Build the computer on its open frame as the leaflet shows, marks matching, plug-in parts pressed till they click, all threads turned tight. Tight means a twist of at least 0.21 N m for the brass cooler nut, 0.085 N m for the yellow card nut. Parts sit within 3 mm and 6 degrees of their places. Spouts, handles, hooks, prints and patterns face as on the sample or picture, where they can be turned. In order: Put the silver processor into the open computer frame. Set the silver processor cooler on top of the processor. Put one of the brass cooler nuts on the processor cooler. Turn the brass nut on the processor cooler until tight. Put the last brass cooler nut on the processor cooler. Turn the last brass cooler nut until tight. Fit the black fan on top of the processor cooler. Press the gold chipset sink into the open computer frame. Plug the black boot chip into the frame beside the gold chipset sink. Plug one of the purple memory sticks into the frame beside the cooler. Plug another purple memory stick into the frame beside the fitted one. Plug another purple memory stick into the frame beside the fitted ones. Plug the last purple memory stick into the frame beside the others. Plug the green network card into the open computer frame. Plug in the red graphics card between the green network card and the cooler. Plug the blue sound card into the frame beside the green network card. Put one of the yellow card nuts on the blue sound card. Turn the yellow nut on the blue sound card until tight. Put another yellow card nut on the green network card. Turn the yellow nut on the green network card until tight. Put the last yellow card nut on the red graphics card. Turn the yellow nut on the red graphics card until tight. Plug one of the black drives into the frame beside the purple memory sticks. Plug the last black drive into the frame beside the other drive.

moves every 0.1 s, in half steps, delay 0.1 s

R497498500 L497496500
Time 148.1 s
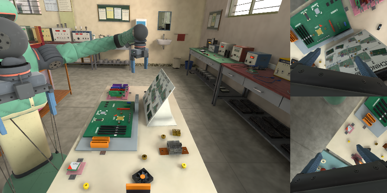C525 R422562343500600500561500579110e308522288 L492563486500600500561500579110e441530600

B500500503
B501500513
B502500526
B503500539
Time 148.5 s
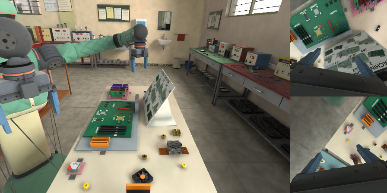C525 R426562347500600500558500581110e315522289 L492563493500600500558500581110e437530605

B503500549
B504500561
B504500568
B505500576
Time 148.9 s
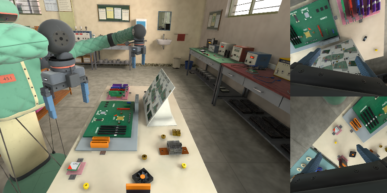C525 R446562370500600500545500590110e346522294 L487563524500600500545500590110e415530626

B505500581
B505500581
B505500580
B505500578
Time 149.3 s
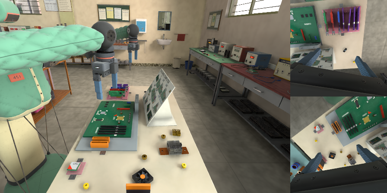C525 R467562407500600500523500597110e386522310 L472563566500600500523500597110e379530649

B505500573
B504500565
B504500556
B503500543
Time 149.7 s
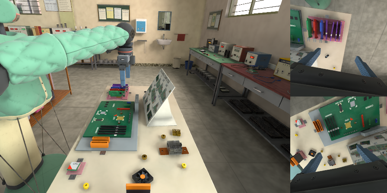C525 R478562439500600500505500600110e416522329 L453563597500600500505500600110e346530661

B502500533
B501500519
hold
hold
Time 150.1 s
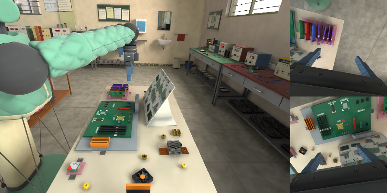C525 R480562451500600500498500600110e426522338 L445563607500600500498500600110e334530664

hold
R490506487
R482516473500500500460
R468530447500502500460
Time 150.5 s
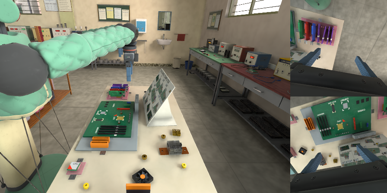C525 R479564449500600500498500600110e424523335 L445563607500600500498500600110e334530664

R458542429500502500460
R448552416500502500460
R447554415500502500470e448532430
R448556413
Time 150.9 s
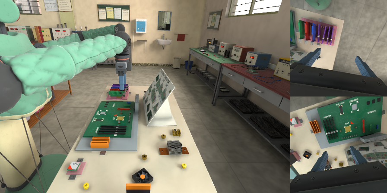C525 R470574433500600500500500600070e414529320 L445563607500600500498500600110e334530664

R448556413500502500500
R447558415500504500500
R447556415
R448556413e426532436
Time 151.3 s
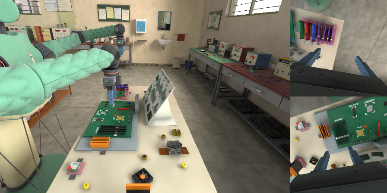C525 R459586416500600500502500600056e399537305 L445563607500600500498500600110e334530664

R450556415501502501500e424528443
R448556416
R447558415500502500500
R448560413500502500500
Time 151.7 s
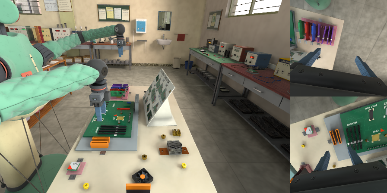C525 R449598399500600500503500600056e381543292 L445563607500600500498500600110e335530664

R451558416500504500500
R448560416
R450560418e411518464
R450562418499502501500
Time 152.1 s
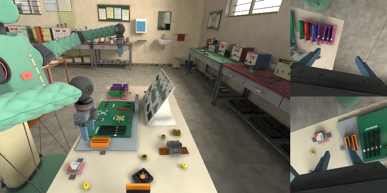C525 R439611382500600500504500600056e361549283 L445563607500600500498500600110e335530664

R454562422
R458560432500502500500
R465552445
R476538462500502500500
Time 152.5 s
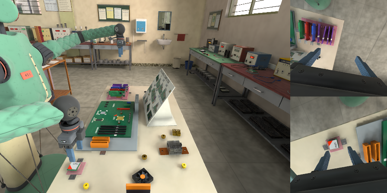C525 R431623368500600500506500600056e343552278 L445563607500600500498500600110e335529664

R486526477
R494512491
R497506497
R497502500
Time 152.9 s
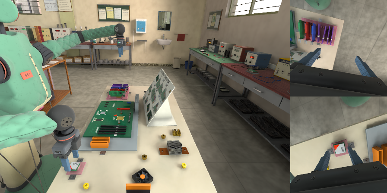C525 R429627365500600500506500600056e340552277 L446563607500600500498500600110e335529664

R497500500
hold
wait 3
R499496501
hold
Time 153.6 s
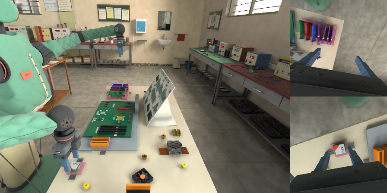C525 R429628365500600500506500600056e340552277 L445563607500600500498500600110e335529664

hold
hold
R500508500
R501516501
R501520501
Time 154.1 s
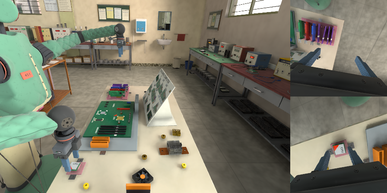C525 R429629366500600500506500600056e341553278 L445563607500600500498500600110e335529664

R500516500
hold
hold
R497498500
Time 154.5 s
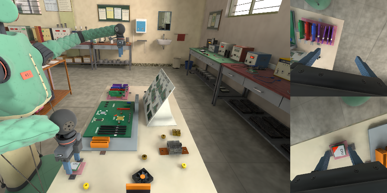C525 R429632366500600500506500600056e342553278 L445563607500600500498500600110e335529664

R497498500499500499476
hold
hold
hold
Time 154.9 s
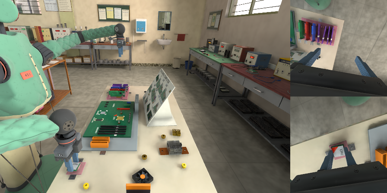C525 R429632366500600499506500600034e342553278 L445563607500600500498500600110e335529664

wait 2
R501486504501504499500
R504472516501508499500
R512464538500518500500
R521462561499528501500
R529466575500534500500e596490526
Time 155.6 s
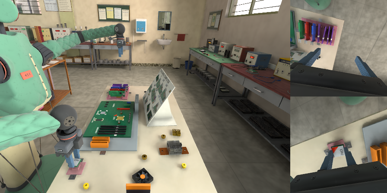C525 R431627371500600500515500599034e349553279 L445563607500600500498500600110e335529664

R530470582500538500500
R529474581500538500500
R528478582500538500500
R528482579501538499500
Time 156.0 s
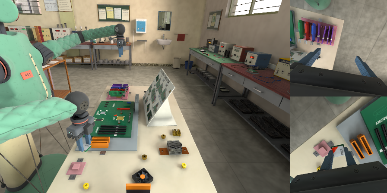C525 R438621388500600499541501591034e368551286 L446563607500600500498500600110e335529664

R528484579501538499500e594494545
R528486579501538499500
R529486581500538500500
R528488579500538500500
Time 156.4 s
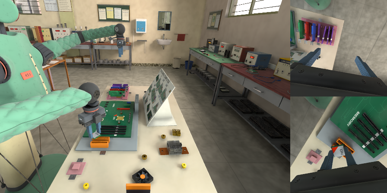C525 R444618404500600499564500577034e386550295 L445563607500600500498500600110e335530664

R529490581501538499500
R529490578501538499500e582498560
R529492578503538500500e580498564
R529494581500538500500e580500567
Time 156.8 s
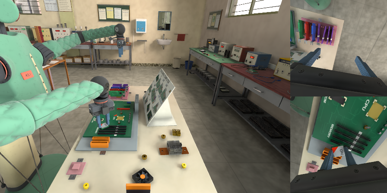C525 R450617421500600499582500557034e403550307 L446563607500600500498500600110e335529664

R528498579500538500500e576506568
R529500578501538499500e570504571
R531504579501538499500
R528508579501538499500
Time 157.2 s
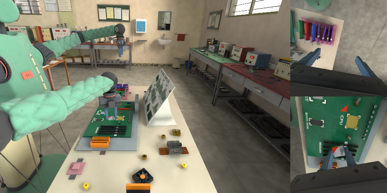C525 R457617438500600500595500533034e417550321 L446563607500600500498500600110e335530664

R526516578501538499500
R524526567500532500500
R519534557500526500500
R511530534501518499500
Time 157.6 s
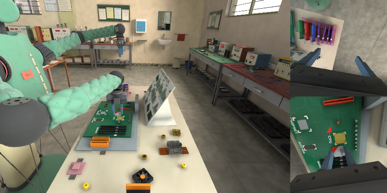C525 R463622453499600499600501508034e427554334 L446563607500600500498500600110e335530664

R504524516e514514523
R501514501
R500506500500500500500
R499504499
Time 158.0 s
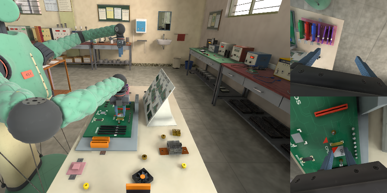C525 R464626457500600500600500503034e428555336 L445563607500600500498500600110e334529664

hold
R499500499
hold
hold
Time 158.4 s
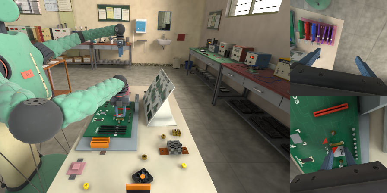C525 R464627457500600500600500502034e428556337 L445563607500600500498500600110e334529664

hold
hold
hold
R497498497
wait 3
R494504500
R493512501
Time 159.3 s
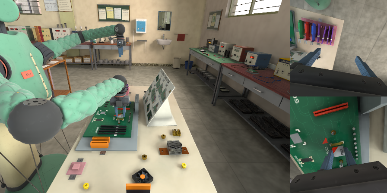C525 R464628457500600500600500502034e428556336 L445563607500600500498500600110e334529664

R494518500
R497514500
R499508499
hold
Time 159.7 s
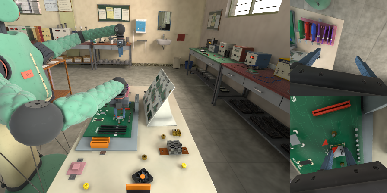C525 R463631457500600500600500502034e428558337 L445563607500600500498500600110e334529664

R497498497
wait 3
R497498497500500500511
R497496497
hold
hold
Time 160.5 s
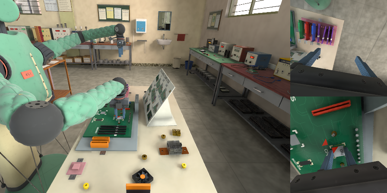C525 R463631457500600500600500502045e428558337 L445563607500600500498500600110e334529664

hold
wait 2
R501484496501502499500
R507468490501506499536
R526456475500516500500
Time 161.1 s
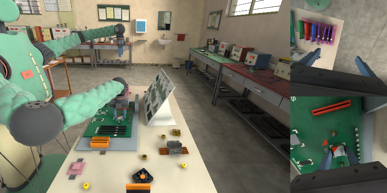C525 R464629456500600500600500501045e428556336 L446563607500600500498500600110e334529664

R544456459500528500500
R558464448500536500500
R563472444500538500500e490486484
R564478443500538500500
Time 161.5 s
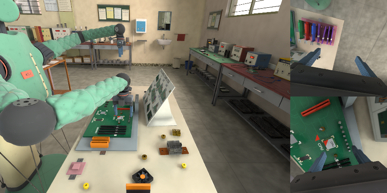C525 R473622448500600500598500481081e425553331 L445563607500600500498500600110e334529664

R563482444499538499500
R563484444499540499500
R564488443500540500500
R563490441501538499500
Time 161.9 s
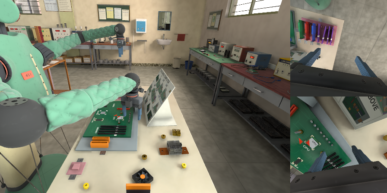C525 R486619437500600500590500455081e422552328 L445563607500600500498500600110e334530664

R563492441501538499500
R563494444499538499500
R563494444499538499500
R563494444499538499500e508496509
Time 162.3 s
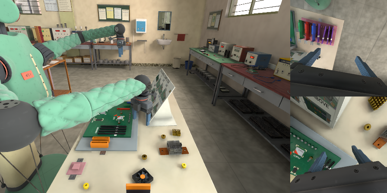C525 R500618426500600500574500433081e421552326 L445563607500600500498500600110e334530664

R561494442500538500500
R563496444500538500500
R563496444500538500500
R563498444499538499500
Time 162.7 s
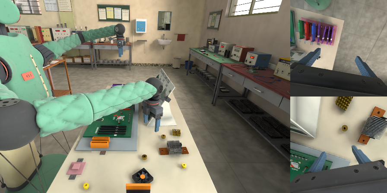C525 R513617414499600500553500415081e422551327 L445563607500600500498500600110e334531664

R561500445500538497500
R561502445500538497500
R560502444500536500500
R557504447500534500500
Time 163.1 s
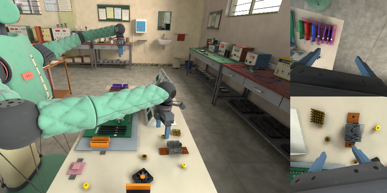C525 R526618403500600500528500404081e423552329 L445563607500600500498500600110e334531664

R550506454499532499500
R537506464499524499500
R523504478499514499500
R509504489
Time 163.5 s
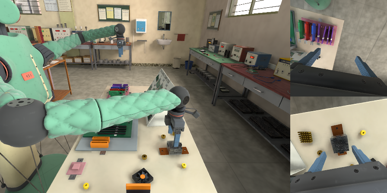C525 R536619394499600500509500400081e425553332 L446563607500600500498500600110e334531664

R501502496501502499500
hold
R497500497
R499500499
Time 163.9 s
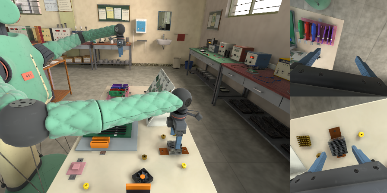C525 R537620394500600500507500400081e425554332 L445563607500600500498500600110e334531664

hold
hold
hold
R499510499500498500500
R499522499
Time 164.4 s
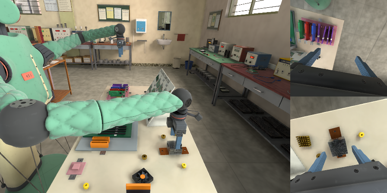C525 R537620394500600500507500400081e426554332 L445563607500600500498500600110e334531664

R499536499500498500500
R497538500500498500500
R497534500
R497524500
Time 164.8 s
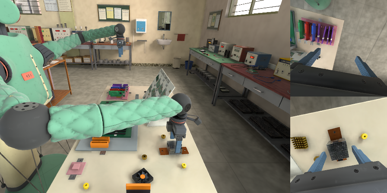C525 R537628394500600500509500400081e426558333 L446563607500600500498500600110e334531664

R499512499
hold
hold
R499496499499500499473
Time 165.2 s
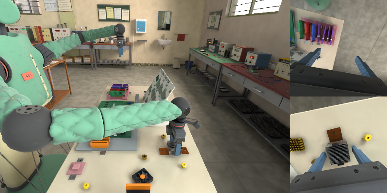C525 R537631394500600500509500400081e426559333 L445563607500600500498500600110e334531664

hold
R497498500500500500500
R496498499
hold
R497498497500500500494
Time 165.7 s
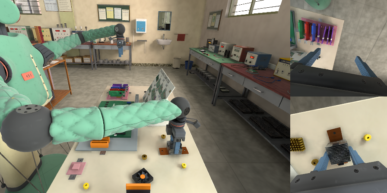C525 R537630394500600499509499400059e426558333 L445563607500600500498500600110e334531664

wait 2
R489488500
R473478501500498500500
R446462505500492500500
R419448512501488499500
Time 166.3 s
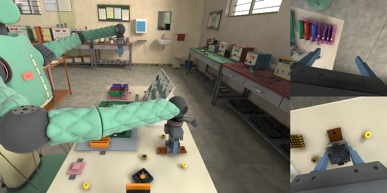C525 R532628395500600499511499401059e423557329 L446563607500600500498500600110e334531664

R402440526501480499500
R396444537501472501500
R402456549500466503500e483484480
R410466554501462501500e492484489
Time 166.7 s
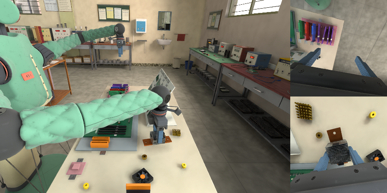C525 R512619402500600499528499404059e416553320 L445563607500600500498500600110e334531664

R420470559500460500500
R426474556500460500500
R429476559500458500500
R434480559501458501500
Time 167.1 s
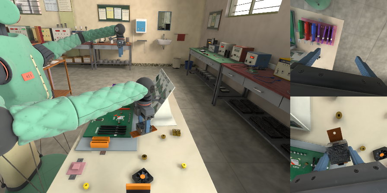C525 R497614414501600499554499416059e414551318 L446563607500600500498500600110e334531664

R440484559501460501500
R443484559500460500500
R447486558500460500500
R449488559500460500500
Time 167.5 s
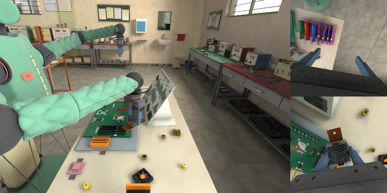C525 R485613426500600499576499435059e416550320 L446563607500600500498500600110e334531664

R449490559501458501500e524500527
R451492556500460500500e527496533
R454492556500460500500e528500534
R456496558500460500500e528506534
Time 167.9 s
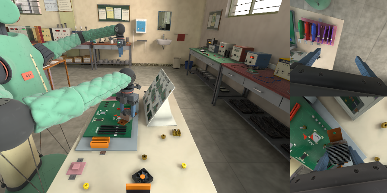C525 R476612438500600499591499459059e420550325 L445563607500600500498500600110e334531664

R459494558501460501500e529500538
R459498558501460501500
R460500556501460499500
R461502552501462499500
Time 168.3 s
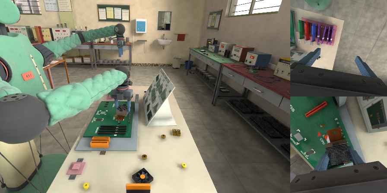C525 R468613451500600500599500487059e425550332 L446563607500600500498500600110e335531664

R471504539500472500500
R481504524500482500500
R491504511
R496502501
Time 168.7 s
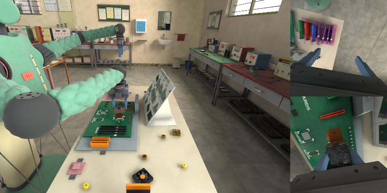C525 R464615457501600500600499502059e428551336 L446563607500600500498500600110e335530664

R497500497
R497500497
hold
hold
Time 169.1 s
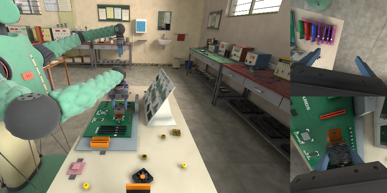C525 R463616457501600500600499501059e428552336 L445563607500600500498500600110e335531664

hold
R499502499
R499508499501498501500
R499514499
R499512499500500500500
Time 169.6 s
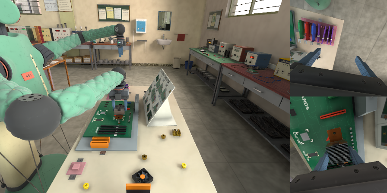C525 R464618457500600500600500502059e428553336 L445563607500600500498500600110e335531664

R497512497
R497512497
R499512499
R499512499
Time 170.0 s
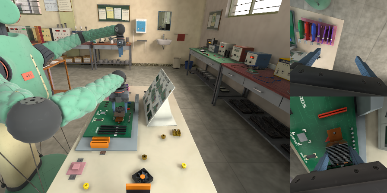C525 R464622457500600500600500502059e428555336 L445563607500600500498500600110e335531664

R497512500
R496510499
R499502499
hold
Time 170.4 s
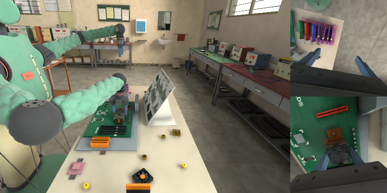C525 R463625457500600500600500502059e428557336 L445563607500600500498500600110e335530664

hold
hold
R497500497500500500512
R499498499
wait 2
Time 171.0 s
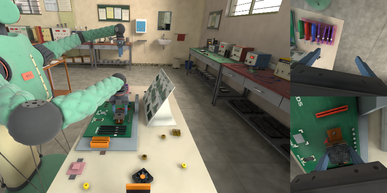C525 R464625457500600500600500502071e428557336 L445563607500600500498500600110e335530664

hold
hold
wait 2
R497482497e506486509
R497466497e508480506
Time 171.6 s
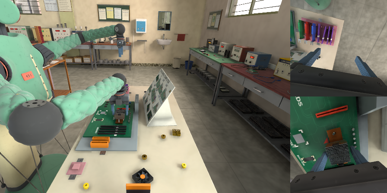C525 R464624457500600500600500502071e428556336 L445563607500600500498500600110e335531664

R501450493500498500500
R509448486500492500470
R527458465500482500500
R544476445500472500500
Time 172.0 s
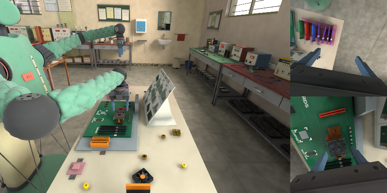C525 R466615454500600500600500508067e427551334 L445563607500600500498500600110e335531664

R560492433500466500500
R566502430500462500500
R573510428500460500500e487506479
R575514428500460500500e490506487
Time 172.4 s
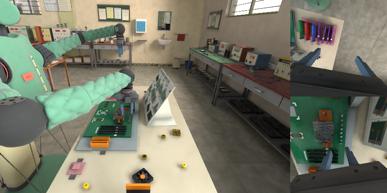C525 R480615440500600500594500534041e422551327 L446563607500600500498500600110e335531664

R581516431500462500500e497506494
R585522433500462500500
R591522438500464497500
R597524441500468497500
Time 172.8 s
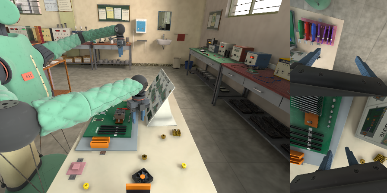C525 R497620427499600500582500557041e421553326 L445563607500600500498500600110e335531664

R599526453500472500500
R599526464500476500500
R591522478500482497500
R578518488500490497500
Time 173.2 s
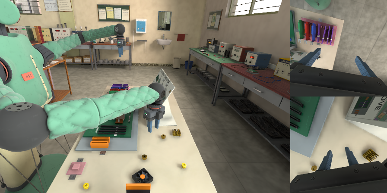C525 R517625419499600500571500570041e425556332 L446563607500600500498500600110e335531664

R557512495e531508548
R535506499499498499500 Le511488497
R514502500
R501508499
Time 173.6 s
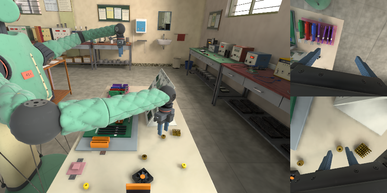C525 R526628418499600500569501572041e429558337 L445563607500600500498500600110e334531664

R500498500
hold
hold
hold
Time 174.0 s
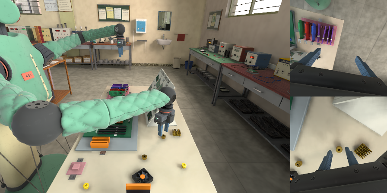C525 R526628418500600500569500572041e429558337 L445563607500600500498500600110e334531664

R499510499
R499520499
R499526499e508514517
R499520499e508510514 Le511492497
R499510499
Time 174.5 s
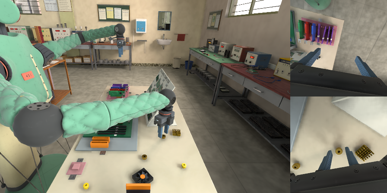C525 R526633418500600500569500572041e429559338 L446563607500600500498500600110e334530664

hold
hold
R497498497501500499460
hold
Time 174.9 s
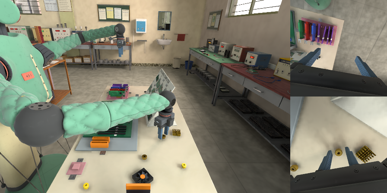C525 R526634418500600500569500572041e429559338 L445563607500600500498500600110e334531664

hold
hold
hold
hold
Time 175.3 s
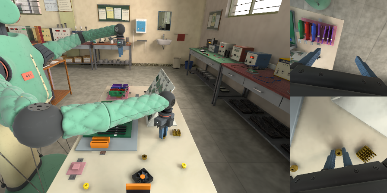C525 R526634418500600500569500572022e429559338 L445563607500600500498500600110e334531664

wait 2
R487488498
R475478500
R448464504
R422456512501502501500
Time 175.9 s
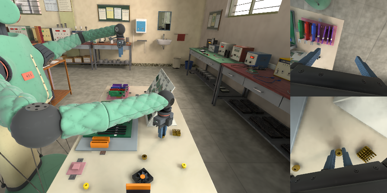C525 R523631419501600500569499572022e427558334 L446563607500600500498500600110e334531664

R408450523
R405450537499504501500
R405452552499506501500
R408458560e503482503
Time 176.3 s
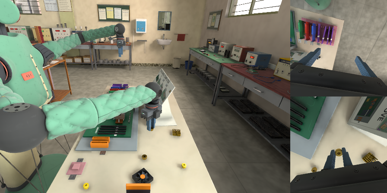C525 R505622425501600500571500571022e423554328 L445563607500600500498500600110e334531664

R413460566501506501500e510484513
R416462571501506501500e517488520
R417466576501506501500e522492531
R422470577500506500500e527488538
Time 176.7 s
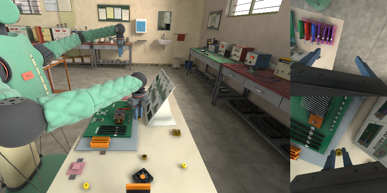C525 R488615439500600500574500568022e424550330 L445563607500600500498500600110e335530664

R424476583500508500500
R427482586501508501500
R430490591501508501500
R436502586500506500500
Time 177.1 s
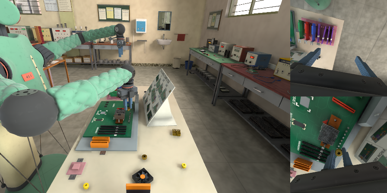C525 R473610456500600500577500564022e430548339 L446563607500600500498500600110e335531664

R446518573500506500500
R460530553
R474534531
R489526514
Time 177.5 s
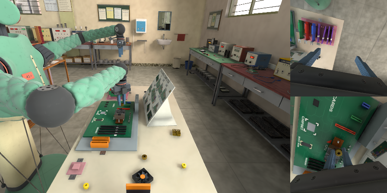C525 R463615470500600500579500561022e435552348 L446563607500600500498500600110e335531664

R496516501
R499510499500502500500
R499504499
R497502500
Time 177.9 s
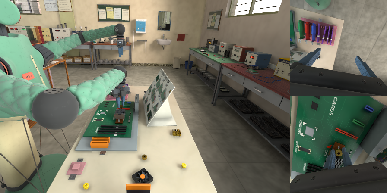C525 R463619471500600500580500560022e435553348 L445563607500600500498500600110e335531664

hold
hold
hold
R500504497
R500512497
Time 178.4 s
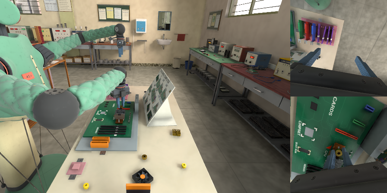C525 R463619471500600500580500560022e435554348 L445563607500600500498500600110e335531664

R499516496
R497514497
R499516499
R497516500
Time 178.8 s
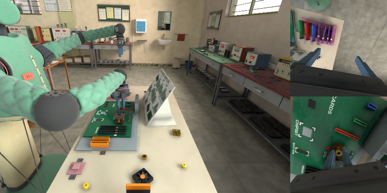C525 R463623471500600500580500560022e435556348 L445563607500600500498500600110e335531664

R497516497
R497512497
hold
R499504496
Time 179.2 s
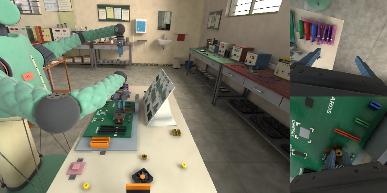C525 R463626471500600500580500560022e435557348 L445563607500600500498500600110e335531664

hold
hold
R500504497500546500500
R501504499500592500500
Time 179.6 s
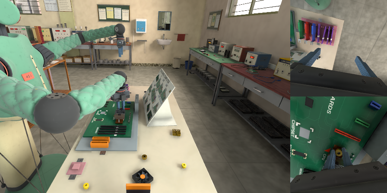C525 R463626472500600500586500552021e435558349 L445563607500600500498500600110e335531664

R501502499501616499500e503516509
R503502497501618499500
R501502496500620500500e503510506
R501500496500612500500
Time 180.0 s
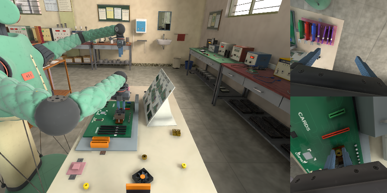C525 R463626472500600500597500474021e435559349 L445563607500600500498500600110e335531664

R501500496500576500500
hold
hold
hold
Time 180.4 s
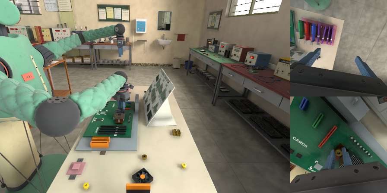C525 R464626471500600500583500444021e435560348 L445563607500600500498500600110e335531664

R499500496500500500510
R499498496500492500506
R497498497500454500500
R496496499500412500500
R494496500500386500500e506494511
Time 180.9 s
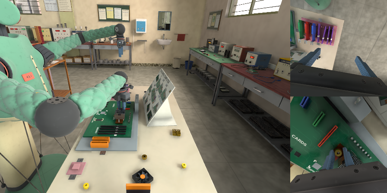C525 R464626471500600500593500463027e435560348 L446563607500600500498500600110e335531664

R494496500501384499500
R496496499501384499500
R497498497500390500472e504494507
R497496497500428500500
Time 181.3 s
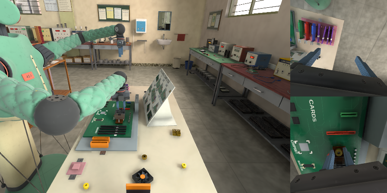C525 R463626471500600500591500542022e435558348 L445563607500600500498500600110e335531664

R497496497500478500500
R499496499500542500500
R500496500500590500500
R500496500500614500500
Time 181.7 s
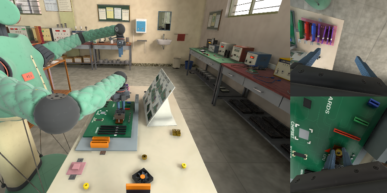C525 R463626471500600500590500543021e435558348 L446563607500600500498500600110e335531664

R501496499500616500500e504510510
R501496499500618500500
R501496499500610500510
R501496499500574500506
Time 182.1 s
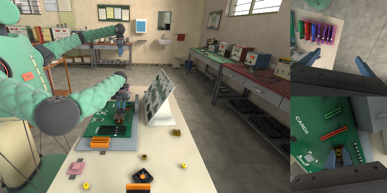C525 R463626471500600500593500463021e435560348 L445563607500600500498500600110e335531664

R500498497500520500500
R497498497500458500500
R496498499500410500500e506492511
R494496500500386500500
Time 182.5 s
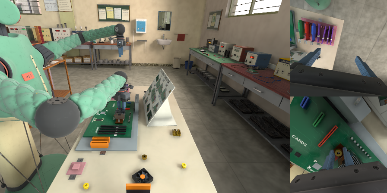C525 R464626471500600500593500462027e435560348 L445563607500600500498500600110e335531664

R494498500500382500500
R494498497500384500500
R496498496500388500473e503494503
R497496497501428499500
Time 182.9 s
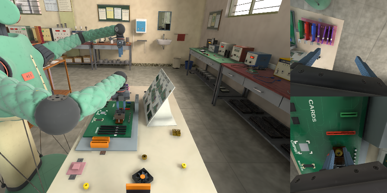C525 R463626471500600500591500542027e435558348 L445563607500600500498500600110e335531664

R499496499500478500500
R499496499500542500500
R500498500500590500500
R501498499500614500500e504512510
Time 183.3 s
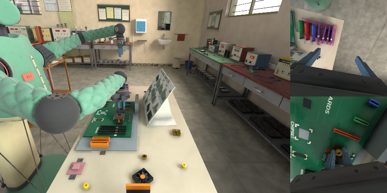C525 R463626471500600500590500544021e435558348 L445563607500600500498500600110e335531664

R501498499500620500500
R501498499500620500500
R501498499500610500510
R501498499500570500506
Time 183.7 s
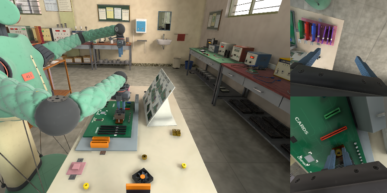C525 R463626471500600500593500463021e435560348 L445563607500600500498500600110e335531664

R500498497500522500500
R497496497500458500500e504492507
R496496499501410499500
R494496500501386499500
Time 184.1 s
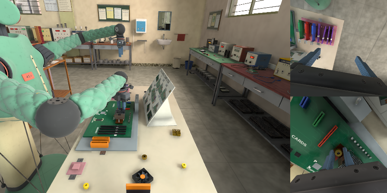C525 R464626471500600500592500461027e435559348 L446563607500600500498500600110e335531664

R494498500500380500500
R496498499500380500500e504494507
R496498499500388500473
R497496497500428500500
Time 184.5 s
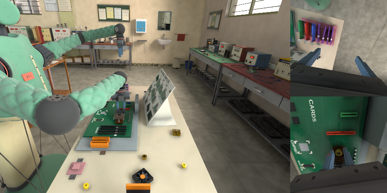C525 R463626471500600500591500542027e435558348 L445563607500600500498500600110e335531664

R497496497500480500500
R500496497500544500500
R501496499500590500500
R501496499500612500500e504510510
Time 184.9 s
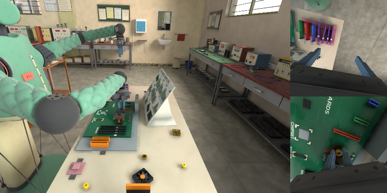C525 R463626471500600500590500543022e435559348 L445563607500600500498500600110e335531664

R501496499500618500500
R503496497500618500500
R501496496500612500510e503510506
R500496497500570500506
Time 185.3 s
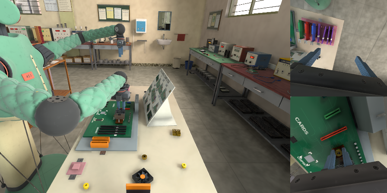C525 R463626471500600500593500463022e435560348 L445563607500600500498500600110e335531664

R500496497500520500500
R499496499500458500500
R496498499500410500500
R494498500500388500500
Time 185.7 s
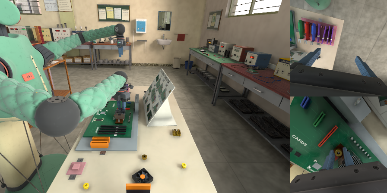C525 R464626471500600500592500462028e435560348 L445563607500600500498500600110e335531664

R494498500500382500500e504494507
R494498497500382500500
R496496496501388499472
R497498497501430499500
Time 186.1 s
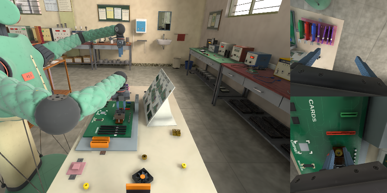C525 R463626471500600500591500542028e435558348 L445563607500600500498500600110e335531664

R499496499500478500500
R499496499500542500500e504502507
R500496500500590500500
R500498500500614500500
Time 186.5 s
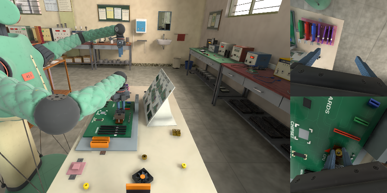C525 R463626471500600500590500544022e435558348 L445563607500600500498500600110e335531664

R501498499500620500500
R501498499500620500500e504510510
R501498499500612500500
R501498499500572500500
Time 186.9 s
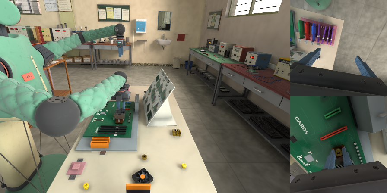C525 R463626471500600500593500463022e435560349 L445563607500600500498500600110e335531664

R500496497501530499500
hold
hold
R500496497500500500510
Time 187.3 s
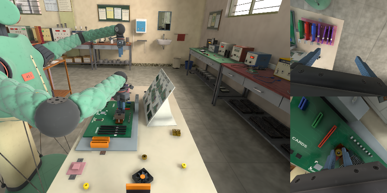C525 R463626471500600500582500443022e435560348 L445563607500600500498500600110e335531664

R500496500500490500506
R499498499500452500500
R496498499500410500500
R496498499500386500500e504494507
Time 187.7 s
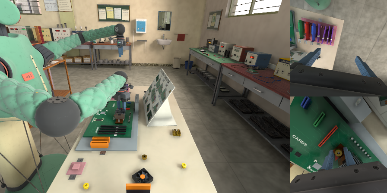C525 R464626471500600500593500463028e435560348 L445563607500600500498500600110e335531664

R494498500501384499500
R494498497501382499500
R494496497500388500472
R497496497500428500500e504494507
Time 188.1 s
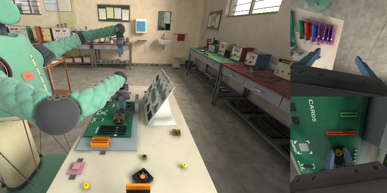C525 R463626471500600500591500542022e435558348 L445563607500600500498500600110e335531664

R497496500500478500500
R499496499500542500500
R500496500500590500500
R500496500500614500500
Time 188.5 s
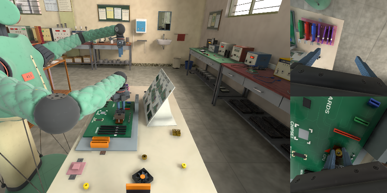C525 R463626471500600500590500543022e435558348 L445563607500600500498500600110e335531664

R501496499500618500500e504510510
R501496499500618500500
R501496499500610500510
R501496499500570500506
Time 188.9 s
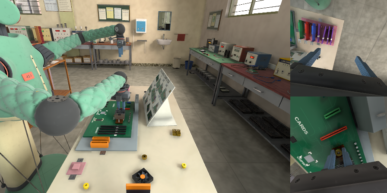C525 R463626471500600500593500463022e435560348 L445563607500600500498500600110e335531664

R501496499500520500500
R497498497500458500500
R496498499500410500500e504494507
R493498499500386500500
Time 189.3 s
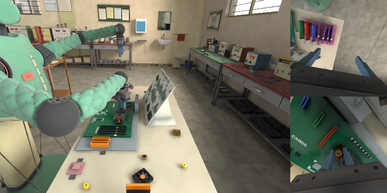C525 R464626471500600500593500463028e435560348 L445563607500600500498500600110e335531664

R494496500500384500500
R496496499500384500500
R497496497500388500472e504492507
R497498497501428501500
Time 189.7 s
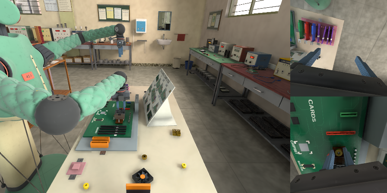C525 R463626471500600500591500542028e435558349 L445563607500600500498500600110e335531664

R497496497501480501500
R499498499500542500500
R500498500500588500500
R501498499500612500500e504510510
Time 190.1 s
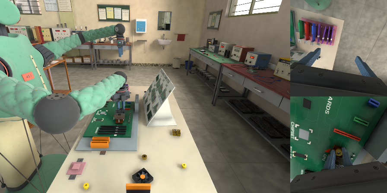C525 R463626471500600500590500544022e435558348 L445563607500600500498500600110e335531664

R501498499500620500500
R501498499500618500500
R503498497500610500510
R500498497500572500506
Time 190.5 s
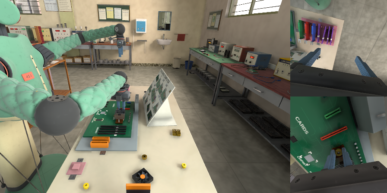C525 R463626471500600500593500463022e435560348 L445563607500600500498500600110e335531664

R500498497500522500500
R497498500500458500500
R496498499500410500500e506492511
R494498500500388500500
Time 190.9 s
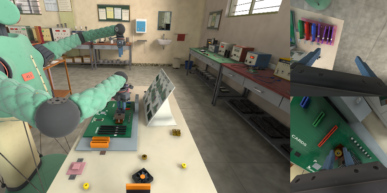C525 R464626471500600500593500462028e435560349 L446563607500600500498500600110e335531664

R496496499501382499500
R496496499501382499500
R496496496500390500472e503492503
R494498497500430500500
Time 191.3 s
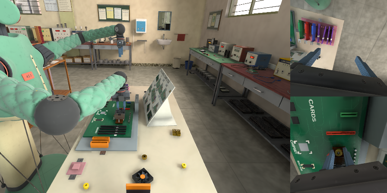C525 R463626471500600500591500542028e435558348 L445563607500600500498500600110e335531664

R499496499500478500500
R499498499500542500500
R500498500500590500500
R500498500500614500500
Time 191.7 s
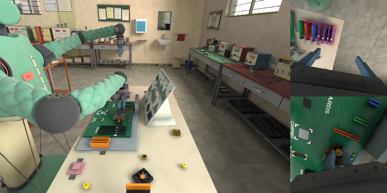C525 R463626471500600500590500544022e435558348 L445563607500600500498500600110e335531664

R501498499500620500500e504510510
R501498499500620500500
R501498499500610500510
R501498499500570500506
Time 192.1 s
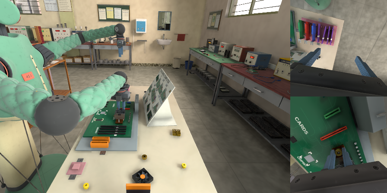C525 R463626471500600500593500464022e435560348 L445563607500600500498500600110e335531664

R501498499500522500500
R499498499500458500500
R496498499500410500500
R493496499501386499500e504488507
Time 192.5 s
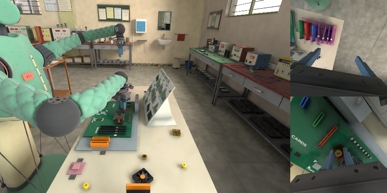C525 R464626471500600500593500462028e435560349 L446563607500600500498500600110e335531664

R493496499501382499500
R494496497500380500500
R497496497500388500472
R497498497500428500500
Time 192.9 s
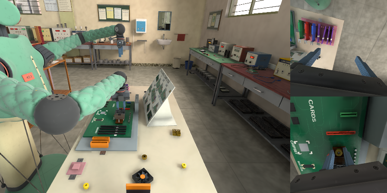C525 R463626471500600500591500542028e435558348 L445563607500600500498500600110e335532664

R497498497500478500500
R499498499500542500500
R500498500500590500500e504510510
R500498500500614500500
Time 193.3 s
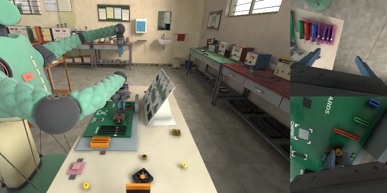C525 R463626471500600500590500544022e435558348 L445563607500600500498500600110e335531664

R501498499500620500500e504510510
R501498499500618500500
R501498499500610500500
R501498499500574500500
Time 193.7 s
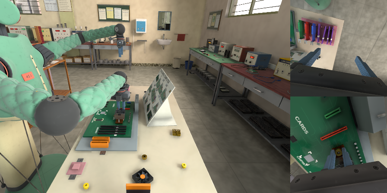C525 R463626471500600500593500464022e435560348 L445563607500600500498500600110e335531664

R500498497500532500500
hold
hold
R500498497500498500510
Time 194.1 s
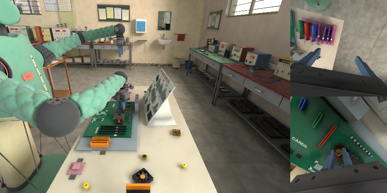C525 R463626471500600500582500443022e435561348 L445563607500600500498500600110e335531664

R499498499500490500506
R499498499500452500500e504496507
R497498500500410500500
R496496499500384500500
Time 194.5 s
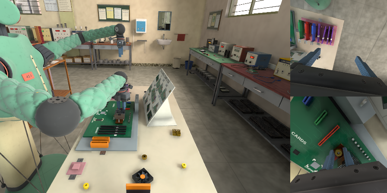C525 R464626471500600500596500472028e435559349 L446563607500600500498500600110e335531664

R493498499501382501500e503494503
R494496497501380501500
R496496499501390499472
R497496497501428499500
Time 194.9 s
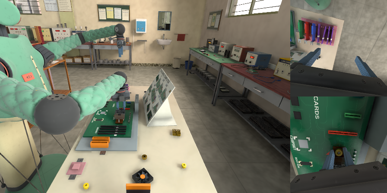C525 R463626471500600500587500550022e435558348 L445563607500600500498500600110e335532664

R497498497500478500500
R499498499500542500500
R500498500500590500500e504508510
R500498500500612500500
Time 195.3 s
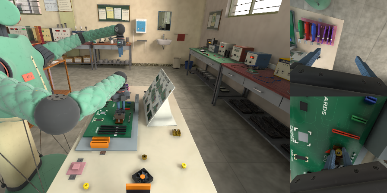C525 R463626471500600500594500533022e435558348 L445563607500600500498500600110e335531664

R501498499500618500500
R501498499500620500500
R501498499500610500510e504510510
R501498499500570500506
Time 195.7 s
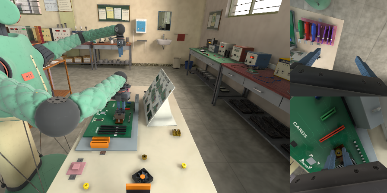C525 R463626471500600500589500455022e435560348 L445563607500600500498500600110e335531664

R500498497500522500500
R499498499500458500500
R496498499500410500500
R494496500501386499500
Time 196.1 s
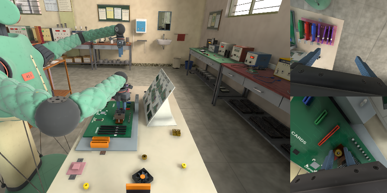C525 R463627471500600500596500472032e435560349 L446563607500600500498500600110e335531664

R496496499501384499500e504490507
R494496497500382500500
R496496499500390500472
R496496499500430500500
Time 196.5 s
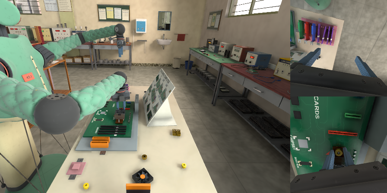C525 R463626471500600500587500550022e435557348 L445563607500600500498500600110e335532664

R497498497500478500500
R499498499500542500500
R500498500500590500500
R501498499500614500500e504510510
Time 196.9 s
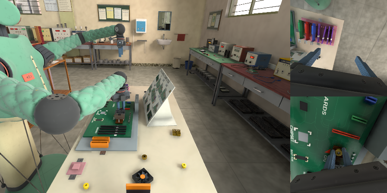C525 R463626471500600500594500534022e435558348 L445563607500600500498500600110e335532664

R501498499500618500500
R501498499500616500500
R501498499500612500510
R501498499500570500506
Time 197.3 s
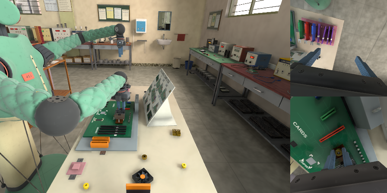C525 R463626471500600500589500455022e435560348 L445563607500600500498500600110e335531664

R500498497500522500500
R499498499500458500500e504494507
R496496499500410500500
R494496500501386499500
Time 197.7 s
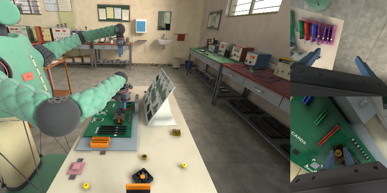C525 R464626471500600500596500471028e435559349 L446563607500600500498500600110e335531664

R493498499501380499500
R494496497500382500500e504490507
R497496497500390500472
R499496499500428500500
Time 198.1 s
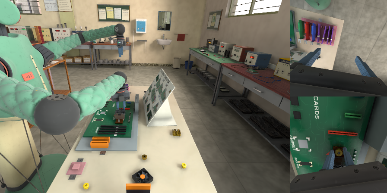C525 R463626471500600500586499551028e435557348 L445563607500600500498500600110e335531664

R497500497500480500500
R499498499500542500500
R500498500500590500500
R500498500500616500500e504514510
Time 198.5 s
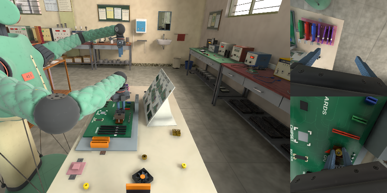C525 R463626471500600500594500534022e435558348 L445563607500600500498500600110e335531664

R501498499500618500500
R501498499500618500500
R501498499500612500510e504512510
R501498499500574500506
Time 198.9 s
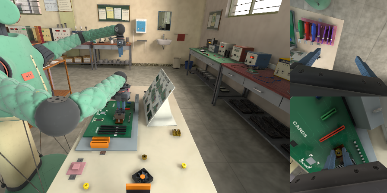C525 R463626471500600500589499455026e435560349 L445563607500600500498500600110e335531664

R500498497500520500500
R497498497500458500500
R496496499500410500500
R494496500500388500500
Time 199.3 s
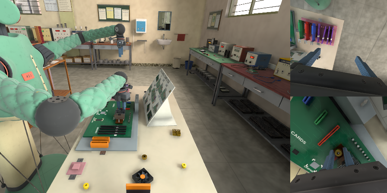C525 R464626471500600500596499471028e435559349 L445563607500600500498500600110e335531664

R494498500501380501500e504494507
R494498497501382501500
R497496497500390500472
R497496497501428499500
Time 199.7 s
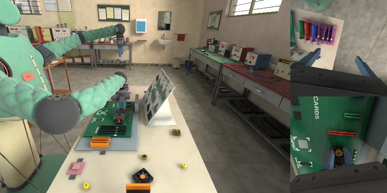C525 R463626471500600500586500551028e435558348 L445563607500600500498500600110e335531664

R497498497500480500500
R499498499500542500500
R501498499500590500500e504508510
R501498499500614500500
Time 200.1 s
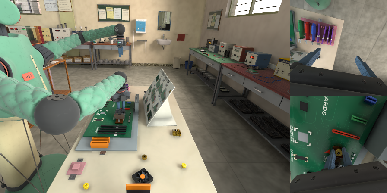C525 R463626471500600500594500534022e435558348 L445563607500600500498500600110e335531664

R501498499500618500500
R503498497500618500500e504512510
R501498496500612500500
R500498497500574500500
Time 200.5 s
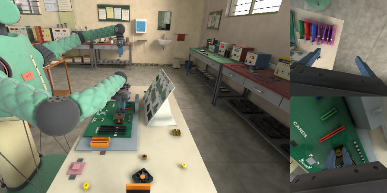C525 R463626471500600500589500455022e435560348 L445563607500600500498500600110e335531664

R500498497500530500500
hold
R500498497500500500500
R500498497500500500510
R500498497500498500506
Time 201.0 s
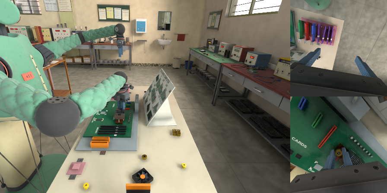C525 R463626471500600500582500443022e435560348 L445563607500600500498500600110e335531664

R500498497500490500500
R499498499500452500500
R494498500500410500500
R494496500500386500500e504494507
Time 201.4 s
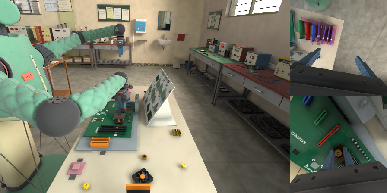C525 R464627471500600500596500472028e435560349 L446563607500600500498500600110e335531664

R493496499500384500500
R494496497500380500500
R494498497500390500472e504494507
R499496499500428500500
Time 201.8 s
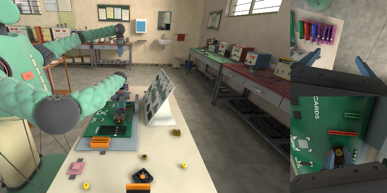C525 R463627471500600500586500551028e435558348 L445563607500600500498500600110e335531664

R499496499500480500500
R499498499500542500500
R501498499500590500500
R501498499501612499500e503510506
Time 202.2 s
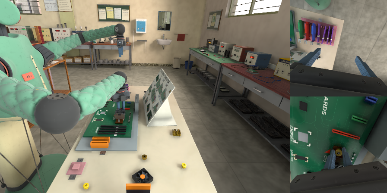C525 R463626471500600500594500534021e435558349 L445563607500600500498500600110e335531664

R501498499501620499500
R501498499500618500500
R503498497500610500510
R500498497501572499506
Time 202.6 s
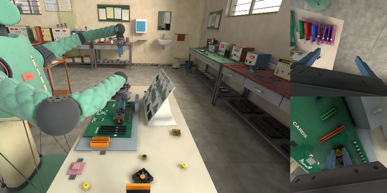C525 R463626471500600500589500455028e435560349 L445563607500600500498500600110e335531664

R500498497501522499500
R496498499500458500500
R496496499500410500500e506488511
R494498500500386500500
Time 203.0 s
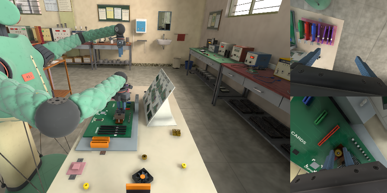C525 R463627471500600500596500472027e435559348 L445563607500600500498500600110e335531664

R496496499500384500500
R496498499500380500500
R497496497500390500473
R496498499500428500500
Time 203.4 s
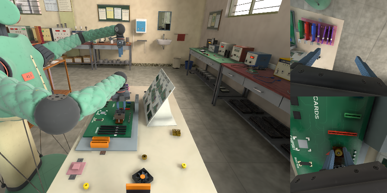C525 R463627471500600500586500551022e435558348 L445563607500600500498500600110e335531664

R497496497500482500500
R499496499500544500500e504500507
R500496500500590500500
R501496499500612500500
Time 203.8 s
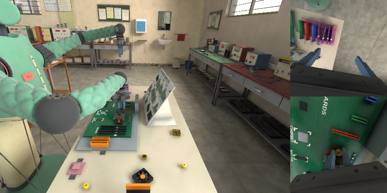C525 R463627471500600500594500534022e435558348 L445563607500600500498500600110e335532664

R501496499500618500500
R501496499500620500500
R503496497500612500510e503512509
R501496499500572500506
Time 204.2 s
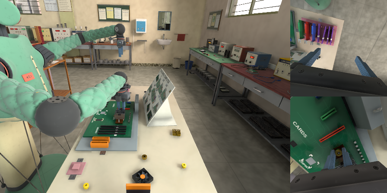C525 R463627471500600500589500454022e435560348 L445563607500600500498500600110e335531664

R500496497500520500500
R496500499500458500500
R496498499500410500500
R494498500501386499500e504492507
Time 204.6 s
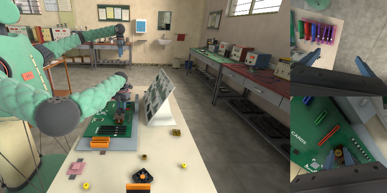C525 R463627471500600500596500472028e435560349 L445563607500600500498500600110e335531664

R496498499501384499500
R494496497500384500500
R494496497500390500472
R496498499500428500500
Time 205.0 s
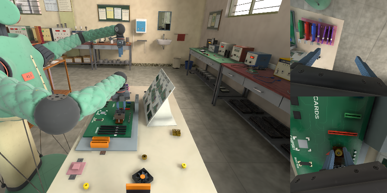C525 R463627471500600500586500550028e435558348 L445563607500600500498500600110e335531664

R499498499500480500500
R499498499500542500500e504502507
R501498499500590500500
R501498499500614500500
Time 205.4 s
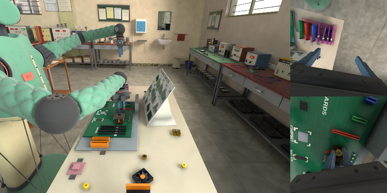C525 R463627471500600500594500535021e435558348 L445563607500600500498500600110e335532664

R501498499500620500500
R503498497500620500500e503512506
R501498496500610500510
R500498497500572500506
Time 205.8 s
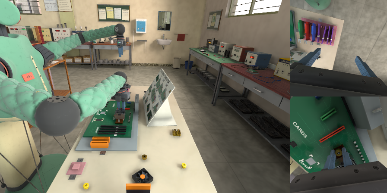C525 R463627471500600500589500454021e435560348 L445563607500600500498500600110e335531664

R500498497500520500500
R499498499500458500500
R496498499500410500500
R494496500500386500500e504494507
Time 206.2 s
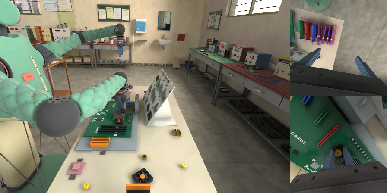C525 R464627471500600500596500472027e435560348 L446563607500600500498500600110e335531664

R494496500500382500500
R496496499500382500500
R494498497500390500473e504492507
R497496497500428500500
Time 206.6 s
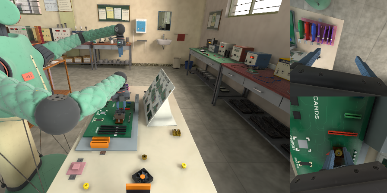C525 R463627471500600500587500550027e435558348 L445563607500600500498500600110e335531664

R497496497500478500500
R499498499500542500500
R500498500500590500500
R501498499500614500500
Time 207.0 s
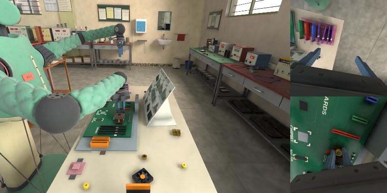C525 R463627471500600500594500534022e435558349 L445563607500600500498500600110e335531664

R501498499500620500500e503514506
R501498499501618499500
R503498497501610499500
R500498497500572500500
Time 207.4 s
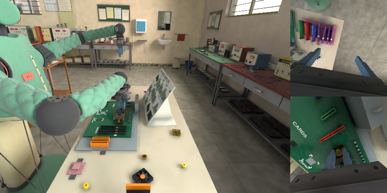C525 R463627471500600500589500455022e435560349 L445563607500600500498500600110e335531664

R500498497500530500500
hold
hold
R500498497501500499510
R499498499501492499506
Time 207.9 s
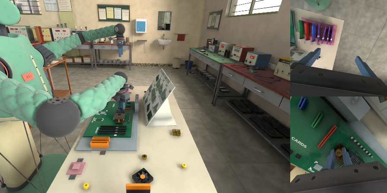C525 R463627471500600500583500444022e435561348 L445563607500600500498500600110e335531664

R499498499500452500500e504496507
R497498500500408500500
R496496499500386500500
R493496499500382500500e504492507
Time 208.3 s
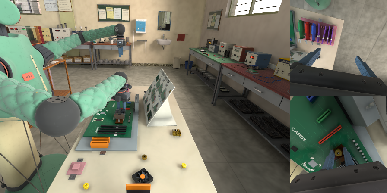C525 R463627471500600500598500482028e435559349 L446563607500600500498500600110e335531664

R494496497501384499500
R496496499501388499472
R497498497500428500500
R499498499500480500500
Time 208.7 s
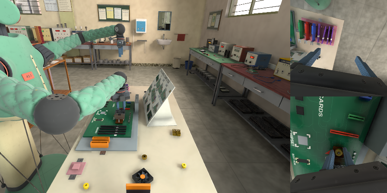C525 R463627471500600501582499557023e435558348 L445563607500600500498500600110e335531664

R499498499500542500500
R501498499500590500500e504508510
R501498499500614500500
R501498499500618500500
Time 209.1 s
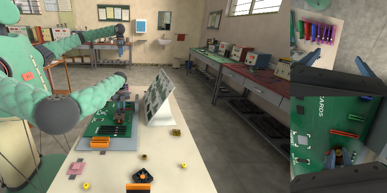C525 R463627471500600500597500524022e435558348 L445563607500600500498500600110e335530664

R501498499500618500500e504514510
R503498497500612500510
R500498497500570500506
R500498497500520500500
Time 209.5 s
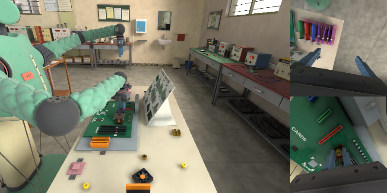C525 R463627471501600500585500448022e435560348 L445563607500600500498500600110e335531664

R499498499500458500500
R496498499500410500500e506492511
R494496500500386500500
R494496500500384500500
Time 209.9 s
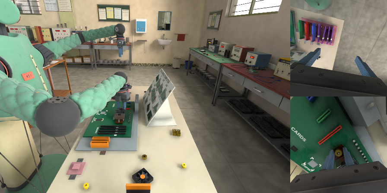C525 R463627471501600500598499481028e435559349 L446563607500600500498500600110e335531664

R494496497500380500500
R496498496500388500472
R497498497500426500500
R499498499500480500500e506498511
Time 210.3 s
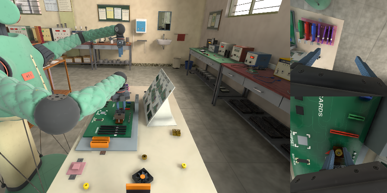C525 R463627471501600500582499557022e435558348 L445563607500600500498500600110e335531664

R499498499500542500500
R500498500500590500500
R500498500500612500500
R501498499500618500500e504514510
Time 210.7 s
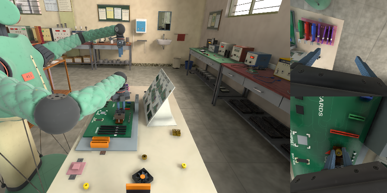C525 R463627471501600500597500525022e435559349 L445563607500600500498500600110e335531664

R501498499500620500500
R501498499500612500510e503512506
R501498499501572499506
R501498499501520499500
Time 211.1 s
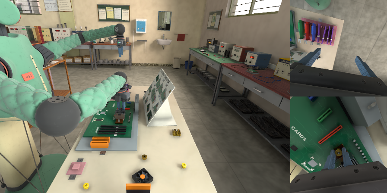C525 R463627471500600499585500448026e435560349 L445563607500600500498500600110e335531664

R497498497500458500500
R496496499500412500500
R494496500500386500500e504494507
R494498500500380500500
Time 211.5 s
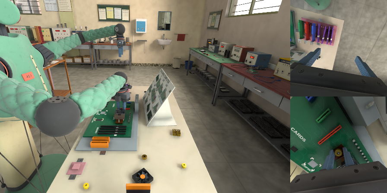C525 R463627471501600500598499481028e435559349 L445563607500600500498500600110e335531664

R494498497500380500500
R496496496500390500472e503494506
R497496497500430500500
R499496499500480500500
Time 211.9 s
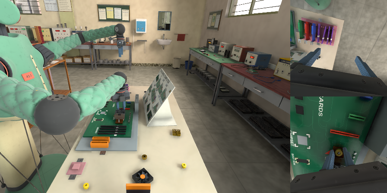C525 R463627471501600500582499557028e435557348 L446563607500600500498500600110e335530664

R499500499501542501500
R500500500501590501500e504512510
R500500500500616500500
R501500499500620500500
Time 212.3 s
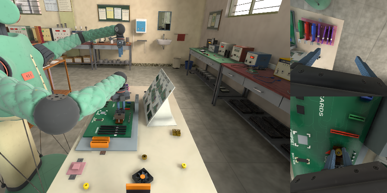C525 R463627471500600500597500525021e435558348 L445563607500600500498500600110e335531664

R501500499500620500500
R501500499500614500510e504514510
R501500499500572500506
R501500499500522500500
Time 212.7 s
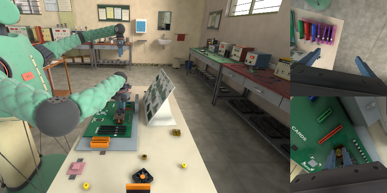C525 R463627471500600500586500449021e435560348 L445563607500600500498500600110e335531664

R499500499500460500500
R497500500500412500500
R497500500500386500500e504494507
R496500499500382500500
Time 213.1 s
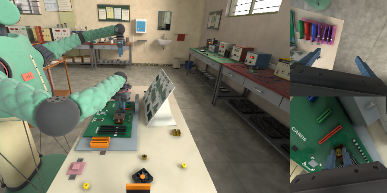C525 R463627471500600500598500481022e435559349 L445563607500600500498500600110e335531664

R496498499500380500500
R494496497500390500473
R497496497500430500500
R497496497500478500500e504496507
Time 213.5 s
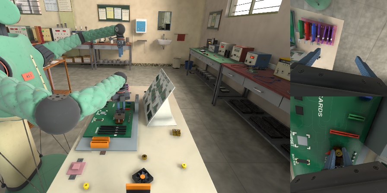C525 R463627471500600500583500556021e435558348 L445563607500600500498500600110e335531664

R499496499500542500500
R501496499500590500500
R501496499501612499500
R501496499501618499500e503514509
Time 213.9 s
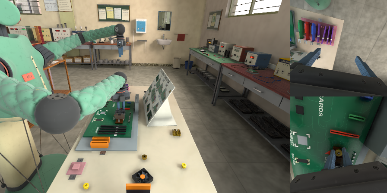C525 R463627471500600500597500524021e435559349 L445563607500600500498500600110e335531664

R503496497500620500500
R503496497500612500500
R500496497500574500500
R500496497
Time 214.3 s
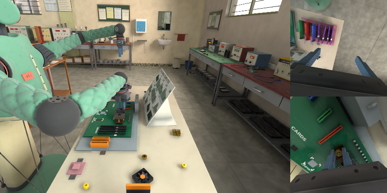C525 R463627471500600500585500448021e435561349 L445563607500600500498500600110e335531664

hold
hold
R500496497500500500510
R500496497500492500506e504496507
R499496499500452500500e504492504
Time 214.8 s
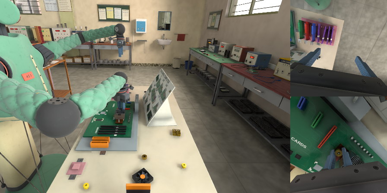C525 R463627471500600500583500445023e435560349 L445563607500600500498500600110e335531664

R496496499500410500500
R494498500500388500500
R496496499501380499500
R496496499501382499500e503494506
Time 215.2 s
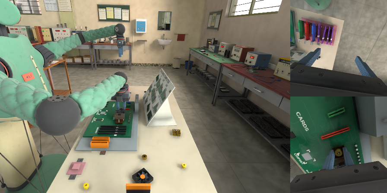C525 R463627471500600500599500513027e435559348 L446563607500600500498500600110e335531664

R494496497500390500473
R496496499500428500500
R497498497500480500500
R499498499500542500500
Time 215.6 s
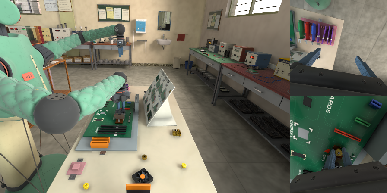C525 R463627471501600500580499560021e435557348 L445563607500600500498500600110e335531664

R500498500500590500500e504508507
R501498499500614500500
R501498499500620500500
R501498499500618500500e503514506
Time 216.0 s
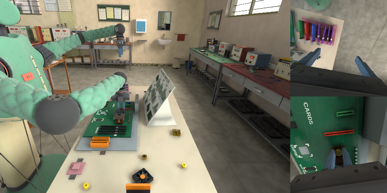C525 R463627471501600500600499492021e435559348 L445563607500600500498500600110e335531664

R501498499500608500510
R501498499500572500506
R500498497500522500500
R499498499500458500500
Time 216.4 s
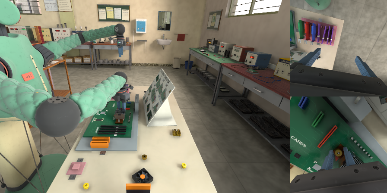C525 R464627471500600500584499445028e435560349 L445563607500600500498500600110e335531664

R496498499500410500500e504492507
R494496500500386500500
R493496499500382500500
R494496497501380501500
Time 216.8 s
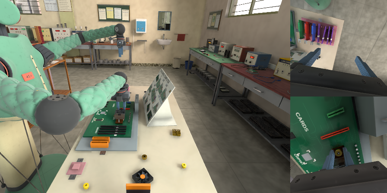C525 R463627472500600500599500512027e436558349 L445563607500600500498500600110e335531664

R496498496501388501473
R497498497500426500500e504494507
R499498499500480500500
R499498499500542500500
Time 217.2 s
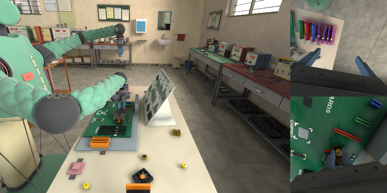C525 R463627471500600500580500560021e435557348 L445563607500600500498500600110e335531664

R500498500500590500500
R500498500500614500500
R501498499500618500500
R501498499500620500500e503510506
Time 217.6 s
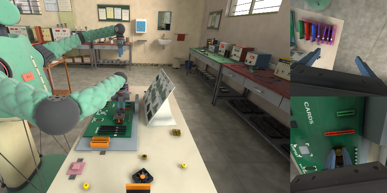C525 R463627471500600500600500492021e435559348 L445563607500600500498500600110e335531664

R501498499500608500500
R501498499500572500500
hold
R501498499500506500500
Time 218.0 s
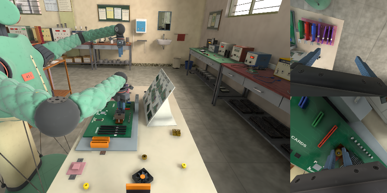C525 R463627471500600500583500444021e435560348 L445563607500600500498500600110e335531664

hold
hold
R500498497500498500510
R499498499499490499506
R499498499499452499500
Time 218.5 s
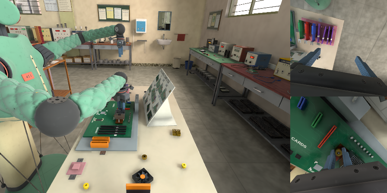C525 R463627471500600500583500444021e435560348 L445563607500600500498500600110e335531664

R497498500500410500500
R496496499500386500500
R496496499501380499500e504490510
R496496499501380499500
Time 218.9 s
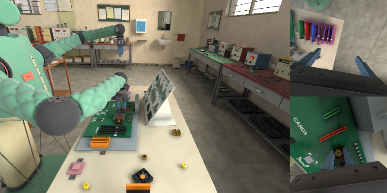C525 R463627471500600500600500503027e435558349 L446563607500600500498500600110e335531664

R494496497500392500473
R494500497499430501500
R497500497500478500500
R499500499500542500500
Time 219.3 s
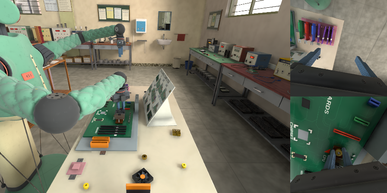C525 R463627471500600500580500560022e435557348 L445563607500600500498500600110e335530664

R501500499500590500500e504510507
R501500499500614500500
R501500499500620500500
R503500497500622500500
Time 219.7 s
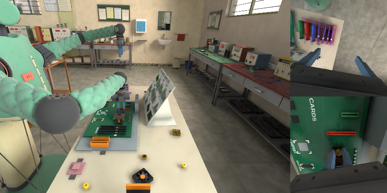C525 R463627472501600500600499505022e435559349 L445563607500600500498500600110e335531664

R501498496500614500500e501514504
R501498496500576500500
R500498497
hold
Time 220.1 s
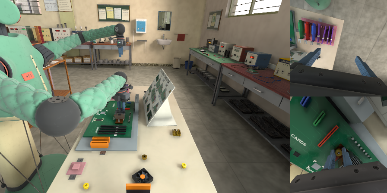C525 R463627471500600500583499445022e435560349 L445563607500600500498500600110e335531664

hold
R500498497500502500510
R500498497500494500506
R499498499500454500500
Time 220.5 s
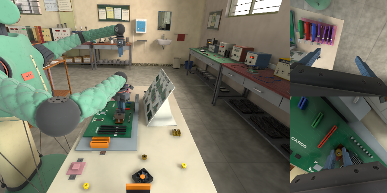C525 R464627471500600499584499445031e435560349 L445563607500600500498500600110e335531664

R496498499500412500500e504496507
R494498500500390500500
R496498499501384501500
R494496497501384501500e503494506
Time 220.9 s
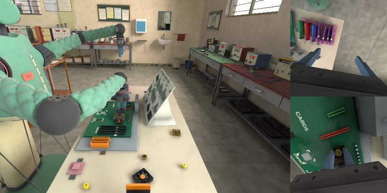C525 R463627472500600500599500513028e435559349 L445563607500600500498500600110e335531664

R496496496500392500500
R496496499501426499500
hold
hold
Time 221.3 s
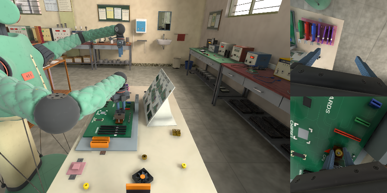C525 R463627471500600501579499561028e435557348 L445563607500600500498500600110e335531664

R499498499500500500472
hold
hold
hold
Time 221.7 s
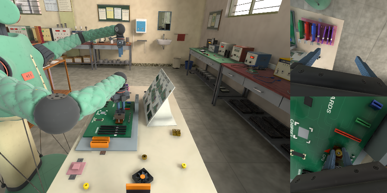C525 R463627471500600500579500561022e435557348 L445563607500600500498500600110e335531664

R499498499500508500500
R499498499500546500500
R501498499500590500500e504510510
R501498499500614500500
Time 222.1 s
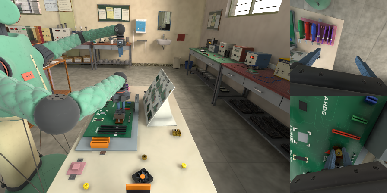C525 R463627471500600500594500534022e435558348 L445563607500600500498500600110e335531664

R501498499500610500500
R500498497500572500500
hold
R499496499500506500500
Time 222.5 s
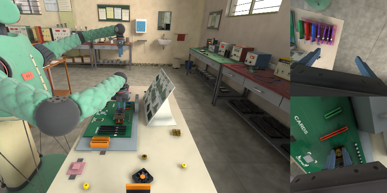C525 R463627471500600500598500482022e435560348 L445563607500600500498500600110e335530664

Re506494509
hold
hold
R500496497500522500500
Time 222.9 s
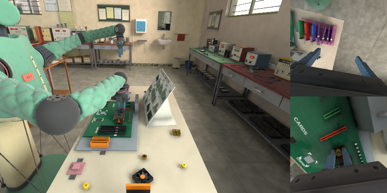C525 R463627471500600500598500481022e435559348 L446563607500600500498500600110e335532664

R500496497500542500500
R500496497500536500500
hold
hold
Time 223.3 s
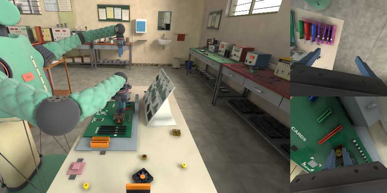C525 R463627471500600500592500462022e435559348 L445563607500600500498500600110e335532664

hold
R500496497500524500500
R500496497500542500500
R500496497500536500500
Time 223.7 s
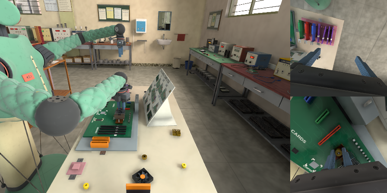C525 R463627471500600500586500450022e435560348 L445563607500600500498500600110e335532664

hold
hold
hold
R500496497500500497510
R500496497500492497506
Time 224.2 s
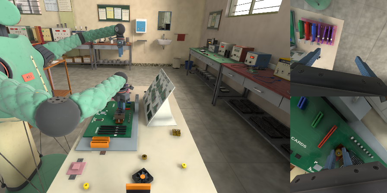C525 R463627471500600500583500444021e435560348 L445563607500600500498500600110e335532664

R499496499500454500500
R497498500500410500500
R494498500500386500500e506492511
R496498499501384499500
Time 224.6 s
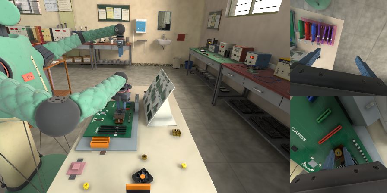C525 R463627471500600500598500482027e435559349 L446563607500600500498500600110e335531664

R496496499501382499500
R494500497500390500500
R496496499500428500500
R497496497500472500500
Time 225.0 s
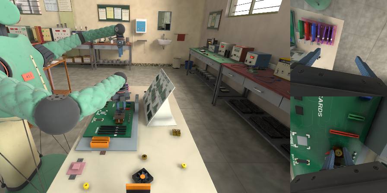C525 R463627471500600500583500556027e435558348 L445563607500600500498500600110e335531664

hold
R497498497500500500473
hold
hold
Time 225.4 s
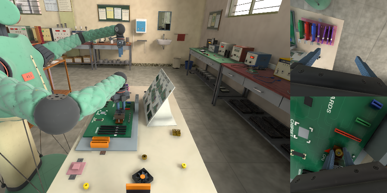C525 R463627471500600500580500561027e435558348 L445563607500600500498500600110e335531664

hold
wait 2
R499498499500508500500e504498507
R499498499500546500500e504500507
R500498500500590500500
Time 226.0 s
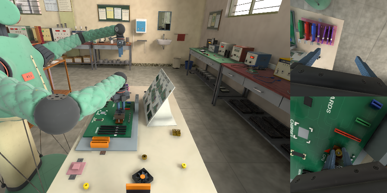C525 R463627471500600500582500558022e435557348 L445563607500600500498500600110e335531664

R501498499500616500500
R501498499500612500500
R500498497500574500500
R500498497500532500500
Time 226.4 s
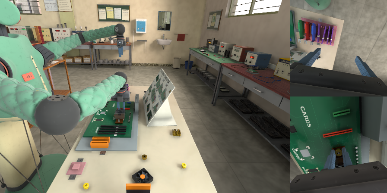C525 R463627471500600500599500488022e435559348 L445563607500600500498500600110e335531664

hold
hold
R499498499500502500510
R499498499499498499506
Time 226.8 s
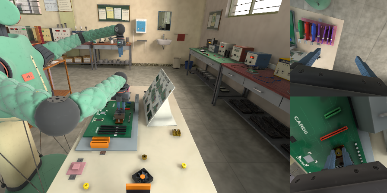C525 R463627471500600500599500483022e435559348 L445563607500600500498500600110e335531664

R499498499501484499500
R499498499501468499500
R497504497500458500500e504496507
R496510499500452500500
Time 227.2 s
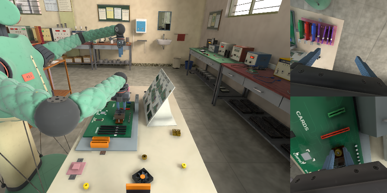C525 R463628471500600500600500502028e435559348 L445563607500600500498500600110e335531664

R496508499500428500500
R496502499500410500500
R496498499500430500500
hold
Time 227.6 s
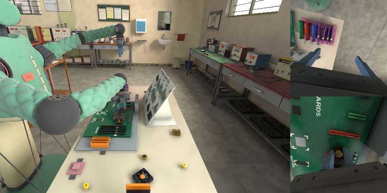C525 R463629471500600500586500550028e435558349 L445563607500600500498500600110e335532664

hold
R499498499500500500472
hold
hold
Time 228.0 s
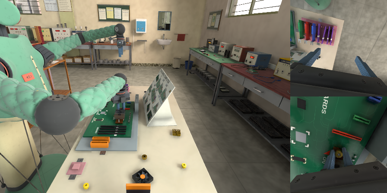C525 R463629471500600500585500552022e435558349 L445563607500600500498500600110e335532664

hold
R499500499
R499510499
R499518499500506500500
R499522499500538500500
R500522497500576500500e503520509
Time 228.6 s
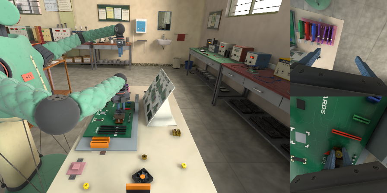C525 R463629471500600500590500545022e436559349 L445563607500600500498500600110e335531664

R501522499501598499500e501524507
R501522499501604499500e501524507
R501522499500606500500e503524509
R501520499501598499500
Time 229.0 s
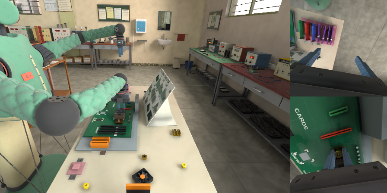C525 R463629471500600500598500479022e436560349 L445563607500600500498500600110e335531664

R500510497501564499500
R500500497
R500498497
hold
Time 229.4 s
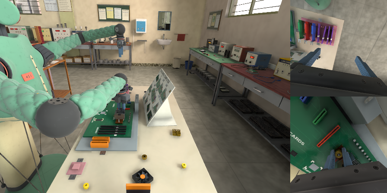C525 R463629471500600500589500454022e435561349 L446563607500600500498500600110e335531664

hold
hold
R500496497500504500510
R499498499500504500506
hold
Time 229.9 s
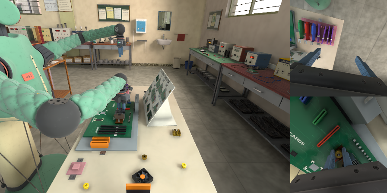C525 R463629471500600500589500454022e435561349 L445563607500600500498500600110e335531664

hold
hold
hold
hold
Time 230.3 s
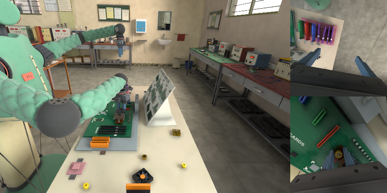C525 R463629471500600500588500452028e435561349 L445563607500600500498500600110e335531664

R497484497
R497466497
R500448497
R501442490500500500513
R510438470500496500500
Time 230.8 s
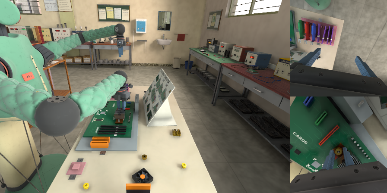C525 R464622471500600500588500452028e435557348 L445563607500600500498500600110e335531664

R520444446500490500500
R532460418500486500500
R539476400500484500500e462486436
R542490394500484500500
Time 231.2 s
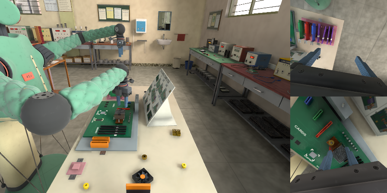C525 R469613459500600500591500459041e428553336 L445563607500600500498500600110e335531664

R543498396500484500500
R543506396500482500500
R545510394500482500500
R542514394499484499500
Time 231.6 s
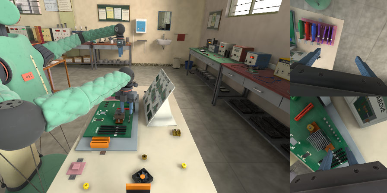C525 R478613437500600500596500471041e419553323 L445563607500600500498500600110e335531664

R542516394499484499500e462504456
R542516394500482500500
R543516396500482500500
R542520397500484500500
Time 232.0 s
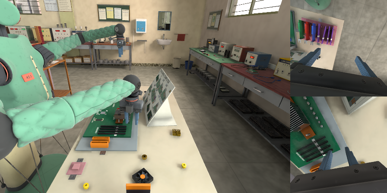C525 R487617416500600500598500482041e410554314 L445563607500600500498500600110e335532664

R542524397500484497500
R542526397500484497500e475510477
R540526398500484500500e480506483
R536526411500484500500
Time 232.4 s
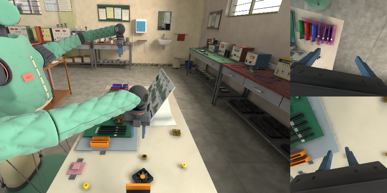C525 R496622395500600500600500494041e403556307 L445563607500600500498500600110e335531664

R529526424500486500500
R519520448
R512512469499496499500
R504508487
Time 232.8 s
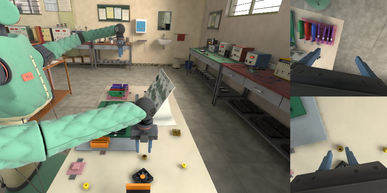C525 R501627382500600501600500502041e400558305 L446563607500600500498500600110e335531664

R500504494
R499502499
hold
hold
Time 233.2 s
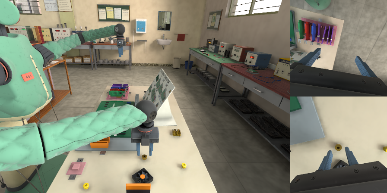C525 R502628381500600500600500502041e400558305 L445563607500600500498500600110e335531664

hold
R497510500
R497522500
R497526500
R499520499
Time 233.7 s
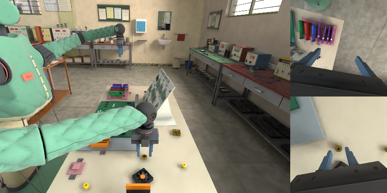C525 R502632381500600500600500502041e400560306 L445563607500600500498500600110e335531664

R499510499
hold
hold
R499498499501500501460
R499498499
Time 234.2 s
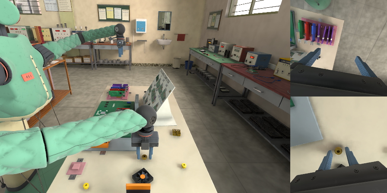C525 R502634381500600500600500502041e401560306 L445563607500600500498500600110e335531664

R499498499500500500500
hold
hold
hold
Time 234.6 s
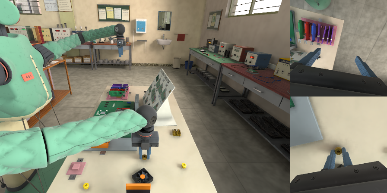C525 R502634381500600500600500502022e401560306 L445563607500600500498500600110e335531664

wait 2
R496484501
R491468508500496500500
R479452530500490500500
R464444552500484500500
R453446572500480500500e515482513
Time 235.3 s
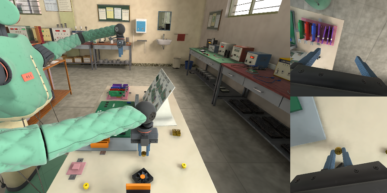C525 R499628385500600500600500507022e401558306 L445563607500600500498500600110e335531664

R447456580500476500500e522484517 Le511490497
R444466589501474501500e527484521
R443476587501474501500
R446472587501474501500
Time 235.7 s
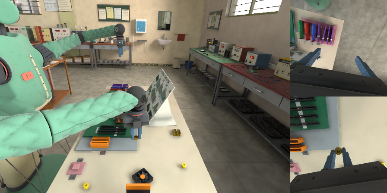C525 R489620402500600500597500524022e404554309 L445563607500600500498500600110e335532664

R443478590500472500500
R441486589500474500500
R441488589501474501500
R441492591501474501500
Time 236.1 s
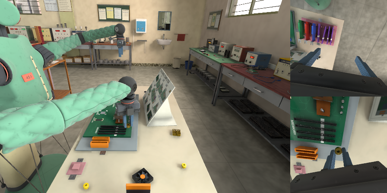C525 R478616421500600500591500541022e411554315 L445563607500600500498500600110e335532664

R443496590501474501500e546498550
R450502575500476500500
R460506559501480499500
R471512539501488499500
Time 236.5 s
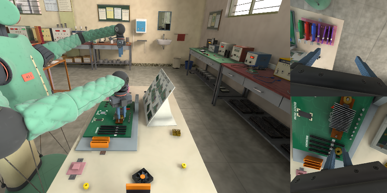C525 R467616438500600500582500557022e418554322 L446563607500600500498500600110e335531664

R484510521501494501500
R493508507
R496508501
R499504499
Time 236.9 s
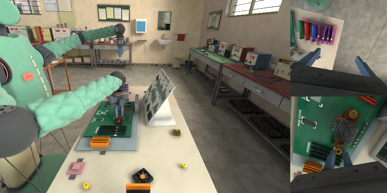C525 R464619442499600500580500561022e419555324 L446563607500600500498500600110e335531664

R499502499
hold
hold
hold
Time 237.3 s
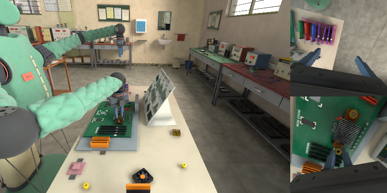C525 R464619443499600500580500561022e420555324 L445563607500600500498500600110e335531664

R497506497
R497512497500500497500
R499516499
R499516499
R499516499
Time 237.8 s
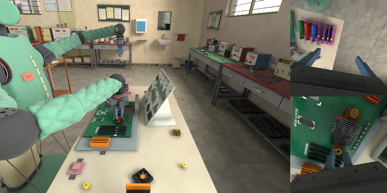C525 R464622443501600500580499561022e420557324 L445563607500600500498500600110e335531664

R499516499
R499514499
R497512497
hold
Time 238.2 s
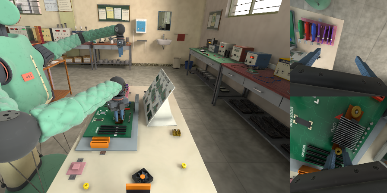C525 R464626443501600500580500561022e420559325 L445563607500600500498500600110e335531664

hold
hold
R497504497500546500500
R496504496500592500500e506506509
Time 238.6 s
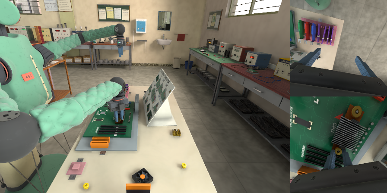C525 R464626443500600500585500552022e420559325 L445563607500600500498500600110e335531664

R496504496500616500500
R494502497500620500500
R494502497500620500500
R496502499500612500500e506512509
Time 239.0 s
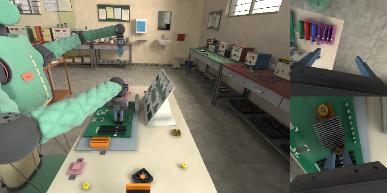C525 R464626443500600500596500473022e419561324 L445563607500600500498500600110e335531664

R496500499500574500500
R497500497500530500500
hold
hold
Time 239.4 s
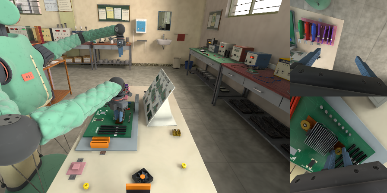C525 R463626443500600500582500443022e419561324 L445563607500600500498500600110e335531664

R497500497500500500510
R497498497500492500506
R499498496500452500500
R500498497500410500500
R501496499500388500500e506496506
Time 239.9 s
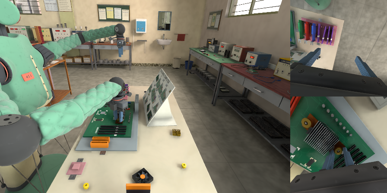C525 R463626442500600500593500462028e419561324 L446563607500600500498500600110e335531664

R501496499500382500500
R501496499500382500500e507488507
R500498500500392500472
R500498500500428500500
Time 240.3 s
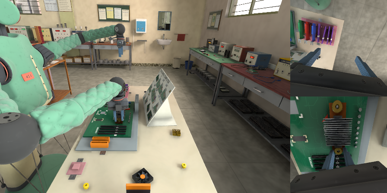C525 R464626442501600500591500542023e420558325 L445563607500600500498500600110e335532664

R499498499500480500500
R497498497500542500500
R494498497500588500500
R494498497500614500500e504512507
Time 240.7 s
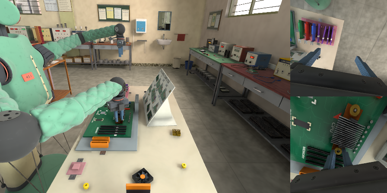C525 R464626442500600500590500543022e420559325 L445563607500600500498500600110e335531664

R494498497500618500500
R496498499500620500500
R496498499500610500510e506512509
R496498499500570500506
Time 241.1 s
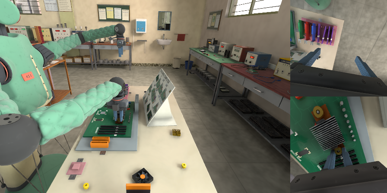C525 R463626442500600499593500463022e419561324 L445563607500600500498500600110e335531664

R499498499500520500500
R500498497500458500500
R500498497501410499500e504492504
R500498497501386499500
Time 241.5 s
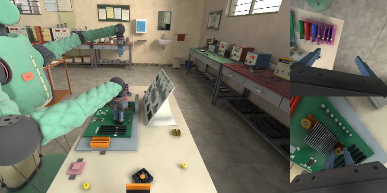C525 R463626442500600499593500462028e419560324 L446563607500600500498500600110e335531664

R501496499500384500500
R500498500500380500500
R501498501500388500472e507494507
R500498500500428500500
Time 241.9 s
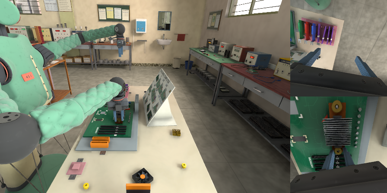C525 R464626442501600500591500542028e419559324 L445563607500600500498500600110e335531664

R499496499500478500500
R497498497500542500500
R496498496500590500500
R494498497500616500500e503512503
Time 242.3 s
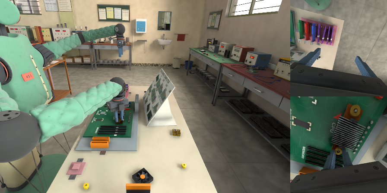C525 R464626443500600500590500543022e419559324 L445563607500600500498500600110e335531664

R494498497500618500500
R496498499500620500500
R496498499500610500510e506510509
R496498499500572500506
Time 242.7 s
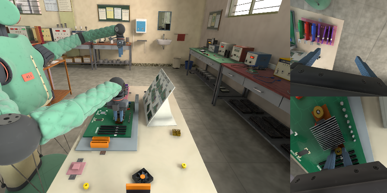C525 R463626443500600500593500462022e419561324 L445563607500600500498500600110e335531664

R497498497500520500500
R499498499500458500500
R501496499500410500500
R501496499500388500500e506496506
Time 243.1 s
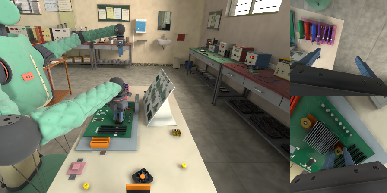C525 R463626442500600499593500463028e419561325 L445563607500600500498500600110e335531664

R501498499500384500500
R501498499500380500500e506494506
R501498499500390500472
R500496497501430501500
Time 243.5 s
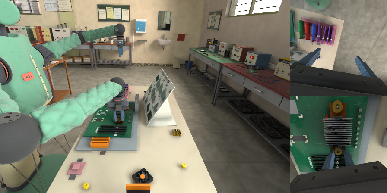C525 R464626443501600500590500543028e420559325 L445563607500600500498500600110e335531664

R499498499501480501500
R496498499500542500500e504504504
R494498497500590500500
R494498497500614500500e503508503
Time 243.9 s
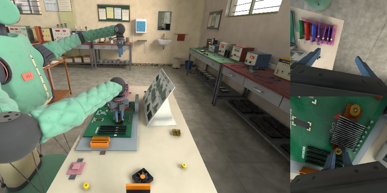C525 R464626442500600500590500544022e419559324 L445563607500600500498500600110e335531664

R494498497500620500500
R496498499500618500500
R496498499500612500510e506510509
R497498500500572500506
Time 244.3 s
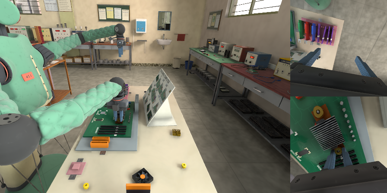C525 R463626442500600500593500463022e419561324 L445563607500600500498500600110e335531664

R499498499500522500500
R499498499500458500500
R500496497500410500500
R500496497500386500500
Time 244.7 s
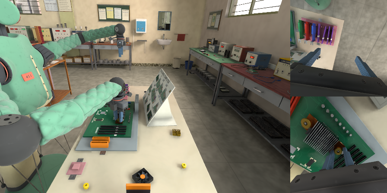C525 R463626442500600500593500462028e419561324 L446563607500600500498500600110e335531664

R501498499500382500500e507490507
R501498499501380499500
R501496499501390499472
R499498499500430500500
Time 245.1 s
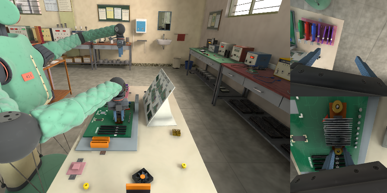C525 R464626442501600500590499543028e419559324 L445563607500600500498500600110e335531664

R499498499500480500500
R496498499500542500500
R494498497500590500500e506506509
R494498497500614500500
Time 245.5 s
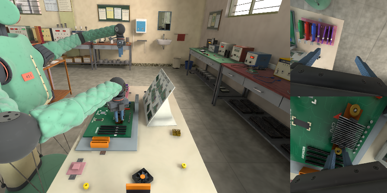C525 R464626442501600500590500544021e419559324 L446563607500600500498500600110e335531664

R494498497500620500500
R494498500500620500500e506516509
R494498500500612500500
R497498500500574500500
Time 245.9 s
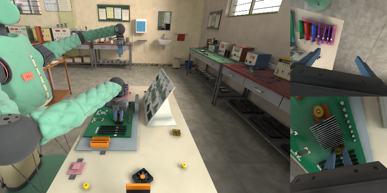C525 R463626442500600499593499463021e419561324 L445563607500600500498500600110e335531664

R499498499500528500500
hold
hold
R499498499500500500510
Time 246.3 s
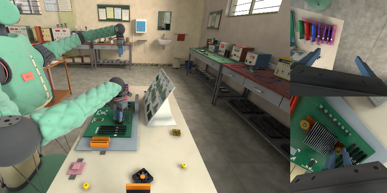C525 R463626442500600499583500444021e419562324 L445563607500600500498500600110e335531664

R499498499500492500507
R500498497500452500500e506494506
R500498497500410500500
R501498499501386499500
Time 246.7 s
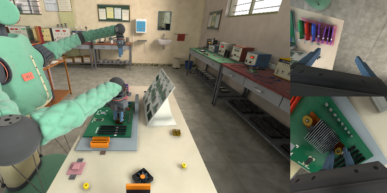C525 R464626442500600499596500472028e419560325 L445563607500600500498500600110e335531664

R501496499500382500500e506494506
R501496499500380500500
R500496500500388500472
R499500499501428501500
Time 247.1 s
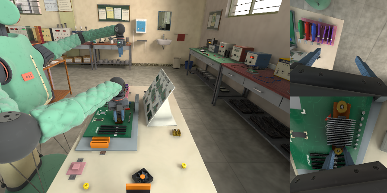C525 R464626443501600500587500550022e420559325 L445563607500600500498500600110e335531664

R499500499501478501500
R497500497500542500500e504502504
R496500496500590500500
R494500497500614500500
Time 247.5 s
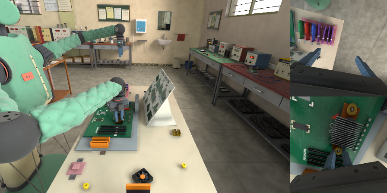C525 R464626442500600500594500534021e419559324 L445563607500600500498500600110e335531664

R494500497500618500500e504512507
R496500499500622500500
R496500499500612500510
R496500499500574500507
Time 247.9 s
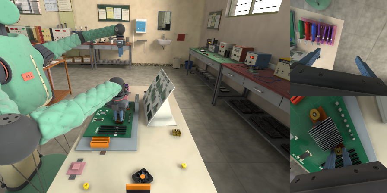C525 R463626443500600500589500455021e419561324 L445563607500600500498500600110e335531664

R497500497500522500500
R499498499500460500500e507492507
R501496499500410500500
R501496499500386500500
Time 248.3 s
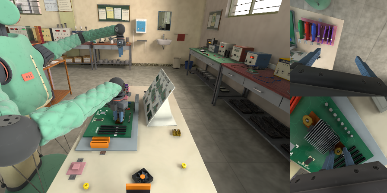C525 R464626442500600500596500472028e419560324 L445563607500600500498500600110e335532664

R501496499500384500500
R500498497500382500500e506492506
R501498499500388500472
R500498500500430500500
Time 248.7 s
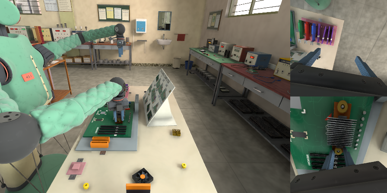C525 R464626442500600500586500551027e420558325 L445563607500600500498500600110e335531664

R499498499500480500500
R496498499501542499500
R494498497501590499500
R494498497500614500500e504512507
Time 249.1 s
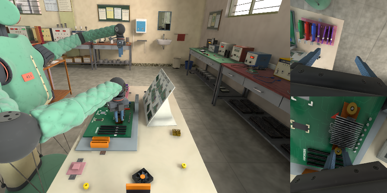C525 R464626442501600500594500534021e419560324 L446563607500600500498500600110e335532664

R494498497500620500500
R494498500500618500500e504508504
R494498500500610500510
R497498500500572500507
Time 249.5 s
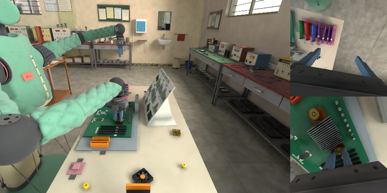C525 R463626442500600499589500455021e419561324 L445563607500600500498500600110e335532664

R499498499500520500500
R500496497501458499500
R500496497501412499500e506494509
R501496499500388500500
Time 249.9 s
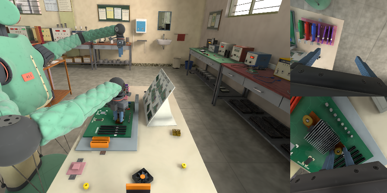C525 R463626442500600500596500472028e419561324 L445563607500600500498500600110e335531664

R501498499500382500500
R501500499500382500500e506494506
R501498499500390500472
R500496500500430500500
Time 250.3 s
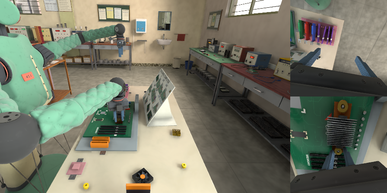C525 R464626442501600500586500551027e420558325 L446563607500600500498500600110e335531664

R497498500500480500500
R496498499500542500500
R494498497500590500500
R494498497500614500500e503508503
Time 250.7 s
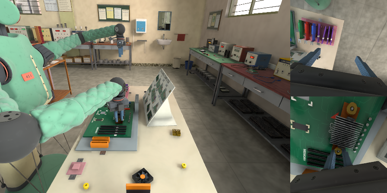C525 R464626442500600500594500535021e420560325 L446563607500600500498500600110e335531664

R494498497500620500500
R496498499500618500500
R496498499500610500510
R497498500500570500507
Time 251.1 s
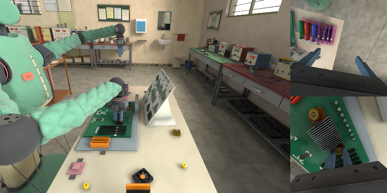C525 R463626442500600499589500454021e419561324 L445563607500600500498500600110e335531664

R499498499500520500500e506498506
R499498499500458500500
R500496497500410500500
R501496499500386500500
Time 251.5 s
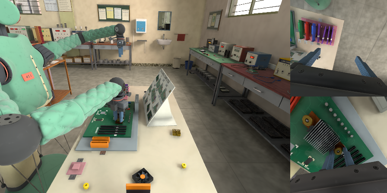C525 R463626442500600499596500471028e420560325 L445563607500600500498500600110e335531664

R503498497501382501500e506492506
R501498499501384501500
R500496500500390500472
R497498500501430499500
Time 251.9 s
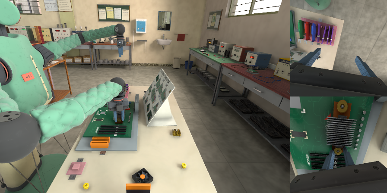C525 R464626443500600500586500550028e420559325 L445563607500600500498500600110e335531664

R499498499500480500500
R497498497500542500500
R496498496500588500500e504508507
R496498496500616500500
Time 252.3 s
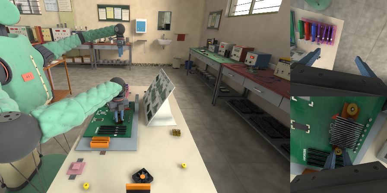C525 R464626443500600500594500535022e420560325 L445563607500600500498500600110e335531664

R494498497500622500500e503508503
R494498497500618500500
R496498499500612500500
R496498499500574500500
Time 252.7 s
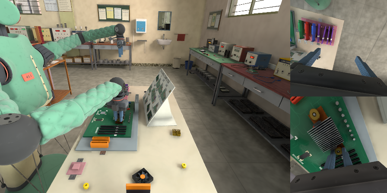C525 R463626443500600500590500456022e419561324 L445563607500600500498500600110e335531664

R497498497500532500500
hold
hold
R497498497500498500510
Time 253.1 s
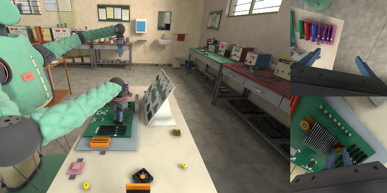C525 R463626443500600500582500443022e419562324 L445563607500600500498500600110e335531664

R497498497500490500506
R500498497500452500500e506494506
R500498497500410500500
R501496499500388500500
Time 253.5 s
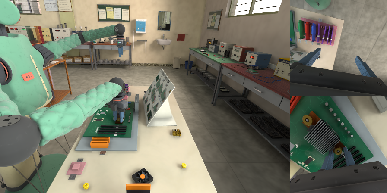C525 R463626442500600500596500472028e419560324 L446563607500600500498500600110e335531664

R501498499500384500500e507492507
R503496500500382500500
R500496500500388500472
R499496499500428500500
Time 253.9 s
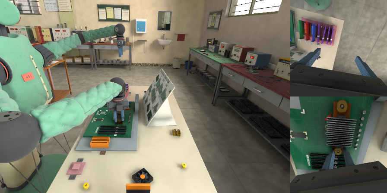C525 R464626443500600499587500550022e420559325 L445563607500600500498500600110e335532664

R499498499501478499500
R497498497500542500500
R494498497500590500500e503506503
R494498497500614500500
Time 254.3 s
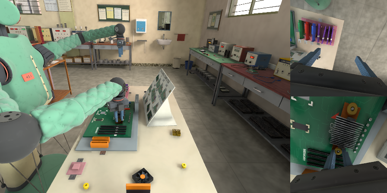C525 R464626442500600500594500534022e420559325 L445563607500600500498500600110e335531664

R494498497500620500500
R496498499501618499500e504512507
R496498499500610500510
R496498499500572500507
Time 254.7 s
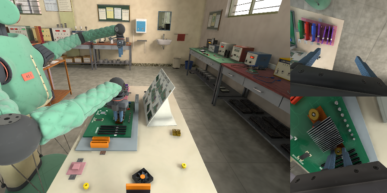C525 R463626442500600499589500455022e419561325 L445563607500600500498500600110e335531664

R499498499500522500500
R500496497501458499500
R500496497501410499500
R500498497500388500500e506494506
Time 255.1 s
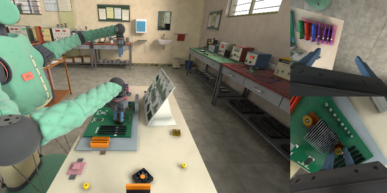C525 R464626442500600500596500472029e419561324 L446563607500600500498500600110e335531664

R501498499500384500500
R503496500500380500500e508488509
R500498500500388500471
R499498499500430500500
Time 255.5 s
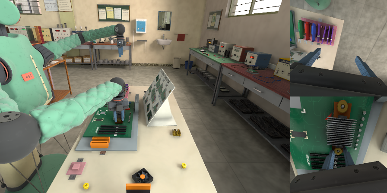C525 R464627442500600500587500550029e420559325 L445563607500600500498500600110e335532664

R499496499500478500500
R497496497500542500500
R494498497500590500500
R494498497500614500500e504512507
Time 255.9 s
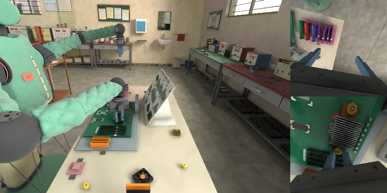C525 R464626442500600500594500534022e420560325 L445563607500600500498500600110e335532664

R494498497500618500500
R496498499500618500500e506508509
R496498499500612500510
R496498499500570500506
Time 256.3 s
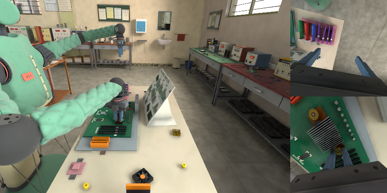C525 R463627442500600500589500455022e419561324 L445563607500600500498500600110e335531664

R499498499500520500500
R500498497500458500500
R500496497500410500500e506494506
R500496497501386499500
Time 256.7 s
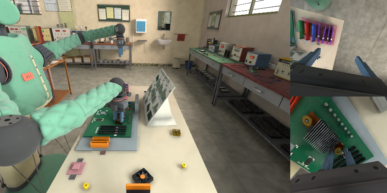C525 R464627442500600500596500471032e419561324 L446563607500600500498500600110e335531664

R501496499501382499500
R501498499500382500500e507492507
R501498501500390500472
R500498500500430500500
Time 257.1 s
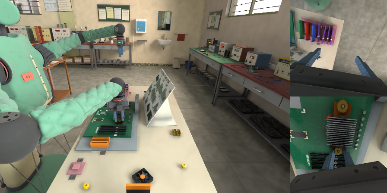C525 R464626442500600500586500550022e420559325 L445563607500600500498500600110e335531664

R497498500500480500500
R496498499500542500500
R494498497500590500500
R494498497500614500500e504512507
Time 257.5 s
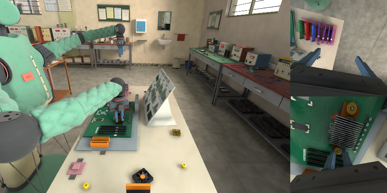C525 R464626442500600500594500535021e420560325 L446563607500600500498500600110e335531664

R493498499500620500500
R494498500500616500500e506510509
R494498500500610500510
R497498500500570500507
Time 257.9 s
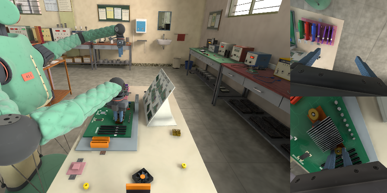C525 R463626442500600499589500455021e419561324 L445563607500600500498500600110e335531664

R499498499500520500500
R500498497501458499500
R500498497501410499500e504490504
R500498497500386500500
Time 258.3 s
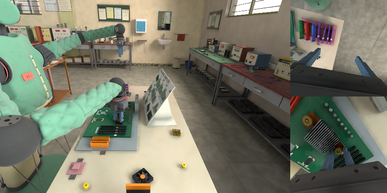C525 R463627442500600500596500471028e419561324 L445563607500600500498500600110e335531664

R501496499500382500500
R501498499500382500500
R501498499500388500471e508494511
R500498500500428500500
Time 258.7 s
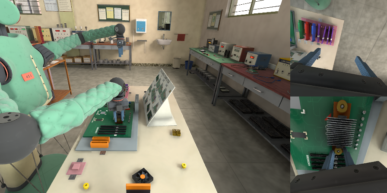C525 R464627442500600500587500550027e420559325 L445563607500600500498500600110e335531664

R499496499500478500500
R496496499500542500500
R494496497500588500500
R494496497500614500500e504514507
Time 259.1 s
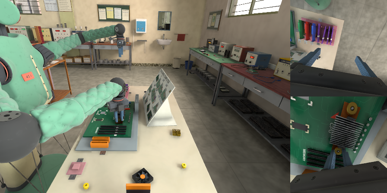C525 R464627442500600500594500534022e419559324 L446563607500600500498500600110e335531664

R494496497500618500500
R494496500500618500500e504508504
R494496500500612500500
R497496500500572500500
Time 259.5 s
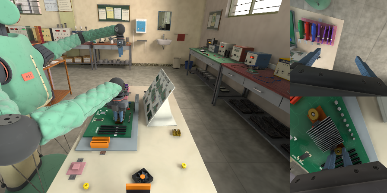C525 R463627442500600499589500454022e419561324 L445563607500600500498500600110e335531664

hold
hold
hold
R499496499501500499510
R499496499501492499506
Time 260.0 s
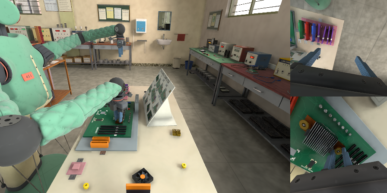C525 R463627442500600499582500443022e419561324 L445563607500600500498500600110e335531664

R500496497500452500500
R500498497500410500500e506492506
R501498499500384500500
R501498499500380500500
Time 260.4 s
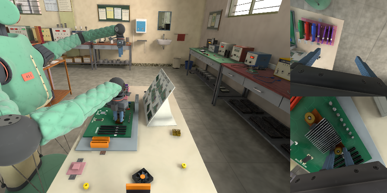C525 R464627442500600500598500481028e419560324 L445563607500600500498500600110e335531664

R501498499500380500500
R501498499500388500472e506496506
R499498499500428500500
R499498499500480500500
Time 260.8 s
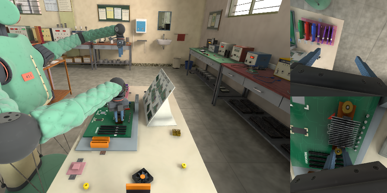C525 R464627443501600500582500557022e420559325 L445563607500600500498500600110e335531664

R497498497500542500500
R494498497500590500500e503508503
R494498497500612500500
R494498497500616500500
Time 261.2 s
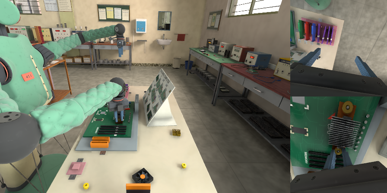C525 R464627442500600500597500524021e419560324 L446563607500600500498500600110e335531664

R496498499500618500500e506512509
R496498499500610500510
R496498499500570500507
R499498499500520500500
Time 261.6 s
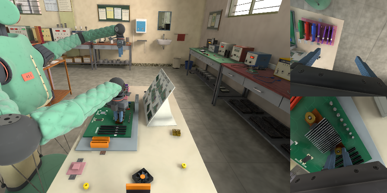C525 R463627442500600499585500448030e419561324 L445563607500600500498500600110e335531664

R500498497500458500500
R500498497500410500500e506492506
R500498497500384500500
R501496499500380500500
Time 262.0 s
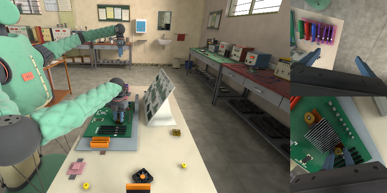C525 R464627442500600499598500481028e419560324 L446563607500600500498500600110e335531664

R501498499500382500500
R500498500501390501472e506496506
R500498500501426501500
R499496499500478500500
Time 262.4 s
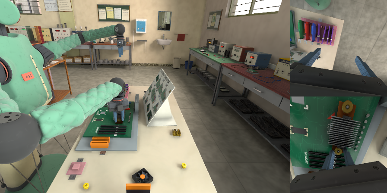C525 R464627442500600500582500557028e420559325 L445563607500600500498500600110e335531664

R497496497500544500500
R494496497500590500500e503506503
R494496497500614500500
R494496497500620500500
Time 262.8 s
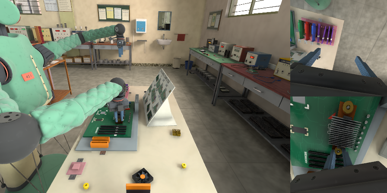C525 R464627442500600500597500524022e419559324 L445563607500600500498500600110e335531664

R496496499500618500500
R496496499500612500510e506508509
R496496499500570500506
R499496499500520500500
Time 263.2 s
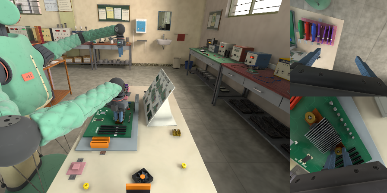C525 R463627442500600500585500448024e419561324 L445563607500600500498500600110e335531664

R500498497500458500500
R501498499500410500500
R501498499500386500500e507492507
R501498499500382500500
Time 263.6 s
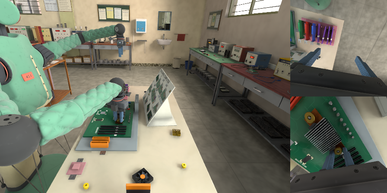C525 R464627442500600500598500482028e419560325 L445563607500600500498500600110e335531664

R501496499501382499500
R499498499500388500472
R499498499500428500500
R499498499500480500500
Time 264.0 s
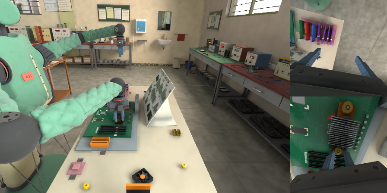C525 R464627442500600500582500557026e420559325 L445563607500600500498500600110e335531664

R497498497500542500500e504500504
R494498497500590500500
R494498497500614500500
R494498497500620500500e504514507
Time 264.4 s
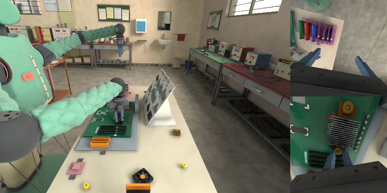C525 R464627442500600500597500524022e419560324 L445563607500600500498500600110e335531664

R496498499500618500500
R496498499500608500510
R496498499500572500506
R499498499500522500500
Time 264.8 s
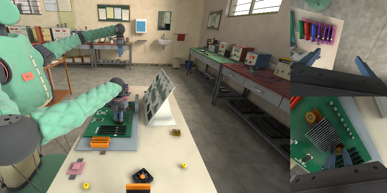C525 R463627442500600500586500449023e419562324 L445563607500600500498500600110e335531664

R499498499500458500500e506496506
R500498497500412500500
R501498499500386500500e507492507
R501498499501380499500
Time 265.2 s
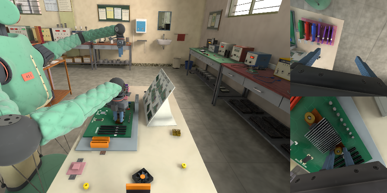C525 R463627442500600499598500481028e419560325 L445563607500600500498500600110e335531664

R501496499501382499500e507492510
R501496499500390500472
R500498500500430500500
R499498499500482500500
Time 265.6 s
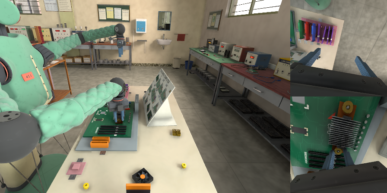C525 R464627443500600500582500557028e420559325 L445563607500600500498500600110e335531664

R497498497500542500500
R496496496500590500500e503504503
R494498497500612500500
R494498497500618500500
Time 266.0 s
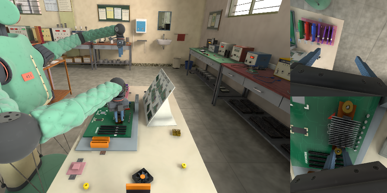C525 R464627442500600500597500524022e420559325 L445563607500600500498500600110e335531664

R494498500501620499500
R496498499500610500500e506510509
R497498500500572500500
hold
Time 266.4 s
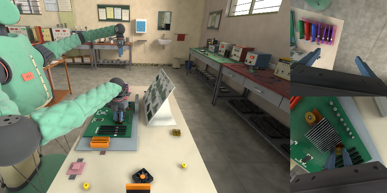C525 R463627442500600500585500448022e419561324 L445563607500600500498500600110e335531664

R499498499500506500500
hold
hold
R499498499500498500510
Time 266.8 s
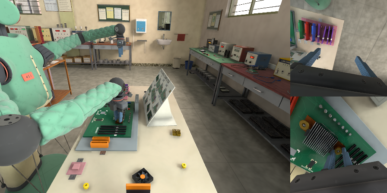C525 R463627442500600500582500443022e419561324 L445563607500600500498500600110e335531664

R499498499500490500506
R500498497500452500500
R500498497500410500500
R501498499500386500500e506496506
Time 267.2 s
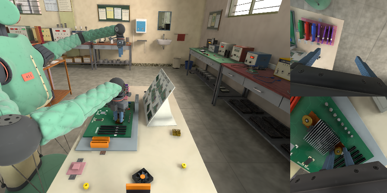C525 R464627442500600500596500472028e419561324 L446563607500600500498500600110e335531664

R501498499500384500500
R501496499500384500500e507490507
R500498500500388500472
R500496500501428499500
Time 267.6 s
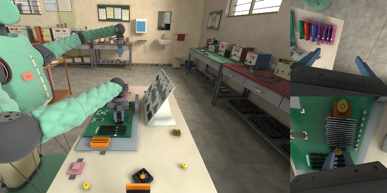C525 R464627442500600499586500550022e420559325 L445563607500600500498500600110e335531664

R499498499503480500500
R497498497500542500500
R494498497500590500500e503506503
R494498497500614500500
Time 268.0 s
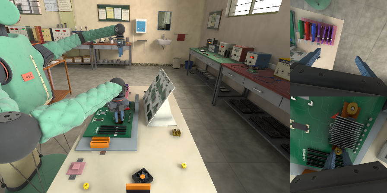C525 R464627442500600500594500534022e420559325 L445563607500600500498500600110e335531664

R494498497500618500500
R496498499500620500500
R496498499500612500510e506510509
R497498500500572500506
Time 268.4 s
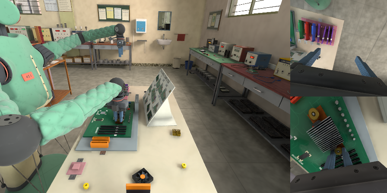C525 R463627442500600500589500454022e419561324 L445563607500600500498500600110e335531664

R499498499500520500500
R499498499500458500500
R500496497500412500500
R500496497501386499500e504490504
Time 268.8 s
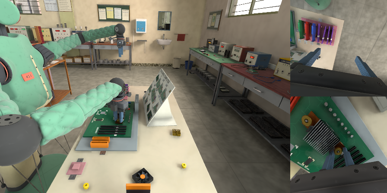C525 R463627442500600499596500471028e419561325 L446563607500600500498500600110e335531664

R501496499501382499500
R501498499500380500500
R500500500500388500472
R500498500500428500500
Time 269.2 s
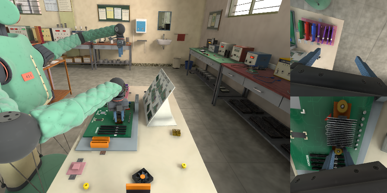C525 R464627443500600500587500550023e420559325 L445563607500600500498500600110e335531664

R499496499500478500500
R497496497500542500500e504502504
R496496496500590500500
R494496497500614500500
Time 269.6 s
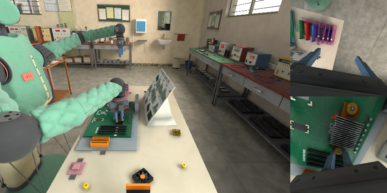C525 R464627442500600500594500534022e420559325 L445563607500600500498500600110e335531664

R494498497500618500500e503510503
R496498499500618500500
R496498499500610500510
R496498499500572500506
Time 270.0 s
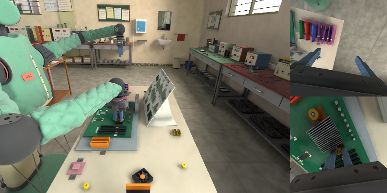C525 R463627443500600500590500455022e419561324 L445563607500600500498500600110e335531664

R497496497500522500500
R500498497500458500500
R501498499500410500500e507490507
R501498499500386500500
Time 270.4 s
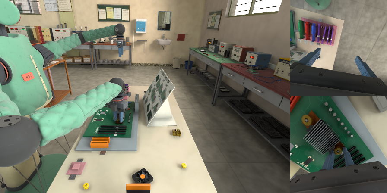C525 R464627442500600499596500472028e419561325 L445563607500600500498500600110e335531664

R501496499500382500500
R500498500500382500500
R500498500500390500472e506496506
R499498499500430500500
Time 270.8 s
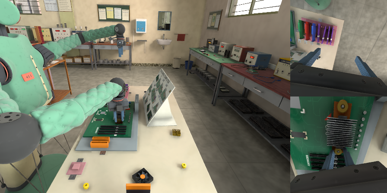C525 R464627443501600500586500551023e420559325 L445563607500600500498500600110e335531664

R499498499500480500500
R497498497501542501500
R496498496500590500500e503508503
R496498496500614500500
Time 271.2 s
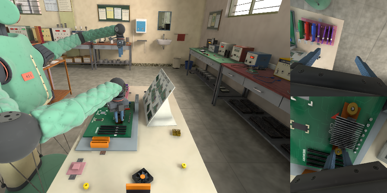C525 R464627443500600500594500533022e420559325 L445563607500600500498500600110e335531664

R494498497500616500500
R494498497500620500500e504512507
R496498499500612500510
R496498499500572500506
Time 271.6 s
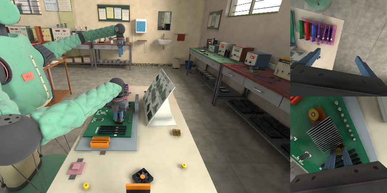C525 R463627443500600500589500455022e419561324 L445563607500600500498500600110e335531664

R497498497500520500500
R500498497500458500500
R500496497500410500500e507490507
R501496499500384500500
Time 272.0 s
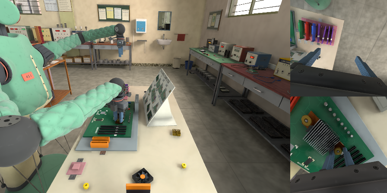C525 R463627442500600500596500471028e419561324 L445563607500600500498500600110e335531664

R501496499500380500500
R500498500500384500500
R500498500500388500472e507492507
R500498500500428500500
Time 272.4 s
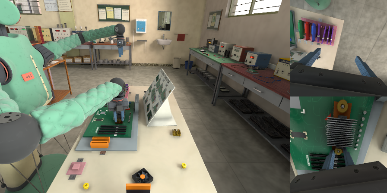C525 R464627443500600500586500551028e420559325 L445563607500600500498500600110e335531664

R499498499500480500500
R497498497500544500500
R496498496500590500500
R494498497500614500500e501512501
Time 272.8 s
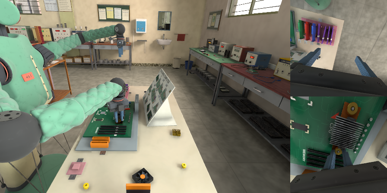C525 R464627443500600500594500534022e420559325 L445563607500600500498500600110e335531664

R494498497500618500500
R496498499500620500500
R496498499500610500500e504510504
R496498499500572500500
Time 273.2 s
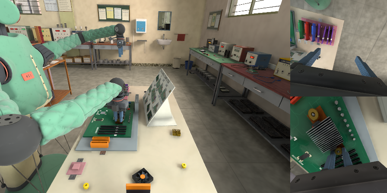C525 R463627443500600500589500455022e419561325 L445563607500600500498500600110e335531664

hold
hold
hold
R497498497500500500510
R497498497500492500506
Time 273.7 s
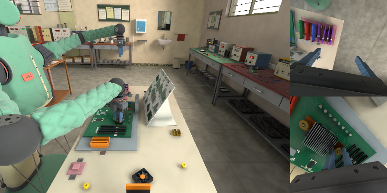C525 R463627443500600500583500444022e419561325 L445563607500600500498500600110e335531664

R500498497500452500500
R501496499501410499500
R501496499501386499500e504492504
R501496499500384500500
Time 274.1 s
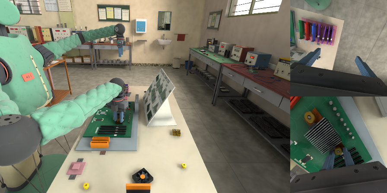C525 R464627442500600500598500482028e419560324 L445563607500600500498500600110e335531664

R501496499500382500500
R500500500500390500472
R499498499500428500500
R499498499500478500500
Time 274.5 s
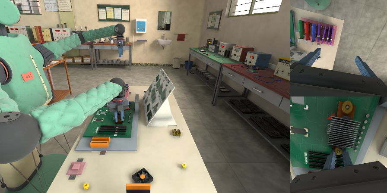C525 R464627443500600500583500556022e420559325 L445563607500600500498500600110e335531664

R497498497500542500500e504502504
R496498496500590500500
R494498497500612500500
R494498497500618500500e504512507
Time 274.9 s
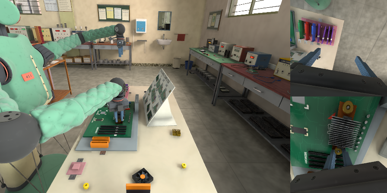C525 R464627442500600500597500524022e419560324 L445563607500600500498500600110e335531664

R496498499500618500500
R496498499500610500510
R496498499500572500506
R497498497500520500500e507500510
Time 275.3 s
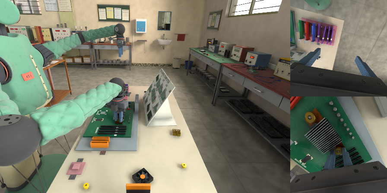C525 R463627443500600500585500448022e419562324 L445563607500600500498500600110e335531664

R500498497500458500500
R501498499500410500500
R501496499500386500500e506496506
R501498499500382500500
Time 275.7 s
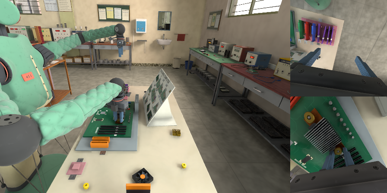C525 R464627442500600500598500481028e419560325 L445563607500600500498500600110e335531664

R501498499500380500500e507488507
R500498500500388500472
R500496500500430500500
R499498499500480500500
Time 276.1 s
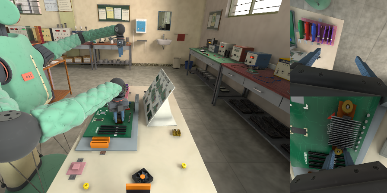C525 R464627443500600500582500557022e420558325 L445563607500600500498500600110e335531664

R497498497500542500500
R496498496500588500500
R494498497501612499500e501508501
R494498497501620499500
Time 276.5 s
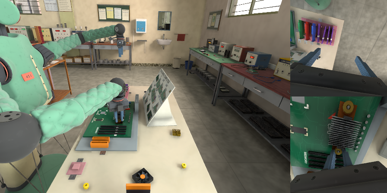C525 R464627442500600499597500525022e420560325 L445563607500600500498500600110e335531664

R496498499500620500500
R496498499500612500510
R496498499500570500506
R499498499500522500500
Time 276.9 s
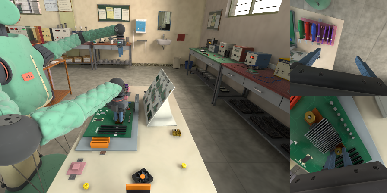C525 R463627443500600499586500449022e419562325 L445563607500600500498500600110e335531664

R500498497501458499500e504492504
R500498497501412499500
R500496497500388500500
R501496499500382500500
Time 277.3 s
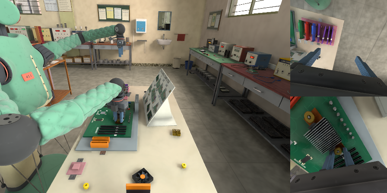C525 R464627442500600500598500481028e419560324 L445563607500600500498500600110e335531664

R503496500500380500500e507494507
R500498500500388500472
R499498499500430500500
R499498499500480500500
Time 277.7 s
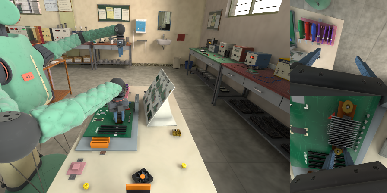C525 R464627443500600500582500557028e420559325 L445563607500600500498500600110e335531664

R497496497500542500500
R494498497500590500500e506506509
R494498497500614500500
R494498497500618500500
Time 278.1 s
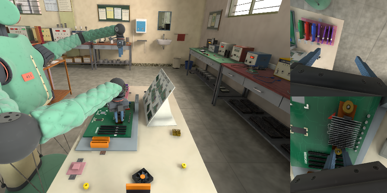C525 R464627442500600500597500525022e420559325 L446563607500600500498500600110e335531664

R496496499500620500500
R496496499500612500500e506510509
R496496499500576500500
hold
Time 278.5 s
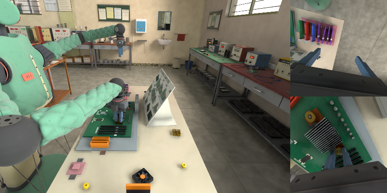C525 R463627442500600499586500449022e419561325 L445563607500600500498500600110e335531664

hold
hold
R499496499500502500510
R499496499500492500507
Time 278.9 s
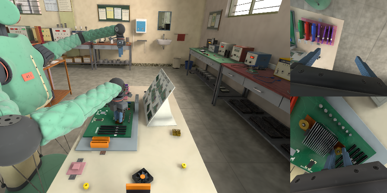C525 R463627443500600499583500444023e419561325 L445563607500600500498500600110e335531664

R500496497500454500500
R500498497500412500500
R501498499500390500500e507490507
R501498499500384500500
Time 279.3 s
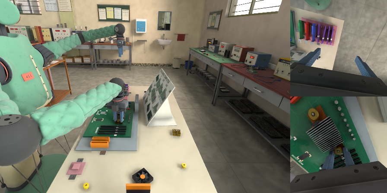C525 R464627442500600499600500492029e420560325 L445563607500600500498500600110e335531664

R501498499500382500500
R500498500501388501500
R500498500501428501500
R499498499
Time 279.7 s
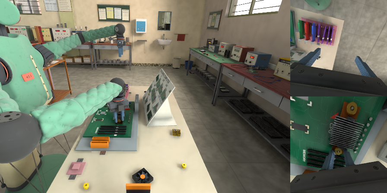C525 R464627443500600500581500559029e420559325 L445563607500600500498500600110e335531664

R497498497500496500500
R497498497500500500471
hold
hold
R499496499
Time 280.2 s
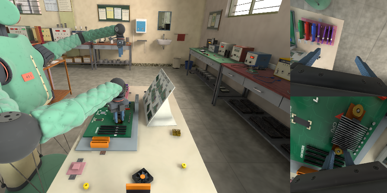C525 R464627443500600500579500561022e420559325 L445563607500600500498500600110e335531664

hold
hold
R497496497500508500500e504498504
R496496499500546500500e504500504
R494496497500590500500
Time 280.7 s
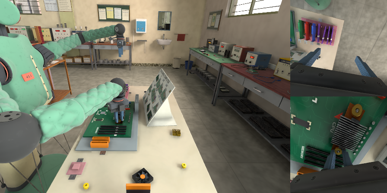C525 R464627443500600500585500552022e420559325 L445563607500600500498500600110e335531664

R494496497500616500500
R494496497500612500500e504512507
R497496497500576500500
R497496497500534500500
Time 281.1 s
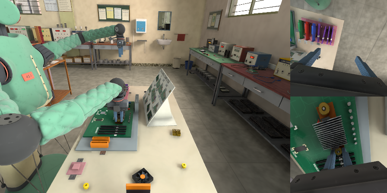C525 R464627442500600500599500486021e419560324 L445563607500600500498500600110e335531664

hold
hold
R499496499500502500510
R499496499500498500507
R499496499500484500500
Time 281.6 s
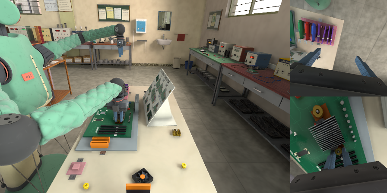C525 R464627442500600500599500483021e419560324 L445563607500600500498500600110e335531664

R499498499500468500500
R499506499500458500500
R500512497500452500500
R500510497500428500500e506498506
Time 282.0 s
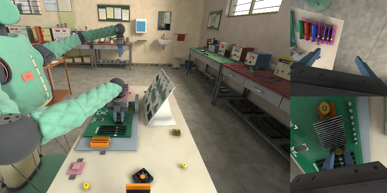C525 R464628442500600500600500506028e419561325 L445563607500600500498500600110e335531664

R501504499501408499500e506492506
R500498500501432499500
R499498499500470500500
hold
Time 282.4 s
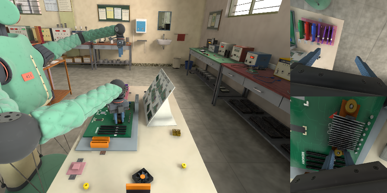C525 R464629443500600500586500552028e420559325 L445563607500600500498500600110e335531664

R499498499500500500472
hold
hold
hold
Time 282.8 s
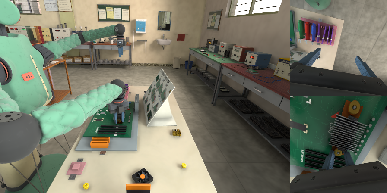C525 R464629442500600500585500552022e420559325 L445563607500600500498500600110e335531664

R497500497
R497510497
R497520497500508500500
R497522497500540500500
R496522499500576500500
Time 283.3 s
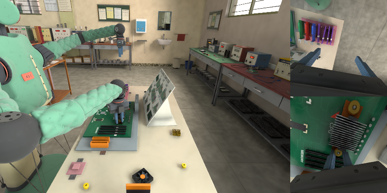C525 R464629442500600500587500549022e420560325 L445563607500600500498500600110e335531664

R494522497500596500500
R496522499500600500500e503524506
R496522499500602500500e503520506
R496520499500598500500e503520506
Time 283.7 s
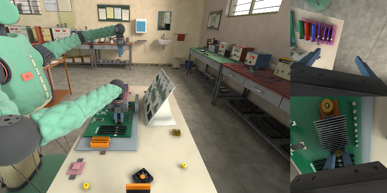C525 R464629442500600500599500488022e419562325 L445563607500600500498500600110e335531664

R496510499500566500500e504512507
R497500497500530500510
R497498497500508500506
R497498497500496500500
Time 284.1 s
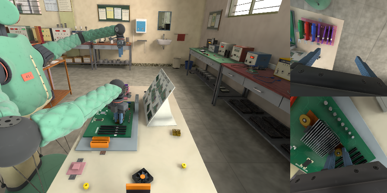C525 R463629443500600500589500454022e419562325 L446563607500600500498500600110e335531664

R497498497500464500500
R499498499500428500500
R500498500500408500500
R501498499500402500500e507490507
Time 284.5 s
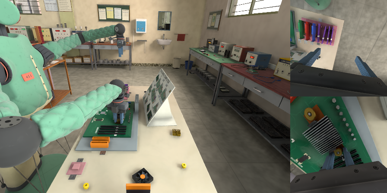C525 R464629442500600500599500485028e419562325 L445563607500600500498500600110e335531664

R501498499501400499500
R501498499501408499500
R499498499500440500500
hold
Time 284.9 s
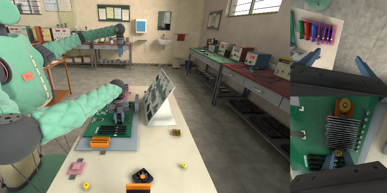C525 R464629443500600500587499549028e420560325 L445563607500600500498500600110e335531664

hold
R499498499500500500472
hold
R499498499
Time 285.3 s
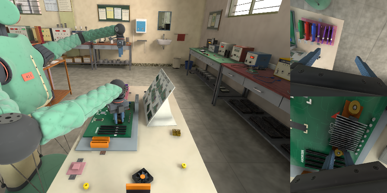C525 R464629443500600500585500553023e420560325 L445563607500600500498500600110e335531664

hold
R497500497
R497510497
R497520497500508500500
R497522497500540500500
R496522496500576500500e503520506
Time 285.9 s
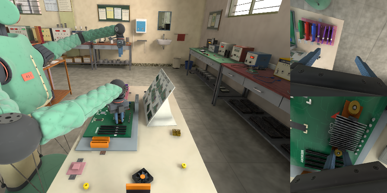C525 R464629443500600500587500549022e420561325 L445563607500600500498500600110e335531664

R496522496500596500500e503518506
R494522497500604500500e503520506
R496522499500604500500e503524506
R496520499500598500500e503522506
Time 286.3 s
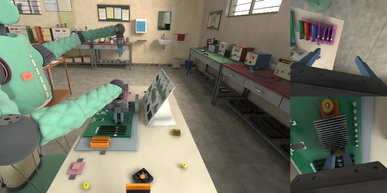C525 R464629442500600500599500488022e419562325 L445563607500600500498500600110e335531664

R497510500500566500500
R497500500
R499498499
hold
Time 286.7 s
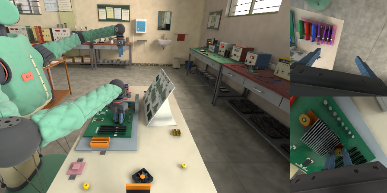C525 R463629442500600500589500454022e419563325 L446563607500600500498500600110e335531664

hold
hold
R499498499500504500510
R499498499500504500506
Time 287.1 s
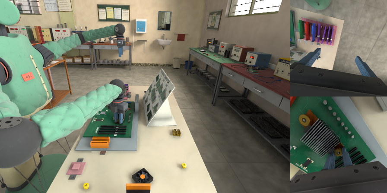C525 R463629442500600500589500454022e419563325 L445563607500600500498500600110e335531664

hold
hold
hold
hold
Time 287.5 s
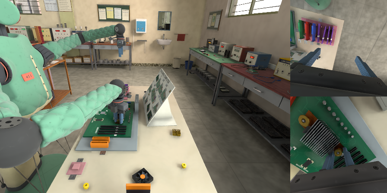C525 R463629442500600500588500452028e419563325 L445563607500600500498500600110e335531664

R497484497
R499468496
R503456489
R509456475500504500540
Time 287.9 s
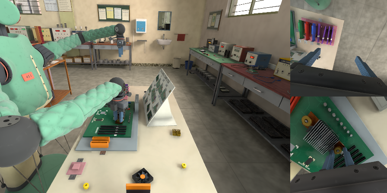C525 R464624442500600500588500452028e419561324 L445563607500600500498500600110e335531664

R522462445500508500540
R535472415501512499540
R540484396500514500539e455490452
R542490391500514500500e455490454
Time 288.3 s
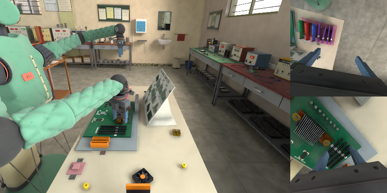C525 R470619427500600500584500446082e411558315 L445563607500600500498500600110e335531664

R543496396500514500500
R546498393499514499500
R545502394499514499500
R543504393500514500500
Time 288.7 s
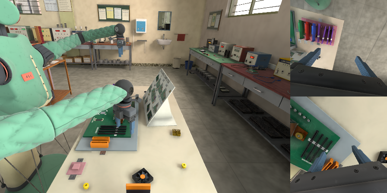C525 R479618406500600500578500438082e401557306 L445563607500600500498500600110e335531664

R543506390500514500500e468500473
R543508393500512500500e473498479 Le513492496
R545508394499514499500
R542508397499514499500
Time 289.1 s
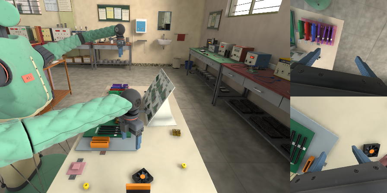C525 R488620384500600500572500431082e393557300 L446562607500600500498500600110e335531664

R542518394499514499500
R542516397500514500500
R539520408500512500500
R530522425499510499500
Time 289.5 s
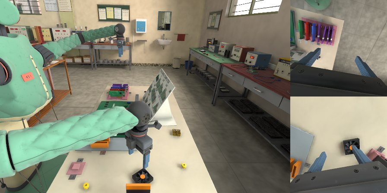C525 R497624363499600500565500424082e389559297 L445563607500600500498500600110e335531664

R519518451e503506503
R510514470e508502506
R504510487501502499500
R499508496
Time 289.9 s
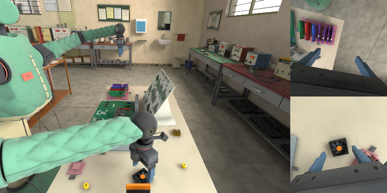C525 R500628356500600500563500422082e389559297 L445563607500600500498500600110e335531664

hold
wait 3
R500498500
hold
R499498501
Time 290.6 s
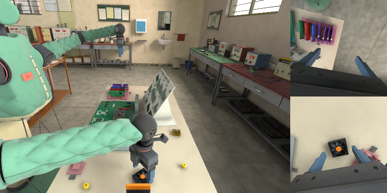C525 R500629356500600500562500422082e389559297 L445563607500600500498500600110e335531664

hold
hold
R499498499
R499500499
R499506499500498500500
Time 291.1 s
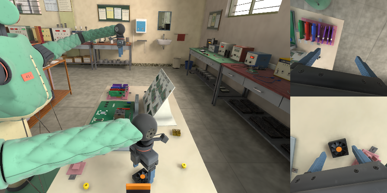C525 R500629356500600500562500422082e389559297 L445563607500600500498500600110e335531664

R499514499
R497522497500498500500
R497526497500498500500
R499522499
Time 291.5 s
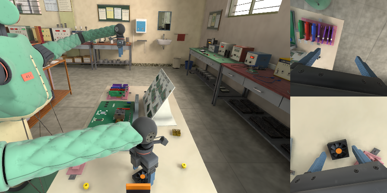C525 R500633356500600500563500423082e389561297 L445563607500600500498500600110e335531664

R499516499
hold
hold
hold
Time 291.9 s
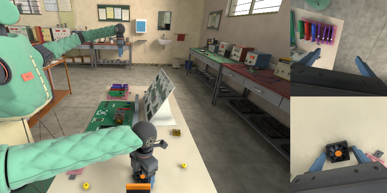C525 R500635356500600500564500423082e389562297 L445563607500600500498500600110e335531664

R499498501500500500460
R500498500500500500460
R499498499500500500460
hold
hold
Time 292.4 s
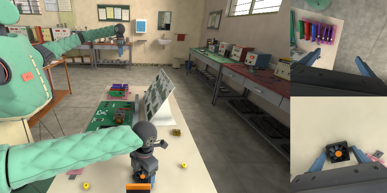C525 R500636356500600500564500423078e389562297 L446563607500600500498500600110e335531664

R497498500500500500460
R497498500500500500490
R499498499500500500490
R499498499500500500490
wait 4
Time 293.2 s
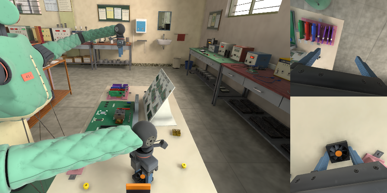C525 R500636356500600500564500423058e389562297 L445563607500600500498500600110e335531664

R496486507500498500500
R490474521500494500500
R480464551500486500500
R470462578500480500500
R462462599500474500500e531486520
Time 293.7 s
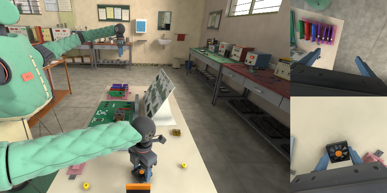C525 R498631363500600500569500427058e390560298 L445563607500600500498500600110e335531664

R460464604500474500500
R460466607500472500500
R458468609501472501500
R458472609501472501500
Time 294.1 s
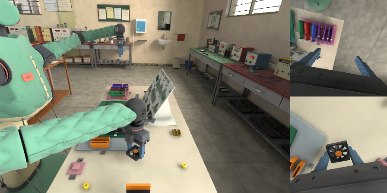C525 R490624385500600499581499442058e396558302 L445563607500600500498500600110e335532664

R458474606501472501500
R458474606501472499500e549496541
R458474606501472499500e549490541
R458476606501472501500
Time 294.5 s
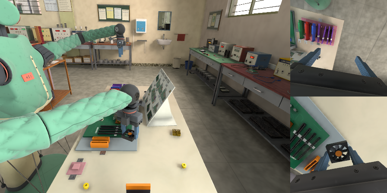C525 R482619407501600499591499459058e404556309 L446563607500600500498500600110e335531664

R457478607501472501500
R460476607500472500500
R458480609500472500500
R457482610500472500500
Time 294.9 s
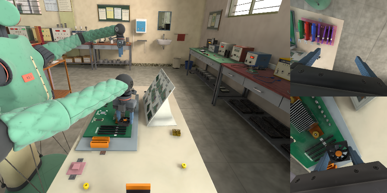C525 R474615429500600499598499478058e416556320 L445563607500600500498500600110e335532664

R457484604501474501500e557496570
R461490594501474501500e553494568
R467496580501478499500
R477506556501484499500
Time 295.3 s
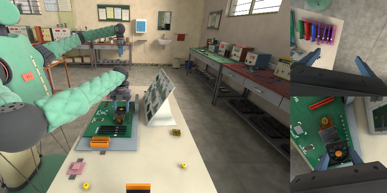C525 R466613450500600499600500497058e426555332 L445563607500600500498500600110e335532664

R486502534
R493506513501496501500
R497506503
R500504497500500500500
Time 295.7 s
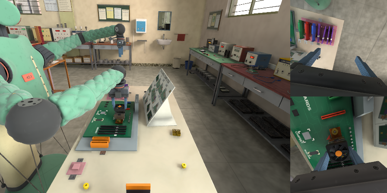C525 R464614457500600500600500503058e428556336 L445563607500600500498500600110e335532664

R499502499
R499500499
R499500499
hold
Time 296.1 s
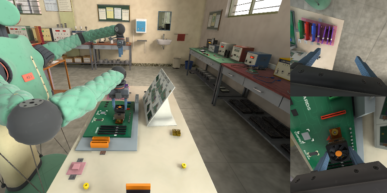C525 R464615457500600500600500502058e428556336 L445563607500600500498500600110e335532664

R497498497
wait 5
R497496497
hold
hold
R497498497
hold
R499502499
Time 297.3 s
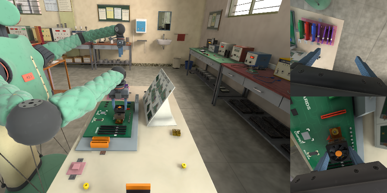C525 R463615457500600500600500502058e428556336 L445563607500600500498500600110e335532664

R499510499500502500500
R499518499
R497518497
R497512497
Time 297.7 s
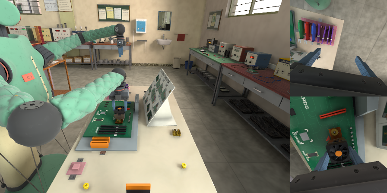C525 R463619457500600500600500502058e428558336 L445563607500600500498500600110e335532664

hold
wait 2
R497512497
R497524497
R499534496
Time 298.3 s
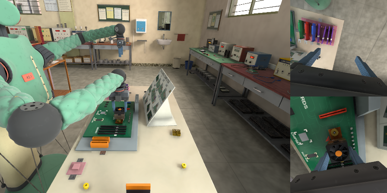C525 R463619457500600500600500502058e428558336 L445563607500600500498500600110e335532664

R499540496
R499542496
hold
hold
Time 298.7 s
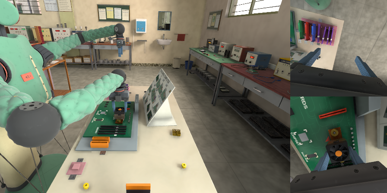C525 R463619457500600500600500502058e428559336 L445563607500600500498500600110e336531664

hold
hold
R499528496
R499516496
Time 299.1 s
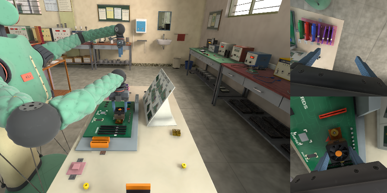C525 R463619457500600500600500502058e428559336 L445563607500600500498500600110e336531664

R499504496
R499496496
R499494496
hold
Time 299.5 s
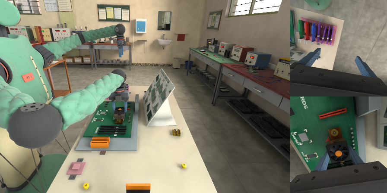C525 R463619457500600500600500502058e428559336 L446563607500600500498500600110e335532664

hold
hold
hold
R497496497500500500512
R499498499
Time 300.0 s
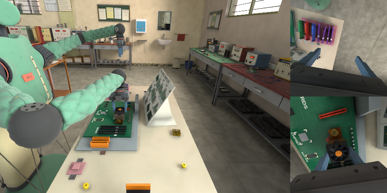C525 R463619457500600500600500502058e428559336 L445563607500600500498500600110e335532664

hold
hold
hold
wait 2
R497482497
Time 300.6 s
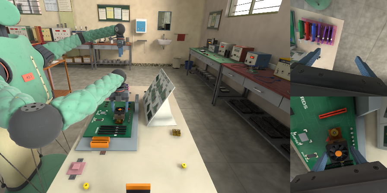C525 R464619457500600500600500502070e428559336 L445563607500600500498500600110e335532664

R499468496501498499500
R500458486501488499500
R500460472503478500492
R503470460504468501500e482486473
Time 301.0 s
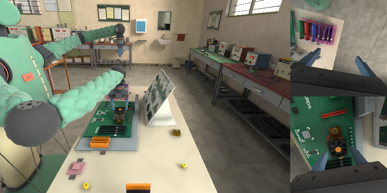C525 R464613455500600501600500509064e426556333 L445563607500600500498500600110e335532664

R507484456504462501500
R513494456504460501500
R514498458504460501500
R517502458504460501500
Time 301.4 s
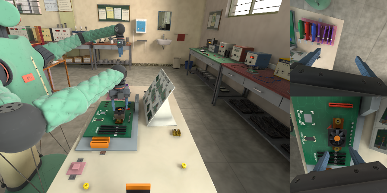C525 R466611446499600504593500536062e421555326 L445563607500600500498500600110e335532664

R520502458504460501500
R524504459504460501500
R527506459503460503500
R533508459503460503500
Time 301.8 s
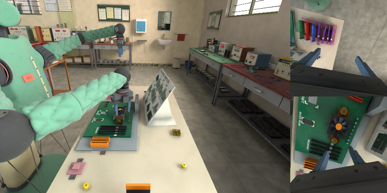C525 R471612438496600506579500561062e417557322 L445563607500600500498500600110e335532664

R537510461503460503500e499504499
R544512462503460503500
R550512465503460503500
R558514468503460503500
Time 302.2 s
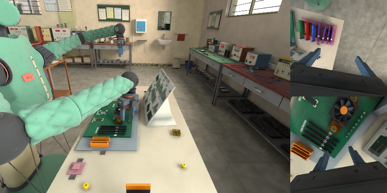C525 R480615430492599506559500581062e416558321 L445563607500600500498500600110e335532664

R568514469503460503500
R581516471503460503500
R594520472501460501500
R602522481501466501500
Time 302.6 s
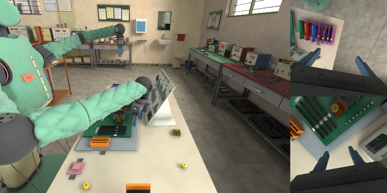C525 R497618425487599505534500594062e421560326 L445563607500600500498500600110e335532664

R608522490500470503500e552506573
R613520498500476503500
R613516504500480500500
R610518506499486499500
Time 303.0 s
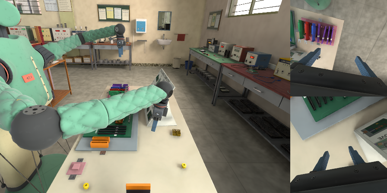C525 R520623424484599503517500599062e431561340 L446563607500600500498500600110e335532664

R609516511499490499500
R599514515499494499500
R585512515500496497500
R561508510500498497500
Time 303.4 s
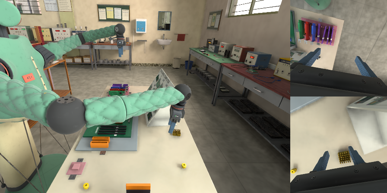C525 R540627426484599502511500599062e440563359 L446563607500600500498500600110e335532664

R537502506
R516500502
R503502500
hold
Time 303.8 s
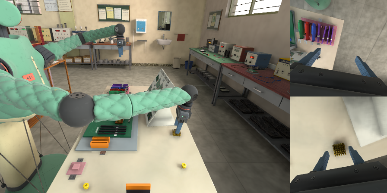C525 R545628427484599502511500599062e442563365 L445563607500600500498500600110e335532664

hold
R499498499
hold
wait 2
R500510497500502500500
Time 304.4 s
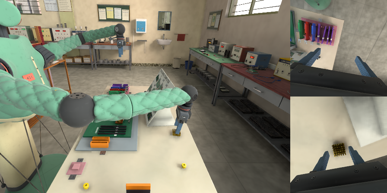C525 R546628427485599502511500599062e442563365 L445563607500600500498500600110e335532664

R501524499
R501530499500502500500
R499524499
R497514497
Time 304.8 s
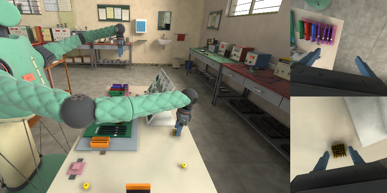C525 R546634427484599502512500599062e443566366 L446563607500600500498500600110e335532664

hold
hold
R497496497500500500460
R497498497500500500460
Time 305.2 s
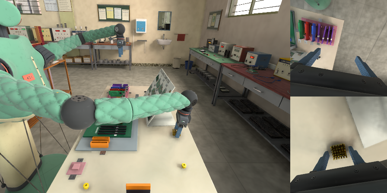C525 R546635427484599502512500599058e443566366 L445563607500600500498500600110e335532664

R499498499500500500460
R497498500500500500460
R497498500500500500490
R497498497500500500490
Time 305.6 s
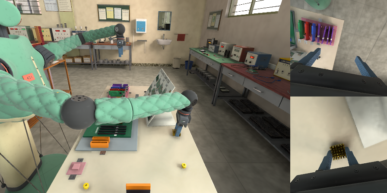C525 R546635427484599502512500599041e443566366 L445563607500600500498500600110e335532664

R497498497500500500490
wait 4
R489490497
R473480496
R444466488
R418458485
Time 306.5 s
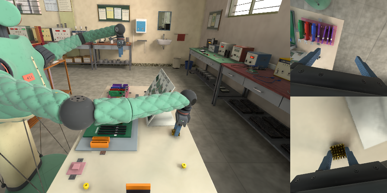C525 R543633427484599501512500599041e440565360 L446563607500600500498500600110e335532664

R400454484
R393454488e461484423
R391454492e462482430
R390454496501498501500e465486439
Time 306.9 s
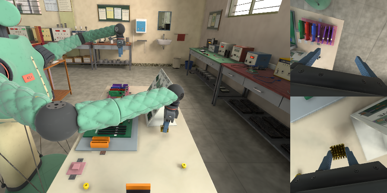C525 R523624424485599501512500599041e431560341 L445563607500600500498500600110e334532664

R390460502e466492446
R391460506501498501500e471492456
R387462513501498501500e471490459 Le511494497
R390464519
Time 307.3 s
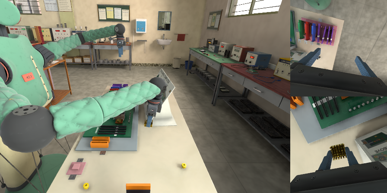C525 R501616425485599502511500599041e423557329 L446563607500600500498500600110e335531664

R388470526500496503500
R389468533
R392476539501496501500
R394480546501496501500e500498500
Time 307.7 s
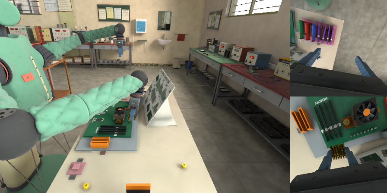C525 R479611431485599501509500600041e418556323 L445563607500600500498500600110e335532664

R398484553500494500500e508494509
R399490560500494500500e517498520 Le509490497
R405498566501494501500e524506530
R408500571501494501500
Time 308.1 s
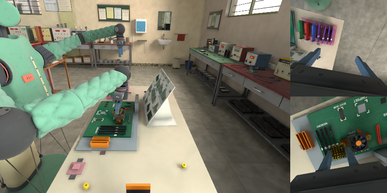C525 R459609442485599501505500600041e420555325 L445563607500600500498500600110e335532664

R412512576
R419518580500494500500
R429530581501494501500
R436542580501494501500e545526571
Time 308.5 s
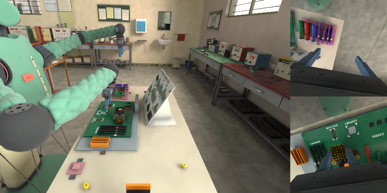C525 R442612458485599500501500600041e428558336 L445563607500600500498500600110e335532664

R449550567
R464552549500496500500
R479544527
R490530513
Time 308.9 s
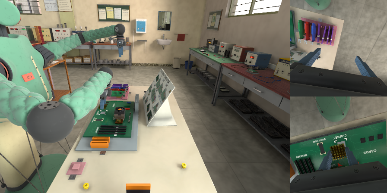C525 R433622471484599499498501600041e434564346 L446563607500600500498500600110e335531664

R497516503
R499510499
R499504499
R499502499
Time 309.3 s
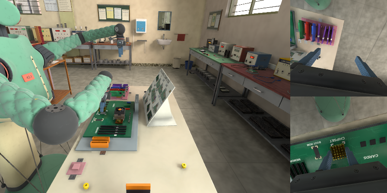C525 R432626472484599500498500600041e434566347 L445563607500600500498500600110e335531664

hold
hold
hold
R499506499
R499516499501500501500
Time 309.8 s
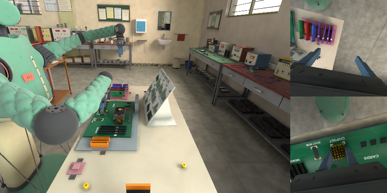C525 R432627472484599500498500600041e434566347 L445563607500600500498500600110e335531664

R499520499
R500514497
R499508499
hold
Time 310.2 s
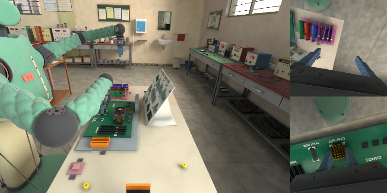C525 R433630472483599500498500600041e434568346 L445563607500600500498500600110e335531664

hold
hold
R499500499500500500512
R499498499
R499498499501500490500
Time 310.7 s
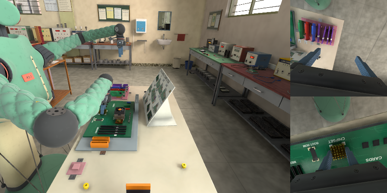C525 R433630472483599500498500600041e434568347 L445563607500600500498500600110e335531664

R499500499500500480500
R497498497502500476500
R496498499500500477500
R497498497500500486500
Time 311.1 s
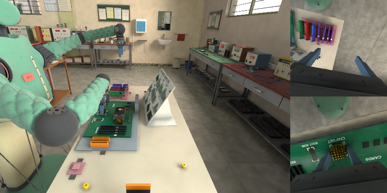C525 R433630472496600500498499600053e434567346 L445563607500600500498500600110e335531664

R499498499
hold
R499498499500500500460
R499498499500500500460
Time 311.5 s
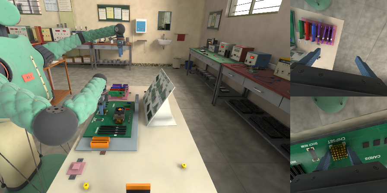C525 R433631472500600500498500600053e434566346 L446563607500600500498500600110e335531664

R499496499500500500460
R497496497500500500460
R497498497500500500490
R499498499500500500490
R499498499500500500490
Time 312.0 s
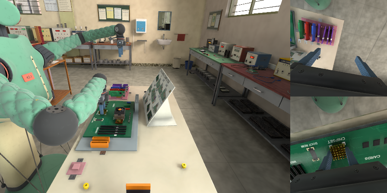C525 R433630472500600500498500600041e434567346 L445563607500600500498500600110e335531664

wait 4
R499508499
R499520499
R499530499
R499538499
R499540499
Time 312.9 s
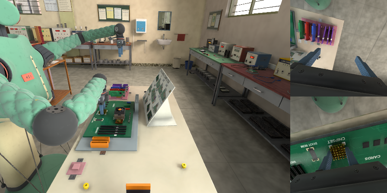C525 R433631472500600500498500600041e434567347 L445563607500600500498500600110e335531664

hold
hold
hold
hold
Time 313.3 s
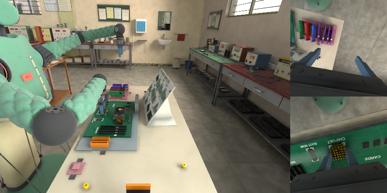C525 R433631472500600500498500600041e434567347 L445563607500600500498500600110e336531664

R497526497
R497514497
R499504499e503496503
R499496499e503494503
R499494499
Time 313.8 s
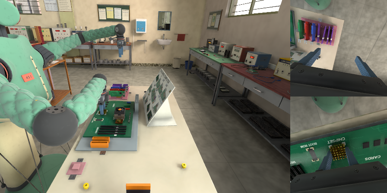C525 R433631472500600500498500600041e434566347 L446563607500600500498500600110e335531664

hold
hold
hold
hold
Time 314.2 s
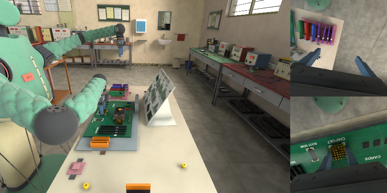C525 R433631472500600500498500600041e434566347 L445563607500600500498500600110e335531664

R499496499500500500512
R499498499
hold
hold
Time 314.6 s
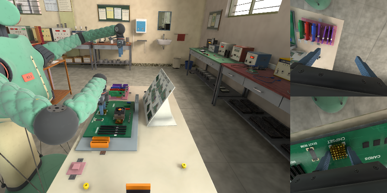C525 R433631472500600500498500600053e434566347 L445563607500600500498500600110e335531664

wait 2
R497484497 L507508490500504500500
R497470494 L517520480500510500460
R502462482 L536542465500518500460
R505466462 L553558454500522500460
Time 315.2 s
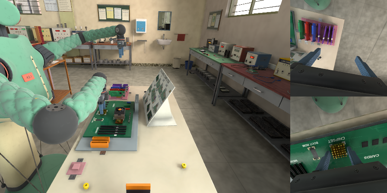C525 R433627472500600500498500600053e433564345 L448566605500600500503500600095e339529663

R508464431500502500500 L564570445500526500460
R511464405 L565572444501528499469e585466470
R512466393500502500500 L564574445500528497500e589472465
R512468390500502500500 L565574447499526499500e592474463
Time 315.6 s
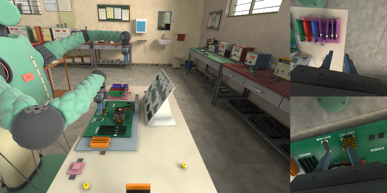C525 R435620457500600500499500600053e423559329 L461581594499600501521500598035e354523657

R512472390 L567576448499526499500e595482460
R512474393500502500500 L567574451499526499500e601490454
R514474391 L570578451500524500500e599494453
R514474391500502500500 L570574454501522499500e601500448
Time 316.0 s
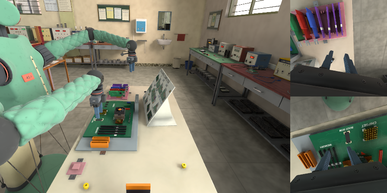C525 R438615435500600500500500600053e406556310 L475597584499600500539501592035e372520649

R514474391 L570574454500522497500e599510447
R512474390500502500500 L570574457500522497500e599520444
R514476391 L571576461499520499500e597522441
R514478388 L572574465499516499500e594532441
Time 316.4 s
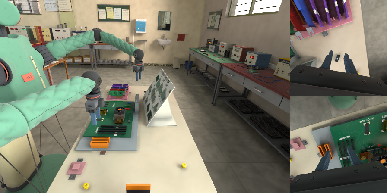C525 R441610412500600501501499600053e386553295 L490613575500600500553500585035e390522639

R514478391499502501500 L567566474500512497500e578552454
R514476391 L555556482501508499500e564560462
R514476391499502499500 L540542492e548546469
R514478391499502499500 L524524496499502499500e534522475
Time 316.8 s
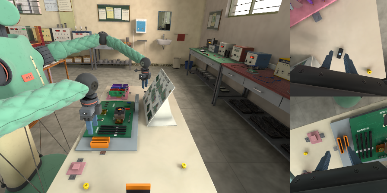C525 R444606390499600501502499600053e368552286 L503627569499600500560500580035e401531632

R512478393 L510508499e523514483
R512480390500502500500 L501504501e513510490
R514480391 Le513508490
R514482394499502499500 L497500503
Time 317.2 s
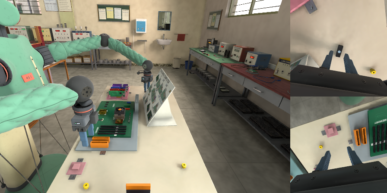C525 R447602367500600501503499600053e352552280 L505630569500600500560500580035e403532631

R512486404 L499500501
R509490418497502500500
R506494446499502501500
R504498468
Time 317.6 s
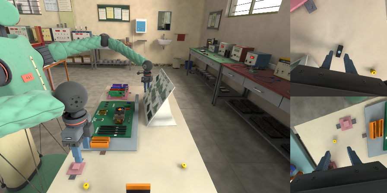C525 R449600348500600500505500600053e343552278 L505630569500600500560500580035e403532631

R502500487
R500500497
R499500501
hold
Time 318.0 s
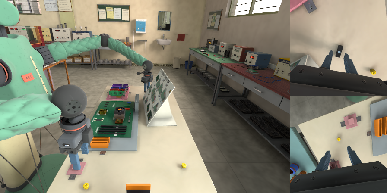C525 R450601345500600500505500600053e343553278 L505630569500600500560500580035e403532631

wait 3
R497496503 L497498503
R497496506 L496496504
L494496506
hold
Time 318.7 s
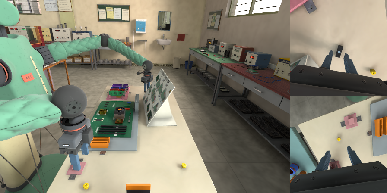C525 R450601346500600500505500600053e343553278 L505630569500600500560500580035e402532632

hold
hold
L499510501500502500500
L497522503500506500500
L497528503
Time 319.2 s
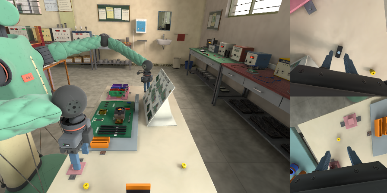C525 R450601346500600500505500600053e343553278 L505631569500600500561500579035e403533631

L499522504
L499512501
R497496503
hold
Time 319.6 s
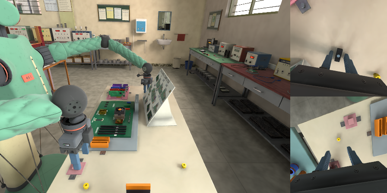C525 R450601346500600500505500600053e343553278 L505635570500600500562500578035e403535631

L499498501501500499465
hold
L499498501500500500500
R499496501
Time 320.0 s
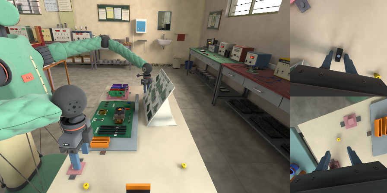C525 R450601346500600500505500600053e343553278 L505635570500600501562499578018e403535631

hold
hold
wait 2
L493484496
L486470486500498500500
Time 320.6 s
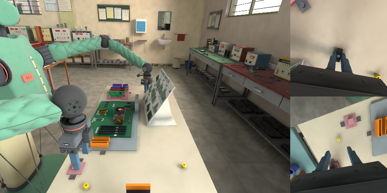C525 R450601346500600500505500600053e343553278 L505635569500600500562500578015e403534631

L472458460500494500500e507482490
L457456433500488500500e507472487
L447458415500486500500e513472482
L440468408499484501500e517476478
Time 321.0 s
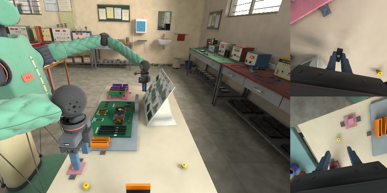C525 R450601346500600500505500600053e343553278 L497627557501600501556499583015e402529631

L437474402499484501500
L440480405500484500500
L439482403500484500500
L439484403499484501500e534480461
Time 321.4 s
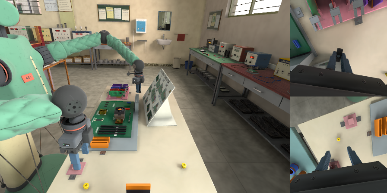C525 R450601346500600500505500600053e343553278 L485622537501600501547499589015e405524627

L437486402499484501500
L439486403500484500500
L437490402500484500500e540488452
L439490403499484501500e543484444
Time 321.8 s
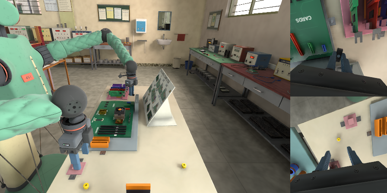C525 R450601346500600500505500600053e343553278 L472620517500600501536499593015e412520618

L439492403499482501500e544484440
L440492405499482499500e544488437
L437494402499484499500e547490431
L436496403499484501500e549492424
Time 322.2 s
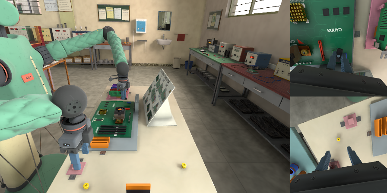C525 R450601346500600500505500600053e343553278 L460619497501600501524499597015e419515606

L436498403499484501500e549492421
L437498402500484500500e549494416
L439500403500484500500e547494411
L439504403499484501500e546500404
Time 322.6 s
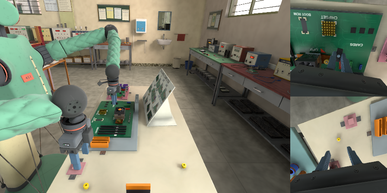C525 R450601346500600500505500600053e343552278 L448620477500600501513499599015e428512590

L439506403497484500500e543500401
L439510403499484499500
L445514416500486500500
L454520433500488500500
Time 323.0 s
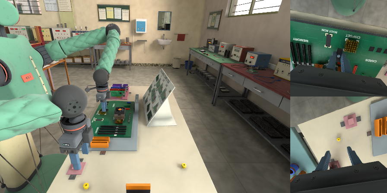C525 R450601346500600500505500600053e343552278 L436622457500600501502499600015e436512571

L471520456497492500500
L482518476497496500500
L493512493
L496508499
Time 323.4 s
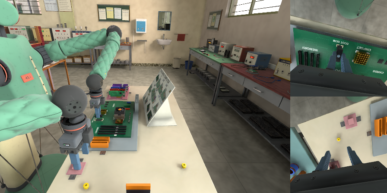C525 R450601346500600500505500600053e343552278 L432626451500600500498500600015e439514564

Le504504487
L499502501
hold
hold
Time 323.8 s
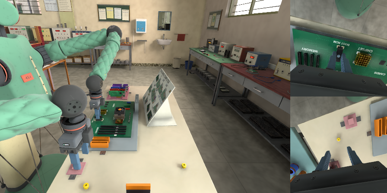C525 R450601346500600500505500600053e343552278 L431627451500600500498500600015e439514563

hold
hold
hold
L497506503501498499500
L499514504
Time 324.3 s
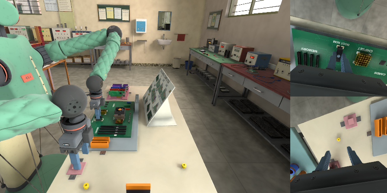C525 R450601346500600500505500600053e343552278 L432627451500600500498500600015e439514563

L500518503
L500516503
L497510503
L499502501
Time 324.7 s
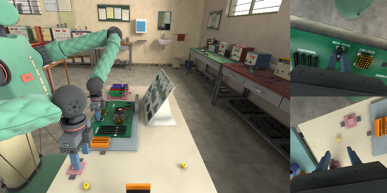C525 R450601346500600500505500600053e343552278 L432631451500600501497499600015e440516562

hold
hold
L499512501
L499522501
L499530501
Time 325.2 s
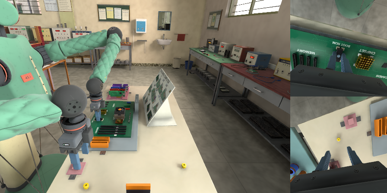C525 R450601346500600500505500600053e343552278 L432631451500600501497499600015e440517562

L499536501
L499538501
hold
hold
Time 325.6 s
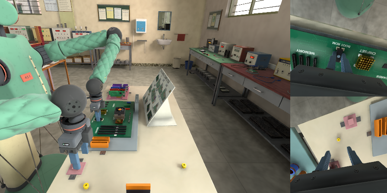C525 R450601346500600500505500600053e344552278 L432632451501600501497499600016e440517562

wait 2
L499522501
L499512501e504510496
L499502501e501502496
L499496501e501500496
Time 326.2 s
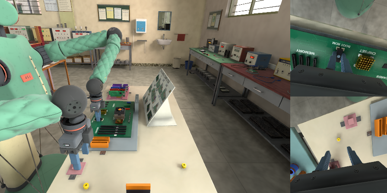C525 R450601346500600500505500600053e344553278 L432632451500600501497499600015e440517562

L499494501e503502497
hold
hold
hold
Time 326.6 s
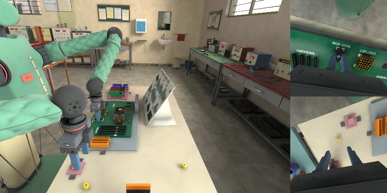C525 R450601346500600500505500600053e343552278 L432632451500600501497499600015e440516562

hold
L499496501500500500512
hold
hold
L496498501
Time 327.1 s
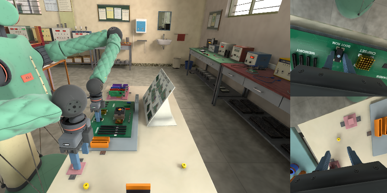C525 R450601346500600500505500600053e343552278 L432631451500600501497499600027e440516562

hold
hold
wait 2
L500484503
L499470507
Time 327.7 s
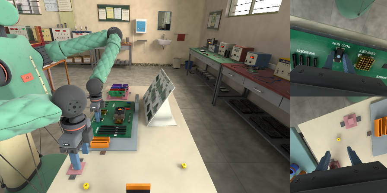C525 R450601346500600500505500600053e343552278 L431631451500600501497499600027e440516562

L500462528
L502462554500500500493e480484554
L506464581e470484578
L509464600e460484596
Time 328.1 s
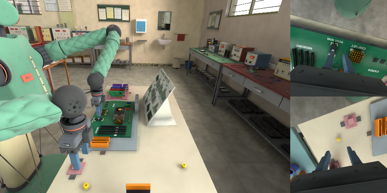C525 R450601346500600500505500600053e343552278 L432623461500600501497499600023e435511573

L509466609e453488606
L509466612e447492608
L508470610e443498604
L512472612e437500604
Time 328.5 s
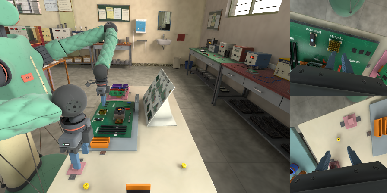C525 R450601346500600500505500600053e343552278 L435617483500600500497500600020e423508597

L512476612e434506601
L510476613e430506597
L509480615e426512596
L509480615e422516591
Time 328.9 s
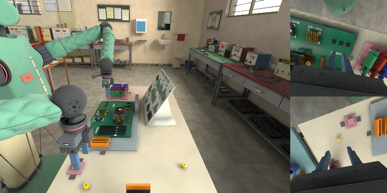C525 R450601346500600500505500600053e343553278 L437612506500600500497500600020e407509619

L510482613e420520587
L510484613e420522579
L510488613e420548581
L510492613e420564579
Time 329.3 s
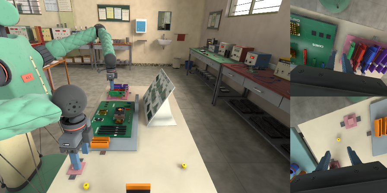C525 R450601346500600500505500600053e343553278 L440610529500600500497500600020e389515638

L510498616
L509504615
L509512612
L510522608e430560546
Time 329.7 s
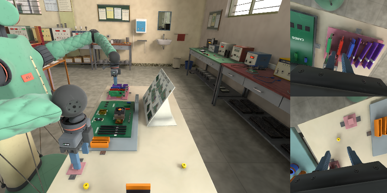C525 R450601346500600500505500600053e343553278 L442611552500600500497500600020e370527652

L508536588e450556532
L505546562
L504540535
L500530517
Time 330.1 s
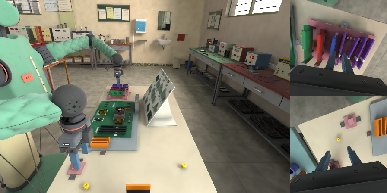C525 R450601346500600500505500600053e343553278 L444619566500600500497500600020e361536657

L499516504
L499506501
L497500500
L497500500
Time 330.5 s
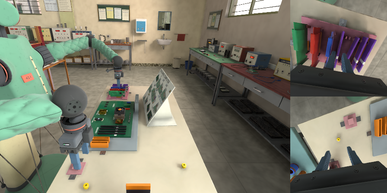C525 R450601346500600500505500600053e343553278 L444621566500600501497499600020e361537657

hold
hold
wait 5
L499512501
L499526501497498500500
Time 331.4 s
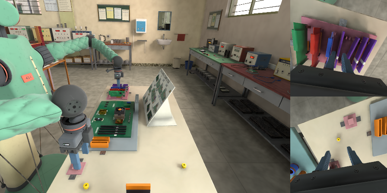C525 R450601346500600500505500600053e343553278 L444622566500600501497499600020e362537657

L499532501
L499526501
L497514500
hold
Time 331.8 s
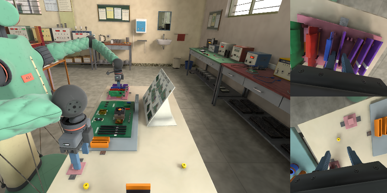C525 R450601346500600500505500600053e343553278 L444628566500600500496500600020e362539657

hold
L499498501500500500480
hold
L499498501
hold
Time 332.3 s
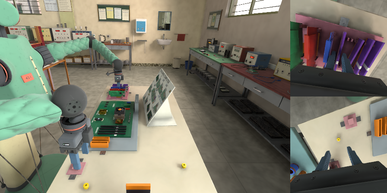C525 R450601346500600500505500600053e343553278 L444628566500600500496500600006e362539657

hold
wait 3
L499484501
L499468501e507486496
L499456501e504484496
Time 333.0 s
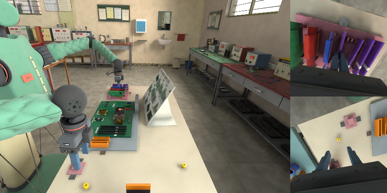C525 R450601346500600500505500600053e343553278 L444627566500600500496500600005e362539657

L497450500e500482497
Re508504503 L497450497
L499440487
L503432460
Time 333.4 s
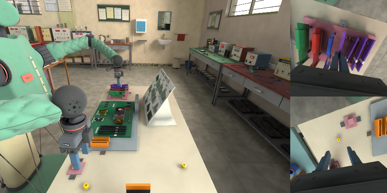C525 R450601346500600500505500600053e343552278 L444617566500600500496500600005e361535657

L503430435
L509434410
L509448395e591446444
L509462387
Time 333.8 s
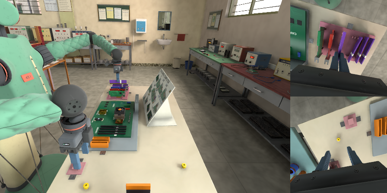C525 R450601346500600500505500600053e343552278 L446604552500600500496500600005e373526650

L511468386
L511476383e602460422
L509480384e600460416
L511484383e597464413
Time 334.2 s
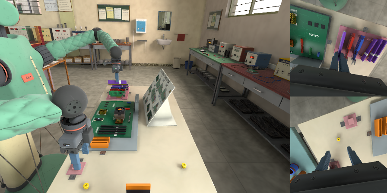C525 R450601346500600500505500600053e343552278 L448598528500600500496500600005e393516635

L509488384e593474409
L511494383e591478405
L511494383e588484399
L509498381e586486393
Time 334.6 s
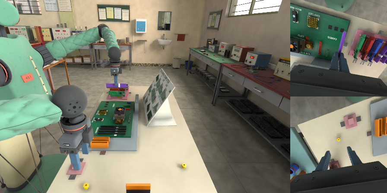C525 R450601346500600500505500600053e343552278 L450597503500600500496500600005e410511616

L509502384e579490392
L509504384499502499500e574496387
L511508386e569502387
L511512386e566508385
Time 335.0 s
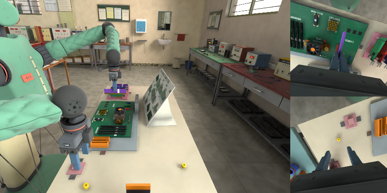C525 R450601346500600500505500600053e343552278 L453598479500600500497500600005e424508595

L509516384e563514382
L509522384e559520380
L509528387e552524382
L511538391e548530380
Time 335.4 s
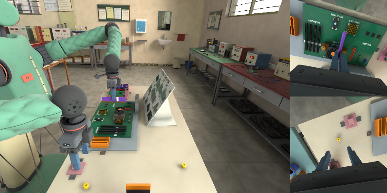C525 R450601346500600500505500600053e343552278 L455602455500600500497500600005e435510571

L509546401
L506558424
L503566446
L502552476
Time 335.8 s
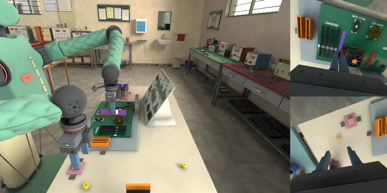C525 R450601346500600500505500600053e343552278 L457613436500600500497500600005e442518554

L499534493
L499518501e507518482
L497508503
L499502501
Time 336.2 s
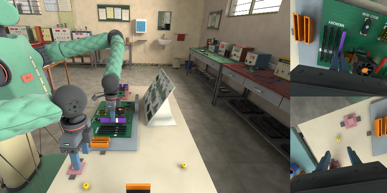C525 R450601346500600500505500600053e343552278 L457620434500600500497500600005e443520552

L499502501
L499500501
hold
L497498503
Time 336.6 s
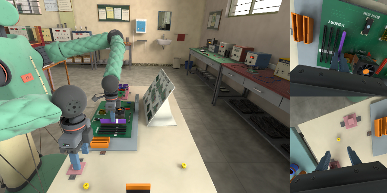C525 R450601346500600500505500600053e343552278 L457621434500600500497500600005e443521552

hold
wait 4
L500496503
hold
hold
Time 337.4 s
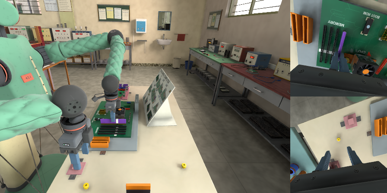C525 R450601346500600500505500600053e343552278 L458621434500600500497500600005e443521552

hold
L497502503
L497510503
L497514503
L497512503
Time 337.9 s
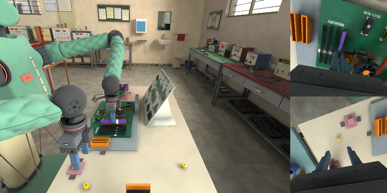C525 R450601346500600500505500600053e343552278 L457623434500600499497501600005e443522552

L497510503
L499508501501502499500
L499508501
L499506501500500500500
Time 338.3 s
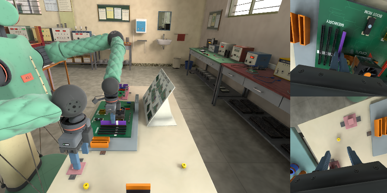C525 R450601346500600500505500600053e343552278 L457624434500600500498500600005e443523551

hold
hold
L499512501
L499522501
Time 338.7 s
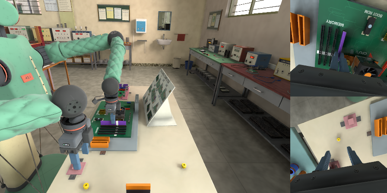C525 R450601346500600500505500600053e343552278 L457625434500600500498500600005e443523551

L499528501
L499528501
L499528501
Le506518486
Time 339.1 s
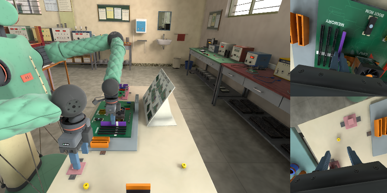C525 R449601346500600500505500600053e344552278 L457626434500600500498500600005e444524551

hold
hold
hold
hold
L499518501
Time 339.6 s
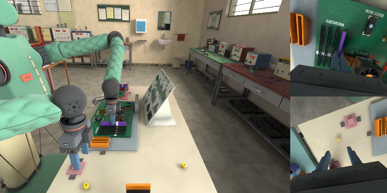C525 R450601346500600500505500600053e344552278 L457626434500600501498499600005e444523550

L499508501
L499502501
L499498501500500500510
L499498501500500500505
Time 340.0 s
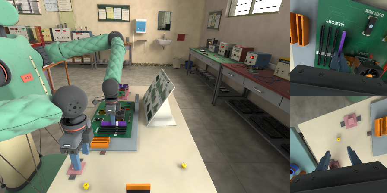C525 R450601346500600500505500600053e344552278 L457626434500600501498499600005e444523551

hold
L496496501497500500500
hold
hold
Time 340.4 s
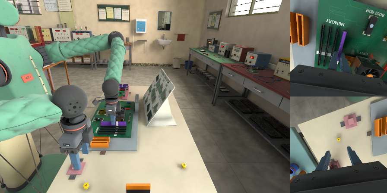C525 R450601346500600500505500600053e343552278 L457626434500600500498500600010e444523551

hold
hold
L499482501
L497464506
L496442521e491476517
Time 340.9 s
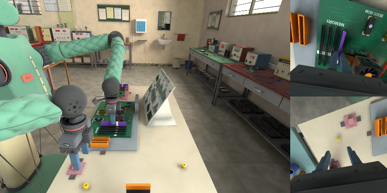C525 R450601346500600500505500600053e343552278 L457623434500600500498500600010e443522552

L494432545500500500510e484466538
L494436573500502500500e477468565
L489448598e472478586
L489462612500504500500e468488599
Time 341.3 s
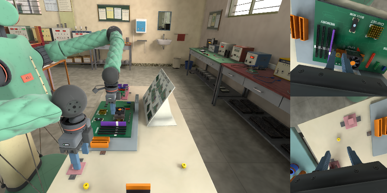C525 R450601346500600500505500600053e343552278 L456611448500600500499500600020e438514566

L489472614e465494599
L489482617e461500600
L488486613501502501500e458504597
L488490616501504501500e454510599
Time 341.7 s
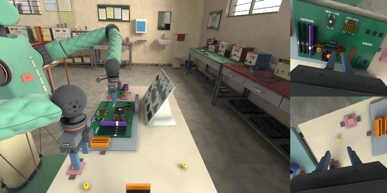C525 R450601346500600500505500600053e343552278 L454607471500600500500500600020e429512589

L488492616e450510594
L489496617500502500500e444512597
L489498617500502500500e441516591
L489500617501504499500e439520589
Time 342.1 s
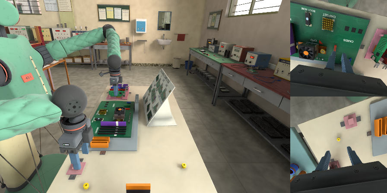C525 R450601346500600500505500600053e343552278 L452606495500600500503500600020e416514610

L489502614e436522586
L488504616501502501500e431524584
L488506619501502501500e426528584
L488508619500504500500e422532580
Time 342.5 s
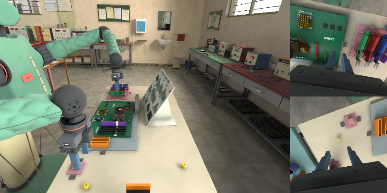C525 R450601346500600500505500600053e343552278 L451607518500600500505500600020e400518630

L489510614e423532570
L489512617500502500500e419534569
L488512613e422534560
L489516614501504501500e422538557
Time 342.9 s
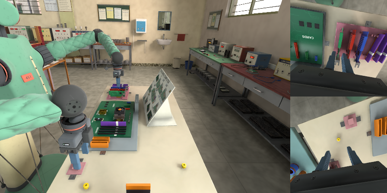C525 R450601346500600500505500600053e343552278 L449610542500600499507500600020e381525645

L489518614e420536550
L489522614e422540546
L489526612501502499500e425544540
L491530599e435536533
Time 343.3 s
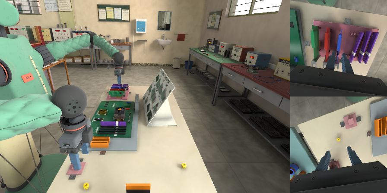C525 R450601346500600500505500600053e343552278 L447614565500600500509500600020e363533656

L491532579501502499500
L494528554500502500500
L496520530e487522507
L498512513e501516501
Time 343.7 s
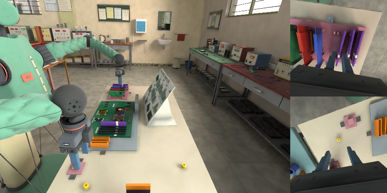C525 R450601346500600500505500600053e343552278 L446620577500600500510500600020e354539660

L499506504e506514500
Le511506497
L497500500
hold
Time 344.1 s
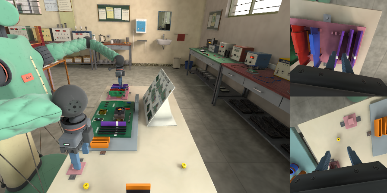C525 R450601346500600500505500600053e343552278 L446621577500600500510500600020e354541660

L497500500
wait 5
L497498500
hold
hold
hold
L497514500
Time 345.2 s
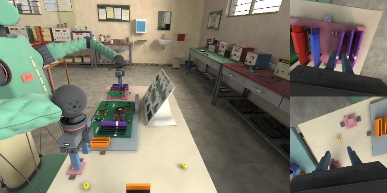C525 R450601346500600500505500600053e343552278 L446622577500600500510500600020e354541660

L497528500
L496532501
L497526500
L497516500
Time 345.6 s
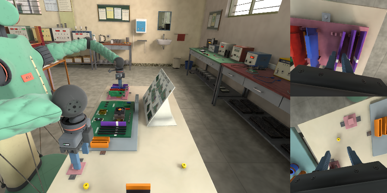C525 R450601346500600500505500600053e343552278 L445628577500600500510500600020e355543660

hold
L499496501
L499496501501500499480
hold
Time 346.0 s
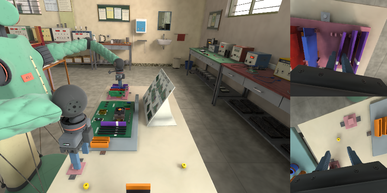C525 R450601346500600500505500600053e343552278 L445628577500600500510500600020e355543660

L497498500500500500500
hold
hold
hold
L499484501
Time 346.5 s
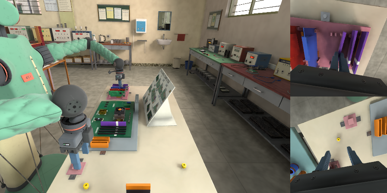C525 R450601346500600500505500600053e343552278 L445628577500600500510500600005e355543660

L497470500
L499450499
L500434492
L506416472e530466487
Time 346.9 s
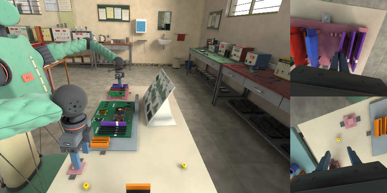C525 R450601346500600500505500600053e343552278 L445623577501600500509500600005e353543661

L509400446500500503500e544452482
L509404418
L506432407499498501500
L506448398500498500500
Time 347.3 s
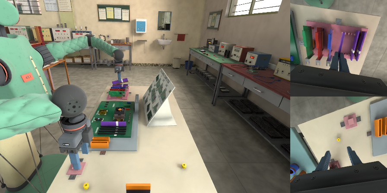C525 R450601346500600500505500600053e343552278 L447606563500600500509500600005e363534656

L506460395500496500500e594450447
L506468393
L506474393499498499500
L506480390499498499500e595464431
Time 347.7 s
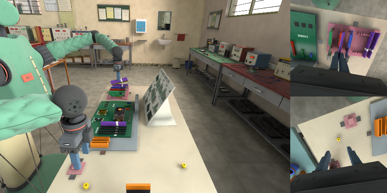C525 R450601346500600500505500600053e343552278 L448599541500600501507499600005e381525645

L506484390e595464426
L508486388499498501500e595468420
L508490386499496501500e595474414
L508494388e590478412
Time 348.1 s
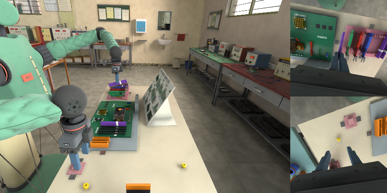C525 R450601346500600500505500600053e343552278 L450597517499600501505499600005e399517630

L507496387499498499500e586480407
L506500390499498499500e581486406
L506500390499496499500e579492403
L506504390e576494397
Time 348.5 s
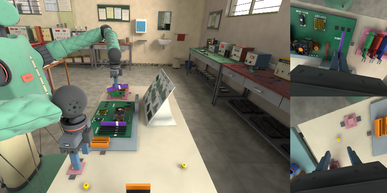C525 R450601346500600500505500600053e343552278 L452597494500600501503499600005e415513611

L508506388499498499500e572498393
L508510391499498499500e566502393
L508512388e564506389
L506516390500496500500e560510387
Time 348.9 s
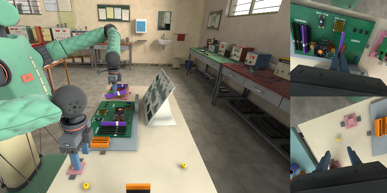C525 R450601346500600500505500600053e343552278 L454600471500600501501499600005e428512590

L505518391e555516387
L506524390e552524384
L508530391499498499500e546526387
L506538398e540532393
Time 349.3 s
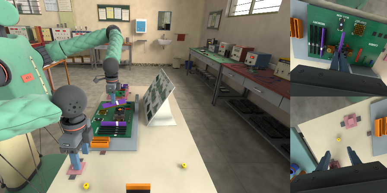C525 R450601346500600500505500600053e343552278 L456605448500600501499499600005e438514568

L506546404499498499500e536538394
L505554422499498499500e530544408
L505552445499498499500e522540431
L499548467
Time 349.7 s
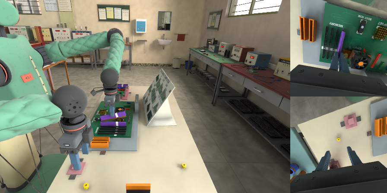C525 R450601346500600500505500600053e343552278 L457614431499600502498498600005e443520550

L496540482
L499516496
L499508501
hold
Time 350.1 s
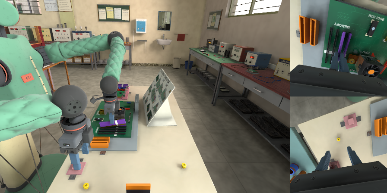C525 R450601346500600500505500600053e343552278 L457621429500600500498500600005e444523547

L499502501
L499502501
L499502501
hold
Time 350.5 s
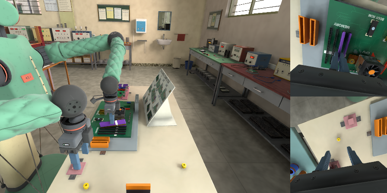C525 R450601346500600500505500600053e343552278 L457621429499600501498499600005e444524547

hold
L497506503499498507500
L497510503497498517500
L497514503497500520500
L497516503497500514500
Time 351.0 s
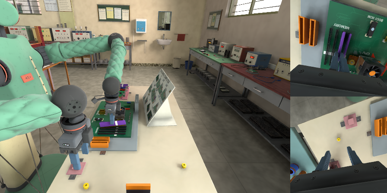C525 R450601346500600500505500600053e343552278 L457622429491600500498500600005e445529549

L497514503
L497512503499498501500
hold
L499506501500500500500
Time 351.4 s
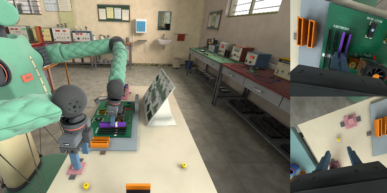C525 R450601346500600500505500600053e343552278 L457625429486599499497500600005e446532549

hold
hold
L499514501e503510489
L499524501
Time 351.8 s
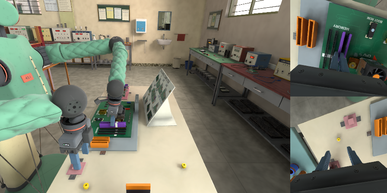C525 R450601346500600500505500600053e343552278 L457625429486599500498500600005e446531548

L499530501
L499534501
L499532501
hold
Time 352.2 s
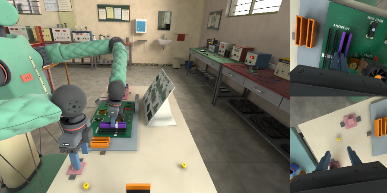C525 R450601346500600500505500600053e344552278 L457626429485599500498500600005e446533548

hold
L499520501
L499512501
L499506501
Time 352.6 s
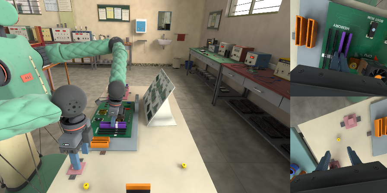C525 R450601346500600500505500600053e344553278 L457626429485599500498500600005e446533548

L499502501499500496510
L499500501499500496505
hold
hold
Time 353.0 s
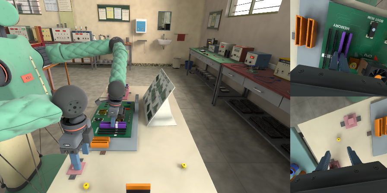C525 R450601346500600500505500600053e343553278 L457626429486599500498500600015e446532548

hold
hold
hold
hold
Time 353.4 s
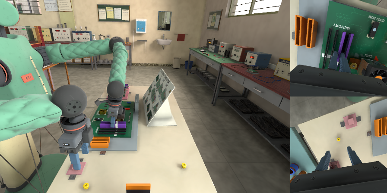C525 R450601346500600500505500600053e343552278 L457626429487599500498500600010e446532548

L499498501
hold
hold
L500498503
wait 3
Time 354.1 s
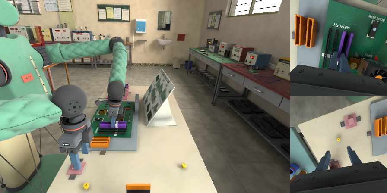C525 R450601346500600500505500600053e343552278 L457626429487599500498500600010e446532549

L497482503
L497464506
L496444521e494476514
L493436544500500500505e488468537
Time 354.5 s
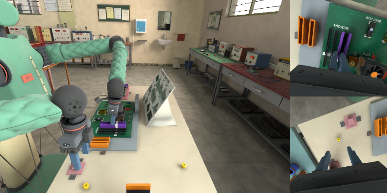C525 R450601346500600500505500600053e343552278 L457620430487599499498500600010e445529551

L492436575e481464563
L489450598500500497500
L489464612
L486476617500500497500
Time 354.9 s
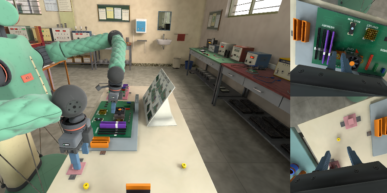C525 R450601346500600500505500600053e343552278 L456610448489599499498501600015e439521569

L489484617e464494597
L488488616500500497500
L488490616
L486494620503500497500e453506594
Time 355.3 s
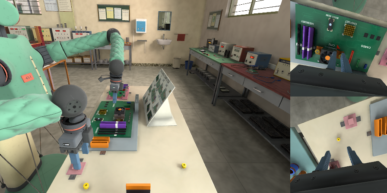C525 R450601346500600500505500600053e343552278 L454608472490600499498501600015e430520592

L489496617503500497500e450504589
L489500617500500497500e443506593
L488502616500500497500
L486502617
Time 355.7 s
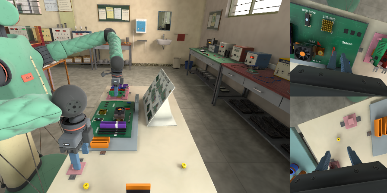C525 R450601346500600500505500600053e343552278 L452608495493600499498501600015e417520612

L488504619500500497500e430518586
L488506619500500497500
L488506619501500496500
L488508616e425526572
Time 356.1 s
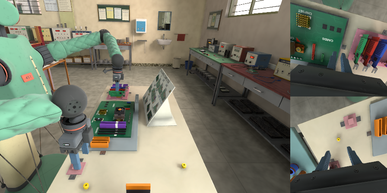C525 R450601346500600500505500600053e343552278 L450609520495600499498501600015e400524632

L488510616501500499500e419524572
L488510619500500497500e412530570
L488512619501500496500e412532564
L488512619e413534557
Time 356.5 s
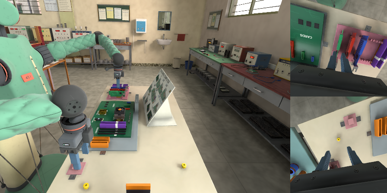C525 R450601346500600500505500600053e343552278 L448612543497600499498501600015e381530647

L489514614500500497500e415534550
L489516614500500497500e413534546
L489520617501500496500e411536543
L488520613e419534535
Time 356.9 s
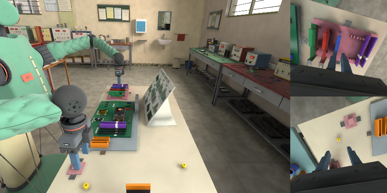C525 R450601346500600500505500600053e343552278 L446615567499600499498501600015e361538658

L489522600
L491522585500500497500
L494520559
L494514534
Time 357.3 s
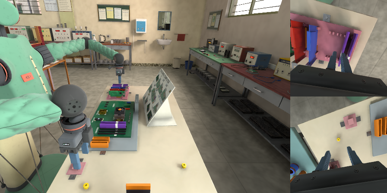C525 R450601346500600500505500600053e343552278 L444620584501600499498501600015e347544663

L497508514
L499504504
L499502499
L499500499
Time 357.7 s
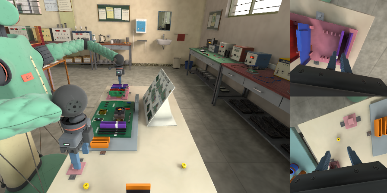C525 R450601346500600500505500600053e343552278 L444622586501600500498500600015e346545663

hold
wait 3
L497496497
hold
hold
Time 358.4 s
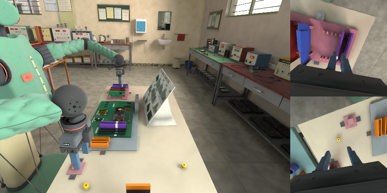C525 R450601346500600500505500600053e343552278 L444622586501600500498500600015e346545663

hold
L497512500
L497526500501502501500
L496532501
L499526501
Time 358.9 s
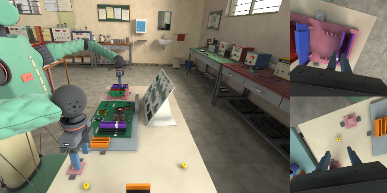C525 R450601346500600500505500600053e343552278 L444626585500600500499500600015e347545663

L499514501
hold
L497498500
L497498500499500499485
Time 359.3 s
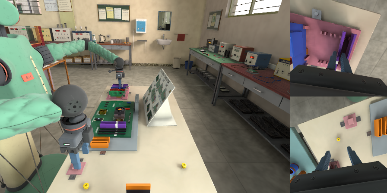C525 R450601346500600500505500600053e343552278 L444628586500600500499500600015e347546663

hold
hold
hold
hold
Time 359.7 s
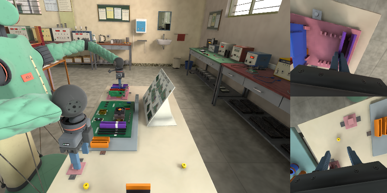C525 R450601346500600500505500600053e343552278 L444629586500600500499500600005e347546663

hold
L499484501
L499468499e510486496
L499452496
L499442484
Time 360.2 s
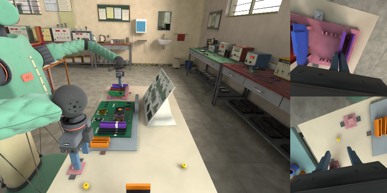C525 R450601346500600500505500600053e343552278 L444623585501600500499500600005e346544663

L502434456
L506430427
L508440402e582454470
L508450391e595450460
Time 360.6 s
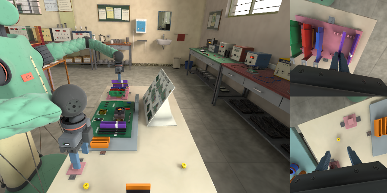C525 R450601346500600500505500600053e343552278 L445611572501600500499500600005e355539660

L508462388e598450454
L508466383
L507476384500500500500
L507480384e607458434
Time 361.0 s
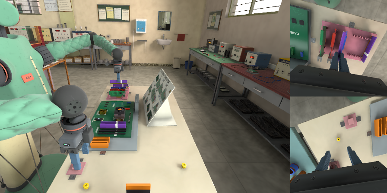C525 R450601346500600500505500600053e343553278 L447604549500600500498500600005e374529650

L508482383
L508484386
L509488381e602472419
L509490381e598470414
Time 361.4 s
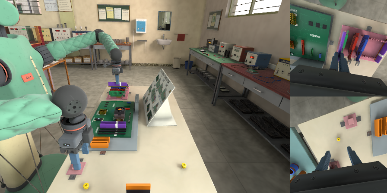C525 R450601346500600500505500600053e343552278 L449602524500600501499499600005e394522635

L509492384e594474407
L508494386e590482406
L509494381e588486399
L508496383e584488395
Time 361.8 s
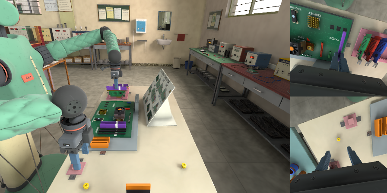C525 R450601346500600500505500600053e343552278 L451601500500600501499499600005e412516616

L508500386e577494393
L507502384499498499500e573496392
L508506383e569502387
L509506381e566506382
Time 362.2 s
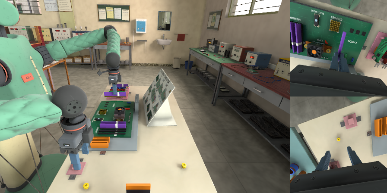C525 R450601346500600500505500600053e343552278 L453602476500600501498499600005e426514595

L508510383e560510382
L508512383e555514382
L508518386e549520382
L508522386e545526380
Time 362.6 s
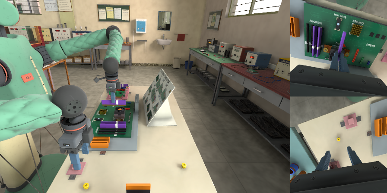C525 R450601346500600500505500600053e343552278 L455605451500600501498499600005e437515571

L506528390e539530383
L506536395e535538387
L506546412e528540403
L505552434e522544420
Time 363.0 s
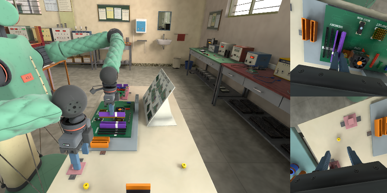C525 R450601346500600500505500600053e343552278 L457613429500600501498499600005e443520550

L502544462e515538446
L499532482
L500516497
L499508501
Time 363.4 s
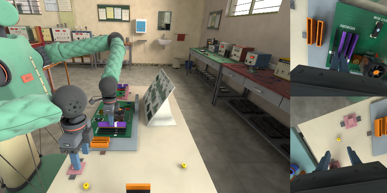C525 R450601346500600500505500600053e343552278 L457621424500600500498500600005e445525543

L499502501
L497502500
hold
hold
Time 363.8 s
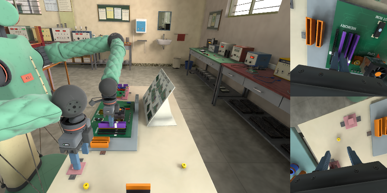C525 R450601346500600500505500600053e343552278 L457622423501600500498500600005e445526543

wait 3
L499498504
L500496506
hold
hold
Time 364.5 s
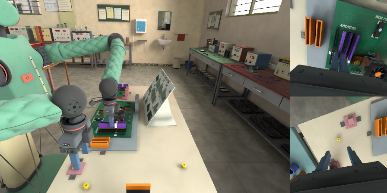C525 R450601346500600500505500600053e343552278 L458621424501600500498500600005e445526543

hold
L497504500
L497510500
L499514501
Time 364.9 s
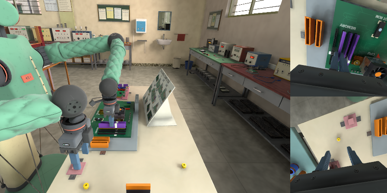C525 R450601346500600500505500600053e343552278 L457623424500600500498500600005e445526543

L499512501499500501500
L497510503
L499508501
hold
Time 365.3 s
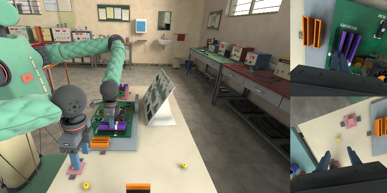C525 R450601346500600500505500600053e343552278 L457625424500600500498500600005e446528543

hold
hold
L499514501
L499522501
L499526501e504518484
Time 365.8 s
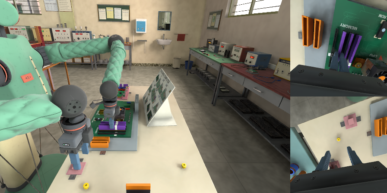C525 R450601346500600500505500600053e344552278 L457626424500600500498500600005e446529543

L499528501e504518484
L499530501e506526486
hold
hold
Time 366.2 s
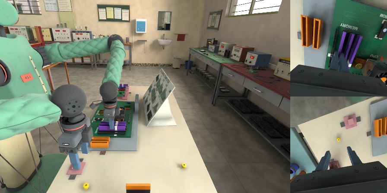C525 R450601346500600500505500600053e344552278 L457626424500600500498500600005e446529542

hold
hold
L497520503
L497510503
L497504503
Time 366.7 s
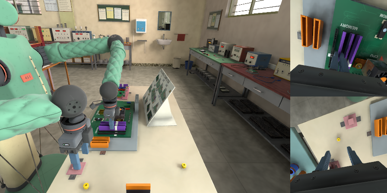C525 R450601346500600500505500600053e344552278 L457626424500600500498500600005e446529542

L499500501500500500510
L499498501500500500505
hold
hold
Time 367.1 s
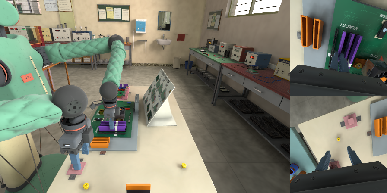C525 R450601346500600500505500600053e343552278 L458626424500600501498499600010e446529542

hold
hold
L497480503
L497464506
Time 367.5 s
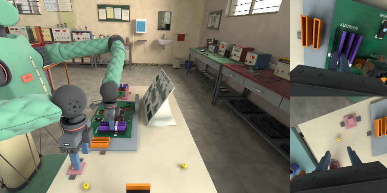C525 R450601346500600500505500600053e343552278 L457625424500600500498500600010e446528543

L496446521e494478517
L494436545500500500510e488468540
L492440578e484472569
L489450600e480480590
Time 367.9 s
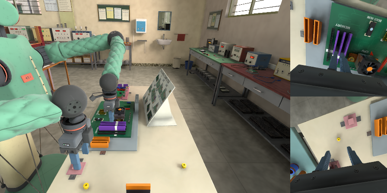C525 R450601346500600500505500600053e343552278 L457614432500600500498500600012e443521552

L489466614e475484600
L489476614e471488599
L489484614e468498599
L489488614e464502600
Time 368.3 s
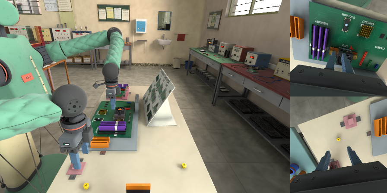C525 R450601346500600500505500600053e343552278 L455609455500600500498500600020e436517575

L488490619e460504602
L486492617e455506600
L488496619e451508599
L489498617e448514596
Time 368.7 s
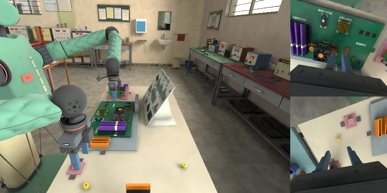C525 R450601346500600500505500600053e343552278 L453608479500600500498500600020e426517597

L488498616e444516594
L488502619500500500500e436518597
L488504619e431520593
L489504617e430522586
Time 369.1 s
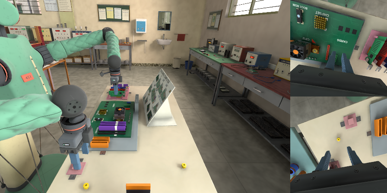C525 R450601346500600500505500600053e343552278 L451608502500600499498501600020e411520618

L489504617e427520580
L489506617
L489506614
L488508616e419532572
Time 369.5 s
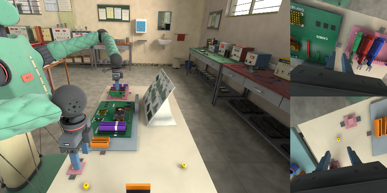C525 R450601346500600500505500600053e343552278 L449609526500600500498500600020e394524636

L488510619e415530567
L488510616e416526557
L488512619
L489512617
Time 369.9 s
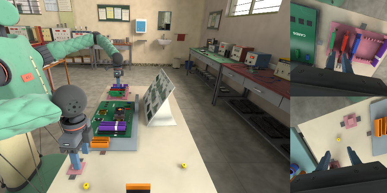C525 R450601346500600500505500600053e343553278 L447612550500600500498500600020e375531650

L489514617
L488516619e419536538
L489518617e421532533
L489518612e428532526
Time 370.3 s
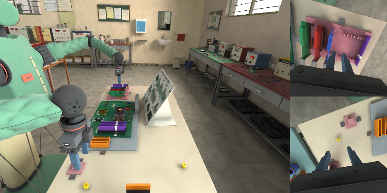C525 R450601346500600500505500600053e343552278 L445615574500600499498501600020e355539660

L489520600e435530522
L492520586e450524515
L494518557
L496514532
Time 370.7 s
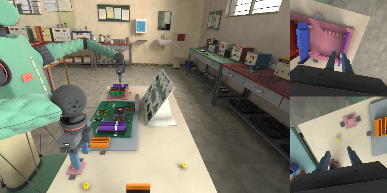C525 R450601346500600500505500600053e343552278 L444620591500600499498501600020e342545664

L497508514
L499504504
hold
hold
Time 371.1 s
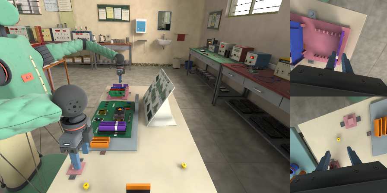C525 R450601346500600500505500600053e343552278 L444622593500600500498500600020e341545664

L497498500
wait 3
L499498499
L497498497
hold
hold
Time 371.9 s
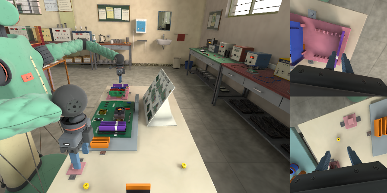C525 R450601346500600500505500600053e343552278 L444622592500600500498500600020e341545664

hold
L499512501
L499526501
L497530500
L497524500
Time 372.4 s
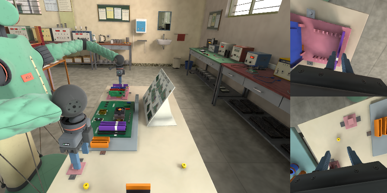C525 R450601346500600500505500600053e343552278 L444626593500600500498500600020e342546664

L497514500
hold
hold
L499498499500500500480
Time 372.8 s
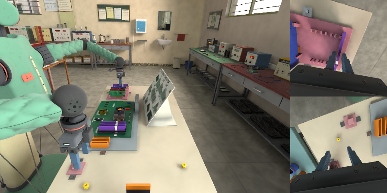C525 R450601346500600500505500600053e343552278 L444628593500600500498500600020e342547664

hold
hold
hold
hold
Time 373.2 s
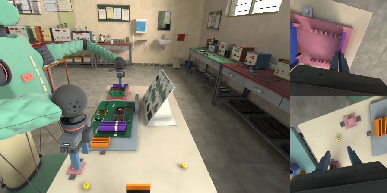C525 R450601346500600500505500600053e343552278 L444628592500600500498500600005e343547664

hold
L499484501
L497468500
L497452494
L500444483
L502436456e537470489
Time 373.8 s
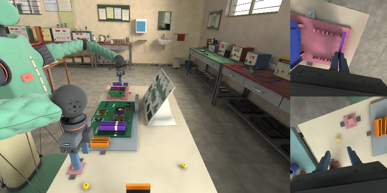C525 R450601346500600500505500600053e343552278 L444622592500600500498500600005e342546664

L506432427e557456483
L506440404
L506454393
L508462386
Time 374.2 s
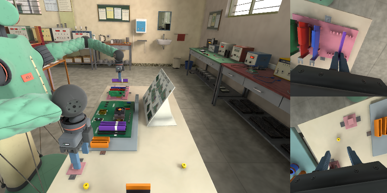C525 R450601346500600500505500600053e343552278 L445610576500600500498500600005e354537660

L508468383e601450454
L508474383e604452448
L507478384e602456444
L507482381e605458436
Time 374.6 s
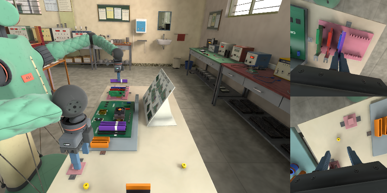C525 R450601346500600500505500600053e343552278 L447604552500600500498500600005e374528650

L507486384e602462430
L508486383e602466424
L509488381e602470419
L508492386e597476416
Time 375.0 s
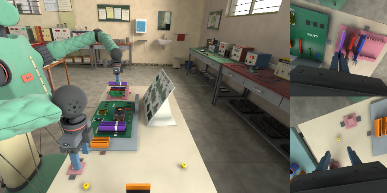C525 R450601346500600500505500600053e343552278 L449601528500600500498500600005e394520635

L508492383e595476409
L508494383e591480405
L508496383e588484399
L507498381e584488395
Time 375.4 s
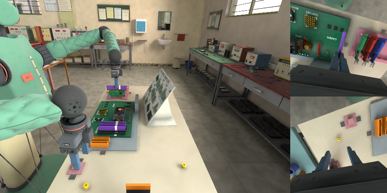C525 R450601346500600500505500600053e343552278 L451601504500600500498500600005e412515616

L508498386e577490393
L508502383e574494387
L508502386
L508504383
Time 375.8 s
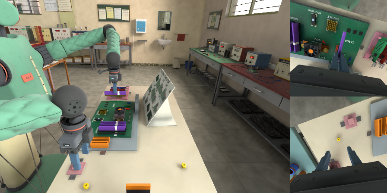C525 R450601346500600500505500600053e343552278 L453601479500600500498500600005e426512595

L507508384e559508386
L508510386e553510383
L507512384e549514379
L507518384e545520377
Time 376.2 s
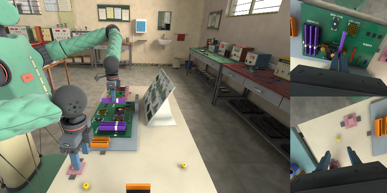C525 R450601346500600500505500600053e343552278 L455603455500600500498500600005e436513572

L508522388
L508530388
L508536394e531538383
L506544412
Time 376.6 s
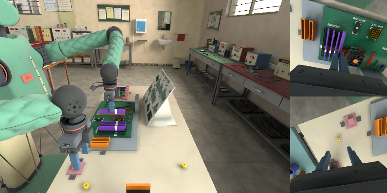C525 R450601346500600500505500600053e343552278 L456609431499600500498500600005e442518549

L503548432
L500544460
L499530482
L500516494
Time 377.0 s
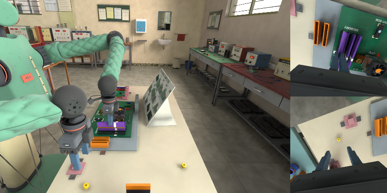C525 R450601346500600500505500600053e343552278 L457619418500600500498500600005e445524538

L500506500
L499504501
hold
L497500503
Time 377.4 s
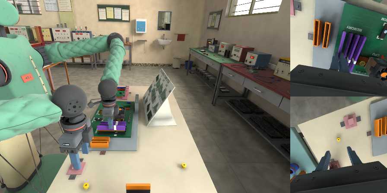C525 R450601346500600500505500600053e343552278 L457621418500600500498500600005e445525537

hold
hold
hold
hold
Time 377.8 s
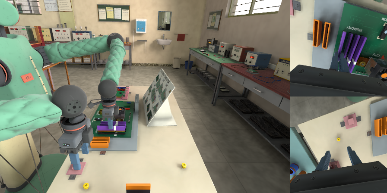C525 R450601346500600500505500600053e343552278 L457621418500600500498500600005e445525538

hold
L500496503
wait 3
L497504503
L497510503
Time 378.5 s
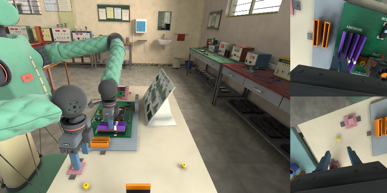C525 R450601346500600500505500600053e343552278 L458621418500600500498500600005e445525538

L497512503
L499512501
L499510501e503510486
L499508501
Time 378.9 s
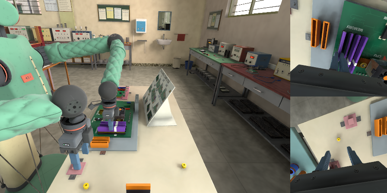C525 R450601346500600500505500600053e343552278 L458624418500600500498500600005e446527537

L499506501
hold
hold
L499514501
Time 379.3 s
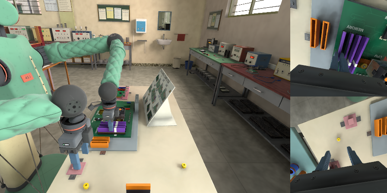C525 R450601346500600500505500600053e343552278 L458625418500600500498500600005e446526537

L497522503
L497528503
L499528501
L499530501
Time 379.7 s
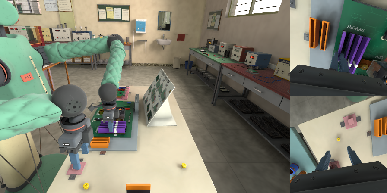C525 R450601346500600500505500600053e344552278 L458626418500600500498500600005e446527537

hold
hold
L497518503
L497508503
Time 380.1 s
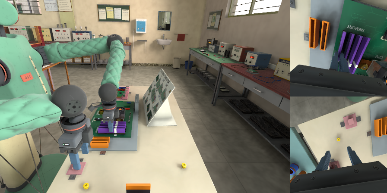C525 R450601346500600500505500600053e344552278 L458626418500600500498500600005e446528537

L497504503
L497500503500500500510
L497498503500500500505
hold
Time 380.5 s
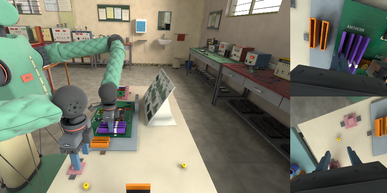C525 R450601346500600500505500600053e343552278 L458626418500600501498499600007e446527537

hold
hold
hold
L499496501
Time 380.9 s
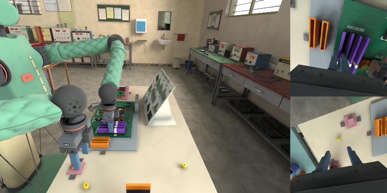C525 R450601346500600500505500600053e343552278 L457626418500600500498500600010e446527537

L499494501
L499482501
L497466506
L496450521e494478514
L493442541499500499521e491472534
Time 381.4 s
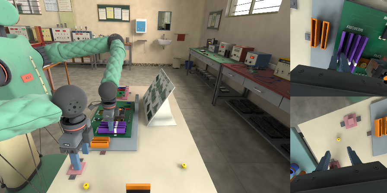C525 R450601346500600500505500600053e343552278 L457622419500600501498499600010e445524539

L490442569e487470564
L488454593e484478583
L488466610e479482596
L486478612e478492595
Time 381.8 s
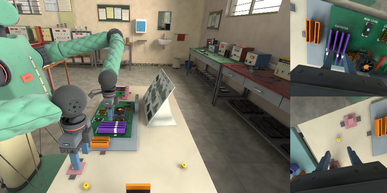C525 R450601346500600500505500600053e343552278 L456612434501600500498500600031e441517557

L486484614e474494599
L485488613e471500596
L486490612e468504596
L485494613e462504599
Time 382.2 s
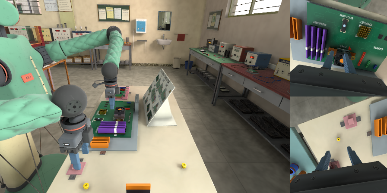C525 R450601346500600500505500600053e343552278 L453609457501600500498500600031e434515579

L486496614e458508597
L486496614e454510596
L486498612e451512593
L485500616e446514593
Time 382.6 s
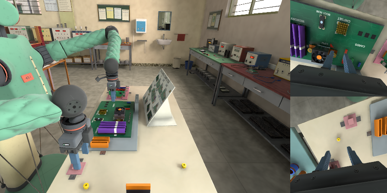C525 R450601346500600500505500600053e343552278 L451608479501600500498500600031e423515601

L485502613e443518590
L486502614e437518587
L486506612e434520584
L485506613e430524583
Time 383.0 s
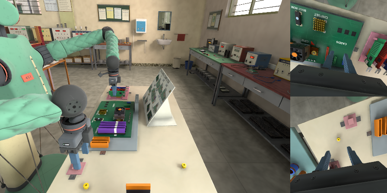C525 R450601346500600500505500600053e343552278 L449609502501600500498500600031e409518620

L486508614e426528581
L485510610501502501500e426528576
L488510596e434526562
L489510581e446522548
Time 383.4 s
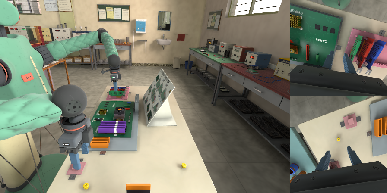C525 R450601346500600500505500600053e343552278 L446611525500600500499500600031e392524637

L494510557
L494508537
L497506517
L497504506
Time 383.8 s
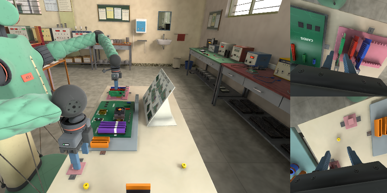C525 R450601346500600500505500600053e343552278 L445614535500600500499500600031e386527643

L499502501
hold
L497500503
hold
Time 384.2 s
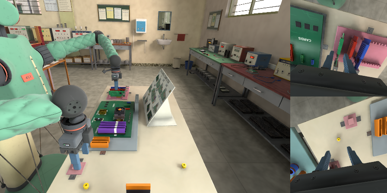C525 R450601346500600500505500600053e343552278 L445614536500600500499500600031e386527643

hold
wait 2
L497510503
L497524506
L497538506
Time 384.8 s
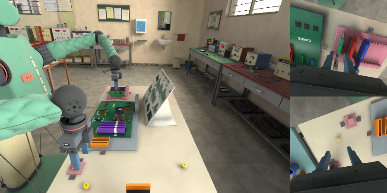C525 R450601346500600500505500600053e343552278 L445616536500600500499500600031e386528643

L497542503e517514492
L499536501499498499500
L499526501
L497514503
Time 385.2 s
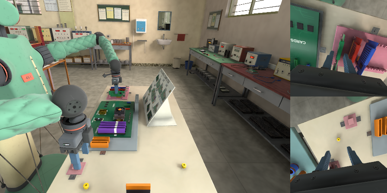C525 R450601346500600500505500600053e343552278 L445624536500600500498500600031e388531642

hold
hold
L499498501500500500469
hold
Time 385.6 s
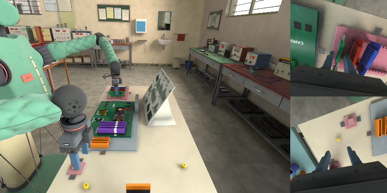C525 R450601346500600500505500600053e343552278 L445625536500600500498500600031e388531642

hold
hold
hold
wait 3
L499486501
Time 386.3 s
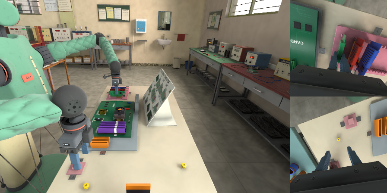C525 R450601346500600500505500600053e343552278 L445626536500600500498500600010e388531642

L499472499
L503458489
L513450473
L526444449e547466459
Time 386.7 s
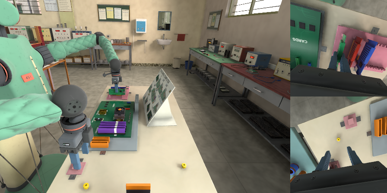C525 R450601346500600500505500600053e343552278 L446619534500600500498500600010e389528641

L537440432e566458438
L544442420e574460430
L544450417e574468424
L544454414e574472421
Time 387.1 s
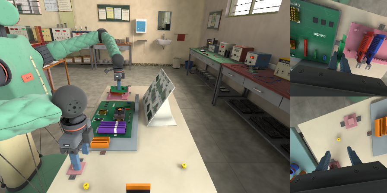C525 R450601346500600500505500600053e343552278 L455608518500600500498500600010e402520628

L546460415e571478419
L543472421e566486421
L540488427e561494426
L529512446e550506442
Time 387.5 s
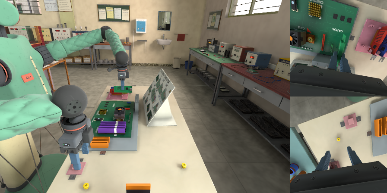C525 R450601346500600500505500600053e343552278 L464602501500600500498500600010e414515613

L517532466
L507550487
L500556497
L497546503
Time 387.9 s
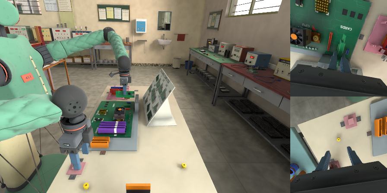C525 R450601346500600500505500600053e343552278 L467612496500600500498500600010e420520608

L497530503
L499516501e510510490
L499510501
L499502501
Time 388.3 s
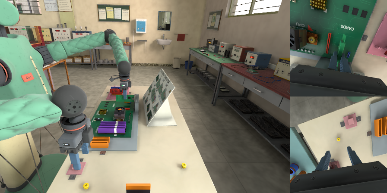C525 R450601346500600500505500600053e343552278 L467617496500600500498500600010e421522608

L497500503
L497500503
hold
hold
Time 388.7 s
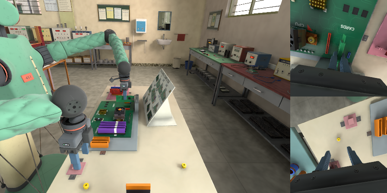C525 R450601346500600500505500600053e343552278 L467617496500600500498500600010e421522608

hold
L499504501
L497512503
L497518503
L499516501
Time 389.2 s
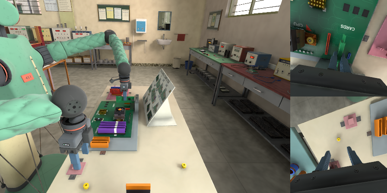C525 R450601346500600500505500600053e343552278 L466620496500600500498500600010e421524608

L499514501
L499512501
L499508501
hold
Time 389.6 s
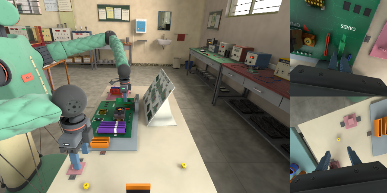C525 R450601346500600500505500600053e343552278 L466622496500600500498500600010e422525607

hold
L499514501
L499524501
L499530501499500501500e513518487
L499532501
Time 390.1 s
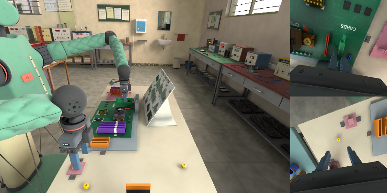C525 R450601346500600500505500600053e343552278 L466623496501600500498500600010e422525607

L499530501
hold
hold
hold
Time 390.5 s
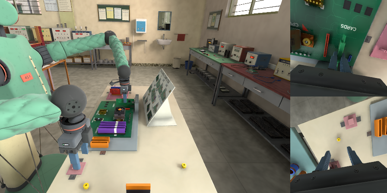C525 R450601346500600500505500600053e344552278 L466623496500600500498500600010e422525607

L499530501499500501500
hold
L499528501
L499518501
L499508501
L499502501
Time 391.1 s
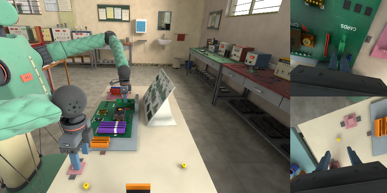C525 R450601346500600500505500600053e344552278 L466623496500600500498500600010e422525607

L497500500499500501511
L497498500
hold
hold
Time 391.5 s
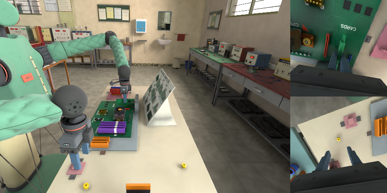C525 R450601346500600500505500600053e343552278 L467623496500600500498500600021e422525607

hold
hold
hold
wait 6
L497484503
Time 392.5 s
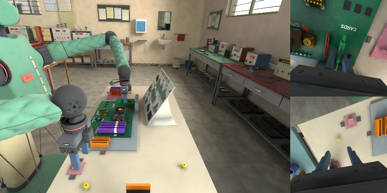C525 R450601346500600500505500600053e343552278 L466623496499600500498500600021e422525607

L497468503
L497454506e496480499
L493452516500500500509
L481456541
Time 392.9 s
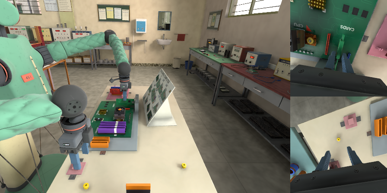C525 R450601346500600500505500600053e343552278 L466616497500600500498500600030e420521609

L468466570
L460474593e439500572
L455482600e430502577
L453488606e424510577
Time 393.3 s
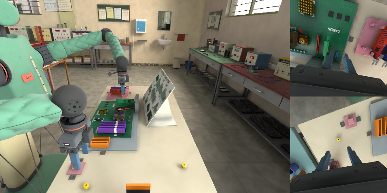C525 R450601346500600500505500600053e343552278 L459610514500600500498500600030e407520624

L453492606e417516581
L454498604500500500500e416520574
L454502604
L458508592
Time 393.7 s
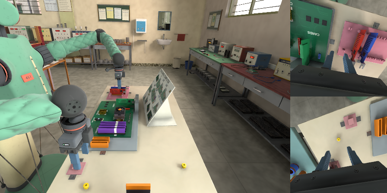C525 R450601346500600500505500600053e343552278 L450610535500600499498501600030e387524641

L467514575
L477518548
L487516527
L494512511
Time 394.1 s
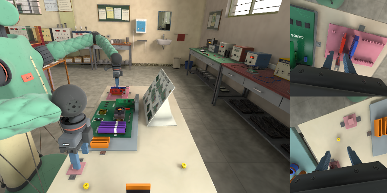C525 R450601346500600500505500600053e343552278 L445613546500600499498501600030e377530649

L497506506501500499500
L499502501
L499500501
hold
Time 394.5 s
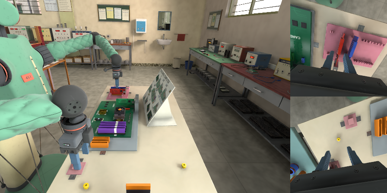C525 R450601346500600500505500600053e343552278 L445615547500600500498500600030e377530649

hold
L496512504e509498494
L494526508
L494538508
L496540504
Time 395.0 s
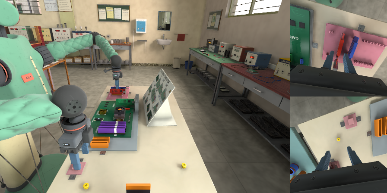C525 R450601346500600500505500600053e343553278 L444618547500600500498500600030e377531649

L497536503
L499526501
L499514501
hold
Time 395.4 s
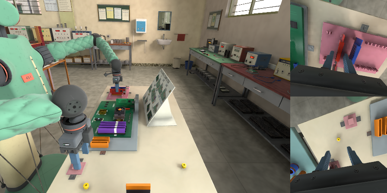C525 R450601346500600500505500600053e343553278 L444625548500600500498500600030e378534649

hold
L499498501500500500470
hold
hold
hold
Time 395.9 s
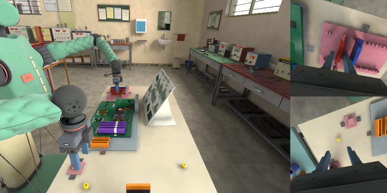C525 R450601346500600500505500600053e343553278 L444626547500600500498500600013e378534649

hold
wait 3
L497484503
L499470499
L504458482e521478485
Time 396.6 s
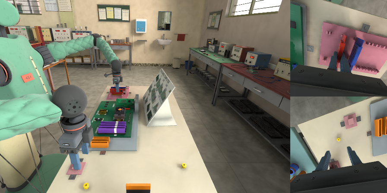C525 R450601346500600500505500600053e343553278 L444624548500600500498500600011e378533649

L513454459e544466468
L525450431
L532450410
L535452398e592462426
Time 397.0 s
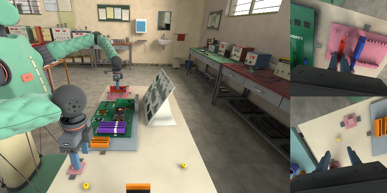C525 R450601346500600500505500600053e343553278 L448615538500600500498500600011e389526641

L533456397e591460419
L535460398e587466417
L535464398e583474416
L535468396e581478409
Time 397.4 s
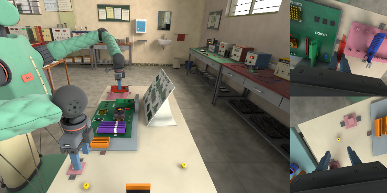C525 R450601346500600500505500600053e343552278 L455607516500600501498499600011e405518625

L536472394e578480406
L535480396e576486403
L533490403e569496407
L526508421e557508421
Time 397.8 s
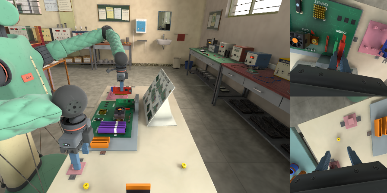C525 R450601346500600500505500600053e343552278 L463603495500600501498499600011e419514606

L517526446e544518442
L509548475e533530465
L501558493e526536478
L497552503e517534489
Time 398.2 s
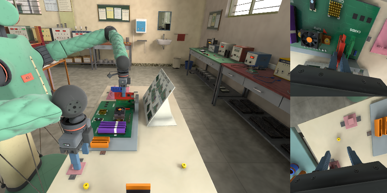C525 R450601346500600500505500600053e343552278 L467610484500600500498500600011e426518598

L499532501e513522490
L499518501e511516489
L499508501e509512492
L499504501e507510493
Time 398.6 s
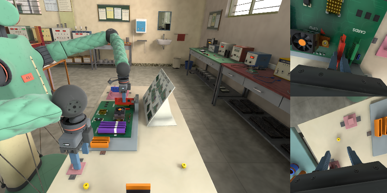C525 R450601346500600500505500600053e343552278 L467617484500600500498500600011e427521598

L497502503e507510493
Le507508493
hold
L499498501
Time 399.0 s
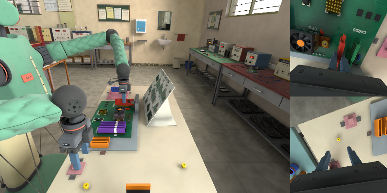C525 R450601346500600500505500600053e343552278 L467617484500600500498500600011e427521598

hold
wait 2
L497506503
L497514503
L497518503
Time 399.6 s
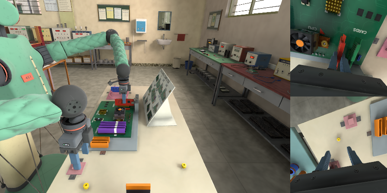C525 R450601346500600500505500600053e343552278 L466619485500600500498500600011e427522598

L499518501
L499516501
L499514501
L499512501499500501500
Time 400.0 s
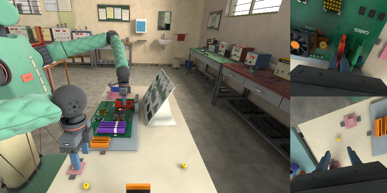C525 R450601346500600500505500600053e343552278 L467622485501600500498500600011e428524597

hold
hold
L497498503e504502493
L497486503e501498496
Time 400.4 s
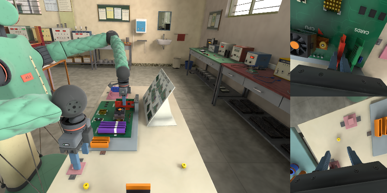C525 R450601346500600500505500600053e343552278 L467622485501600500498500600011e428524597

L497476503e500494497
L497470500e501490493
L497478500e503494494
hold
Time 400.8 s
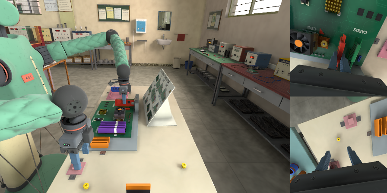C525 R450601346500600500505500600053e343552278 L466618484500600500498500600011e427521598

hold
hold
hold
L497504503
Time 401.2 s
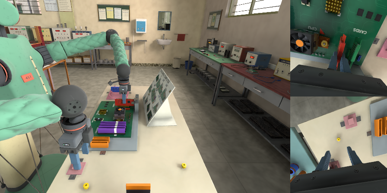C525 R450601346500600500505500600053e343552278 L467618485500600500498500600011e427522598

L494510503
L496516501
L499516501
L499516501
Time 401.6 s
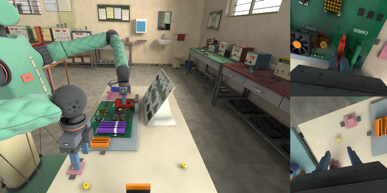C525 R450601346500600500505500600053e343552278 L467621485500600500498500600011e428523598

L496514501
hold
hold
hold
L497498503
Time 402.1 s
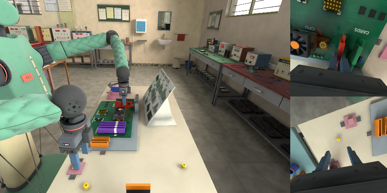C525 R450601346500600500505500600053e343552278 L467622485501600500498500600011e428524597

L497488503
L497478503
L499470501500500500500
L499478501
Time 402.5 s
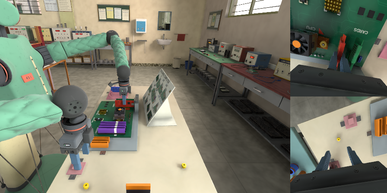C525 R450601346500600500505500600053e343552278 L467619485500600500498500600011e427523598

hold
hold
L499498501
hold
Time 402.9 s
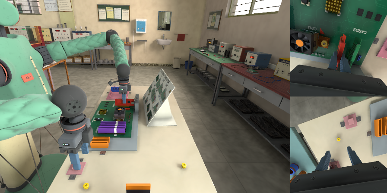C525 R450601346500600500505500600053e343552278 L467618485500600500498500600011e427522598

hold
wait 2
L499504501e507504490
L500512503e509508489
L500516503
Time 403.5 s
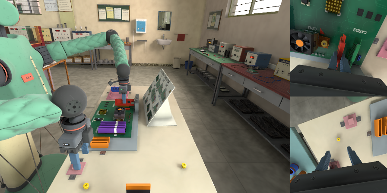C525 R450601346500600500505500600053e343552278 L467619485500600500498500600011e427522598

L499516501
L499514501
L500514503
L500512503
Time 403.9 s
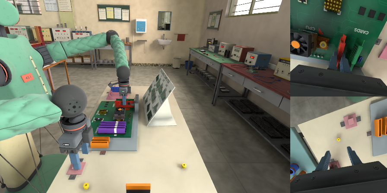C525 R450601346500600500505500600053e343552278 L467622485500600500498500600011e428524597

hold
hold
hold
L500498503
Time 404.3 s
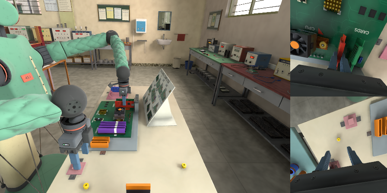C525 R450601346500600500505500600053e343552278 L467622485500600500498500600011e428524597

L499486501
L497476503
L497470503
L496478501
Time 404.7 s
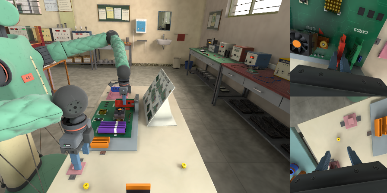C525 R450601346500600500505500600053e343552278 L467619485500600500498500600011e427523598

hold
hold
hold
L500506503
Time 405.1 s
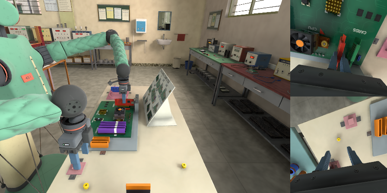C525 R450601346500600500505500600053e343552278 L466618485500600500498500600011e427522598

L499512504e509508489
L499518504
L497516503
L497514503
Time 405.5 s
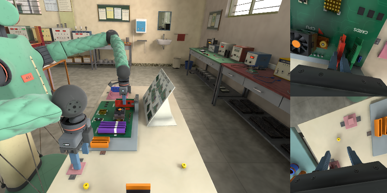C525 R450601346500600500505500600053e343552278 L467621485500600500498500600011e427523598

L499514504
L499514504
hold
hold
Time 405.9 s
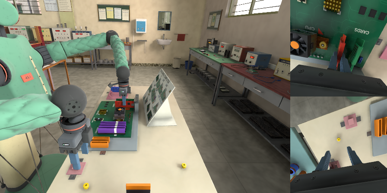C525 R450601346500600500505500600053e343552278 L467622485501600499498501600011e428524598

L499498504
L499488504
L499478501
L499470501
L499476501
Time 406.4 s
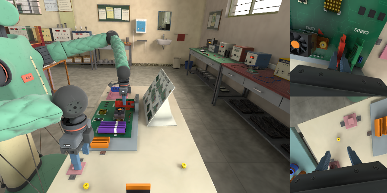C525 R450601346500600500505500600053e343552278 L467620485500600500498500600011e427523598

hold
hold
hold
L499504501
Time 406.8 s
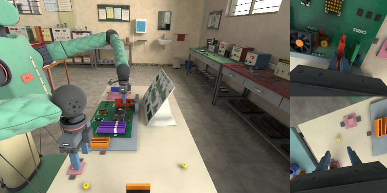C525 R450601346500600500505500600053e343552278 L467618485500600500498500600011e427522598

L497512500e510506485
L497516500e510510487
L497514500
L499514501
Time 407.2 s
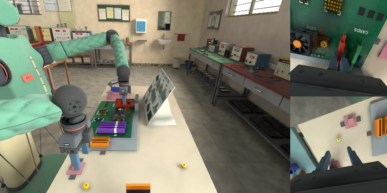C525 R450601346500600500505500600053e343552278 L467621484500600500498500600011e428523597

L499516501
hold
hold
hold
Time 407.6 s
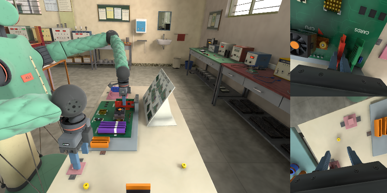C525 R450601346500600500505500600053e343552278 L467622485501600500498500600011e428523597

hold
L499498501
L499488501
L499478501
L499470501
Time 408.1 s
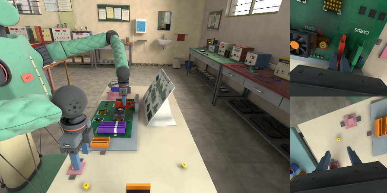C525 R450601346500600500505500600053e343553278 L467622485500600500498500600011e428523597

L497476503
hold
hold
hold
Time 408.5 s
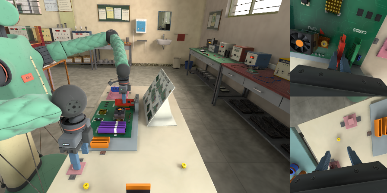C525 R450601346500600500505500600053e343552278 L466618485500600500498500600011e427522598

L500506500
L499512501
L499516501e510508487
L499514501
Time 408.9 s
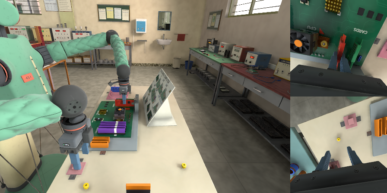C525 R450601346500600500505500600053e343552278 L467620485500600500498500600010e427523598

L499514501
L499516501
hold
L500512503
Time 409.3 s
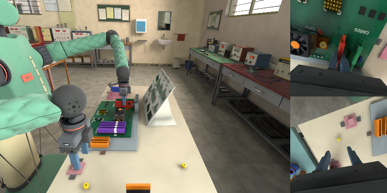C525 R450601346500600500505500600053e343552278 L467622485501600500498500600010e428523597

hold
hold
L499500501
L499488501
L499478501
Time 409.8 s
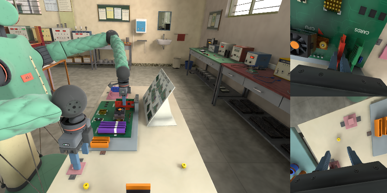C525 R450601346500600500505500600053e343552278 L467622485500600500498500600010e428523597

L499470501
hold
L497490503
hold
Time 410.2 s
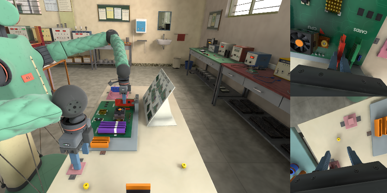C525 R450601346500600500505500600053e343552278 L467618484500600500498500600010e427522598

hold
hold
hold
L496502501
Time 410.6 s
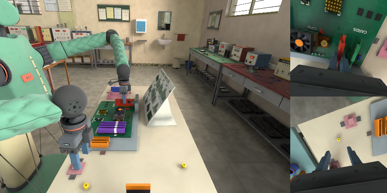C525 R450601346500600500505500600053e343552278 L467619485500600500498500600010e427522598

L496510501
L496516501
L499516501
L499514501
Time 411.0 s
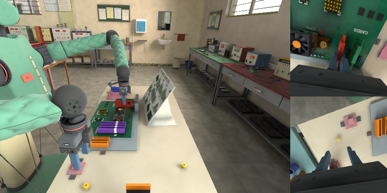C525 R450601346500600500505500600053e343552278 L467621485500600500498500600010e428524598

L499514501
hold
hold
hold
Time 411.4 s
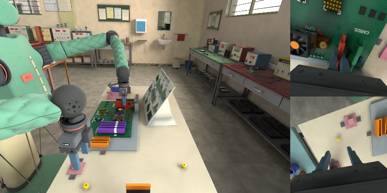C525 R450601346500600500505500600053e343552278 L467622485501600500498500600010e428524597

L499498501e506500489
L497486503
L499476501
L497470503
L497478503
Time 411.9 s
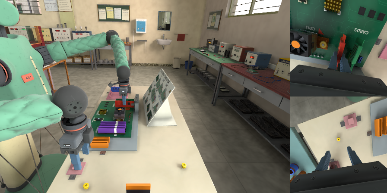C525 R450601346500600500505500600053e343552278 L467620484500600500498500600010e427522598

hold
hold
hold
L500504500
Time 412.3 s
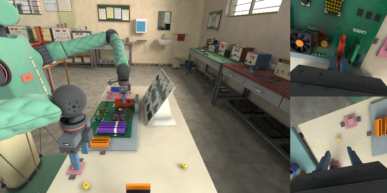C525 R450601346500600500505500600053e343552278 L467618485500600500498500600010e427522598

L499508499
L497512500
L497512503
L497512503
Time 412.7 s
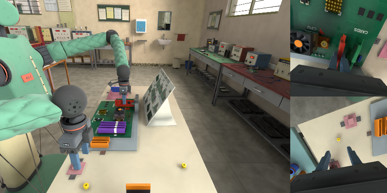C525 R450601346500600500505500600053e343552278 L467620484500600500498500600010e428523597

L499510501
L499508501
hold
L499506501500500500500
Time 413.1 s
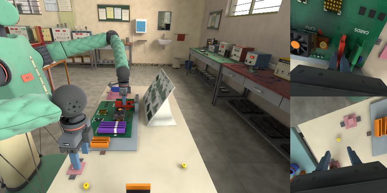C525 R450601346500600500505500600053e343552278 L467622485500600500498500600010e428524597

hold
hold
L499514501
L499524501
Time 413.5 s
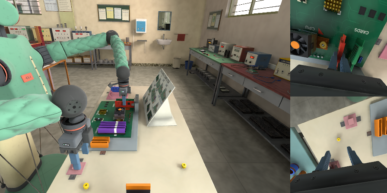C525 R450601346500600500505500600053e343552278 L467622485501600501498499600010e428524597

L499530501
L499534501e511520489
L499530501
hold
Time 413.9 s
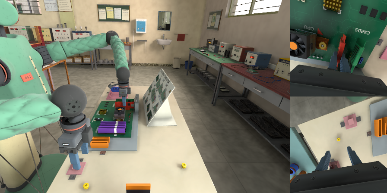C525 R450601346500600500505500600053e344552278 L467623484500600501498499600010e428524596

hold
L499518501
L499508501
L499504501
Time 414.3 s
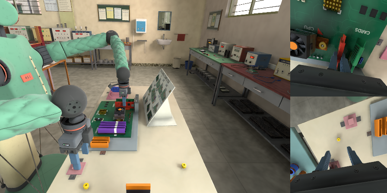C525 R450601346500600500505500600053e344552278 L467623484500600501498499600010e428524596

L499500501499500499511
L497498500
hold
hold
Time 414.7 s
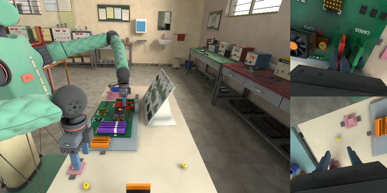C525 R450601346500600500505500600053e343552278 L467623484501600501498499600021e428524597

hold
hold
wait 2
L499484501
L500468503
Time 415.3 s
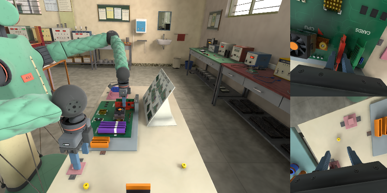C525 R450601346500600500505500600053e343552278 L466623484501600500498500600021e428524597

L497452506
L494450514499502501509e490480507
L486452542
L477462571500500500500
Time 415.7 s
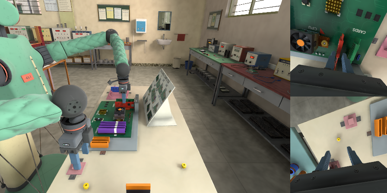C525 R450601346500600500505500600053e343552278 L466614486500600500498500600021e424519601

L470476595
L467484603e441502577
L467490606e436506580
L467494609e432510579
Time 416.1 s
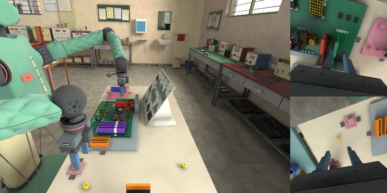C525 R450601346500600500505500600053e343552278 L460610505501600500498500600030e410519619

L467498606e429520579
L465500610e424522574
L465502607e422524572
L467502606e419526569
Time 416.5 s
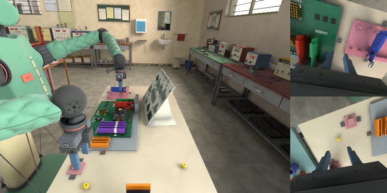C525 R450601346500600500505500600053e343552278 L454610527501600500498500600030e393522636

L467506606e416530566
L467508603501502501500e419530557
L471510593e426532550
L475510578e439528538
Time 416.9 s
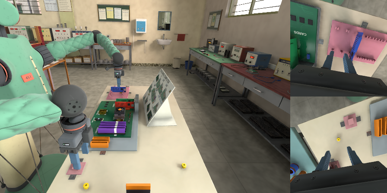C525 R450601346500600500505500600053e343552278 L448611548500600500499500600030e374529650

L483510554
L490510532
L496506516
L497504506
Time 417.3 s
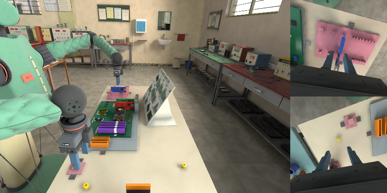C525 R450601346500600500505500600053e343552278 L445614558500600500499500600030e367532654

L497502500
hold
hold
hold
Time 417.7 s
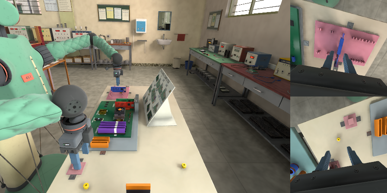C525 R450601346500600500505500600053e343552278 L445615558500600500499500600030e367532654

L499510504
L496526507499498499500
L496538507
L496540504
L499536501
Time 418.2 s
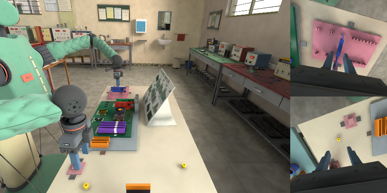C525 R450601346500600500505500600053e343552278 L444620559501600500498500600030e367535655

L499528501e517500492
L499516501e516500493
L497504500500500500500e511496494
Le511498494
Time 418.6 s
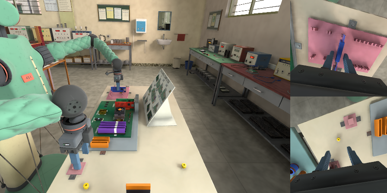C525 R450601346500600500505500600053e343552278 L444625559500600500498500600030e369535654

L497498500500500500470
L499496501
hold
hold
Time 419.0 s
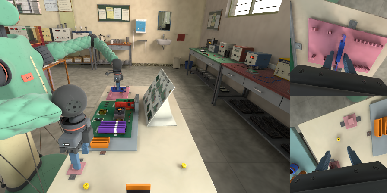C525 R450601346500600500505500600053e343552278 L444625559500600500498500600020e369535654

hold
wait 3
L499484501
L499468499
L506452483
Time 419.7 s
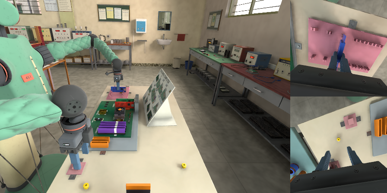C525 R450601346500600500505500600053e343552278 L444624559500600500498500600010e368535654

L516442462
L529442435e570456457
L537444415
L542452403
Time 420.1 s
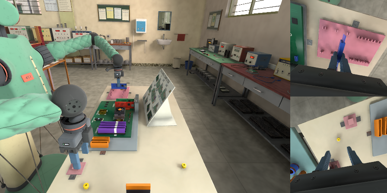C525 R450601346500600500505500600053e343552278 L449613549500600500498500600010e379527647

L543458399
L542464397e598464420
L542470400e593466417
L542478400e590472414
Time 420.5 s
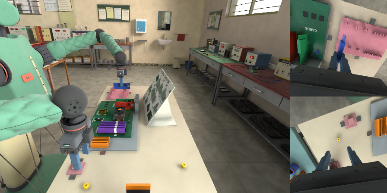C525 R450601346500600500505500600053e343552278 L458606528500600500498500600010e397519632

L542486406e586484413
L533500425e568496430
L522518451e550510451
L509540477e536520468
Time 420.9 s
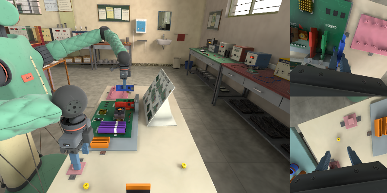C525 R450601346500600500505500600053e343552278 L465605510500600501498499600010e410517619

L501554493
L497550503
L497534503
L499518501
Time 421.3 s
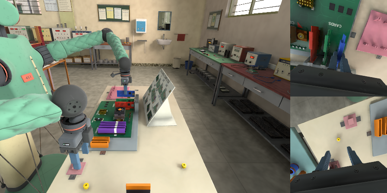C525 R450601346500600500505500600053e343552278 L466614508500600500498500600010e413521617

L499510501
L499502501
L499500501
L499500501
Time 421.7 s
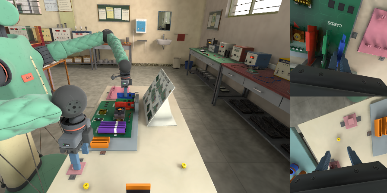C525 R450601346500600500505500600053e343552278 L466617508500600500498500600010e414523617

hold
hold
hold
L497504503
L496512504
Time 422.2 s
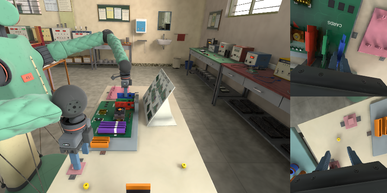C525 R450601346500600500505500600053e343552278 L466617508500600500498500600010e414523617

L496516504
L497516503
L499514501e511508489
L499512501e511506489
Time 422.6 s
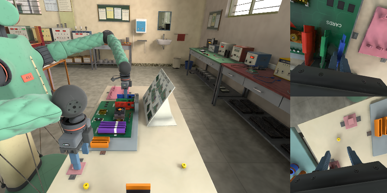C525 R450601346500600500505500600053e343552278 L466621509500600500498500600010e415525617

L499508501
hold
hold
hold
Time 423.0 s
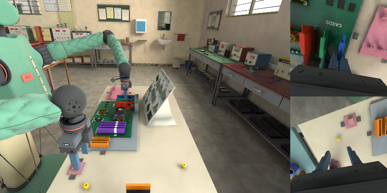C525 R450601346500600500505500600053e343552278 L466622508501600500498500600010e415524616

L499514501
L499524501500500503500
L499530501
L499532501
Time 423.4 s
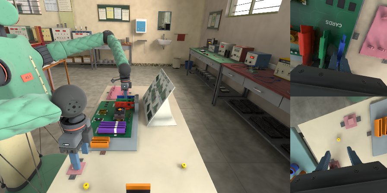C525 R450601346500600500505500600053e343552278 L466623508500600501498499600011e416525616

L499530501497500503500
hold
hold
L497518503
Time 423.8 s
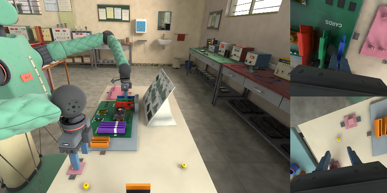C525 R450601346500600500505500600053e344552278 L466623508500600501498499600010e416526616

L497508503
L497502503
L497500500499498501511
L497498500
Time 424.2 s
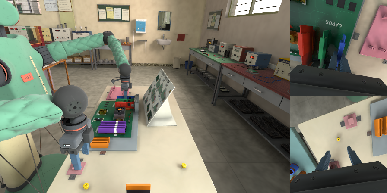C525 R450601346500600500505500600053e343552278 L466623508500600500498500600010e415526616

hold
hold
L497496503499500501500
L497496503
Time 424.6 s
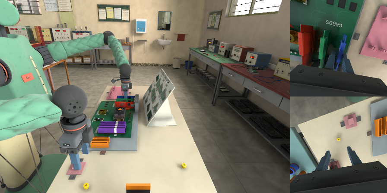C525 R450601346500600500505500600053e343552278 L466623508499600500498500600021e415526616

hold
hold
hold
L499484501e506490489
L497466503
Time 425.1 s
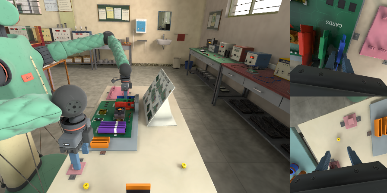C525 R450601346500600500505500600053e343552278 L466622508499600500498500600021e415525616

L499452507
L503452517500498500515
L518458547500496500500
L531468577500494500500e469500534
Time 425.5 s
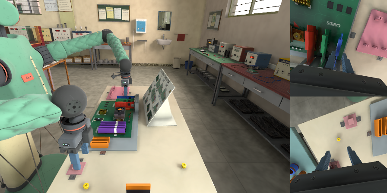C525 R450601346500600500505500600053e343552278 L468613512499600500496500600023e411522620

L542484599500492500500e463508542
L544494605500490500500e464514541
L549500606500490500500e470520535
L550502602501490499500e477516525
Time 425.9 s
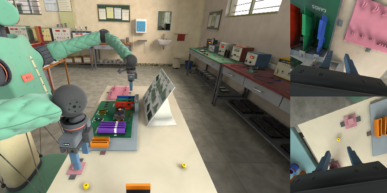C525 R450601346500600500505500600053e343552278 L477612532499600499490501600036e402523629

L556506602501490499500e481516521
L557508601501490499500e486518517
L559510599501492499500e493522513
L561512599501492499500e500522506
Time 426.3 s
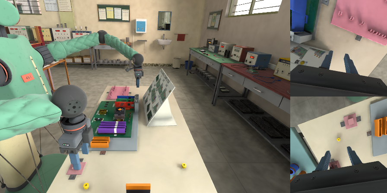C525 R450601346500600500505500600053e343552278 L489614552499600500484500599036e397527634

L564514597500492500500e506518500
L567516591499492499500e517522492
L573516588500492497500e523520486
L577520584501492499500
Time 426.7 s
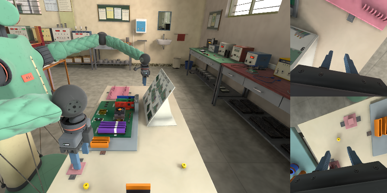C525 R450601346500600500505500600053e343552278 L503617571500600499478501598036e398530635

L581522577501492499500
L584522569501494499500
L590526563501494499500e560530450
L593526552e570530437
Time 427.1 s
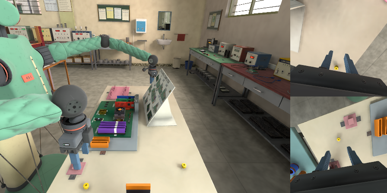C525 R450601346500600500505500600053e343552278 L521622586499600500473500596036e406535629

L589522536500498497500e573530431
L576520520
L555512510501498499500
L532508504
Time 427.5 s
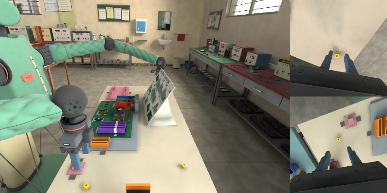C525 R450601346500600500505500600053e343552278 L537627592499600500472500596036e416540618

L514504503
L504504501
L499502501
hold
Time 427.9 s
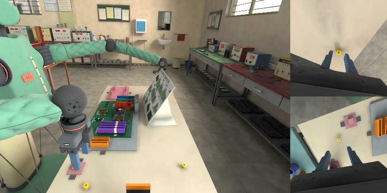C525 R450601346500600500505500600053e343552278 L539628592500600500472500596036e418541616

hold
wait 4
L496496501
hold
hold
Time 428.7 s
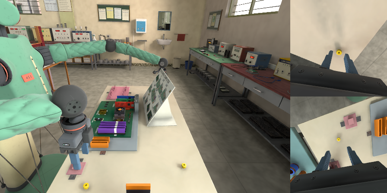C525 R450601346500600500505500600053e343552278 L539628592500600500472500596036e418541617

hold
L497512503
L499524504499500499500
L499530504
L497522503
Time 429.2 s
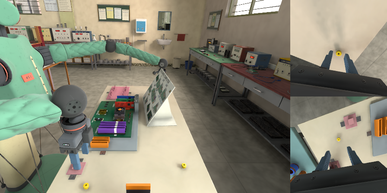C525 R450601346500600500505500600053e343552278 L539631592500600500472500596036e418543617

L496514501
hold
hold
L499496501500500500476
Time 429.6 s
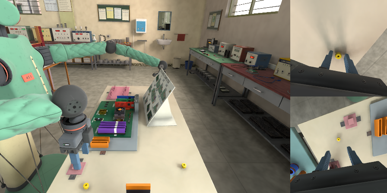C525 R450601346500600500505500600053e343552278 L539634592500600500472500596036e418545617

hold
hold
hold
hold
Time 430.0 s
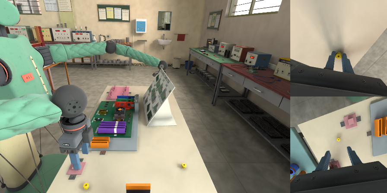C525 R450601346500600500505500600053e343552278 L539634592500600500472500596018e418545617

hold
L497496500500500500493
hold
L499498501500500500504
L497498503
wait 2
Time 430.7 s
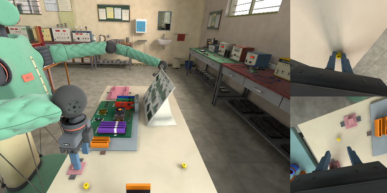C525 R450601346500600500505500600053e343552278 L539634592500600500472500596018e418545617

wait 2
L487488498
L473478496e496488504
L445462490500496500500e473472527
L418454480500492500500e456466544
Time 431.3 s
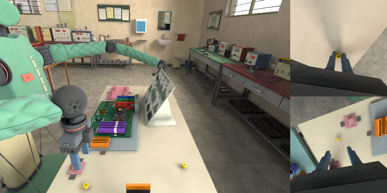C525 R450601346500600500505500600053e343552278 L536632591500600500472500596018e414540621

L404448465500486500500e449466548
L407450448499482501500e459470535
L416454434499476501500e473474521
L420458422499470501500e479470513
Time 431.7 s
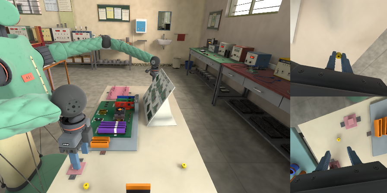C525 R449601346500600500505500600053e343552278 L518622583501600500462500592018e403532631

L429462413499468501500
L434462405499466501500
L440466399499464501500e513474482
L447470395499462501500
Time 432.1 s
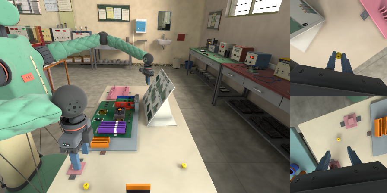C525 R450601346500600500505500600053e343552278 L504615565501600500442500581018e400526632

L453472392499460501500
L457476394500460500500e536476459
L463476391500460500500e541472451
L465478391500460500500e546472444
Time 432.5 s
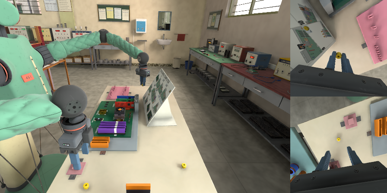C525 R450601346500600500505500600053e343552278 L494609543501600501421500562018e405520625

L468484391499460501500e549480441
L471486391499460501500e550480437
L477490405500464500500e547486440
L482494419499468499500e543492444
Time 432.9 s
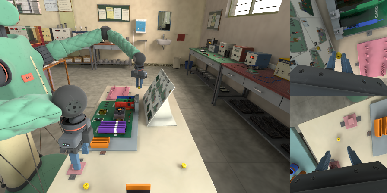C525 R450601346500600500505500600053e343552278 L489607521500600501407500538018e413514614

L488500445499478499500e533496456
L492504466497486500500
L496504484
L497506497500498500500
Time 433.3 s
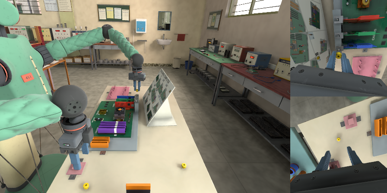C525 R450601346500600500505500600053e343552278 L487607510500600500403500524018e417513609

L499504501
L497502503
hold
hold
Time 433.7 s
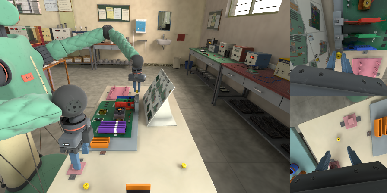C525 R450601346500600500505500600053e343552278 L486608509500600500403500524018e417514608

L499498501
hold
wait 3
L497504503
L499510504
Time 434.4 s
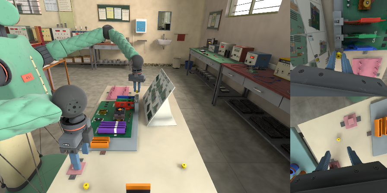C525 R450601346500600500505500600053e343552278 L487609509500600500403500524018e417514608

L499516504
L499516501
L499514501
L497514503
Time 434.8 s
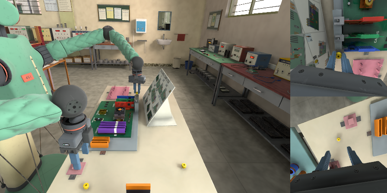C525 R450601346500600500505500600053e343552278 L487612509500600500403500524018e418516608

L497508503
hold
hold
L497500503500544500500e509514494
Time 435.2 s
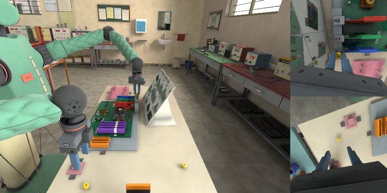C525 R450601346500600500505500600053e343552278 L487613509500600500403500524018e418516608

L497500503500588500500e509520497
L497500503500610500500
L497500503500610500500e510526499
L497498503500612500500
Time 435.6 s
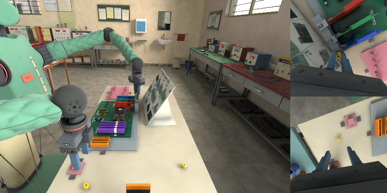C525 R450601346500600500505500600053e343552278 L487613509500600500439500579018e418520610

L497498503500614500500e510522496
L497498503500614500500
L497498503500612500500e510518493
L497498503500612500500
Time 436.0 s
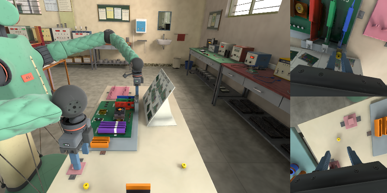C525 R450601346500600500505500600053e343552278 L487613509500600500514500599018e418523611

L497498503500610500500e510520493
L497498503500610500500
L497498503500612500500e510518493
L497498503500612500500
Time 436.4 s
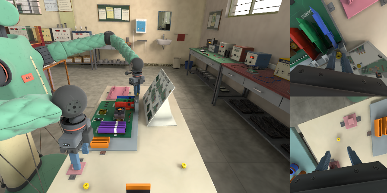C525 R450601346500600500505500600053e343552278 L487613509500600500579500561018e419526612

L497498503500612500500e510518493
L497498503500612500500
L497498503500612500500e509518494
L497498503500612500500
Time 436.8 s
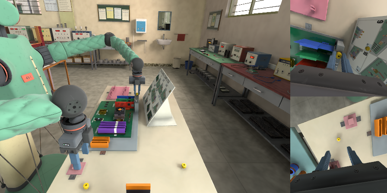C525 R450601346500600500505500600053e343552278 L487613509500600500599500486018e419529613

L497498503500612500500e509518494
L497498503500612500500e507516496
L497498503500612500500
L497498503500610500500e509512492
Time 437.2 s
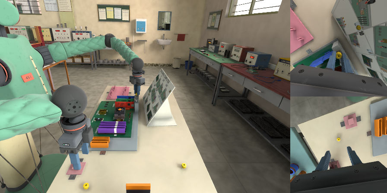C525 R450601346500600500505500600053e343552278 L487613509500600500560500420018e419532614

L497498503500610500500
L497498503500612500500e509512492
L497498503500610500500
L497498503500612500500e509512492
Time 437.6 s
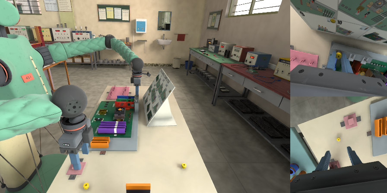C525 R450601346500600500505500600053e343552278 L487613509500600501486501401018e419534614

L497498503500604500500
L497498503500568500500
hold
hold
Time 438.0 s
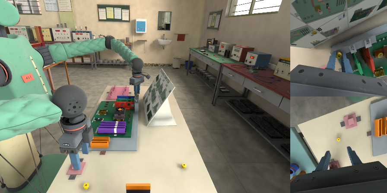C525 R450601346500600500505500600053e343552278 L487613509500600500440500420018e419535614

L497498503500500500500
hold
hold
L497498503500498500510
L497498503500490500508
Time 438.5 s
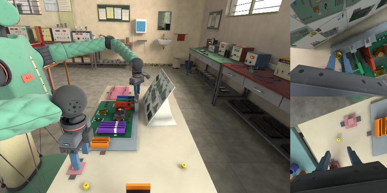C525 R450601346500600500505500600053e343552278 L487613509500600500440500420018e419535615

L497498503501452501500e509496489
L499496501501410501500
L499496501500386500500e510492485
L497498500500382500500
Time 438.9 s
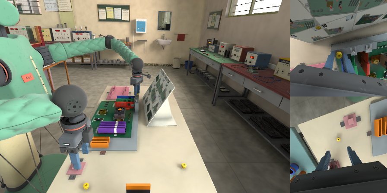C525 R450601346500600500505500600053e343552278 L487613510500600500478500402026e419534614

L497496500500382500500e507494490
L499496501500382500500
L497496503501380499500e509488486
L497500503500384500500
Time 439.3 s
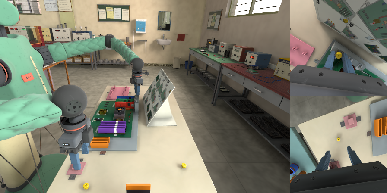C525 R450601346500600500505500600053e343552278 L487613509500600500558500419026e419531613

L499496501500384500500e509492486
L499498501500380500500
L499496501500380500500e509490486
L497498503500382500500
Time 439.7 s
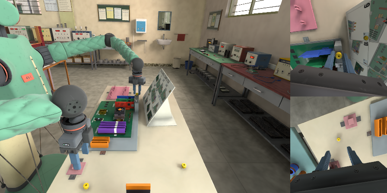C525 R450601346500600500505500600053e343552278 L487613509500600500599500488026e419529613

L499496501500384500500e507488487
L497498500500380500500
L499496501500380500500e507490487
L497498503500380500500e506490489
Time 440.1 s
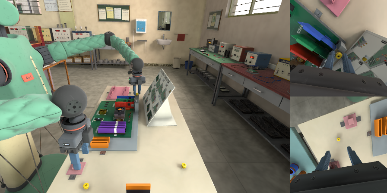C525 R450601346500600500505500600053e343552278 L487613509500600500576500566026e419526612

L497496503500382500500
L497498503500380500500e509486483
L499496501500380500500
L499496501500384500500e509486483
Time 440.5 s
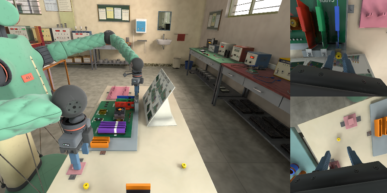C525 R450601346500600500505500600053e343552278 L487613510500600500502500600026e419522611

L497498503500380500500
L499498501500382500500e509486483
L499496501500382500500
L499496501500382500500e507482482
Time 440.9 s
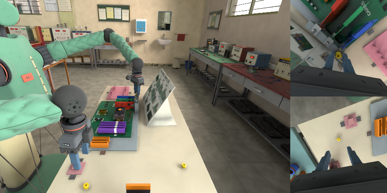C525 R450601346500600500505500600053e343552278 L487613509500600500427500568026e419518609

L497498503500382500500
L499498501500388500487e507484482
L499496501500430500500
L497496503501480499500
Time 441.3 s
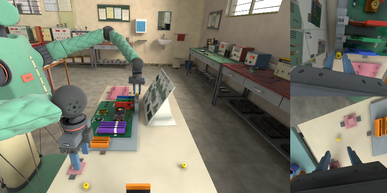C525 R450601346500600500505500600053e343552278 L487613509500600500400500496019e418514607

L497498503501542499500
L497498503500590500500e510524499
L497498503500616500493
L497498503499620499504e510528499
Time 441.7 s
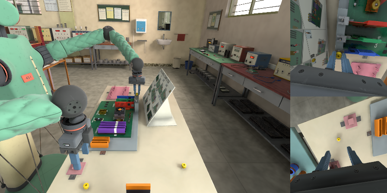C525 R450601346500600500505500600053e343552278 L487613509500600500405500531018e418517609

L497498503499620501500
L497498503500620500500e510528499
L497498503500620500500
L497498503500618500500e510522496
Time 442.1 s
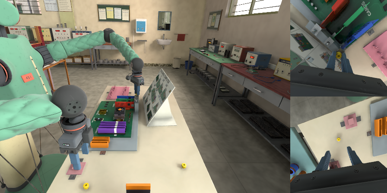C525 R450601346500600500505500600053e343552278 L487613509500600500461500592018e419522611

L497498503500618500500
L497498503500618500500e509522497
L497498503500618500500
L497498503500620500500e510520493
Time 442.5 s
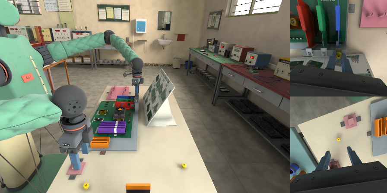C525 R450601346500600500505500600053e343552278 L487613509500600500541500591018e419525612

L497498503500620500500
L497498503500620500500e509518494
L497498503500616500500
L497498503500620500500e509516494
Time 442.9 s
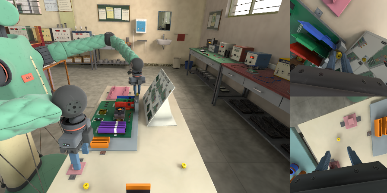C525 R450601346500600500505500600053e343552278 L487613509500600500595500530018e419528613

L497498503500618500500
L497498503500618500500e510514490
L497498503501618501500
L497498503500620500500e510514490
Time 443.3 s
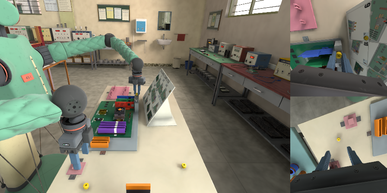C525 R450601346500600500505500600053e343553278 L487613509500600500586500450018e419531613

L497498503500618500500
L497498503500618500500e509518494
L497498503500616500500e510512490
L497498503500618500500
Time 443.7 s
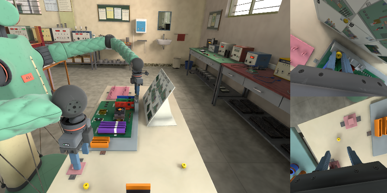C525 R450601346500600500505500600053e343552278 L487613509500600500521500402018e419533614

L497498503500620500500e509514492
L497498503500614500500
L497498503500572500500
hold
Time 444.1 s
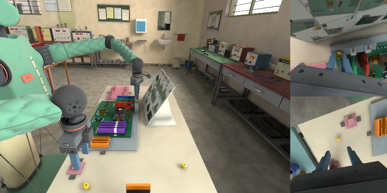C525 R450601346500600500505500600053e343553278 L487613509500600500445500417018e419535614

hold
hold
L497498503500498500510
L497498503500490500508
L497498503500452500500e509496489
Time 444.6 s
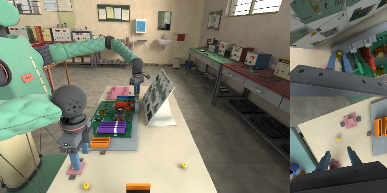C525 R450601346500600500505500600053e343553278 L487613509500600500441500419020e419535614

L499498501500410500500
L499496501500388500500e507494490
L497498500500380500500
L499496501501380499500e509490486
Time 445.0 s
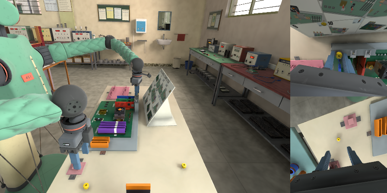C525 R450601346500600500505500600053e343552278 L487614510500600500499500400026e419534614

L499496501501382499500
L499496501500382500500e509490486
L496498501500382500500
L499498501500380500500e509490486
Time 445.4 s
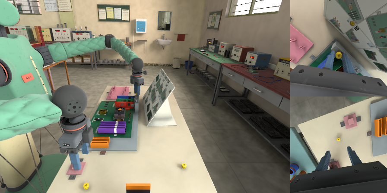C525 R450601346500600500505500600053e343552278 L487614510500600500573500432026e419531613

L499498501500382500500
L499496501500380500500e509490486
L497496503500382500500
L499496501500382500500e509492486
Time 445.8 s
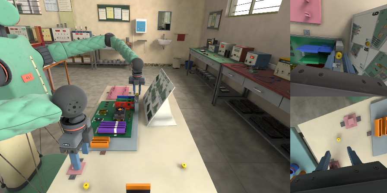C525 R450601346500600500505500600053e343552278 L487614509500600500600500509026e419528612

L497498503500380500500
L499498501500382500500e507490487
L497498503500384500500
L499496501500380500500e507488487
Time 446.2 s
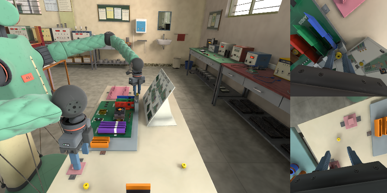C525 R450601346500600500505500600053e343552278 L487614509500600500561500580026e419525612

L497498503500380500500
L499496501500382500500e507486484
L499498501500382500500
L499496501500384500500e507486484
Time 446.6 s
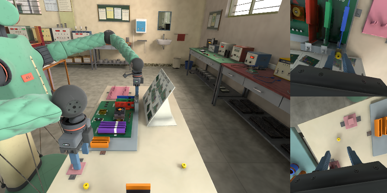C525 R450601346500600500505500600053e343553278 L487613509500600500481500598026e419522611

L496498501500382500500
L497496500501380499500e509480480
L499498501500382500500
L499496501500382500500e509482480
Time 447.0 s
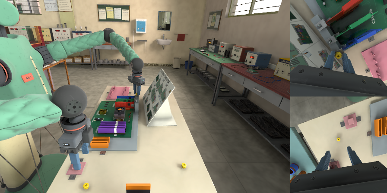C525 R450601346500600500505500600053e343552278 L487614509500600500414500552026e419518609

L499498504500390500487
L499496501500430500500
L497498503500480500500
L497498503500542500500e509512494
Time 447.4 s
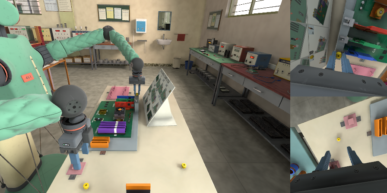C525 R450601346500600500505500600053e343552278 L487613509500600500400500492018e418515608

L497498503500590500493
L497498503499614499504e508528500
L497498503499618499500
L497498503500618500500e510526499
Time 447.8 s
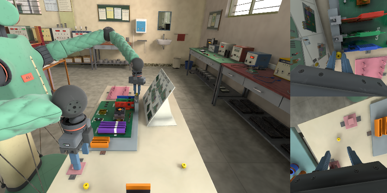C525 R450601346500600500505500600053e343552278 L487613509500600500414500551018e418519610

L497498503500620500500
L497498503500618500500e510522496
L497498503500618500500
L497498503500618500500e509524497
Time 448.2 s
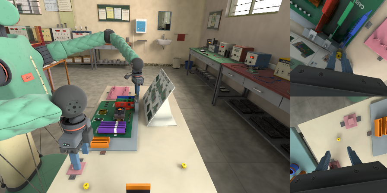C525 R450601346500600500505500600053e343552278 L487613509500600500480500598018e419523611

L497498503500620500500e509522497
L497498503500620500500
L497498503500616500500e509522497
L497498503499618501500e510520493
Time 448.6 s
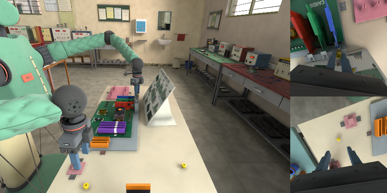C525 R450601346500600500505500600053e343552278 L487613509500600500560500580018e419526612

L497498503499618501500
L497498503500618500500e509520494
L497498503500620500500
L497498503500618500500e509518494
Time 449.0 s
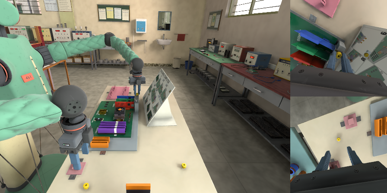C525 R450601346500600500505500600053e343552278 L487613509500600500599500510018e419529613

L497498503500620500500
L497498503500618500500e510512490
L497498503500620500500
L497498503500618500500e510514490
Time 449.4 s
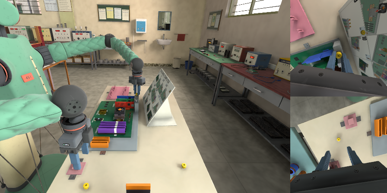C525 R450601346500600500505500600053e343552278 L487613509500600500574500433018e419532614

L497498503500618500500
L497498503500618500500e510514490
L497498503500620500500
L497498503500618500500e509512492
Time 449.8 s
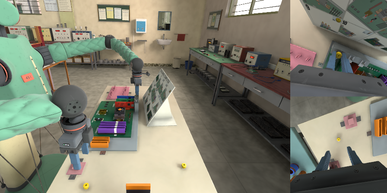C525 R450601346500600500505500600053e343552278 L487613509500600500499500400018e419534614

L497498503500610500500
L497498503500574500500
L497498503500530500500
hold
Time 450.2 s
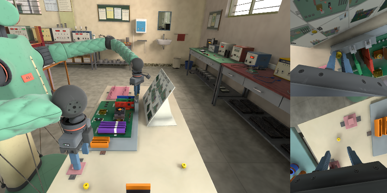C525 R450601346500600500505500600053e343552278 L487614509500600500441500419018e419536615

hold
L497498503500498500510
L497498503500490500508
L497498503500452500500e507496490
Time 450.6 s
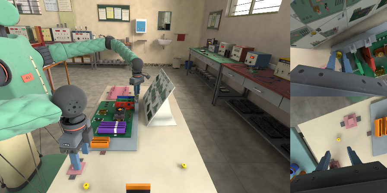C525 R450601346500600500505500600053e343552278 L487614510500600500442500419028e419536615

L499498501500410500500
L499496501500386500500e510490485
L497498500500380500500
L499496501500382500500e510492485
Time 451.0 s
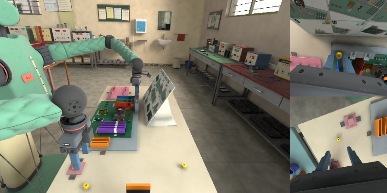C525 R450601346500600500505500600053e343552278 L487614510500600500509500400026e419533614

L499498501500380500500
L499496501500382500500e507496490
L496498501500380500500e507496490
L499496501500380500500e509490486
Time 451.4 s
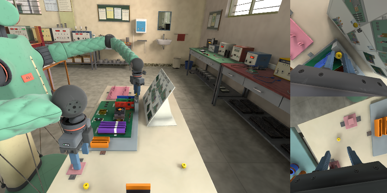C525 R450601346500600500505500600053e343552278 L487614510500600500580500440026e419531614

L499498501500382500500
L499496501500384500500e509492486
L497498503500380500500
L499496501500382500500e509490486
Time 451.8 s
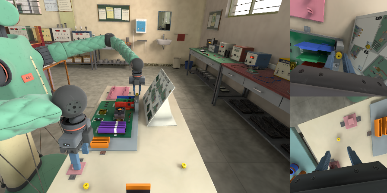C525 R450601346500600500505500600053e343552278 L487614509500600500598500518026e419529613

L497498503500380500500
L499496501500380500500e507488487
L497498503500380500500
L499496501500380500500e509484483
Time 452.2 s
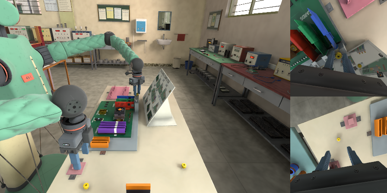C525 R450601346500600500505500600053e343552278 L487614509500600500552500585026e419526612

L497498503500380500500
L499498501500380500500e509486483
L499498501499384499500
L499496501499382499500e507488484
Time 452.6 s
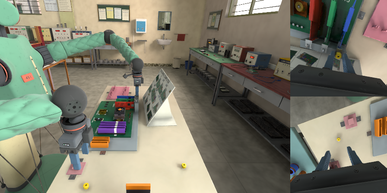C525 R450601346500600500505500600053e343552278 L487614509500600500471500596026e419522611

L496498501500382500500
L497496500500380500500e510486482
L499496501500382500500
L499496501500382500500e509482480
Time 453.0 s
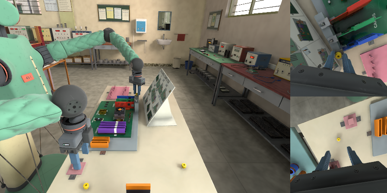C525 R450601346500600500505500600053e343552278 L487613509500600500410500543026e419518609

L497498503500388500487
L497498503500426500500
L497498503500480500500
L497498503500544500500e509512494
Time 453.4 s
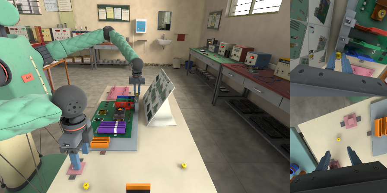C525 R450601346500600500505500600053e343552278 L487614509500600500400500493018e418516608

L497498503500590500500
L497498503500614500493e508526500
L497498503500620500504
L497498503500618500500e508526500
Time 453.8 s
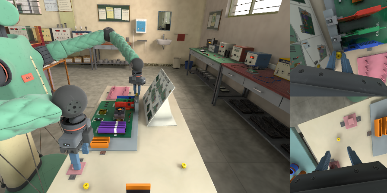C525 R450601346500600500505500600053e343552278 L487614509500600500420500559018e419519610

L497498503500620500500
L497498503500620500500e510522496
L497498503500618500500
L497498503500618500500e509522497
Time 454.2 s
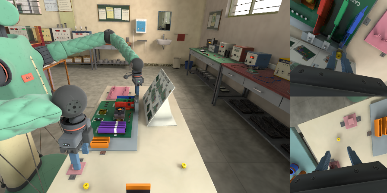C525 R450601346500600500505500600053e343552278 L487614509500600500490500600018e419523611

L497498503500620500500
L497498503500618500500e510520493
L497498503500618500500
L497498503500616500500e510518493
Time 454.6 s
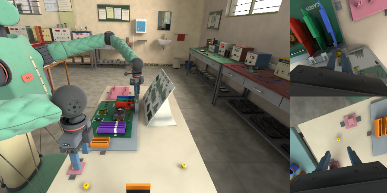C525 R450601346500600500505500600053e343552278 L487614509500600500567500574018e419527612

L497498503500620500500
L497498503500620500500e509518494
L497498503500618500500
L497498503501620501500e510514490
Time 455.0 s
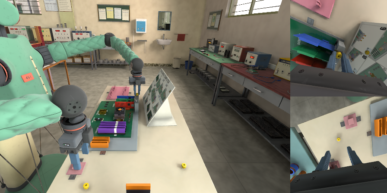C525 R450601346500600500505500600053e343552278 L487614509500600500600500500018e419530613

L497498503501620501500
L497498503500618500500e510512490
L497498503500620500500
L497498503500618500500e510512490
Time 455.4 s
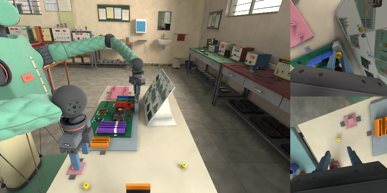C525 R450601346500600500505500600053e343552278 L487614509500600500567500425018e419532614

L497498503500618500500
L497498503500620500500e510514490
L497498503500610500500
L497498503500574500500
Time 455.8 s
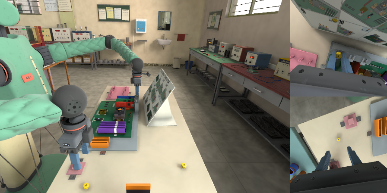C525 R450601346500600500505500600053e343552278 L487614509500600500490500400018e419534614

L497498503500528500500
hold
hold
L497498503500522500500
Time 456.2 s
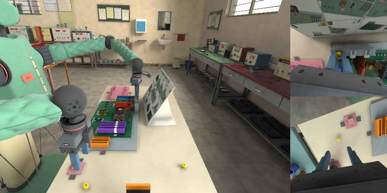C525 R450601346500600500505500600053e343552278 L487614509500600500478500403018e419535614

L497498503500542500500e510502487
L497498503500534500500
hold
L497498503500502500500
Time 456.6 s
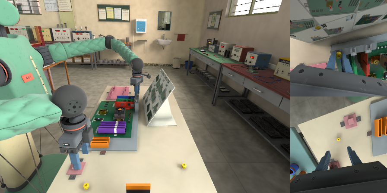C525 R450601346500600500505500600053e343552278 L487614509500600500458500409018e419534614

hold
hold
L497498503500522500500
L497498503500542500500
L497498503500534500500
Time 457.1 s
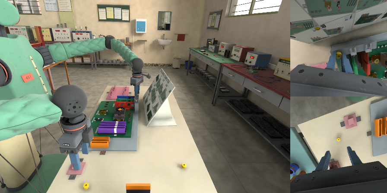C525 R450601346500600500505500600053e343552278 L487614509500600500449500414018e419535614

hold
hold
hold
L497498503500498500510
L497498503500490500508
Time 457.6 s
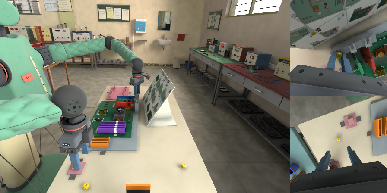C525 R450601346500600500505500600053e343552278 L487614509500600500440500420018e419536614

L497498503500452500500e509498489
L499496501500410500500
L499496501500386500500e510492485
L497498500500384500500
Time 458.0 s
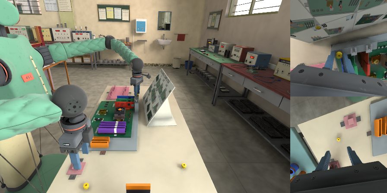C525 R450601346500600500505500600053e343552278 L487614510500600500478500402026e419534614

L499496501500384500500e509492486
L499496501500382500500
L499496501500382500500e507494490
L496498501500384500500
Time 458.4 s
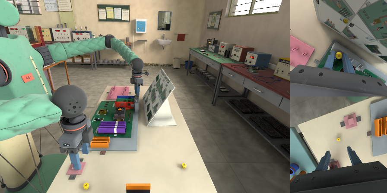C525 R450601346500600500505500600053e343552278 L487614509500600500557500418026e419532614

L499498501500382500500e510492485
L499500501500382500500
L499496501500384500500e509490486
L497496503500384500500
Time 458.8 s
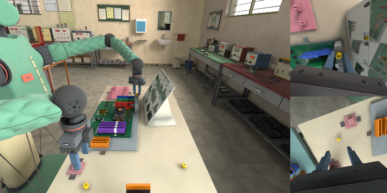C525 R450601346500600500505500600053e343552278 L487614509500600500599500486026e419530613

L497496503500382500500e507490487
L497498503500384500500
L499496501500382500500e509490486
L499498501500392500487
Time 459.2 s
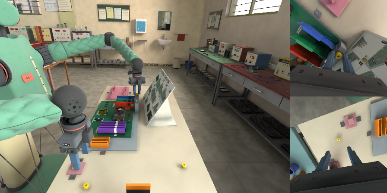C525 R450601346500600500505500600053e343552278 L487614509500600500577500564026e419527612

L499496501500430500500
L497498503500478500500
L497496503500532500500e509504489
L497498503500572500500
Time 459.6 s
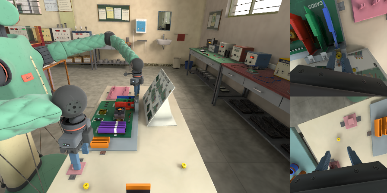C525 R450601346500600500505500600053e343552278 L487614509500600500548500588018e419526612

L499498501500592500500e509516494
L497498503500596500493
L497496503500596500500e507514496
L497496503500594500504
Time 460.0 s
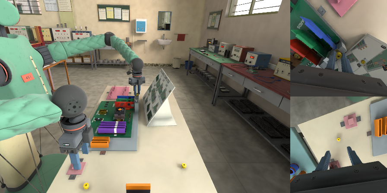C525 R450601346500600500505500600053e343552278 L487614509500600500590500543018e419529613

L497496503500596500500e509512492
L497496503499588501500
L497496503500558500500
L497496503500524500500
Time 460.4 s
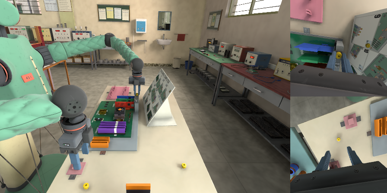C525 R450601346500600500505500600053e343552278 L487614510500600500598500482018e419530613

hold
hold
hold
hold
L497496500500522500500
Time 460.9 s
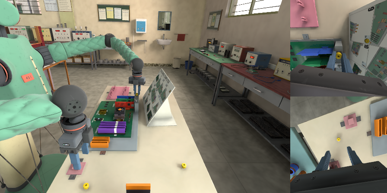C525 R450601346500600500505500600053e343552278 L487614510500600500597500477018e419531613

L497496500500542500500e509508492
L497496500500536500500
hold
hold
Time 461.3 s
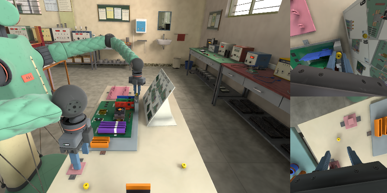C525 R450601346500600500505500600053e343552278 L487614510500600500591500458018e419531613

hold
L496498501499502501510
L497498503499502501508
hold
hold
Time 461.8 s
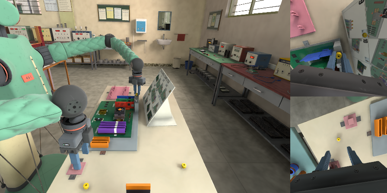C525 R450601346500600500505500600053e343552278 L487614510500600500590500457025e419531614

hold
hold
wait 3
R497512503 L499484501
R494534503500500500483 L497470506
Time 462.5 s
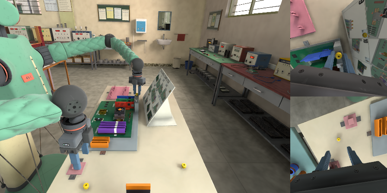C525 R450601346500600500505500600053e343552278 L487614510499600500590500457026e419531614

R491566503 L497462525e490488510
R491588503500500497500 L495464549e479490524
R491594503 L497468579e464494541
R493580501 L496472599e454500551
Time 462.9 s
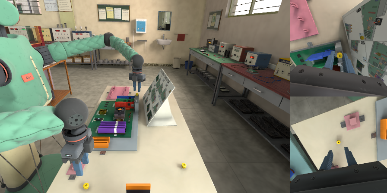C525 R449616346500600500505500600036e342555278 L486607516500600500590500457026e413528620

R496558501 L496474610e447506558
R497536503 L496478610e447510555
R499516501 L495482606e450506546
R499508501 L496484610e449506545
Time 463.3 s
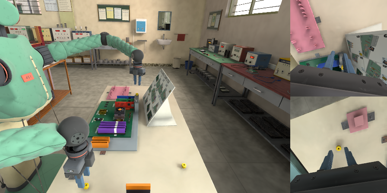C525 R448627346501600500505500600036e342556278 L486603537500600499590500457026e400529632

L495482609
L495484609
R497498500 L495490612e449512539
L496492607
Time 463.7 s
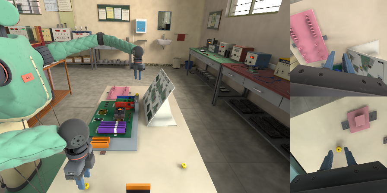C525 R448628346501600500505500600036e342556278 L486600560500600499590500457026e388531642

L496494596
R499496501 L497496579
L497500554
L498504535
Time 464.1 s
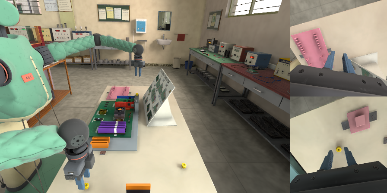C525 R448628346501600500505500600036e342557278 L485599578499600499590500457026e380534648

L498504516
L497504506
hold
L497500500
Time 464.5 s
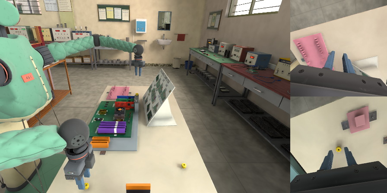C525 R448628346501600500505500600036e342557278 L485601581499600500590500457026e379535649

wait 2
L499498501
hold
R499498499
L500498500
Le514496492
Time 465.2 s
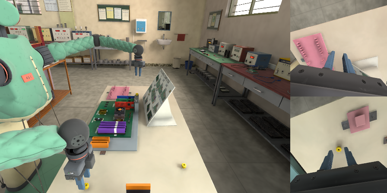C525 R448628346501600500505500600036e342557278 L485601581499600500590500457026e379535649

hold
hold
R499510501
R500520503
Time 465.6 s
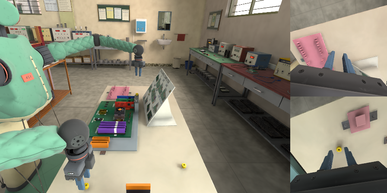C525 R448629346501600500505500600036e342556278 L486601580499600500590500457026e379534648

R500526503
R500522503500500500500
R499512501
L496498501
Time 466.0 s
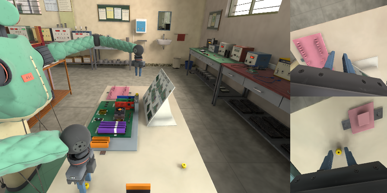C525 R448634346500600500505500600036e343557278 L486601580499600500590500457026e379534648

hold
R499496501500500500476
hold
hold
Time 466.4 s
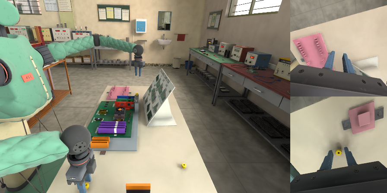C525 R449634346500600500505500600032e343557278 L485601580500600500590500457026e379534649

hold
hold
hold
R497498500500500500493
hold
R497498500500500500504
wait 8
R501486510
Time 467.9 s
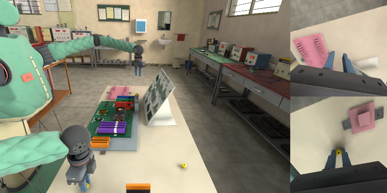C525 R448634346500600500505500600018e343557278 L485601581499600500590500457026e379534649

R504472524500496500500
R512462552500492500500
R519458582500488500500e575496519 L499498501
R523460603499486501500e593498526
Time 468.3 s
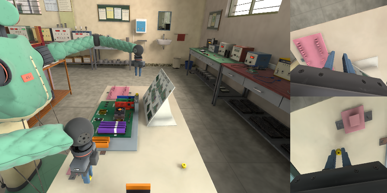C525 R451628356500600500500500600018e351557280 L485601580500600500590500457026e379534649

R526462609500484500500e600498533
R526468612500484500500e606498539
R526470612500482500500
R525472613500482500500
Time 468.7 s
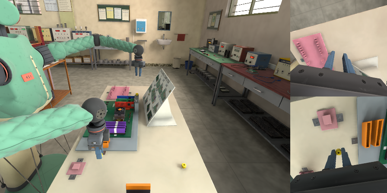C525 R457622378500600500489500599018e370556287 L485601581499600500590501457026e379534649

R526472615501482499500
R526476612501484499500e607498563
R526476615500484500500e607494566
R526476612500484500500e603492570
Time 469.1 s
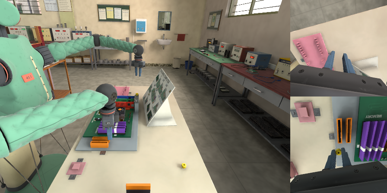C525 R463617401500600500477500597018e390555298 L486601581499600500590500457026e379534649

R526478615500482500500
R527476613501482499500
R526478615501482499500
R527480613501484499500
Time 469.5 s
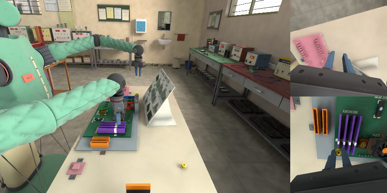C525 R469613425500600500465500594018e409554313 L486601581499600500590500457026e379534649

R527480613500484500500e587496594
R527480613500484500500e584492602
R526480615501482499500e578492605
R525484613501482499500e571500604
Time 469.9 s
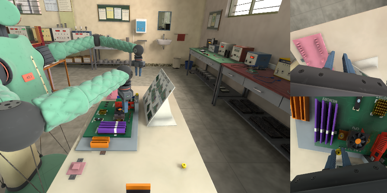C525 R475610448500600500454500589018e425552332 L486601581499600500590500457026e379534649

R526482612501482499500e566498607 Le514496492
R526482609501484499500
R526488609501484499500
R527486613501482499500
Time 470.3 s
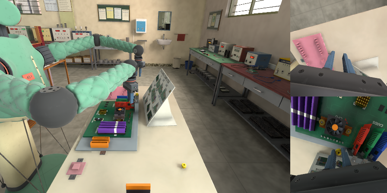C525 R481607472500600500444500583018e438551353 L485601581499600500590500457026e379533649

R526488609500484500500
R523492601500484500500
R519498585501488499500
R512502558501490499500
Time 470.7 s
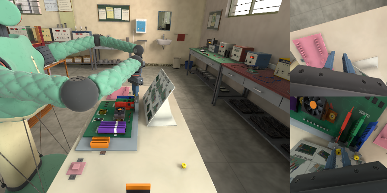C525 R486606493499600500435500576018e445551373 L486601581499600500590500457026e379533649

R507504533
R501504513501498499500
R499506504
R499504499
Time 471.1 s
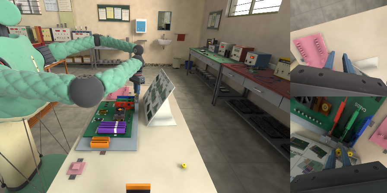C525 R487608498500600500433500574018e446552377 L485601581500600500590500457026e379533649

R499502499
R499500499
hold
hold
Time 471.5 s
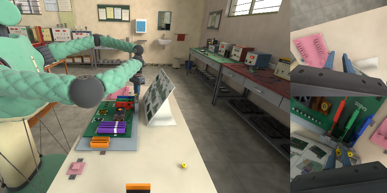C525 R487608498500600500433500574018e446552377 L485601581499600500590500457026e379533649

hold
hold
R497498497
R496498496
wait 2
R497496497
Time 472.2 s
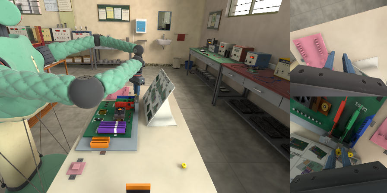C525 R487608497500600500433500574018e446552377 L485601581499600500590500457026e379533649

hold
R499498499
R499504499
R499510499
R497514497
R497516497
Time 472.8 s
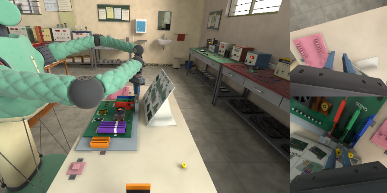C525 R487610497500600500433500574018e446553377 L485601581499600500590500457026e379533649

R497514497
R499510499
R499506499
hold
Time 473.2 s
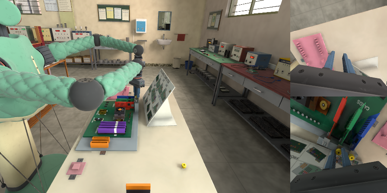C525 R487613497500600500433500574018e446555377 L485601581499600500590500457026e379533649

hold
R499500499499544499500e503500511
R497500497499590499500
R497500497500612500500
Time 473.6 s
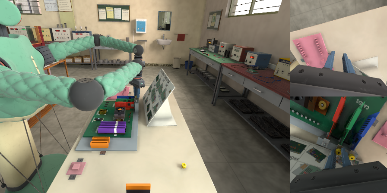C525 R487613497500600500448500585018e446554377 L485601581499600500590500457026e379533649

R499498496500616500500
R499498496500616500500
R499498496500616500500
R499496496500618500500
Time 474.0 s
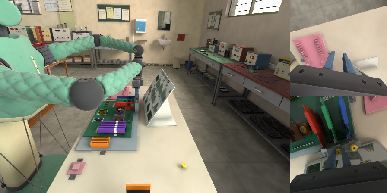C525 R487613497500600500525500597018e446555377 L485601581499600500590500457026e379533649

R499496496500616500500
R499496496500616500500e504502516
R499496496500618500500
R499496496500616500500
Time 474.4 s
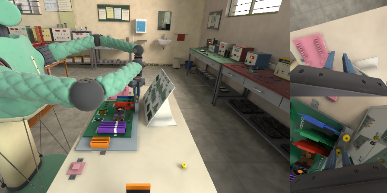C525 R487613498500600500587500549018e446554377 L486601581499600500590500457026e379533649

R499496496500616500500
R499496496500616500500
R499496496500616500500
R497496497500618500500
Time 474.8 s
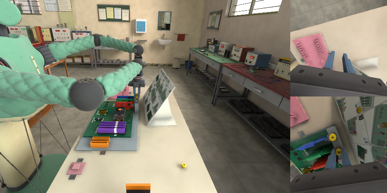C525 R487613498500600500595500470018e446555377 L485601581499600500590500457026e379533649

R497496497500616500500e503504511
R497496497500614500500
R497496497500616500500
R497496497501616501500
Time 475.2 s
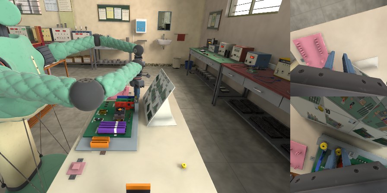C525 R487613497500600500544500410018e446555377 L486601581499600500590500457026e379533649

R497496497501616501500
R497496497500618500500
R497496497500616500500e503504511
R497496497500616500500
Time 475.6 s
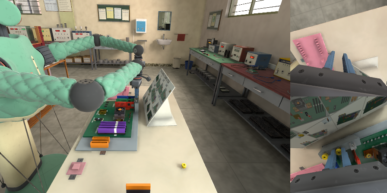C525 R487613497500600500465500406018e446555377 L485601581499600500590500457026e379533649

R497496497500616500500
R497496497500614500500
R497496497500606500500
R497496497500572500500
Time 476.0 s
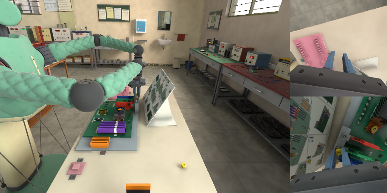C525 R487613497500600500408500460018e446556377 L485601581499600500590500457026e379533649

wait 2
R497496497500500500500
hold
R497496497500500500510
R497496497500498500507
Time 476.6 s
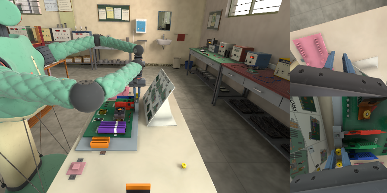C525 R487613497500600500402500481018e446556377 L485601581499600500590500457026e379533649

R497496497500490500500
R497496497500452500500
R499498499500412500500
R499498499500388500500
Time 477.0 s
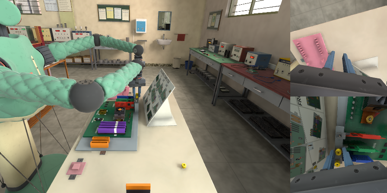C525 R487613497500600500413500451025e446556377 L485601581500600500590500457026e379533649

R497498500500382500500
R499496499500382500500e503500511
R499496499500382500500
R499496499501380499500
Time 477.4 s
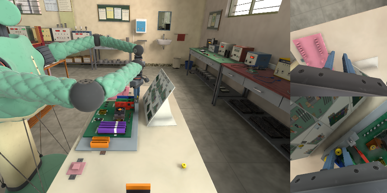C525 R487613497500600500478500403025e446555377 L485601581499600500590500457026e379533649

R497498497500382500500
R497496497500382500500
R499496499500382500500
R499496499500380500500
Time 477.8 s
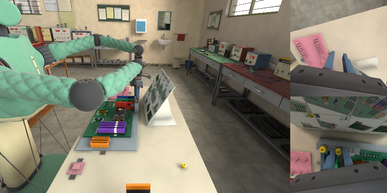C525 R487613497500600500557500418025e446555377 L485601581499600500590500457026e379533649

R499498499500382500500
R497498497501382501500
R497498497501384501500e503502511
R497496497500384500500
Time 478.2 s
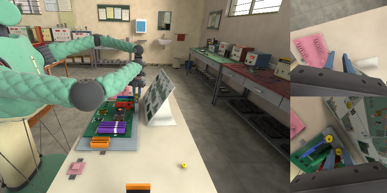C525 R487613497499600500599501487025e446555377 L485601581499600500590500457026e379533649

R499496499501382499500
R499498499500382500500
R499496499500382500500
R497496500500382500500
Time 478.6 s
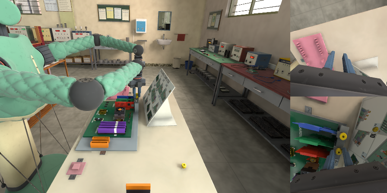C525 R487613497500600499576500564025e446554377 L485601581499600500590500457026e379533649

R497496497500380500500
R497496497500384500500
R499496499500382500500
R499498499501382501500
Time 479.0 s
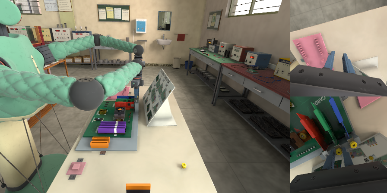C525 R487613497500600499504500600025e446554377 L485601581499600500590500457026e379533649

R499498499500380500500
R499498499500382500500
R499496499500388500488
R497496497500430500500
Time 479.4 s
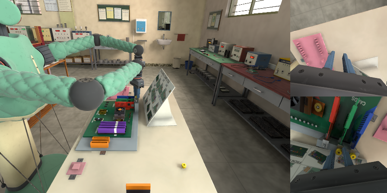C525 R487613497500600500429500570025e446554377 L485601581499600500590500457026e379533649

R497496497500480500500
R497496497500542500500
R499496499500590500500e503504511
R499496499500614500493
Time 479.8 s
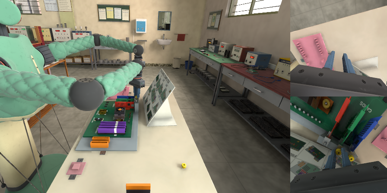C525 R487613497500600500443500582018e446554377 L485601581499600500590500457026e379533649

R499496499500618500504
R497496497500616500500
R499496496500618500500
R499496496500618500500
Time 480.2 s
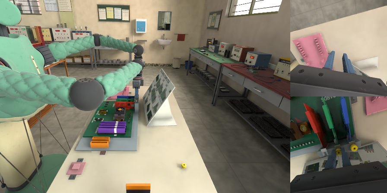C525 R487613497500600500523500597018e446555377 L486601581499600500590500457026e379533649

R499496496499618499500e503502511
R499496496499620499500
R499496496500618500500
R499496496500618500500
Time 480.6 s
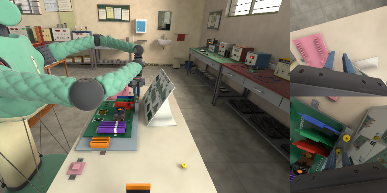C525 R487613498500600500587500549018e446555377 L485601581499600500590500457026e379533649

R499496496500620500500
R499496496500620500500
R497496497499620501500e504500516
R497496497499620501500
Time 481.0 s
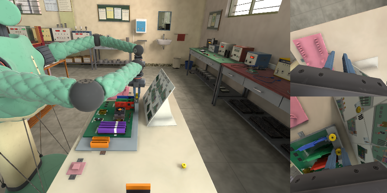C525 R487613498500600500595500468018e446555377 L485601581499600500590500457026e379533649

R497496497500618500500
R497496497500620500500
R496496496499618501500
R497496497499620501500
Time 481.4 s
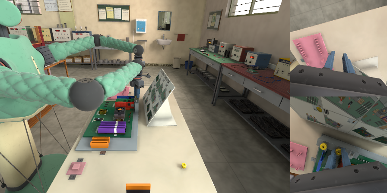C525 R487613497500600500539500408018e446555377 L486601581499600500590500457026e379533649

R497496497500618500500
R497496497500618500500
R497496497500618500500
R497496497500618500500
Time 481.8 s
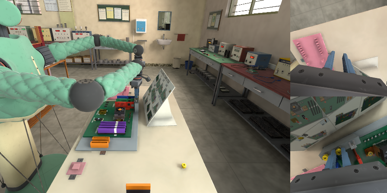C525 R487613497500600500459500409018e446555377 L485601581499600500590500457026e379533649

R497496497500620500500
R497496497500616500500
R497496497500610500500e503502511
R497496497500574500500
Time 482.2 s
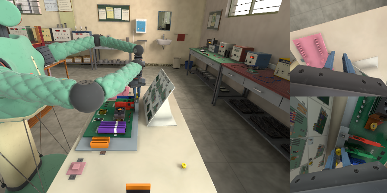C525 R487613497500600500405500468018e446556377 L485601581499600500590500457026e379533649

R497496497500530500500
hold
hold
R497496497500498500510
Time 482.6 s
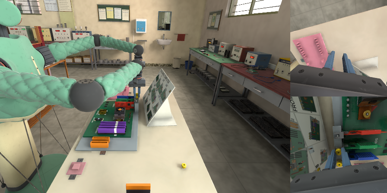C525 R487613497500600500402500481018e446555377 L485601581499600500590500457026e379533649

R497496497500490500508
R497496497500452500500
R499498499500410500500
R499498499500386500500
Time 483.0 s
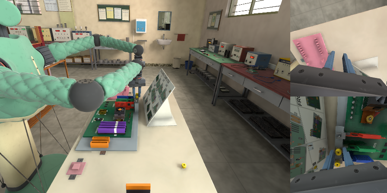C525 R487613497500600500413500451026e446555377 L485601581500600500590500457026e379533649

R499498499500382500500
R499496499500382500500
R499496499500382500500
R497496500500382500500
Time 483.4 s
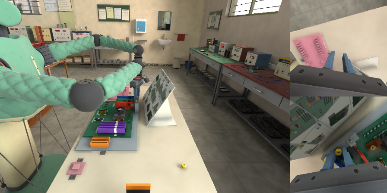C525 R487613497500600500477500403026e446555377 L485601581499600500590500457026e379533649

R497498497500380500500
R497498497500382500500
R497498497500380500500e503500511
R499496499500382500500
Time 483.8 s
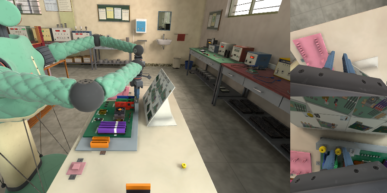C525 R487614497500600500557500418026e446555377 L485601581499600500590500457026e379533649

R499496499500382500500
R499498499501384501500
R499496499501380501500
R497496497500380500500
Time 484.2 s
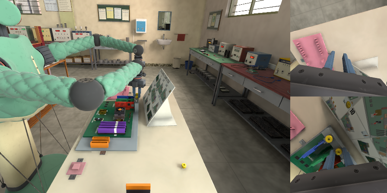C525 R487613497499600500599501486026e446555377 L485601581499600500590500457026e379533649

R497496497501380499500
R499496499501382499500
R499498499500380500500
R497498500500380500500
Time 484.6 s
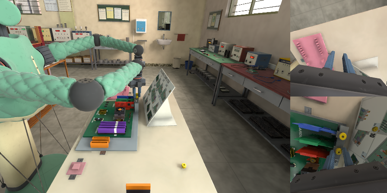C525 R487613497500600500575500566026e446555377 L485601581499600500590500457026e379533649

R499498499500384500500e503502511
R497496497500384500500
R497496497500384500500
R497496497500382500500
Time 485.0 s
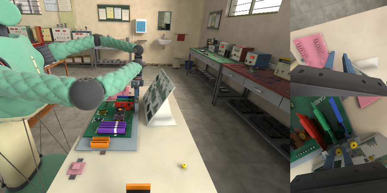C525 R487613497500600500502500600026e446554377 L485601581499600500590500457026e379533649

R499496499500382500500
R499496499500380500500
R499498499500388500487
R499498499500428500500
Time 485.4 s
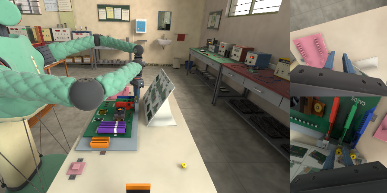C525 R487613497500600500429500571026e446554377 L485601581499600500590500457026e379533649

R499496499500478500500
R499496499500542500500
R499496499500590500500e503502511
R497496497500616500500
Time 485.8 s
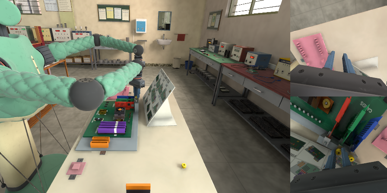C525 R487613497500600500442500582018e446554377 L485601581499600500590500457026e379533649

R497496497500620500493
R497496497500620500500
R499496496500618500504
R499496496500618500500
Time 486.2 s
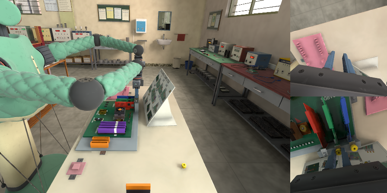C525 R487614497500600500522500597018e446554377 L486601581499600500590500457026e379533649

R499496496500618500500
R499496496500620500500
R499496496500618500500e504504516
R499496496500618500500
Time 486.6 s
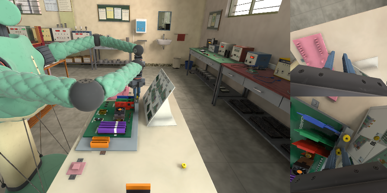C525 R487614498500600500588500548018e446555377 L485601581499600500590500457026e379533649

R499496496500618500500
R499496496499620501500
R499496496499618501500
R497496497499616501500
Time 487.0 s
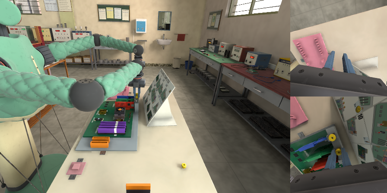C525 R487614498500600500595500468018e446555377 L485601581499600500590500457026e379533649

R497496497500618500500e503504511
R497496497500618500500
R496496496500620500500
R496496496499618501500
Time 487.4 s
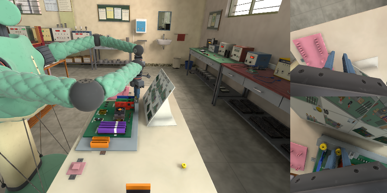C525 R487614497500600500540500408018e446555377 L486601581499600500590500457026e379533649

R497496497499618501500
R497496497500618500500
R497496497500618500500e503504511
R497496497500618500500
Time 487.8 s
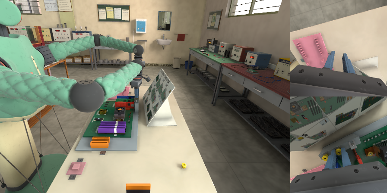C525 R487614497500600500458500409018e446556377 L485601581499600500590500457026e379533649

R497496497500618500500
R497496497500616500500
R497496497500612500500
R497496497500570500500
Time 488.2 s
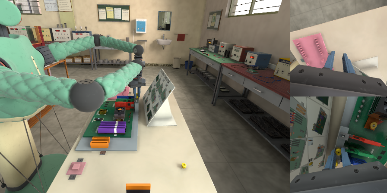C525 R487614497500600500405500468018e446556377 L485601581499600500590500457026e379533649

R497496497500530500500
hold
hold
R497496497500498500510
R497496497500490500508
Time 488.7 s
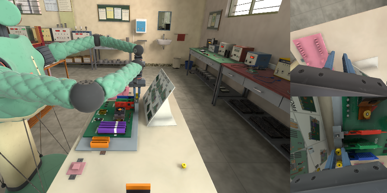C525 R487614497500600500402500481018e446556377 L485601581499600500590500457026e379533649

R497496497500452500500
R499496499500410500500
R499496499500386500500
R499498499500382500500e503500511
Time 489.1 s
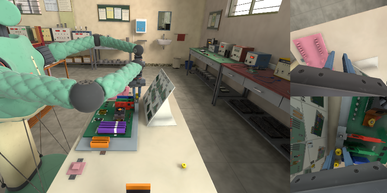C525 R487613497500600500418500443026e446556377 L485601581500600500590500457026e379533649

R499498499500380500500
R499496499500380500500
R496496499500382500500
R497496497501382501500
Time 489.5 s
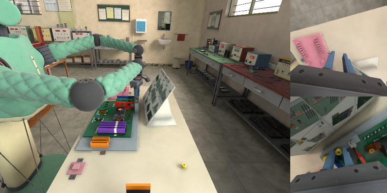C525 R487613497500600500487500401026e446555377 L485601581499600500590500457026e379533649

R497498497501380501500
R499498499501380499500
R499496499501382499500
R499496499500382500500
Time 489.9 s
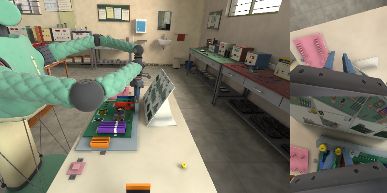C525 R487614497500600500566500425026e446555377 L485601581499600500590500457026e379533649

R499496499500382500500
R499498499500382500500e503500511
R497498497500382500500
R497496497500380500500
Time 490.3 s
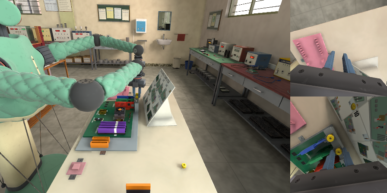C525 R487614497500600500600500498026e446554377 L485601581499600500590500457026e379533649

R499496499500382500500
R499496499500382500500
R499498499500382500500
R497498497501380501500
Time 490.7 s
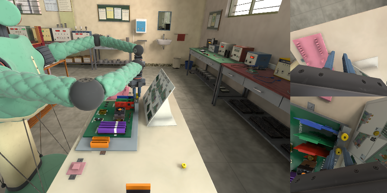C525 R487613497500600499569500572026e446554377 L485601581499600500590500457026e379533649

R497498497501380501500
R499496499500382500500
R499496499500382500500e503498511
R499496499500380500500
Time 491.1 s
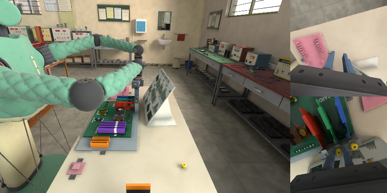C525 R487614497500600500492500600026e446554377 L485601581499600500590500457026e379533649

R499496499500382500500
R496498499500390500487
R497498497500428500500
R499496499501480499500
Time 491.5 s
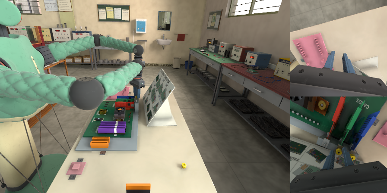C525 R487614497500600500424500565018e446554377 L485601581499600500590500457026e379533649

R499496499500542500500
R499496499500588500500
R499496499500614500493
R499496499501620499500
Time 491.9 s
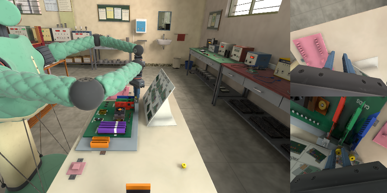C525 R487614497500600500452500588018e446554377 L485601581499600500590500457026e379533649

R500496497501618499504
R499496496500618500500e503504511
R499496496500618500500
R499496496500618500500
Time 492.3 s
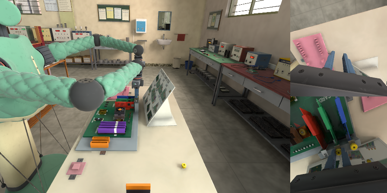C525 R487614497500600500533500594018e446554377 L486601581499600500590500457026e379532649

R499496496499618499500
R499496496499620499500
R499496496500618500500
R499496496500616500500e503502511 Le514504492
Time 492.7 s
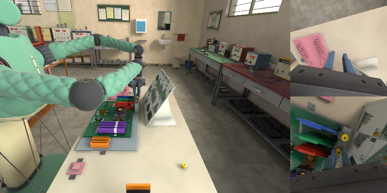C525 R487614498500600500592500540018e446555377 L486601581499600500590500457026e379532649

R499496496499620499500
R499496496499620499500
R499496496500620500500
R499496496500618500500
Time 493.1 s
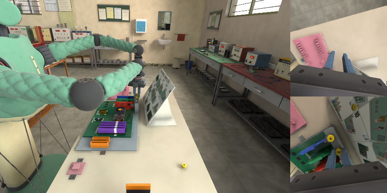C525 R487614498500600500591500459018e446555377 L486601581500600500590500457026e379532648

R496496496499620501500
R496496496499620501500
R497496497499620501500
R497496497500618500500e503504511
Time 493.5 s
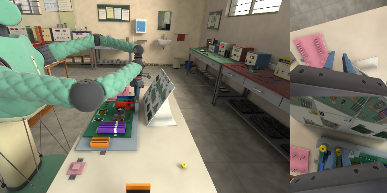C525 R487614497500600500529500404018e446556377 L486601581499600500590500457026e379533648

R497496497500616500500
R497496497500620500500
R497496497500618500500
R497496497500610500500
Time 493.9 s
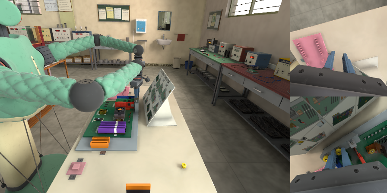C525 R487614497500600500449501414018e446556377 L485601581499600500590500457026e379533648

R497496497500572500500
hold
hold
R497496497500500500500
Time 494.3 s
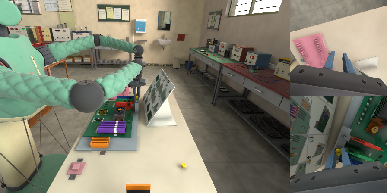C525 R487614497500600500418500442018e446556377 L485601581499600500590500457026e379533648

hold
R497496497500504500500
R497496497500522500500
R497496497500540500500
R497496497500534500500
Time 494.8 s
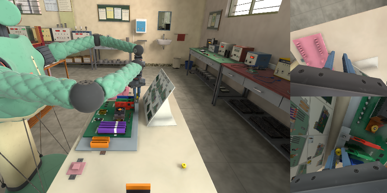C525 R487614497500600500413501451018e446556377 L485601581499600500590500457026e379533648

hold
hold
hold
R497496497500522500500e504502516
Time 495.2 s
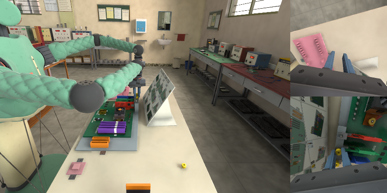C525 R487614497500600500408501461018e446556377 L485601581499600500590500457026e379533648

R497496497500542500500
R497496497500534500500
hold
hold
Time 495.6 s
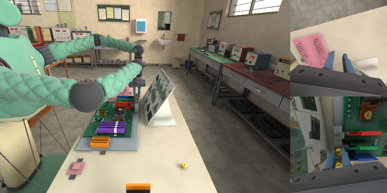C525 R487614497500600500402500481018e446556377 L485601581499600500590500457026e379533648

hold
R497496497500500500510
R497496497500492500507
R497496497500452500500
R499496499500410500500
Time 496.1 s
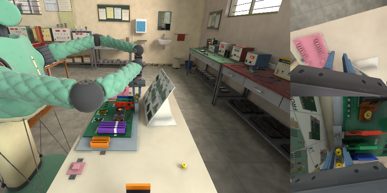C525 R487614497500600500405500469025e446556377 L485601581499600500590500457026e379533648

R499498499500386500500
R497498500500382500500
R499498499500382500500
R499496499500382500500
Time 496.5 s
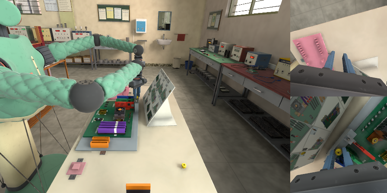C525 R487614497500600500457500410025e446556377 L486601581499600500590500457026e379533648

R497496497500382500500e503500511
R497496497500380500500
R499496499500382500500
R499498499500390500488
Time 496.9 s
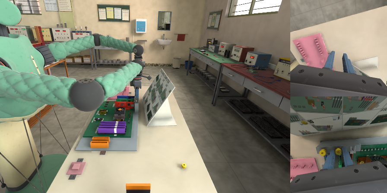C525 R487614497500600500538500408025e446555377 L485601581500600500590500457026e379533648

R499498499500430500500
R497498497501478499500
R497496497501530499500
R497496497500566500500
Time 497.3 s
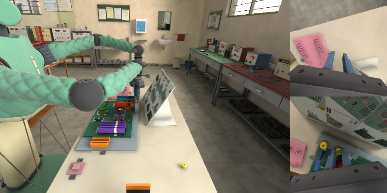C525 R487614497500600500558500418018e446555377 L485601581499600500590500457026e379533648

R497498497500584500493
R499498499500586500504
R497498497500586500500e503504511
R497498497500582500500
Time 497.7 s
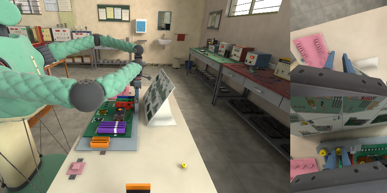C525 R487614497500600500502500400018e446555377 L485601581500600500590500457026e379533648

R497496497500554500500
hold
hold
hold
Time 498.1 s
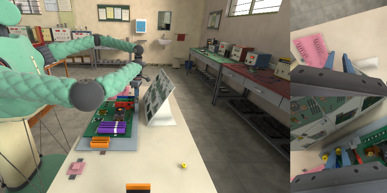C525 R487614497500600500478500402018e446555377 L485601581499600500590500457026e379533648

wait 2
R499496496500524500500
R499496496500542500500
R499496496500536500500
hold
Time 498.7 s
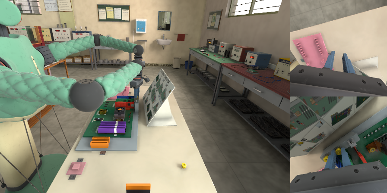C525 R487614497500600500460500408018e446556377 L485601581500600500590500457026e379533648

hold
hold
R497498497500524500500
R497498497500544500500
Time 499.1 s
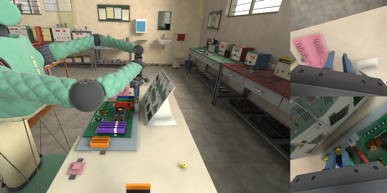C525 R487614497500600500454500411018e446556377 L485601581499600500590500457026e379533648

R499498496500536500500
hold
hold
R499496496500502500510
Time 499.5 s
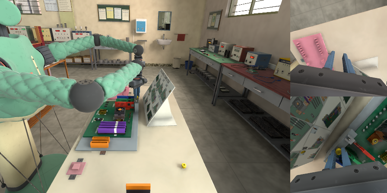C525 R487614497500600501441501419018e446556377 L485601581499600500590500457026e379533648

R497496497500502500507
hold
hold
hold
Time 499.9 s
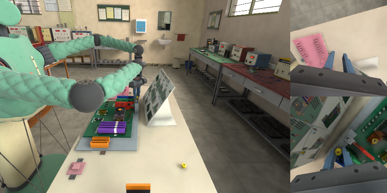C525 R487614497500600501440501420025e446556376 L486601581499600500590500457026e379533648

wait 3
R499498499
hold
R497496500
R497496500
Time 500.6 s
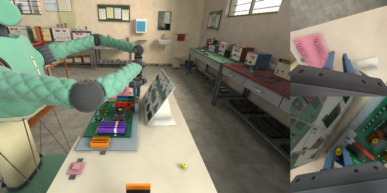C525 R487614497500600500440500420025e446556377 L485601581499600500590500457026e379533648

hold
R499494499
R499482496
R499470490500498500500
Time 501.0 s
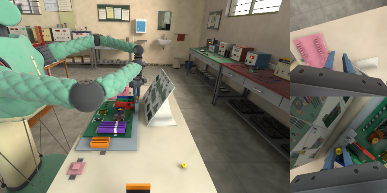C525 R487613498500600500440500420025e446555377 L485601581499600500590500457026e379533648

R503462466500488500500
R506462438500478500512
R511472411500470500500
R514486394500464500500
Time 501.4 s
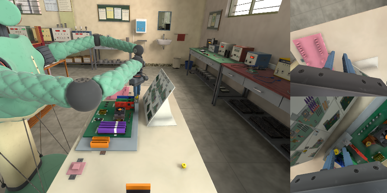C525 R488606489500600500449500414025e444552368 L486601581499600500590500457026e379533648

R516498386500460500500
R518502387500460500500e468502425
R519506388500460500500
R521508387500460500500
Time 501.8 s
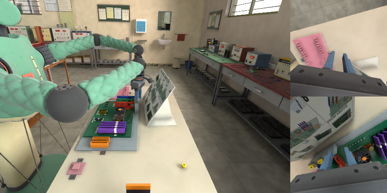C525 R492606467500600500474500403037e436552350 L485601581499600500590500457026e379532649

R522510388500462500500
R523510387500462500500
R526512387500460500500
R528514388499460499500
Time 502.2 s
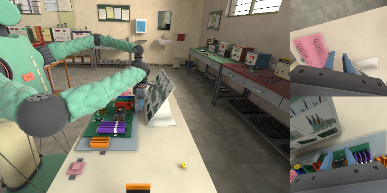C525 R496609444500600501502501400037e428554335 L485601581500600500590500457026e379533649

R531516389499460499500
R531516391500462500500e471506459
R533516391500462500500
R536516391500462500500
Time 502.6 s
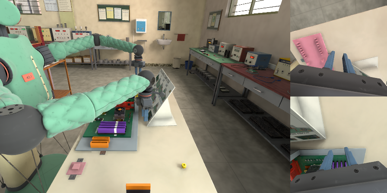C525 R503613422500600501529501404037e419555324 L485601581500600500590500457026e378534649

R538518393500462500500
R540522396500462500500
R547522397499464499500
R552520401499466499500e497508497
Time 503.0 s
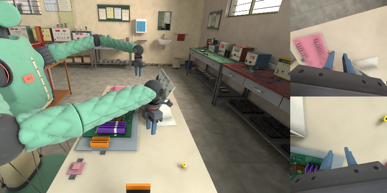C525 R511617401499600501554501416037e414557318 L485601581500600500590500457026e378534649

R556522406499466499500e506508506
R563522410500468500500e513512516 Le516496493
R573524417500470500500
R578522431500474497500
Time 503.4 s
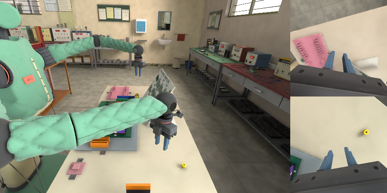C525 R524622382499600500571501430037e414558319 L486601581499600500590500457026e378533649

R578526448499480499500
R574516467499488499500
R555508485499494499500
R533504493
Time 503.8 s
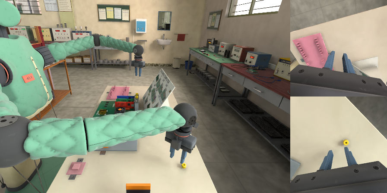C525 R539627372499600500580501440037e421561327 L486601581499600500590500457026e378534649

R514502497
R504502499
hold
R497500500500498500500
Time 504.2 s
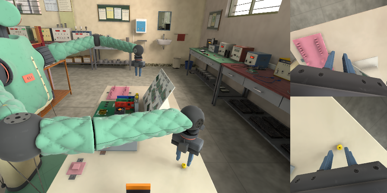C525 R543628371500600500580500440037e423561329 L485601581500600500590500457026e378533649

hold
hold
hold
R501508499
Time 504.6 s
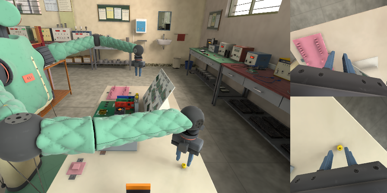C525 R543628371500600500580500441037e423561329 L485601581499600500590500457026e378534649

R507522499501500499500
R506528500
R501522499
R499512499
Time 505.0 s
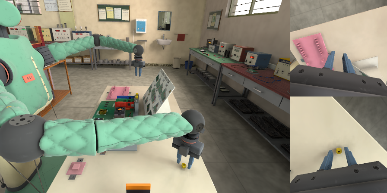C525 R544633371500600500580500441037e423564330 L486601581499600500590500457026e378534649

hold
hold
R497496500500500500476
hold
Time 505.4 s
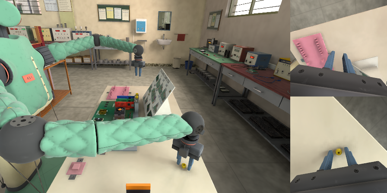C525 R544634371500600500580500441030e424564330 L485601581500600500590500457026e378534649

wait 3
R497498497500500500493
hold
R499498499500500500504
hold
R497498500
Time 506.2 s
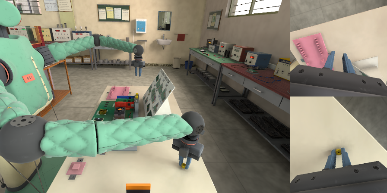C525 R544634371500600500580500441018e424564330 L485601581499600500590500457026e378534649

hold
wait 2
R497482500
R494464506500498500500
R487434521501492499500
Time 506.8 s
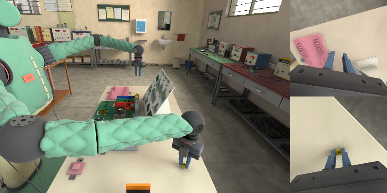C525 R544631372500600500581500441018e423563330 L486601581499600500590500457026e378534649

R477420539500484500500
R467416561500476500500
R460430576500470500500e510470513
R456442586500466500500e514476517
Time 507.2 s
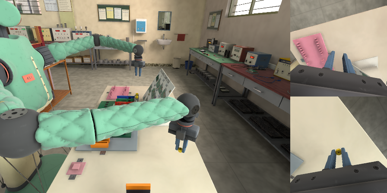C525 R538616383501600500589500454018e422556328 L485601581499600500590500457026e378533649

R451454593501464501500
R448466596501462501500
R448468599501460501500
R447474597500460500500
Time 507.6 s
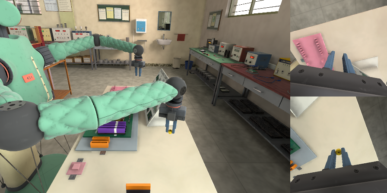C525 R528608403500600500598500479018e424553329 L486601581499600500590500457026e378533649

R447478597500460500500
R448482599501460501500
R448484599501462501500
R450488597501462501500e528498543
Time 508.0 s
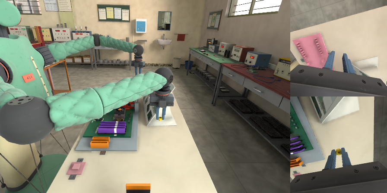C525 R518605423500600500600500507018e427552334 L485601581499600500590500457026e378533649

R448490599500460500500
R448490599500460500500
R448494596500462500500
R448494596501462501500
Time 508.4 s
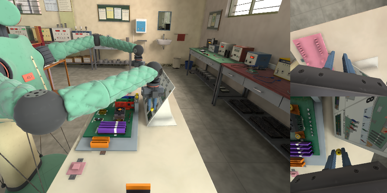C525 R508604443500600500594500534018e432550342 L485601581499600500590500457026e378533649

R447498597501460501500
R448500596500462500500
R448500599501460499500
R450502597503460500500e532506570
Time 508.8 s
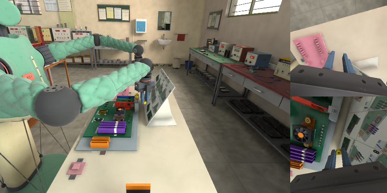C525 R498604464500600500581500559018e437551352 L486601581499600500590500457026e379533649

R450504594501462501500
R454506582500468500500
R461508569500472500500
R473506546500480500500
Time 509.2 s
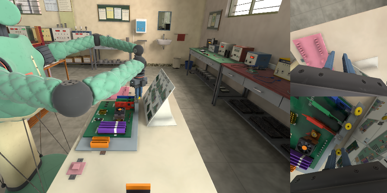C525 R489606481500600500564500576018e442551364 L485601581499600500590500457026e379533649

R483506528500488500500
R491506511
R494506503503498500500
R499502499
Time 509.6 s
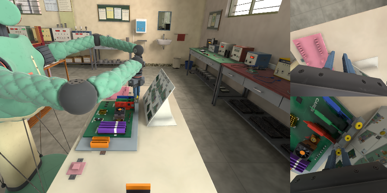C525 R487608486500600500560500580018e443552366 L485601581499600500590500457026e379532648

R499502499
R499500499
hold
hold
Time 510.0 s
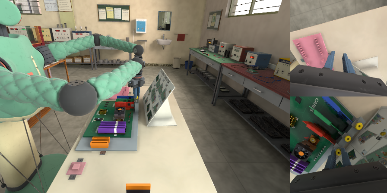C525 R487608486500600501560500580018e443553366 L485601581499600500590500457026e379532649

hold
hold
hold
R499498496
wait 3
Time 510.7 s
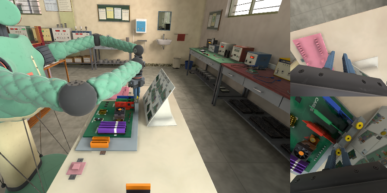C525 R487608485500600501560500580018e443553366 L485601581499600500590500457026e379532649

R497502497499500499500
R496510499
R496514499
R499516499
R500514497
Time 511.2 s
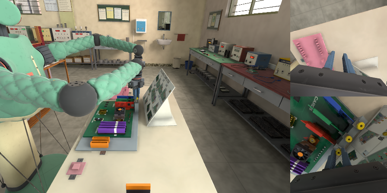C525 R487611485500600500560500580018e443554366 L485601581499600500590500457026e379532648

R499512496
R497504497
hold
hold
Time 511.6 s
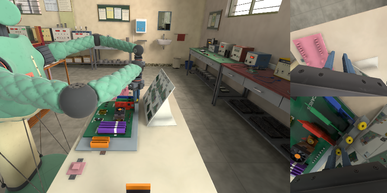C525 R487613486500600500560500580018e443555366 L485601581499600500590500457026e379532649

R497500497500544500500
R497500497500586500500
R497500497500608500500e504506513
R497498497500610500500 Le511508494
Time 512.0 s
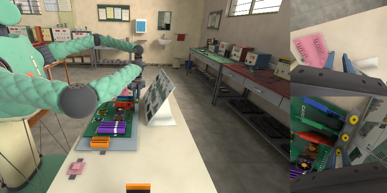C525 R487613486500600500590500544018e443555366 L485601581499600500590500457026e379532648

R497498497500612500500
R497498497500612500500
R497496497500612500500e504506513
R497496497500610500500
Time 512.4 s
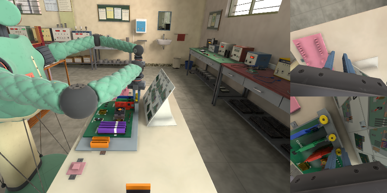C525 R487613486500600500594500467018e443556366 L486601581499600500590500457026e379533649

R497496497500610500500
R496496496500612500500
R496496496500612500500e503504509
R497496497500612500500
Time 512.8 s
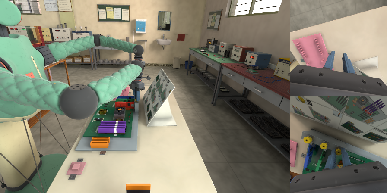C525 R487613486500600500544500410018e443556366 L486601581499600500590500457026e379533649

R496496499500612500500
R496496499501608501500
R496496499501608501500
R496496499500610500500
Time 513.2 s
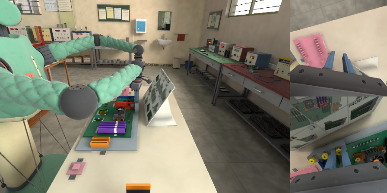C525 R487613485500600500468500405018e443557366 L486601581499600500590500457026e379533649

R496496499500610500500
R496496499500610500500e504506513
R496496499500610500500
R496496499500604500500
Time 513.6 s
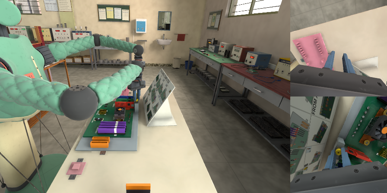C525 R487613485500600500411500455018e443557366 L485601581499600500590500457026e379533649

R496496499500568500500
hold
hold
hold
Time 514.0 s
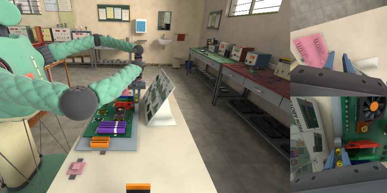C525 R487613485500600500401500484018e443558366 L485601581499600500590500457026e379533649

R497496500501498499510
R497496500501490499507
R497496500500452500500
R497496500500410500500
R499498499500386500500
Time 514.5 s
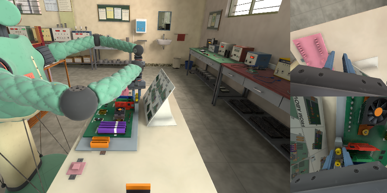C525 R487613486500600500411500454025e443557367 L485601581500600500590500457026e379533649

R497498497500382500500e503500509
R497498497500382500500
R499496499501382501500
R499496499501382501500
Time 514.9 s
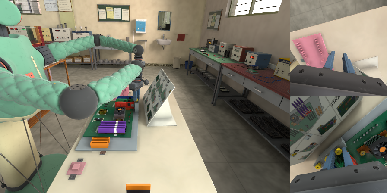C525 R487613485500600500475500403025e443557366 L485601581499600500590500457026e379533649

R499496499500384500500
R497498497501382499500
R497498497501382499500e503502509
R497496497500382500500
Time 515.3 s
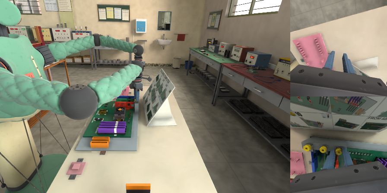C525 R487613485500600500554500416025e443556366 L486601581499600500590500457026e379533649

R499496499500380500500
R499498499500382500500
R499496499500380500500
R497496497500380500500
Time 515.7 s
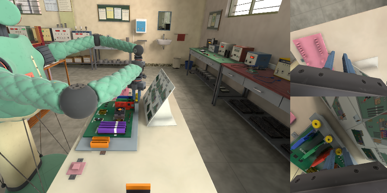C525 R487613485500600500599500485025e443556367 L485601581499600500590500457026e379533649

R497496497500382500500
R499498499500382500500e503502509
R499496499500382500500
R499496499500380500500
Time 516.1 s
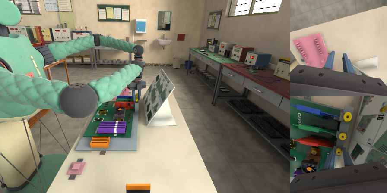C525 R487613485500600499578500563025e443555367 L485601581499600500590500457026e379533649

R499496499500382500500
R499498499500380500500
R497498497500380500500
R497496497500380500500
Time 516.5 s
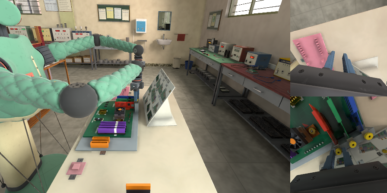C525 R487613485500600500506500600025e443555366 L485601581499600500590500457026e379533649

R497496497500382500500e503502509
R499496499500380500500
R499498499500390500488
R499498499500428500500
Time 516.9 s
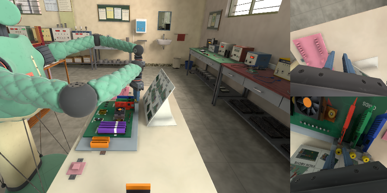C525 R487613485500600500431500572025e443555366 L485601581500600500590500457026e379533649

R499498499500480500500
R499496499500542500500
R499496499500590500500
R499496499500616500493e503504509
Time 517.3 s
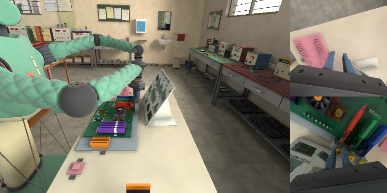C525 R487613485500600500445500583018e443555366 L485601581499600500590500457026e379533649

R499496499500620500500
R499496499500620500504
R499496499500618500500
R497496497500618500500
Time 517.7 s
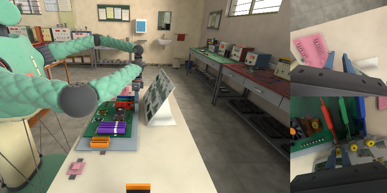C525 R487613486500600500525500597018e443555367 L485601581499600500590500457026e379533649

R497496497500620500500e503506509
R497496497500620500500
R497496497500618500500
R497496497500618500500
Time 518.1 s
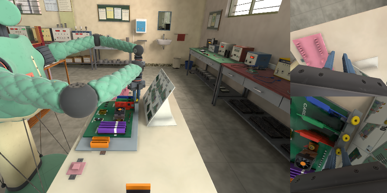C525 R487613486500600500589500545018e443555366 L486601581499600500590500457026e379533649

R497496497500616500500
R497496497500618500500e503504509
R497496497500620500500
R497496497500618500500
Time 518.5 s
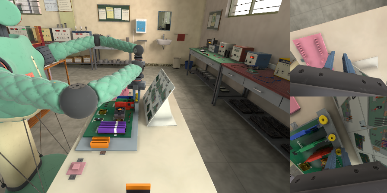C525 R487613486500600500594500465018e443555366 L485601581499600500590500457026e379533649

R497496497500618500500
R497496497500618500500
R497496497500616500500
R496496499500616500500
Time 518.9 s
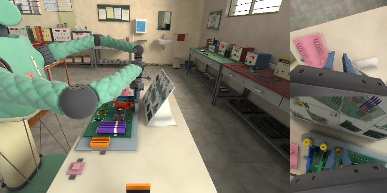C525 R487613486500600500537500407018e443557366 L485601581499600500590500457026e379533649

R496496499500618500500e504506513
R496496499500618500500
R496496499500618500500
R496496499500618500500
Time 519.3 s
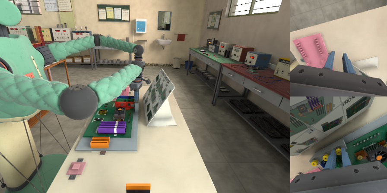C525 R487613485500600500455500411018e443557366 L486601581499600500590500457026e379533649

R496496499500616500500
R496496499501616501500e504506513
R496496499501612501500
R496496499500572500500
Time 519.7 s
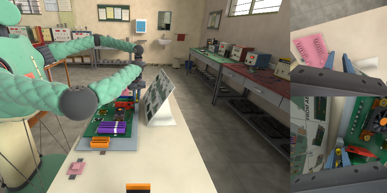C525 R487613485501600500405501470018e443557366 L486601581499600500590500457026e379533649

R496496499500530500500
hold
hold
R497496500501498501510
R497496500501490501507
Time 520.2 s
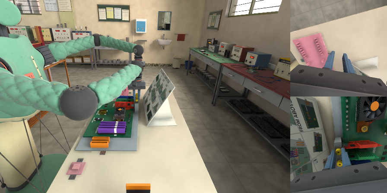C525 R487613485501600500401501484018e443557366 L486601581499600500590500457026e379533649

R497496500500452500500
R496496499500410500500
R497498497500388500500
R500498497500380500500
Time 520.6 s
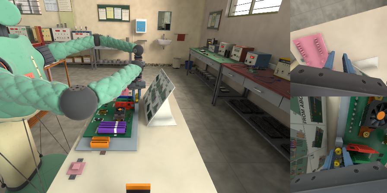C525 R487613486500600500417500445025e443557366 L485601581500600500590500457026e379533649

R499498499500382500500
R499498499500382500500
R497498497500380500500e503498509
R497496497500380500500
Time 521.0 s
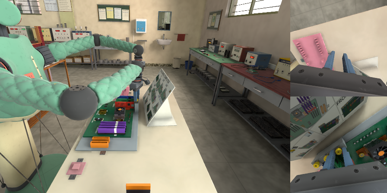C525 R487613485500600500485500401025e443557366 L485601581499600500590500457026e379533649

R497494497500384500500
R497498500500382500500
R499498499500380500500
R499498499500380500500
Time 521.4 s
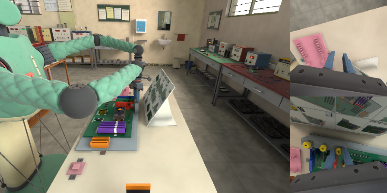C525 R487613486500600500563500422025e443556367 L485601581499600500590500457026e379533649

R497496497500382500500
R497496497500382500500
R499496499500382500500
R499496499501380501500
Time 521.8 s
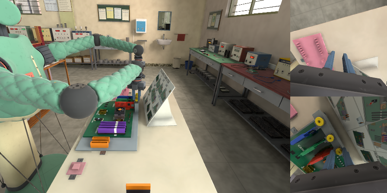C525 R487613485500600499600500495025e443556367 L485601581499600500590500457026e379533649

R499496499501382501500
R497498497500380500500e503502509
R499498499500382500500
R499496499500384500500
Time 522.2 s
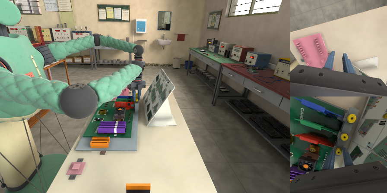C525 R487613485500600499570500571025e443555367 L486601581499600500590500457026e379533649

R499496499500384500500
R497496497500380500500
R497496497500380500500
R499498499500380500500e503502509
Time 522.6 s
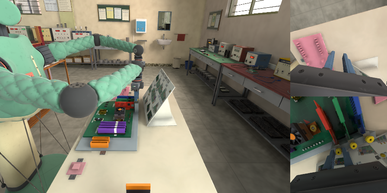C525 R487613485500600499495501600025e443555366 L485601581499600500590500457026e379533649

R499498499500382500500
R499496499500390500488
R499496499500428500500
R497496497500478500500
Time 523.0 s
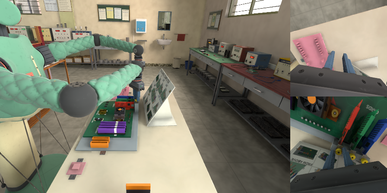C525 R487613485500600500426500567025e443554366 L485601581499600500590500457026e379533649

R497498497500542500500
R497498497500590500500
R497498497500616500500e503508509
R497498497500618500493
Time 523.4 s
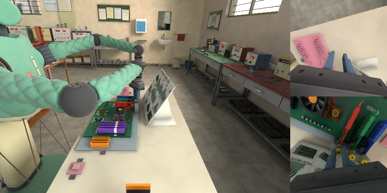C525 R487613485500600499455501589018e443555367 L485601581499600500590500457026e379533649

R497498497500618500504
R497498497501618499500
R497498497501616499500e503508509
R497498497500618500500
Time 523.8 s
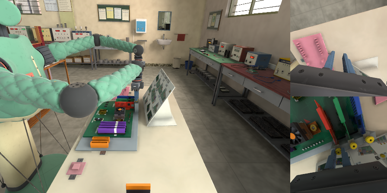C525 R487613485500600500535500594018e443555366 L485601581499600500590500457026e379533649

R497498497500620500500
R497498497500620500500
R497498497500618500500e503504509
R497498497500618500500
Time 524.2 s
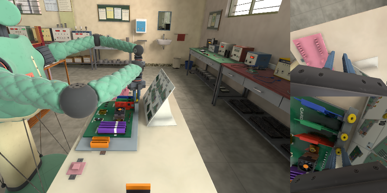C525 R487613485500600500593500537018e443555366 L485601581499600500590500457026e379533649

R497498497500620500500
R497498497500618500500
R497498497500618500500
R497498497500618500500
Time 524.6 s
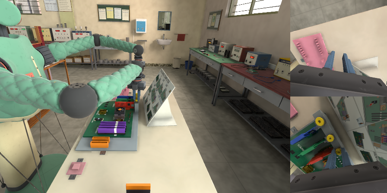C525 R487613485500600500589500455018e443556366 L485601581499600500590500457026e379533649

R497498497500618500500
R497498497501620501500
R497498497501620501500e503504509
R497498497500620500500
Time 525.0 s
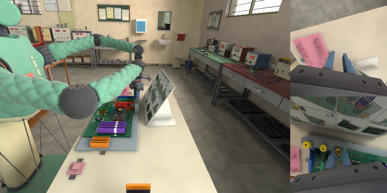C525 R487613485500600500527500404018e443556366 L485601581499600500590500457026e379533649

R497498497500618500500
R497498497500618500500
R497498497500618500500
R497498497500620500500
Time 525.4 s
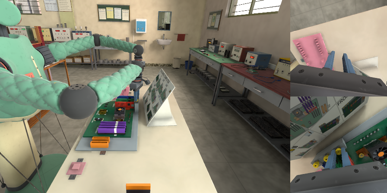C525 R487613485500600500447500415018e443557366 L485601581499600500590500457026e379533649

R497498497500618500500
R497498497500612500500
R497498497500572500500
hold
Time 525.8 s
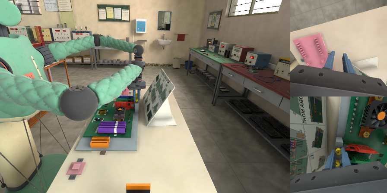C525 R487613485500600500402500478018e443558366 L485601581499600500590500457026e379533649

hold
hold
R497498497500498500510
R497498497500490500508
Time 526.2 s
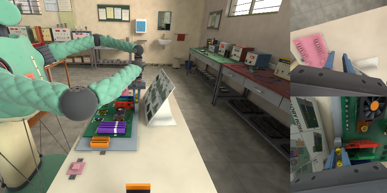C525 R487613485500600500401500484018e443558366 L485601581499600500590500457026e379533649

R497498497500452500500
R499496499500410500500
R497496500500386500500e504498513
R497496500500382500500
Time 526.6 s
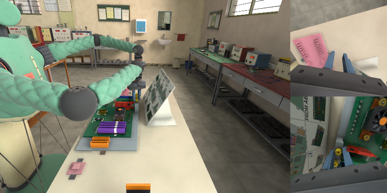C525 R487613485500600500423500436026e443557366 L485601581499600500590500457026e379533649

R499496499500382500500
R499498499500384500500
R499498499500382500500
R497498497500380500500
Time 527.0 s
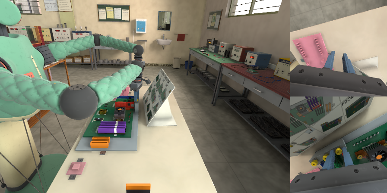C525 R487613486500600500495500400026e443557367 L485601581499600500590500457026e379533649

R497496497500380500500
R497496497501380501500
R497496500501382501500e503502509
R499498499501382499500
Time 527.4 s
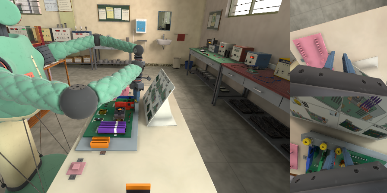C525 R487613485499600500571500429026e443556367 L485601581499600500590500457026e379533649

R499496499501382499500
R497496497500382500500
R497496497500380500500
R499498499500382500500
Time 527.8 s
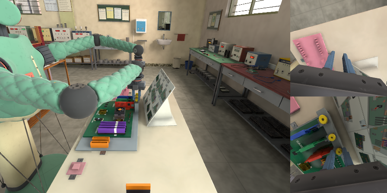C525 R487613485500600500600500505026e443556366 L485601581499600500590500457026e379533649

R499498499500382500500
R499498499500384500500e504502513
R497496497500382500500
R497496497500380500500
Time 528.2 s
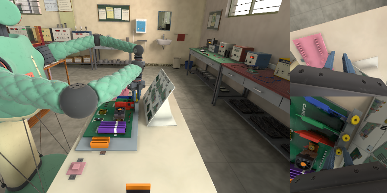C525 R487613485500600500563500578026e443555366 L486601581500600500590500457026e379532649

R497498497500382500500
R499498499500384500500
R499496499500382500500
R499496499500382500500
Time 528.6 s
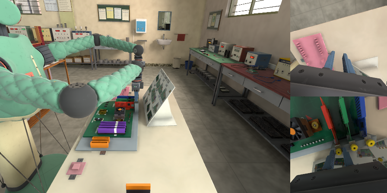C525 R487613485500600500485500599026e443555366 L485601581499600500590500457026e379532649

R499496499500382500500
R499498499500392500487
R499498499500428500500
R497498497500478500500e504500510 Le514504492
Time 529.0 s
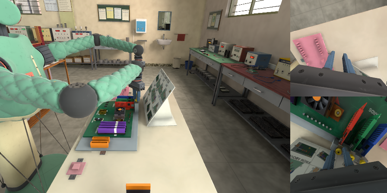C525 R487613485500600500424500565018e443555366 L485601581499600500590500457026e379532649

R497496497500542500500
R497496497500590500500
R497496497500614500493
R497496497500620500504
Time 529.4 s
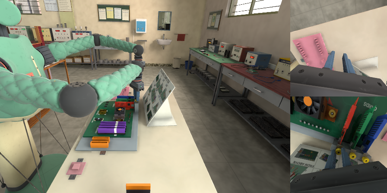C525 R487613485500600500463500593018e443555366 L486601581500600500590500457026e379532648

R497496497500620500500
R497496497500620500500
R497496497500620500500e503504509
R497496497500620500500
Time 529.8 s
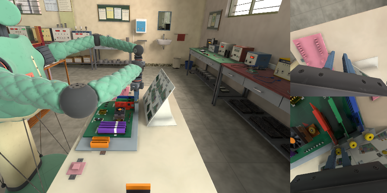C525 R487613485500600500545500589018e443555366 L486601581499600500590500457026e379532648

R497496497500618500500
R497496497500618500500
R497496497500618500500
R497496497500618500500
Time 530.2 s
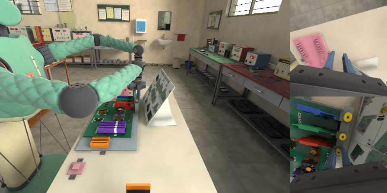C525 R487613486500600500596500527018e443556366 L485601581499600500590500457026e379533648

R497496497500618500500e503504509
R497496497500618500500
R497496497500618500500
R497496497500616500500
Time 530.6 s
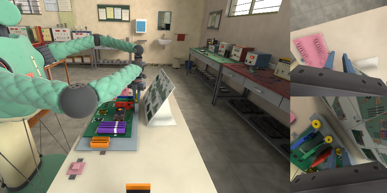C525 R487613486500600500584500446018e443556366 L485601581499600500590500457026e379533648

R497496497500618500500
R497496497500620500500
R497496497500620500500
R497496497500620500500e504506513
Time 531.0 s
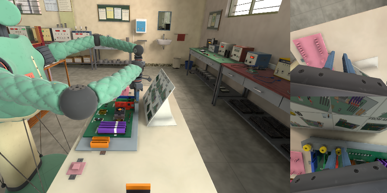C525 R487613485500600500516500401018e443557366 L485601581499600500590500457026e379533648

R497496497500618500500
R497496497500616500500
R497496497500616500500
R497496497500620500500e504506513
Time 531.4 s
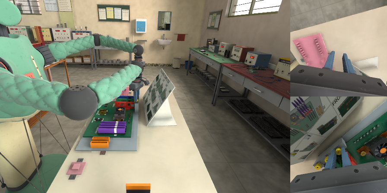C525 R487613485500600500438501421018e443557366 L485601581499600500590500457026e379533648

R497496497500618500500
R497496497500612500500
R497496497501572501500
hold
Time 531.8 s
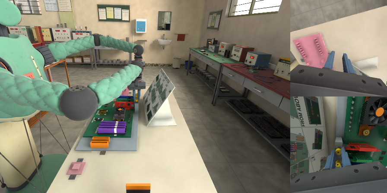C525 R487613485500600500402500482018e443558366 L486601581499600500590500457026e379533648

hold
hold
R497496497500498500510
R497496497500490500508
R497496497500456500500
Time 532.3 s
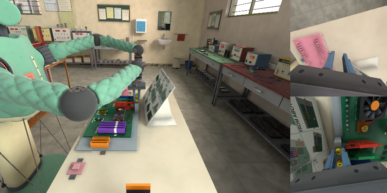C525 R487613485500600501402500482024e443558366 L485601581499600500590500457026e379533648

R497496497500418500500
R499498499500398500500
R497498500500392500500e504500513
R497498500500392500500 Le516512493
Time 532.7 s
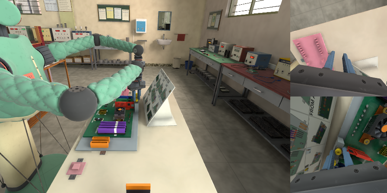C525 R487613485500600500431500427026e443558366 L485601581499600500590500457026e379532648

R499496499500392500500
R499498499500392500500
R499496499501394499500
R497498497501394499500e503502509
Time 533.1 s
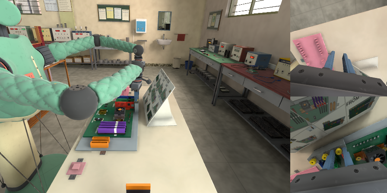C525 R487613486499600500500500400026e443557366 L486601581499600500590500457026e379534649

R497498497500392500500
R499496499500392500500
R497496500500394500500
R499496499501394499500
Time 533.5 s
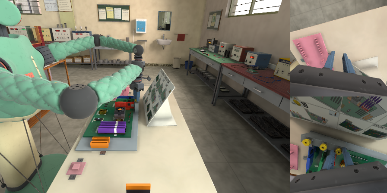C525 R487613485500600500569500428026e443556367 L485601581499600500590500457026e379534649

R497496497500394500500
R497498497500394500500
R499496499500402500487e503500509
R499496499500436500500
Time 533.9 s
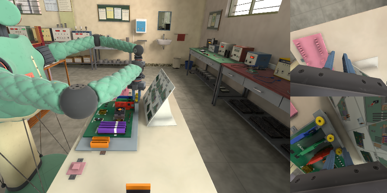C525 R487614485500600500600500493026e443556367 L485601581499600500590500457026e379534649

R499496499500484500500
R497498497500538500500
R497498497500580500500
R497498497500600500500
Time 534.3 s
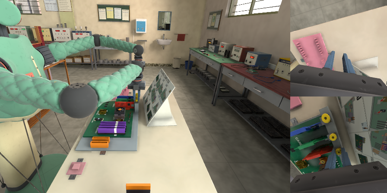C525 R487613485500600500597500476018e443556367 L486601581499600500590500457026e379534649

R497498497501604499493
R496498499501606499504
R497498497500606500500e503504509
R497498497500606500500
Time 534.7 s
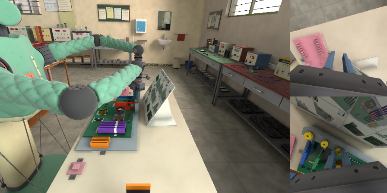C525 R487613485500600500556500417017e443556366 L486601581499600500590500457026e379534649

R497498497500604500500
R497498497500604500500
R497498497500604500500
R497498497500604500500
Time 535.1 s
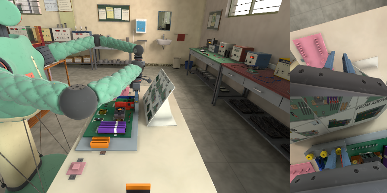C525 R487613485500600500486500401018e443557366 L485601581499600500590500457026e379534649

R497498497500606500500
R497498497500604500500e504506513
R497498497500598500500
R497498497500564500500
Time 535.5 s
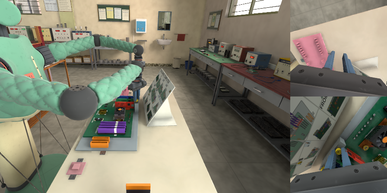C525 R487613486501600500424500436018e443557366 L485601581499600500590500457026e379534649

hold
R497498497500506500500
hold
hold
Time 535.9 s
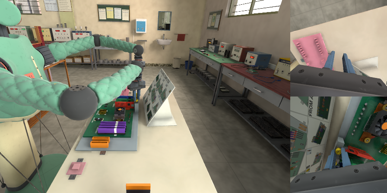C525 R487613486501600500417501445018e443557366 L485601581499600500590500457026e379534649

R497498497500524500500
R497498497500542500500
R497498497500534500500
R497498497501514501500
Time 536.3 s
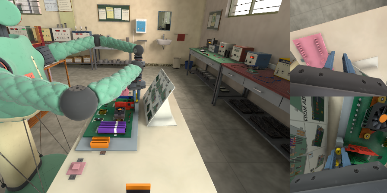C525 R487613486501600500408501462018e443558366 L485601581499600500590500457026e379534649

hold
R497498497499502501500
hold
hold
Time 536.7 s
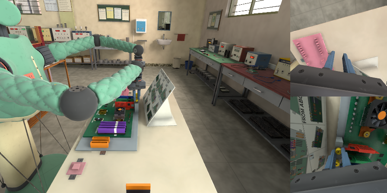C525 R487613486500600500407500463018e443558366 L485601581499600500590500457026e379534649

R497498497500524500500
R499498496500542500500
R499498496500536500500
R497498497500518500500
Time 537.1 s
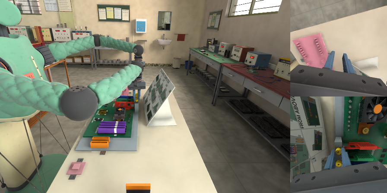C525 R487613486500600500402500481018e443558366 L485601581499600500590500457026e379534649

hold
hold
R497498497500500500510
R497498497500492500507
R497498497500452500500
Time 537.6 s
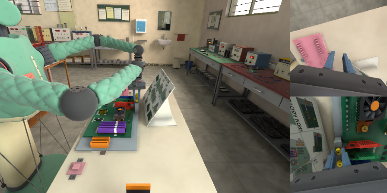C525 R487613485500600500401500483018e443558366 L486601581499600500590500457026e379534649

R497498497500410500500
R499496499500388500500e503498509
R499496499500382500500
R497496500500382500500
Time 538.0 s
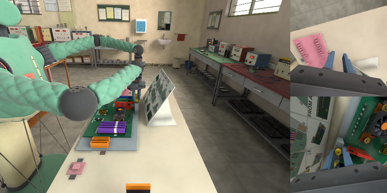C525 R487613485500600500429500429025e443557366 L486601581499600500590500457026e379533649

R497498500500382500500
R499496499500382500500
R497496497500384500500
R497498497500382500500
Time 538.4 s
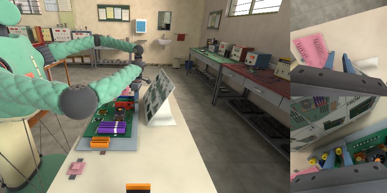C525 R487613485500600500505500400025e443557366 L485601581499600500590500457026e379533649

R499498499500390500488
R499496499500428500500
R499496499500476500500
R499496499500526500500e503502509
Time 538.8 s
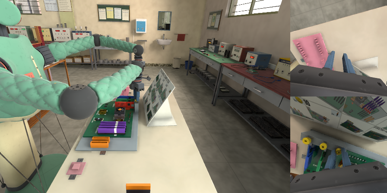C525 R487614485500600500562500421018e443557367 L485601581499600500590500457026e379533649

R499496499500560500493
R499496499501576499504
R499496499501580499500
R497496497500582500500
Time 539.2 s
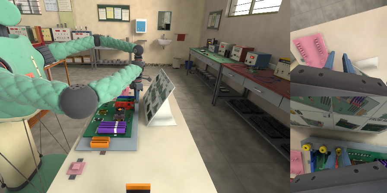C525 R487614486500600500527500404018e443557366 L486601581499600500590500457026e379534649

R496496499500578500500
R497496497500550500500
hold
R499496499
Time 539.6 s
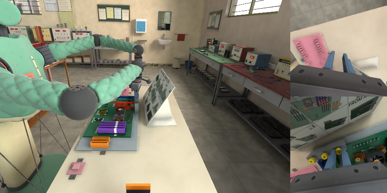C525 R487614486500600500485500401018e443557366 L485601581499600500590500457026e379534649

R499496499500502500500
R499496499500506500500
R499496499500526500500
R499496499500542500500e503500509
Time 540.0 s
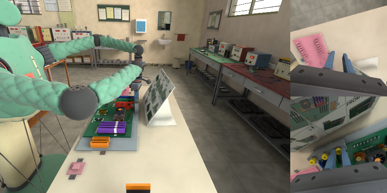C525 R487614486500600500478500402018e443557366 L485601581499600500590500457026e379534649

R497496497500534500500
hold
R497496497500504500500
hold
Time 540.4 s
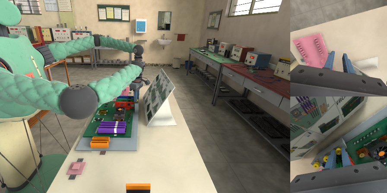C525 R487614486500600500464500407018e443556366 L485601581499600500590500457026e379534649

R497496497500502500510
R499496499500502500507
hold
hold
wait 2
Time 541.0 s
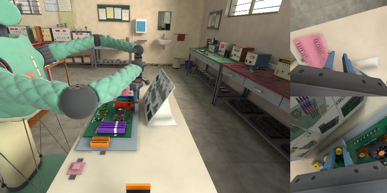C525 R487613486500600500463500407025e443556366 L485601581499600500590500457026e379534649

R497484497
R497470489
R500462463500498500500
R503464432500494500500
R505472402501492499500
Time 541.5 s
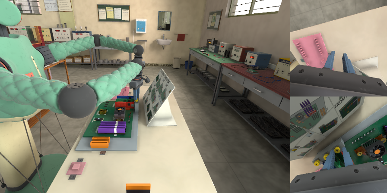C525 R487608481500600500464500407025e441553360 L486601581499600500590500457026e379534649

R504478387500492500500
R505484377500492500500
R505486383500490500500
R507488378500490500500
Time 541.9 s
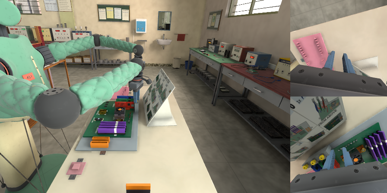C525 R489604458500600500470500405025e432553342 L485601581500600500590500457026e379534649

R505488380500492500500e452500426
R507490378500492500500e451498428
R507490378500492500500e450500435
R507492381499490501500e450502437
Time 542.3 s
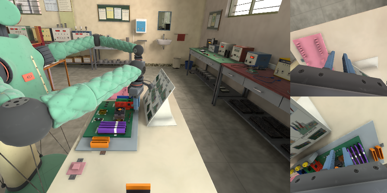C525 R490603434500600501476501403025e420552325 L485601581500600500590500457026e379533649

R505494380499490501500e450506440
R507492378500492500500e447504443
R505494377500492500500e447506446
R507496378500492500500e448504453
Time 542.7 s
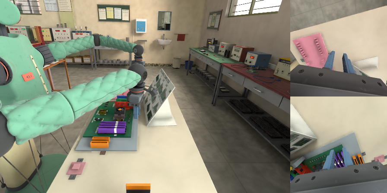C525 R492602410500600501482500402025e407552311 L486601581500600500590500457026e379533649

R508494380500490500500
R507496378499490499500
R505494380499492499500
R505498380500492500500
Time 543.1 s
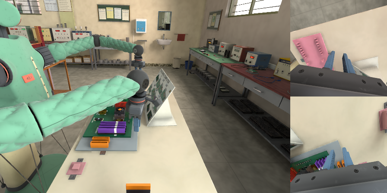C525 R493601385500600500489500401025e395552301 L486601581499600500590500457026e378534649

R505498377500492500500e461502471
R505498380500490500500e461500474
R507498378499490499500e463496477
R505502383500492500500
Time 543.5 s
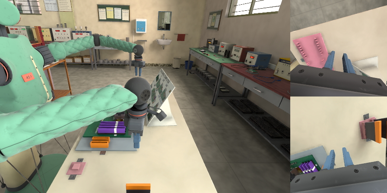C525 R495601360500600501495501400025e384552294 L485601581500600500590500457026e379534649

R507500381500492500500
R505502394499492499500
R505504411499494499500
R503504438499496499500
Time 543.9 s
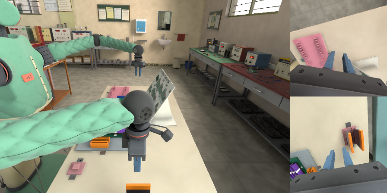C525 R496602338500600501501501400025e377553290 L485601580500600500590500457026e379534649

R500504460
R499502484499498501500
R499502496
hold
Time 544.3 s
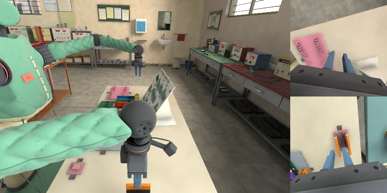C525 R497604330499600500503500400025e376553290 L485601580499600500590500457026e379534649

hold
hold
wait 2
R499496504
R500496506
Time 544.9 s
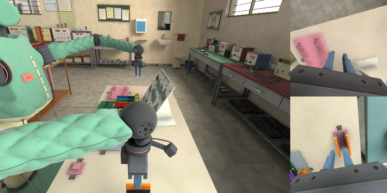C525 R497604330499600500503500400025e376553290 L485601580499600500590500457026e379534649

hold
hold
hold
R497508500
R499520501500500497500
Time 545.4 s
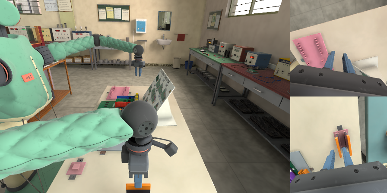C525 R497604331499600500503500400025e376554290 L485601580499600500590500457026e379534649

R499530501
R499532501
R499528501
R499520501
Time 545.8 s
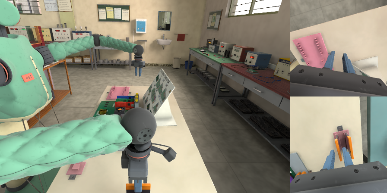C525 R497611331500600500503500400025e376556290 L485601580499600500590500457026e379534649

R499508501
hold
hold
R497496500500500500475
hold
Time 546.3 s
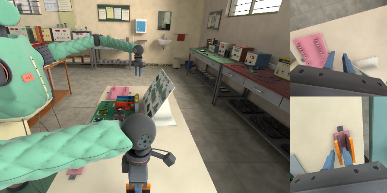C525 R497613331500600500503500400025e376556290 L485601580499600500590500457026e379534649

hold
R499496501
hold
hold
hold
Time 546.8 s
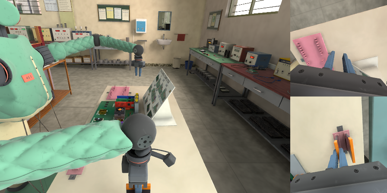C525 R497613331500600500503500400006e376556290 L485601580499600500590500457026e379534649

hold
R499482501e516490507
R499468501e517488509
R499452501
R494452506
R484450521
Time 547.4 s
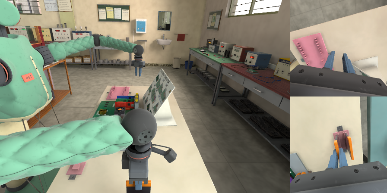C525 R497607331500600500503500400006e376553290 L486601580499600500590500457026e379534649

R471454539
R454464565
R441474586
R431482598
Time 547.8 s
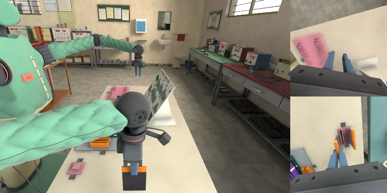C525 R490600340501600500503500400006e374552288 L485601580499600500590500457026e379534649

R431488598e507496504
R430492600e511498506
R433494600e517500509
R431498601e523502511
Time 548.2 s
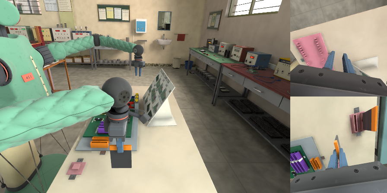C525 R477598360501600500503500400006e373552288 L485601581499600500590500457026e379534649

R433498600e527502513
R433500597e528500514 Le514496492
R431502598501502501500e534502517
R430504600e538504519
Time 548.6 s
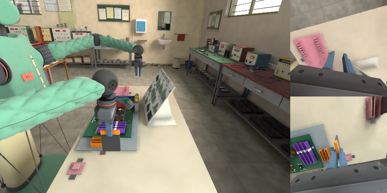C525 R464598380501600500503500400006e376551290 L485601581499600500590500457026e379533649

R434504596e545500526
R440508584
R450510572
R464508549
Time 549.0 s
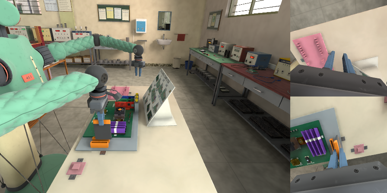C525 R451600399500600500502500400006e383551293 L485601581499600500590500457026e379534649

R476508532
R487508513
R494506503
R499504499
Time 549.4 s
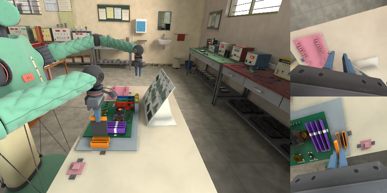C525 R447602405500600500502500400006e385552295 L486601581499600500590500457026e379534649

hold
R499500499
hold
hold
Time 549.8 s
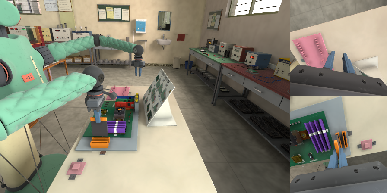C525 R447603405500600500502500400006e385553295 L485601581499600500590500457026e379534649

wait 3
R497498497
hold
hold
R499498499
hold
hold
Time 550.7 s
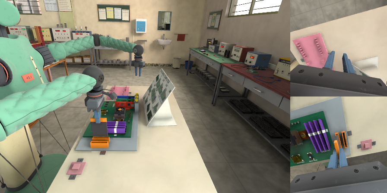C525 R447603405500600500502500400006e385553295 L485601581499600500590500457026e379534649

R499502499
R499508499
R499514499
R497514500
R497510500
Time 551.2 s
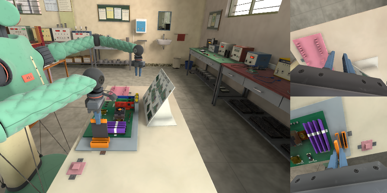C525 R447606405500600500502500400006e385554295 L485601581499600500590500457026e379534649

R499508499
R499506499
hold
hold
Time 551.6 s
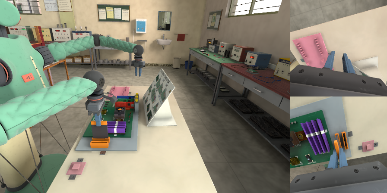C525 R447607405500600500502500400006e385554295 L485601581499600500590500457026e379534649

R497506500
R497516500
R499524499
R499526499
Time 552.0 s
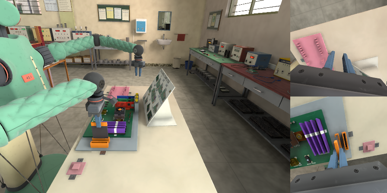C525 R447610405500600500502500400006e385556295 L485601581499600500590500457026e379534649

R499528499
R497528500
R499534499
R497540497e506508503
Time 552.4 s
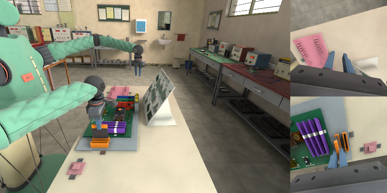C525 R447612405500600500502500400006e385557295 L485601581500600500590500457026e379533648

R497542497e506510503
Le510500496
Re506518506
hold
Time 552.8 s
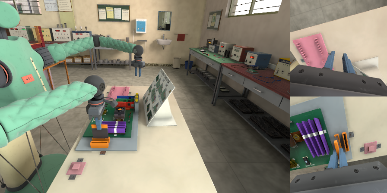C525 R447612405500600500502500400006e385555295 L486601581500600499590500457026e380533648

hold
hold
R497528497
R497516497
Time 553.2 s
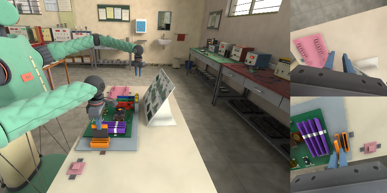C525 R447612405500600500502500400006e385556295 L485601581500600500590500457026e380533648

R497504497
R497496497
R497494497
hold
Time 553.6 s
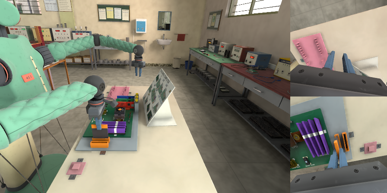C525 R447612405500600500502500400006e385556295 L486601581499600500590500457026e379533648

hold
hold
hold
R499496499500500500510
R499498499
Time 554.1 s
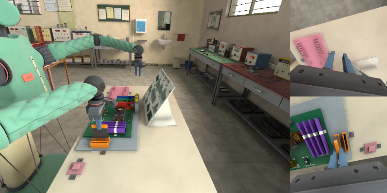C525 R447612405500600500502500400006e385556295 L485601581499600500590500457026e379533649

hold
hold
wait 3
R497482500
R499466499
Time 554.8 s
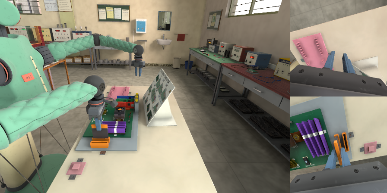C525 R447612405500600500502500400016e385556295 L485601581499600500590500457026e379533648

R503454489
R512454475500498500509
R529460446
R546470421
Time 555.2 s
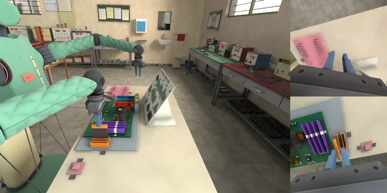C525 R449604401500600500503500400025e382553293 L485601581499600500590500457026e379533648

R556480403e466492483
R556486400
R559490397
R559494400
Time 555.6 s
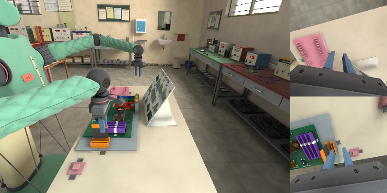C525 R461600382500600500503500400025e374552289 L485601581499600500590500457026e379533648

R559496400
R559496397
R559498397e496498499
R559500397
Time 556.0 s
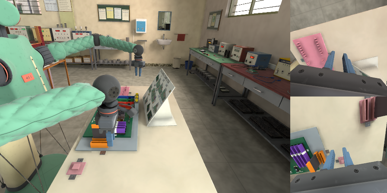C525 R473600361500600500503500400025e370552287 L485601581499600500590500457026e379533648

R557500401
R557502401499498499500
R557502401
R557504404
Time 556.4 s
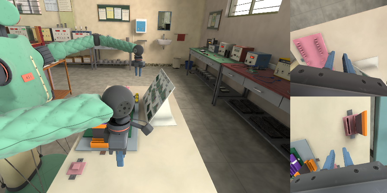C525 R485601340500600501504501400025e370553287 L485601580499600500590500457026e379533648

R552506413
R543508427e530500513
R529508449e527498513 Le511506494
R519506470
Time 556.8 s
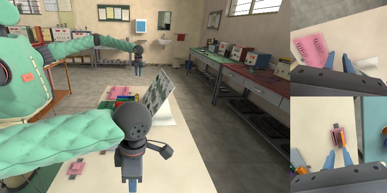C525 R495603323500600501504501400025e373552288 L486601580499600500590500457026e379533649

R507504487
R501500499
R499500501
R497500503
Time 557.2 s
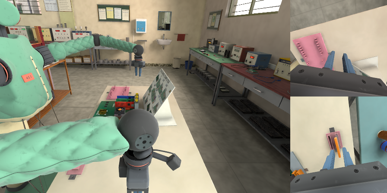C525 R497604320500600500504500400025e373553288 L485601580499600500590500457026e379533649

hold
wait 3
R499496501
R499496504
hold
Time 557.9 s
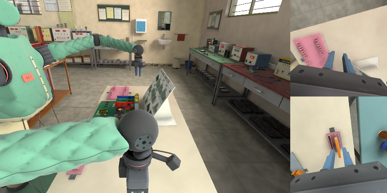C525 R497604321500600500504500400025e374553288 L485601580499600500590500457026e379533649

hold
hold
R499506501500502500500
R499516501500504500500
R499528501
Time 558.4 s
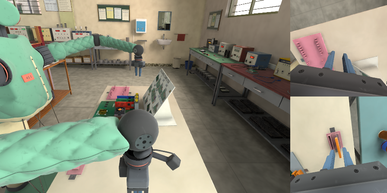C525 R497606321500600500503500400025e374554288 L485601580499600500590500457026e379533649

R499532501
R499528501
R499518501
R499508501
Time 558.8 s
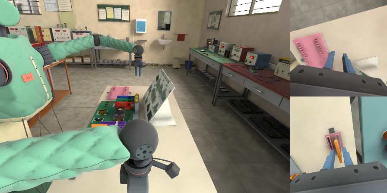C525 R497612321500600500502500400025e374555289 L486601580499600500590500457026e379533649

hold
hold
R499494501500500500475
hold
hold
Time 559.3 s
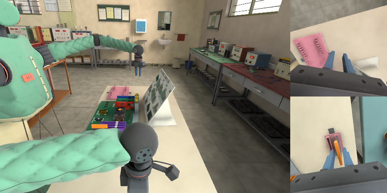C525 R497613321500600500502500400017e374556289 L485601580499600500590500457026e379533649

hold
hold
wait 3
R496482501
R496468501
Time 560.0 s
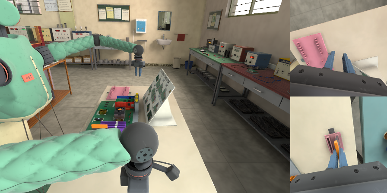C525 R497612321500600500502500400006e374555289 L486601580499600500590500457026e379533649

R499456501
R496450504
R486450520
R471454542
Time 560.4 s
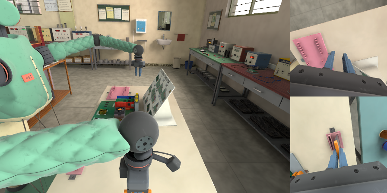C525 R496603322500600500502500400006e373553288 L485601580499600500590500457026e379533649

R453464569
R440472590e492492497
R434482598e496490499
R434488601
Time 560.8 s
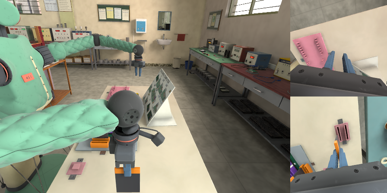C525 R486598338501600500502500400006e370551287 L485601580500600500590500457026e379533649

R433494600
R433496600
R431498601
R433498603
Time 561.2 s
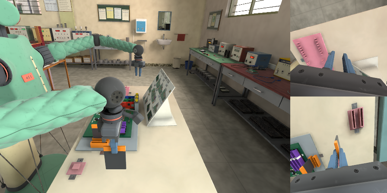C525 R472597359500600500502500400006e368552286 L485601580499600500590500457026e379533649

R431500604
R434502601e531500514
R433504600e532494516
R433506600
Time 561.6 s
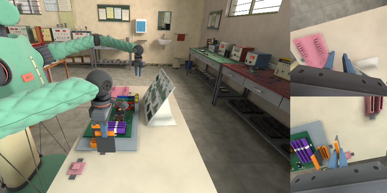C525 R459598379500600500502500400006e372551288 L486601581500600500590500457026e379533649

R438508591
R447508577
R463510551
R477510531
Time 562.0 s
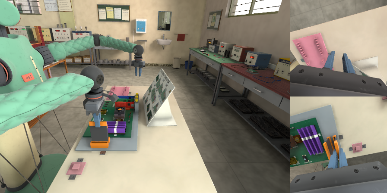C525 R449601395500600500502500400006e378552291 L486601581499600500590500457026e379533648

R490506513
R496506504
R497504500
R497502500
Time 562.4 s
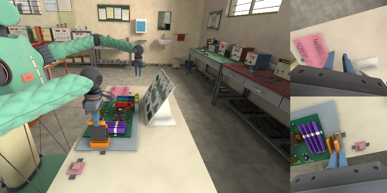C525 R448602397500600500502500400006e379553291 L485601581499600500590500457026e379534649

hold
hold
R499498499
hold
hold
R497498500
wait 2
R499498499
R497498497
hold
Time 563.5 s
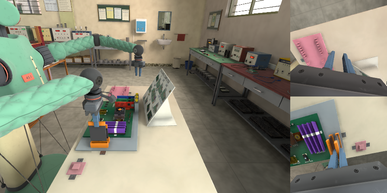C525 R448603397500600500502500400006e379553291 L485601581499600500590500457026e379534649

hold
hold
R500504500
R500510500
R499514501
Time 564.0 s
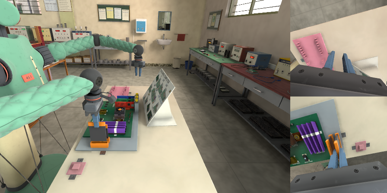C525 R448604397500600500502500400006e379553291 L485601581499600500590500457026e379534649

R497512500
R499510499
R499508499
hold
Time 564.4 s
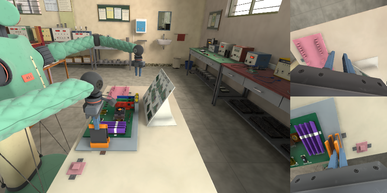C525 R448607397500600500502500400006e379554291 L485601581499600500590500457026e379534649

R497500500
hold
hold
R499506499
R499516499
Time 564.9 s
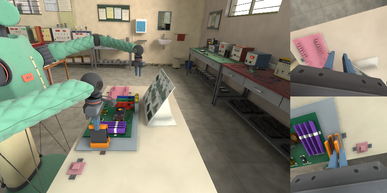C525 R448608397500600500502500400006e379555291 L485601581499600500590500457026e379533649

R499524499
R497526500
R497528500
R497528500e510506507
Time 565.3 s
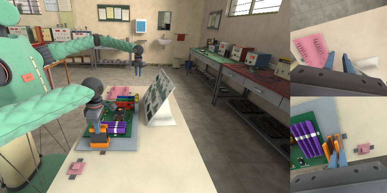C525 R448612397500600500502500400006e379556291 L485601581499600500590500457026e379533649

R497534500 Le513502493
R497540500e510514507
R497542500e508514503 Le513516493
hold
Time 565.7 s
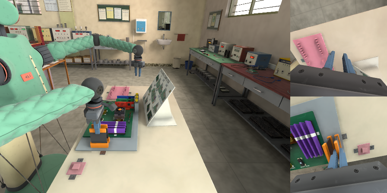C525 R448612397500600500502500400006e379555291 L485601581500600500590500457026e380533648

hold
R500500497
L500496497
hold
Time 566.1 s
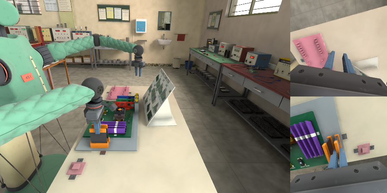C525 R448612397500600500502500400006e379556291 L486602581499600500590501457026e380534648

hold
hold
R501498499
R501496499
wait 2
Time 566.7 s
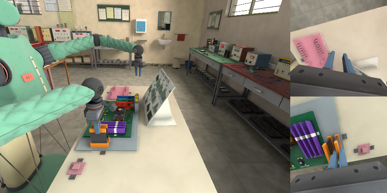C525 R448612397500600500502500400006e379556291 L486601581499600500590500457026e379534648

hold
R501498499500500500510
R501500499
hold
hold
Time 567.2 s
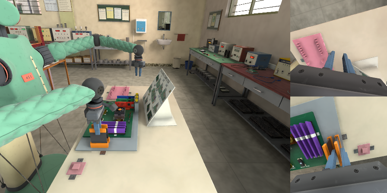C525 R448613397500600500502500400016e379556291 L486601581499600500590500457026e379534649

hold
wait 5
R497498497
hold
hold
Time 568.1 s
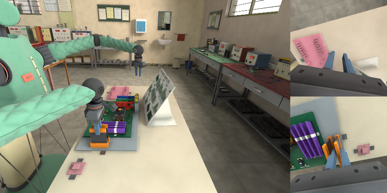C525 R448613397500600500502500400016e378556291 L486601581499600500590500457026e379534649

hold
R499486499
R499470499
R497452494
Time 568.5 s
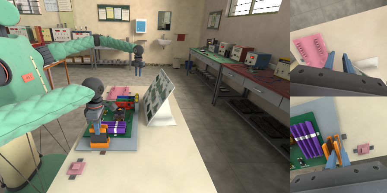C525 R448610396500600500502500400016e378555291 L486601581499600500590500457026e379534649

R497442486
R499430462e480474491
R500426441
R499426428
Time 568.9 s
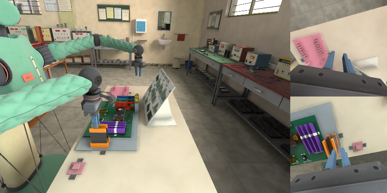C525 R448597390500600500502500400016e373550288 L486601581500600500590500457026e379534649

R499432422
R501442426
R500458438
R500476458
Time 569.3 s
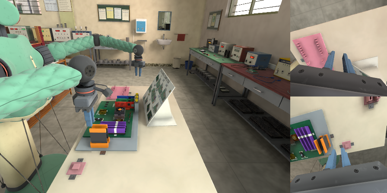C525 R448586375500600500502500400016e363549284 L485601581500600500590500457026e379534649

R499488473
R499498487
R499502496
hold
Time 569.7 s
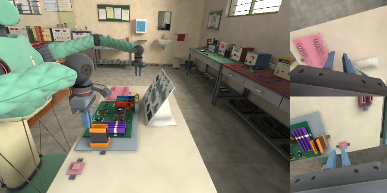C525 R449585371500600500502500400016e360549283 L486601581499600500590500457026e379534648

R497500500
hold
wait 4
R497496503
hold
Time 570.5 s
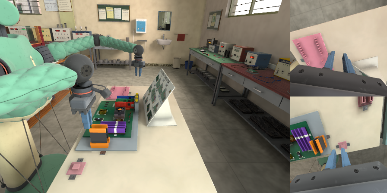C525 R449585371500600500502500400016e360549283 L486601581499600500590500457026e379534649

hold
hold
hold
hold
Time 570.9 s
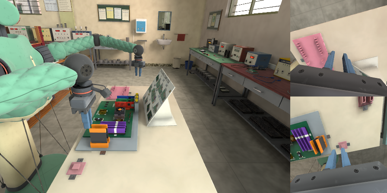C525 R448585372500600500502500400016e360549283 L486601581499600500590500457026e379534649

hold
hold
hold
hold
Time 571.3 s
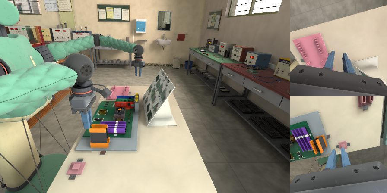C525 R449585372500600500502500400016e360549283 L486601581499600500590500457026e379534649

done
